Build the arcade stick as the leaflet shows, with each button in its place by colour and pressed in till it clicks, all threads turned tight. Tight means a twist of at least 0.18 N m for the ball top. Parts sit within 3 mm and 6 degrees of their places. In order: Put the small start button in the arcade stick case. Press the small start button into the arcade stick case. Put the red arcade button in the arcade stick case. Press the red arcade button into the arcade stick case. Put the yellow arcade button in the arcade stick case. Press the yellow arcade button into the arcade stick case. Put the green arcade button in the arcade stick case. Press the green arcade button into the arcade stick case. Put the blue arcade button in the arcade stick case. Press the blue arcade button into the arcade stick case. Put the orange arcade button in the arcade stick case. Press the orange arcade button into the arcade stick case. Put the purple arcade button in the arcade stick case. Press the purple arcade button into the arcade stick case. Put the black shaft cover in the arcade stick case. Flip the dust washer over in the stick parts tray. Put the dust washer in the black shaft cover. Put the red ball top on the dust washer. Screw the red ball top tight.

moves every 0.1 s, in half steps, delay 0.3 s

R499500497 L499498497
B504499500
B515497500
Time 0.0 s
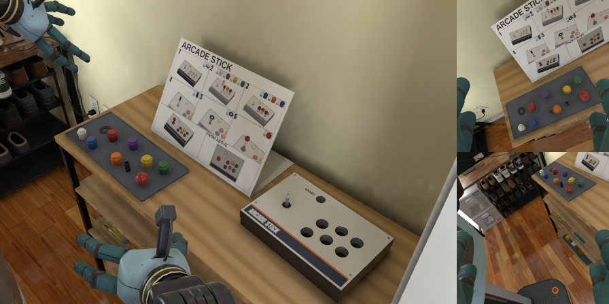C541 R469629346455550574589535530112t519434631i519566631m481566631r481434631e497653249 L418612473551568553536538415112t519566631i519434631m481434631r481566631e327606415

B529494500
B541492500
B548490500
B549490500
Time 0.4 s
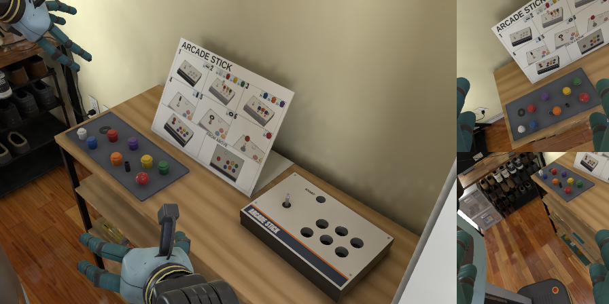C541 R471629347455550574589534530112t519434631i519566631m481566631r481434631e500653250 L420612474551568553537538415112t519566631i519434631m481434631r481566631e330606416

B544491500
B536492500
B523495500
hold
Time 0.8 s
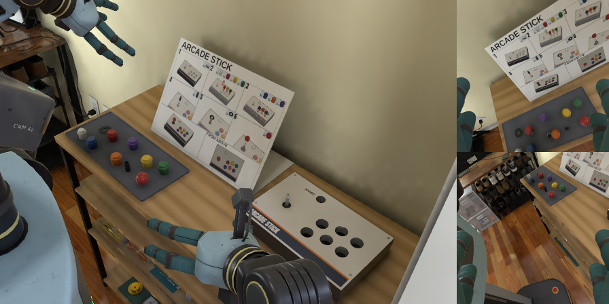C541 R494629354455550574589535530112t519434631i519566631m481566631r481434631e518653256 L443613481550569552536538415112t519566631i519434631m481434631r481566631e349606422

hold
L488500498t500499500i500501500m500501500r500499500 B500500500
L484514505499494497500t500488500i500512500m500512500r500488500
L476530516497488495500t500488500i500512500m500512500r500488500
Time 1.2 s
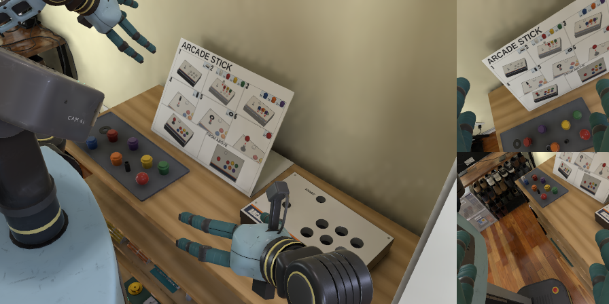C541 R501629356455550574589535530112t519434631i519566631m481566631r481434631e529653259 L451612483550569552536538415112t519566631i519434631m481434631r481566631e359606424

L449548524495478490500t500489500i500511500m500511500r500489500e470544463
L422562528494470486500t500489500i500511500m500511500r500489500e465578464
L408574534492464485500t500489500i500511500m500511500r500489500e468594467
L408580540492460485500t500489500i500511500m500511500r500489500e479596472
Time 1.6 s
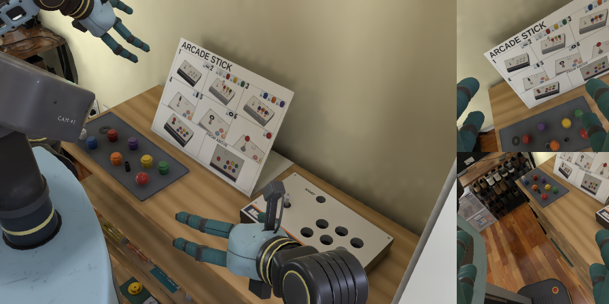C541 R501629356455550574589535530112t519434631i519566631m481566631r481434631e529653259 L447616485549568554541537417095t519555631i519444631m481444631r481556631e358607423

Re500502500 L415584544490458486500t500489500i500511500m500511500r500489500e487588475
L418586547487458488500t500489500i500511500m500511500r500489500e491564470
L422586549487458489500t500489500i500511500m500511500r500489500e491536468
L421584551486458491500t500495500i500512500m500512500r500488500e492514472
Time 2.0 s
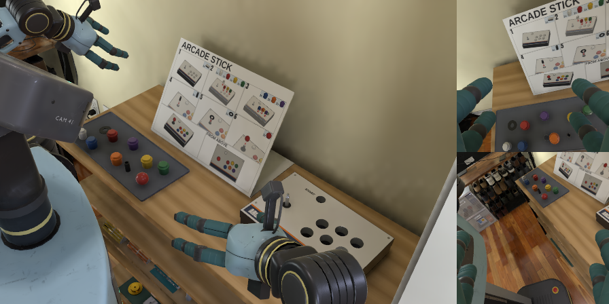C541 R500629356455550574589535530112t519434631i519566631m481566631r481434631e529653259 L430629492544566562562527427069t519542631i519456631m481456631r481544631e352623416

L423584551486458491500t500495500i500505500m500505500r500495500e498506487
L424584554485456493500t500496500i500506500m500506500r500494500
L430584555483456493500t500492499i500510498m500510498r500490498
L433584559483458493500t500498499i500502499m500502499r500498499
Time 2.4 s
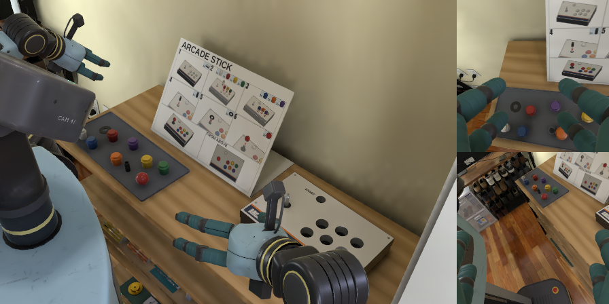C541 R501629356455550574589535530112t519434631i519566631m481566631r481434631e529653259 L416645501533568566580516443046t519531631i519469632m481469632r481531632e351632411

L437584560483458495500i500500499m500500499r500500499
L438586558483458495500t500502500i500498500m500498500r500502500
L443594553485460495500
L449600549487466496500
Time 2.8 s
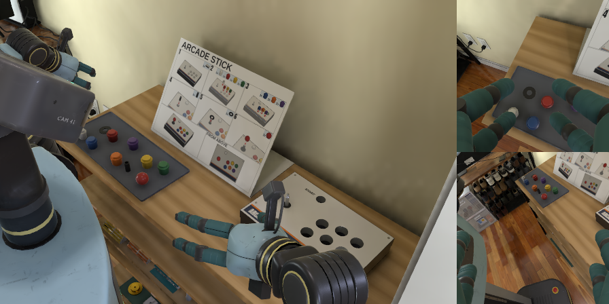C541 R500629356455550574589535530112t519434631i519566631m481566631r481434631e529653259 L403661511520573565593506464035t519526631i519475631m481475631r481525631e351632412

L461608538490474497500
L473606525494482500500
L484588510496490501500
L493564502
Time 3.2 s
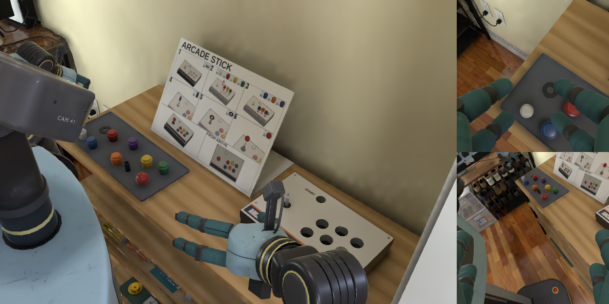C541 R500629356455550574589535530112t519434631i519566631m481566631r481434631e529653259 L393679521508579560599500486037t519527631i519473631m481473631r481527631e353632419

L496534499500498500500
hold
L499500497
hold
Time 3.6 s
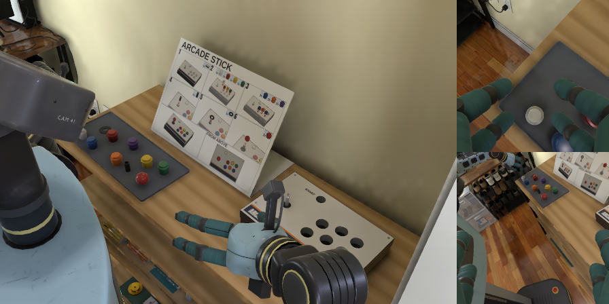C541 R500629356455550574589535530112t519434631i519566631m481566631r481434631e529653259 L391694524505581558600499492037t519527631i519473631m481473631r481527631e355634424

hold
hold
hold
L499496496
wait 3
L500518500
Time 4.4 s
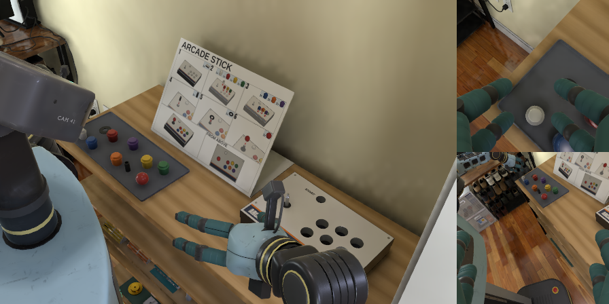C541 R500629356455550574589535530112t519434631i519566631m481566631r481434631e529653259 L391695523505581559600500492037t519527631i519473631m481473631r481527631e355634424

L502536501
L504552501
L504556501
L503554499
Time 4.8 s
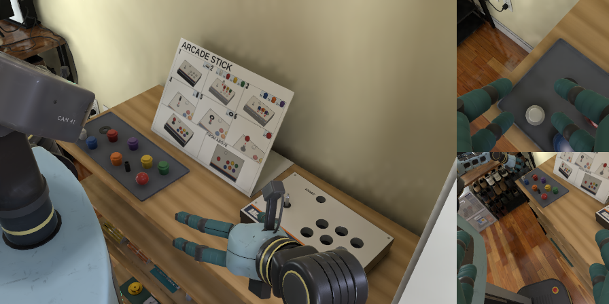C541 R500629356455550574589535530112t519434631i519566631m481566631r481434631e529653259 L391697523505581559600500493037t519527631i519473631m481473631r481527631e355634424

L501544498
L501524496
L499510497
hold
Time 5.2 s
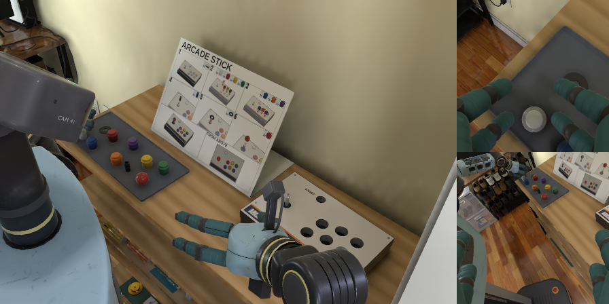C541 R500629356455550574589535530112t519434631i519566631m481566631r481434631e529653259 L391707524505581559600499493037t519527631i519473631m481473631r481527631e357636427

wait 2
Lt500496500i500504500m500504500r500496500
hold
Lt500496500
Lt500496500i500504500m500504500r500496500
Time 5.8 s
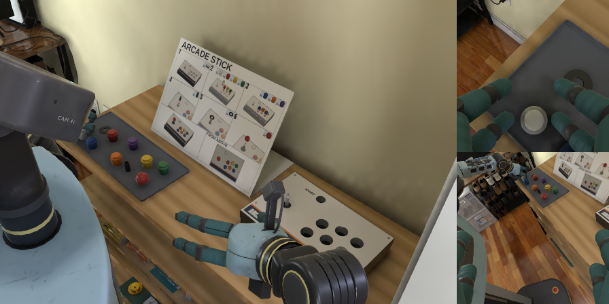C541 R500629356455550574589535530112t519434631i519566631m481566631r481434631e529653259 L391709524505581559600500492037t519527631i519473631m481473631r481527631e358637428

Lt500496500
Li500504500m500504500r500496500
Lt500497499i500505499m500505499r500495499
Lt500491497i500515495m500515495r500485495
Lt500484493i500524489m500525489r500475489
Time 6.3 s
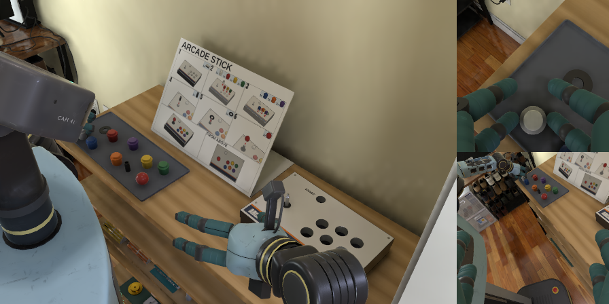C541 R500629356455550574589535530112t519434631i519566631m481566631r481434631e529653259 L391709524505581559600500492026t519521631i519479631m481479631r481521631e358637428

Lm500525489r500475489
L499494497t500508504i500489505m500500501r500500501
L499480497m500500501
L501460496t500509504
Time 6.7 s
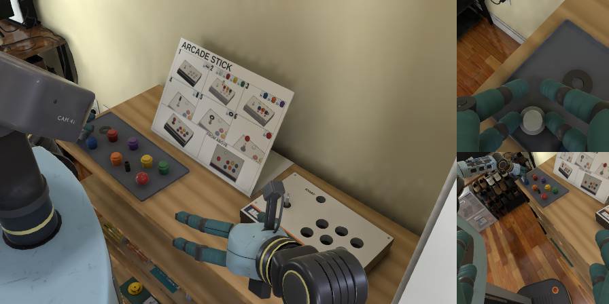C541 R500629356455550574589535530112t519434631i519566631m481566631r481434631e529653259 L391709524505581559600500492002t519511628i519492626m481481630r481519630e358637428

L506430495m500502500r500498500e489490482
L512406489500502500500m500503500
L532396479500508500500i500499500r500497500
L555402467500514500500
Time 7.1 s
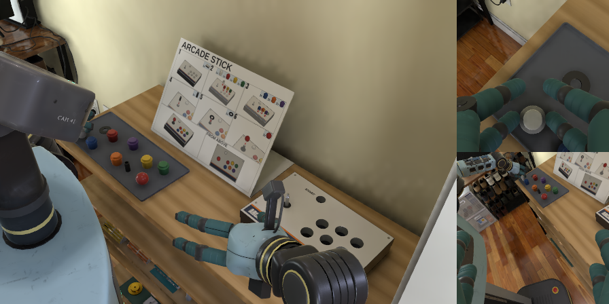C541 R500629356455550574589535530112t519434631i519566631m481566631r481434631e529653259 L391706524505581559600500493017t519518631i519484631m481479631r481521631e357636427

L579424456500520500500m500503499r500496499
L595446446500524500500m500504499r500496499
L605468441500526500500e503500505
L610484438500526500500r500496499
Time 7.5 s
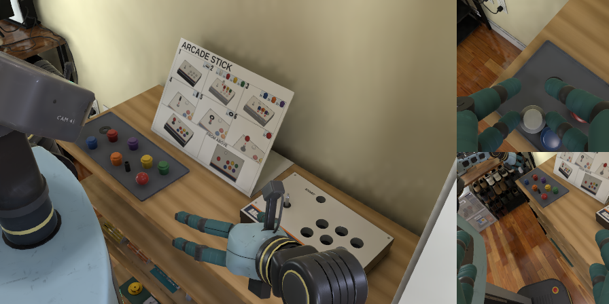C541 R500629356455550574589535530112t519434631i519566631m481566631r481434631e529653259 L397689521507581558599500488021t519518631i519482631m481480632r481520632e355633423

L610494436501526498500m500505499
L610498436501528498500r500495499
L610498436501528498500m500505498r500495498
L610498436498528499500e525500541
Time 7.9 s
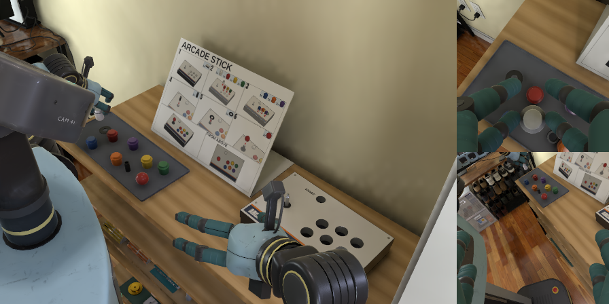C541 R500629356455550574589535530112t519434631i519566631m481566631r481434631e529653259 L415682511515581557597500474021t519519631i519482631m481480632r481520632e355631424

L610498436498526499500m500505498e529502547
L610498436498528499500r500494498e534504551
L610498438501528498500m500506498
L610496438501528498500
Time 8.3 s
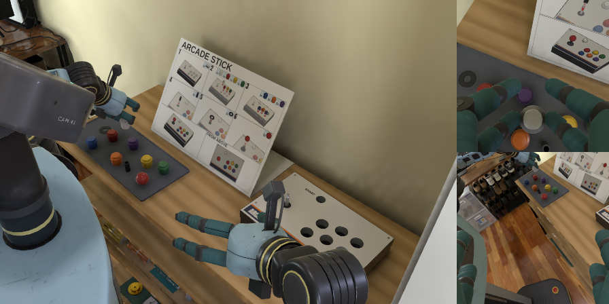C541 R500629356455550574589535530112t519434631i519566631m481566631r481434631e529653259 L435682500525580554591500458021t519519631i519482631m481480632r481520631e358631429

L608498436501526498500
L608498438500526500500r500494498
L608498436498526499500r500493498
L608498438499528497500m500507498
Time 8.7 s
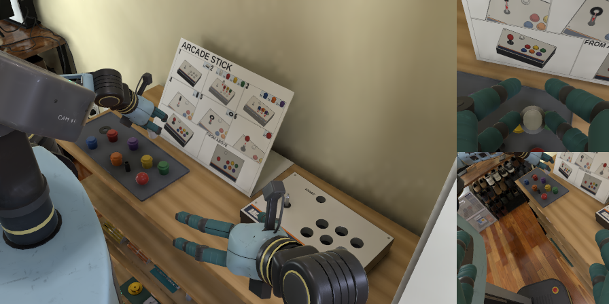C541 R501629356455550574589535530112t519434631i519566631m481566631r481434631e529653259 L456682490534580549582500443021t519519631i519482631m481480631r481520631e365631439

L608496438501528498500
L608496438501528498500
L608496438500526500500
L610498438500526500500
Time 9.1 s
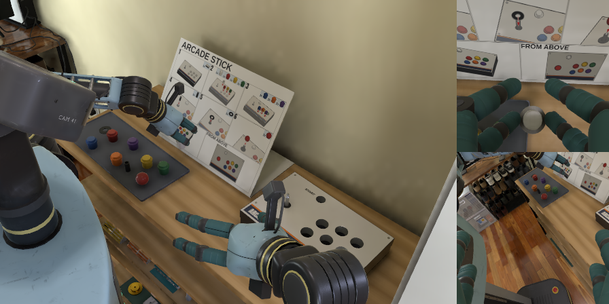C541 R501629356455550574589535530112t519434631i519566631m481566631r481434631e529653259 L476682479541581543572500431021t519519631i519482631m481480631r481520631e378629451

L611498441501526498500m500508498r500492498
Re501500498 L612496443501528498500e609488522
L612496445499526497500e606486515
L612496450501526498500e607486507
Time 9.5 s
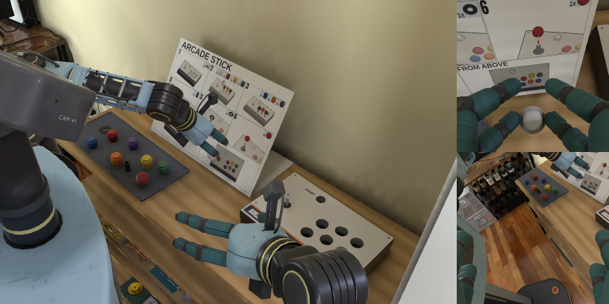C541 R501629356455550574589535530112t519434631i519566631m481566631r481434631e529653259 L497682468547581536560501420021t519519631i519482631m481480631r481520631e396627460

L615496455501526498500e608490498
L616496457501526498500m500509497e611494489
L619496462501524498500e604496483
L620496465501524498500r500491498e605502474
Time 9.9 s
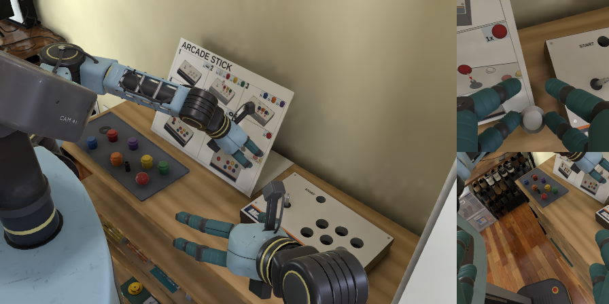C541 R501629356455550574589535530112t519434631i519566631m481566631r481434631e529653259 L518681458552581527546500411021t519519631i519482631m481480631r481519631e416625463

L621496469501524498500e603502465
L618502472499524497500e601508459
L606520477499520496500r500491497
L587540483501516496500
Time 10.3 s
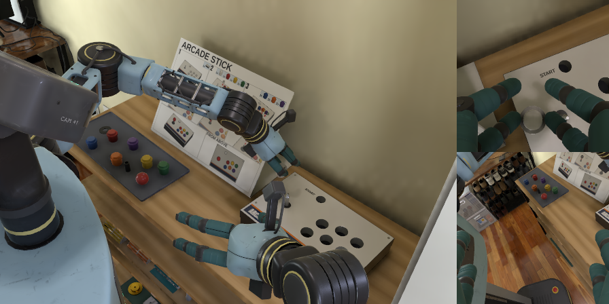C541 R501629356455550574589535530112t519434631i519566631m481566631r481434631e529653259 L540681451556581519531501405021t519519631i519482631m481481631r481520631e436625461

L553550492501510496500m500509497r500490497
L522546496
L501530503
Lm500510497
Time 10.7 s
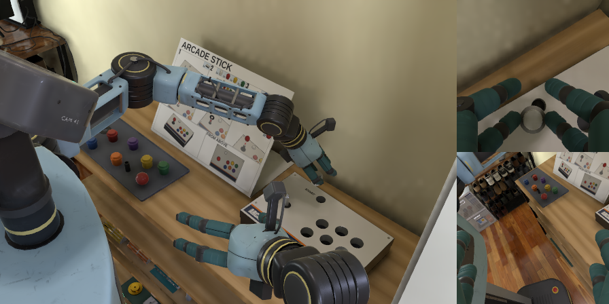C541 R501629356455550574589535530112t519434631i519566631m481566631r481434631e529653258 L560685446558581511519500402021t519519631i519482631m481481631r481519632e454627453

Lr500490496
hold
hold
hold
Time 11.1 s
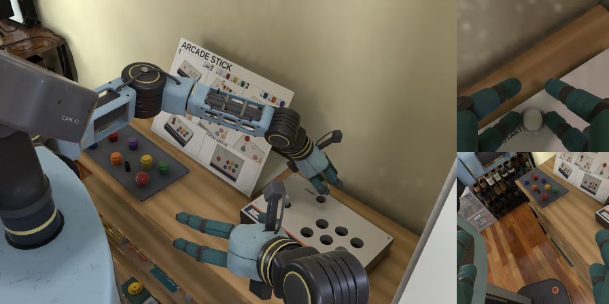C541 R501629356455550574589535530112t519434631i519566631m481566631r481434631e529653258 L563691446559580510517500401021t519519631i519482631m481481631r481519632e456631451

hold
Lr500489497
L497498501
Lm500511497
L497500501
hold
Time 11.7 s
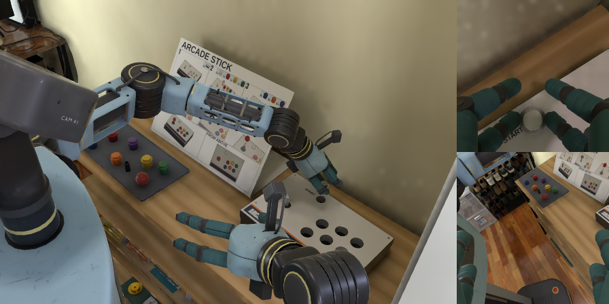C541 R501629356455550574589535530112t519434631i519566631m481566631r481434631e529653258 L563691446559580510517500401021t519519631i519482631m481481631r481519631e456631451

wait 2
L495502494
L492508491
L493512489r500488496
L494516492m500512496
L497516497
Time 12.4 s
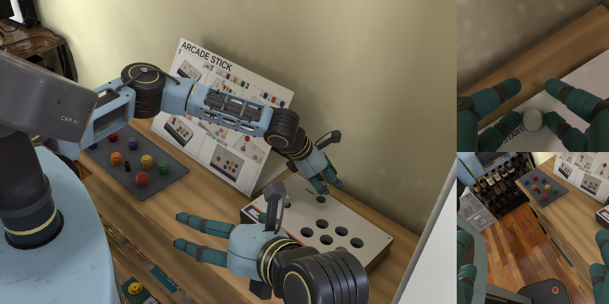C541 R501629356455550574589535530112t519434631i519566631m481566631r481434631e529653258 L563692446559580510517500401021t519519631i519482631m481481631r481519631e456631451

L496516499
L498516499
L498516499
L498516499
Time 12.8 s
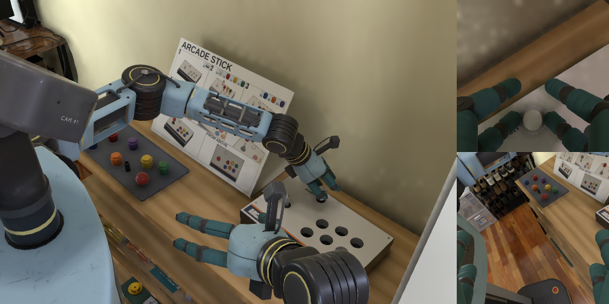C541 R501629356455550574589535530112t519434631i519566631m481566631r481434631e529653258 L562695445559580510517500401021t519519631i519482631m481481631r481519631e456632451

L498514499
hold
hold
L496500499m500513496r500487496
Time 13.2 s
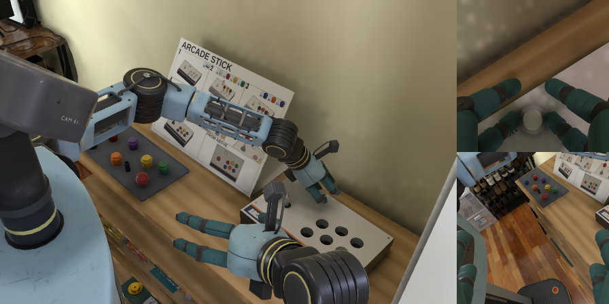C541 R501629356455550574589535530112t519434631i519566631m481566631r481434631e529653258 L562698445559580510517500401021t519519631i519482631m481481631r481519631e457634451

hold
hold
hold
Lt500506500i500494500m500507497r500493497
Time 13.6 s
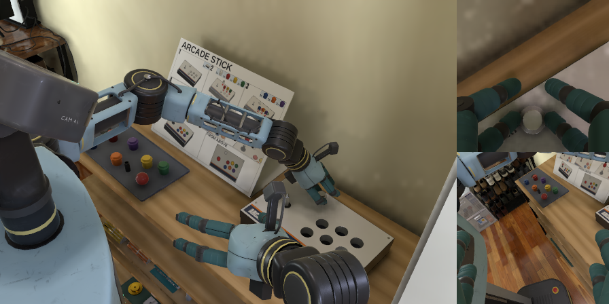C541 R501629356455550574589535530112t519434631i519566631m481566631r481434631e529653258 L562699445559580510517500401021t519519631i519482631m481481631r481519631e457635451

Lt500509500i500491500m500503497r500497497
Lt500507500m500502497r500499497
Lm500501498r500500498
Lm500500499r500501499
Lm500498499r500502500
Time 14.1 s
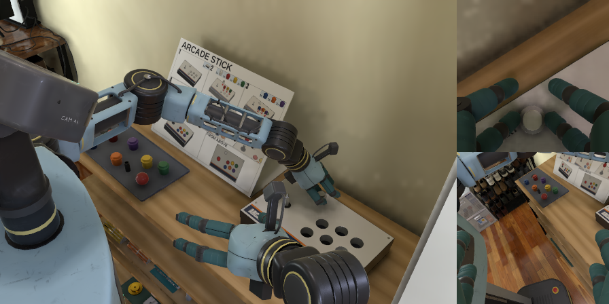C541 R501629356455550574589535530112t519434631i519566631m481566631r481434631e529653258 L562699444559580510517500401030t519523631i519477631m481480631r481519631e457635451

Lm500497500r500503500
Lm500496501r500504501
Lm500495502r500505502
L497498501
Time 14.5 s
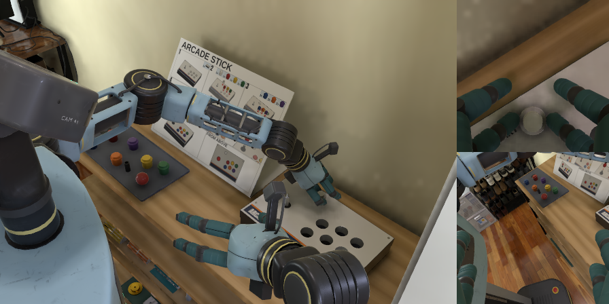C541 R501629356455550574589535530112t519434631i519566631m481566631r481434631e529653258 L562699445559580510517500401038t519527631i519473631m481479629r481521629e457635451

Le503494499
hold
hold
hold
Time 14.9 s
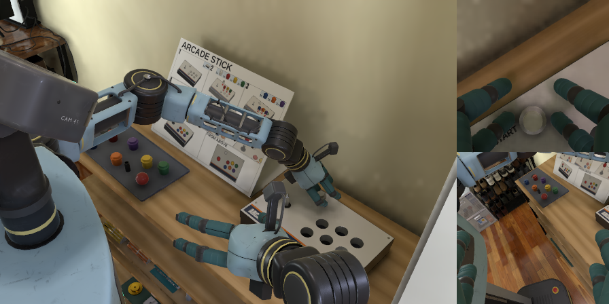C541 R501629356455550574589535530112t519434631i519566631m481566631r481434631e529653258 L562699445559580510517500401038t519527631i519473631m481474631r481526631e457635451

L498484499
L498468499
L496456507508500501500
L496458513514500502500
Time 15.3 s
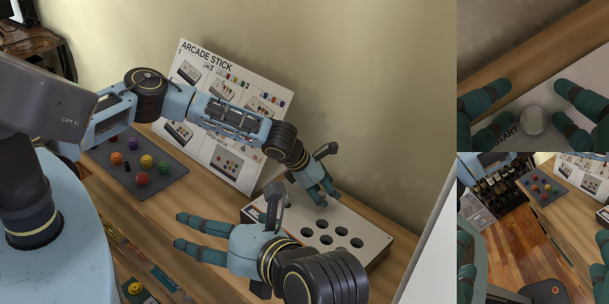C541 R501629356455550574589535530112t519434631i519566631m481566631r481434631e529653259 L562699445559580510517500401038t519527631i519473631m481474631r481527631e457634451

L493472521522500505500
L494492525526500504500
L495514522520500502500
L496526511512500502500
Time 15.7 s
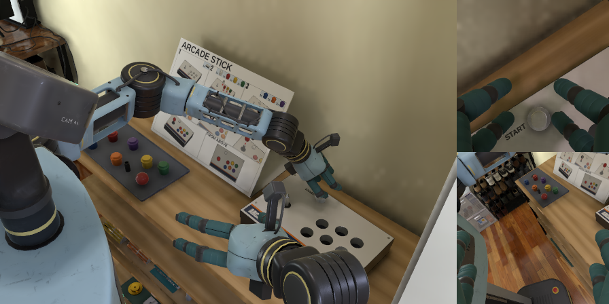C541 R501629356455550574589535530112t519434631i519566631m481566631r481434631e529653259 L562692446558580514517505402038t519527631i519473631m481474631r481527631e456631451

L496522505
hold
hold
hold
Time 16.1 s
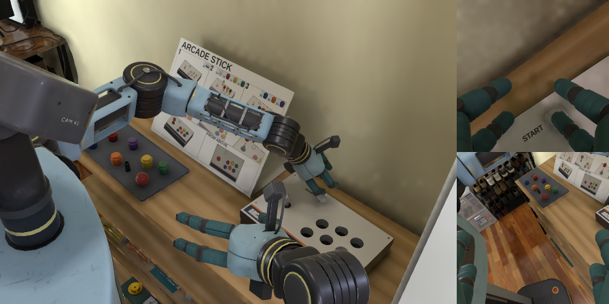C541 R501629356455550574589535530112t519434631i519566631m481566631r481434631e529653259 L562694450557579523516517403038t519527631i519473631m481473631r481527631e457630451

L498506499
L498514499e508502494
L498520499
L497524501
L497524503
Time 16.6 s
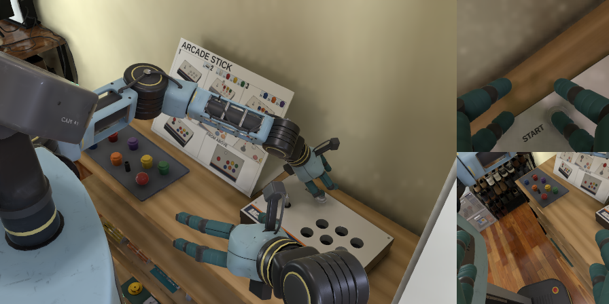C541 R501629356455550574589535530112t519434631i519566631m481566631r481434631e529653259 L561695450557579523516517403038t519527631i519473631m481473631r481527631e457631450

L496522505r500505502
hold
Lr500507503
Lr500508503
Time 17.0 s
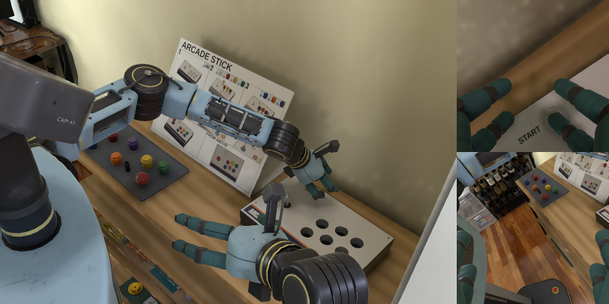C541 R500629355455550574589535530112t519434631i519566631m481566631r481434631e529653258 L562696449557579523516516403038t519527631i519473631m481473631r481523629e458631450

L496516507t500503500i500497500m500496500r500512503
L496498505r500514503
L492476506m500497500r500515503
L475446505502498501500r500515503
Re501500498 L450420505501494498500r500508501e454458532
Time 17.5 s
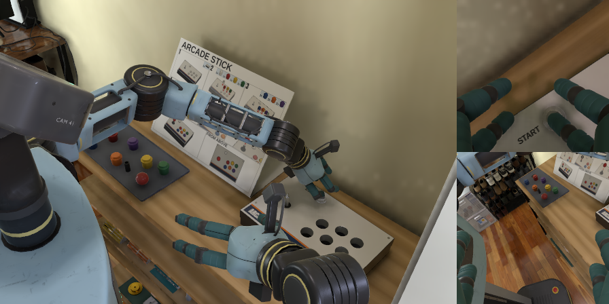C541 R501629355455550574589535530112t519434631i519566631m481566631r481434631e529653258 L562697449557579522516516403038t519527631i519473631m481473631r481523629e458632450

L415432509499490497500r500497499e432460542
L389460513498486499500r500493499
L374486519498482499500r500494499
L371498522496482499500
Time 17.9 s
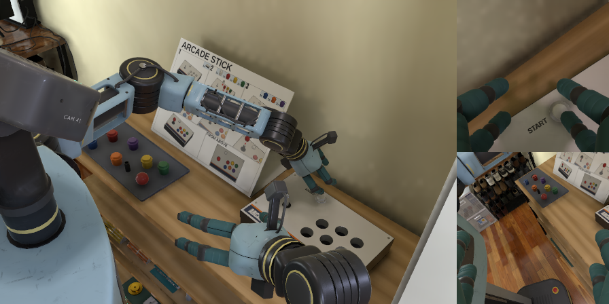C541 R501629356455550574589535530112t519434631i519566631m481566631r481434631e529653258 L558689451556579524518516403043t519530631i519470631m481470631r481537633e454627453

L373500529496480499500
L374500534496480501500
L374500540496480501500
L377502545496480501500
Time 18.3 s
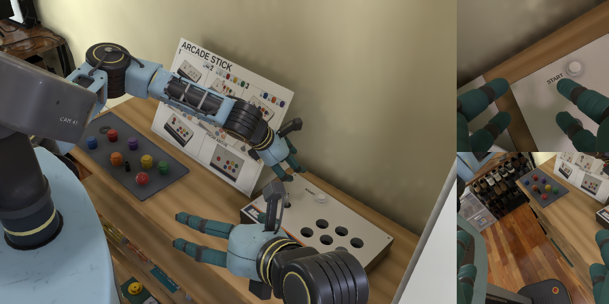C541 R501629356455550574589535530112t519434631i519566631m481566631r481434631e529653258 L537684454555578528527515405043t519530631i519470631m481470631r481531631e435625461

L379502552496478499500
L383500557496478499500
L386500563496478499500
L387500567496478501500
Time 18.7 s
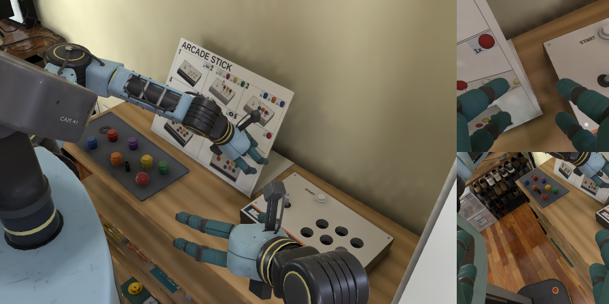C541 R501629356455550574589535530112t519434631i519566631m481566631r481434631e529653258 L515684460553578533539512409043t519530631i519470631m481470631r481531631e414626463

L388500569496476501500
L390500570496476499500e403512448
L392500571496478499500e412518445
L392500571496478499500
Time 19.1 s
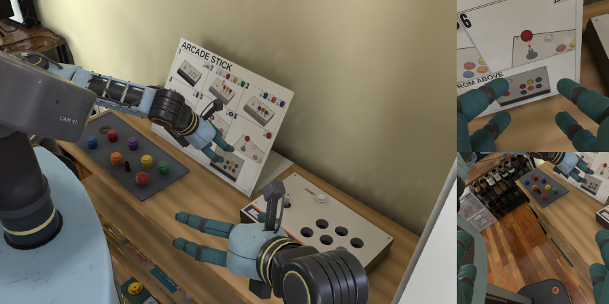C541 R501629356455550574589535530112t519434631i519566631m481566631r481434631e529653258 L494684471549578538551509414043t519530631i519470631m481470631r481531631e392628459

L392500571496478499500
L390500570498478499500
L392500571498476499500
L392498569498476499500
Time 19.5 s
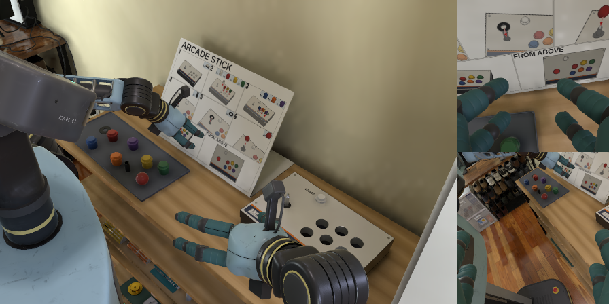C541 R501629356455550574589535530112t519434631i519566631m481566631r481434631e529652258 L474684484544579542562506422043t519530631i519470631m481470631r481531631e375631449

L392498569496478499500e464508455
L392498569496478499500
L392500571497478497500
L392502571499478497500
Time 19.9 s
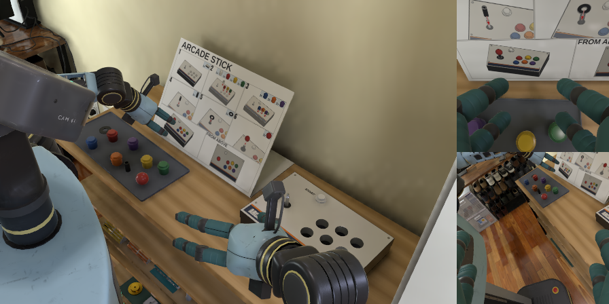C541 R501629356455550574589535530112t519434631i519566631m481566631r481434631e529652258 L454684497539580546573504431043t519530631i519470631m481470631r481531631e364632438

L392508569498478499500e489504482
L397518566498478499500e495508490
L414546553498482499500e501512498
L437570539498486499500
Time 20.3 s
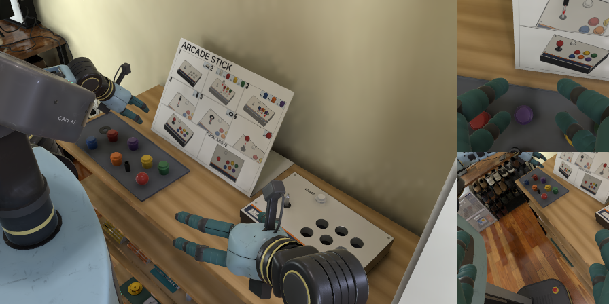C541 R501629356455550574589535530112t519434631i519566631m481566631r481434631e529653258 L434685510534580549581501442043t519530631i519470631m481470631r481531631e359633432

L464572520
L485558508
L496534499
hold
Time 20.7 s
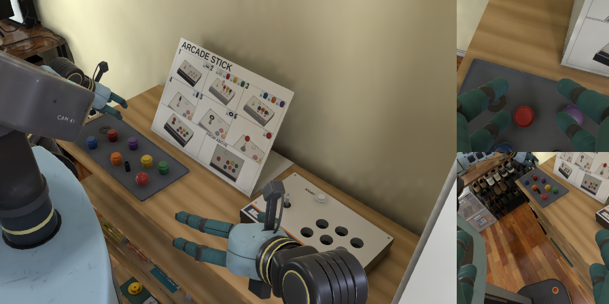C541 R500629356455550574589535530112t519434631i519566631m481566631r481434631e529652258 L418692520529581551587499451043t519530631i519470631m481470631r481531631e359634431

hold
hold
hold
hold
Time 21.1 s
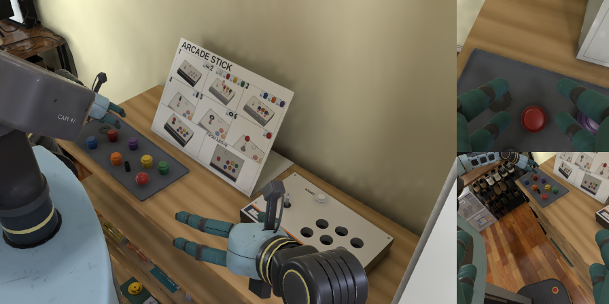C541 R501629356455550574589535530112t519434631i519566631m481566631r481434631e529652258 L416700522528581551588499452043t519530631i519470631m481470631r481531631e360635432

L501498496
hold
L501498496
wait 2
L499510496
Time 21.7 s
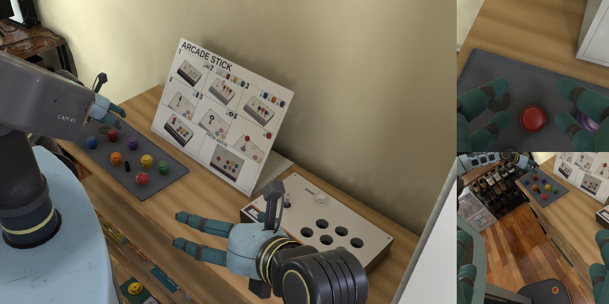C541 R500629356455550574589535530112t519434631i519566631m481566631r481434631e529652258 L416700522528581551588500452043t519530631i519470631m481470631r481531631e360635432

L499522496
L499534496
L499536497
L499534497
L499528497
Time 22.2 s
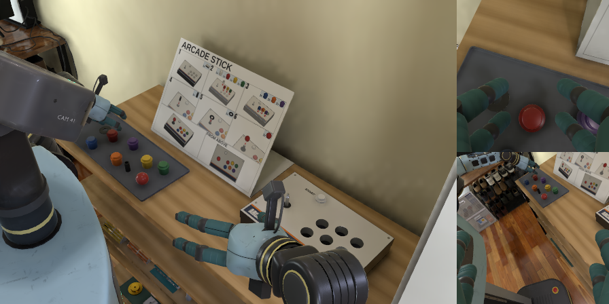C541 R500629356455550574589535530112t519434631i519566631m481566631r481434631e529652258 L416701521528581551588500452043t519530631i519470631m481470631r481531631e360635432

hold
hold
hold
hold
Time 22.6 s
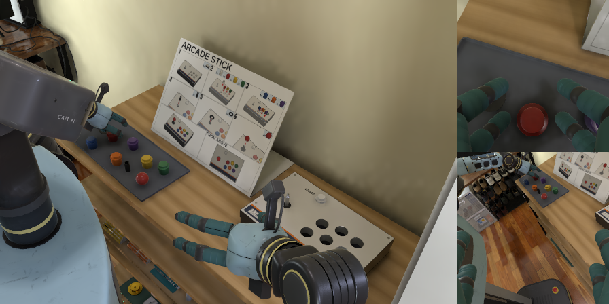C541 R501629356455550574589535530112t519434631i519566631m481566631r481434631e529652258 L416709521528581551588500452043t519530631i519470631m481470631r481531631e361635434

Lt500495500i500505500m500505500r500495500
hold
Lt500495500i500505500m500505500r500495500
Lt500495500i500505500m500505500r500494500
Lt500497499i500505499m500504499r500495499
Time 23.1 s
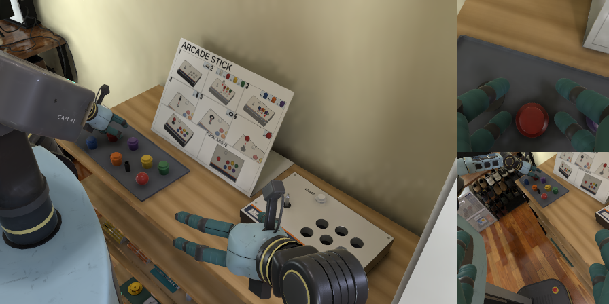C541 R501629356455550574589535530112t519434631i519566631m481566631r481434631e529652258 L416709521528581551588500452039t519527631i519472631m481472631r481529631e362635434

Lt500489497i500517495m500516495r500483495
Lt500496499i500505499m500505499r500494499
Lt500493498i500511497m500514496r500486496
L499490497t500505502i500493503m500501501r500499501
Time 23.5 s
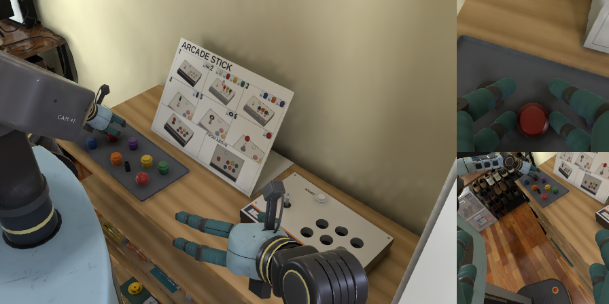C541 R500629356455550574589535530112t519434631i519566631m481566631r481434631e529652258 L416709521528581551588500452029t519522631i519477631m481476631r481524631e362635434

L499474497i500493502r500499500e494504492
L501448496
L508418494
L520402483500504500500m500503500
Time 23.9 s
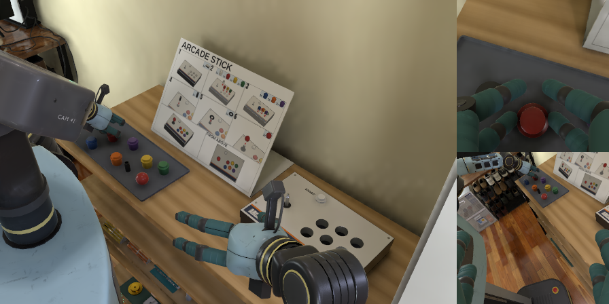C541 R501629356455550574589535530112t519434631i519566631m481566631r481434631e529652258 L416709521528581551588500452017t519518630i519484630m481477631r481523631e362635434

L539398470500508500500r500497499
L561412454500514500500m500504499e494492492
L581432444500518500500e500500500
L592456435500520500500r500497499
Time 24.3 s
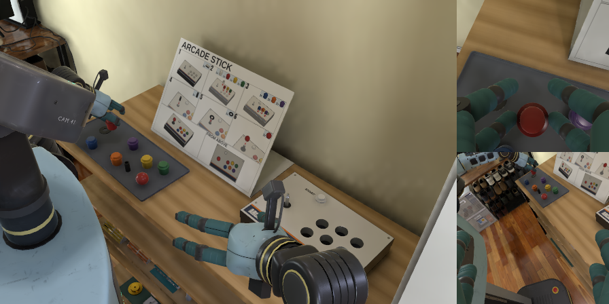C541 R500629356455550574589535530112t519434631i519566631m481566631r481434631e529653259 L419695520529581551587500451026t519521631i519479631m481477632r481523631e359634431

L599476431501522498500m500504498r500496499
L603490428501522498500
L603496428500522500500r500495499
L603498428500522500500m500505499e528498538
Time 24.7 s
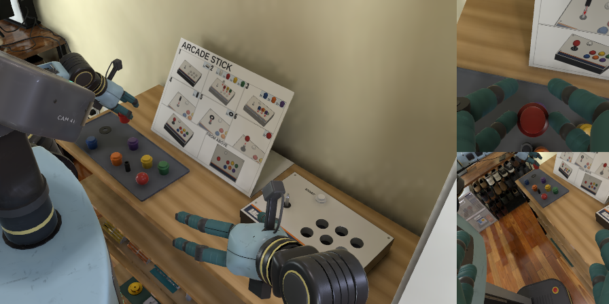C541 R500629356455550574589535530112t519434631i519566631m481566631r481434631e529652258 L431684511533581548583500444026t519521631i519479631m481477632r481523631e359633431

L601498427500522500500e533498542
L601498427499522497500r500495499e537502543
L601498427499522497500r500494499
L601498427498522499500
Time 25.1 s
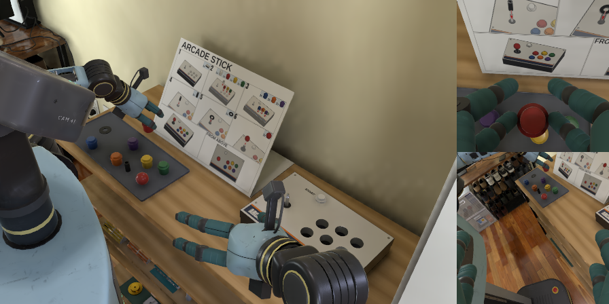C541 R501629356455550574589535530112t519434631i519566631m481566631r481434631e529652258 L452683497539581543573501432026t519521631i519479631m481477631r481523631e363632436

L599498426500524500500m500506499
L601498427500524500500r500494499
L600498429501522498500
L601498427501522498500
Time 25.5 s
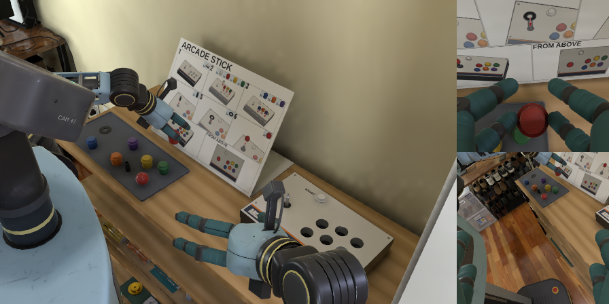C541 R500629356455550574589535530112t519434631i519566631m481566631r481434631e529652258 L471683485545581537564500423026t519521631i519479631m481477631r481523631e371631445

L599496426501522498500
L598496428498522499500m500507498r500493498
L600498429498522499500
L600500429500522500500
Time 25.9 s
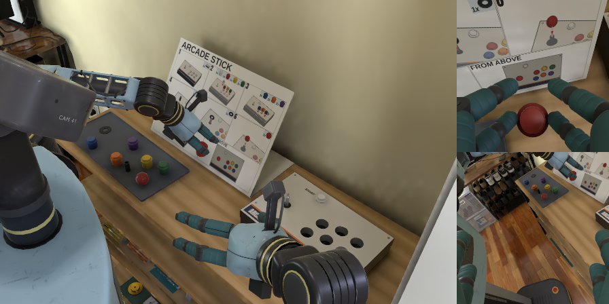C541 R501629356455550574589535530112t519434631i519566631m481566631r481434631e529652258 L490683472550581531552501415026t519521631i519479631m481477631r481523632e385629455

L601498427501522498500e610486518
Re501506504 L601496427501522498500r500493498e610484510
L600496429501522498500e608484503
L598498428500522500500m500508498r500492498e611492493
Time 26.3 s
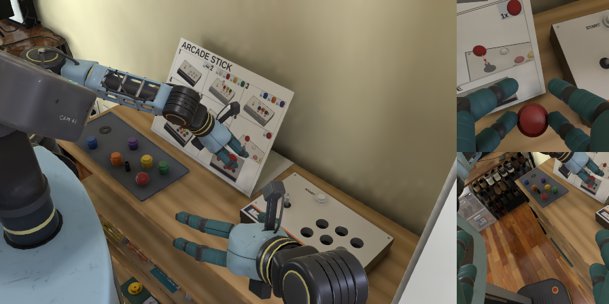C541 R501629356455550574589535530112t519434631i519566631m481566631r481434631e529652258 L509683459553581524540501408026t519521631i519479631m481478631r481522631e403627462

L600496429501522498500e605494487
L600498429499522497500e608496477
L599498431499522497500
L599498431501522498500
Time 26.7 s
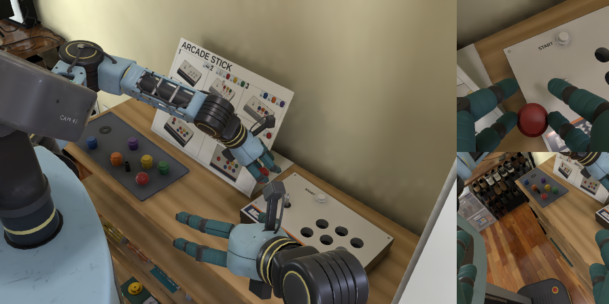C541 R501629356455550574589535530112t519434631i519566631m481566631r481434631e529653259 L528683446556582516527501404026t519521631i519479631m481478631r481522631e424624463

L599500431501522498500
L592514435501520498500e588510452
L578538445501518498500m500509497r500491497
L554552462501512498500
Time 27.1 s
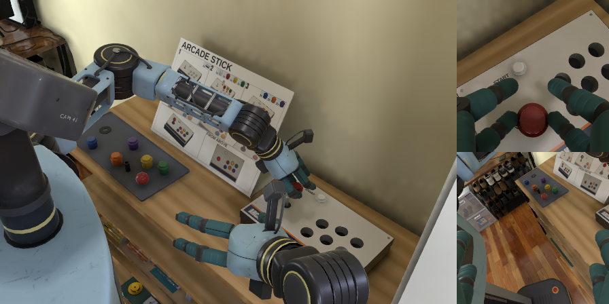C541 R501629356455550574589535530112t519434631i519566631m481566631r481434631e529653259 L547683434557581508514501401026t519521631i519479631m481478631r481522631e443624459

L526552483
L507540498
L497520503
Lm500509498
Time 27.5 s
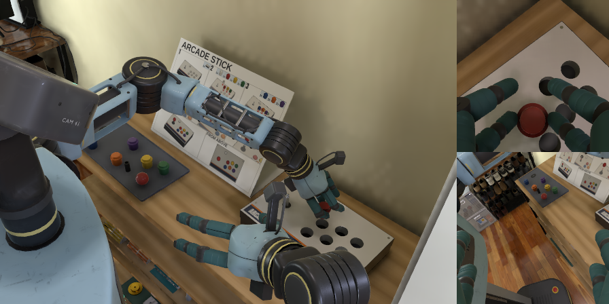C541 R501629356455550574589535530112t519434631i519566631m481566631r481434631e529653259 L560690424557582503504500400026t519521631i519479631m481478631r481522631e458627450

hold
L497500501
Lr500491497
Lm500510497
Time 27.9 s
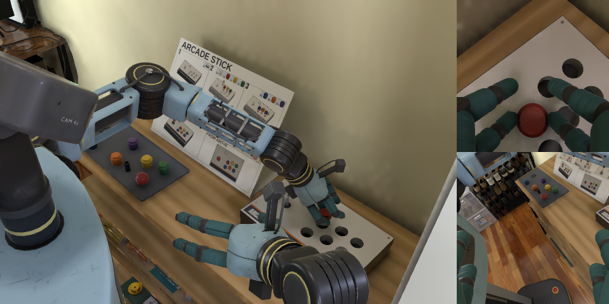C541 R501629356455550574589535530112t519434631i519566631m481566631r481434631e529653259 L561694424558581503504501400026t519521631i519479631m481478631r481522631e459630449

hold
L495498503
Lr500490498
Lm500511498
hold
Lm500511497
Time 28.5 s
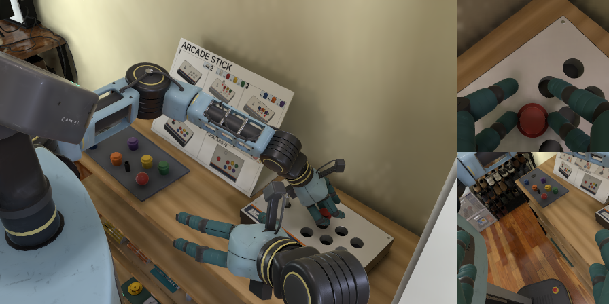C541 R501629356455550574589535530112t519434631i519566631m481566631r481434631e529653259 L561694424558581503504501400026t519521631i519479631m481478631r481522631e459630449

hold
hold
L498502499r500489497
L498506499
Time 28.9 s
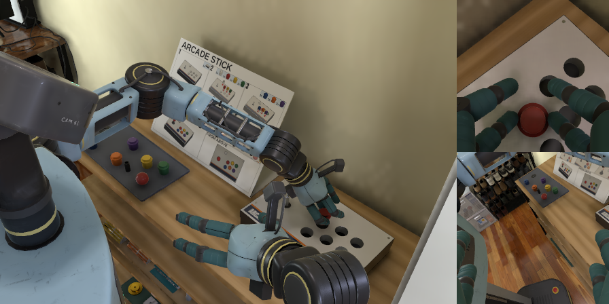C541 R501629356455550574589535530112t519434631i519566631m481566631r481434631e529653259 L560694425558581503504501400026t519521631i519479631m481478632r481522631e459630450

L498510499
L498514499
L498516499r500488496
L497516501
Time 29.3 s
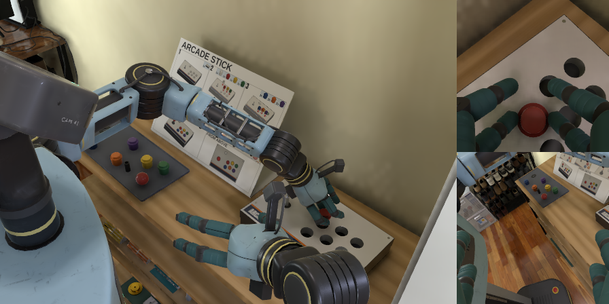C541 R501629356455550574589535530112t519434631i519566631m481566631r481434631e529653259 L560694425558581503504501400026t519521631i519479631m481478631r481523631e459630449

L497516501
L496516499
L496512499m500511496
Lr500488496
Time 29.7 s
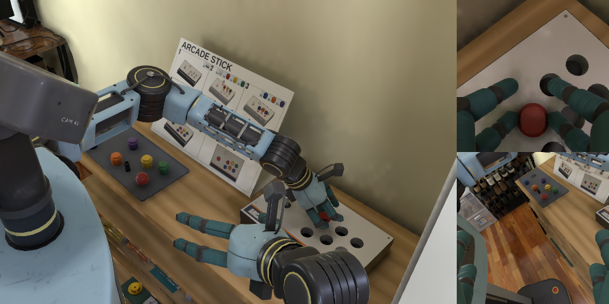C541 R501629356455550574589535530112t519434631i519566631m481566631r481434631e529653259 L560697425558581503504501400026t519521631i519479631m481478631r481522631e459632449

hold
hold
Lt500505500i500495500m500507497r500493497
Lt500509500i500491500m500502498r500498498
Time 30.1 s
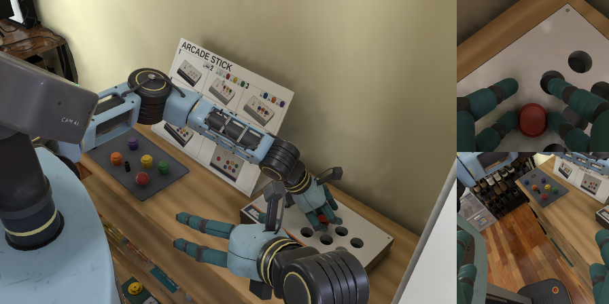C541 R501629356455550574589535530112t519434631i519566631m481566631r481434631e529653259 L560700425558581503504500400026t519521631i519479631m481478631r481522631e459633449

Lm500500498r500499498
Lm500499498r500500498
Lm500498499r500501499
Lm500498500r500502500
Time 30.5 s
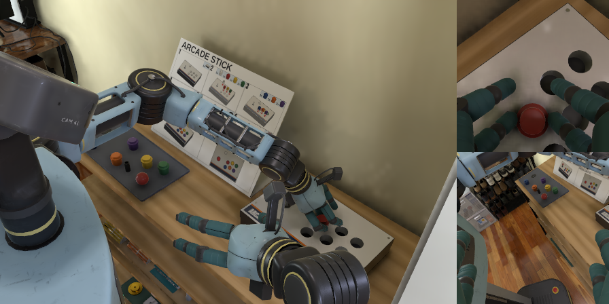C541 R501629356455550574589535530112t519434631i519566631m481566631r481434631e529653259 L560700425558581503504501400034t519526631i519475631m481477630r481523630e459633449

Lm500496501r500503501
Lm500495502r500505502
L498500499r500505502
Lr500504501
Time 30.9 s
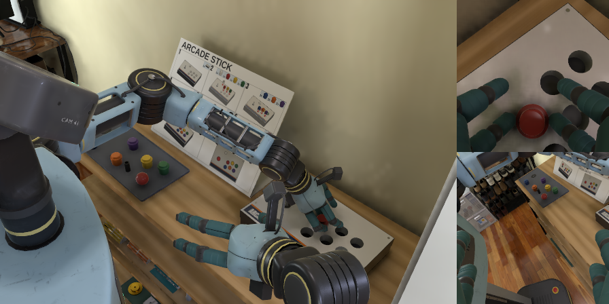C541 R501629356455550574589535530112t519434631i519566631m481566631r481434631e529653259 L560700425558581503504501400044t519530631i519470631m481475629r481524629e459633449

hold
hold
hold
hold
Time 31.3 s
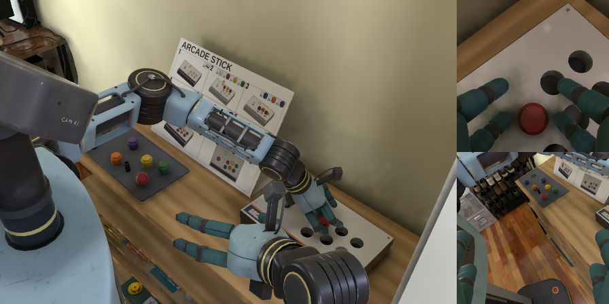C541 R501629356455550574589535530112t519434631i519566631m481566631r481434631e529653259 L560700425558581503504501400044t519530631i519470631m481471631r481528631e459633449

L498498499
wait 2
L498482499e500486500
L497468501
L496464511511500499500
L495474523519500500500
L494486532525500500500
L493502529523500501500
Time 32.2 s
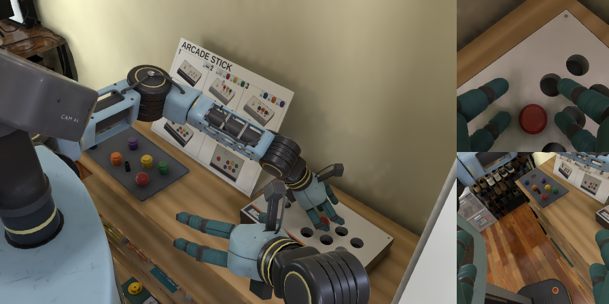C541 R501629356455550574589535530112t519434631i519566631m481566631r481434631e529653259 L560696425558581503504501400044t519530631i519470631m481470631r481530631e459631449

L496512520516500501500
L497520510
L497524503
L496526501
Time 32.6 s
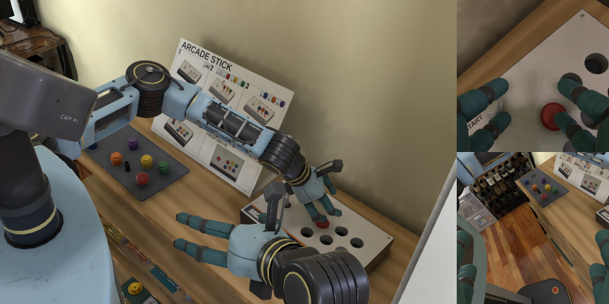C541 R501629356455550574589535530112t519434631i519566631m481566631r481434631e529653258 L560694429558580513503514401044t519530631i519470631m481470631r481530631e459629449

L497526503
L496524505
Lr500504502
Lr500505503
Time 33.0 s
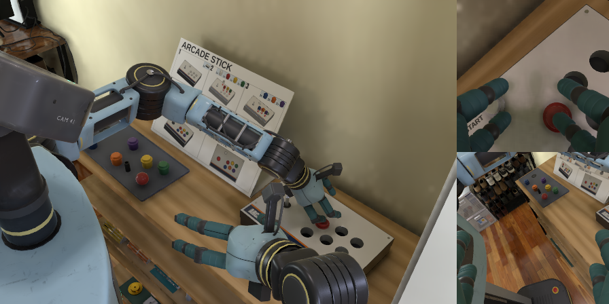C541 R500629355455550574589535530112t519434631i519566631m481566631r481434631e528653258 L560696430559580515504516401044t519530631i519470631m481470631r481527630e460630449

Lr500506503
L496518507r500507503
L496502507r500508504e500492500
L493478508e499478504
L479448514504498501500r500508503
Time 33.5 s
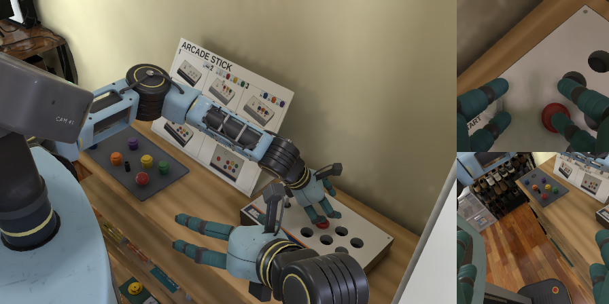C541 R500629355455550574589535530112t519434631i519566631m481566631r481434631e529653259 L560696430559580514504515401044t519530631i519470631m481470631r481526629e460631449

L458422520503494499500r500504501
L426432535499490497500r500498499
L403458549496486499500r500496498
L389484559496484499500e399488548
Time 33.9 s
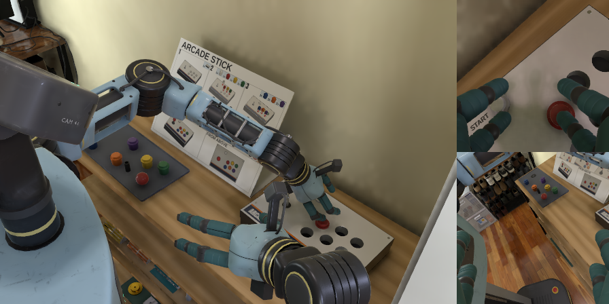C541 R501629356455550574589535530112t519434631i519566631m481566631r481434631e529653259 L559693432558580515504516401044t519530631i519470631m481470631r481533633e458627450

L385496564496482501500r500498499
L385500564494482500500
L386502563494482500500
L386500561494482500500
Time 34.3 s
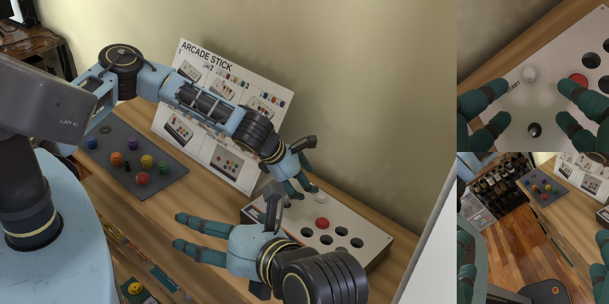C541 R500629355455550574589535530112t519434631i519566631m481566631r481434631e529653259 L543684439558579519512515402044t519530631i519470631m481470631r481531632e443623458

L385500560496482501500
L384500562496482501500e376508494
L386500563496482501500
L386500561494482500500
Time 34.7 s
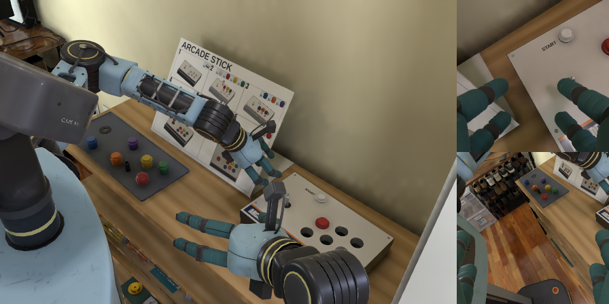C541 R501629356455550574589535530112t519434631i519566631m481566631r481434631e529653259 L523684451556580522522511403044t519530631i519470631m481470631r481530631e421625463

L386502561494482500500
L384500562496482501500
L384500562496482501500
L384500562496482501500
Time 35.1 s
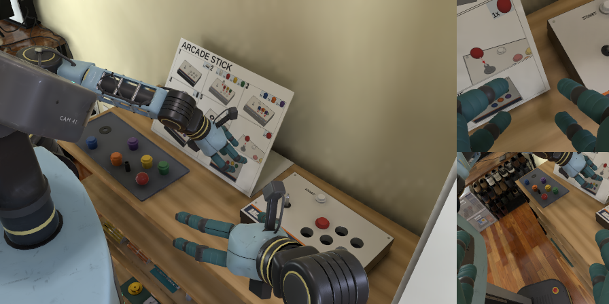C541 R501629356455550574589535530112t519434631i519566631m481566631r481434631e529653259 L502684462554580526533508406044t519530631i519470631m481470631r481530631e398627461

L386500563494482500500e407520431
L386500561494482500500e416522427
L386502561496482499500
L386510561496482499500
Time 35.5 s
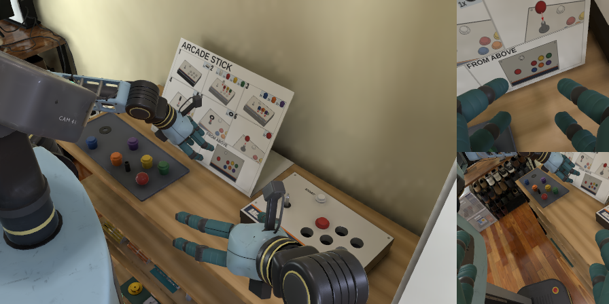C541 R501629356455550574589535530112t519434631i519566631m481566631r481434631e529653259 L482684473552580529543505410044t519530631i519470631m481470631r481530631e378630451

L391522558496484499500
L412548548496486501500
L435570534497490501500e484508476
L462574520e494508492
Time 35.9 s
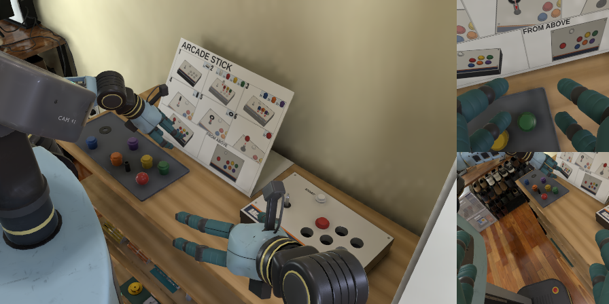C541 R501629356455550574589535530112t519434631i519566631m481566631r481434631e529653259 L461685484549581532553502415044t519530631i519470631m481470631r481530631e364634437

L483558507
L494532500
L499512497
L499502497
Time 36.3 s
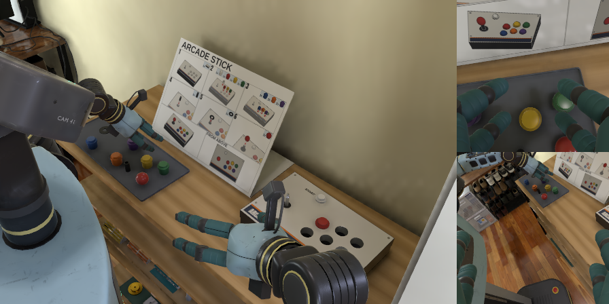C541 R500629356455550574589535530112t519434631i519566631m481566631r481434631e529653259 L448696491547582533558500418044t519530631i519470631m481470631r481530631e360635432

hold
hold
hold
hold
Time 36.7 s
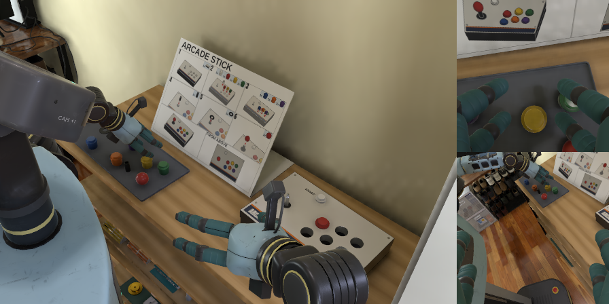C541 R501629356455550574589535530112t519434631i519566631m481566631r481434631e529653259 L447700492547582534558500419044t519530631i519470631m481470631r481530631e360635432

L501498496
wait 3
L497510497
L497522495
L497534495
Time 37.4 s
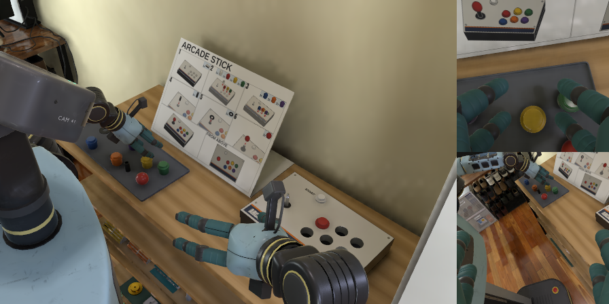C541 R501629356455550574589535530112t519434631i519566631m481566631r481434631e529653259 L448700491547582534558500419044t519530631i519470631m481470631r481530631e360635432

L497538497
L497534497
L499528497
L499516497
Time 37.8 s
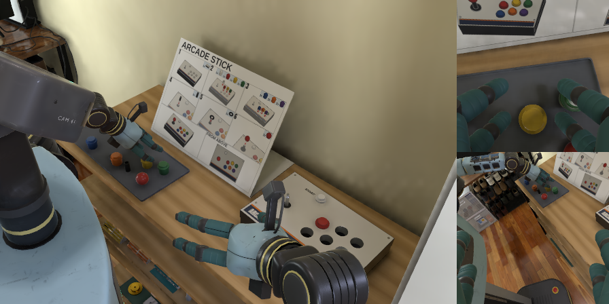C541 R501629356455550574589535530112t519434631i519566631m481566631r481434631e529653259 L447705491547582534558500419044t519530631i519470631m481470631r481530631e361635433

hold
hold
hold
Lt500494500i500505500m500505500r500495500
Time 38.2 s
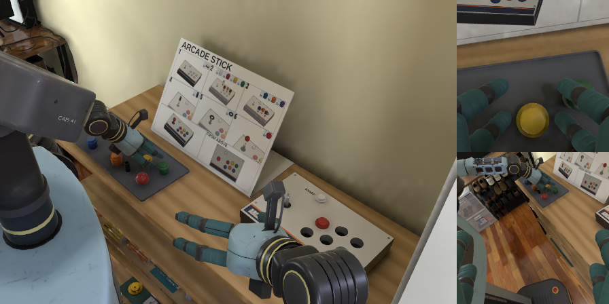C541 R501629356455550574589535530112t519434631i519566631m481566631r481434631e529653259 L447710491547582534558500419044t519530631i519470631m481470631r481530631e362635435

hold
Lt500494500m500505500r500495500
Lt500496500i500505500m500505500r500495500
Lt500498500i500501500m500502500r500498500
Lt500493498i500510498m500510498r500490498
L499490497t500488496i500517495m500517494r500482494
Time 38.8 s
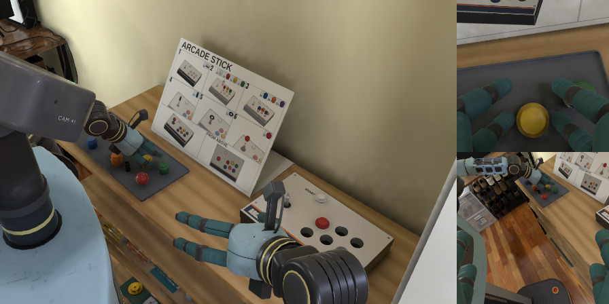C541 R501629356455550574589535530112t519434631i519566631m481566631r481434631e529653259 L447710491547582534558500419035t519525631i519473631m481474631r481527631e362635435

L499472497t500488496i500518494m500519493r500480493
L501446496t500505502i500496502m500501500r500499500e488500484
L506416494t500509503i500489504e487500481
L522400484501502498500
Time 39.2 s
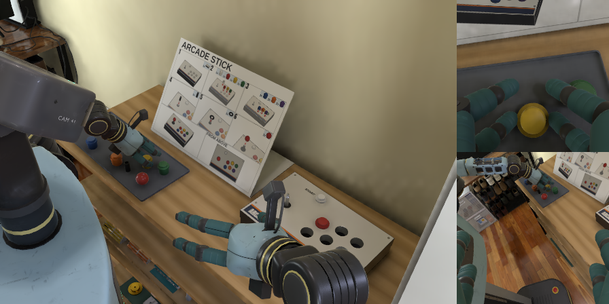C541 R501629356455550574589535530112t519434631i519566631m481566631r481434631e529653259 L447709491547582534558500419017t519517630i519483629m481478631r481523631e362635435

L543398471500506500500m500502500r500497500
L568414458500510500500
L588436446500514500500m500503500
L599460439500516500500r500496499
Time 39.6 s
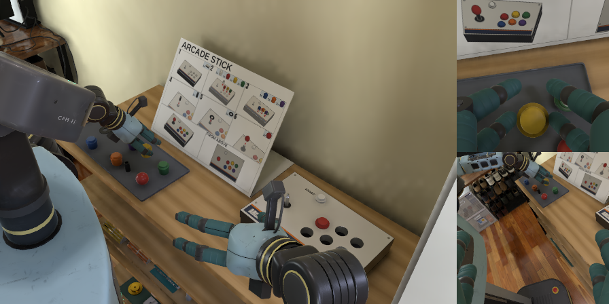C541 R500629356455550574589535530112t519434631i519566631m481566631r481434631e529653259 L449696490547582534558500418024t519520631i519481631m481477631r481524631e360634432

L605478434500516500500m500504499e559498565
L607488433500516500500
L607494433501516498500m500505499r500496499
L605498433501518498500
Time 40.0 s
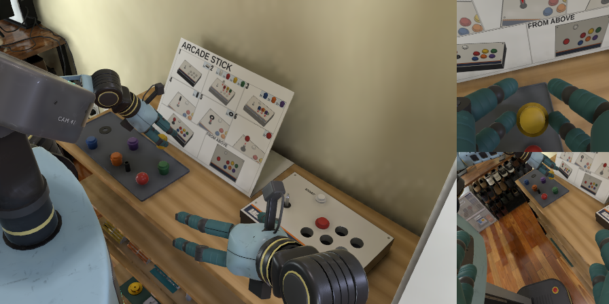C541 R501629356455550574589535530112t519434631i519566631m481566631r481434631e529653259 L463684482549582530552500414026t519521631i519479631m481477632r481523632e365632439

L605498433499518497500m500505499
L608498431498518499500r500495499
L607498433498516499500
L607498433501516498500m500506498r500495498
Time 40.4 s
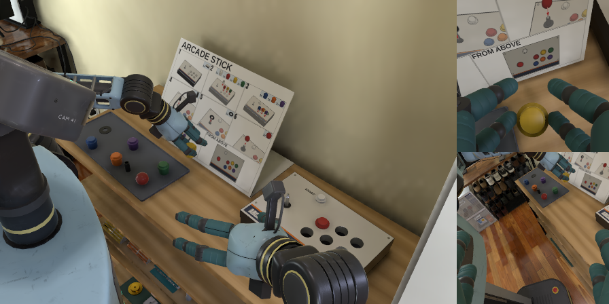C541 R501629356455550574589535530112t519434631i519566631m481566631r481434631e529653259 L483683470552582525543501410026t519521631i519478631m481477632r481523632e379630452

L607498433501516498500
L607498433501518498500
L607498433501518498500m500506498r500494498e622482507
L607498433501518498500
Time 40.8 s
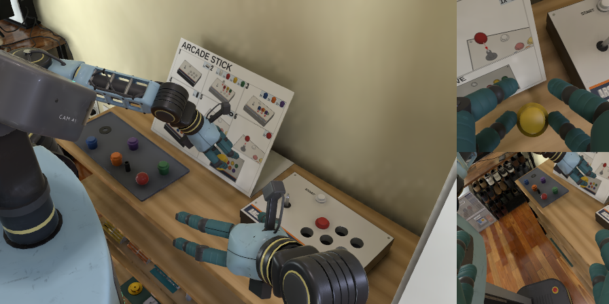C541 R501629356455550574589535530112t519434631i519566631m481566631r481434631e529653259 L503682459554582519533500406026t519521631i519478631m481477632r481523631e399626461

L607498433501516498500
L607498433499516497500m500507499
L607498433499516497500r500493499e615494469
L605498434499516497500
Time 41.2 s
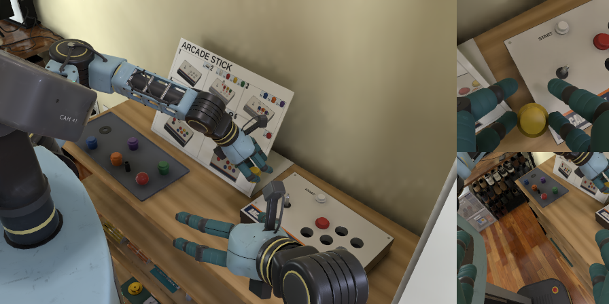C541 R501629356455550574589535530112t519434631i519566631m481566631r481434631e529653259 L523683447555582514523501403026t519521631i519478631m481477631r481523631e421623463

L607496435501518498500m500507498
L607498435501518498500
L607500435501516498500m500508498
L598514441499514497500r500492498e591516432
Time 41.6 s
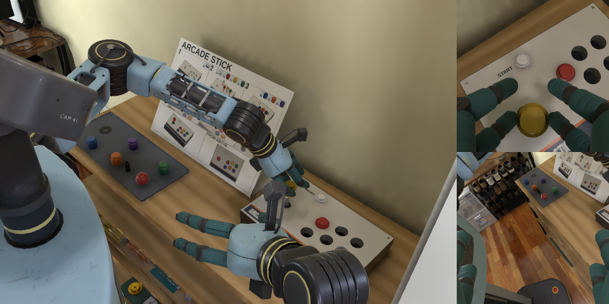C541 R501629356455550574589535530112t519434631i519566631m481566631r481434631e529653259 L541683436556582508514500401026t519521631i519478631m481477631r481523631e443622459

L583538449499512497500
L560552464501510496500m500508498
L531554482r500491498
L509540497
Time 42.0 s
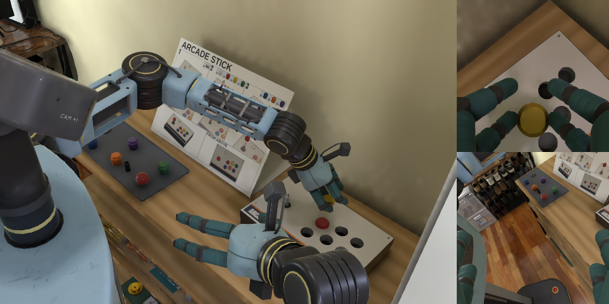C541 R501629356455550574589535530112t519434631i519566631m481566631r481434631e529653259 L563683423556583502503500400026t519521631i519478631m481478631r481523631e461624448

L497522501m500508497
hold
L497502503
Lm500509498
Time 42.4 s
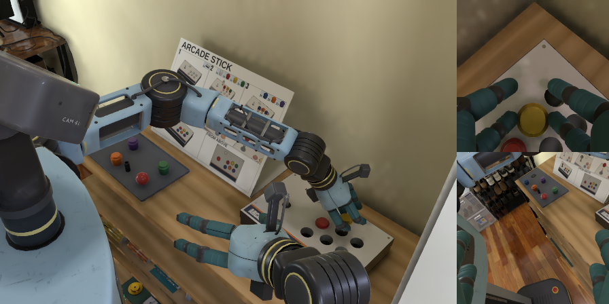C541 R501629355455550574589535530112t519434631i519566631m481566631r481434631e529653259 L571693418557582500498501400026t519521631i519478631m481478631r481523631e468630441

Lm500509498r500491497
Lr500490497
hold
hold
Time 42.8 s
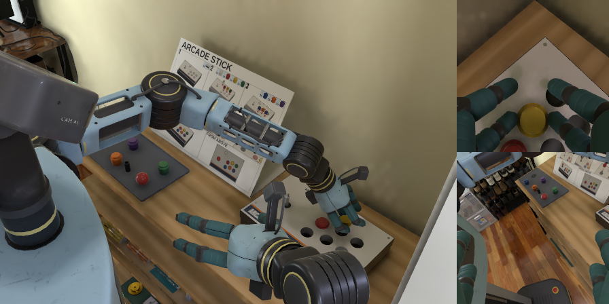C541 R501629356455550574589535530112t519434631i519566631m481566631r481434631e529653259 L571694419558582500498501400026t519521631i519478631m481478631r481523631e468630441

L496502501
L496506501m500510497
L496512501
L496514501
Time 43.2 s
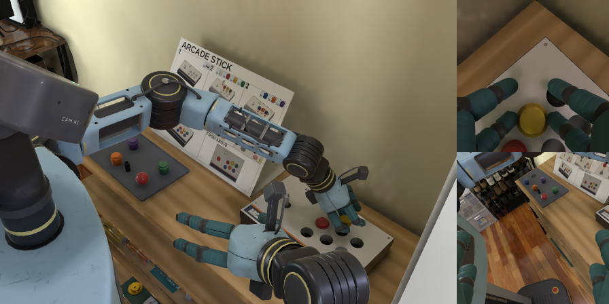C541 R501629356455550574589535530112t519434631i519566631m481566631r481434631e529653259 L571694419558582500498501400026t519521631i519478631m481477631r481522631e468630441

L496516499m500511497r500490497
L496516499
L498516499
L497516501
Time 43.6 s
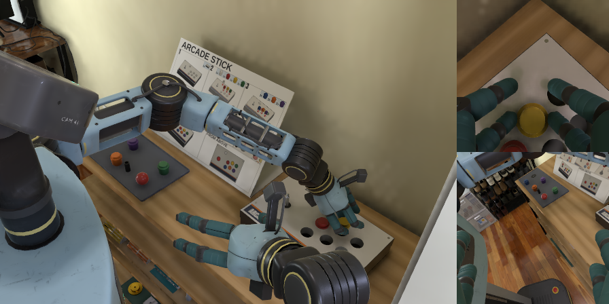C541 R501629356455550574589535530112t519434631i519566631m481566631r481434631e529653259 L571696419558582500499501400026t519521631i519478631m481477631r481522631e468631441

L497512501
hold
Lm500512497
Lr500489497
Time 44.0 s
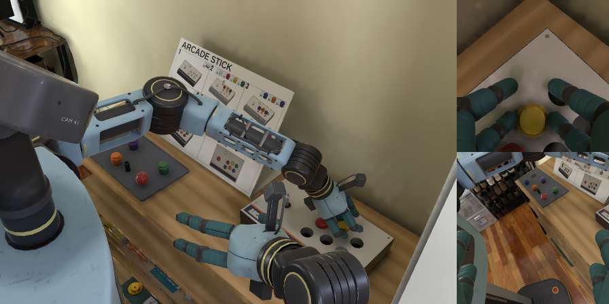C541 R501629356455550574589535530112t519434631i519566631m481566631r481434631e529653259 L571699419558582500499501400026t519521631i519478631m481478631r481522631e468633440

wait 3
L496498501m500512497
hold
hold
Lm500513497
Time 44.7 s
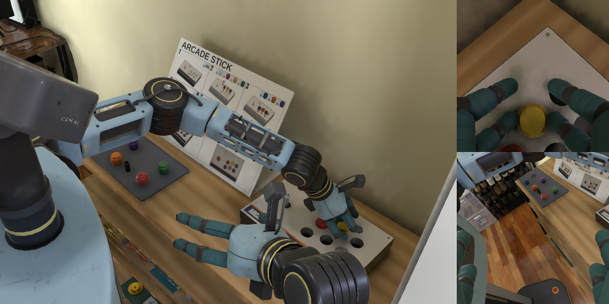C541 R501629356455550574589535530112t519434631i519566631m481566631r481434631e529653259 L571700419558582500499501400026t519521631i519478631m481478631r481522631e468634440

hold
Lm500513496
Lr500488497
Lt500509500i500491500m500503497r500497498
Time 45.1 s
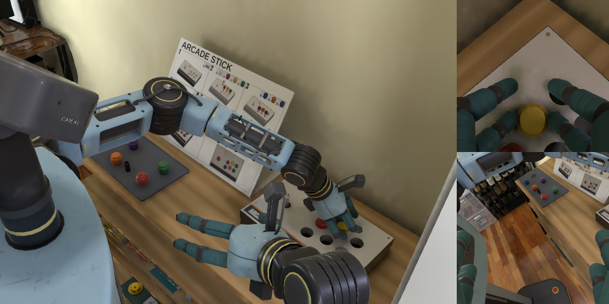C541 R501629356455550574589535530112t519434631i519566631m481566631r481434631e529653259 L571700419558582500499501400026t519521631i519478631m481478632r481522631e468633441

Lm500502497r500499498
Li500493500m500500498r500500498
Lm500500499r500501499
Lm500498499r500502499
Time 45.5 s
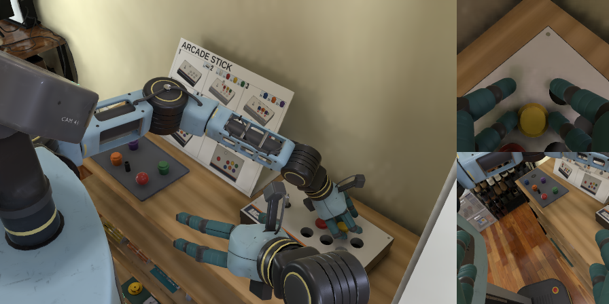C541 R501629356455550574589535530112t519434631i519566631m481566631r481434631e529653259 L571700419558582500499501400035t519526631i519475631m481477631r481523631e468633441

Lm500497500r500502500
Lm500496501r500504501
Lm500495502r500504501
Lr500504501
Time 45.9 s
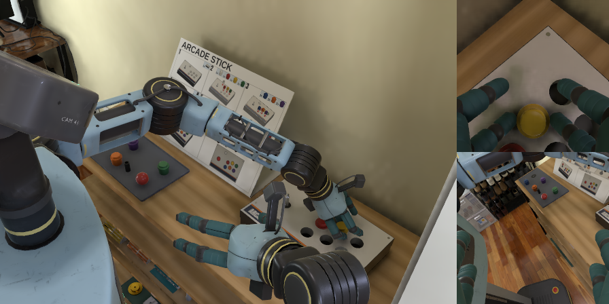C541 R501629356455550574589535530112t519434631i519566631m481566631r481434631e529653259 L571700419558582500499501400044t519530631i519470631m481476629r481525630e468633441

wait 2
L496484501m500499500
L497468503
L498464514508500501500
L496472526519500500500
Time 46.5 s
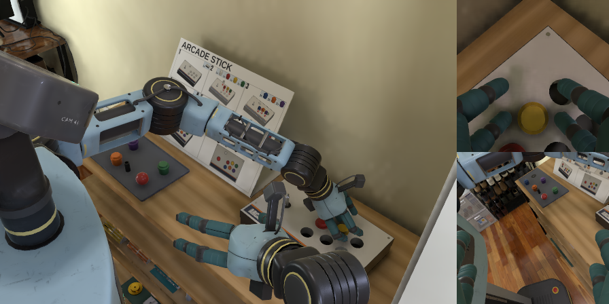C541 R501629356455550574589535530112t519434631i519566631m481566631r481434631e529653259 L571700419558582500499501400044t519530631i519470631m481471631r481530631e468633441

L496486532525500500500e506478495
L497500530523500499500
L498512520517500499500
L497522510
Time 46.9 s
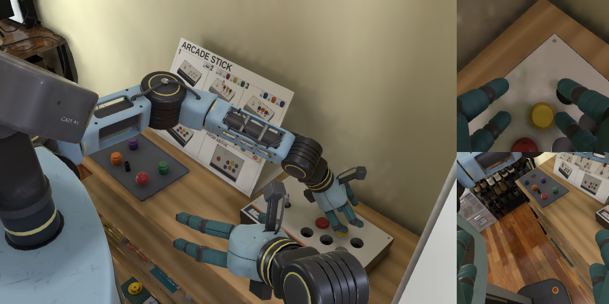C541 R501629356455550574589535530112t519434631i519566631m481566631r481434631e529653259 L570694422558582505499508400044t519530631i519470631m481470631r481530631e468631441

L497524503
L497526501
L497526503
Lr500504502
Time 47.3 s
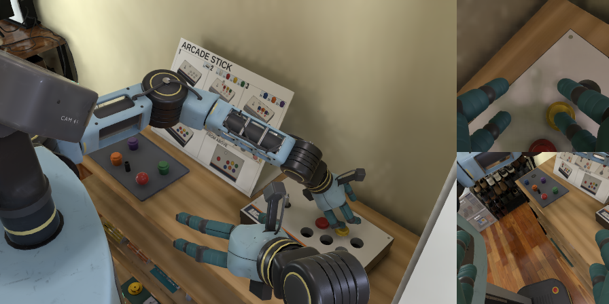C541 R501629355455550574589535530112t519434631i519566631m481566631r481434631e529653259 L570696425558580513498517401044t519530631i519470631m481470631r481529630e468629441

hold
Lr500506503
Lr500507504
L498518508r500508504
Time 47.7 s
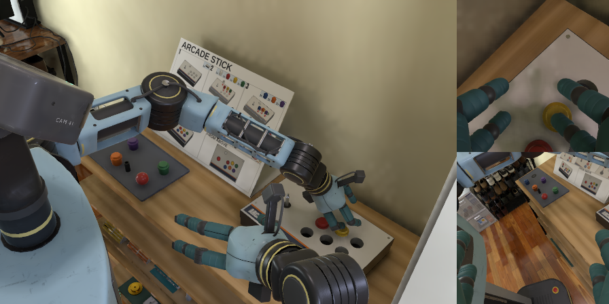C541 R500629355455550574589535530112t519434631i519566631m481566631r481434631e529653259 L570697425558580512499516401044t519530631i519470631m481470631r481526629e469630440

L498502508r500509504
L495480509r500510504
Re501500498 L481450515502498501500e483466520
L460424521501494498500
L428430534499490497500r500498499
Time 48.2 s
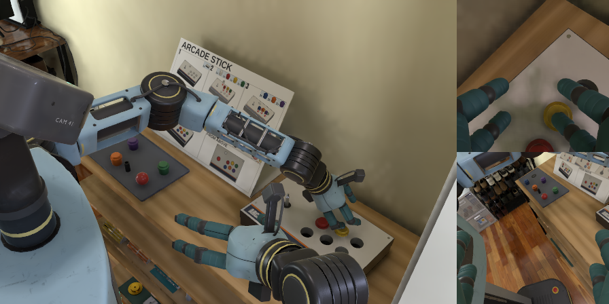C541 R500629355455550574589535530112t519434631i519566631m481566631r481434631e529653259 L570696425558581512499516401044t519530631i519470631m481470631r481528631e469630441

L403456549498486499500r500495498
L391482560496482499500e409480563
L388496563494482500500
L386500563494482500500r500499499
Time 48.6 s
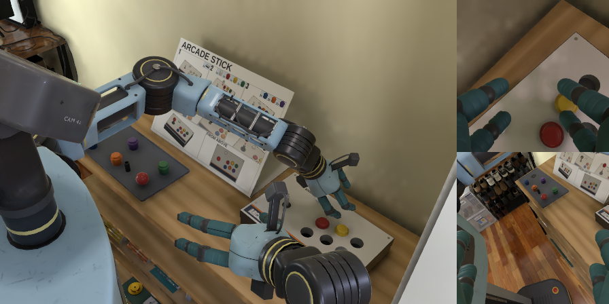C541 R501629356455550574589535530112t519434631i519566631m481566631r481434631e529653259 L564686429558580514502516401044t519530631i519470631m481470631r481535633e462624447

L386500561494482500500
L385500560496480501500e392502535
L385502560496480501500e387504527
L386500561496480501500e385506518
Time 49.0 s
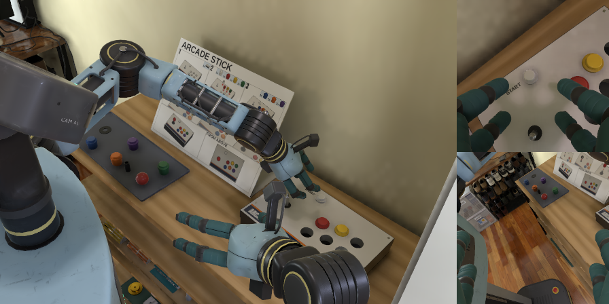C541 R501629356455550574589535530112t519434631i519566631m481566631r481434631e529653259 L545684440557580518513513402044t519530631i519470631m481470631r481530632e444621458

L388500561494482500500
L388500561494482500500
L386500561494482500500
L386500561496480501500
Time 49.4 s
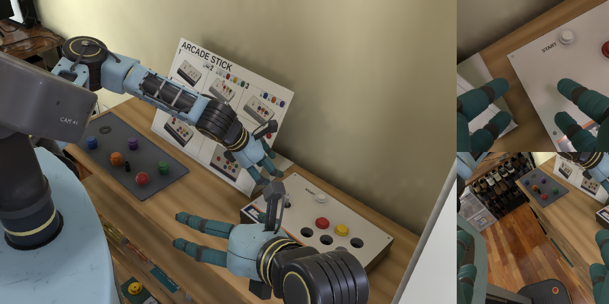C541 R501629356455550574589535530112t519434631i519566631m481566631r481434631e529653259 L524684451556580523524510404044t519530631i519470631m481470631r481530631e423622463

L386500561496480501500
L386500561496480501500
L386500561494482498500
L386500561496482499500
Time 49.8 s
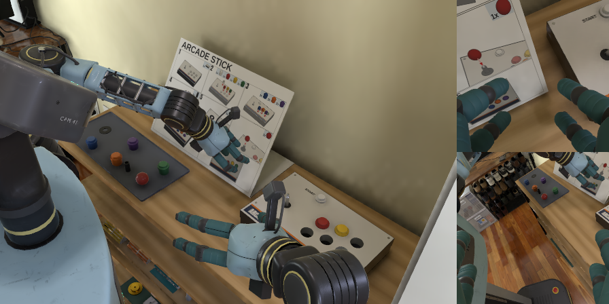C541 R501629356455550574589535530112t519434631i519566631m481566631r481434631e529653259 L504684462554580526535507407044t519530631i519470631m481470631r481530631e400626461

L386502561496482501500e406530433
L389510559496480501500e417526432
L395524555494482498500e433518435
L412550546496484499500e451510449
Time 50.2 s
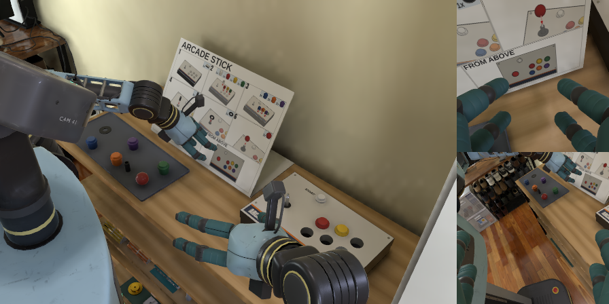C541 R501629356455550574589535530112t519434631i519566631m481566631r481434631e529653259 L483684473551581529545503411044t519530631i519470631m481470631r481530631e379631452

L435570534e472506468
L463572518499494502500
L483558507
L494534500
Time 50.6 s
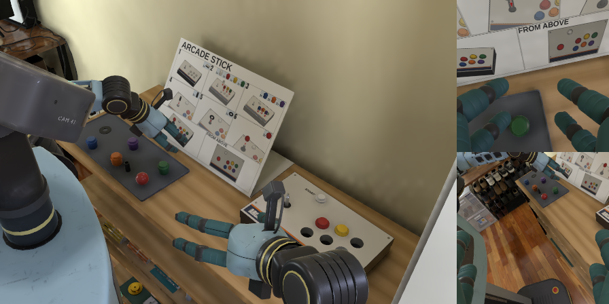C541 R500629356455550574589535530112t519434631i519566631m481566631r481434631e529653259 L464689483549581532555500416044t519530631i519470631m481470631r481530631e366635440

hold
hold
hold
hold
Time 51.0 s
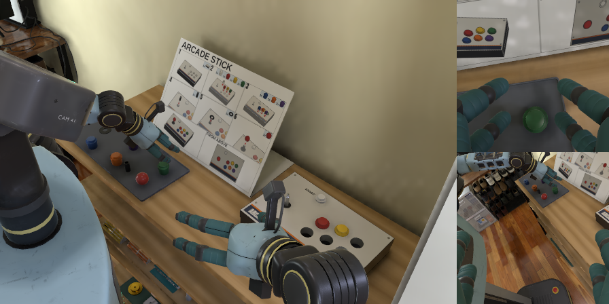C541 R501629356455550574589535530112t519434631i519566631m481566631r481434631e529653259 L460699485547582533557500418044t519530631i519470631m481470631r481530631e365635439

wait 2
L501498498
L501498496
hold
L501498498
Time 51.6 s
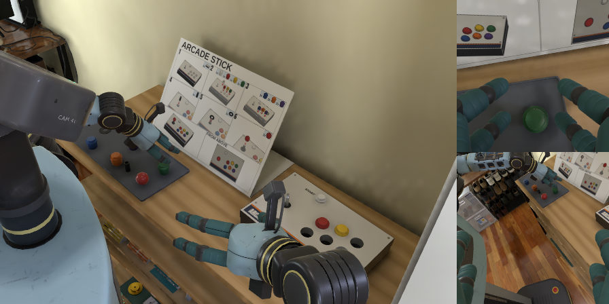C541 R501629356455550574589535530112t519434631i519566631m481566631r481434631e529653259 L460700485547582533557500418044t519530631i519470631m481470631r481530631e365635439

hold
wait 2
L497510495
L498522493
L498534493
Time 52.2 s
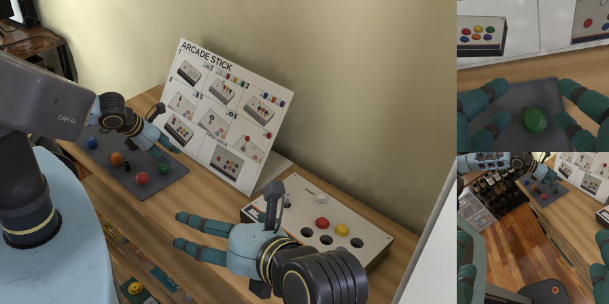C541 R501629356455550574589535530112t519434631i519566631m481566631r481434631e529653259 L460700485547582533557500418044t519530631i519470631m481470631r481530631e366635440

L497538495
L497536495
L497528497
L497516497
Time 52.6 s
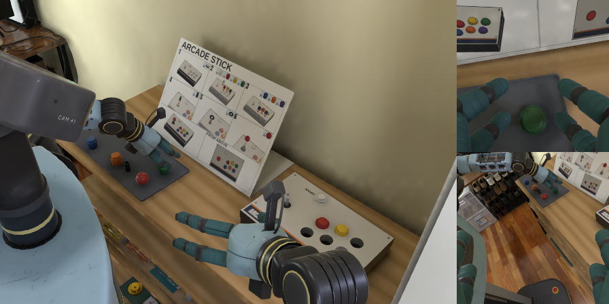C541 R501629356455550574589535530112t519434631i519566631m481566631r481434631e529653259 L460705485547582533557500418044t519530631i519470631m481470631r481530631e366635440

hold
hold
hold
Lt500495500i500505500m500505500r500495500
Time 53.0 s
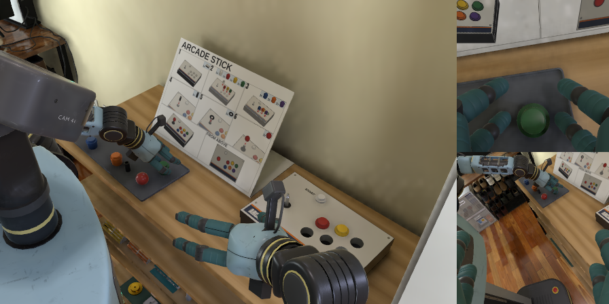C541 R501629356455550574589535530112t519434631i519566631m481566631r481434631e529653259 L460709484547582533557500418044t519530631i519470631m481470631r481530631e368635442

hold
Lt500495500i500506500m500505500r500495500
Lt500495500i500505500m500505500r500495500
Lt500496499i500507498m500506498r500494498
Lt500488496i500518494m500519494r500482494
Lt500482493i500527488m500528488r500472488
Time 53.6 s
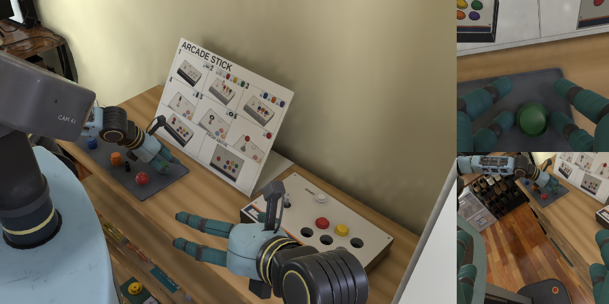C541 R501629356455550574589535530112t519434631i519566631m481566631r481434631e529653259 L460709484547582533557500418035t519525631i519474631m481474631r481526631e368635442

Lt500487495i500520491m500525490r500475490
L501490498t500509504i500487505m500500501r500500501
L501474498r500500501
L501448496
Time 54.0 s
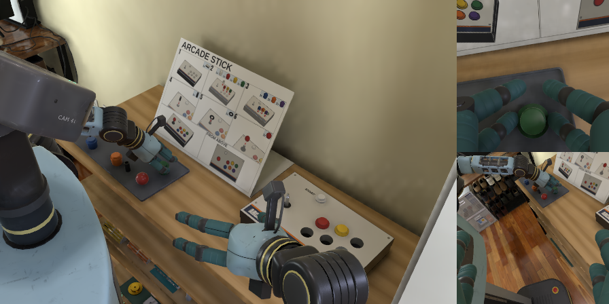C541 R501629356455550574589535530112t519434631i519566631m481566631r481434631e529653259 L460709484547582533557500418005t519513627i519491626m481479630r481522630e368635442

L504420495
L519402485500504500500t500501500r500497500
L540400473500508500500i500499500m500503500
L563414459500512500500m500503499r500497500
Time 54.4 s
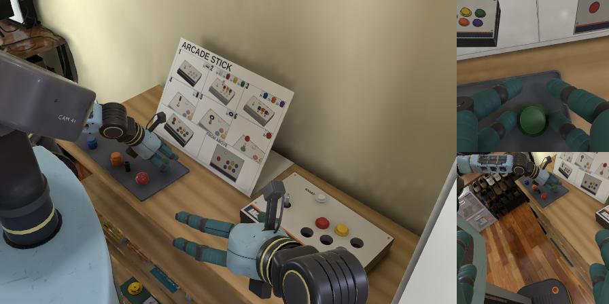C541 R501629356455550574589535530112t519434631i519566631m481566631r481434631e529653259 L460705484547582533557500418023t519521631i519481631m481477632r481524631e367634441

L582434446500514500500r500497500
L595456438501516498500m500504499r500496499
L601476433501516498500
L601488431501518498500m500504499
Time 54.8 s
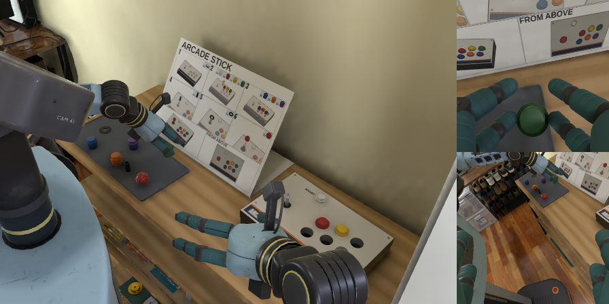C541 R500629356455550574589535530112t519434631i519566631m481566631r481434631e529653259 L466688480548582531554500416027t519522631i519478631m481477632r481523632e367633441

L601494431500518500500r500496499
L601496431500518500500
L602498429498518499500m500505498r500495498
L601498431499518497500
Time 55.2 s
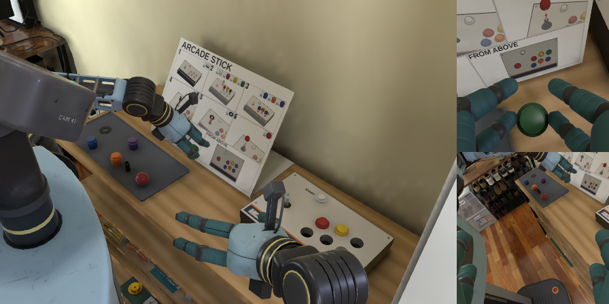C541 R501629356455550574589535530112t519434631i519566631m481566631r481434631e529653259 L484683469551582527545501411027t519522631i519478631m481477632r481523632e380630453

Re501500498 L601498431501518498500e618476525
L601498431501518498500m500505499
L603496432501518498500m500506499
L603498432501518498500r500494499
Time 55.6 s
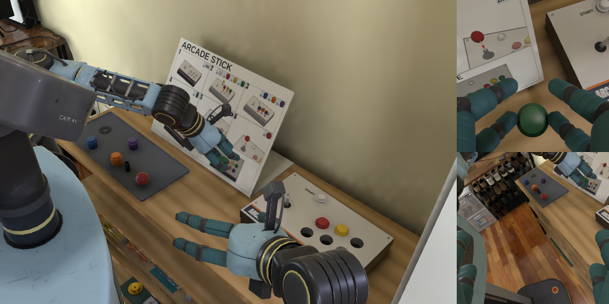C541 R501629356455550574589535530112t519434631i519566631m481566631r481434631e529653259 L504683457553582520535500406027t519522631i519478631m481477631r481523631e400627461

L603498432501518498500e620486485
L601498431499518497500
L601498431499518497500r500494498
L601498433501518498500m500507499
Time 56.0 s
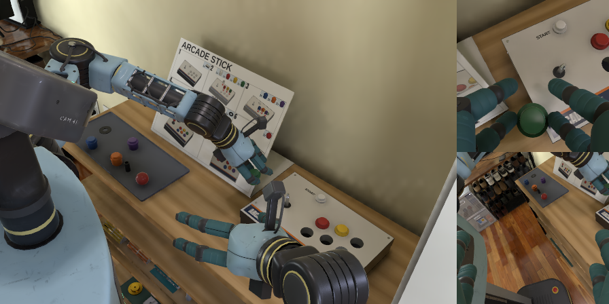C541 R501629356455550574589535530112t519434631i519566631m481566631r481434631e529652258 L523683445555582514524501403027t519522631i519478631m481477631r481523631e422623463

L603496434501518498500r500493498e602498455
L603496434501518498500m500507498
L603498434501518498500
L603498434499518497500
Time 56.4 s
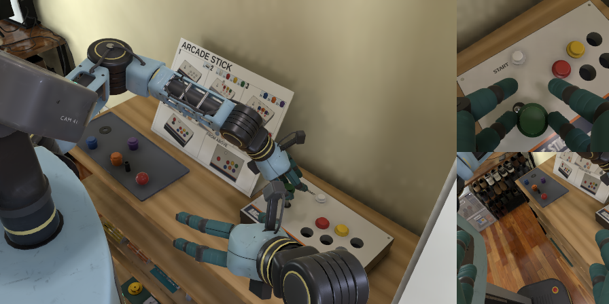C541 R501629356455550574589535530112t519434631i519566631m481566631r481434631e529652258 L542683433556582508514500401027t519522631i519478631m481477631r481522631e442622459

L603500434499518497500m500508498
L593516439501516496500e579528422
L579538449501514496500e566532422
Re499504504 L555552467e547538437
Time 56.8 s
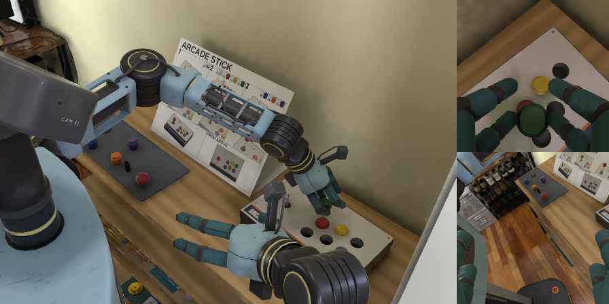C541 R501629356455550574589535530112t519434631i519566631m481566631r481434631e529653258 L561683420557582501502500400027t519522631i519478631m481477631r481522631e460623448

L528554486r500492498
L509540499501502496500
hold
L497506503m500509498
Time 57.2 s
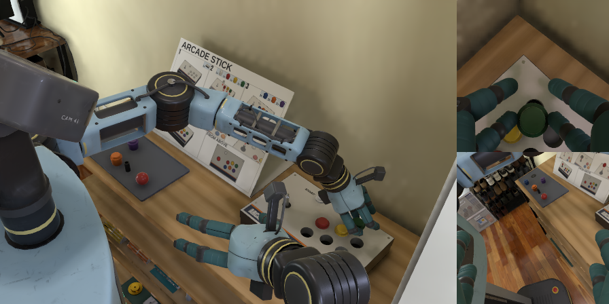C541 R501629355455550574589535530112t519434631i519566631m481566631r481434631e529652258 L577688410556582496493500400027t519522631i519478631m481478631r481522631e473628435

hold
hold
Lm500509497
Lr500491498
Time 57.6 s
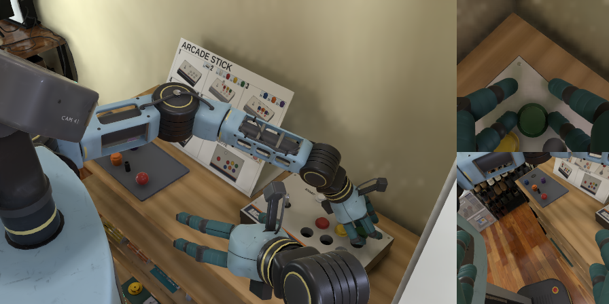C541 R501629356455550574589535530112t519434631i519566631m481566631r481434631e529653259 L578694410558582496492500400027t519522631i519478631m481478631r481522631e474632433

hold
L494498505
hold
L495498503r500490498
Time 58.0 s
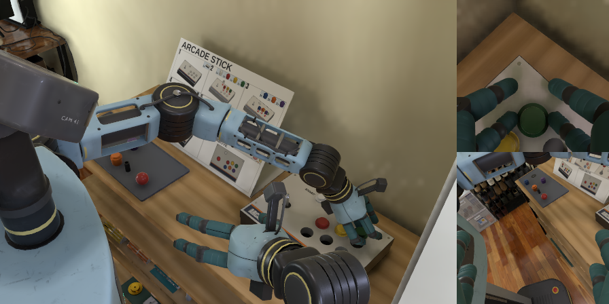C541 R501629356455550574589535530112t519434631i519566631m481566631r481434631e529653259 L578694410558582496492501400027t519522631i519478631m481478631r481523631e474632433

hold
hold
L496502499m500509498
L496506499r500490497
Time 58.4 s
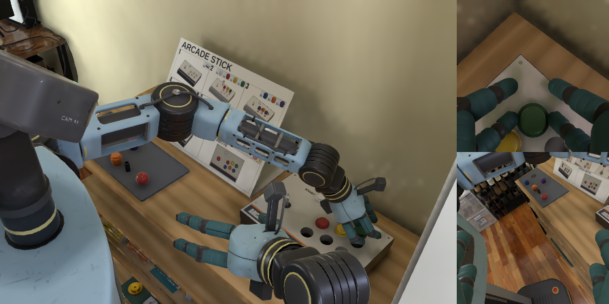C541 R501629356455550574589535530112t519434631i519566631m481566631r481434631e529653259 L578694411558582496492501400027t519522631i519478631m481478631r481523631e474632433

L496510499
L496514499m500510497
L496516499r500490497
L496516499
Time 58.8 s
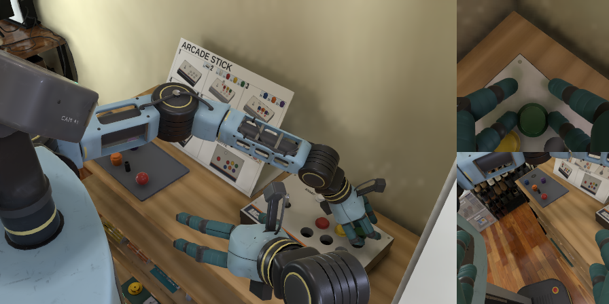C541 R501629356455550574589535530112t519434631i519566631m481566631r481434631e529653259 L578695410558582496492501400027t519522631i519478631m481478631r481522632e474632433

L496516501
L496516501m500511497
Lr500489497
L497504501
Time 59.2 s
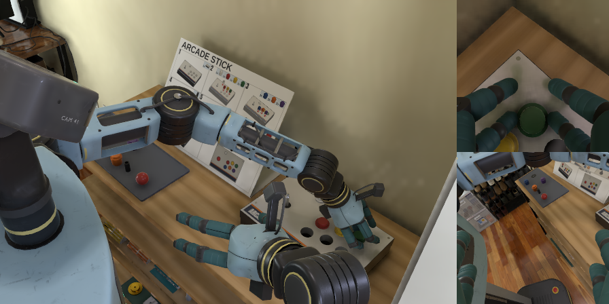C541 R501629356455550574589535530112t519434631i519566631m481566631r481434631e529653259 L578698410558582496492501400027t519522631i519478631m481478631r481522631e474634433

hold
hold
Lr500489496
Lt500506500i500494500m500505498r500495497
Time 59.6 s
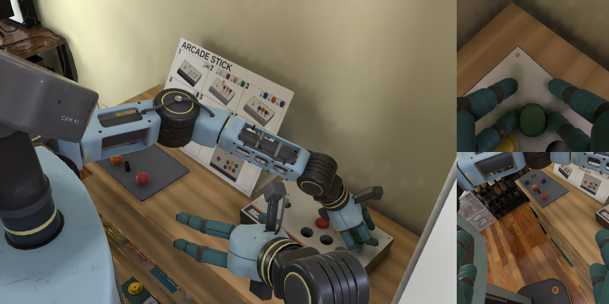C541 R501629356455550574589535530112t519434631i519566631m481566631r481434631e529653259 L578700410558582496492501400027t519522631i519478631m481478631r481522631e474635432

Lt500508500i500491500m500501498r500499497
Lt500507500m500500498r500501498
Li500496500m500499499r500502499
Lm500498499r500502500
Lm500497500r500503500
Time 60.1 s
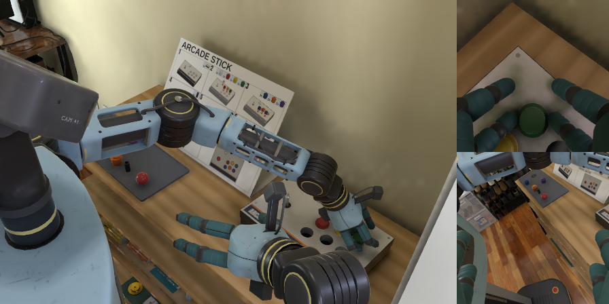C541 R501629356455550574589535530112t519434631i519566631m481566631r481434631e529653259 L578700410558582496492501400036t519526631i519474631m481477631r481523630e474635432

Lm500495501r500505501
Lr500505502
Lm500496501
Lr500502501
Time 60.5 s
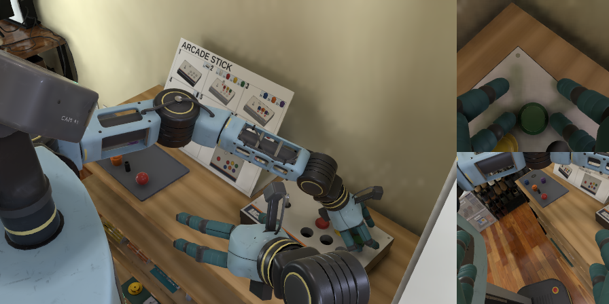C541 R501629356455550574589535530112t519434631i519566631m481566631r481434631e529653259 L578700410558582496492501400043t519530631i519470631m481475630r481525629e474635432

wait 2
L496482499
L497468501
L498464514509500499500
L496474526520500498500
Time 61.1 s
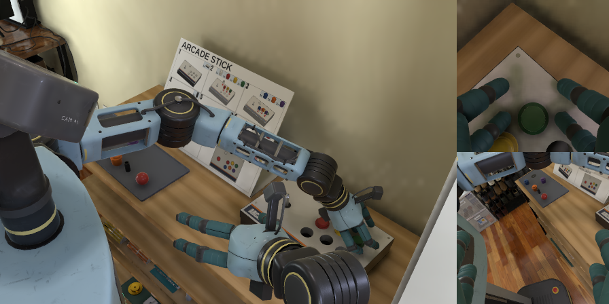C541 R501629356455550574589535530112t519434631i519566631m481566631r481434631e529653259 L578700410558582496492501400043t519530631i519470631m481470631r481530631e474635432

L496486532526500498500e508480496
L497500530523500499500e504482493
L498512520515500498500e507498492
L497520510
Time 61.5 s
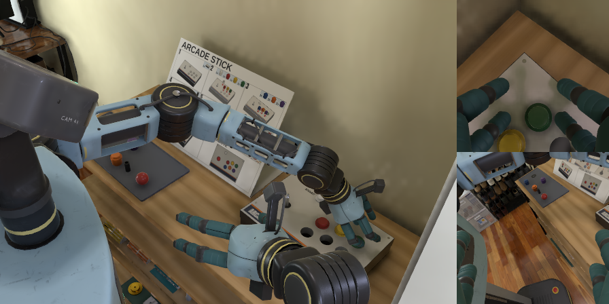C541 R501629356455550574589535530112t519434631i519566631m481566631r481434631e529653259 L578695412558581500492506400043t519530631i519470631m481470631r481530631e474632433

L497524503
L497526503502500501500
hold
L498524506
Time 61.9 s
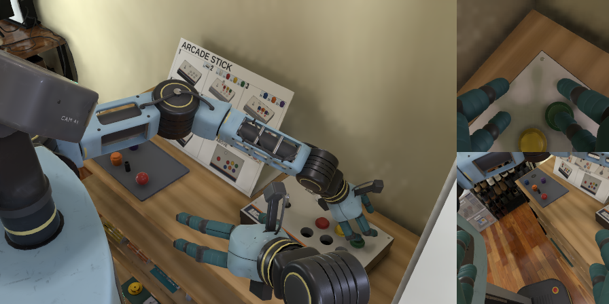C541 R501629355455550574589535530112t519434631i519566631m481566631r481434631e529653259 L578696416559580509492516402043t519530631i519470631m481470631r481530631e475630433

Lr500504502
Lr500505503
Lr500506503
L497518510r500507503
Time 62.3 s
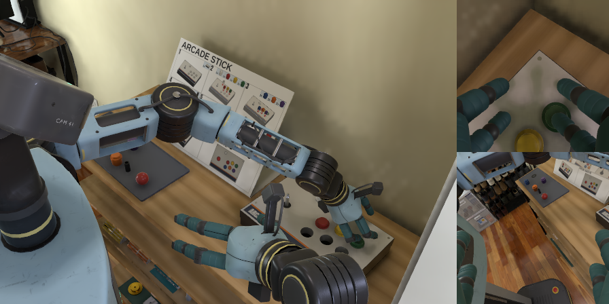C541 R500629355455550574589535530112t519434631i519566631m481566631r481434631e529653259 L578696416559580508492516402043t519530631i519470631m481470631r481526629e475631432

L497500510r500508503
L493478508r500508503
L478448516504496499500r500507503
L455422523503492499500r500503501e467446546
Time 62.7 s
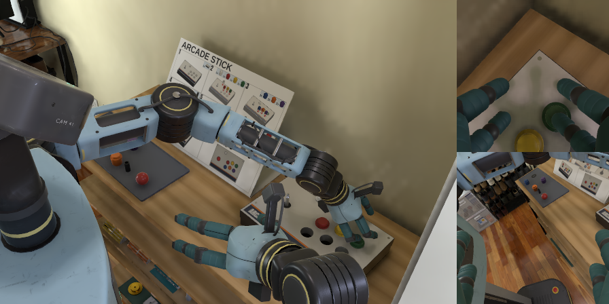C541 R500629355455550574589535530112t519434631i519566631m481566631r481434631e529653259 L578696416559580508493515401043t519530631i519470631m481470631r481527630e475632432

L425430539501486498500r500498499e446444565
L400458550498482499500r500496498e431456573
L388484561496478499500e417476577
L385496564496478501500e413482569
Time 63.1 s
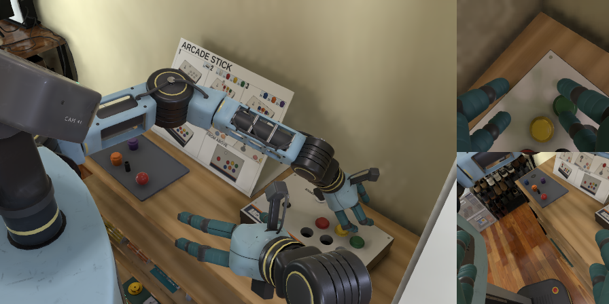C541 R501629356455550574589535530112t519434631i519566631m481566631r481434631e529653259 L573687420559580511496517402043t519530631i519470631m481470631r481534633e472626437

L385500564496476501500r500499500
L383500564496476501500
L383500564496476499500
L383500564498478499500e397502541
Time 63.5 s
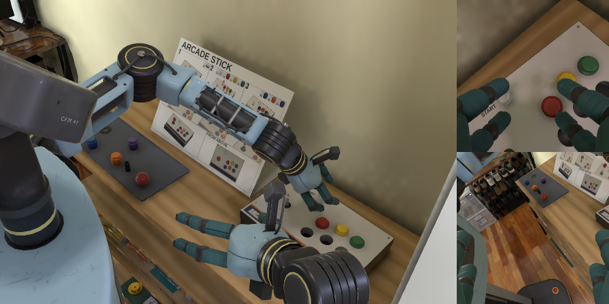C541 R501629356455550574589535530112t519434631i519566631m481566631r481434631e529653259 L554684430558580517509515402043t519530631i519470631m481470631r481531631e457620451

L383502564497478501500e393504533
L384500562496476501500e387504525
L385500564496476501500
L386500563497476501500
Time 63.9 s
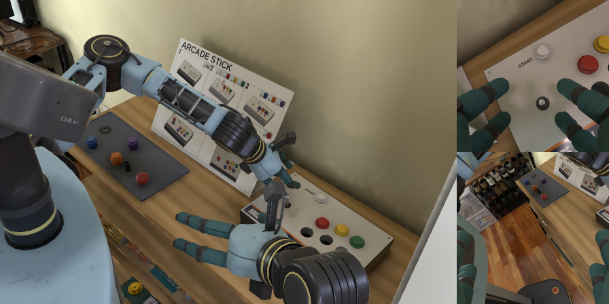C541 R501629356455550574589535530112t519434631i519566631m481566631r481434631e529653259 L533684441556579524523513403043t519530631i519470631m481470631r481530631e438620460

L386500563497476501500
L384500562498476499500
L383500564496476499500
L383500564496476499500
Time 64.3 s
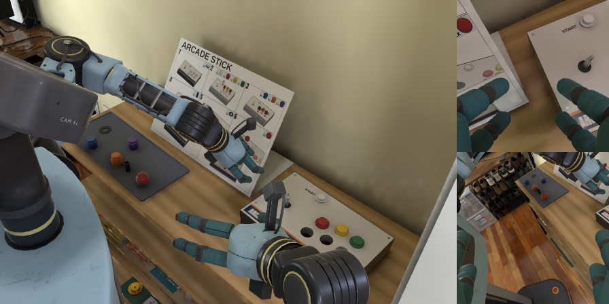C541 R501629356455550574589535530112t519434631i519566631m481566631r481434631e529653259 L512684453553579530536511407043t519530631i519470631m481470631r481530631e416622463

L386500563497476501500
L386500563497478501500
L386500563497478501500
L383500564498476499500e403536421
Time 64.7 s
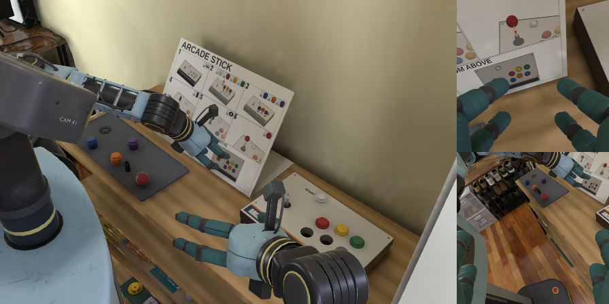C541 R501629356455550574589535530112t519434631i519566631m481566631r481434631e529653259 L491684464549579535549508413043t519530631i519470631m481470631r481530631e392628459

L383500564498476499500
L384500562496476499500
L384500562496476499500
L386500563498476499500e448514425
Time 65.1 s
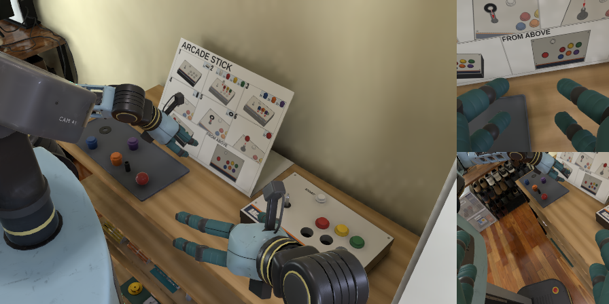C541 R501629356455550574589535530112t519434631i519566631m481566631r481434631e529653259 L470684476544580541561506421043t519530631i519470631m481470631r481530631e372634446

L386500563498476499500e457512430
L386498563498476499500e467506439
L386498563498476499500e475504448
L386498563498476499500e480504456
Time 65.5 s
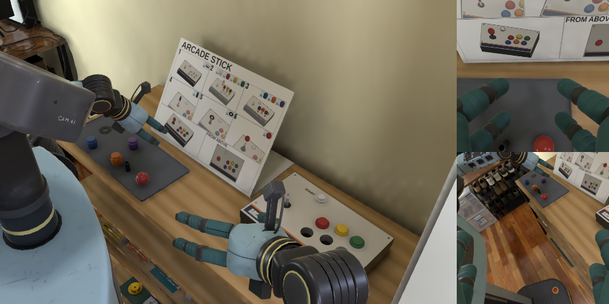C541 R501629356455550574589535530112t519434631i519566631m481566631r481434631e529653259 L452684486540580544571504429043t519530631i519470631m481470631r481530631e360638431

L386498563498478499500e486504464
L386502561498478499500e490504472
L388510561498478499500
L393522559498478499500
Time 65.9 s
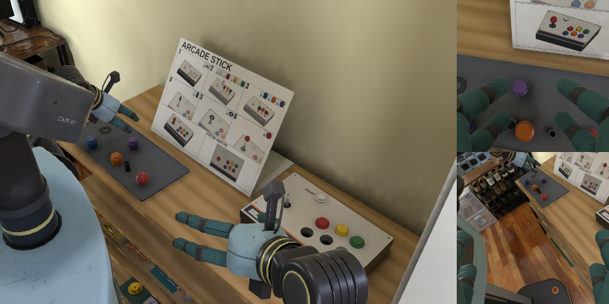C541 R501629356455550574589535530112t519434631i519566631m481566631r481434631e529653259 L429684499533581548581502442043t519530631i519470631m481470631r481530631e355639421

L412546548498480499500
L435570534500486500500e504516501
L462574520499492502500e505520504
L485560508
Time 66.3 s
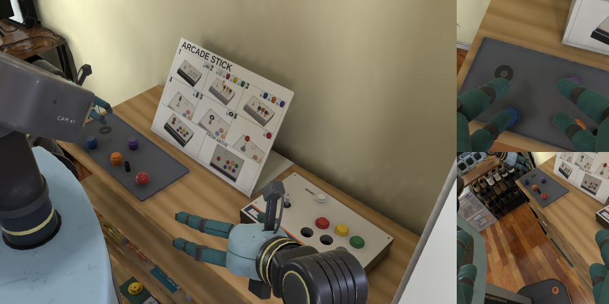C541 R500629356455550574589535530112t519434631i519566631m481566631r481434631e529653259 L409687510528582551588500453043t519530631i519470631m481470631r481530631e353639417

L496534499
L501512496502498501500
hold
L501498498
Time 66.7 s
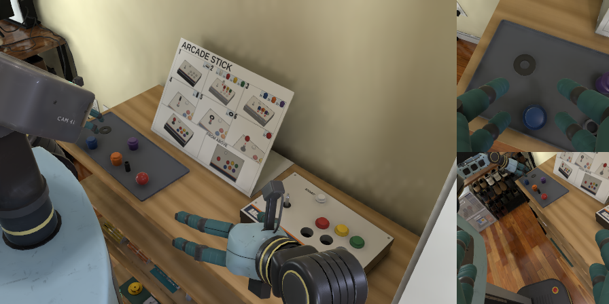C541 R500629356455550574589535530112t519434631i519566631m481566631r481434631e529653259 L402699513525582551590500457043t519530631i519470631m481470631r481530631e354642417

hold
hold
hold
L501498496
L504498495
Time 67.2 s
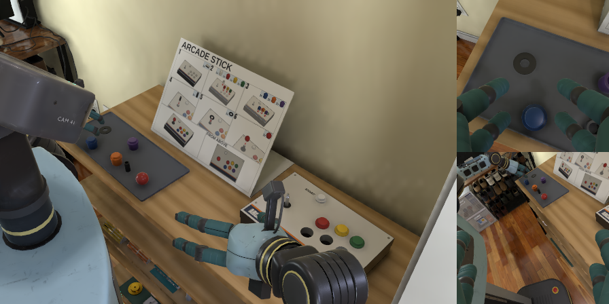C541 R500629356455550574589535530112t519434631i519566631m481566631r481434631e529653259 L402700513524582552591500458043t519530631i519470631m481470631r481530631e354643417

hold
hold
hold
L501510498
L501524498e500490506
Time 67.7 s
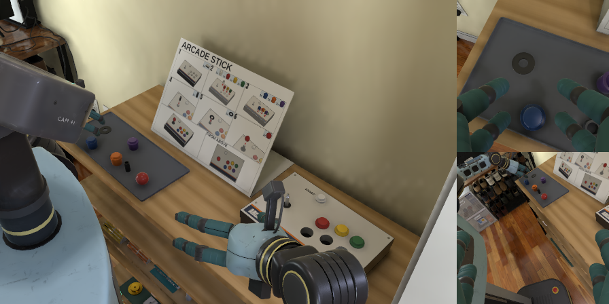C541 R500629356455550574589535530112t519434631i519566631m481566631r481434631e529653259 L402700513524582552591500458043t519530631i519470631m481470631r481530631e354643417

L499534497e501484511
L499538497e501484511
L499534497e503498509
L499528497
L499516497
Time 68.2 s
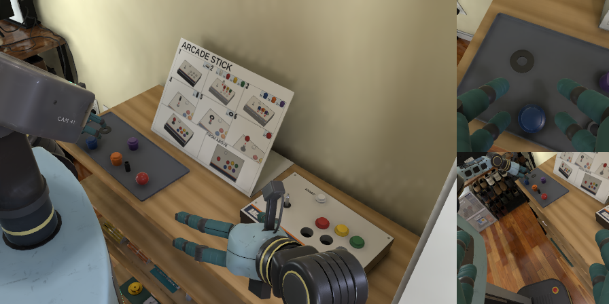C541 R500629356455550574589535530112t519434631i519566631m481566631r481434631e529653259 L403704513524582552591500458043t519530631i519470631m481470631r481530631e354641419

L499506497
hold
hold
Lt500495500i500505500m500505500r500495500
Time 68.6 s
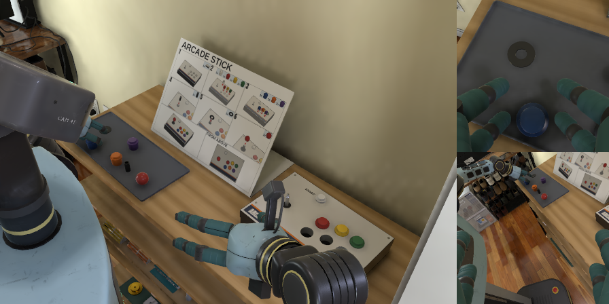C541 R500629356455550574589535530112t519434631i519566631m481566631r481434631e529653259 L402709513524582552591500458043t519530631i519470631m481470631r481530631e355641420

hold
Lt500495500i500505500r500495500
Lt500495500i500505500m500505500r500495500
Lt500497499i500504499r500496499
Lt500489497i500516495m500516496r500484495
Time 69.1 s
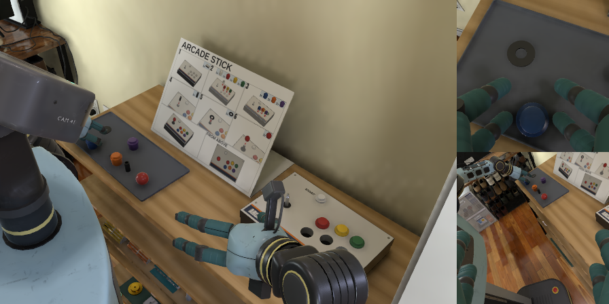C541 R500629356455550574589535530112t519434631i519566631m481566631r481434631e529653259 L402710513524582552591500458037t519526631i519473631m481473631r481527631e355641420

L501496498t500496499i500506499m500505499r500494499
L501482498t500492498i500512496m500514496r500486496
L501462498t500505502i500493502m500501500r500499501
L504432495500502500500
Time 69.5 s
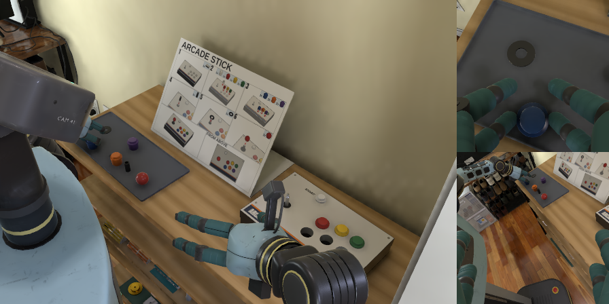C541 R500629356455550574589535530112t519434631i519566631m481566631r481434631e529653259 L402710513524582552591500458023t519520630i519480630m481477631r481522631e355641420

L512408489500504500500
L531398476500508500500m500502500e492478487
L553402464500512500500e493482489
L574424450500516500500m500503500r500497499e495486494
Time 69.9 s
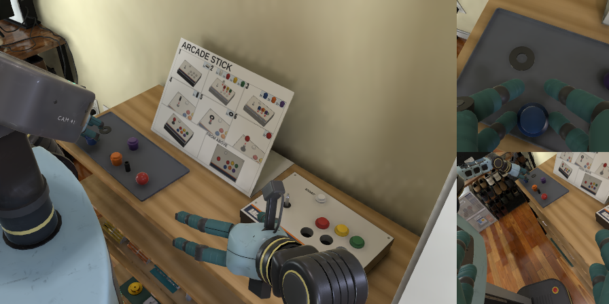C541 R500629356455550574589535530112t519434631i519566631m481566631r481434631e529653259 L403704513524582552591500458020t519519631i519483630m481477631r481523632e354639419

L590446440500520500500r500496499e499492502
L601468433500522500500e501494509
L604484430499524497500m500504499r500496499e509498519
L605494428499524497500e509498524
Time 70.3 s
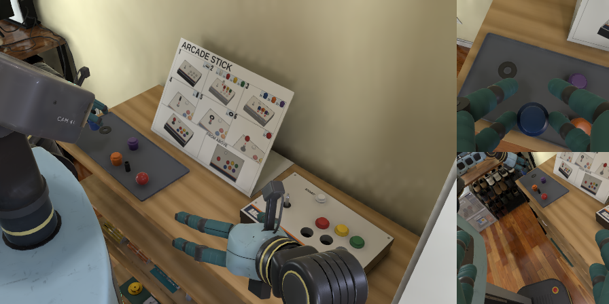C541 R500629356455550574589535530112t519434631i519566631m481566631r481434631e529653259 L411687507527582551588501452026t519521631i519479631m481477632r481523632e353636417

L605498428499524497500r500496499e516500535
L605498428500524500500m500505499r500495499e518500541
L606498429500526500500
L606498431498526499500r500495498
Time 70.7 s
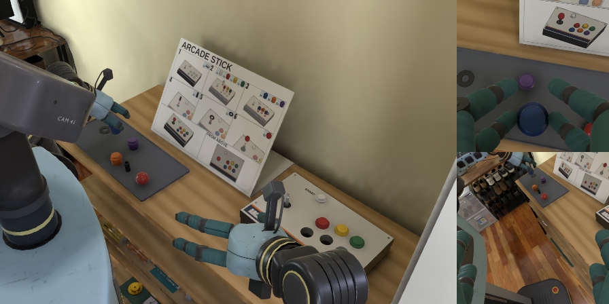C541 R500629356455550574589535530112t519434631i519566631m481566631r481434631e529653259 L430683496534582546580500440026t519521631i519479631m481477632r481523632e354635419

L605498433499524497500m500505498
L607500435499524497500r500495498
L608500438501524498500m500506498e561494578
L608498438500524500500r500494499e573496580
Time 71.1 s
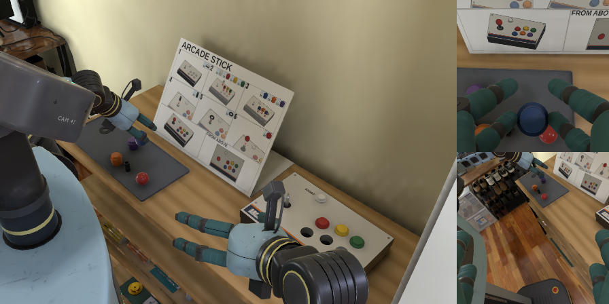C541 R501629356455550574589535530112t519434631i519566631m481566631r481434631e529653259 L449682483540582541570501429026t519521631i519479631m481477632r481523631e358634429

L605498433500524500500
L599496424500524500500
L595498419499524497500m500506499
L596498421499524497500
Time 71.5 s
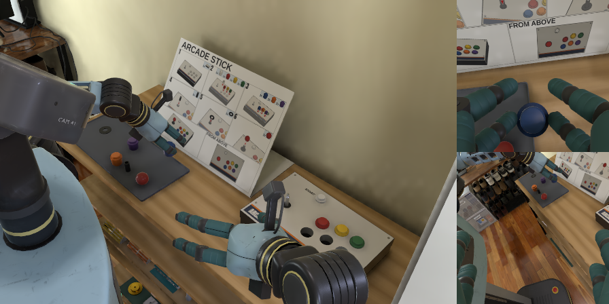C541 R501629356455550574589535530112t519434631i519566631m481566631r481434631e529653259 L469683472546582534559500419026t519521631i519479631m481477631r481523631e368633443

L599500424498524499500m500507498r500493498
L602500429500524500500m500507498
L602498429501524498500
L602498429499524497500
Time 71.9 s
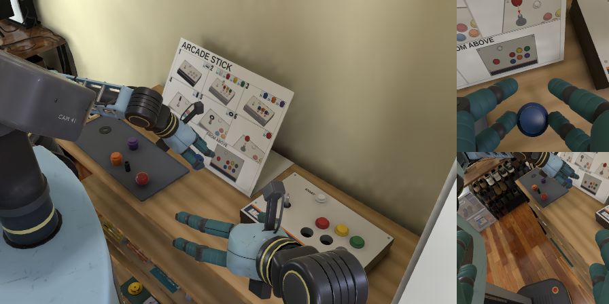C541 R501629356455550574589535530112t519434631i519566631m481566631r481434631e529653259 L488682459551582527547500411026t519521631i519479631m481477631r481523631e385629455

L603496428499524497500m500507498
L604498430498524499500r500492498e621482503
L604498430501524498500m500508498e624482491
L603496432501524498500e617484482
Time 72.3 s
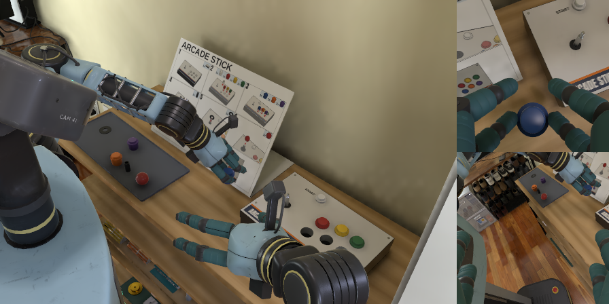C541 R501629356455550574589535530112t519434631i519566631m481566631r481434631e529653259 L507683446554582519533501406027t519521631i519479631m481478631r481523631e407625463

L604496430501524498500
L603500432499524497500
L601504433499522497500
L588524442499520497500r500491498
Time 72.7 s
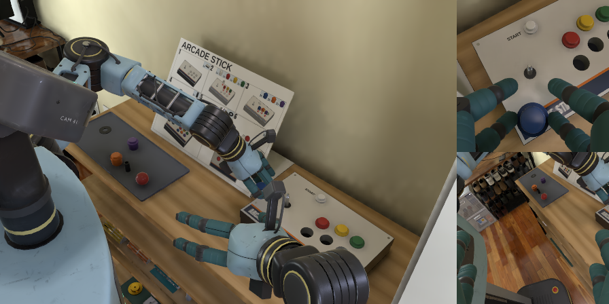C541 R501629356455550574589535530112t519434631i519566631m481566631r481434631e529653259 L527683434556582511519500402027t519521631i519479631m481478631r481522631e429622462

L569546453501516498500e572524464
L543554471m500509498e549526471
L518548489e526520485
L503532499499502497500
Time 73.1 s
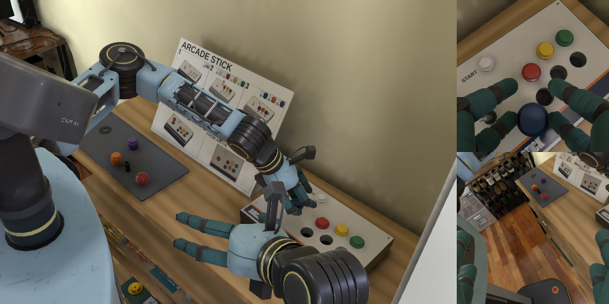C541 R501629356455550574589535530112t519434631i519566631m481566631r481434631e529653259 L545685422556583503505500400027t519521631i519479631m481478631r481522631e448623456

hold
hold
L497500501r500490497
hold
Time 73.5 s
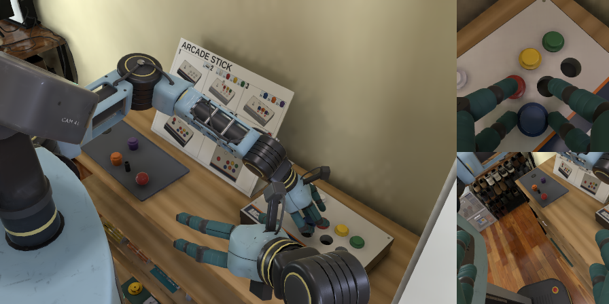C541 R501629356455550574589535530112t519434631i519566631m481566631r481434631e529653259 L551693418557582501501500400027t519521631i519479631m481478631r481522631e455627452

hold
Lm500510498
L496498501
Lm500510497
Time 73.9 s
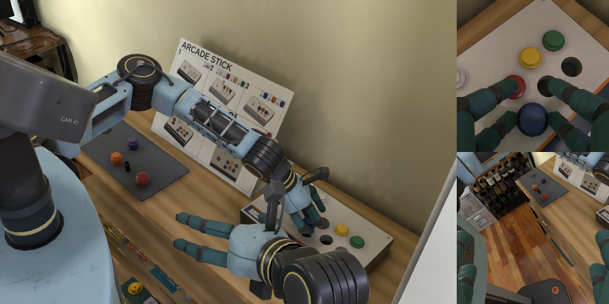C541 R501629356455550574589535530112t519434631i519566631m481566631r481434631e529653259 L551694418557582500500500400027t519521631i519479631m481478631r481522631e455627453

L496498501
hold
Lm500510497r500490497
hold
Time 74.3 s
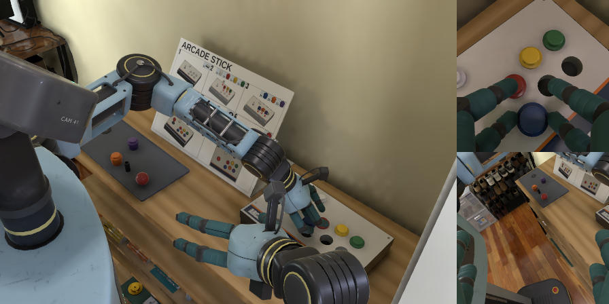C541 R501629356455550574589535530112t519434631i519566631m481566631r481434631e529653259 L551694418557582500500500400027t519521631i519479631m481478632r481522631e454627453

Lm500511497
L498502499
L498506499r500489497
L497510501
L497512501
L497514501m500511496
L498516499
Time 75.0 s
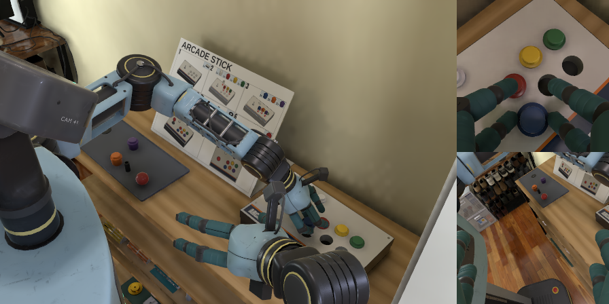C541 R501629356455550574589535530112t519434631i519566631m481566631r481434631e529653259 L551695418557582500500500400027t519521631i519479631m481478631r481522631e454627453

L498518499
L498518499
L498514499
hold
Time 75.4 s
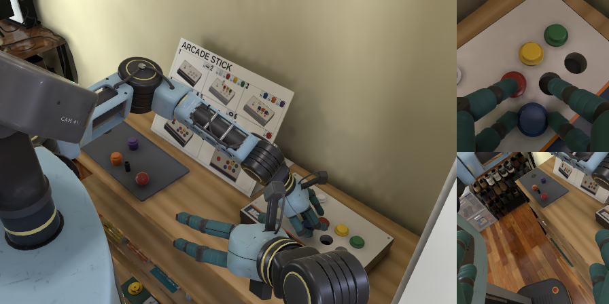C541 R501629356455550574589535530112t519434631i519566631m481566631r481434631e529653259 L551697418557582500500500400027t519521631i519479631m481478631r481522631e455629453

Lm500512497
Lr500488497
hold
hold
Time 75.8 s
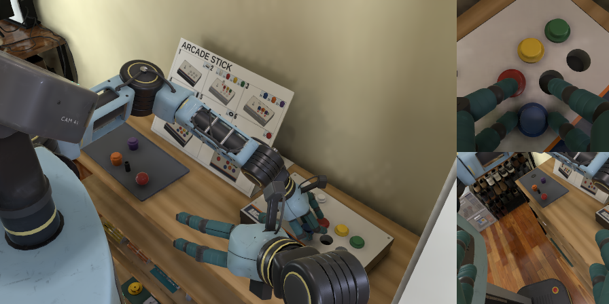C541 R501629356455550574589535530112t519434631i519566631m481566631r481434631e529653259 L551700418557582500500500400027t519521631i519479631m481478631r481522631e455630452

Lt500509500i500491500m500503498r500497498
Lm500501498r500499498
Li500493500m500500498r500500498
Lm500499498r500501498
Lm500498499r500502499
Lm500497500r500503500
Lm500495501r500504501
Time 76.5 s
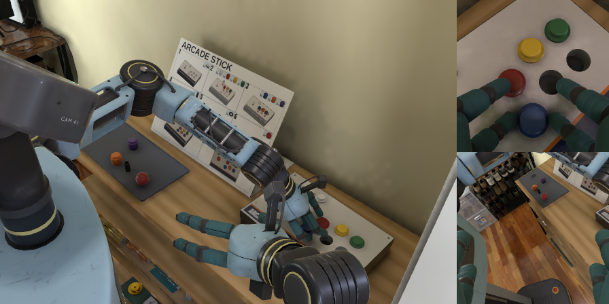C541 R501629356455550574589535530112t519434631i519566631m481566631r481434631e529653259 L551700418557582500500500400042t519530631i519471631m481477630r481523630e455630452

Lm500495502r500505502
hold
hold
L496484499
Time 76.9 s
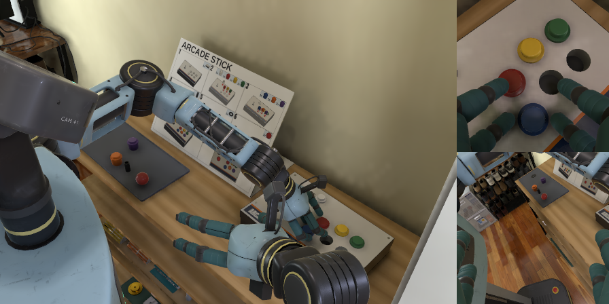C541 R501629356455550574589535530112t519434631i519566631m481566631r481434631e529653259 L551700418557582500500500400044t519530631i519470631m481474629r481526630e455630452

L497468503503500499500
L496464513511500499500
L496472526521500500500e501478498
L497488530525500500500e508482496
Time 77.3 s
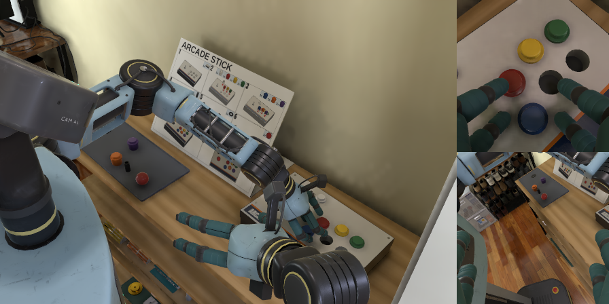C541 R501629356455550574589535530112t519434631i519566631m481566631r481434631e529653259 L551698418557582500500500400044t519530631i519470631m481470631r481530631e455630452

L497500529523500499500e508488494
L496514518516500501500
L497520510508500501500
L497522503
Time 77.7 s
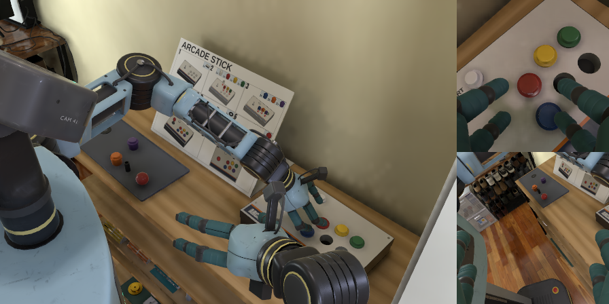C541 R501629356455550574589535530112t519434631i519566631m481566631r481434631e529653259 L550694423557581510500512401044t519530631i519470631m481470631r481530631e454626453

L497526503
L499526504
hold
Lr500504502
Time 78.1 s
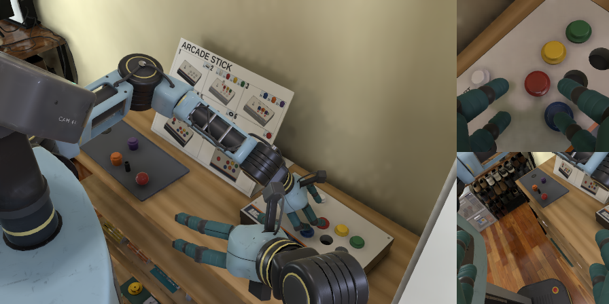C541 R500629355455550574589535530112t519434631i519566631m481566631r481434631e529653259 L550696424558581513500516401044t519530631i519470631m481470631r481529630e455627452

Lr500506503
hold
L497518510r500507503
L498502508r500508503
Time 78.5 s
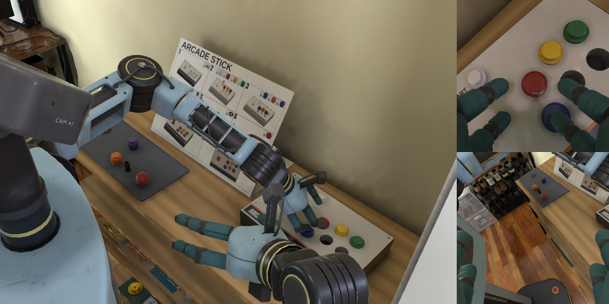C541 R500629355455550574589535530112t519434631i519566631m481566631r481434631e529653259 L550697424558581512500515401044t519530631i519470631m481470631r481526629e456627452

L495480509r500508504
L481450515504494499500r500508503
L462424521501488498500r500504501e464460520
L431432533499478497500r500498499e442462530
L408458546497470497500r500496498
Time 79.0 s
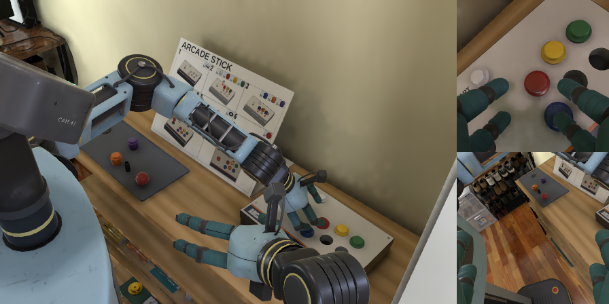C541 R501629356455550574589535530112t519434631i519566631m481566631r481434631e529653259 L550696425557581513500516401044t519530631i519470631m481470631r481531631e455627452

L394482557496464499500
L392494562496462499500r500498499
L390500564496462501500
L390502562496462501500e405506520
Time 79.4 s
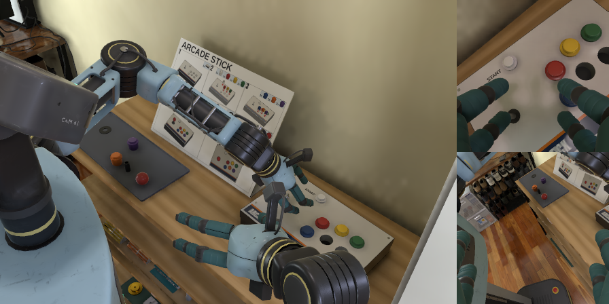C541 R501629355455550574589535530112t519434631i519566631m481566631r481434631e529653259 L540685430556580519512515402044t519530631i519470631m481470631r481532632e445621457

L388502561496462501500e403506514
L388500561496460499500
L388500561496460499500
L390500562496460499500
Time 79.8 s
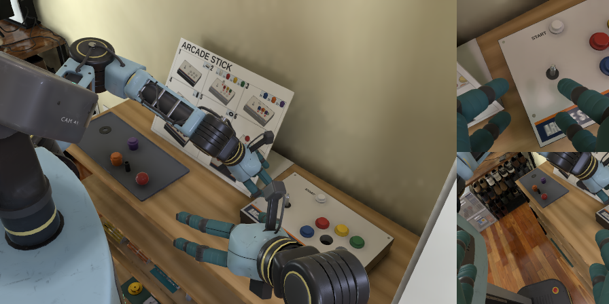C541 R501629356455550574589535530112t519434631i519566631m481566631r481434631e529653259 L520684442552580529534512407044t519530631i519470631m481470631r481530631e427623463

L390500562496462501500
L390500562496462501500
L394500569496462501500
L401500576496460499500e404522459
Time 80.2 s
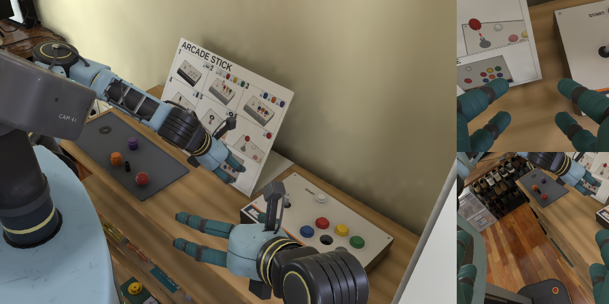C541 R501629356455550574589535530112t519434631i519566631m481566631r481434631e528653259 L500684453545580539555509417044t519530631i519470631m481470631r481530631e407625463

L402500578496460499500e409526455
L399500573496462499500
L393500567496462499500
L389500559496462499500
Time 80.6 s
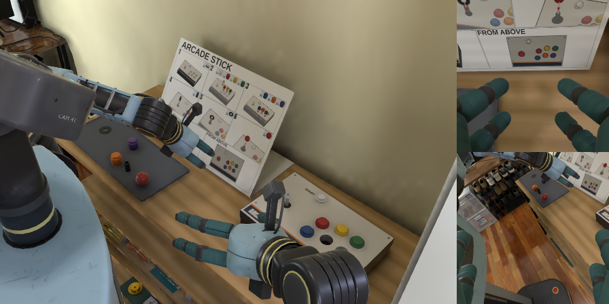C541 R500629356455550574589535530112t519434631i519566631m481566631r481434631e529653259 L481684465536581546573506432044t519530631i519470631m481470631r481530631e388629457

L387500552496462499500
L384498547496462499500e434518429
L384498547496462501500e444520432
L384502547496462501500
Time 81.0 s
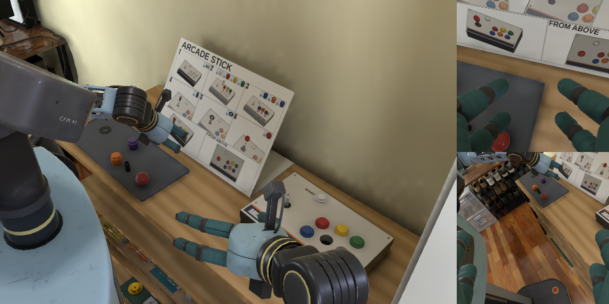C541 R501629356455550574589535530112t519434631i519566631m481566631r481434631e529653259 L462684478526582550587503451044t519530631i519470631m481470631r481530631e372633446

L389512553496462499500
L395526555496464499500
L417550545498472499500e484508470
L440572531498480499500
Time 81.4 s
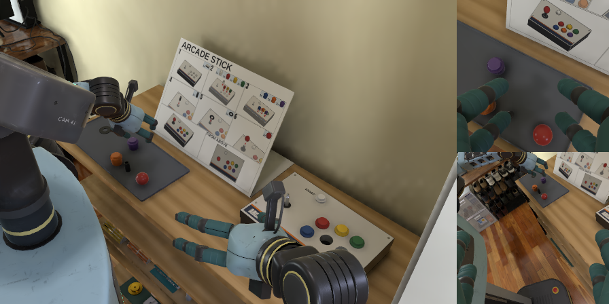C541 R501629356455550574589535530112t519434631i519566631m481566631r481434631e529653259 L441684486514584552596501472044t519530631i519470631m481470631r481530631e361636433

L465572516500488500500
L484558505
L496532499
hold
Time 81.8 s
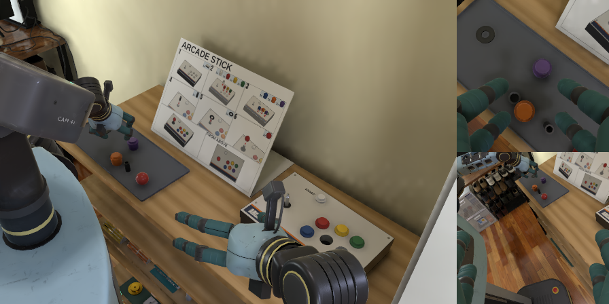C541 R500629356455550574589535530112t519434631i519566631m481566631r481434631e529653259 L425693495506585552600500490044t519530631i519470631m481470631r481530631e357637427

hold
hold
hold
hold
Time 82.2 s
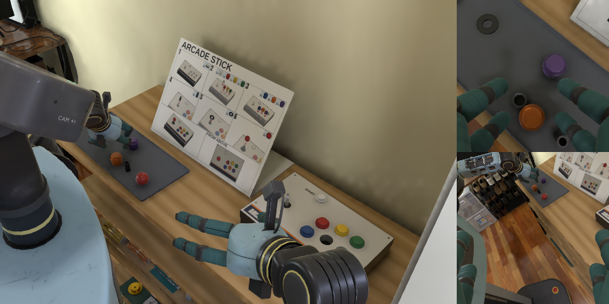C541 R501629356455550574589535530112t519434631i519566631m481566631r481434631e529653259 L423700496504585553600500493044t519530631i519470631m481470631r481530631e358637427

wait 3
L499510496
L497524495
L497534495
L497538495
L499534497
L499528497
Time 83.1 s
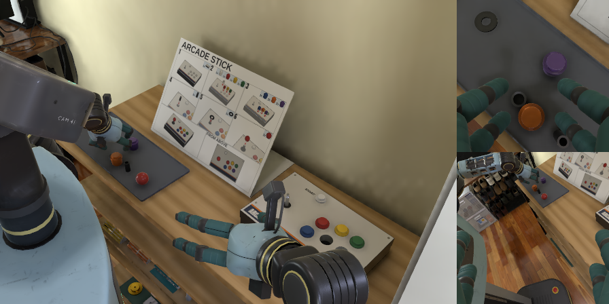C541 R501629356455550574589535530112t519434631i519566631m481566631r481434631e529653259 L423702496504585553600500492044t519530631i519470631m481470631r481530631e358637428

L499516497
hold
L499500497
hold
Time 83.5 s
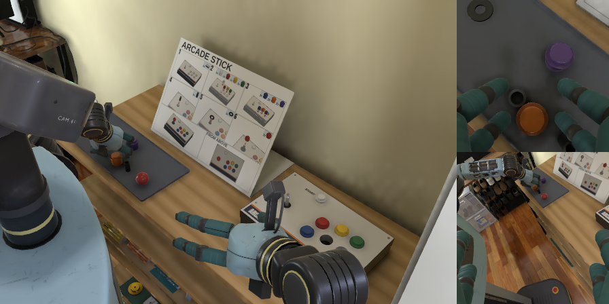C541 R501629356455550574589535530112t519434631i519566631m481566631r481434631e529653259 L423709495504585553600500493044t519530631i519470631m481470631r481530631e359638429

hold
Lt500495500i500505500m500505500r500495500
hold
Lt500495500m500505500r500495500
Lt500495500i500505500m500505500r500495500
Lt500499500i500501500m500501500r500499500
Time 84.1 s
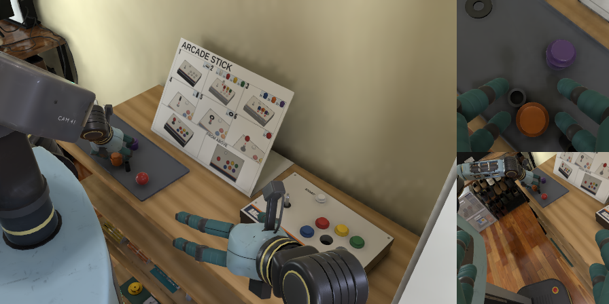C541 R501629356455550574589535530112t519434631i519566631m481566631r481434631e529653259 L423710495504585553600500493042t519529631i519471631m481471631r481530631e359638429

Lt500492498i500511497m500511497r500489497
Lt500486495i500521493m500522493r500479493
Lt500483494i500525490m500526490r500474490
L501490498t500505502i500494503m500500501r500499501
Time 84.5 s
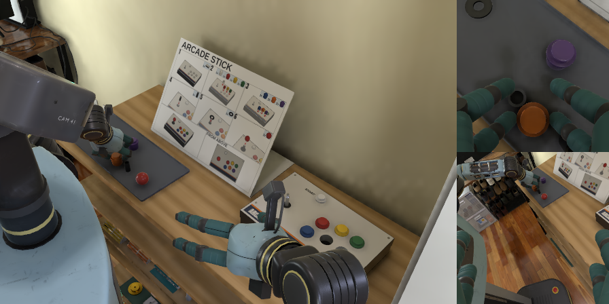C541 R501629356455550574589535530112t519434631i519566631m481566631r481434631e529653259 L423710495504585553600500493031t519523631i519476631m481476631r481524631e359638429

L501474498e496502492
L501446496i500484506e493500487
L504418493500502500500r500497500e492496485
L520402483500508500500e495494490
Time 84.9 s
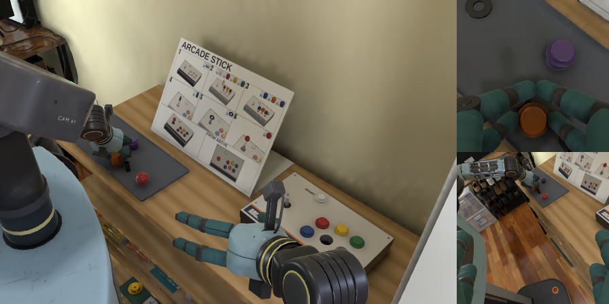C541 R501629356455550574589535530112t519434631i519566631m481566631r481434631e529653259 L423709495504585553600500493000t519511628i519494625m481479631r481523631e359638429

L540400473500518500500m500503499r500497499e499496497
L563414459500528500500r500496499
L583434451500534500500
L598458449500540500500
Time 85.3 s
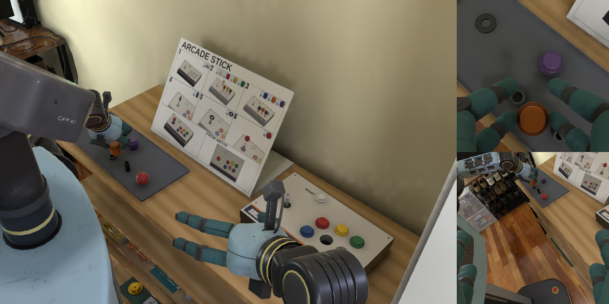C541 R501629356455550574589535530112t519434631i519566631m481566631r481434631e529653259 L424699495505585552600500492026t519521631i519479631m481477632r481523632e357637426

L607478452500542500500m500504499r500496499
L611490453500544500500
L612496451500542500500r500495499
L610498445500542500500m500505499e561492565
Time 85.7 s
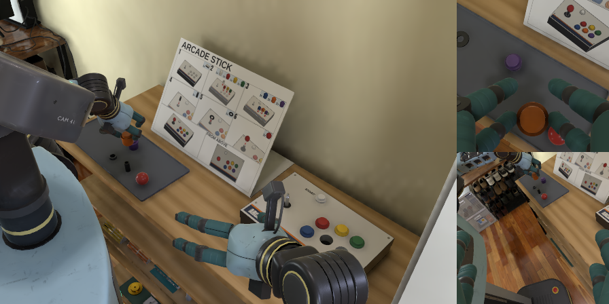C541 R500629356455550574589535530112t519434631i519566631m481566631r481434631e529653259 L438684487515585551596500472027t519522631i519479631m481477632r481523632e359636431

L608498438498542499500
L603498432499542497500m500505498r500495498
L599498424499542497500m500506498
L593500418501544498500
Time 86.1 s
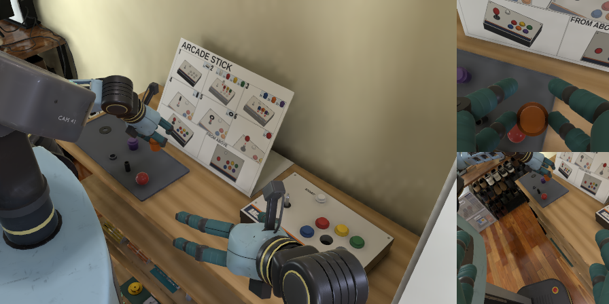C541 R501629356455550574589535530112t519434631i519566631m481566631r481434631e529653259 L459683478527585545585501448027t519522631i519479631m481477632r481523632e369633443

L588498413500544500500
L588500414498544499500r500494499
L594498421498544499500
L599500426499544497500m500506499
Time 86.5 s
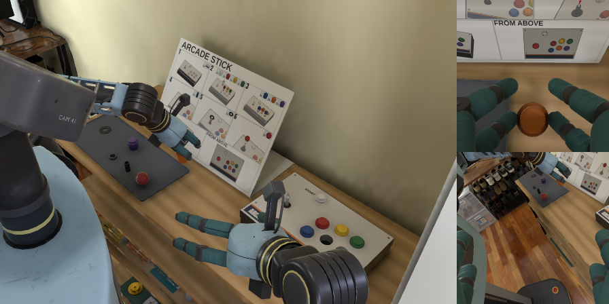C541 R501629356455550574589535530112t519434631i519566631m481566631r481434631e529653259 L478683466538585537569501427027t519522631i519479631m481477631r481523631e382630453

L604498430499544497500
L603498432499544497500m500507499r500493499e610476516
L605498433499544497500m500507498r500493498
L603498434501544498500
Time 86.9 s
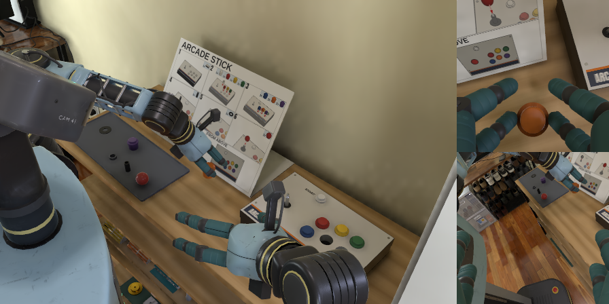C541 R501629356455550574589535530112t519434631i519566631m481566631r481434631e529653259 L495683451546585525547501412027t519522631i519479631m481477631r481523631e398626461

L603498434501544498500
L605498434501544498500m500507498r500492498
L605498434499544497500e605492479
L605498434499544497500e604490470
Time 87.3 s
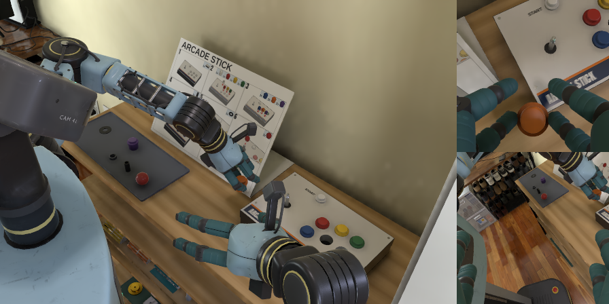C541 R501629356455550574589535530112t519434631i519566631m481566631r481434631e529653259 L515683439551586511521500402027t519522631i519478631m481478631r481523631e418622463

L605496434499544497500m500508498
L605498434499544497500
L607500435499544497500r500491497
L596516440499540497500
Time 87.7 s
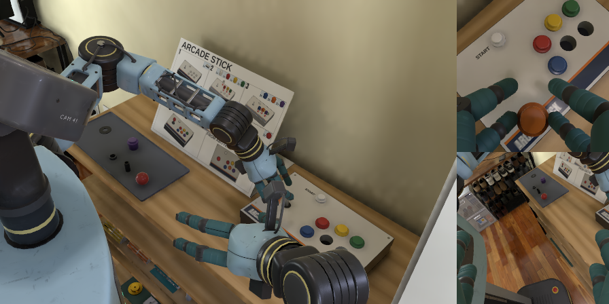C541 R501629356455550574589535530112t519434631i519566631m481566631r481434631e529653259 L534683427551586497494500400027t519522631i519478631m481478631r481523631e438621460

L583538449499534496500
L558552464501524496500
L529554480m500509498
L508540494
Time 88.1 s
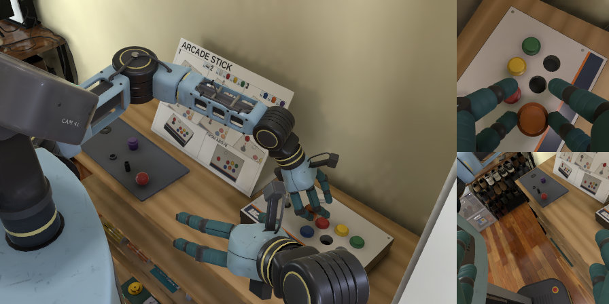C541 R501629356455550574589535530112t519434631i519566631m481566631r481434631e529653259 L553684416548586483467499405027t519522631i519478631m481478631r481522631e456624452

L498522499r500491498
hold
L497502501
Lm500510498
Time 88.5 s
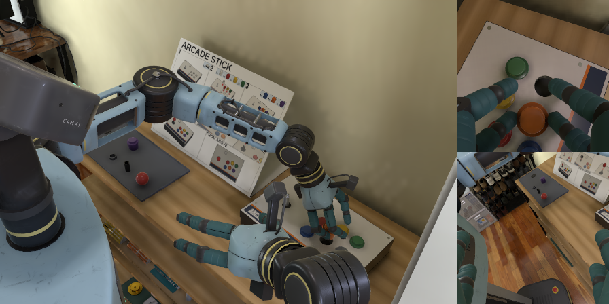C541 R501629356455550574589535530112t519434631i519566631m481566631r481434631e529653259 L561693411547586478457500410027t519522631i519478631m481477631r481522631e464630446

hold
hold
L497498501m500510497r500490497
hold
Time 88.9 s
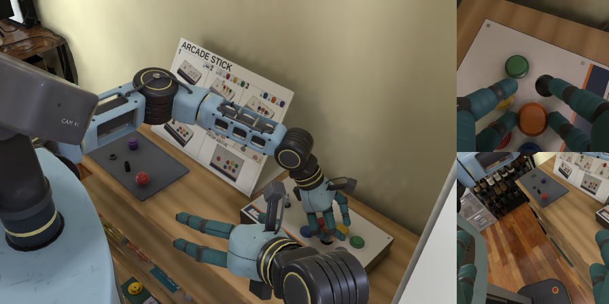C541 R501629356455550574589535530112t519434631i519566631m481566631r481434631e529653259 L561694411547585478458500409027t519522631i519478631m481478631r481522631e464631446

L496498501
L496498501
Lr500489497
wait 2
L497502501m500510496e501498498
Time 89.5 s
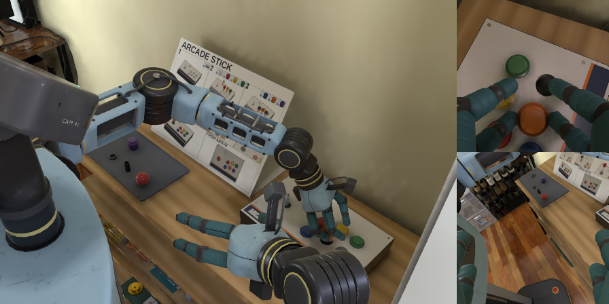C541 R501629356455550574589535530112t519434631i519566631m481566631r481434631e529653259 L561694411547585478458500409027t519522631i519478631m481478632r481522631e463631446

L497506501e503498497
L496512501
L496514501r500488497
L497516501
L498516499
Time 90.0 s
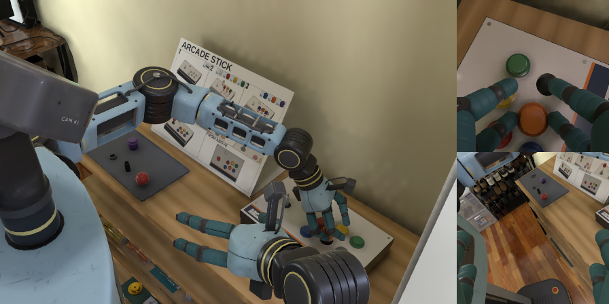C541 R501629356455550574589535530112t519434631i519566631m481566631r481434631e529653259 L561695411547585478458500409027t519522631i519478631m481478631r481522631e463630446

L498516499m500511497
L498516499
hold
hold
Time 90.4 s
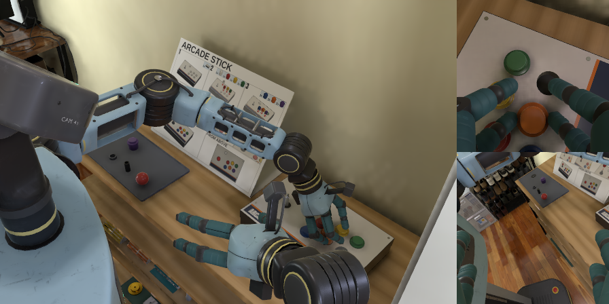C541 R501629356455550574589535530112t519434631i519566631m481566631r481434631e529653259 L561698411547585478458500409027t519522631i519478631m481478631r481522631e464632445

L496500501
hold
Lr500488496
Lm500512498
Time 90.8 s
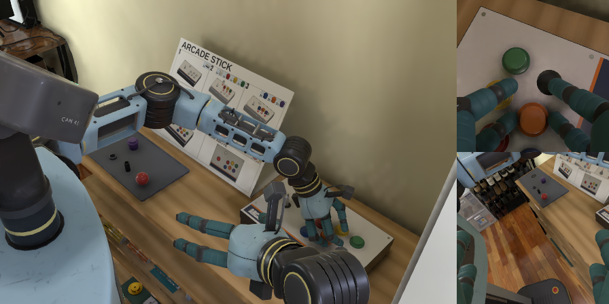C541 R501629356455550574589535530112t519434631i519566631m481566631r481434631e529653259 L561700411547585478458500409027t519522631i519478631m481478631r481522631e464633445

L498498499t500506500i500494500m500506499r500493497
Lt500508500i500491500m500502499r500498498
Lm500501499r500499498
Lm500500499r500500499
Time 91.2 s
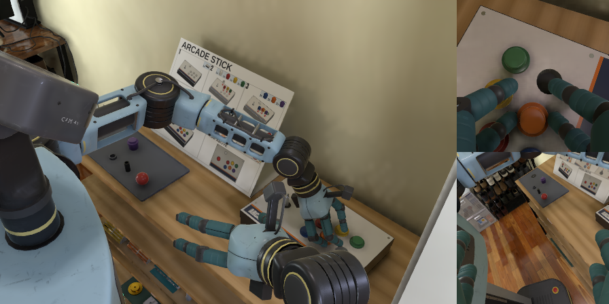C541 R501629356455550574589535530112t519434631i519566631m481566631r481434631e529653259 L561700411547585478458500409027t519522631i519478631m481478631r481522631e464633445

Lm500499499r500501499
Lt500501500m500498499r500502500
Lm500497499r500503500
Lm500496500r500505501
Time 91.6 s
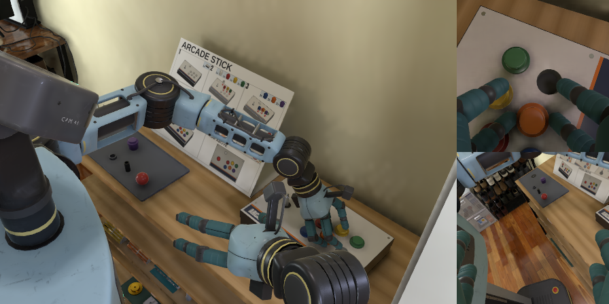C541 R501629356455550574589535530112t519434631i519566631m481566631r481434631e529653259 L561700411547585478458500409043t519529631i519470631m481476631r481523630e464633445

Lm500496501r500505501
Lm500497501
Lm500498501
hold
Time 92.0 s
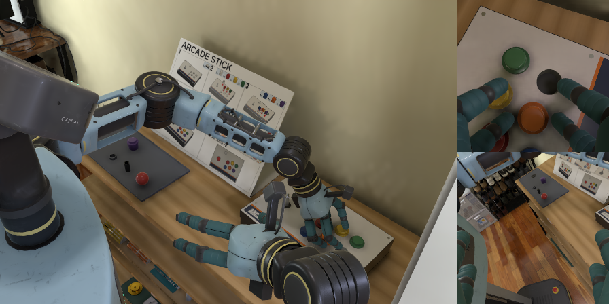C541 R501629356455550574589535530112t519434631i519566631m481566631r481434631e529653259 L561700411547585478458500409044t519530631i519470631m481473630r481527630e464633445

Lm500499500
hold
L498496499
L498484499
L499470502
L502466513508500496500
L505472523518500491500
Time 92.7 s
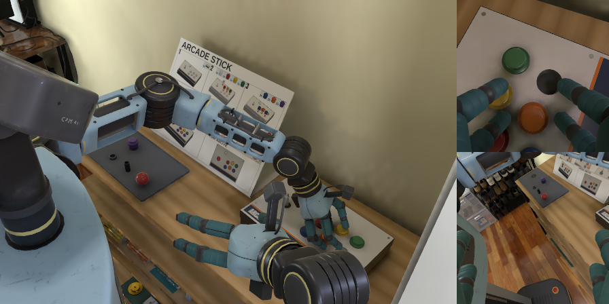C541 R501629356455550574589535530112t519434631i519566631m481566631r481434631e529653259 L561700411547585478458500409044t519530631i519470631m481470631r481529631e464633445

L510486528523500488500
L509500526522500490500
L505512518514500494500
L501520509508500496500
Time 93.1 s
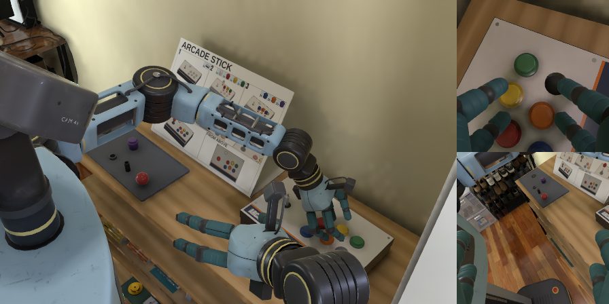C541 R501629356455550574589535530112t519434631i519566631m481566631r481434631e529653259 L562694414550585484458508410044t519530631i519470631m481470631r481529631e463630446

L499524502e506504494
L497526501e506506494
Lr500502501
Lr500503502
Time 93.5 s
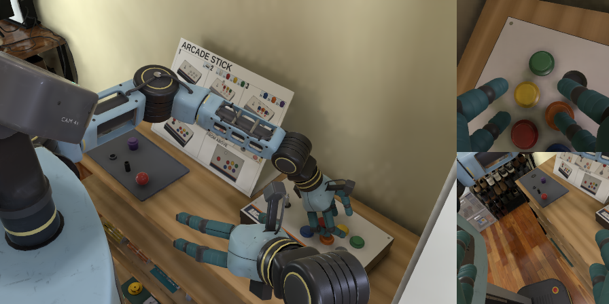C541 R501629356455550574589535530112t519434631i519566631m481566631r481434631e529653259 L563696417553584490458517411044t519530631i519470631m481470631r481529630e464629446

L500522506r500505503
Lr500506504
Lr500507504
L500518506r500508504
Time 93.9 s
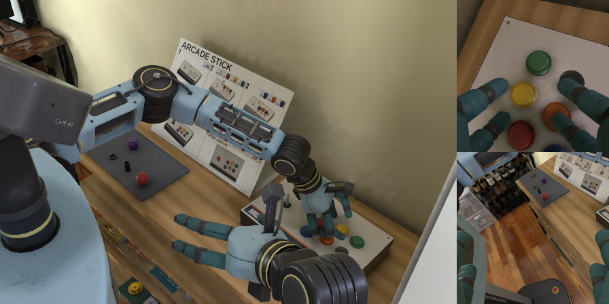C541 R500629355455550574589535530112t519434631i519566631m481566631r481434631e529653259 L563697416553584490458516411044t519530631i519470631m481470631r481526629e464629445

L500502506r500509504
L499480510r500510504
L484448518503496499500r500510503
L462424526501490496500r500506501
L432430542499480496500r500498499
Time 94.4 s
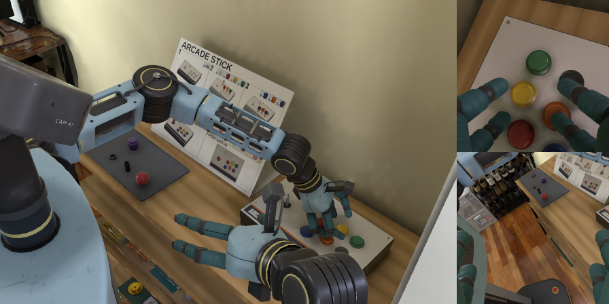C541 R500629355455550574589535530112t519434631i519566631m481566631r481434631e529653259 L563696417553584490458516411044t519530631i519470631m481470631r481527630e464629445

L410458558497474497500r500495498e418468554
L400484571496470499500e405480554
L396496576496468499500e401490548
L394500576496468499500e394496542
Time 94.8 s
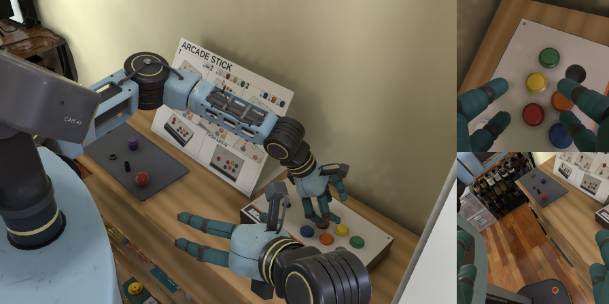C541 R501629356455550574589535530112t519434631i519566631m481566631r481434631e529653259 L558686421555583494464517408044t519530631i519470631m481470631r481535633e457623451

L395500574496468499500
L395500574496468499500
L395500574496466499500
L395500574496466499500
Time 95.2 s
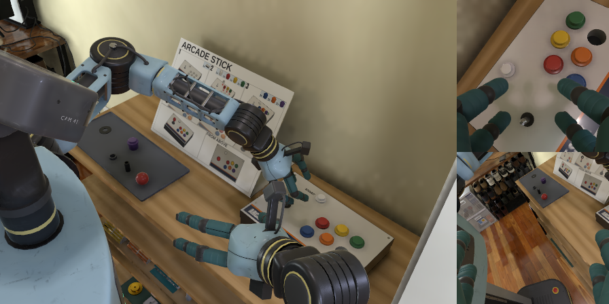C541 R501629356455550574589535530112t519434631i519566631m481566631r481434631e529653259 L540684435557582503482515403044t519530631i519470631m481470631r481530631e439621460

L395502574496468499500
L395502574496468499500
L394502576496468499500
L394500576496466499500
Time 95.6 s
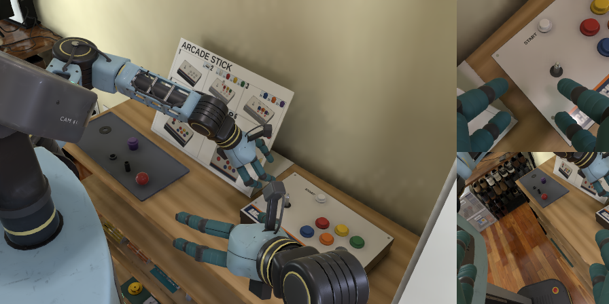C541 R501629356455550574589535530112t519434631i519566631m481566631r481434631e529653259 L521684448557581512503513401044t519530631i519470631m481470631r481530631e418623463

L395500574496466499500
L397498574496466499500
L397500574496468499500
L395500574496468499500e414522448
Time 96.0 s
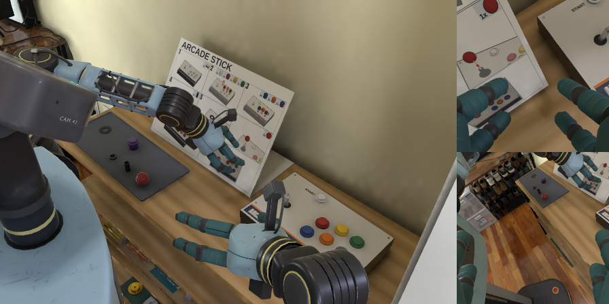C541 R501629356455550574589535530112t519434631i519566631m481566631r481434631e529653259 L502684462555581521522510403044t519530631i519470631m481470631r481530631e397627460

L395500574496466499500e423524446
L395500574496466499500e431524445
L397500574496466499500e440522445
L397500574496468499500
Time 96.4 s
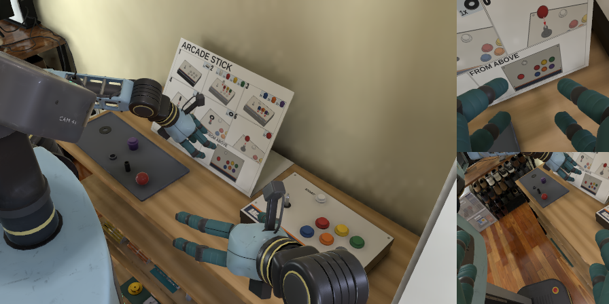C541 R501629356455550574589535530112t519434631i519566631m481566631r481434631e529653259 L483684475551580530542507409044t519530631i519470631m481470631r481530631e379631452

L397500572496468499500
L397500572498468499500
L397500572498466499500e468512461
L399508573497466497500
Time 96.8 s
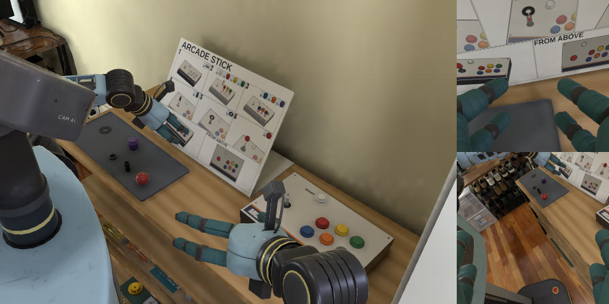C541 R501629356455550574589535530112t519434631i519566631m481566631r481434631e529653259 L464684489546581538559504420044t519530631i519470631m481470631r481530631e368635442

L402522570497468497500
L419548556498474499500
L441570540500482500500
L468570521500490500500e503506503
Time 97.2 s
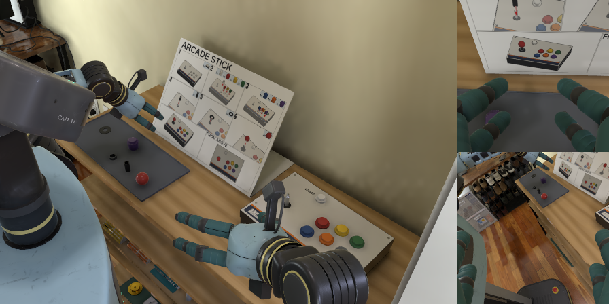C541 R501629356455550574589535530112t519434631i519566631m481566631r481434631e529653259 L445685502538581544574501433044t519530631i519470631m481470631r481530631e362637434

L486556506e505512504
L496532499e503506503
hold
hold
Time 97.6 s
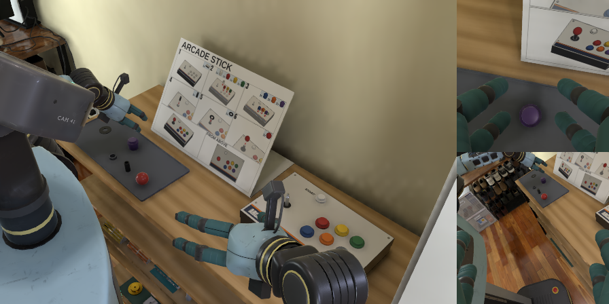C541 R500629356455550574589535530112t519434631i519566631m481566631r481434631e529653259 L434694511534581547582500443044t519530631i519470631m481470631r481530631e361637433

hold
hold
hold
L501498496
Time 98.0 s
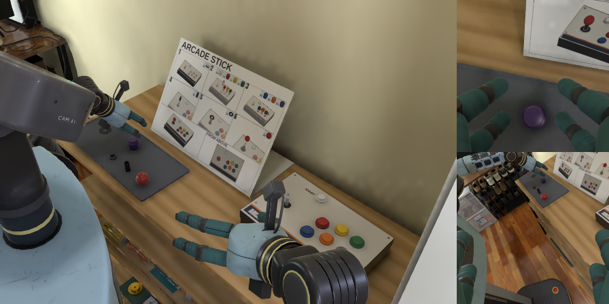C541 R501629356455550574589535530112t519434631i519566631m481566631r481434631e529653259 L433700511533581548583500444044t519530631i519470631m481470631r481530631e361638433

L502498494
hold
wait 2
L500510500
L499524502
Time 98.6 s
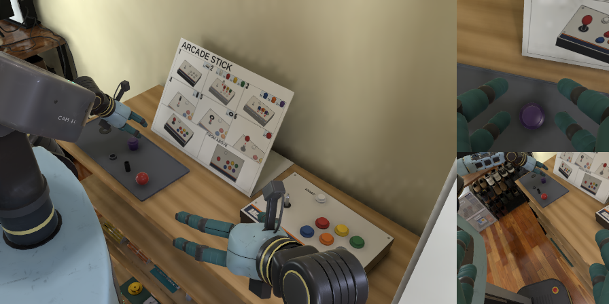C541 R501629356455550574589535530112t519434631i519566631m481566631r481434631e529653259 L433700511533581548583500444044t519530631i519470631m481470631r481530631e361638433

L499534502
L500538500
L499534497
L499528497
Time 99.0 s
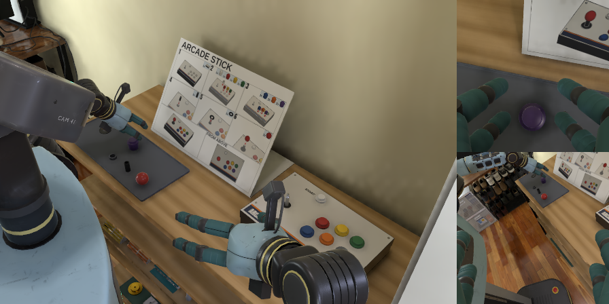C541 R501629356455550574589535530112t519434631i519566631m481566631r481434631e529653259 L434703511533581548583500444044t519530631i519470631m481470631r481530631e362638434

L499516497
hold
hold
hold
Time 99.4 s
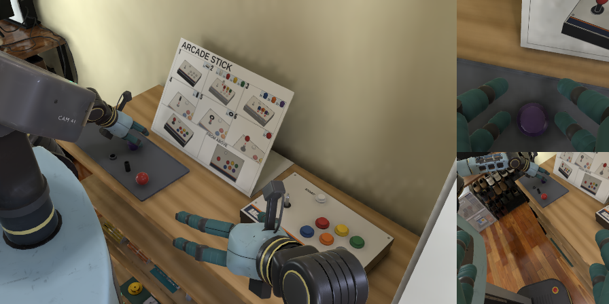C541 R501629356455550574589535530112t519434631i519566631m481566631r481434631e529653259 L434709512533581548583500444044t519530631i519470631m481470631r481530631e363638436

Lt500495500i500506500m500505500r500495500
hold
Lt500494500m500505500r500495500
Lt500495500i500505500m500505500r500494500
Lt500496499i500506499m500505499r500494499
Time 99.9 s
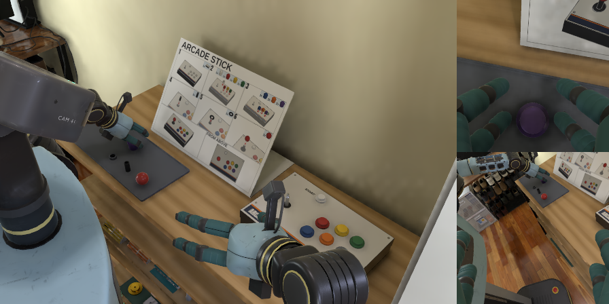C541 R501629356455550574589535530112t519434631i519566631m481566631r481434631e529653259 L434710512533581548583500444040t519528631i519472631m481472631r481528631e363638436

Lt500489497i500517495m500516496r500483495
L499494497t500484494i500525490m500525491r500475490
L499480497t500502501i500497501m500502500r500499500
L501458496e493504489
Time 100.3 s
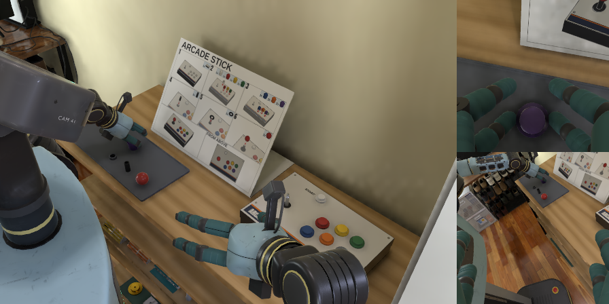C541 R501629356455550574589535530112t519434631i519566631m481566631r481434631e529653259 L434710512533581548583500444027t519521631i519479631m481476631r481523631e363638436

L504428493
L512402487502504501500
L532396470500508500500m500503500
L554404454500514500500r500497500
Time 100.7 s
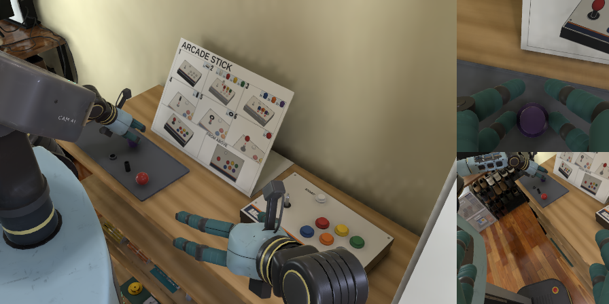C541 R501629356455550574589535530112t519434631i519566631m481566631r481434631e529653259 L434705511533581548583500444021t519520631i519483630m481477631r481523631e363638435

L574426437500518500500m500504500e505494510
L586448427500520500500m500504499e513500519
L595472419500522500500r500496499e524496531
L600486416500524500500m500504499e532494539
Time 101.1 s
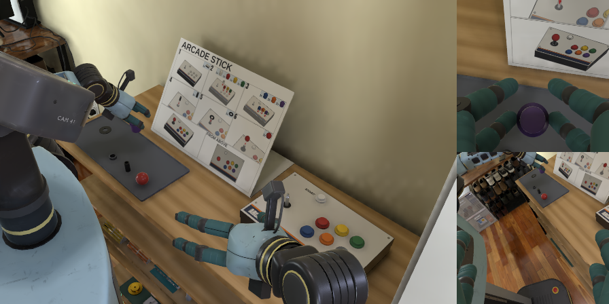C541 R500629356455550574589535530112t519434631i519566631m481566631r481434631e529653259 L441688506535581546579500439026t519521631i519479631m481477632r481523632e361636433

L600494414500526500500m500504499r500495499
L600498414498526499500m500505499
L599498414498524499500r500495499
L598498416498524499500m500505498r500495498
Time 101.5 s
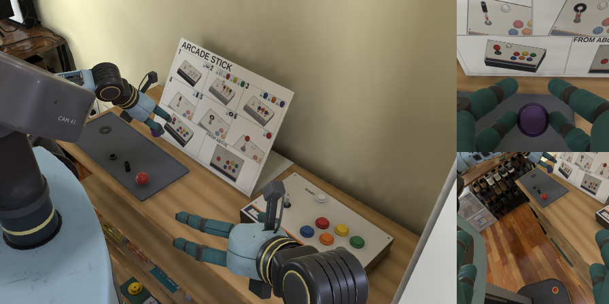C541 R501629356455550574589535530112t519434631i519566631m481566631r481434631e529653259 L456683494540581542572501430026t519521631i519479631m481477632r481523632e365636438

L598498416501524498500r500494498
L598500416501524498500
L599500414501524498500m500506498
L598498416498524499500r500494498
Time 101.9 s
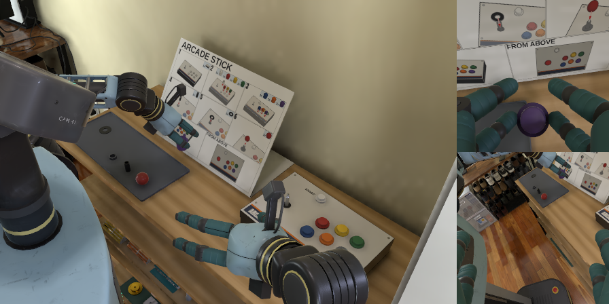C541 R501629356455550574589535530112t519434631i519566631m481566631r481434631e529653259 L477682477546582534559501419026t519521631i519479631m481477631r481523631e374632448

L598498416498526499500
L598498416498526499500e612472531
L600498416501524498500m500507499e618468525
L600496416501524498500r500493499e621472515
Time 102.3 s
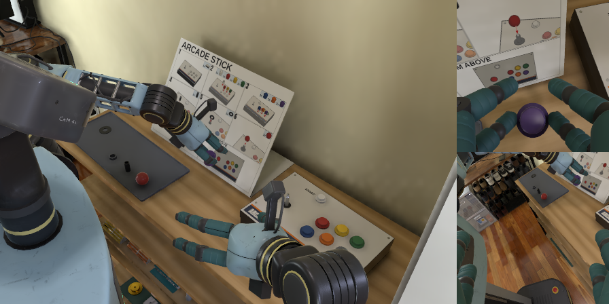C541 R501629356455550574589535530112t519434631i519566631m481566631r481434631e529653259 L495683462551582527546500411026t519521631i519479631m481477631r481523631e390628458

L598498416501524498500e620476504
L598498416498524499500e614482496
L597498418499524497500r500493498e614482486
L599496418501524498500m500508498
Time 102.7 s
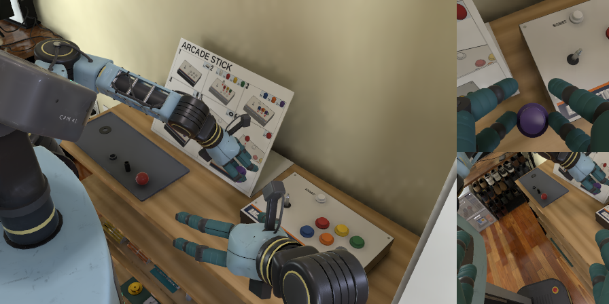C541 R501629356455550574589535530112t519434631i519566631m481566631r481434631e529653259 L514683447555582519532501405026t519521631i519479631m481477631r481523631e411623463

L599496418501524498500r500492498
L600496416499524497500
L599496418499524497500
L599498418499526497500m500509498e598502447
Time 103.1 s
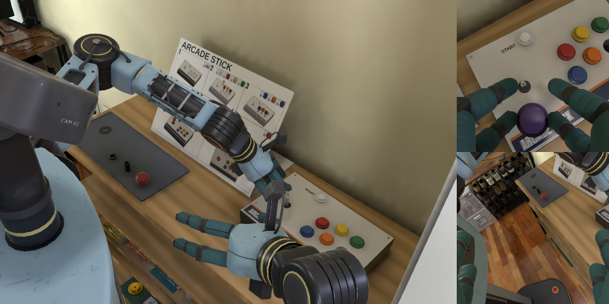C541 R501629356455550574589535530112t519434631i519566631m481566631r481434631e529653259 L530683434556582512520500402027t519521631i519479631m481477631r481522631e433620461

L599498418501526498500
L597502419501524498500m500509497
L587522429501520498500
L571544443499516496500m500509497r500491498
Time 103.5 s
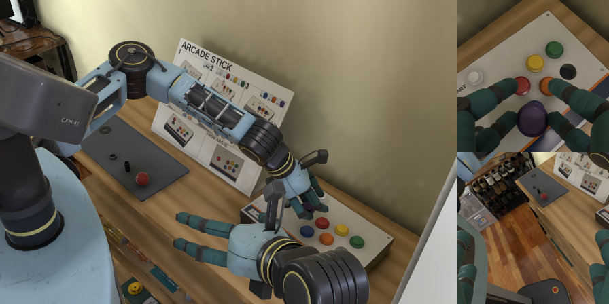C541 R501629356455550574589535530112t519434631i519566631m481566631r481434631e529653259 L551683417557582501503500400027t519521631i519479631m481477632r481522631e452620454

L544554466499510496500e540536458
L519550487r500491497e522528476
L503532499
Lm500509497
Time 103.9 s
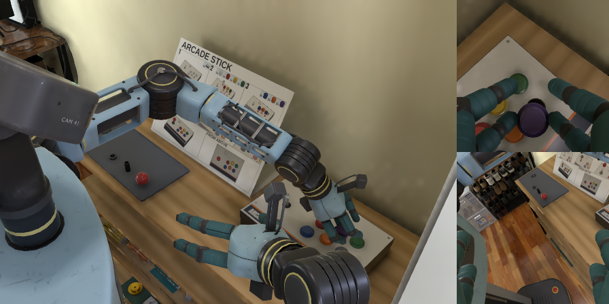C541 R501629355455550574589535530112t519434631i519566631m481566631r481434631e529653259 L567688404557582495490500400027t519521631i519479631m481478631r481523631e467624442

Lr500490497
hold
hold
Lm500510498
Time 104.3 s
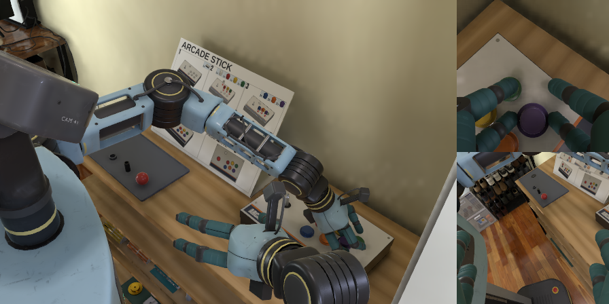C541 R501629356455550574589535530112t519434631i519566631m481566631r481434631e529653259 L568694403558581494489500401027t519521631i519479631m481478631r481522631e470628439

L497498503
L496498505
hold
Lr500489497
Lm500511497
hold
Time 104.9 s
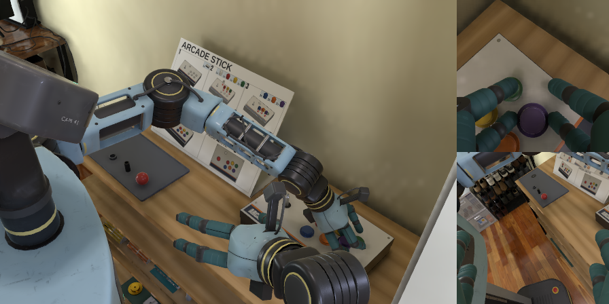C541 R501629356455550574589535530112t519434631i519566631m481566631r481434631e529653259 L568694404558581494489500401027t519521631i519479631m481478631r481522631e470628439

hold
L496502501
L496508501
L496512501
L498514499m500511496
L498516499m500512496
L496516499r500488497
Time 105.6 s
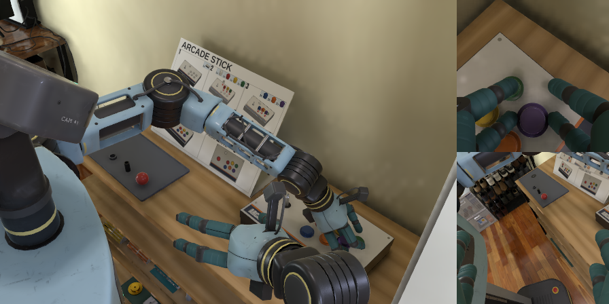C541 R501629356455550574589535530112t519434631i519566631m481566631r481434631e529653259 L568694404558581494489500401027t519521631i519479631m481478631r481522631e470628439

L496516501
L496514501
L497510501
hold
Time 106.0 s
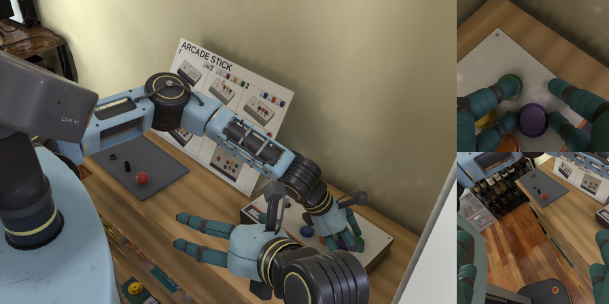C541 R501629356455550574589535530112t519434631i519566631m481566631r481434631e529653259 L568698404558581494489500401027t519521631i519479631m481478631r481522631e470630439

hold
hold
Lt500506500i500494500m500506497r500493498
Lt500509500i500491500m500502498r500497498
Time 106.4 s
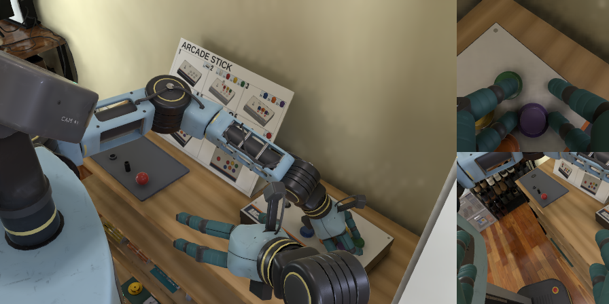C541 R501629356455550574589535530112t519434631i519566631m481566631r481434631e529653259 L568700404558581494489500401027t519521631i519479631m481478631r481522631e470631439

Lm500501498r500499498
Lm500500499r500500499
Lm500499499r500501499
Lm500498500r500502500
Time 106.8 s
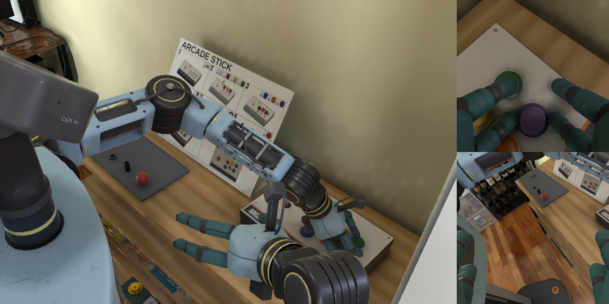C541 R501629356455550574589535530112t519434631i519566631m481566631r481434631e529653259 L568700404558581494489500401036t519526631i519474631m481477630r481523631e470631439

Lm500497500r500503500
Lm500495501r500504501
Lr500505501
Lm500496501
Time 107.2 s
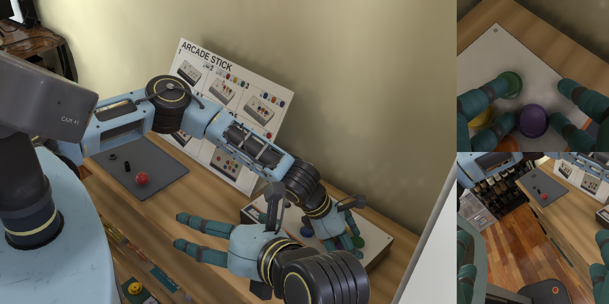C541 R501629356455550574589535530112t519434631i519566631m481566631r481434631e529653259 L568700404558581494489500401044t519530631i519470631m481476630r481524630e470631439

hold
hold
L496482499
L497468501
L498464514509500499500
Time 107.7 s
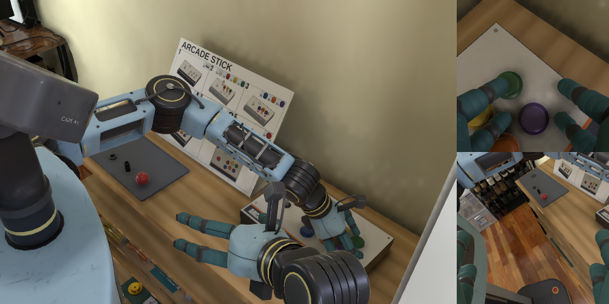C541 R501629356455550574589535530112t519434631i519566631m481566631r481434631e529653259 L568700404558581494489500401044t519530631i519470631m481470631r481530631e470631439

L498472527520500498500
L499486531526500498500e503480497
L499500529524500497500e507484492
L498514520516500497500
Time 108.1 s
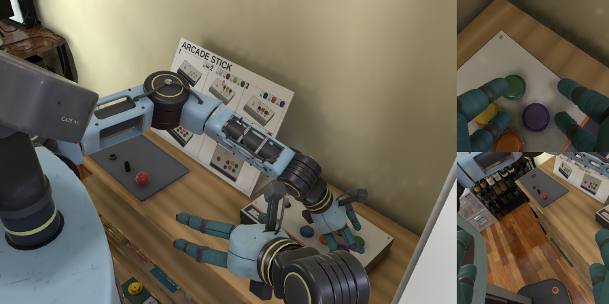C541 R501629356455550574589535530112t519434631i519566631m481566631r481434631e529653259 L568695405558581496489503401044t519530631i519470631m481470631r481530631e470629439

L497522510509500499500
L497524503
L497526501
hold
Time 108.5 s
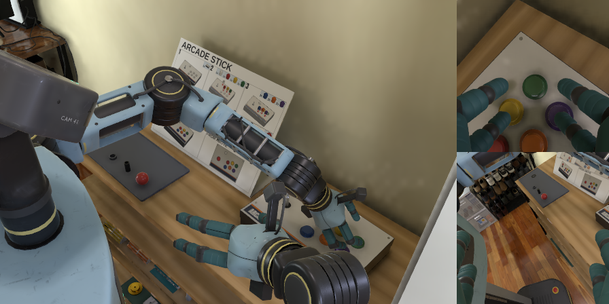C541 R501629355455550574589535530112t519434631i519566631m481566631r481434631e529653259 L568696410559580507489516402044t519530631i519470631m481470631r481530631e470626439

L498524506r500503502
L498522508r500505503
Lr500506503
Lr500507503
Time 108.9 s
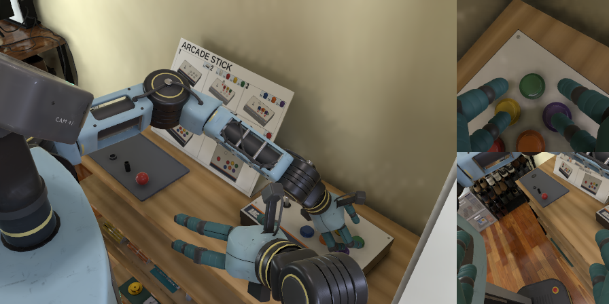C541 R500629355455550574589535530112t519434631i519566631m481566631r481434631e529653259 L568696409560580507489516402044t519530631i519470631m481470631r481526629e471628438

L498518508t500495500i500505500m500505500r500500503
L498500508r500499502
L494476511t500495500i500505500r500498502
L478446518503498499500t500495500i500505500m500505500r500497501e480466523
L456422526501494498500t500499500i500501500m500501500r500499500e463450539
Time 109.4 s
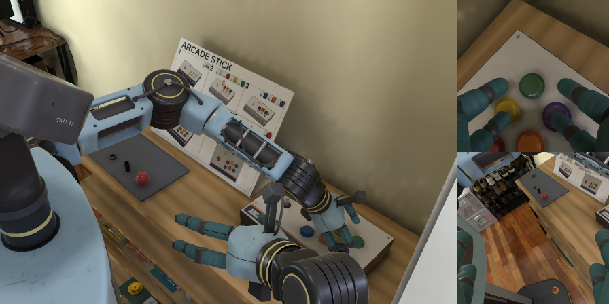C541 R500629355455550574589535530112t519434631i519566631m481566631r481434631e529653259 L568696409560580506489515402043t519529631i519470631m481471631r481526629e471628438

L422434540498488499500t500493498i500510497m500510498r500491497e441452555
L399462554498482499500t500499500i500501500m500501500r500499500
L388486563496480501500t500494499i500509498m500508498r500491498
L385498566496480501500t500502501i500498501m500498501r500501501
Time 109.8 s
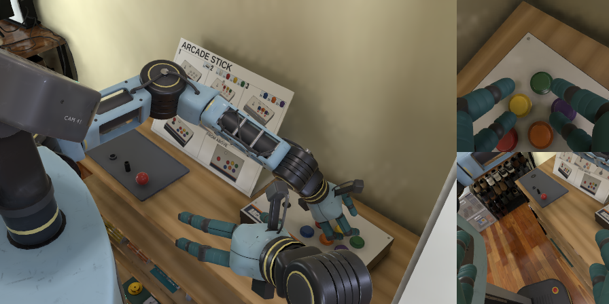C541 R501629356455550574589535530112t519434631i519566631m481566631r481434631e529653259 L566691412559580507490516402032t519524631i519476631m481476631r481525631e467623442

L385500566495480503500e398498556
L383502566495480503500e395498547
L383500566496478501500t500501500e389500538
L383500564496478501500
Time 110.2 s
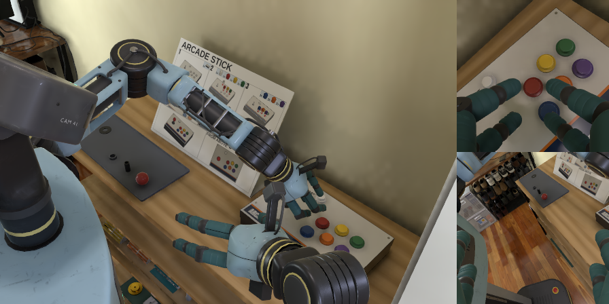C541 R501629355455550574589535530112t519434631i519566631m481566631r481434631e529653259 L549684421559580512501515401021t519519631i519482630m481481630r481519630e451619454

L385500564496478501500
L385502566495480503500
L385500566495480503500r500501500
L383500566495478503500
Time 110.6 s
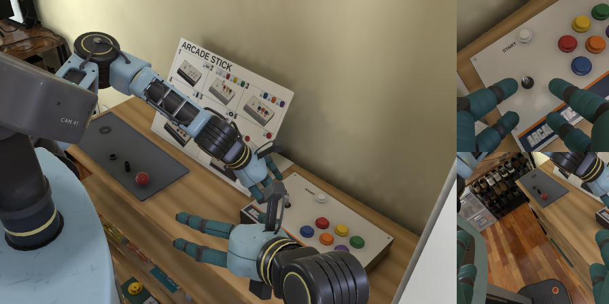C541 R501629356455550574589535530112t519434631i519566631m481566631r481434631e529653259 L525684435558580518515511402027t519522631i519478631m481478631r481521631e430619462

L383500564496478501500
L385500564497478501500
L391500573497480501500
L396500578496480501500
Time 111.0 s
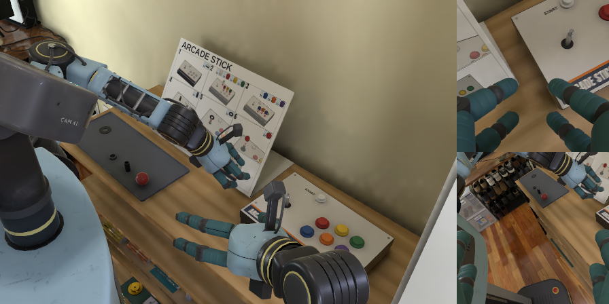C541 R501629356455550574589535530112t519434631i519566631m481566631r481434631e529653259 L505684447555581522527508404027t519522631i519478631m481478631r481522631e405625462

L396500578496480501500e394540425
L390502574496478501500
L385500564496478501500
L379500558496478501500
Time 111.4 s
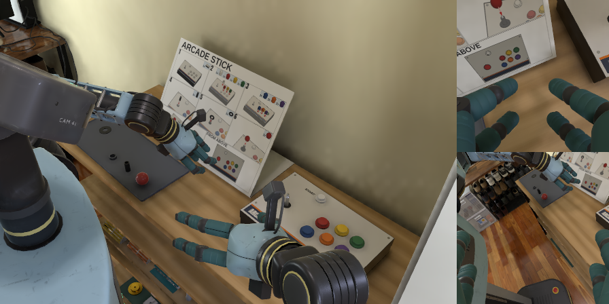C541 R501629356455550574589535530112t519434631i519566631m481566631r481434631e529653259 L485684459552581527539506408027t519522631i519478631m481478631r481522631e380632453

L377500551496480501500
L377502551497480501500e444514405
L382508555497480501500e456512415
L388522557496480501500e468510429
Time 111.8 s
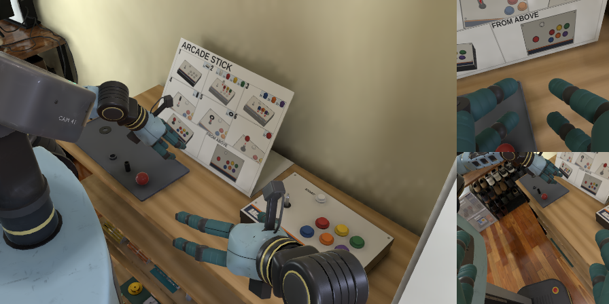C541 R500629356455550574589535530112t519434631i519566631m481566631r481434631e529653259 L464684472549582531550503414027t519522631i519478631m481478631r481522631e363638436

L407548550496482501500e481502454
L431572539497486501500e489480482
L459574523e497478501
L481560509e501476511
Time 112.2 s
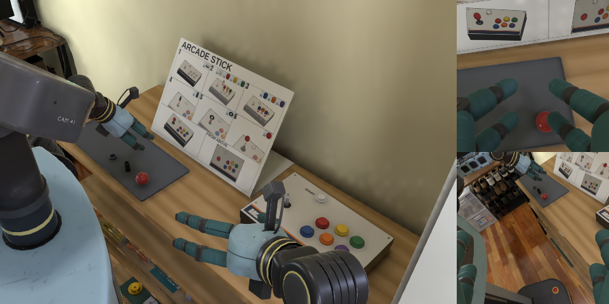C541 R501629356455550574589535530112t519434631i519566631m481566631r481434631e529653259 L443686481545582535560501420027t519522631i519478631m481478631r481522631e355640420

L494534500e501486509
hold
hold
hold
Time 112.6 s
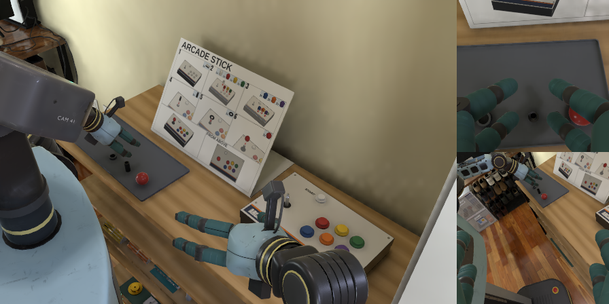C541 R500629356455550574589535530112t519434631i519566631m481566631r481434631e529653259 L434698487543583536565500424027t519522631i519478631m481478631r481522631e354637418

hold
hold
hold
L501500496
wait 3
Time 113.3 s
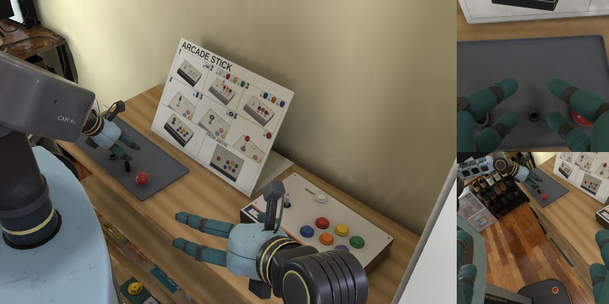C541 R501629356455550574589535530112t519434631i519566631m481566631r481434631e529653259 L434700487542583536565500424027t519522631i519478631m481478631r481522631e354636419

L501510498
L501522498
L501534498e506496514
L499538497e505484518
L499534497e507486519
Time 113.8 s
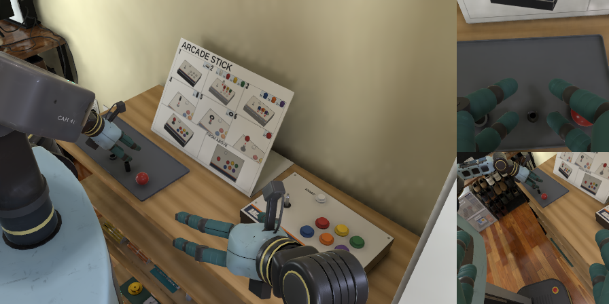C541 R501629356455550574589535530112t519434631i519566631m481566631r481434631e529653259 L434701486542583536565500424027t519522631i519478631m481478631r481522631e354636419

L499528497
L501516498
hold
hold
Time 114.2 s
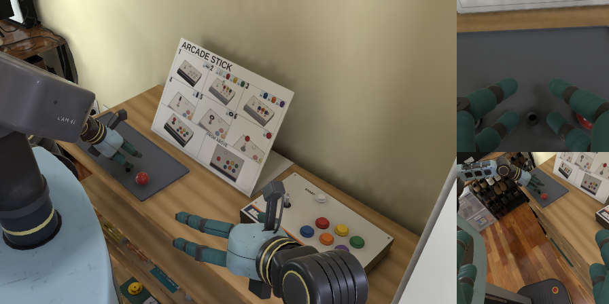C541 R501629356455550574589535530112t519434631i519566631m481566631r481434631e529653259 L434708486542583536565500424027t519522631i519478631m481478631r481522631e355634422

hold
Lt500495500i500505500m500505500r500490500
hold
Lt500495500i500505500m500505500r500495500
Lt500495500i500505500m500505500r500497500
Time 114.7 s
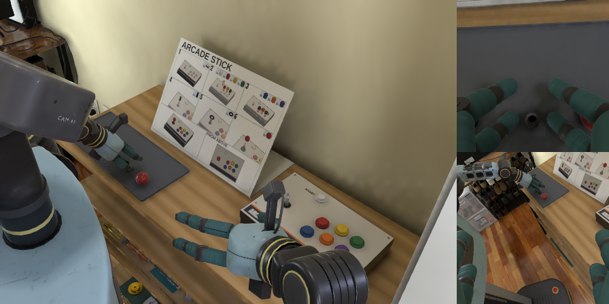C541 R501629356455550574589535530112t519434631i519566631m481566631r481434631e529653259 L434710486542583536565500424027t519522631i519478631m481478631r481522631e355635423

Lt500495500i500505500m500505500
Lt500494497i500510496m500510496r500489496
Lt500487494i500520491m500521491r500478490
Lt500486493i500522488m500524487r500474486
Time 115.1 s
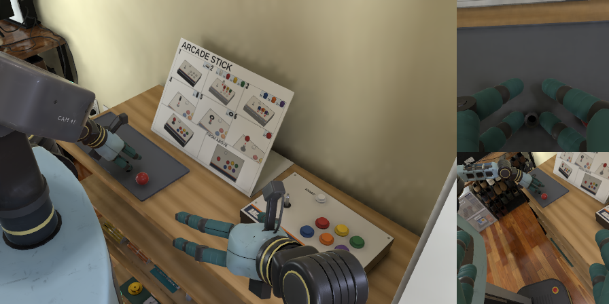C541 R501629356455550574589535530112t519434631i519566631m481566631r481434631e529653259 L434710486542583536565500424014t519515631i519485631m481485631r481514631e355635423

L499490497t500491496i500514492m500521489r500477488
L499474497t500499500i500503499m500513495r500486494
L501448498t500506502i500493503m500503499r500496499
L504420495t500506502i500492503m500502499
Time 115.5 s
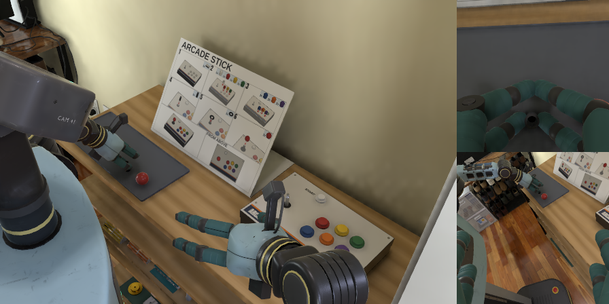C541 R501629356455550574589535530112t519434631i519566631m481566631r481434631e529653259 L434710486542583536565500424000t519507628i519496627m481487630r481511630e355635423

L516400490i500494502e492486485
L535392484500502500500t500498499i500502498m500509496r500490495e495494494
L557402474500506500500t500491496i500512494m500517492r500482491
L578418466500508500500t500486493i500520489m500525487r500475486
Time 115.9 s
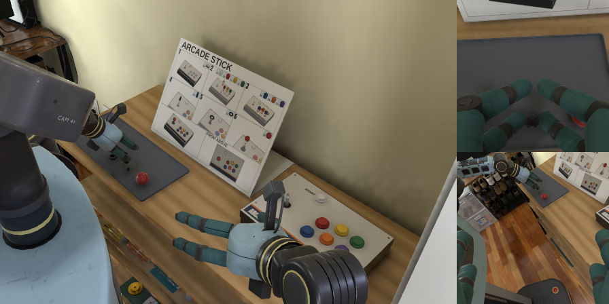C541 R500629356455550574589535530112t519434631i519566631m481566631r481434631e529653259 L434699486542583536565500424006t519512630i519490629m481485631r481512631e354632421

L593442458500508500500t500489495i500517491m500526487r500475486
L605464453500510500500t500497499i500506497m500517492r500483492
L610480451501510498500t500504502i500496502m500507498r500493498
L613490448501510498500t500506502i500491503m500503499r500497499
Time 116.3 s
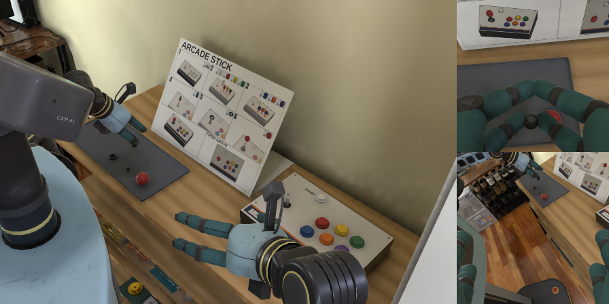C541 R500629356455550574589535530112t519434631i519566631m481566631r481434631e529653259 L445682482543583535563500422000t519507627i519496626m481486630r481511630e355631423

L611496447501510498500t500505502i500492503e577498587
L611498447498510499500t500498499i500503499m500512495r500488495e592500586
L611498447498510499500t500490495i500515492m500521490r500479489
L611496447501510498500t500484492i500523487m500529484r500471483
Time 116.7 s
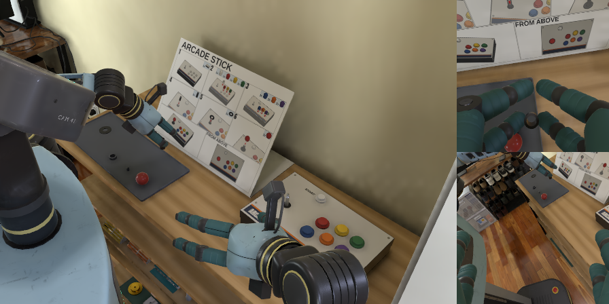C541 R501629356455550574589535530112t519434631i519566631m481566631r481434631e529653259 L466679473545583533558501419004t519511629i519491628m481486631r481512631e364630438

L609498446501512498500t500489494i500517490m500527485r500473484
L611498447501512498500t500496498i500507496m500519491r500481490
L611498447501510498500t500502501i500498501m500510496r500490496
L611500447501510498500t500507503i500491504m500503499r500497499
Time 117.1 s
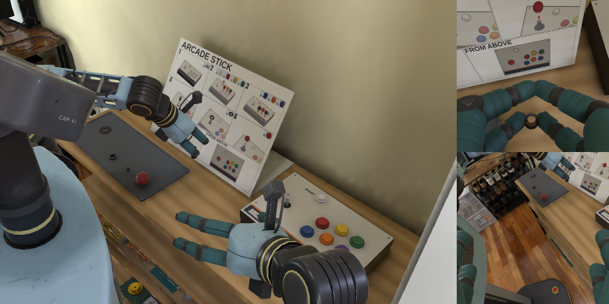C541 R501629356455550574589535530112t519434631i519566631m481566631r481434631e529653259 L486679464547583529553500415000t519507627i519496626m481487630r481511630e382629454

L611498447501510498500
L611498449501510498500t500501501i500498501m500508498r500492497
L611498449501510498500t500491496i500512494m500519492r500481491e618490498
L611498449501512498500t500483492i500523486m500529484r500471483e615490488
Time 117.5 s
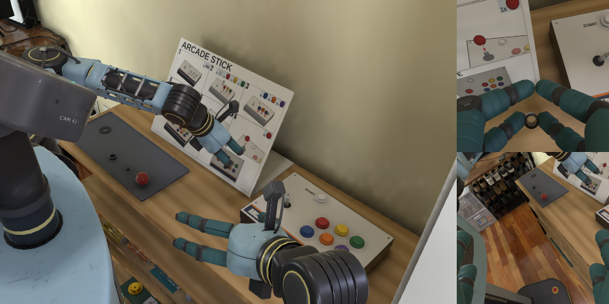C541 R501629356455550574589535530112t519434631i519566631m481566631r481434631e529653259 L507679455548583527547500412003t519512629i519492628m481486630r481512631e405626462

L606500450501510498500i500521488e609492480
L601504452499510497500t500493496i500512493m500524487r500476486e605500472
L579516464499508497500t500499500i500502499m500515494r500485493
L544528480t500506502i500493503m500505498r500494498
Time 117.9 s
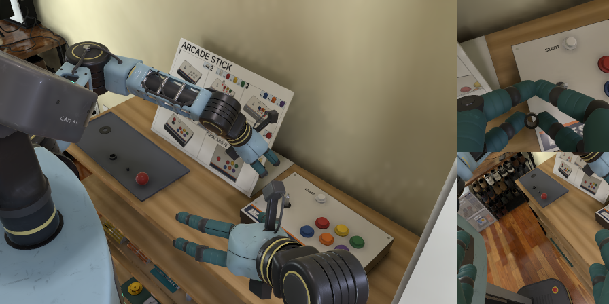C541 R501629356455550574589535530112t519434631i519566631m481566631r481434631e529653259 L528679446550583523542501409000t519507627i519496626m481487630r481511630e428625463

L513530493t500507503i500490504m500503499r500497499
L500518500i500492503
Lt500497499i500504498m500513495r500487495
L497502501t500488494i500517491m500523489r500477488
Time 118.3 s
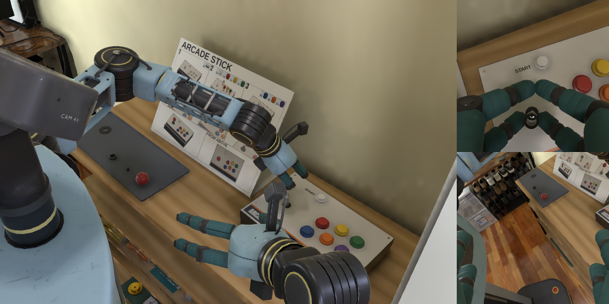C541 R501629356455550574589535530112t519434631i519566631m481566631r481434631e528653258 L541683440551583521538500408001t519510628i519493627m481486631r481512631e443625459

Lt500483491i500524486m500529483r500471482
Lt500488494i500517490m500528484r500472483
Lt500496498i500507496m500520490r500480489
Lt500502501i500498501m500511495r500489495
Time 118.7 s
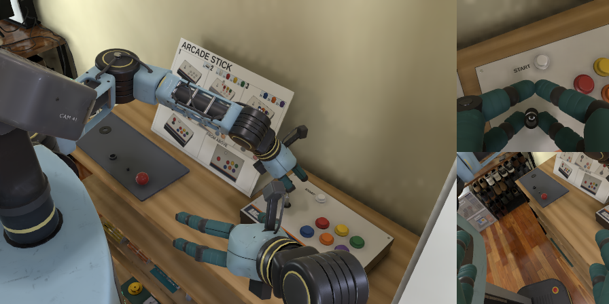C541 R501629356455550574589535530112t519434631i519566631m481566631r481434631e528653258 L541685440552583521538500407000t519508627i519496626m481486631r481511631e443627458

L496498501t500507503i500490504m500503499r500497499
hold
Lt500501501i500497501m500508497r500492497
Lt500491496i500513494m500520491r500480490
Lt500482491i500525485m500531482r500470481
Lt500484492i500523486m500532481r500469480
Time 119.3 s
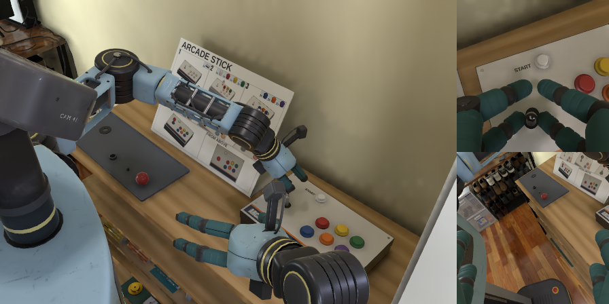C541 R501629356455550574589535530112t519434631i519566631m481566631r481434631e528653258 L541685441552583521538500407007t519513629i519490628m481485631r481512631e443627459

L498500499t500491496i500513493m500527486r500474485
L499504497t500498499i500504498m500518492r500483492
L499510496t500505502i500495502m500508497r500492497
L499514496t500508503i500490504m500503499r500497499
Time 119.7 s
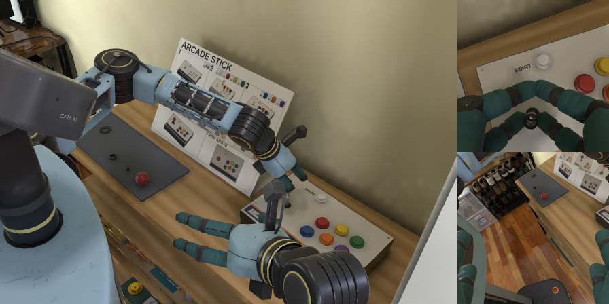C541 R501629356455550574589535530112t519434631i519566631m481566631r481434631e528653258 L541685441552583521538500407000t519507627i519497625m481487630r481510630e443627459

L499516497
L498516499t500497499i500503499m500513495r500487494
L498514499t500487494i500518491m500525488r500476487
L498516499t500480490i500528483m500534480r500467479
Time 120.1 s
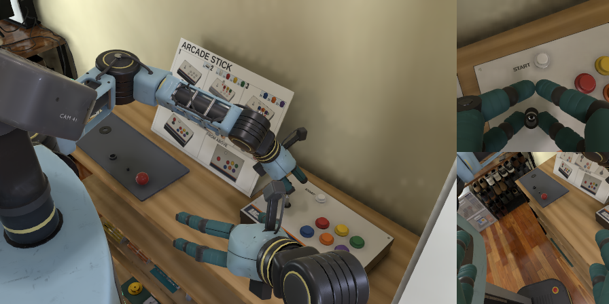C541 R501629356455550574589535530112t519434631i519566631m481566631r481434631e528653258 L541686440552583521538500407003t519511629i519492627m481486631r481511631e443628458

L498518499t500486493i500520487m500532481r500469480
L497522501t500493497i500511494m500524487r500476487
L497528501t500499500i500501499m500515493r500485493
L499536502t500506502i500492503m500505498r500494498
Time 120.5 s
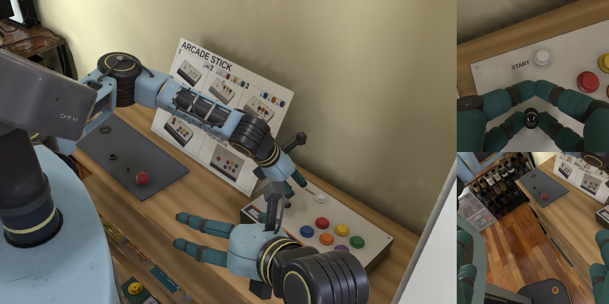C541 R501629356455550574589535530112t519434631i519566631m481566631r481434631e528653258 L541689440552583521538500407000t519507627i519497625m481487631r481511630e444629458

L499532502t500508503i500490504m500503499r500497499e505508497
L498522499
L496512499t500496499i500505498m500514495r500487494
Lt500486494i500519490m500525488r500475487
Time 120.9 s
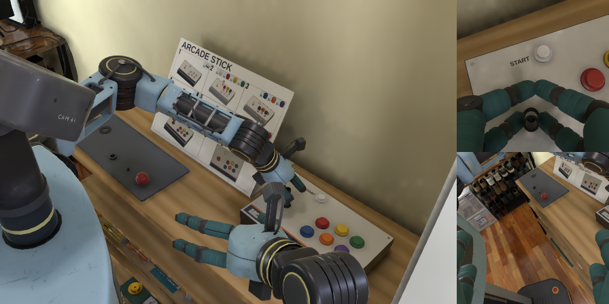C541 R501629356455550574589535530112t519434631i519566631m481566631r481434631e528653258 L541694440551583521538500407000t519509628i519494626m481486631r481511630e444631458

Lt500480489i500528483m500533480r500467479
L498500499t500487493i500519488m500531482r500470481
L498500499t500494497i500509495m500523488r500477488
Lt500501501i500500499m500514494r500486494
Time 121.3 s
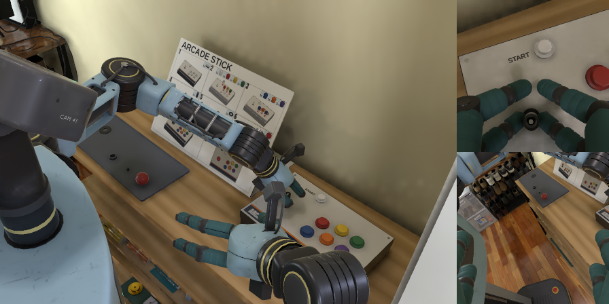C541 R501629356455550574589535530112t519434631i519566631m481566631r481434631e529653259 L541697440552583521538500407000t519508628i519495626m481486631r481511630e444632458

L498500499t500507503i500491504m500504499r500496499
L498506499t500508503i500490504m500503499r500497499
L498512499t500503501i500496502m500507497r500493497
L498510499t500493497i500509496m500517492r500483492
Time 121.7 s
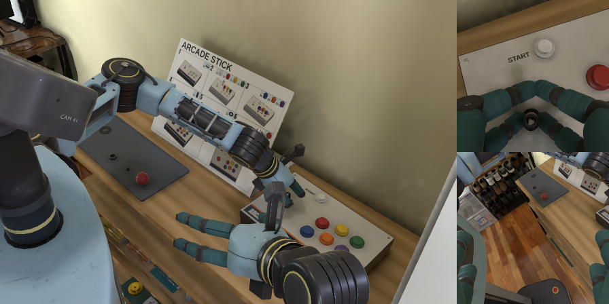C541 R501629356455550574589535530112t519434631i519566631m481566631r481434631e529653259 L541697440552583521538500407000t519508628i519496625m481486631r481511630e444632458

Lt500485493i500521489m500527486r500474485
Lt500485492i500521487m500529483r500471482
Lt500492496i500512493m500525487r500475486
Lt500499500i500502499m500516493r500484493
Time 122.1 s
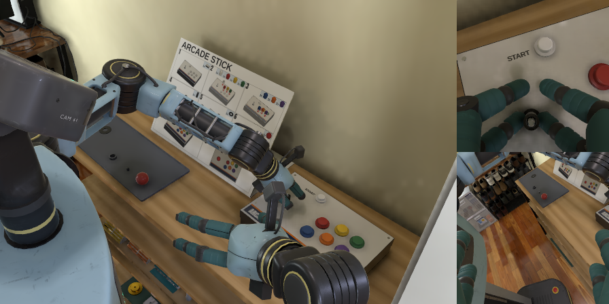C541 R501629356455550574589535530112t519434631i519566631m481566631r481434631e529653259 L541699440552583521538500407004t519512629i519491628m481486631r481511631e445633458

Lt500502501i500497501m500511495r500489495
Lt500506502i500493503m500506497r500494497
Lt500512502i500485504m500498499r500504499
Lt500515503i500482505m500492501r500511501
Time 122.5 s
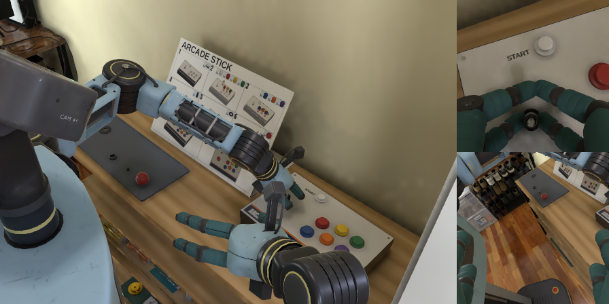C541 R501629356455550574589535530112t519434631i519566631m481566631r481434631e529653259 L541699440552583521538500407000t519508627i519496625m481487630r481511630e445633458

Li500485503m500491501r500512501
Lt500505501i500492502
Lr500504500
Li500499500m500499500
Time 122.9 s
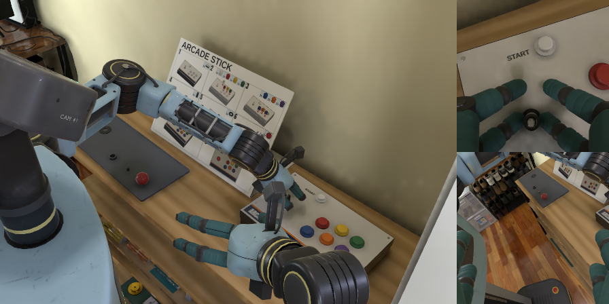C541 R501629356455550574589535530112t519434631i519566631m481566631r481434631e529653259 L541699440552583521538500407019t519519630i519484629m481484630r481515630e445633458

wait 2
L498478499t500499500i500501500
L496456501
L480432510499496502500
L461424525497494503500
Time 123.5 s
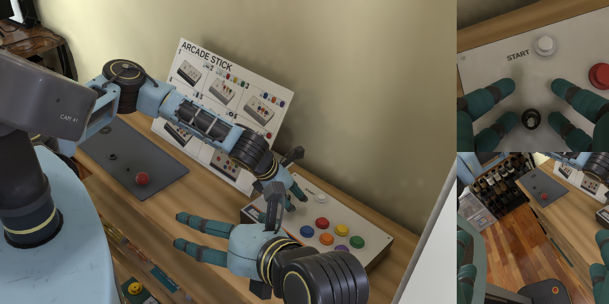C541 R501629356455550574589535530112t519434631i519566631m481566631r481434631e529653259 L541699440552583521538500407032t519524631i519476631m481477631r481523631e445633458

L432444543494490506500e436472524
L408470559493486510500e416480526
L394490569490484512500e405490522
Re502500501 L391498573490484512500e399496514
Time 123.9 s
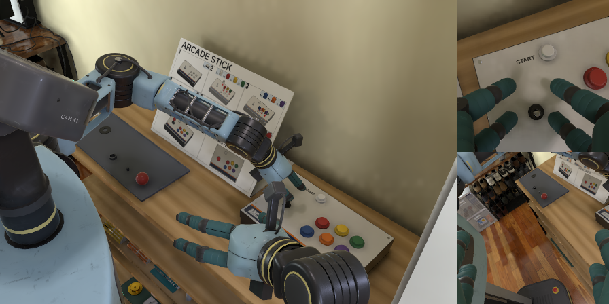C541 R501629356455550574589535530112t519434631i519566631m481566631r481434631e529653259 L538689442551584521539500408030t519523631i519477631m481477631r481523631e441629459

L392500571490484512500
L390500570490482512500
L390500570490482512500
L390500570490482512500
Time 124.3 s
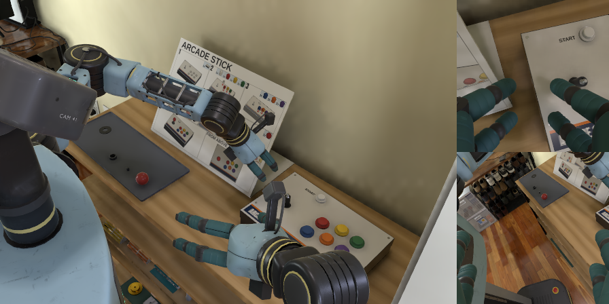C541 R501629356455550574589535530112t519434631i519566631m481566631r481434631e528653258 L521685453544587521547497412030t519523631i519477631m481477631r481523631e424626463

L390500570492482512500
L390500570492482512500
L390500570492484512500
L390500570490484512500
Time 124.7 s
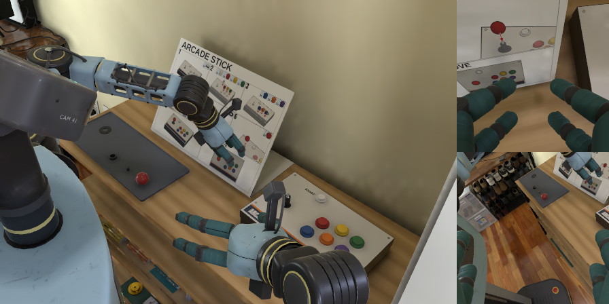C541 R501629356455550574589535530112t519434631i519566631m481566631r481434631e529653258 L501685466537591519557495418030t519523631i519477631m481477631r481523631e405627462

L389500572489482513500
L390498570490482512500e444508470
L390498570490482512500e451510470
L390498570490482512500e458510474
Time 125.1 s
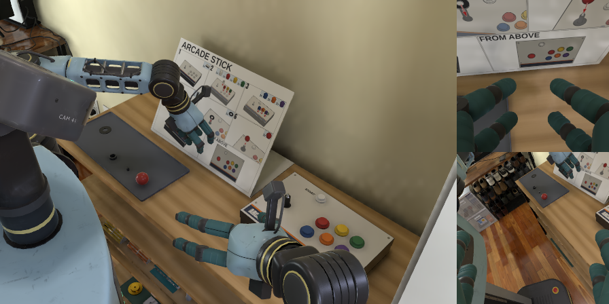C541 R501629356455550574589535530112t519434631i519566631m481566631r481434631e529653258 L481685478529594518565494424030t519523631i519477631m481477631r481523631e389627458

L389498572492484512500e465506477
L389500572492484512500e472504481
L390500570492482512500e478502485
L390500570492482512500e487502489
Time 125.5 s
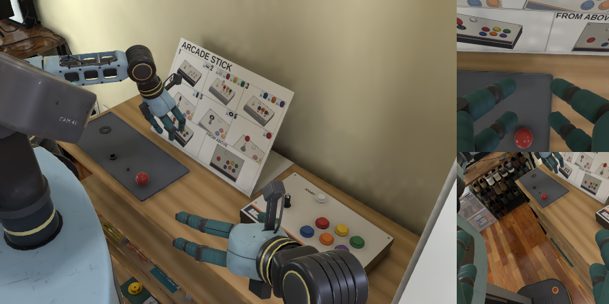C541 R501629356455550574589535530112t519434631i519566631m481566631r481434631e529653259 L461685491521597514573494432030t519523631i519477631m481477631r481523631e380629452

L390500570492482512500
L390498570492482512500
L390498568492484512500
L390502568492484512500
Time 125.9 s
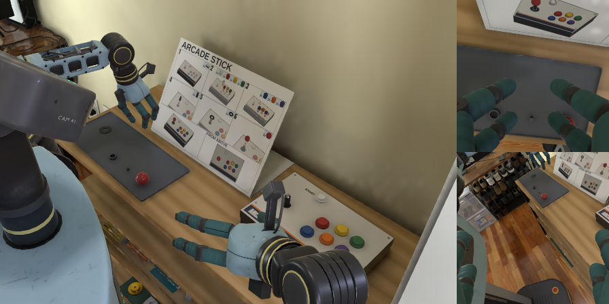C541 R500629356455550574589535530112t519434631i519566631m481566631r481434631e529653259 L441686504513599510580495440030t519523631i519477631m481477631r481523631e375629449

L392516569492484512500
L398532564492484512500
L419560550495486509500
L444580533498490508500
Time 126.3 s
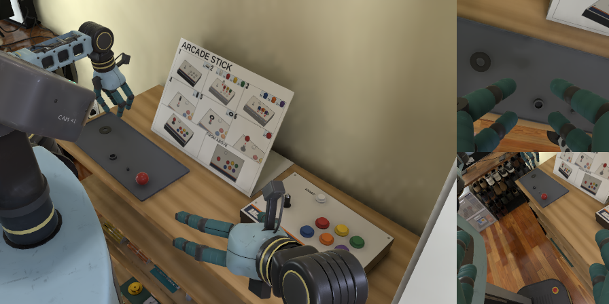C541 R500629356455550574589535530112t519434631i519566631m481566631r481434631e529653259 L421686516507600504586497449030t519523631i519477631m481477631r481523631e376629450

L467578517
L485560508
L494534500
hold
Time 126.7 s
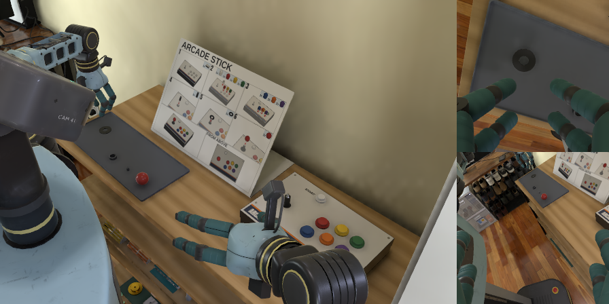C541 R500629356455550574589535530112t519434631i519566631m481566631r481434631e529653259 L406695526502600499590498457030t519523631i519477631m481477631r481523631e382628454

hold
hold
hold
hold
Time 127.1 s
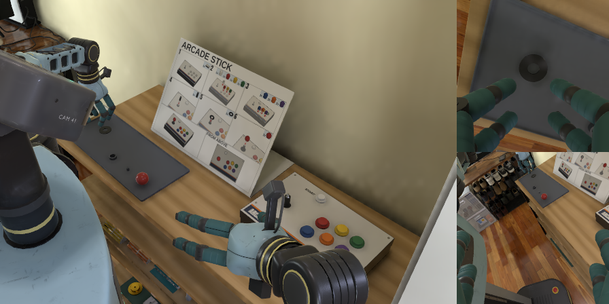C541 R501629356455550574589535530112t519434631i519566631m481566631r481434631e529653259 L404704527500600499591500458030t519523631i519477631m481477631r481523631e385629455

hold
L501498496
hold
L501498496
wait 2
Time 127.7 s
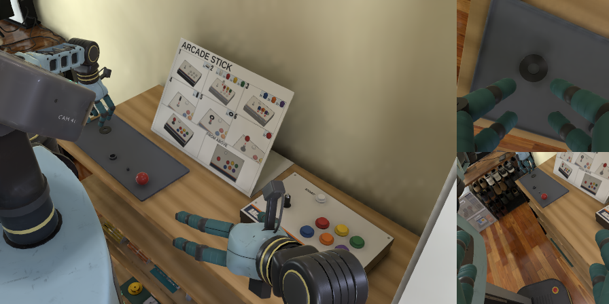C541 R500629356455550574589535530112t519434631i519566631m481566631r481434631e529653259 L404704527500600500591500458030t519523631i519477631m481477631r481523631e385629455

hold
L499512497
L499526497
L499538497
L499542497
L499540497
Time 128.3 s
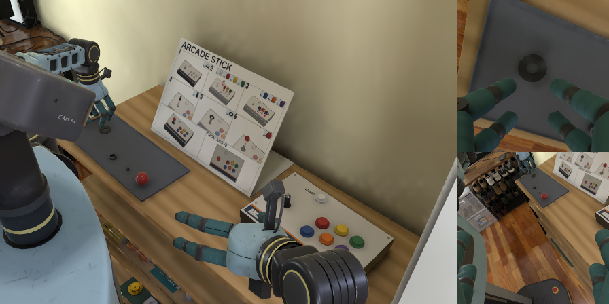C541 R500629356455550574589535530112t519434631i519566631m481566631r481434631e529653259 L404704526500600500591500458030t519523631i519477631m481477631r481523631e385629455

L499534497
L499524497
L499514497
L499506497
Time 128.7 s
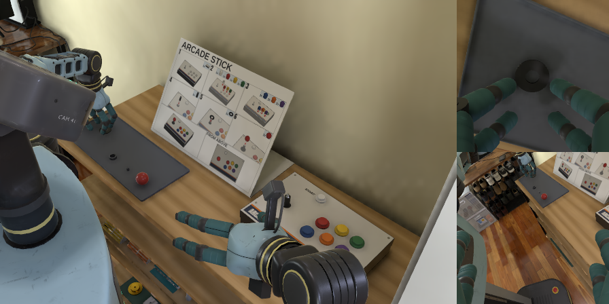C541 R501629356455550574589535530112t519434631i519566631m481566631r481434631e529653259 L405712526500600500591500458030t519523631i519477631m481477631r481523631e388630457

hold
hold
hold
Lt500495500i500505500m500505500r500495500
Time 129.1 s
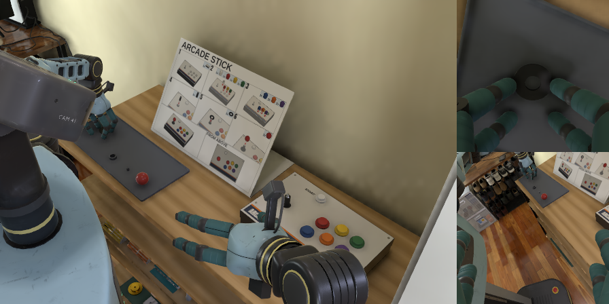C541 R501629356455550574589535530112t519434631i519566631m481566631r481434631e529653259 L404716526500600500591500458030t519523631i519477631m481477631r481523631e389631458

hold
Lt500495500i500505500r500495500
Lt500495500i500505500m500505500r500495500
Lt500495500i500505500m500505500r500495500
Lt500499500i500501500m500501500r500499500
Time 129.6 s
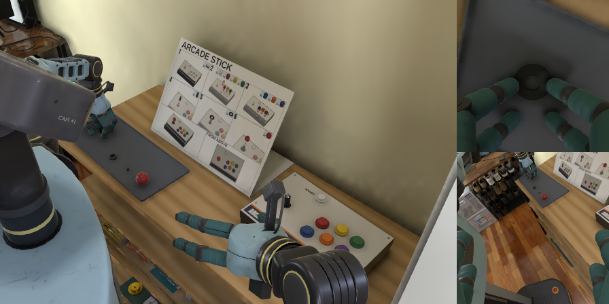C541 R501629356455550574589535530112t519434631i519566631m481566631r481434631e529653259 L404716526500600500591500458023t519520631i519480631m481481631r481520631e390631458

Lt500495498i500508497m500507497r500493497
Lt500490496i500516494m500513494r500486494
Lt500487494i500520491m500517492r500483492
Lt500487495
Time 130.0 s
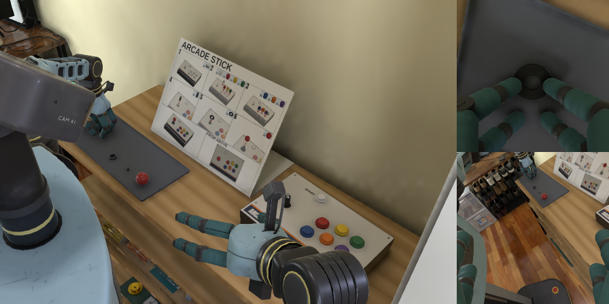C541 R501629356455550574589535530112t519434631i519566631m481566631r481434631e529653259 L405715526500600500591500458019t519517631i519482631m481485631r481515631e389631457

Lm500508497r500492497
Li500520492
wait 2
L499494497
L499488497
L499480497
L499474497
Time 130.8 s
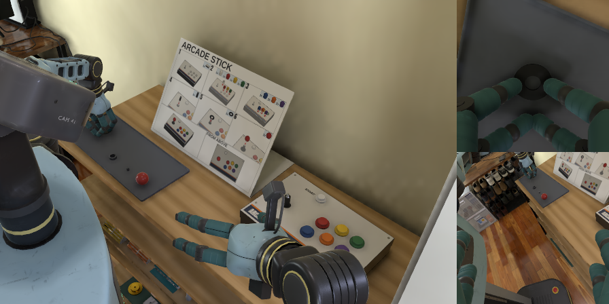C541 R501629356455550574589535530112t519434631i519566631m481566631r481434631e529653259 L404715526500600500591500458019t519517631i519482631m481494627r481506627e389631457

L501464496
L501452496
L507430492500502500500
L515414486
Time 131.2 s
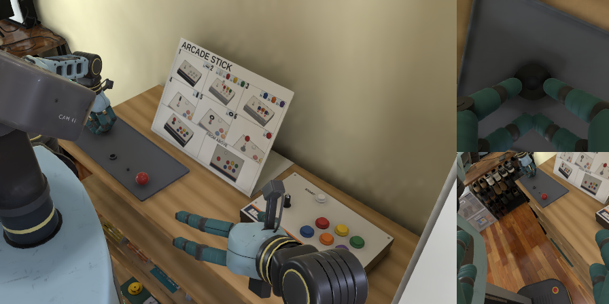C541 R500629356455550574589535530112t519434631i519566631m481566631r481434631e529653259 L404713527500600500591500458019t519517631i519482631m481494627r481506628e388630457

L536406472501506498500e467500479
L556410457501510498500t500492498i500513495m500510496r500490496
L577428442503514499500t500506504i500491505m500492504r500508504
L588450435501514498500i500490505
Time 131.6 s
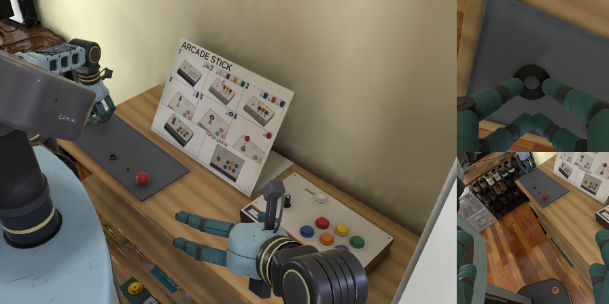C541 R500629356455550574589535530112t519434631i519566631m481566631r481434631e529653259 L406702526500600500590500457003t519510629i519491628m481494627r481506628e383628454

L564474449501510498500
L534488473r500504501
L507498490498502499500t500501500
hold
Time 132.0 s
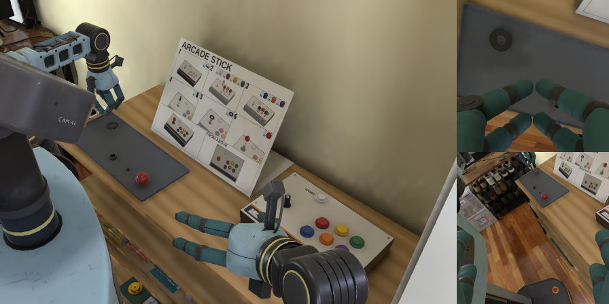C541 R500629356455550574589535530112t519434631i519566631m481566631r481434631e529653259 L418688517501600502587500450005t519511631i519491630m481490630r481510630e378629451

L499498497500500500500t500502500i500498500m500498500r500502500
L494504506t500509500i500491500m500491500r500509500
L484516518r500509500
L470534537
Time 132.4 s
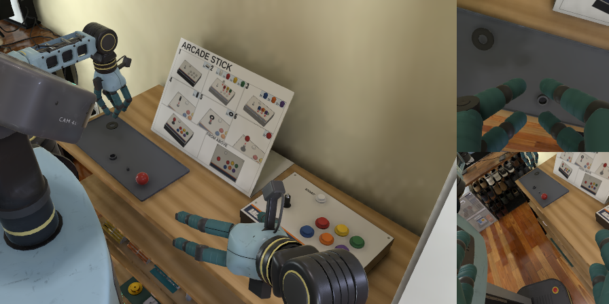C541 R500629356455550574589535530112t519434631i519566631m481566631r481434631e529653259 L422687514502600502586500448011t519514631i519486631m481486631r481514631e377628451

L457550556497500501500
L450558566
L447560567499500502500
L455550557501500503500
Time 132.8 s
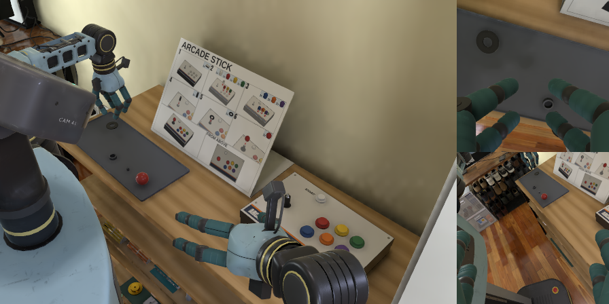C541 R501629356455550574589535530112t519434631i519566631m481566631r481434631e529653259 L420690517502600502586500448027t519522631i519478631m481479631r481522631e379628452

L466536542
L480520525
hold
hold
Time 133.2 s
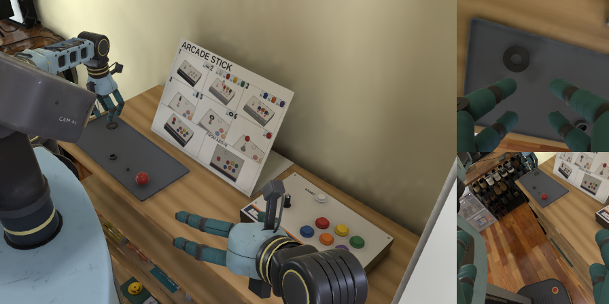C541 R500629356455550574589535530112t519434631i519566631m481566631r481434631e529653259 L411701529501600499586499449029t519523631i519477631m481477631r481523631e389629458

hold
hold
L498512499
L498528499
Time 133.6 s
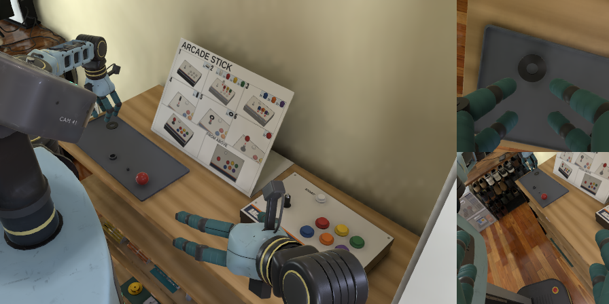C541 R500629356455550574589535530112t519434631i519566631m481566631r481434631e529653259 L408704533500600500586500448029t519523631i519477631m481477631r481523631e394631459

L498540499
L499542497
L499540497
L499534497
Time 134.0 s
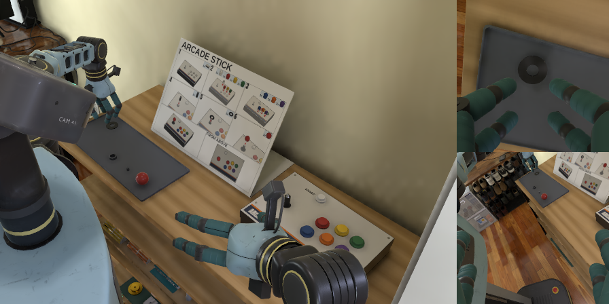C541 R500629356455550574589535530112t519434631i519566631m481566631r481434631e529653259 L408706533500600500586500448029t519523631i519477631m481477631r481523631e395631460

L499524497
L499514497
L501506498
hold
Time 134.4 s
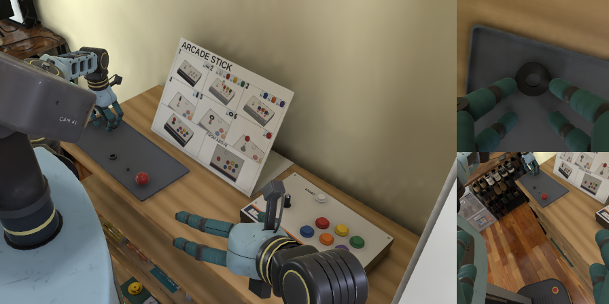C541 R501629356455550574589535530112t519434631i519566631m481566631r481434631e529653259 L408713533500600500586500448029t519523631i519477631m481477631r481523631e399634461

hold
Lt500501500m500499500
hold
Lt500495500i500505500m500505500r500495500
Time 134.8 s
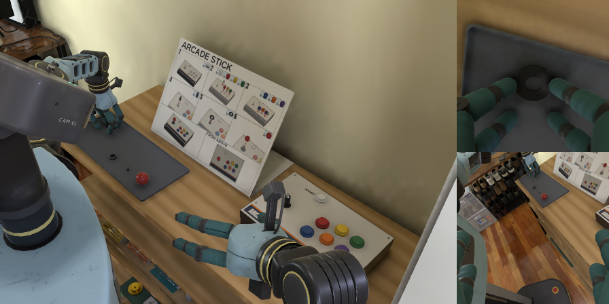C541 R500629356455550574589535530112t519434631i519566631m481566631r481434631e529653259 L408715533500600500586500449029t519523631i519477631m481477631r481523631e400635461

hold
L499502497t500495500i500505500r500495500
Lt500495500i500506500m500505500r500495500
Lt500499500i500502500m500501500r500499500
Lt500494498i500509497m500509497r500492497
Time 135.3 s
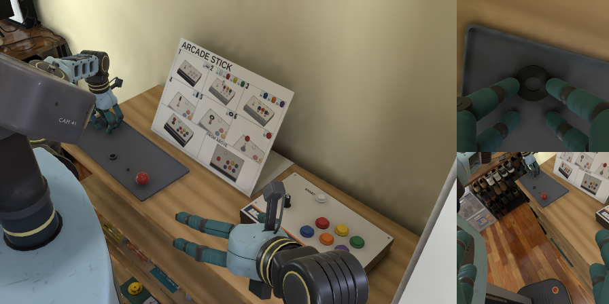C541 R501629356455550574589535530112t519434631i519566631m481566631r481434631e529653259 L408715533500600500586500449023t519519631i519480631m481481631r481519631e400635461

Lt500489496i500516494m500515494r500485494
Lt500486494i500521491m500519492r500481492
Lm500513494r500487494
Lm500508496r500492496
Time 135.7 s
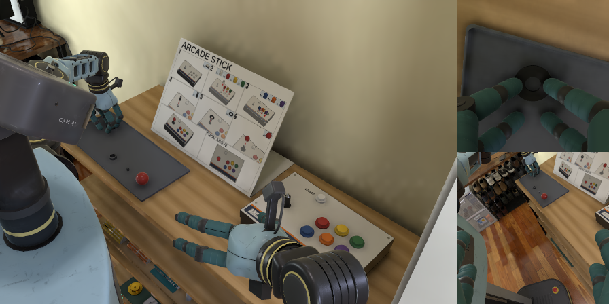C541 R501629356455550574589535530112t519434631i519566631m481566631r481434631e529653259 L408715533500600501586500449018t519517631i519482631m481486630r481514630e400635461

Lt500486495
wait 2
L499496497
L499488497
L499480497
L499474496
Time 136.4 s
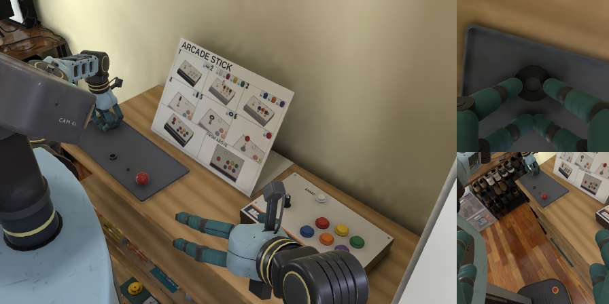C541 R501629356455550574589535530112t519434631i519566631m481566631r481434631e529653259 L408715533500600501586500449018t518517631i519483631m481494627r481506627e400635461

L499464496
L501450496
L507430492500502500500
L514414483
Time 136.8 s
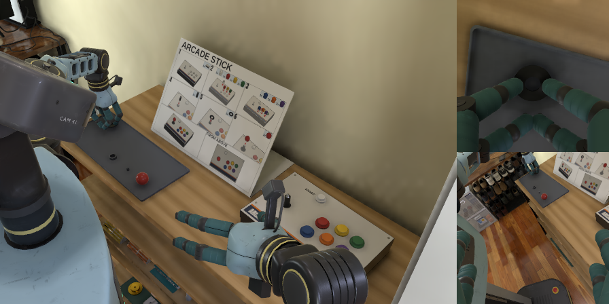C541 R500629356455550574589535530112t519434631i519566631m481566631r481434631e529653259 L408713533500600500586500448017t518516631i519483631m481494627r481506627e398634461

L535406469500506500500
L554410454501508498500
L574428437501512498500
L588448427501514498500
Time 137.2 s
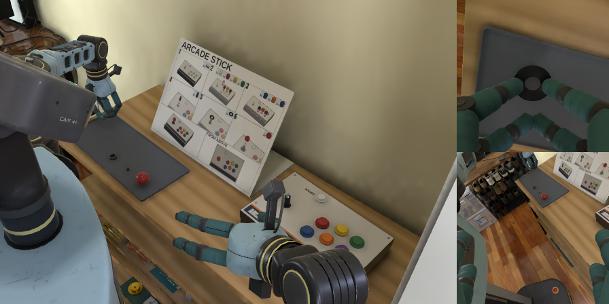C541 R501629356455550574589535530112t519434631i519566631m481566631r481434631e529653259 L410702532500600501585500448017t518516631i519483631m481494627r481506627e392630459

L596472421501514498500
L599486418499514496500e491504495
L600494416499514496500e500504500
L602498417499516496500e509504505
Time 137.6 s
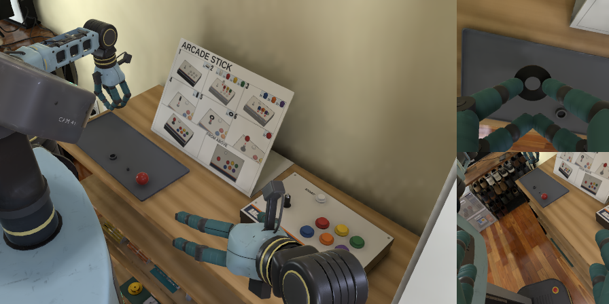C541 R500629356455550574589535530112t519434631i519566631m481566631r481434631e529653259 L422688523501600502582501442017t519516631i519483631m481494627r481506627e384628455

L602498417499516496500
L602500417499516496500
L602500417501514496500
L602500417501516496500
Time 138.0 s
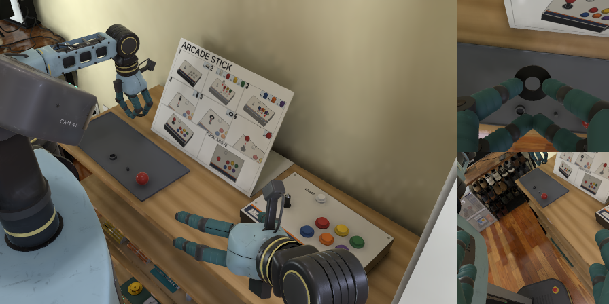C541 R501629356455550574589535530112t519434631i519566631m481566631r481434631e530653259 L440687509503600503576500435017t519516631i519483631m481494627r481506627e383628454

L600500414501516496500
L600500416501516496500e554494521
Re497496497 L599498418501514496500e560490521
L599498418501514496500e569488520
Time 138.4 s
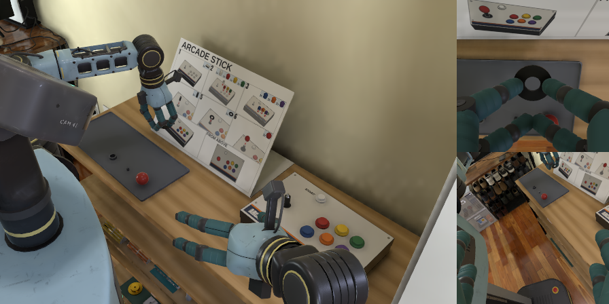C541 R501629356455550574589535530112t519434631i519566631m481566631r481434631e530653259 L459687495505600504570500428017t519516631i519483631m481494627r481506627e388628457

L599498418502514494500
L599498418501516496500
L597500418501516496500
L597500418501516496500
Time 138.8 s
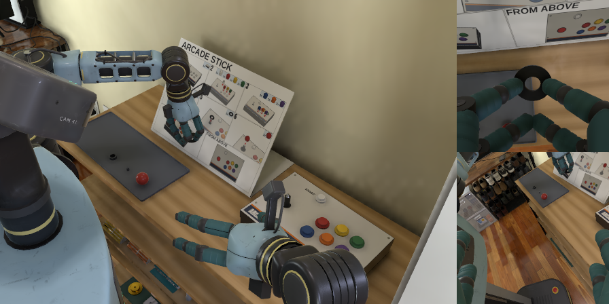C541 R500629356455550574589535530112t519434631i519566631m481566631r481434631e529653259 L477687481507600505563500422017t519516631i519483631m481494627r481506627e399627461

L599500420502514494500e595492499
L599498420502514494500
L599496420502514494500
L599498420501516496500
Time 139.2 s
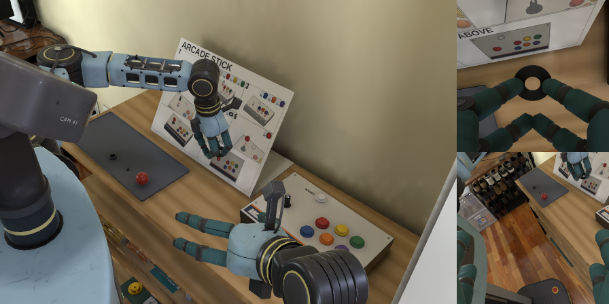C541 R501629356455550574589535530112t519434631i519566631m481566631r481434631e529653259 L493687468508599506556500417017t519516631i519483631m481494627r481506627e415627463

L599498420501516496500
L596500421502514494500
L586504428502512494500e587500463
L571510441501510496500e572502464
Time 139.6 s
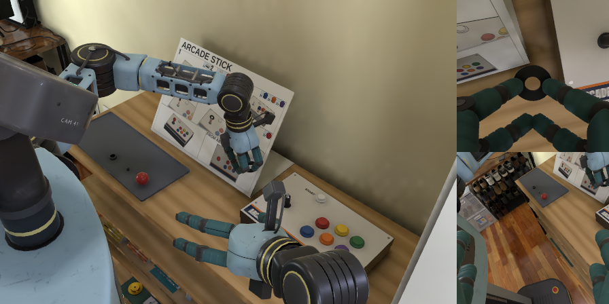C541 R501629356455550574589535530112t519434631i519566631m481566631r481434631e529653259 L512687454511599506548500412017t519516631i519483631m481494627r481506627e433625462

L543520463501508496500e550506474
L520526483
L503522497
hold
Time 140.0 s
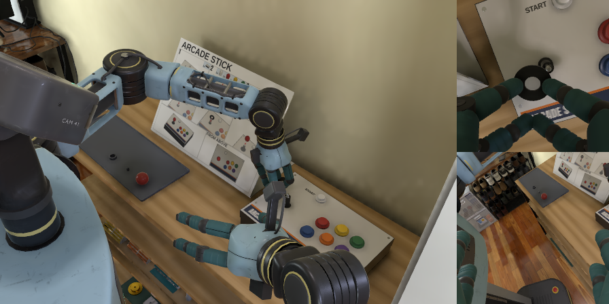C541 R501629356455550574589535530112t519434631i519566631m481566631r481434631e529653259 L531688439513599506540500408017t519516631i519483631m481494627r481506627e450626455

hold
hold
hold
hold
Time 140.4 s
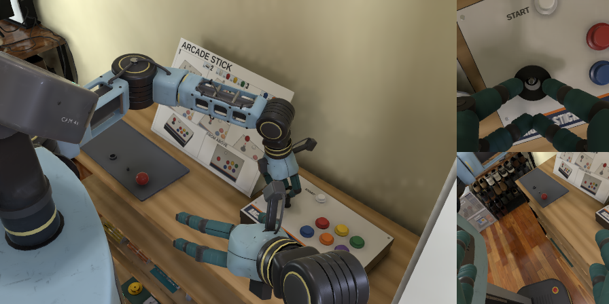C541 R501629356455550574589535530112t519434631i519566631m481566631r481434631e529653259 L534692437514599506538500407017t519516631i519483631m481494627r481506627e452627454

hold
L496500501
L495500503
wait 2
L498498499
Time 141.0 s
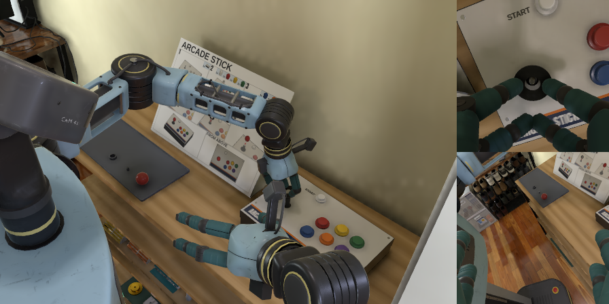C541 R501629356455550574589535530112t519434631i519566631m481566631r481434631e529653259 L534692437515599506538500407017t519516631i519483631m481494627r481506627e452627454

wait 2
L499502497
L497506497
L497510497
L496512499
L498514499
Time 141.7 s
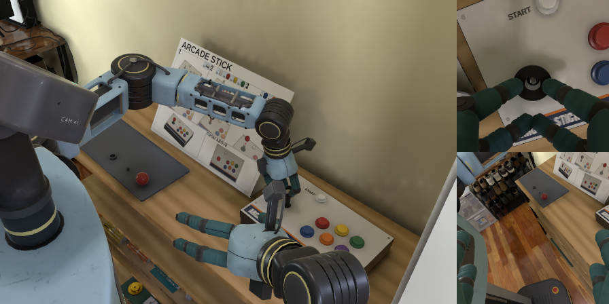C541 R501629356455550574589535530112t519434631i519566631m481566631r481434631e529653259 L534692438515599506538500407017t519516631i519483631m481494627r481506627e452627454

L498512499
L498508499
L498504499
L498502499
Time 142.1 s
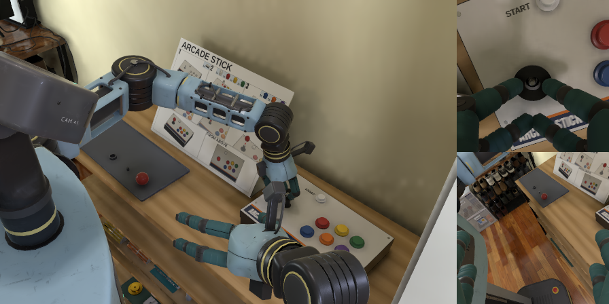C541 R501629356455550574589535530112t519434631i519566631m481566631r481434631e529653259 L533694437514599506538500407017t519516631i519483631m481494627r481506627e452628454

L500502500
L500502500
L500502500499500502500
L500502500498500508500
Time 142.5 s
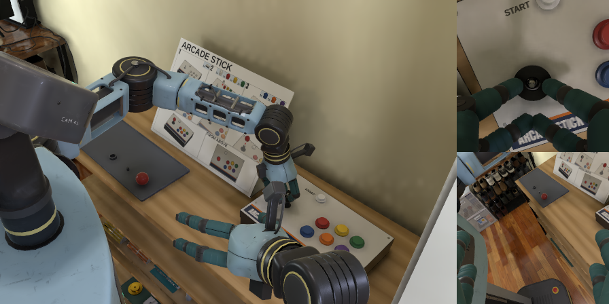C541 R501629356455550574589535530112t519434631i519566631m481566631r481434631e529653259 L533695437514599506538500407017t519516631i519483631m481494627r481506627e452629454

L502500501495500515500
L500500500496500513500
L500498500
hold
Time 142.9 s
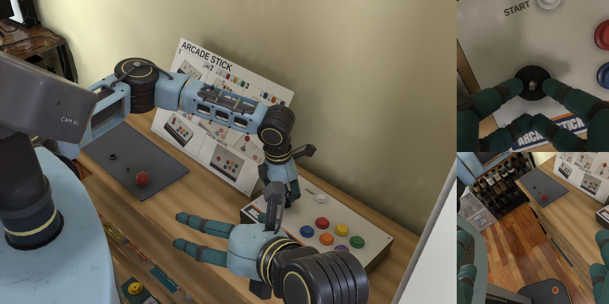C541 R501629356455550574589535530112t519434631i519566631m481566631r481434631e529653259 L534696437512599505538500407017t519516631i519483631m481494627r481506627e453629453

hold
hold
L498512499499500504500
L500524500498500508500
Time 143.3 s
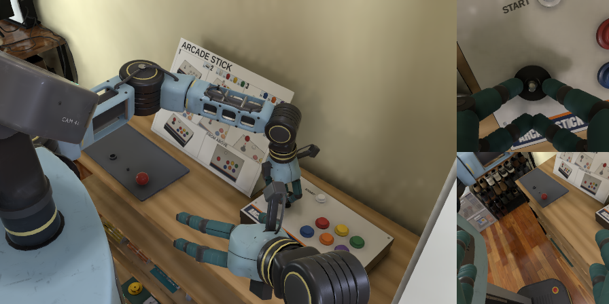C541 R501629356455550574589535530112t519434631i519566631m481566631r481434631e529653259 L534696438507600503538500407017t519516631i519483631m481494627r481506627e456630452

L500532500494500511500
L500530500495500509500
L498520499
L496508499499500502500
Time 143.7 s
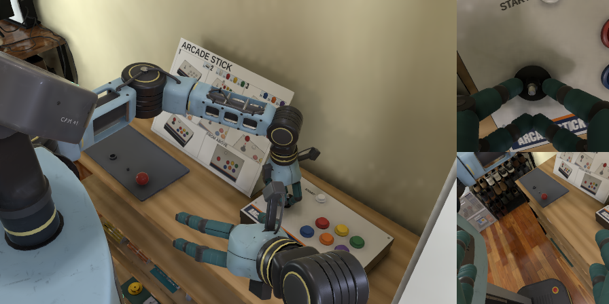C541 R501629356455550574589535530112t519434631i519566631m481566631r481434631e529653259 L534699438504600502538500407017t519516631i519483631m481494627r481506627e457631451

L496500499
hold
hold
Lt500488495i500519492m500507497r500493497
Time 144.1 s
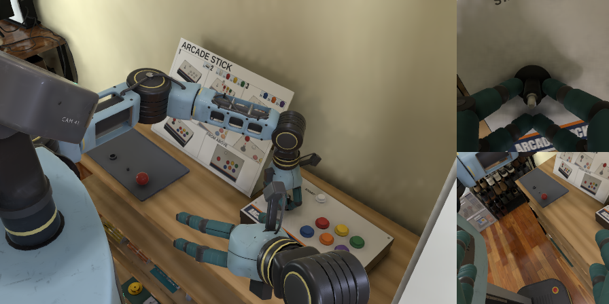C541 R501629356455550574589535530112t519434631i519566631m481566631r481434631e529653259 L534702438500600500538500407017t519516631i519483631m481494627r481506627e459633449

Lt500492497i500513495m500501499r500499499
Lt500501499i500502498m500490502r500510502
Lt500508500i500493500m500483504r500517504
Lt500509501i500491501m500483504r500517504
Lt500507501i500492501m500489502r500511502
hold
Li500499500
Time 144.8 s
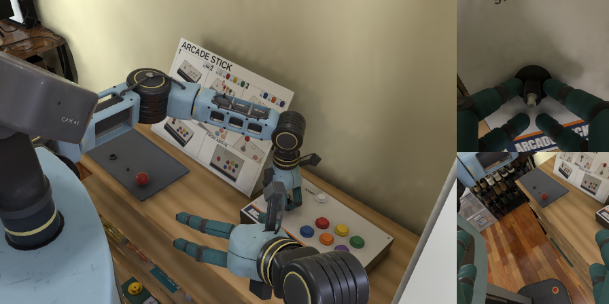C541 R501629356455550574589535530112t519434631i519566631m481566631r481434631e529653259 L534702438500600500538500407019t519518630i519483630m481487629r481513629e459633449

hold
L498496499
L498494499
hold
L497496501
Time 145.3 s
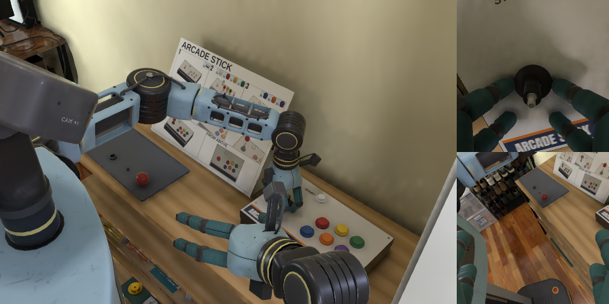C541 R501629356455550574589535530112t519434631i519566631m481566631r481434631e529653259 L534702438500600500538500407033t519525631i519475631m481476631r481524631e459633449

hold
hold
hold
L498480499
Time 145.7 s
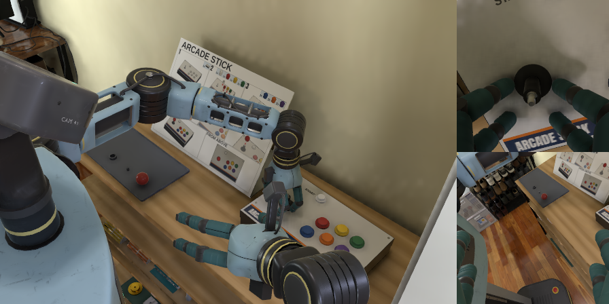C541 R501629356455550574589535530112t519434631i519566631m481566631r481434631e529653259 L534702438500600500538500407033t519525631i519475631m481476631r481524631e459633449

L496458501
L484434505e488468513
L465426512e467462523
L434442523
L407468536
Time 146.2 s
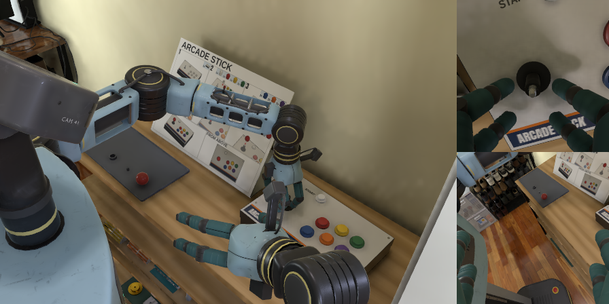C541 R501629356455550574589535530112t519434631i519566631m481566631r481434631e529653259 L534697438500600500538500407033t519525631i519475631m481476631r481524631e459631449

L387488544
L382498547
L383500545
L384500543
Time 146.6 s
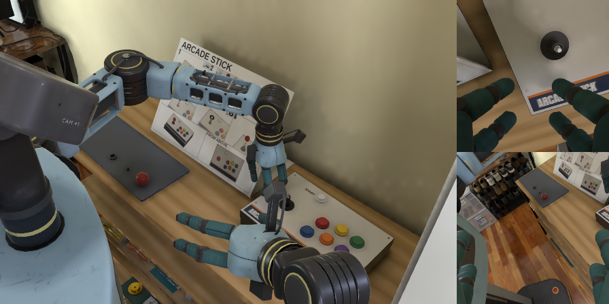C541 R501629356455550574589535530112t519434631i519566631m481566631r481434631e529653259 L522688442501600501538500407033t519525631i519475631m481476631r481524631e449626456

L384500543
L383500545
L383500545
L383500545
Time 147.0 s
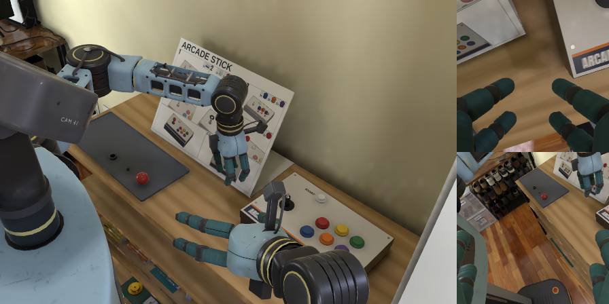C541 R501629356455550574589535530112t519434631i519566631m481566631r481434631e529653259 L501688450501600500538500407033t519525631i519475631m481476631r481524631e428626463

L384500543
L384500543
L384500543
L384502543
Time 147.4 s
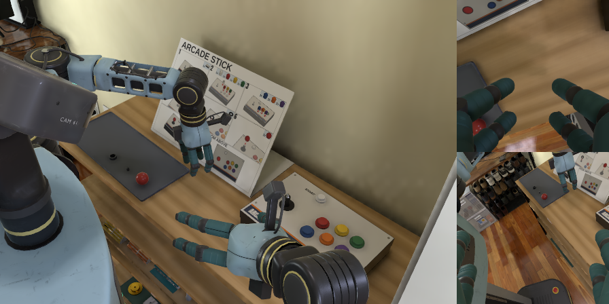C541 R501629356455550574589535530112t519434631i519566631m481566631r481434631e529653259 L480688458502600500538500407033t519525631i519475631m481476631r481524631e406627463

L386510544e407510450
Re503504503 L391524541e418512449
L410548532e440510456
L436568524e465506472
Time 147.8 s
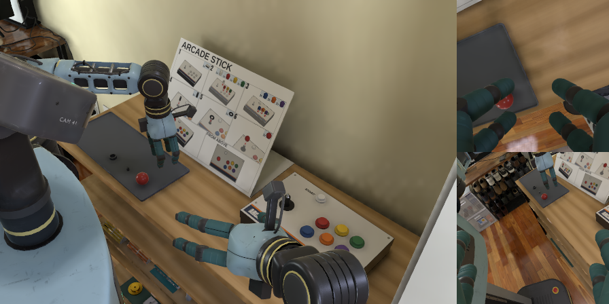C541 R501629356455550574589535530112t519434631i519566631m481566631r481434631e529653259 L460688466501600500538500407033t519525631i519475631m481476631r481524631e386628456

L465568512
L484554503
L494530498
hold
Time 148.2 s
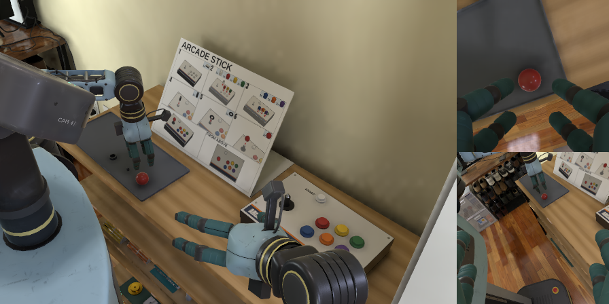C541 R500629356455550574589535530112t519434631i519566631m481566631r481434631e529653259 L445697472501600500538499407033t519525631i519475631m481476631r481524631e373630448

hold
hold
hold
hold
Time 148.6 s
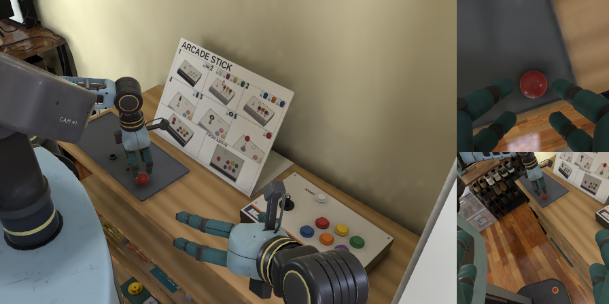C541 R501629356455550574589535530112t519434631i519566631m481566631r481434631e529653259 L444703472500600500538500407033t519525631i519475631m481476631r481524631e373630448

hold
L501498498
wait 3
L499514497
L499528496
L499540496
L499542497
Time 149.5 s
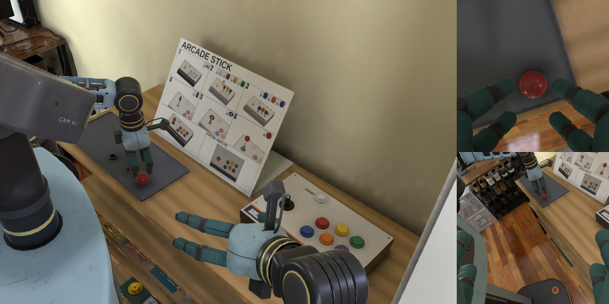C541 R501629356455550574589535530112t519434631i519566631m481566631r481434631e529653259 L444703472500600500538500407033t519525631i519475631m481476631r481524631e373630448

L498540499
L498534499
L499522497
L499508497
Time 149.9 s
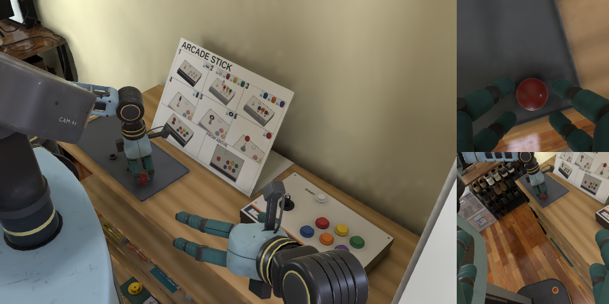C541 R501629356455550574589535530112t519434631i519566631m481566631r481434631e529653259 L444710472500600500538500407033t519525631i519475631m481476631r481524631e375630449

hold
hold
hold
Lt500490500i500505500m500510500r500490500
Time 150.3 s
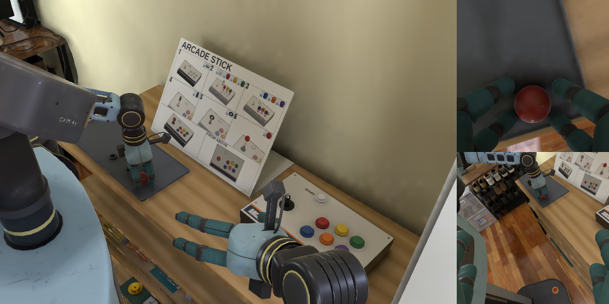C541 R501629356455550574589535530112t519434631i519566631m481566631r481434631e529653259 L444714472500600500538500407033t519525631i519475631m481476631r481524631e376630450

hold
Lt500495500i500505500m500505500r500495500
Lt500497500i500505500m500504500r500496500
Li500505500m500502500
Lt500496498i500505498m500505498r500495498
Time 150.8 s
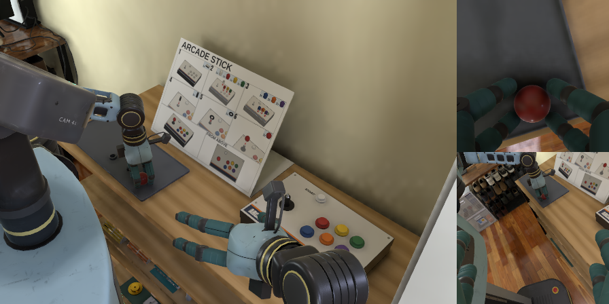C541 R501629356455550574589535530112t519434631i519566631m481566631r481434631e529653259 L444714472500600500538500407023t519518631i519478631m481482631r481518631e376630450

Lt500490496i500514494m500515494r500486494
Lt500486494i500520491m500521490r500480491
L499488497t500488495i500517492m500518492r500484492
L499472497t500493497i500512495m500510495r500489495
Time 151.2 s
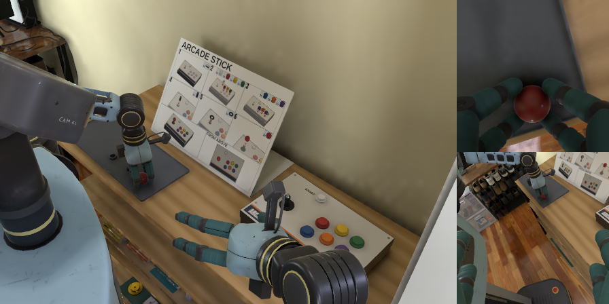C541 R501629356455550574589535530112t519434631i519566631m481566631r481434631e529653259 L444714472500600500538500407017t519516631i519483631m481485631r481515631e376630450

L503444499t499496499i500507498m500506498r500493498
L508414496
L522396490i500509497m500507497r500492497
L541392484t499495498m500508496r500491496
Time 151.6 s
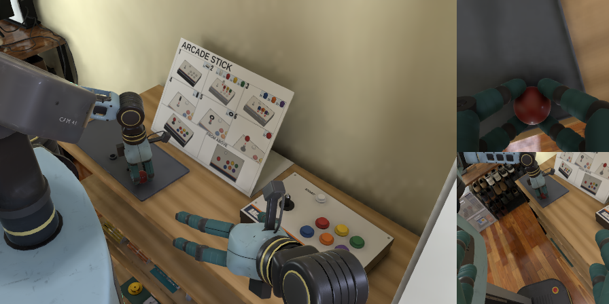C541 R501629356455550574589535530112t519434631i519566631m481566631r481434631e529653259 L444712472500600500538500407010t519512629i519486629m481489629r481511629e376629449

L567404475
L589424465t500496498i500508497m500507497r500493497
L605448460i500507498m500506498r500494498
L614470456
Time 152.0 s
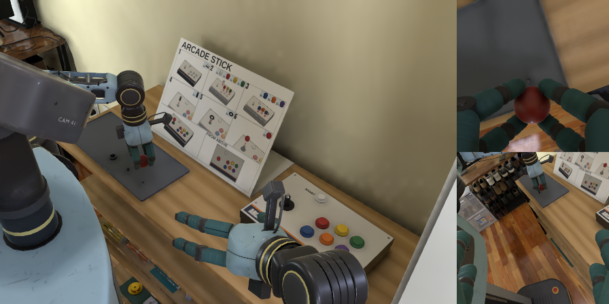C541 R500629356455550574589535530112t519434631i519566631m481566631r481434631e529653259 L447695471501600500538500407011t519513630i519485630m481488630r481511630e375629449

L619486454t499495498i500509496m500508497r500492496
Re500502500 L620494452i500510496m500509496r500491496e623486537
L620498452
L619496454t499494498i500510496r500490496
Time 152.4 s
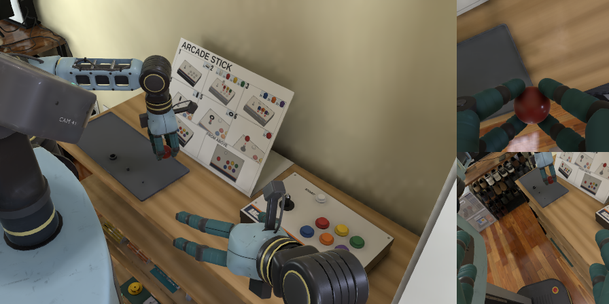C541 R501629356455550574589535530112t519434631i519566631m481566631r481434631e529653259 L465685465500600500538500407011t519512630i519485630m481488630r481512630e389628457

L619498454i500511496m500510496
L619498454501500498500
L619500454
L619500454
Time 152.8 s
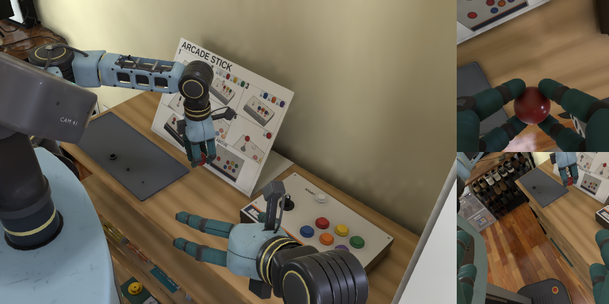C541 R501629356455550574589535530112t519434631i519566631m481566631r481434631e529653259 L487684457499600500538500407011t519512630i519486630m481489629r481511629e412625463

L619500454i500510496m500509497
L619498456e616496453
L616502457
L611506460t500495498i500509496m500508496r500491496
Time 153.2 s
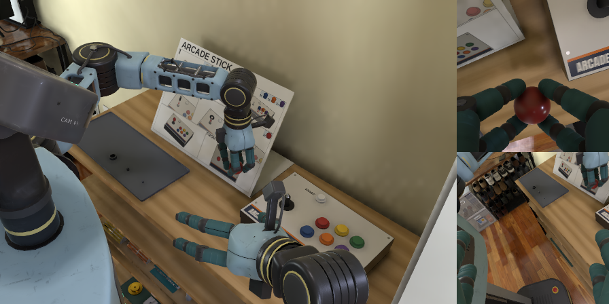C541 R501629356455550574589535530112t519434631i519566631m481566631r481434631e529653259 L510684449499600500538500407010t519513630i519486630m481489629r481511629e435625461

L588516467
L552530481i500508497m500507497r500492497
L519532493i501509497m501508497
Lt499494498i501510496m501509496r501490496
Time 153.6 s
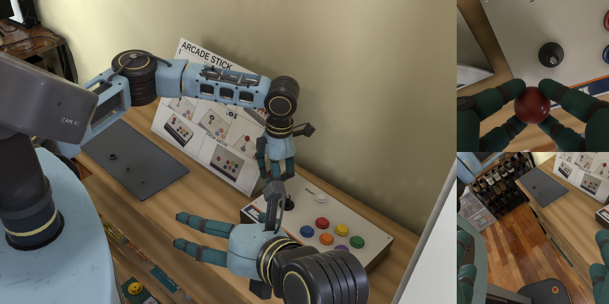C541 R501629356455550574589535530112t519434631i519566631m481566631r481434631e529653259 L531684442498600499538500407011t519513630i519486630m481489630r481511629e456625452

hold
Lt499497499i501506498m501505498r501494498
Li501506498r501495498
L498500499i501506498m501504498r501495498
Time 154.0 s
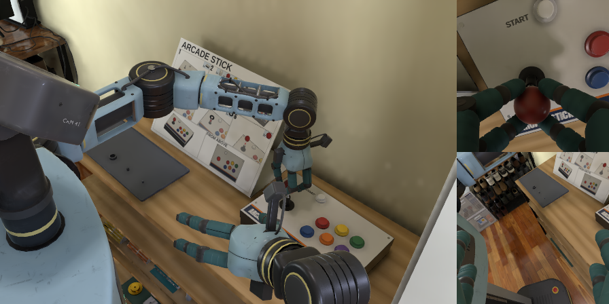C541 R501629356455550574589535530112t519434631i519566631m481566631r481434631e529653259 L538689439499600500538500407011t519512630i519486630m481489629r481511630e462627447

Li501506498m501504499r501495498
hold
L496500501i501506498m501505498r501494498
hold
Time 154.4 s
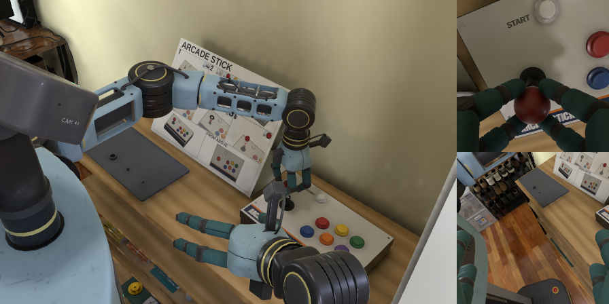C541 R501629356455550574589535530112t519434631i519566631m481566631r481434631e529653259 L538689439500600500538500407011t519513630i519485630m481488630r481512630e462628447

L496500501
hold
hold
hold
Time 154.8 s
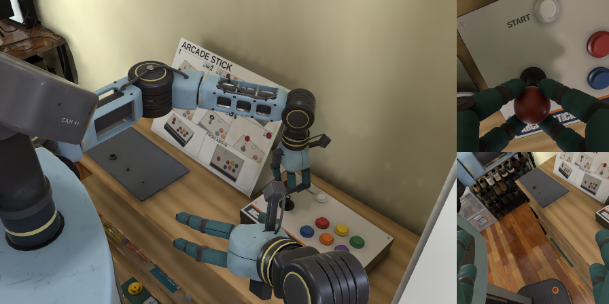C541 R501629356455550574589535530112t519434631i519566631m481566631r481434631e529653259 L538690439500600500538500407011t519513630i519485630m481488630r481512630e462628447

L498502499
L498504499
L498506499
L498506499
L496504499
L496504499
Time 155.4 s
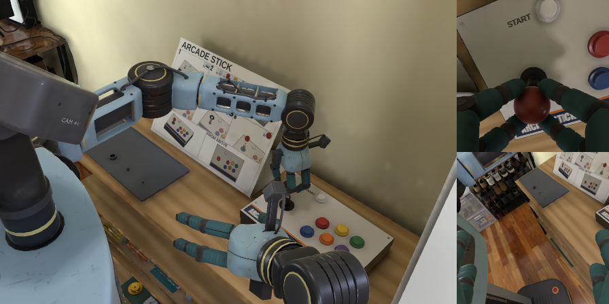C541 R501629356455550574589535530112t519434631i519566631m481566631r481434631e529653259 L538690439500600500538500407011t519513630i519485630m481488630r481512630e462628447

L496504499
L498506499
hold
hold
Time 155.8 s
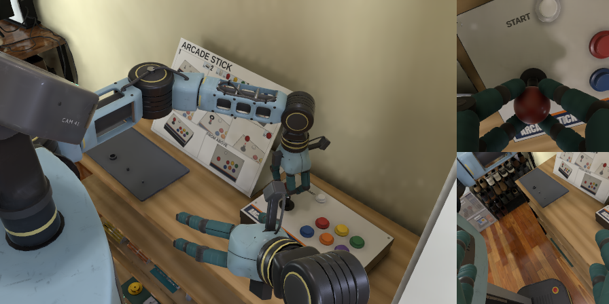C541 R501629356455550574589535530112t519434631i519566631m481566631r481434631e529653259 L538691439500600500538500407011t519513630i519485630m481488630r481512630e462628447

hold
L498500499
L498502499
L498504499
L498504499500506500500
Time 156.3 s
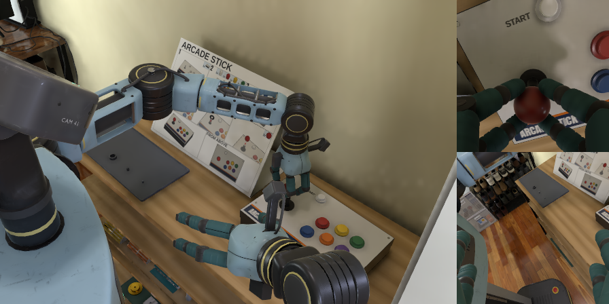C541 R501629356455550574589535530112t519434631i519566631m481566631r481434631e529653259 L538692439500600500538500407011t519513630i519485630m481488630r481512630e462629447

L498504499500542500500t499497499i501505498m501504499r501495498
L498504499500584500500t499496499i501507498m501505499r501493497e501496498
L498502499500614500500t499495498i501509497m501507498r501492496
L498502499500624500500t499494498i501510496m501508497r501491496
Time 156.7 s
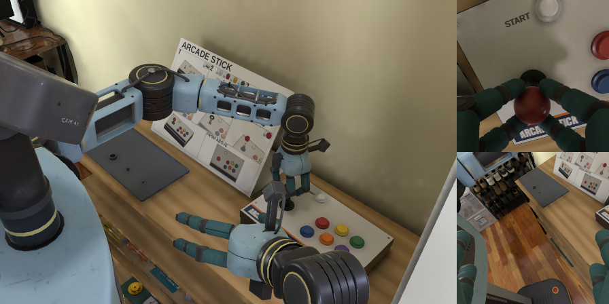C541 R501629356455550574589535530112t519434631i519566631m481566631r481434631e529653259 L538693439500600500537500407011t519513630i519485630m481488629r481512630e462629447

L498502499498624499500t499495498i501509496m501508497r501491496
L498502499498624499500i501509496m501507497r501492496
L498502499498624499500i501508497m501507498r501492497e503502499
L498502499500626500500i501509497m501507498r501491497
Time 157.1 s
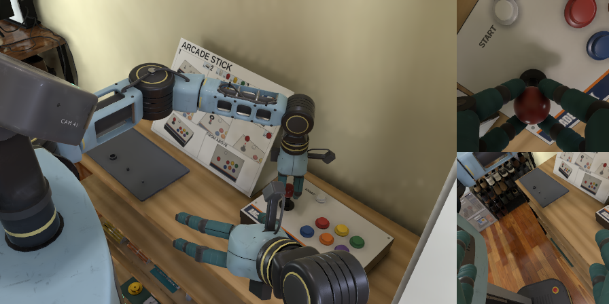C541 R501629356455550574589535530112t519434631i519566631m481566631r481434631e529653259 L538693439499600500478500402011t519513630i519485630m481488629r481511629e462629447

L499502497500626500500i501510496m501508497r501490496
L499502497500626500500
L499502497500624500500i501510497m501508497r501490496e505500497
L497502497500624500500i501509497m501507497r501491496
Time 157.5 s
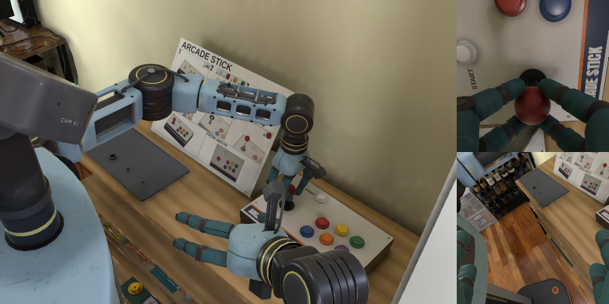C541 R501629356455550574589535530112t519434631i519566631m481566631r481434631e529653259 L538693439500600500416500446011t519513630i519486630m481489629r481512629e462629447

L497502497499626502500
L497502497499626502500i501509497m501507498r501491496
L497502497499626502500e506502495
L497502497500624500500
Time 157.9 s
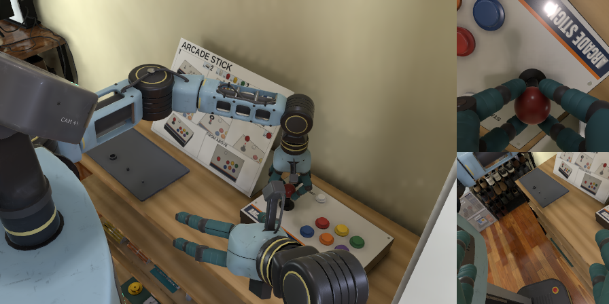C541 R501629356455550574589535530112t519434631i519566631m481566631r481434631e529653259 L538693440500600501402500520011t519513630i519486630m481489629r481511629e462629447

L497502497500624500500
L497502497500626500500
L497502497499626502500i501508497m501506498r501491497e508500494
L497502497499626502500
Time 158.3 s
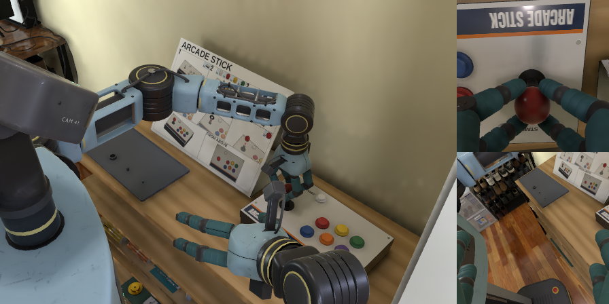C541 R501629356455550574589535530112t519434631i519566631m481566631r481434631e529653259 L538693440500600500445500583011t519513630i519486630m481489629r481512629e462630447

L497502497502624501500
L496502499502624501500i501507497m501505498r501491496
L496502499502626501500e501500498
L496502499500626500500
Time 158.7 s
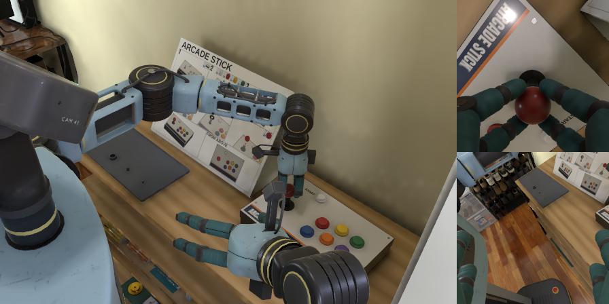C541 R501629356455550574589535530112t519434631i519566631m481566631r481434631e529653259 L538693439500600499519500598011t519513630i519486630m481489629r481512630e462630447

L496502499500626500500i501508497m501506498r501491496
L496502499500618500500t500493498i501509497m501507498r501490496
L496502499502582501500t500493497i501510496m501507497r501489495
Li501510496m501507497r501489495
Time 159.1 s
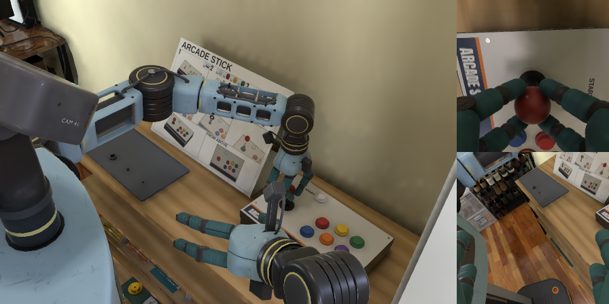C541 R501629356455550574589535530112t519434631i519566631m481566631r481434631e529653259 L538693439500600500583500556011t519513630i519486630m481489629r481512629e462630447

Lt499494498i501509497m501506498r501490496
Li501509497m501506498r501491496
Lt499494498i501510497m501507498r501490496
Lt499495498i501507497m501505498r501492497
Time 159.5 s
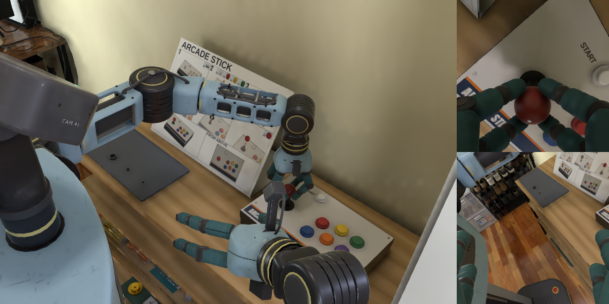C541 R501629356455550574589535530112t519434631i519566631m481566631r481434631e529653259 L538693439500600500600500505010t519513630i519486630m481489629r481512629e462631447

Lt500498499i500502499m500502499r500497499
Lt500501500i500499500m500499500r500501500
Lt500503500i500497500m500497500r500503500
Lt500505500i500495500m500495500r500505500
Lt499510501i500489501m500488502r500510501
Lt499511501i500489501m500486502r500512501
Lt499506501i500495501m500490502r500507501
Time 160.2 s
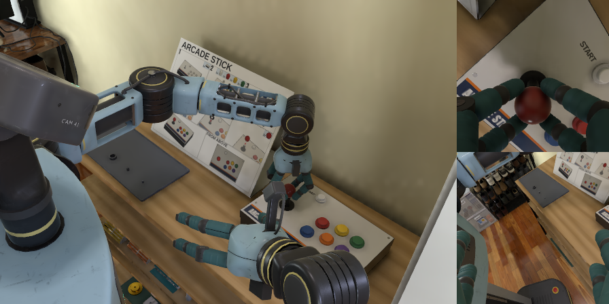C541 R501629356455550574589535530112t519434631i519566631m481566631r481434631e529653259 L538693439500600500600500504015t519515630i519484630m481488629r481514629e462631447

Lm500496501
hold
L498500499500494500500i500501500
L498500499500454500500e503494497
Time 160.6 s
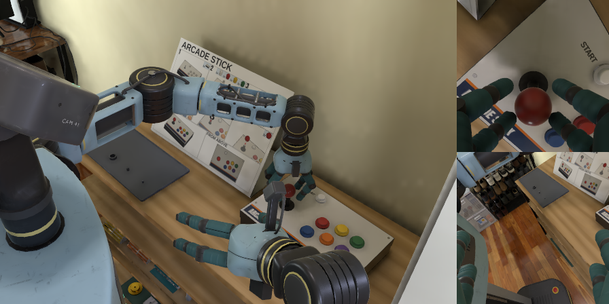C541 R501629356455550574589535530112t519434631i519566631m481566631r481434631e529653259 L538693439500600500600500504034t518525631i519475631m481475631r481524631e462631447

L496498499500410500500
L496496499500380500500
L496498501500372500500
L497500501500370500500e503498497
L498498499500370500500
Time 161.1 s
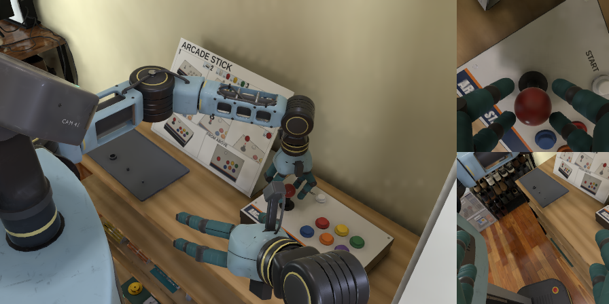C541 R501629356455550574589535530112t519434631i519566631m481566631r481434631e529653259 L538693439500600500596500529033t518525631i519475631m481475631r481524631e462630447

L498498499501368498500
L498498499500368500500
L497498501500368500500e503498497
L498498499500370500500
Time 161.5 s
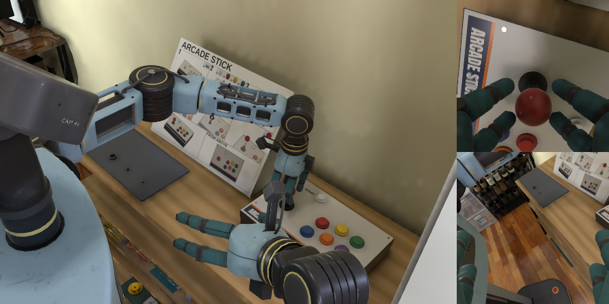C541 R501629356455550574589535530112t519434631i519566631m481566631r481434631e529653259 L538693439500600500545500589033t518525631i519475631m481475631r481524631e462630447

L498498499501370498500
L496498499500368500500e505498497
L496498501498368499500
L497498501500368500500
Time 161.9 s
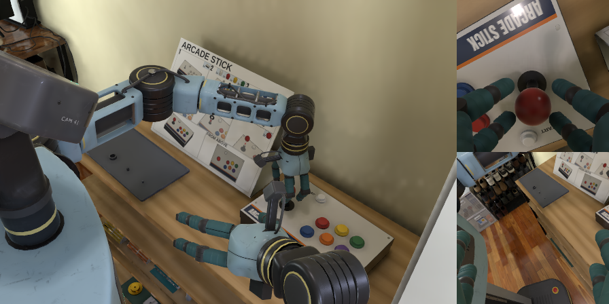C541 R501629356455550574589535530112t519434631i519566631m481566631r481434631e529653259 L538693439500600500464500593033t518525631i519475631m481475631r481524631e462630447

L497498501500368500500
L498498499500370500500e501496498
L498498499501370498500
L498498499501368498500
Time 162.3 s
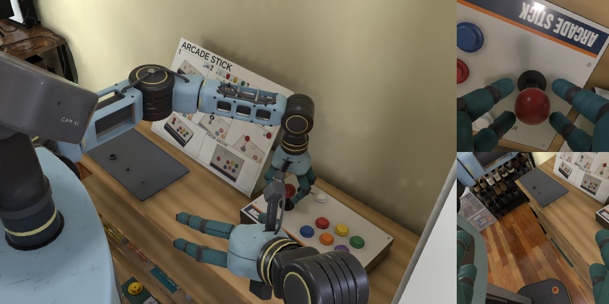C541 R501629356455550574589535530112t519434631i519566631m481566631r481434631e529653259 L538693439500600500407500536033t518525631i519475631m481475631r481524631e462630447

L498498499500368500500
L496498499500368500500e505496497
L496498499500370500500
L496498499501370498500
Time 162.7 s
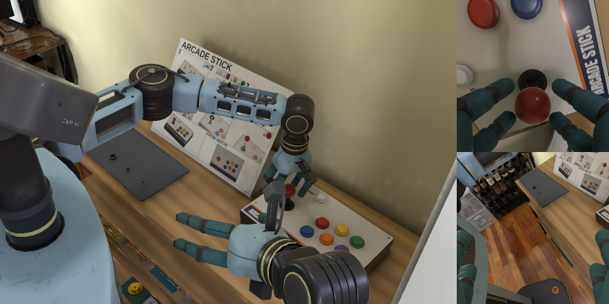C541 R501629356455550574589535530112t519434631i519566631m481566631r481434631e529653259 L538693439500600500410500456033t518525631i519475631m481475631r481524631e462629447

L497498501501368498500
L497498501500368500500e501498498
L498498499500368500500
L498496499500370500500
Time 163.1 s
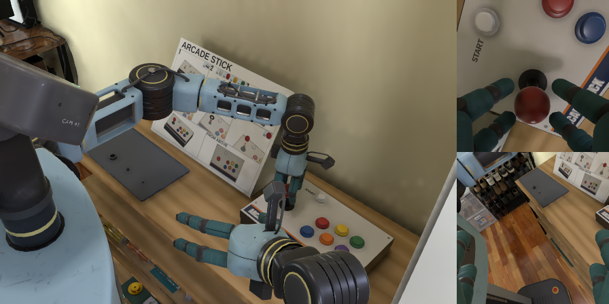C541 R501629356455550574589535530112t519434631i519566631m481566631r481434631e529653259 L538693439500600500471500404033t518525631i519475631m481475631r481524631e462629447

L498498499500370500500e505494497
L498498499500376500500
L498498499500414500500
L496498499500458500500
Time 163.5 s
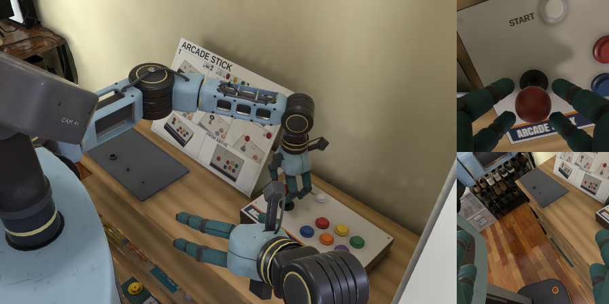C541 R501629356455550574589535530112t519434631i519566631m481566631r481434631e529653259 L538693439500600500551500414033t518525631i519475631m481475631r481524631e462629447

hold
hold
hold
Lt500494500i500506500m500505500r500495501
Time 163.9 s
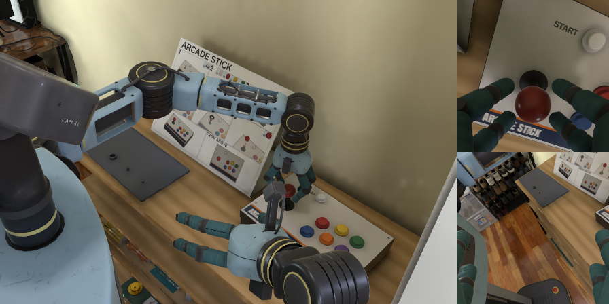C541 R501629356455550574589535530112t519434631i519566631m481566631r481434631e529653259 L538692439500600500590500456033t518525631i519475631m481475631r481524631e462628447

Li500510500r500490501
Lt500494500i500505500m500505500r500495500
Lt500494500i500505500m500505500r500494500
Li500503500m500505500
Lt500497499i500504499m500504499r500496499
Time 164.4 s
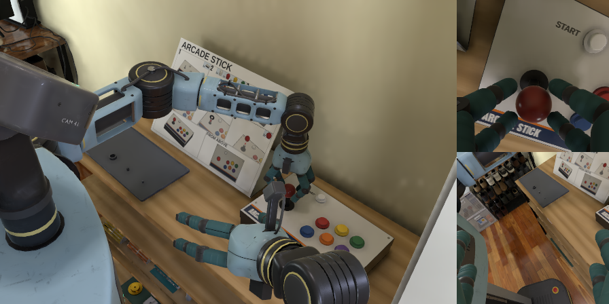C541 R501629356455550574589535530112t519434631i519566631m481566631r481434631e529653259 L538692439500600500590500457025t518521631i519480631m481478631r481521631e462628447

Lt500493497i500510496m500510496r500489496
Lt500491496i500514494m500512495r500486494
L497498501500508500500t500492497i500511496m500509497r500489496
L497498501500546500500t500494497m500507497r500491496
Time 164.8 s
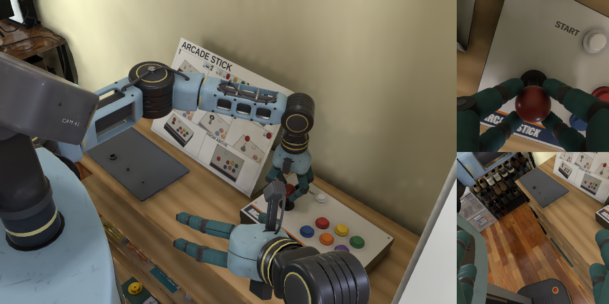C541 R501629356455550574589535530112t519434631i519566631m481566631r481434631e529653259 L538692439500600500590500457016t518517632i519484631m481483631r481516631e462628447

L497498501501588498500
L496498501501618498500t500493498r500490496
L496498501501628498500t500491497i500515494m500511495r500486494e502498501
L498498499500632500500t500488495i500519491m500516493r500482491
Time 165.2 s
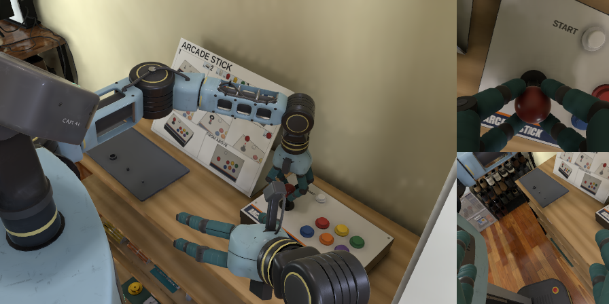C541 R501629356455550574589535530112t519434631i519566631m481566631r481434631e529653259 L538693439499600500586500449013t518515630i519486630m481486630r481513630e462628447

L498496499500632500500m500516493r500481491
L498496499500632500500i500517492m500515494r500483492
L496496499500632500500t499491496i500516492m500514494r500484492
L496496499500632500500i500516493r500484493e505498497
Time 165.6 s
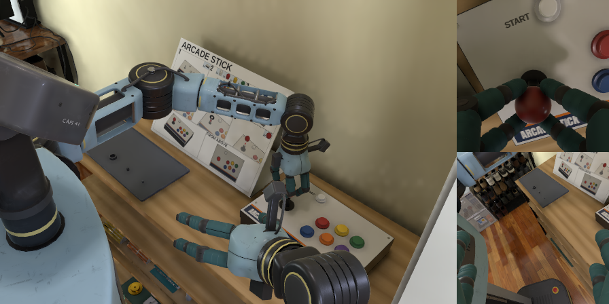C541 R501629356455550574589535530112t519434631i519566631m481566631r481434631e529653259 L538693439500600500526500404010t519513630i519487630m481487629r481513630e462628447

L496496499500632500500i500515493m500513494
L496496499500632500500r500485493
L496496499500630500500
L496496499500630500500e505500497
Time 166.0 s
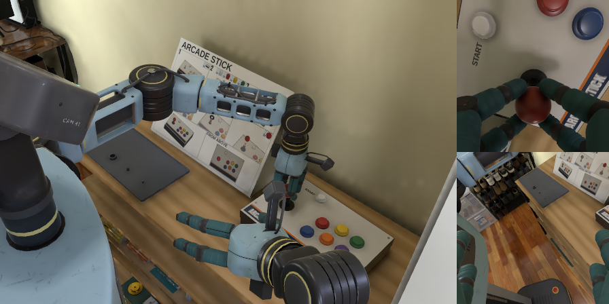C541 R501629356455550574589535530112t519434631i519566631m481566631r481434631e529653259 L538693440500600500446500416010t519513629i519487630m481488629r481512630e462629447

L496496499500632500500
L496496499500632500500
L496496499499632502500
L496496499499632502500e508498494
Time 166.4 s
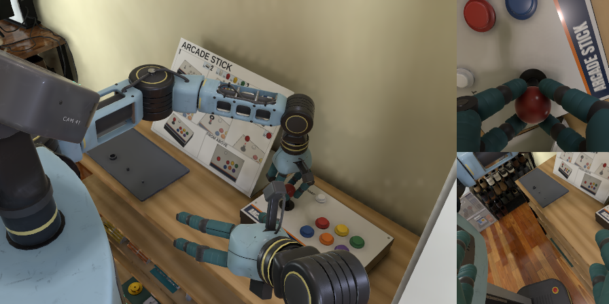C541 R501629356455550574589535530112t519434631i519566631m481566631r481434631e529653259 L538693440500600500402500482010t519513629i519487630m481487629r481512630e462629447

L496496499500632500500
L496496499500632500500
L496496499500630500500
L496496499500630500500e503498497
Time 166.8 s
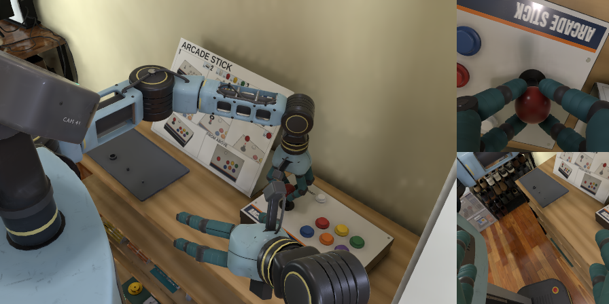C541 R501629356455550574589535530112t519434631i519566631m481566631r481434631e529653259 L538693439500600500415500552010t519513629i519487630m481487629r481512630e462630447

L496496499500632500500
L496496499500632500500
L496496499502632501500
L496496499502630501500e506498495
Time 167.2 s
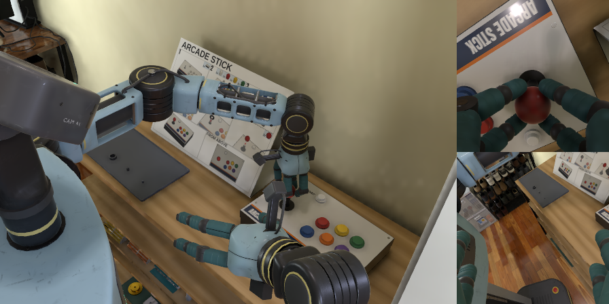C541 R501629356455550574589535530112t519434631i519566631m481566631r481434631e529653259 L538693439500600500490500600010t519513629i519487630m481487629r481512630e462630447

L496496501501632498500
L496496501500632500500
L496496501500624500500
L496496501500584500500
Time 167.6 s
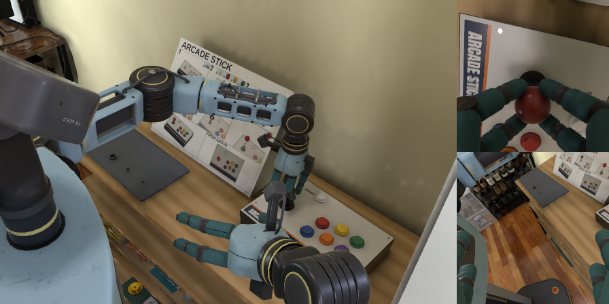C541 R501629356455550574589535530112t519434631i519566631m481566631r481434631e529653259 L538693439499600500567500574010t519513629i519487630m481488629r481512630e462630447

L496496501501542498500
hold
Li500516493r500484492
hold
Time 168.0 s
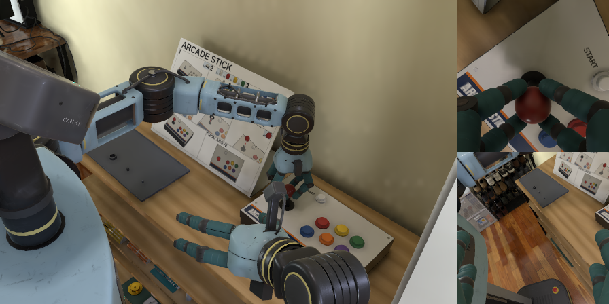C541 R501629356455550574589535530112t519434631i519566631m481566631r481434631e529653259 L538693439499600500600501510010t519513629i519487630m481488629r481512630e462631447

hold
Lt500496498i500510496m500508497r500490496
Lt500504500i500498499m500497500r500502499
Lt500510501i500489501m500489502r500511501
Lt499511501i500488501m500487502r500512501
L498498499t499509502i500489502m500488502r500511501
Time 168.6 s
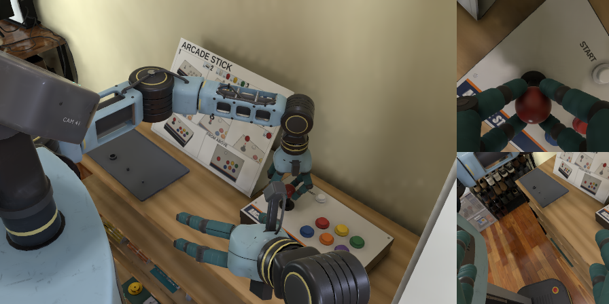C541 R501629356455550574589535530112t519434631i519566631m481566631r481434631e529653259 L538693439500600500600500504011t519514630i519487630m481488629r481513630e462631447

Lt500503501i500495501m500495501r500505501
Li500499500m500499500r500501500
L498500499500492500500e508494496
L498498499500454500500e503494497
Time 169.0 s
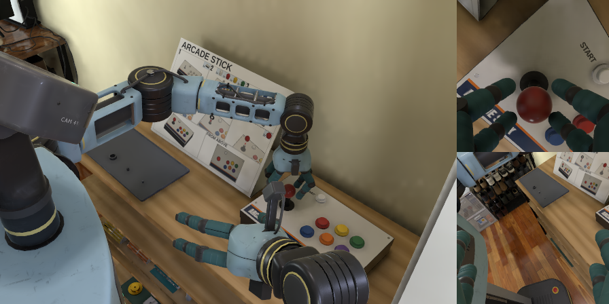C541 R501629356455550574589535530112t519434631i519566631m481566631r481434631e529653259 L538693439500600500600500504034t518525631i519475631m481475631r481525631e462630447

L498498499500410500500
L496498499500380500500
L496500501500372500500e505498497
L497500501500370500500
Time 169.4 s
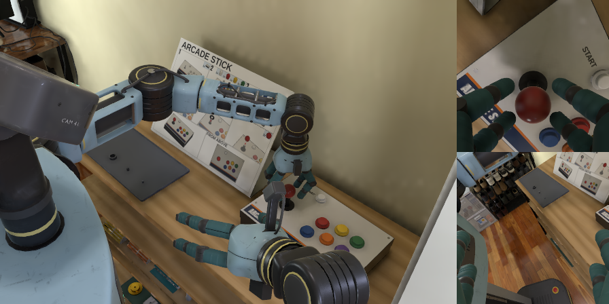C541 R501629356455550574589535530112t519434631i519566631m481566631r481434631e529653259 L538693439500600500598500520033t519525631i519476631m481475631r481525631e462630447

L498498499500368500500
L498498499500368500500
L498498499500368500500e503498497
L498500499500368500500
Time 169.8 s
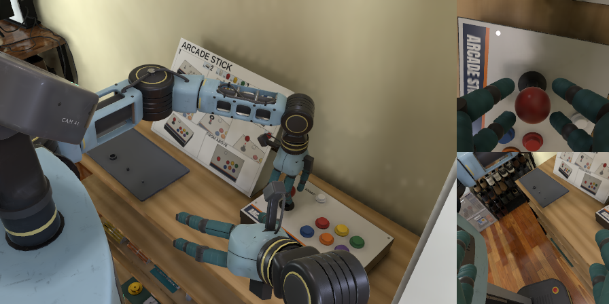C541 R501629356455550574589535530112t519434631i519566631m481566631r481434631e529653259 L538693440500600500562500579033t519525631i519476631m481475631r481525631e462629447

L498498499501368498500
L496500501500370500500
L496498501500370500500e498498499
L496498499498370499500
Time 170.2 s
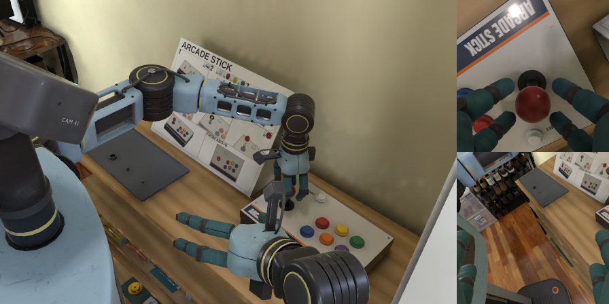C541 R501629356455550574589535530112t519434631i519566631m481566631r481434631e529653259 L538693439500600500473500596033t519525631i519476631m481475631r481525631e462629447

L498498499501368498500
L498500499500368500500e503498497
L498500499500368500500
L498498499500368500500
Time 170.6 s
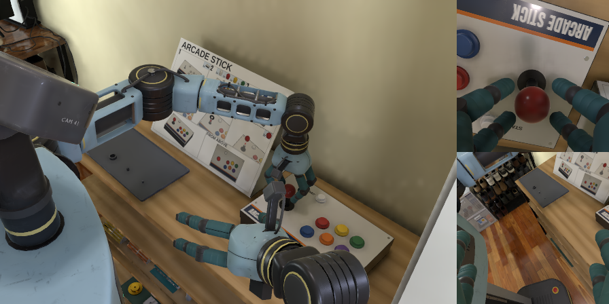C541 R501629356455550574589535530112t519434631i519566631m481566631r481434631e529653259 L538693439500600500411500546033t519525631i519476631m481475631r481525631e462629447

L496498499501368498500e502498501
L497498501501370498500
L497498501500370500500
L498498499500370500500
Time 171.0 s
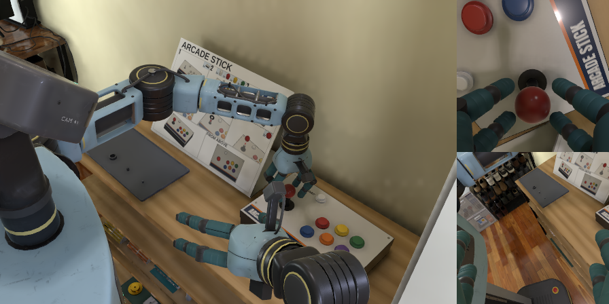C541 R501629356455550574589535530112t519434631i519566631m481566631r481434631e529653259 L538693439499600500406499465033t519525631i519476631m481475631r481525631e462629447

L496500499500368500500e505496497
L496500499501368498500
L498498499501368498500
L498498499500368500500
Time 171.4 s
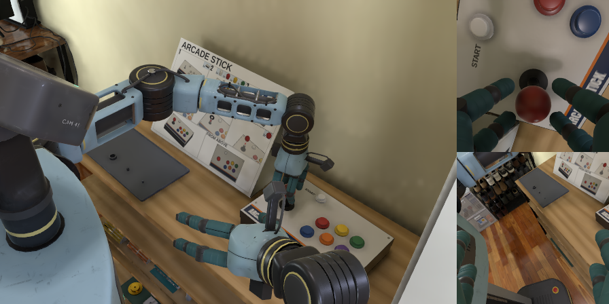C541 R501629356455550574589535530112t519434631i519566631m481566631r481434631e529653259 L538693439499600500462500408033t519525631i519476631m481475631r481525631e462629447

L498498499500368500500e503498497
L498498499500370500500
L498498499500378500500
L496500499500414500500
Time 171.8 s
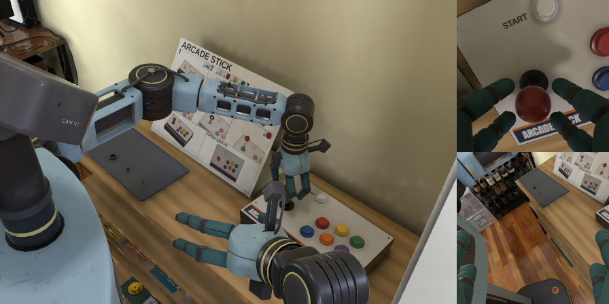C541 R501629356455550574589535530112t519434631i519566631m481566631r481434631e529653259 L538693439500600500543500410033t519525631i519476631m481475631r481525631e462629447

hold
hold
L498498499
hold
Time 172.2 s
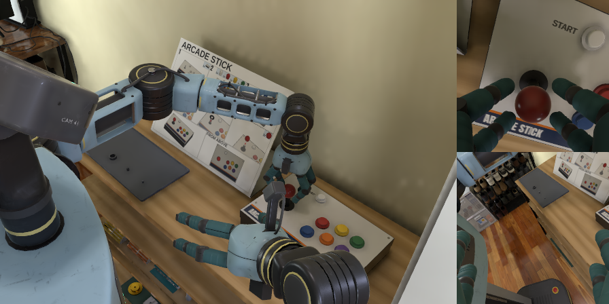C541 R501629356455550574589535530112t519434631i519566631m481566631r481434631e529653259 L538693439500600500590500456033t519525631i519476631m481475631r481525631e462629447

Lt500494500i500505500m500506500r500494500
Li500510500m500510500r500490500
Lt500494500i500505500m500505500r500495500
Lt500494500i500505500m500505500r500495500
Lt500496499i500504499m500505499r500495499
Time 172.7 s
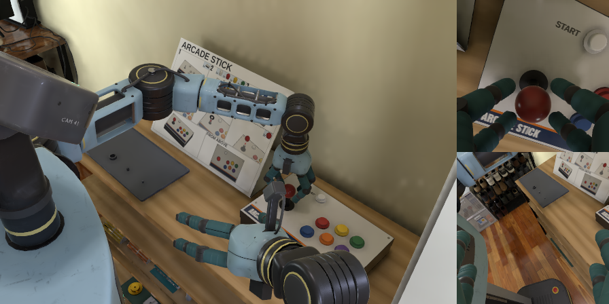C541 R501629356455550574589535530112t519434631i519566631m481566631r481434631e529653259 L538693439500600500590500457028t519522631i519478631m481478631r481522631e462629447

Lt500489495i500517493m500518493r500483493
L497498501500506500500t500497499i500503499m500503499r500497499
L498498499500546500500t500495499i500506498m500506498r500495498e503496497
L498498499501590498500t500493498i500511496m500511496r500490497
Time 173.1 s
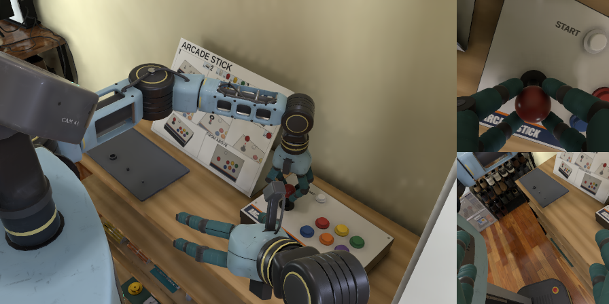C541 R501629356455550574589535530112t519434631i519566631m481566631r481434631e529653259 L538693439500600500590500457015t519515631i519484631m481485631r481515631e462629447

L498498499501620498500t499492497i500513495m500512495r500488495
L498498499500628500500i500514495m500512495
L498498499500630500500i500512495r500490496e501500498
L498498499500632500500m500511495r500491496
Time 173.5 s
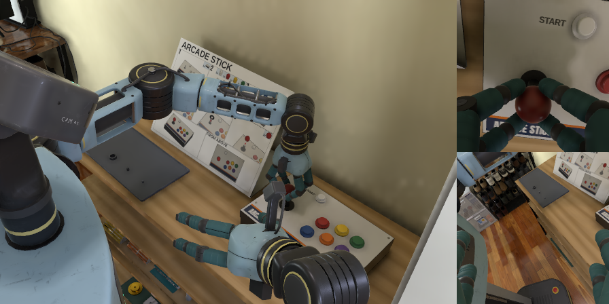C541 R501629356455550574589535530112t519434631i519566631m481566631r481434631e529653259 L538693439500600500570500429010t519513630i519486630m481487630r481512630e462629447

L498498499500632500500t500494498i500510496m500509496r500492497
L498498499500632500500t500495498i500509496r500493497e503502497
L496498499500632500500i500509497m500508497r500494498
L496498499500632500500t499496499i500508497m500507497
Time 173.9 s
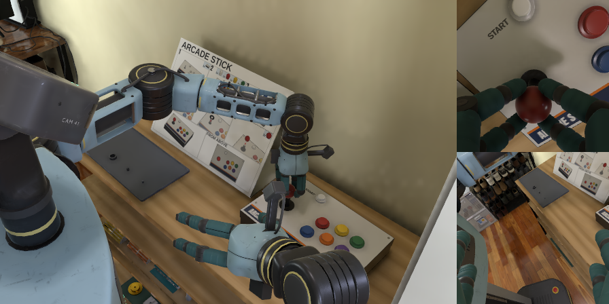C541 R501629356455550574589535530112t519434631i519566631m481566631r481434631e529653259 L538693440500600500496500400010t519513630i519486630m481488630r481512629e462629447

L496498499500632500500r500494498e503498499
L496498499500632500500
L496498499500632500500i500508497m500507497r500495498
L496498499500630500500t499497499i500507498m500506498r500496499
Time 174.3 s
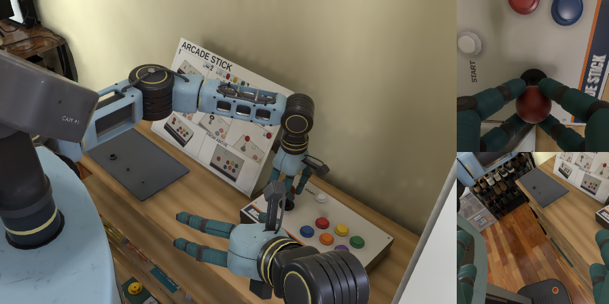C541 R501629356455550574589535530112t519434631i519566631m481566631r481434631e529653259 L538693440500600500430500428010t519513630i519486630m481487630r481512630e462629447

L496498499500630500500i500506498m500505498r500497499e508500496
L496498499500632500500t500498499
L496498499500632500500i500506498m500504498r500498499
L496498499500632500500
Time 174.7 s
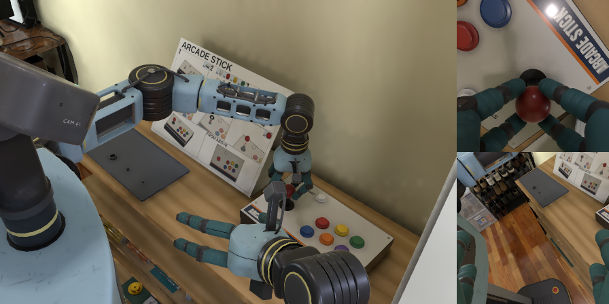C541 R501629356455550574589535530112t519434631i519566631m481566631r481434631e529653259 L538693440500600500401500513011t519513630i519486630m481487630r481512630e462630447

L496500499502632501500m500505498r500497499e506500495
L496500499502632501500t499496499i500508497m500507498r500495498
L496498501500632500500i500509496m500508497r500494497
L496498501500630500500i500509496
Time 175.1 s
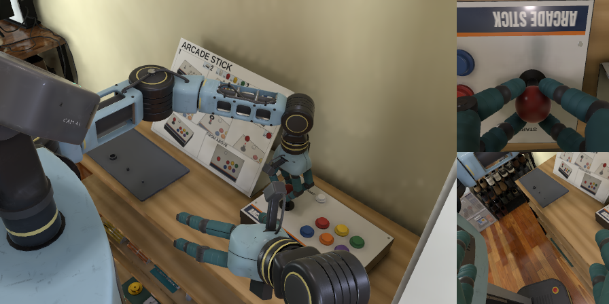C541 R501629356455550574589535530112t519434631i519566631m481566631r481434631e529653259 L538693439500600500443500582011t519513630i519485630m481486630r481513630e462630447

L496498501500630500500i500508497r500494498e505498497
L496498501500632500500m500506498r500495499
L496498501500632500500i500507498r500496499
L497498501500632500500m500505498
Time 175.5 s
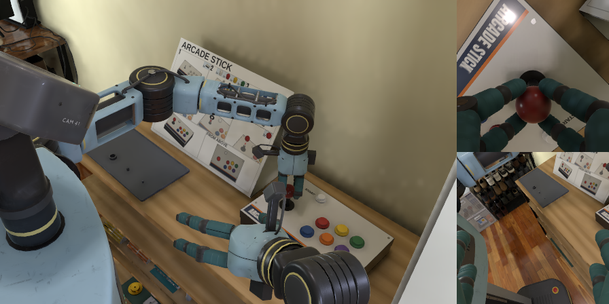C541 R501629356455550574589535530112t519434631i519566631m481566631r481434631e529653259 L538693439500600500521500598010t519513630i519486630m481487630r481512629e462630447

L497498501501632498500t500497499i500506498e500498500
L497498501501624498500i500505498m500504499r500497499
L497498501500586500500t499498499m500503499
Lt499498499i500505498r500498499
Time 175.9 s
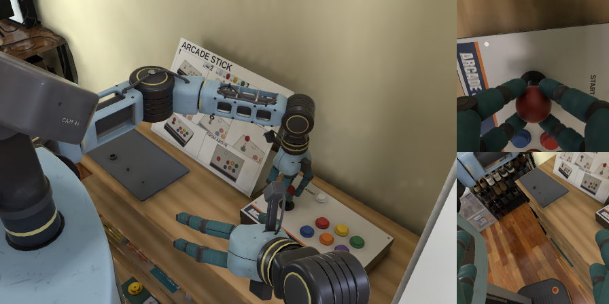C541 R501629356455550574589535530112t519434631i519566631m481566631r481434631e529653259 L538693439499600500587501550011t519513630i519486630m481487630r481513630e462630447

hold
hold
Lt500496499i500507497m500505498r500496499
Lt500497499i500506498
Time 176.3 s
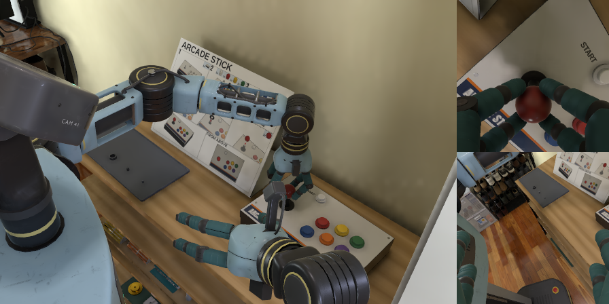C541 R501629356455550574589535530112t519434631i519566631m481566631r481434631e529653259 L538693439499600500600501504011t519513630i519486630m481487630r481513630e462630447

Lt500499500i500502500m500501500r500499500
Lt500501500i500499500m500499500r500501500
Lt500504500i500497500m500496500r500504500
Lt500506500i500495500m500495500r500506500
Lt499511500i500490500m500490500r500511500
Lt499508500i500492500r500510500
Li500495500r500506500
L496500499501494498500r500502500
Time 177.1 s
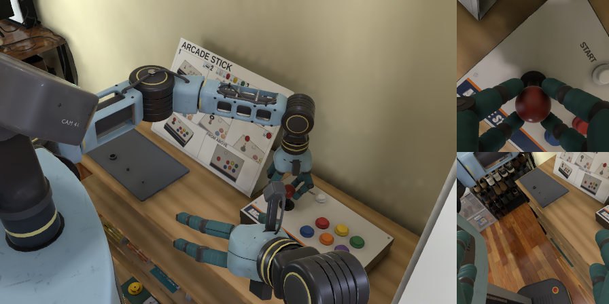C541 R501629356455550574589535530112t519434631i519566631m481566631r481434631e529653259 L538693439500600500600500504018t519517631i519483631m481483630r481516630e462630447

L496500499501454498500r500500501
L496500499500410500500
L498498499500380500500m500500501e506498495
L498498499500372500500
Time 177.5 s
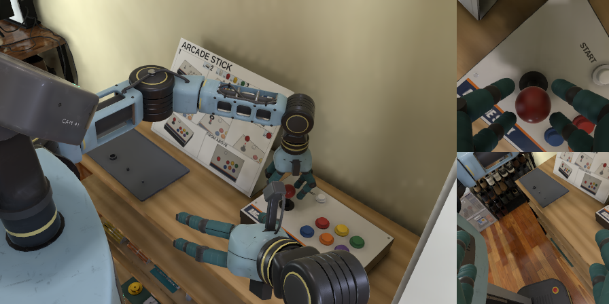C541 R501629356455550574589535530112t519434631i519566631m481566631r481434631e529653259 L538693440500600500600500505033t518525631i519476631m481476631r481525630e462630447

L498498499500370500500
L496500499500370500500e501498498
L498498499500368500500
L498498499500368500500
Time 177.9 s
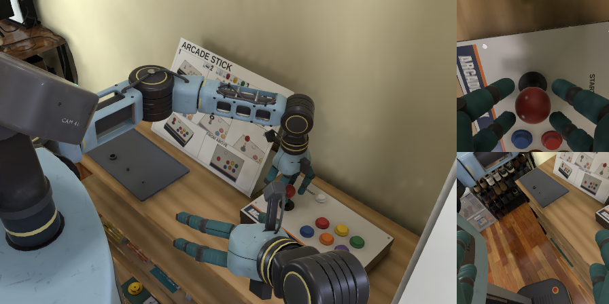C541 R501629356455550574589535530112t519434631i519566631m481566631r481434631e529653259 L538693440500600500576500564033t518525631i519476631m481475631r481525631e462630447

L498498499500368500500
L498500499501368498500e503498499
L498500499501368498500
L497498501500370500500
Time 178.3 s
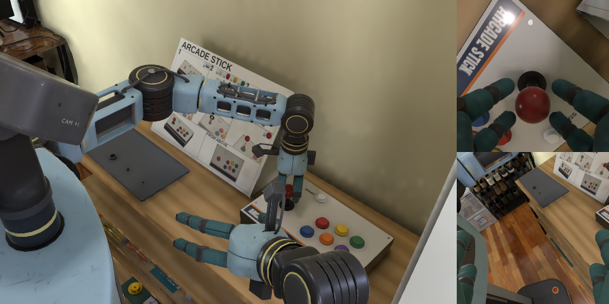C541 R501629356455550574589535530112t519434631i519566631m481566631r481434631e529653259 L538693439500600500504500600033t518525631i519476631m481475631r481525631e462630447

L496498501498370499500
L496498499498370499500e503498499
L498500499500368500500
L498498499500368500500
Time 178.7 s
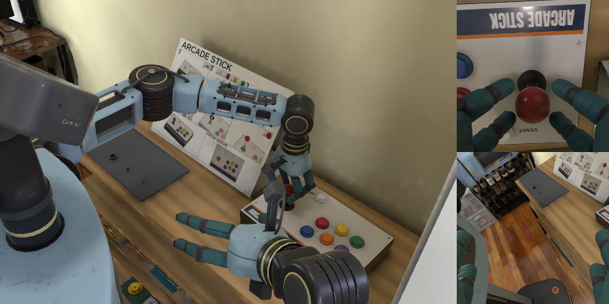C541 R501629356455550574589535530112t519434631i519566631m481566631r481434631e529653259 L538693439500600500429500571033t518525631i519476631m481475631r481525631e462630447

L496500499500368500500e503498499
L497498501501368498500
L497498501501368498500
L498498499500370500500
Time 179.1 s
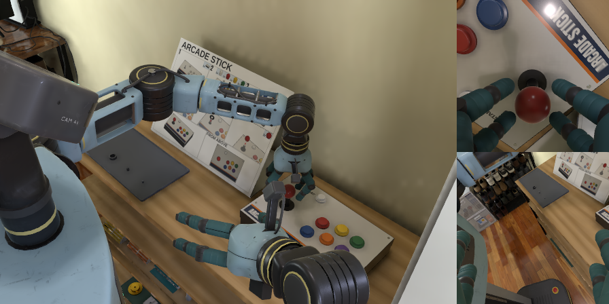C541 R501629356455550574589535530112t519434631i519566631m481566631r481434631e529653259 L538693439499600500400499496033t518525631i519476631m481475631r481525631e462630447

L496498499500370500500e505496497
L496500499500370500500
L498498499500368500500
L498498499500368500500
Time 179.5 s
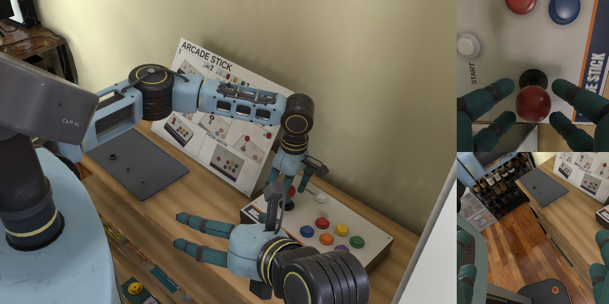C541 R501629356455550574589535530112t519434631i519566631m481566631r481434631e529653259 L538693440500600500436500423033t518525631i519476631m481475631r481525631e462630447

L498498499500368500500e501498498
L498498499501368498500
L498498499503368499500
L498500499502376501500
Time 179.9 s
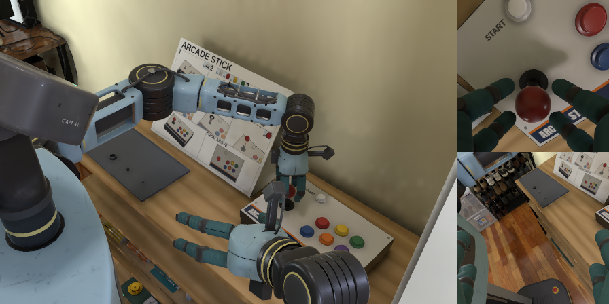C541 R501629356455550574589535530112t519434631i519566631m481566631r481434631e529653259 L538693439500600500513500401033t518525631i519476631m481475631r481525631e462629447

L496500499500416500500e505496497
L496500499500458500500
hold
L498498499
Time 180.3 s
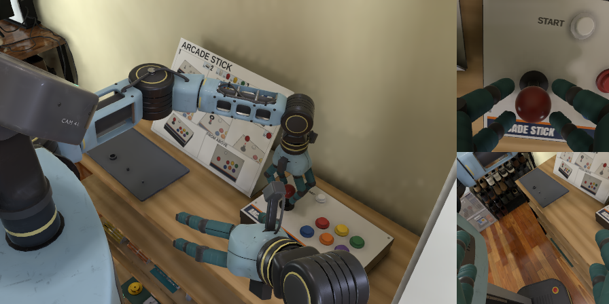C541 R501629356455550574589535530112t519434631i519566631m481566631r481434631e529653259 L538693439500600500581500442033t518525631i519476631m481475631r481525631e462629447

hold
Lt500495501i500505501m500506500r500495500
Lt500490501i500510501
Lt500493500i500505500m500506500r500495500
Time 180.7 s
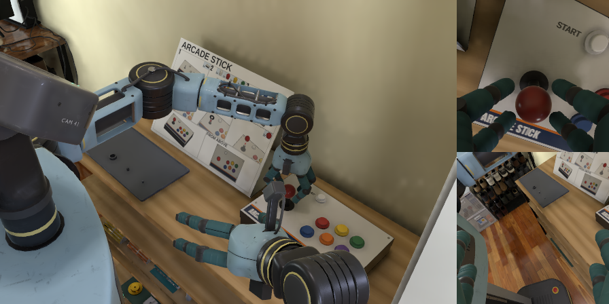C541 R501629356455550574589535530112t519434631i519566631m481566631r481434631e529653259 L538693439500600500591500458033t518525631i519476631m481475631r481525631e462628447

Lt500494500i500506500m500506500r500495500
Lr500495500
Lt500497499i500505499m500504499r500496499
Lt500494497i500510496m500509496r500491497
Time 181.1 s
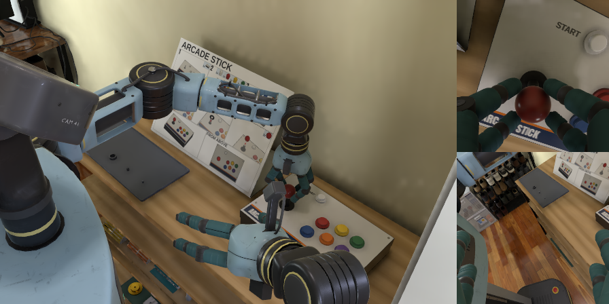C541 R501629356455550574589535530112t519434631i519566631m481566631r481434631e529653259 L538693439500600500591500458018t518517631i519482631m481481631r481520631e462628447

hold
L496498499500508500500t500493498i500511496m500509497r500492497
L496498499500546500500t500493498r500492497
L496498499500590500500i500511496m500509497r500491497
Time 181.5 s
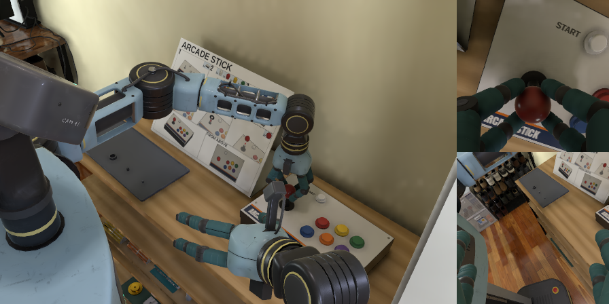C541 R501629356455550574589535530112t519434631i519566631m481566631r481434631e529653259 L538693439500600500591500458013t518515631i519485631m481486630r481515630e462628447

L498498499500620500500i500509497m500507498r500492497
L498498499500630500500e501498498
L496496499498632499500
L496496499498632499500
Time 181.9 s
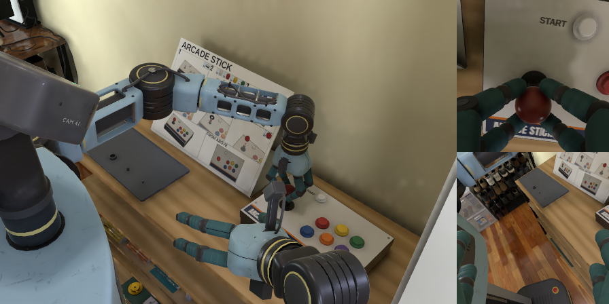C541 R501629356455550574589535530112t519434631i519566631m481566631r481434631e529653259 L538693439500600500571500429011t519513630i519486630m481487630r481514630e462629447

L496498499500632500500t500496499i500508497m500505498r500495498
L496498499500632500500i500507498m500504498r500496499
L496498499500632500500t499497499i500506498m500503499r500497499e503502497
L498498499500632500500t499498499i500505498m500502499r500498499
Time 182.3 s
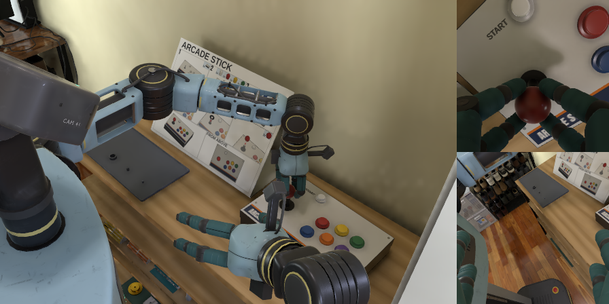C541 R501629356455550574589535530112t519434631i519566631m481566631r481434631e529653259 L538693439500600500496500400011t519513630i519486631m481487631r481514630e462629447

L498498499500632500500i500504498m500502499r500499499
L496498499500632500500t500499500i500504499m500501500r500499500e505498497
L496498499500632500500t500498499i500505498m500503499r500497499
L496498499500632500500t500496499i500508497m500505498r500495498
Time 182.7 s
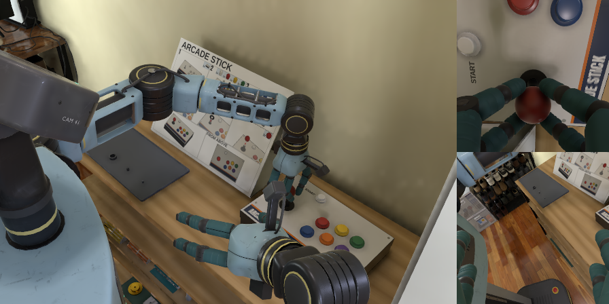C541 R501629356455550574589535530112t519434631i519566631m481566631r481434631e529653259 L538693439500600500423500436012t519514631i519486631m481486631r481515630e462629447

L496498499500630500500
L496498499500632500500e508500496
L496498499500632500500t499497499i501507498r501497499
L496498499500632500500t499498499i501506498m501503499
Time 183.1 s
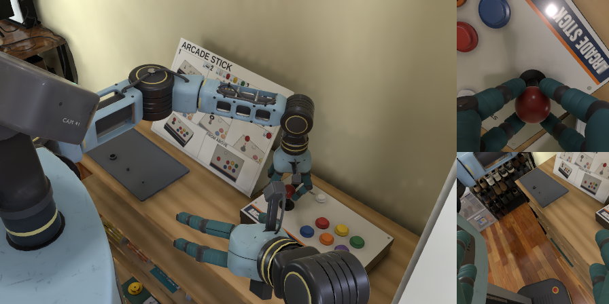C541 R501629356455550574589535530112t519434631i519566631m481566631r481434631e529653259 L538693439500600500401500513011t519513631i519486631m481486630r481514630e462630447

L496498499500632500500i501505498m501503499r501498499
L496498499502632501500i501505498m501502499e503498497
L496498499502632501500i501506498m501503499r501497499
L496496499500632500500t500496499i501508498m501505499r501495499
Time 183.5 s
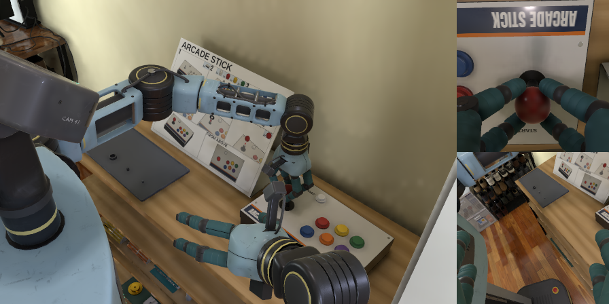C541 R501629356455550574589535530112t519434631i519566631m481566631r481434631e529653259 L538693439500600500443500582011t519513631i519486631m481486630r481514630e462630447

L496498501500632500500t500495498i501509497m501507498r501493498
L496498501500632500500i501509497m501506498r501493498e505498497
L497498501500630500500i501507497m501505498r501495498
L497498501500630500500t499497499i501506498m501503499r501496499
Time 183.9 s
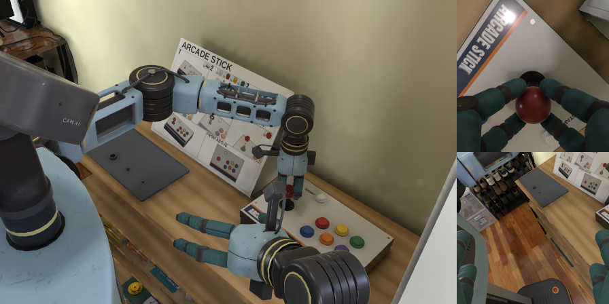C541 R501629356455550574589535530112t519434631i519566631m481566631r481434631e529653259 L538693439500600500522500597011t519514631i519487631m481487630r481515630e462630447

L498498499500632500500i501505498m501502499r501497499
L496498499501624498500i501505498m501502499r501497499e500500500
L498498499501586498500i501505498m501502499r501497499
L496498499501542498500i501505498m501502499r501497499
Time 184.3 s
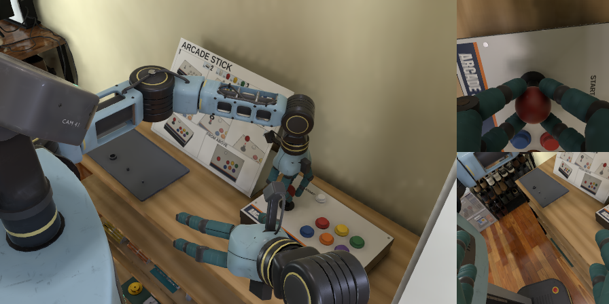C541 R501629356455550574589535530112t519434631i519566631m481566631r481434631e529653259 L538693439499600500587501550011t519513630i519487631m481487630r481515630e462630447

Li501505498m501503499r501497499
L496498499500502500500t500498499i501504498m501502499r501498499
Li501504498m501502499r501497499
Li501504498m501502499r501497499
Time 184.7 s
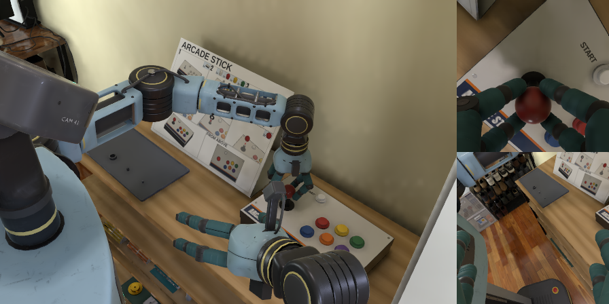C541 R501629356455550574589535530112t519434631i519566631m481566631r481434631e529653259 L538693439500600500600500504011t519514631i519486631m481487630r481515630e462630447

Lt499496499i501506498m501503499r501495498
L498496499t499495499i501508498m501505499r501493498
Lt500497499i501504499m501502499r501497499
Lt500501500i500499500m500500499r500501500
Lt500503500i500498500m500498500r500503500
Lt500505500i500496500m500496500r500505500
Lt500509500i500491500m500491500r500509500
Lt500509500i500490500m500489501r500509501
Lt500505500m500492501r500505501
Li500497500m500497500
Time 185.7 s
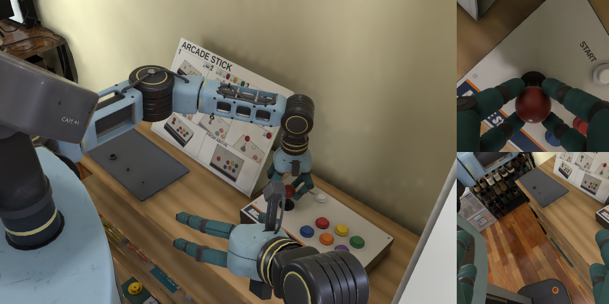C541 R501629356455550574589535530112t519434631i519566631m481566631r481434631e529653259 L538693439500600500600500503016t519516631i519484631m481485630r481517630e462630447

L497500501500476500500
L496500501500432500500
L496500499500392500500e505498497
L498498499500374500500
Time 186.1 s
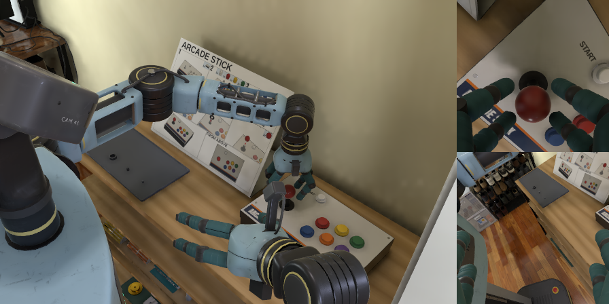C541 R501629356455550574589535530112t519434631i519566631m481566631r481434631e529653259 L538693439500600500600500503033t519524631i519475631m481475631r481525631e462630447

L498498499500370500500
L498498499500368500500
L496500499500368500500e505498497
L498500499500368500500
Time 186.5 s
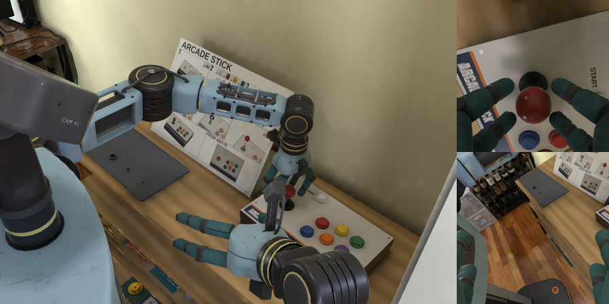C541 R501629356455550574589535530112t519434631i519566631m481566631r481434631e529653259 L538693439500600500583500555033t519524631i519475631m481476631r481525631e462630447

L498498499500368500500
L497498501500368500500
L496498501500370500500e503498499
L496500501500370500500
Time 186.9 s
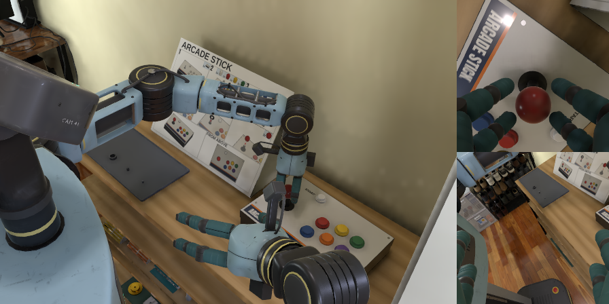C541 R501629356455550574589535530112t519434631i519566631m481566631r481434631e529653259 L538693439500600500515500599033t519524631i519475631m481476631r481525631e462630447

L498500499500368500500
L498500499500368500500
L498498499501368498500e503498499
L498498499501368498500
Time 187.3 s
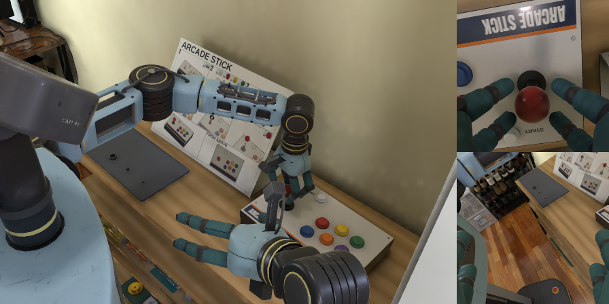C541 R501629356455550574589535530112t519434631i519566631m481566631r481434631e529653259 L538693439500600500438500578033t519524631i519475631m481476631r481525631e462630447

L498498499501368498500
L496500499500370500500e501498498
L496498499500370500500
L497498501500368500500
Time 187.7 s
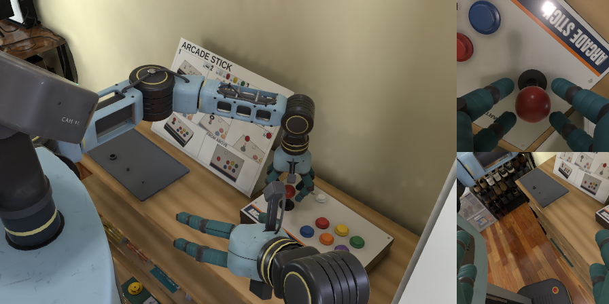C541 R501629356455550574589535530112t519434631i519566631m481566631r481434631e529653259 L538693439500600500400500506033t519524631i519475631m481476631r481525631e462630447

L498498499500368500500e503498497
L498498499501368498500
L498498499501368498500
L496498499501370498500
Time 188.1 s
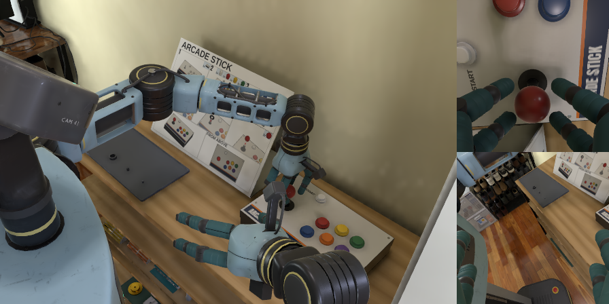C541 R501629356455550574589535530112t519434631i519566631m481566631r481434631e529653259 L538693439500600500428500431033t519524631i519475631m481476631r481525631e462629447

L496500501500370500500e503496499
L496500501500368500500
L498498499500368500500
L498498499500368500500
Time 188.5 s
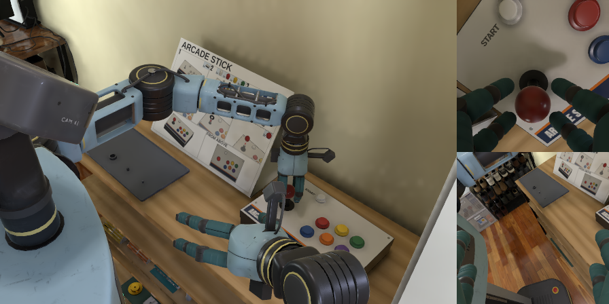C541 R501629356455550574589535530112t519434631i519566631m481566631r481434631e529653259 L538693439500600500502500400033t519524631i519475631m481476631r481525631e462629447

L498498499500394500500
L498498499500438500500
L498498499
hold
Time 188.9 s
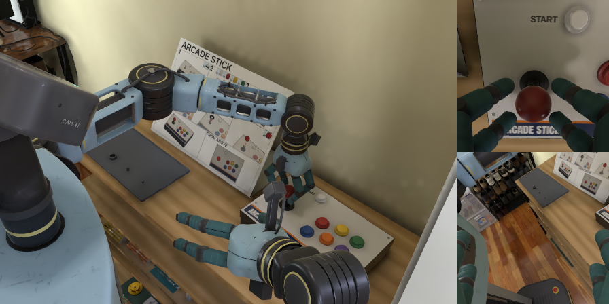C541 R501629356455550574589535530112t519434631i519566631m481566631r481434631e529653259 L538693439500600500575500434033t519524631i519475631m481476631r481525631e462629447

hold
Lt500495500i500506500m500505500r500494499
Lt500490500i500510500m500510500r500494499
Lt500496500i500505500r500495500
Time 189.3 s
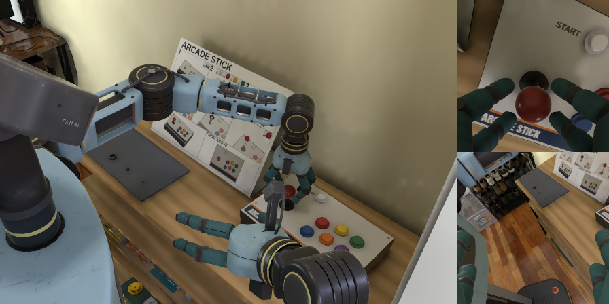C541 R501629356455550574589535530112t519434631i519566631m481566631r481434631e529653259 L538693439500600500590500457033t519524631i519475631m481476631r481525631e462629447

Lt499496500i500505500m500504500r500496500
Lt499497500i500503500m500502500r500496500
Lt499500500i500501500m500500501r500499500
Lt500492497i500514495m500514495r500487495
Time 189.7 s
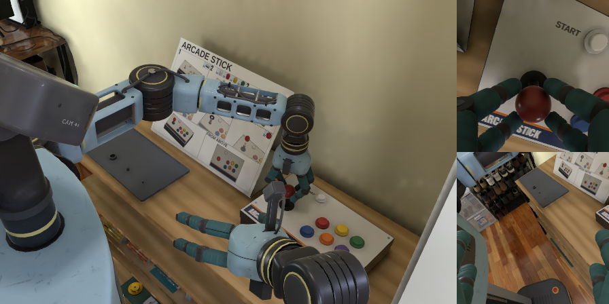C541 R501629356455550574589535530112t519434631i519566631m481566631r481434631e529653259 L538693439500600500590500457019t519518631i519482631m481484631r481519631e462629447

Lt500488495i500519491m500520491r500481492
L496500499501506498500t500490496i500514494m500515493r500486494e500494500
L498498499501544498500m500514494r500487495e503492499
L498498499500588500500t500491496i500513494m500515493r500486494
L498498499500620500500r500487494
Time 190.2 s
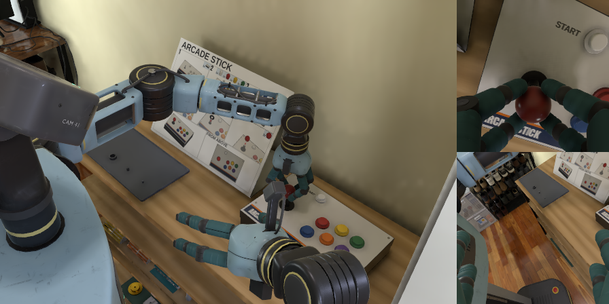C541 R501629356455550574589535530112t519434631i519566631m481566631r481434631e529653259 L538693439500600500590500457010t519514630i519488630m481487630r481514630e462629447

L498498499500630500500i500514493m500516492r500485493
L496498499500632500500t499490496i500516492m500518491r500483492e505500497
L496498499500632500500t499489495i500519490m500520490r500481491
L496498499500632500500t499488495
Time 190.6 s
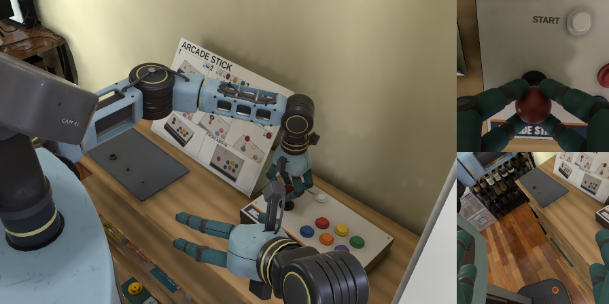C541 R501629356455550574589535530112t519434631i519566631m481566631r481434631e529653259 L538693439500600500563500422009t519513629i519488629m481488630r481513629e462629447

L496498499500630500500t500488495i500520490m500521489r500480490
L496498499500630500500e501500498
L496498499500632500500
L496498499500632500500
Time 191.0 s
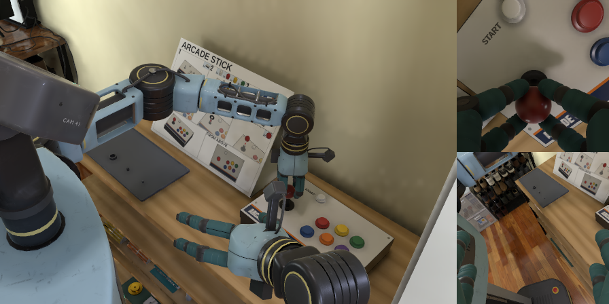C541 R501629356455550574589535530112t519434631i519566631m481566631r481434631e529653259 L538693440500600500485500401007t519512629i519489629m481488630r481513629e462629447

L496498499498632499500t499490496i500518491m500520491r500482492
L496498499498632499500i500517492m500519491r500483492e505500497
L496498499500632500500t499491497m500518492r500483493
L496498499500630500500t499492497i500516493r500484493
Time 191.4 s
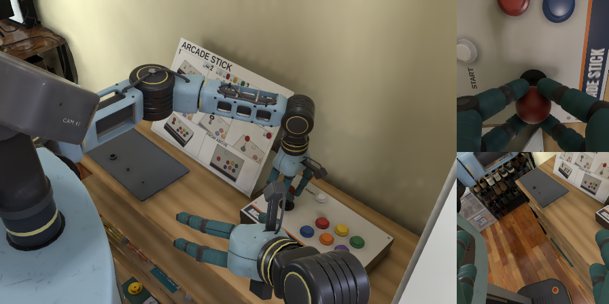C541 R501629356455550574589535530112t519434631i519566631m481566631r481434631e529653259 L538693439500600500417500444006t520511629i519489629m481488630r481513629e462630447

L496498499500630500500i500515493m500517493r500485494
L496498499500632500500t499493497i500514494m500515493r500486494e505500497
L496498499500632500500t499494498i500513495m500514494r500488495
L496498499500632500500i500512495m500513494
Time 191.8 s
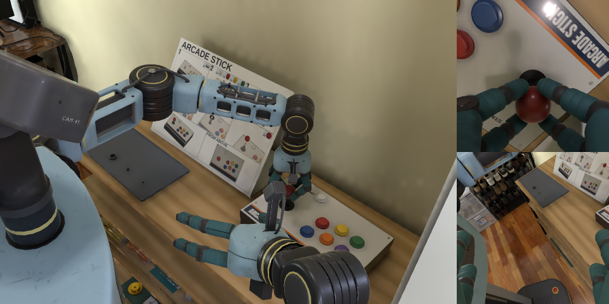C541 R501629356455550574589535530112t519434631i519566631m481566631r481434631e529653259 L538693439500600500403500523006t520511629i519488629m481488630r481513629e462630447

L496498499500630500500t499495498i500511495m500513495r500489496e501500498
L496498501500632500500t499495498i500510496m500512495r500490496
L496498501500632500500t499496498i500509496m500511495r500491496
L496500501500632500500t499496499m500510496r500491497e501500498
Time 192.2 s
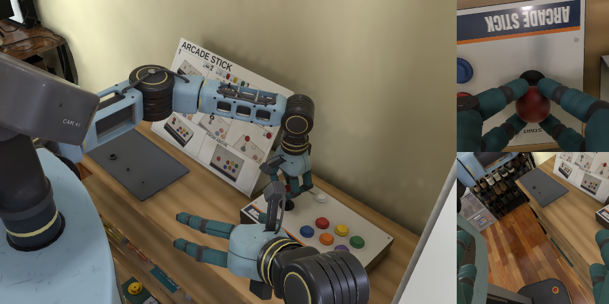C541 R501629356455550574589535530112t519434631i519566631m481566631r481434631e529653259 L538693439500600500451500587007t519512629i519488630m481488630r481513630e462630447

L496500501500630500500i500508497r500492497
L497500501500630500500r500491497
L497500501500632500500
L497500501500632500500r500492497e503500497
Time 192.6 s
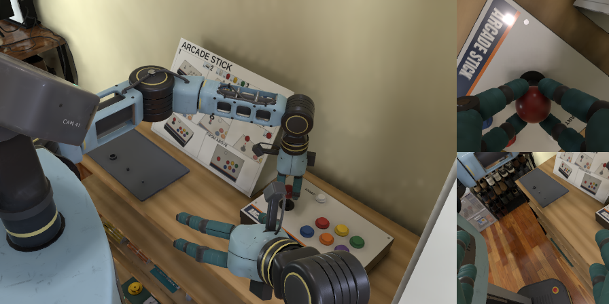C541 R501629356455550574589535530112t519434631i519566631m481566631r481434631e529653259 L538693439500600500532500595008t519512629i519488630m481488630r481513630e462630447

L498500499501624498500t499497499i500507497m500508497r500493497
L498498499501586498500
Li500506498r500494498
Lm500507497
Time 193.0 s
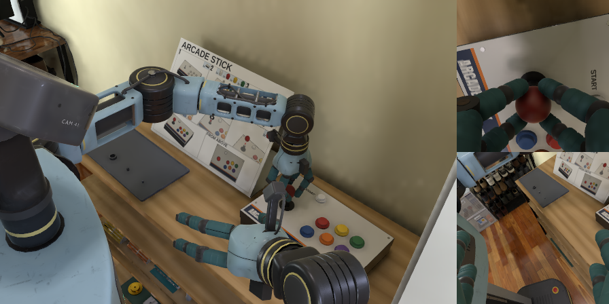C541 R501629356455550574589535530112t519434631i519566631m481566631r481434631e529653259 L538693439499600500591501541008t519512630i519488630m481488630r481514630e462630447

Lt499499500i500503499m500505499r500497499
L498500499500500500500
hold
Li500503499m500504498
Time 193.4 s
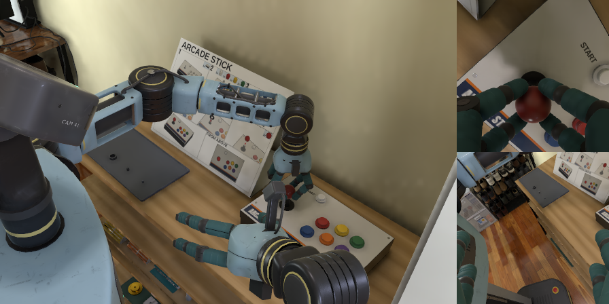C541 R501629356455550574589535530112t519434631i519566631m481566631r481434631e529653259 L538693439500600500600500504008t519513630i519488630m481487630r481514630e462630447

Lt499500500i500502499r500497499
Lt499502500i500499500m500500499r500501500
Lt500507501i500493501m500494501r500506501
Lt500511501i500489501m500490501r500510501
Lt500510501i500488501m500489501r500510501
Lm500492500
L496498501t500502500i500497500m500496500r500503500
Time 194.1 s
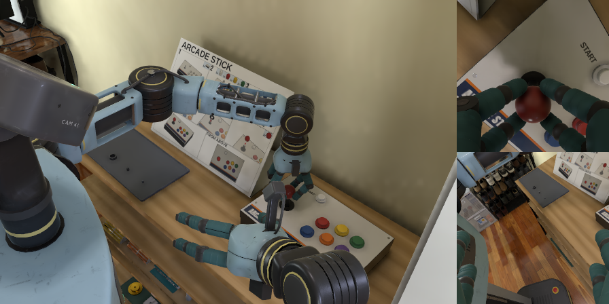C541 R501629356455550574589535530112t519434631i519566631m481566631r481434631e529653259 L538693439500600500600500504013t519515630i519486630m481486630r481516630e462630447

Lm500499500
L498498499500492500500
L498498499500454500500
L498498499500412500500e503498497
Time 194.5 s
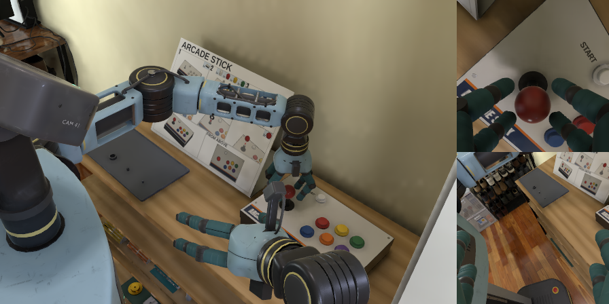C541 R501629356455550574589535530112t519434631i519566631m481566631r481434631e529653259 L538693439500600500600500504033t519525631i519475631m481475631r481525631e462630447

L496498499500384500500
L496498499500374500500
L496500499500372500500e501498498
L498500499500372500500
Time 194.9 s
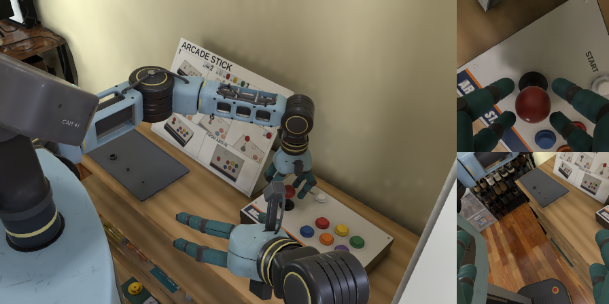C541 R501629356455550574589535530112t519434631i519566631m481566631r481434631e529653259 L538693439500600500598500521033t519525631i519475631m481475631r481525631e462630447

L500498500500372500500
L498498499500370500500
L498498499500370500500e503498497
L497500501500370500500
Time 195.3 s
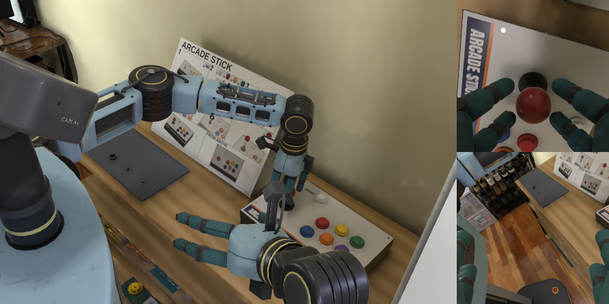C541 R501629356455550574589535530112t519434631i519566631m481566631r481434631e529653259 L538693439500600500546500589033t519525631i519475631m481475631r481525631e462630447

L497498501500372500500
L496498499500372500500e505498497
L496498499501372498500
L498498499501372498500
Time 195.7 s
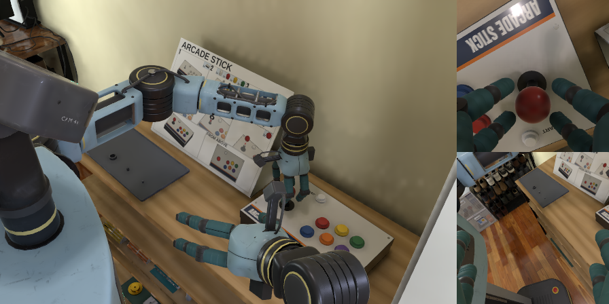C541 R501629356455550574589535530112t519434631i519566631m481566631r481434631e529653259 L538693439500600500467500594033t519525631i519475631m481475631r481525631e462630447

L497500501500370500500
L498500499498370499500e505498497
L498500499500372500500
L498498499500372500500
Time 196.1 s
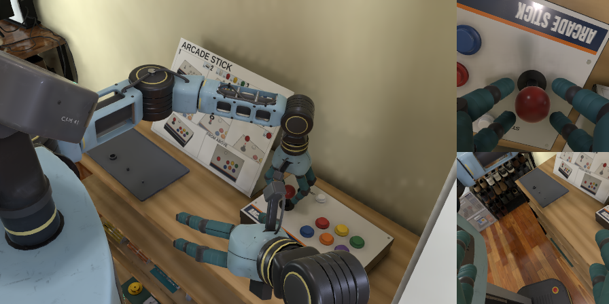C541 R501629356455550574589535530112t519434631i519566631m481566631r481434631e529653259 L538693439500600500409500541033t519525631i519475631m481475631r481525631e462630447

L496498499500372500500
L496498499501370498500e500498500
L496500501501370498500
L497500501501372498500
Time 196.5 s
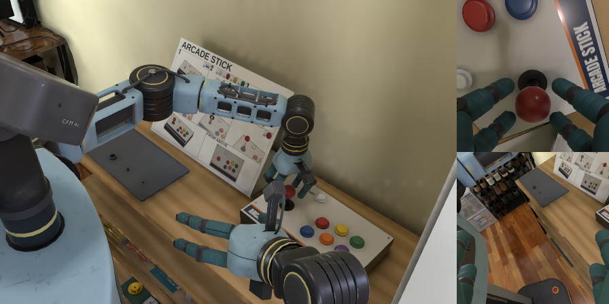C541 R501629356455550574589535530112t519434631i519566631m481566631r481434631e529653259 L538693439499600500408499462033t519525631i519475631m481475631r481525631e462630447

L498500499500372500500e503498497
L498498499500372500500
L498498499500370500500
L498498499500370500500
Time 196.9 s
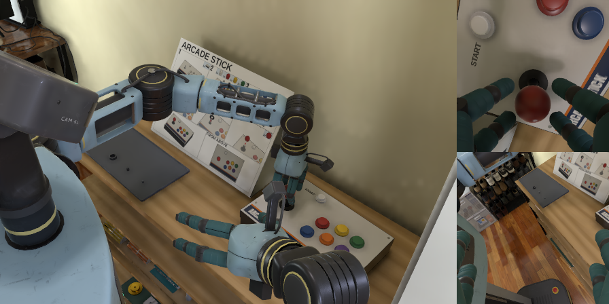C541 R501629356455550574589535530112t519434631i519566631m481566631r481434631e529653259 L538693439500600500465500407033t519525631i519475631m481475631r481525631e462630447

L496498499500372500500e505496497
L496498499500380500500
L498498499501416498500
hold
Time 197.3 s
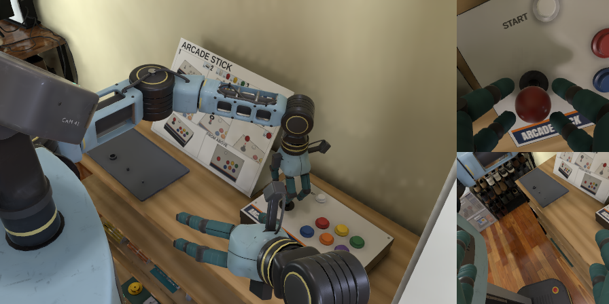C541 R501629356455550574589535530112t519434631i519566631m481566631r481434631e529653259 L538693439500600500544500410033t519525631i519475631m481475631r481525631e462629447

L498500499500488500500
hold
hold
Lt500494500i500506500m500507500r500494500
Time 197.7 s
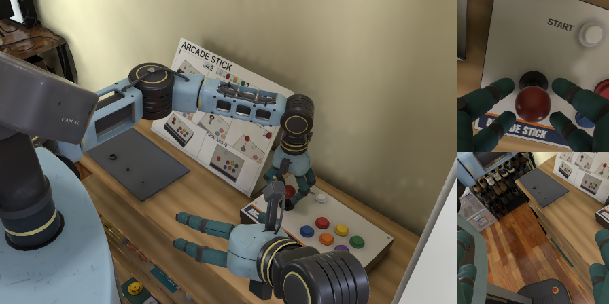C541 R501629356455550574589535530112t519434631i519566631m481566631r481434631e529653259 L538693439500600500585500447033t519525631i519475631m481475631r481525631e462629447

Lt500496499i500504499m500505499r500496499
Lt500488496i500518494m500518494r500483494
Lt500495500i500505500m500505500r500496500
Li500502501m500503501r500498501
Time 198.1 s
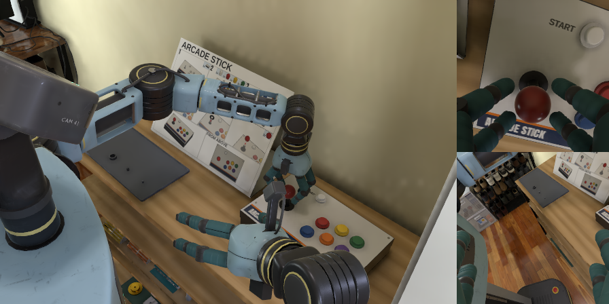C541 R501629356455550574589535530112t519434631i519566631m481566631r481434631e529653259 L538693439500600500586500448031t519524631i519476631m481476631r481524631e462629447

Lt500500501i500503500m500502500r500498501
Lt500489495i500520491m500519491r500481492
Lt500479489i500532481m500532481r500468482
L498498499500508500500t500478487i500535477m500534477r500467478
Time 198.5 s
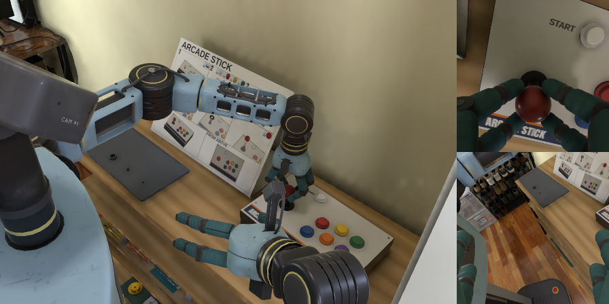C541 R501629356455550574589535530112t519434631i519566631m481566631r481434631e529653259 L538693439500600500586500448016t519516630i519484630m481485630r481516630e462629447

L498498499500546500500t499480489m500531479r500470480
L498498499501590498500t499478489i500535477m500532479r500468480
L498496499501620498500r500469480e504496499
L498498499500630500500
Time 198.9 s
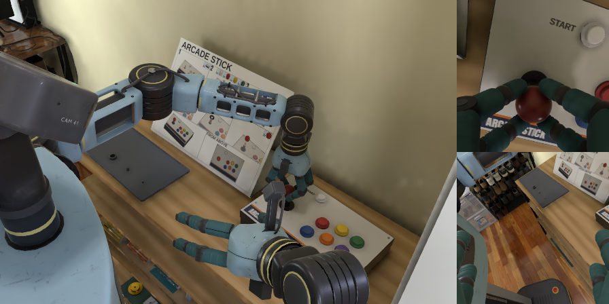C541 R501629356455550574589535530112t519434631i519566631m481566631r481434631e529653259 L538694439500600500585500447009t520512628i519488629m481490629r481511628e462629447

L498498499500632500500m500532478r500468479
L499498497500632500500
L499498497500632500500t498480489i500533478m500530479r500470480
L499498497500632500500e503500497
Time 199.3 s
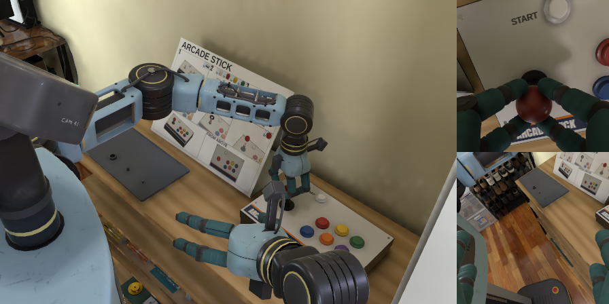C541 R501629356455550574589535530112t519434631i519566631m481566631r481434631e529653259 L538694440500600500536500407008t520512628i519488629m481491629r481510628e462629447

L499498497500632500500t498481490i500532480m500529481r500471482
L497498497500632500500
L497498497498632499500
L497498497500632500500e505500497
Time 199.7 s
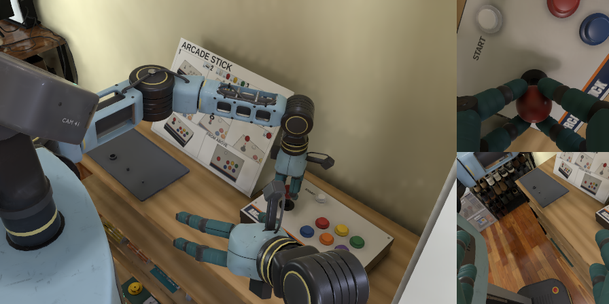C541 R501629356455550574589535530112t519434631i519566631m481566631r481434631e529653259 L538694440500600500455500411008t520512628i519488629m481491629r481510628e462630447

L497498497500632500500r500472482
L497498497500632500500m500529481
L494498498499632502500
L494498498499632502500e503498497
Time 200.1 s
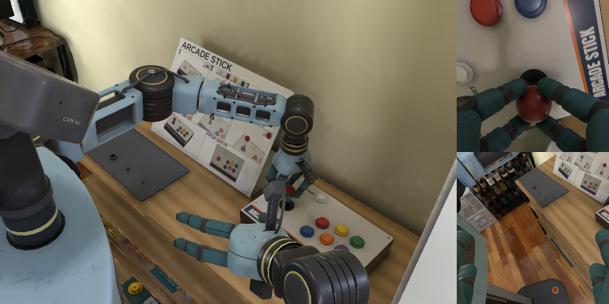C541 R501629356455550574589535530112t519434631i519566631m481566631r481434631e529653259 L538694440500600500404500473008t520512628i519487629m481491629r481510628e462630447

L494498498499632502500
L494498498500634500500
L494498498500634500500
L494498500502632501500e501498498
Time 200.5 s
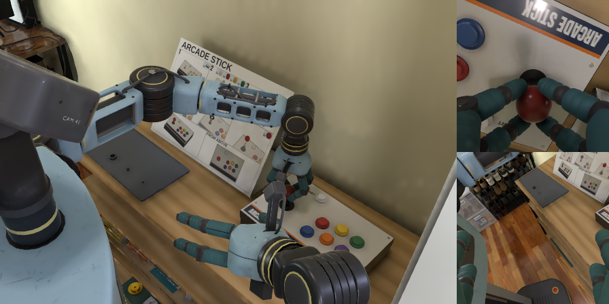C541 R501629356455550574589535530112t519434631i519566631m481566631r481434631e529653259 L538694440500600500415500553008t520512628i519487629m481491629r481510628e462630447

L494498500502632501500
L494498500502632501500
L496498501499632502500t499482491i500531481m500528482r500472483
L496498501499624502500e504498495
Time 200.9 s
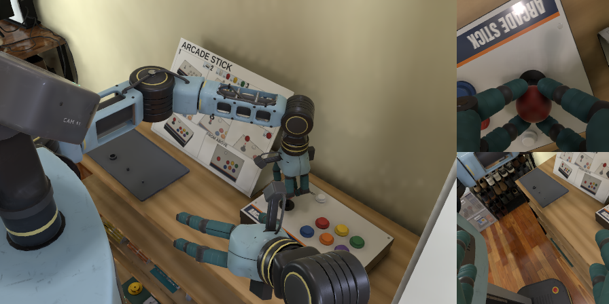C541 R501629356455550574589535530112t519434631i519566631m481566631r481434631e529653259 L538694439500600500482500598008t520512628i519487629m481491629r481510628e462630447

L495498503500586500500
L494498505503544499500t497486493i500529483m500521487r500476486
L496496505t496488494i500527485m500519488r500477487
Lt496489495i500526486m500517489r500479489
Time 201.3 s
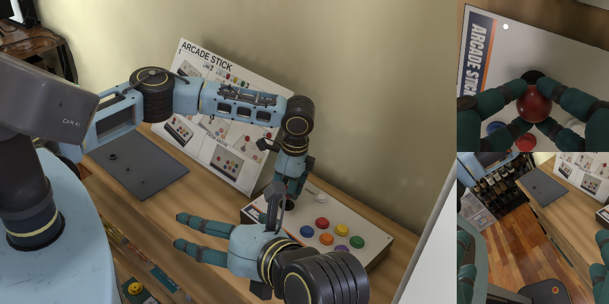C541 R501629355455550574589535530112t519434631i519566631m481566631r481434631e529653259 L538694439500600499559501580006t522510628i519487629m481495628r481509628e462631447

Lt497490495i500524488m500515490r500481490
Lt497491496i500523489m500514491r500482491
Lt497496498i500515493m500506496r500490495
Lt497507501i500500499m500491501r500504501
Lt498516503i500489501m500480503r500515503
Lt498517503i500488501m500478503r500517503
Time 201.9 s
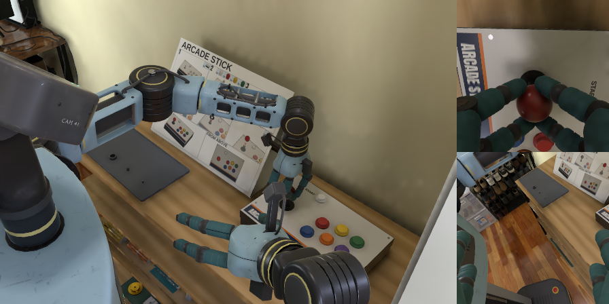C541 R501629355455550574589535530112t519434631i519566631m481566631r481434631e529653259 L538694439500600500573500568006t522509628i519487630m481495628r481510628e462630447

Lt498514502i500488501m500479503r500517502
Lt498505500i500494500m500491501r500507500
Lt499500500i500498500m500498500r500502500
Li500501500m500502500r500499500
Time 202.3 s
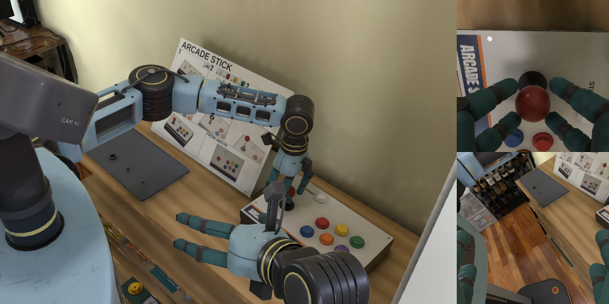C541 R501629356455550574589535530112t519434631i519566631m481566631r481434631e529653259 L538693439500600500574500568027t520522631i519479631m481481630r481520631e462630447

hold
Lr500499500
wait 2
L496482499t500512500i500488500m500488500r500512500
L496460499
L490432497499494496500r500510500
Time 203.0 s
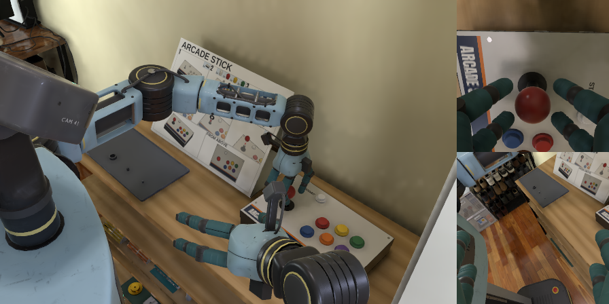C541 R501629356455550574589535530112t519434631i519566631m481566631r481434631e529653259 L538693440500600500574500568036t518526631i519474631m481474631r481526631e462630447

L483414495501488492500
L471420491500480485500
L462438488500474481500
L456456486499470477500
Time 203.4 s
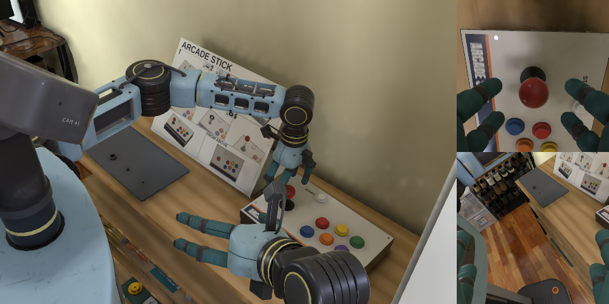C541 R501629356455550574589535530112t519434631i519566631m481566631r481434631e529653259 L537685439502600500572498569058t518538631i519463631m481463631r481537631e461627448

L454468486499468477500e434488536
L455474484499466477500e433488531
L455476484499466477500
L453476483499466477500
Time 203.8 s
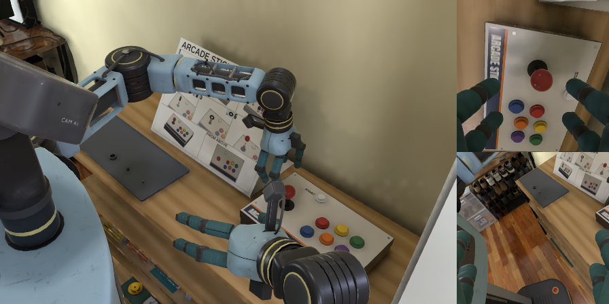C541 R501629356455550574589535530112t519434631i519566631m481566631r481434631e529653259 L531675437514599503559489580059t518538631i519462631m481462631r481538631e451623455

L455476482499468477500
L457478484499470477500
L461480485500472479500
L468484488500478485500
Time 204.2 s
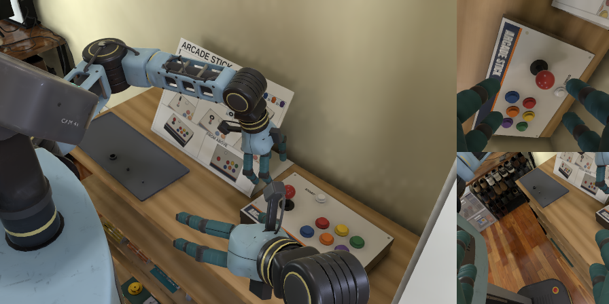C541 R501629356455550574589535530112t519434631i519566631m481566631r481434631e529653259 L524670434529595508539481590059t518538631i519462631m481462631r481538631e439621460

L478488491499484489500
L487492494
L495496496499496497500
hold
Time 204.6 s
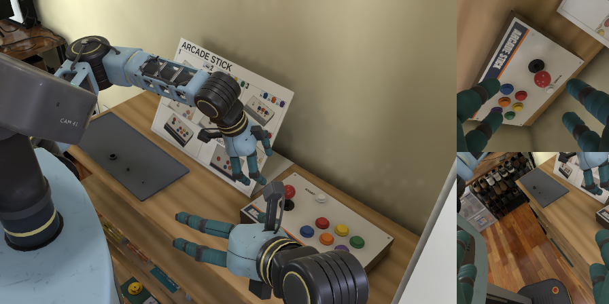C541 R501629356455550574589535530112t519434631i519566631m481566631r481434631e529653259 L517667432538591514521477595059t518538631i519462631m481462631r481538631e430621462

L498500499
hold
hold
hold
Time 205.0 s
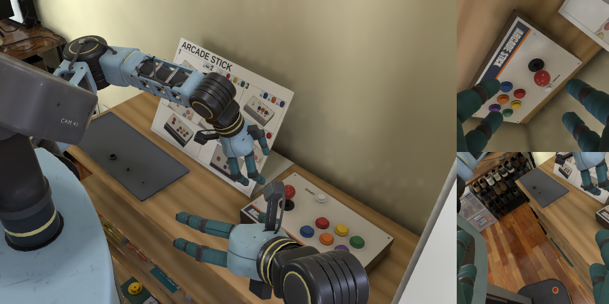C541 R501629356455550574589535530112t519434631i519566631m481566631r481434631e529653259 L517666431540591514518477596059t518538631i519462631m481462631r481538631e429621462

hold
hold
hold
hold
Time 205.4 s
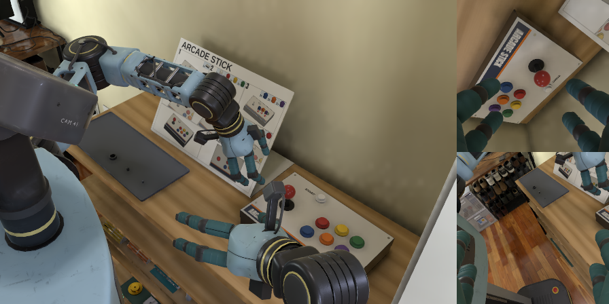C541 R501629356455550574589535530112t519434631i519566631m481566631r481434631e529653259 L517666432540591514518477596059t518538631i519462631m481462631r481538631e429621462

hold
hold
hold
hold
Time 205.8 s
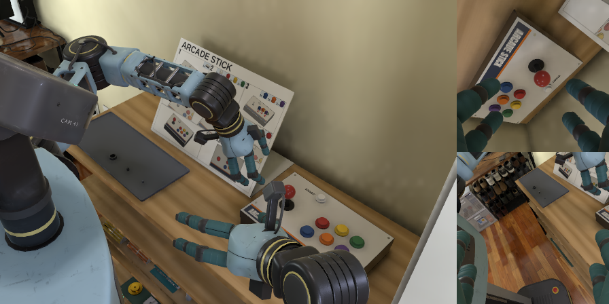C541 R501629356455550574589535530112t519434631i519566631m481566631r481434631e529653259 L517666432540591514518477596059t518538631i519462631m481462631r481538631e429621462

done
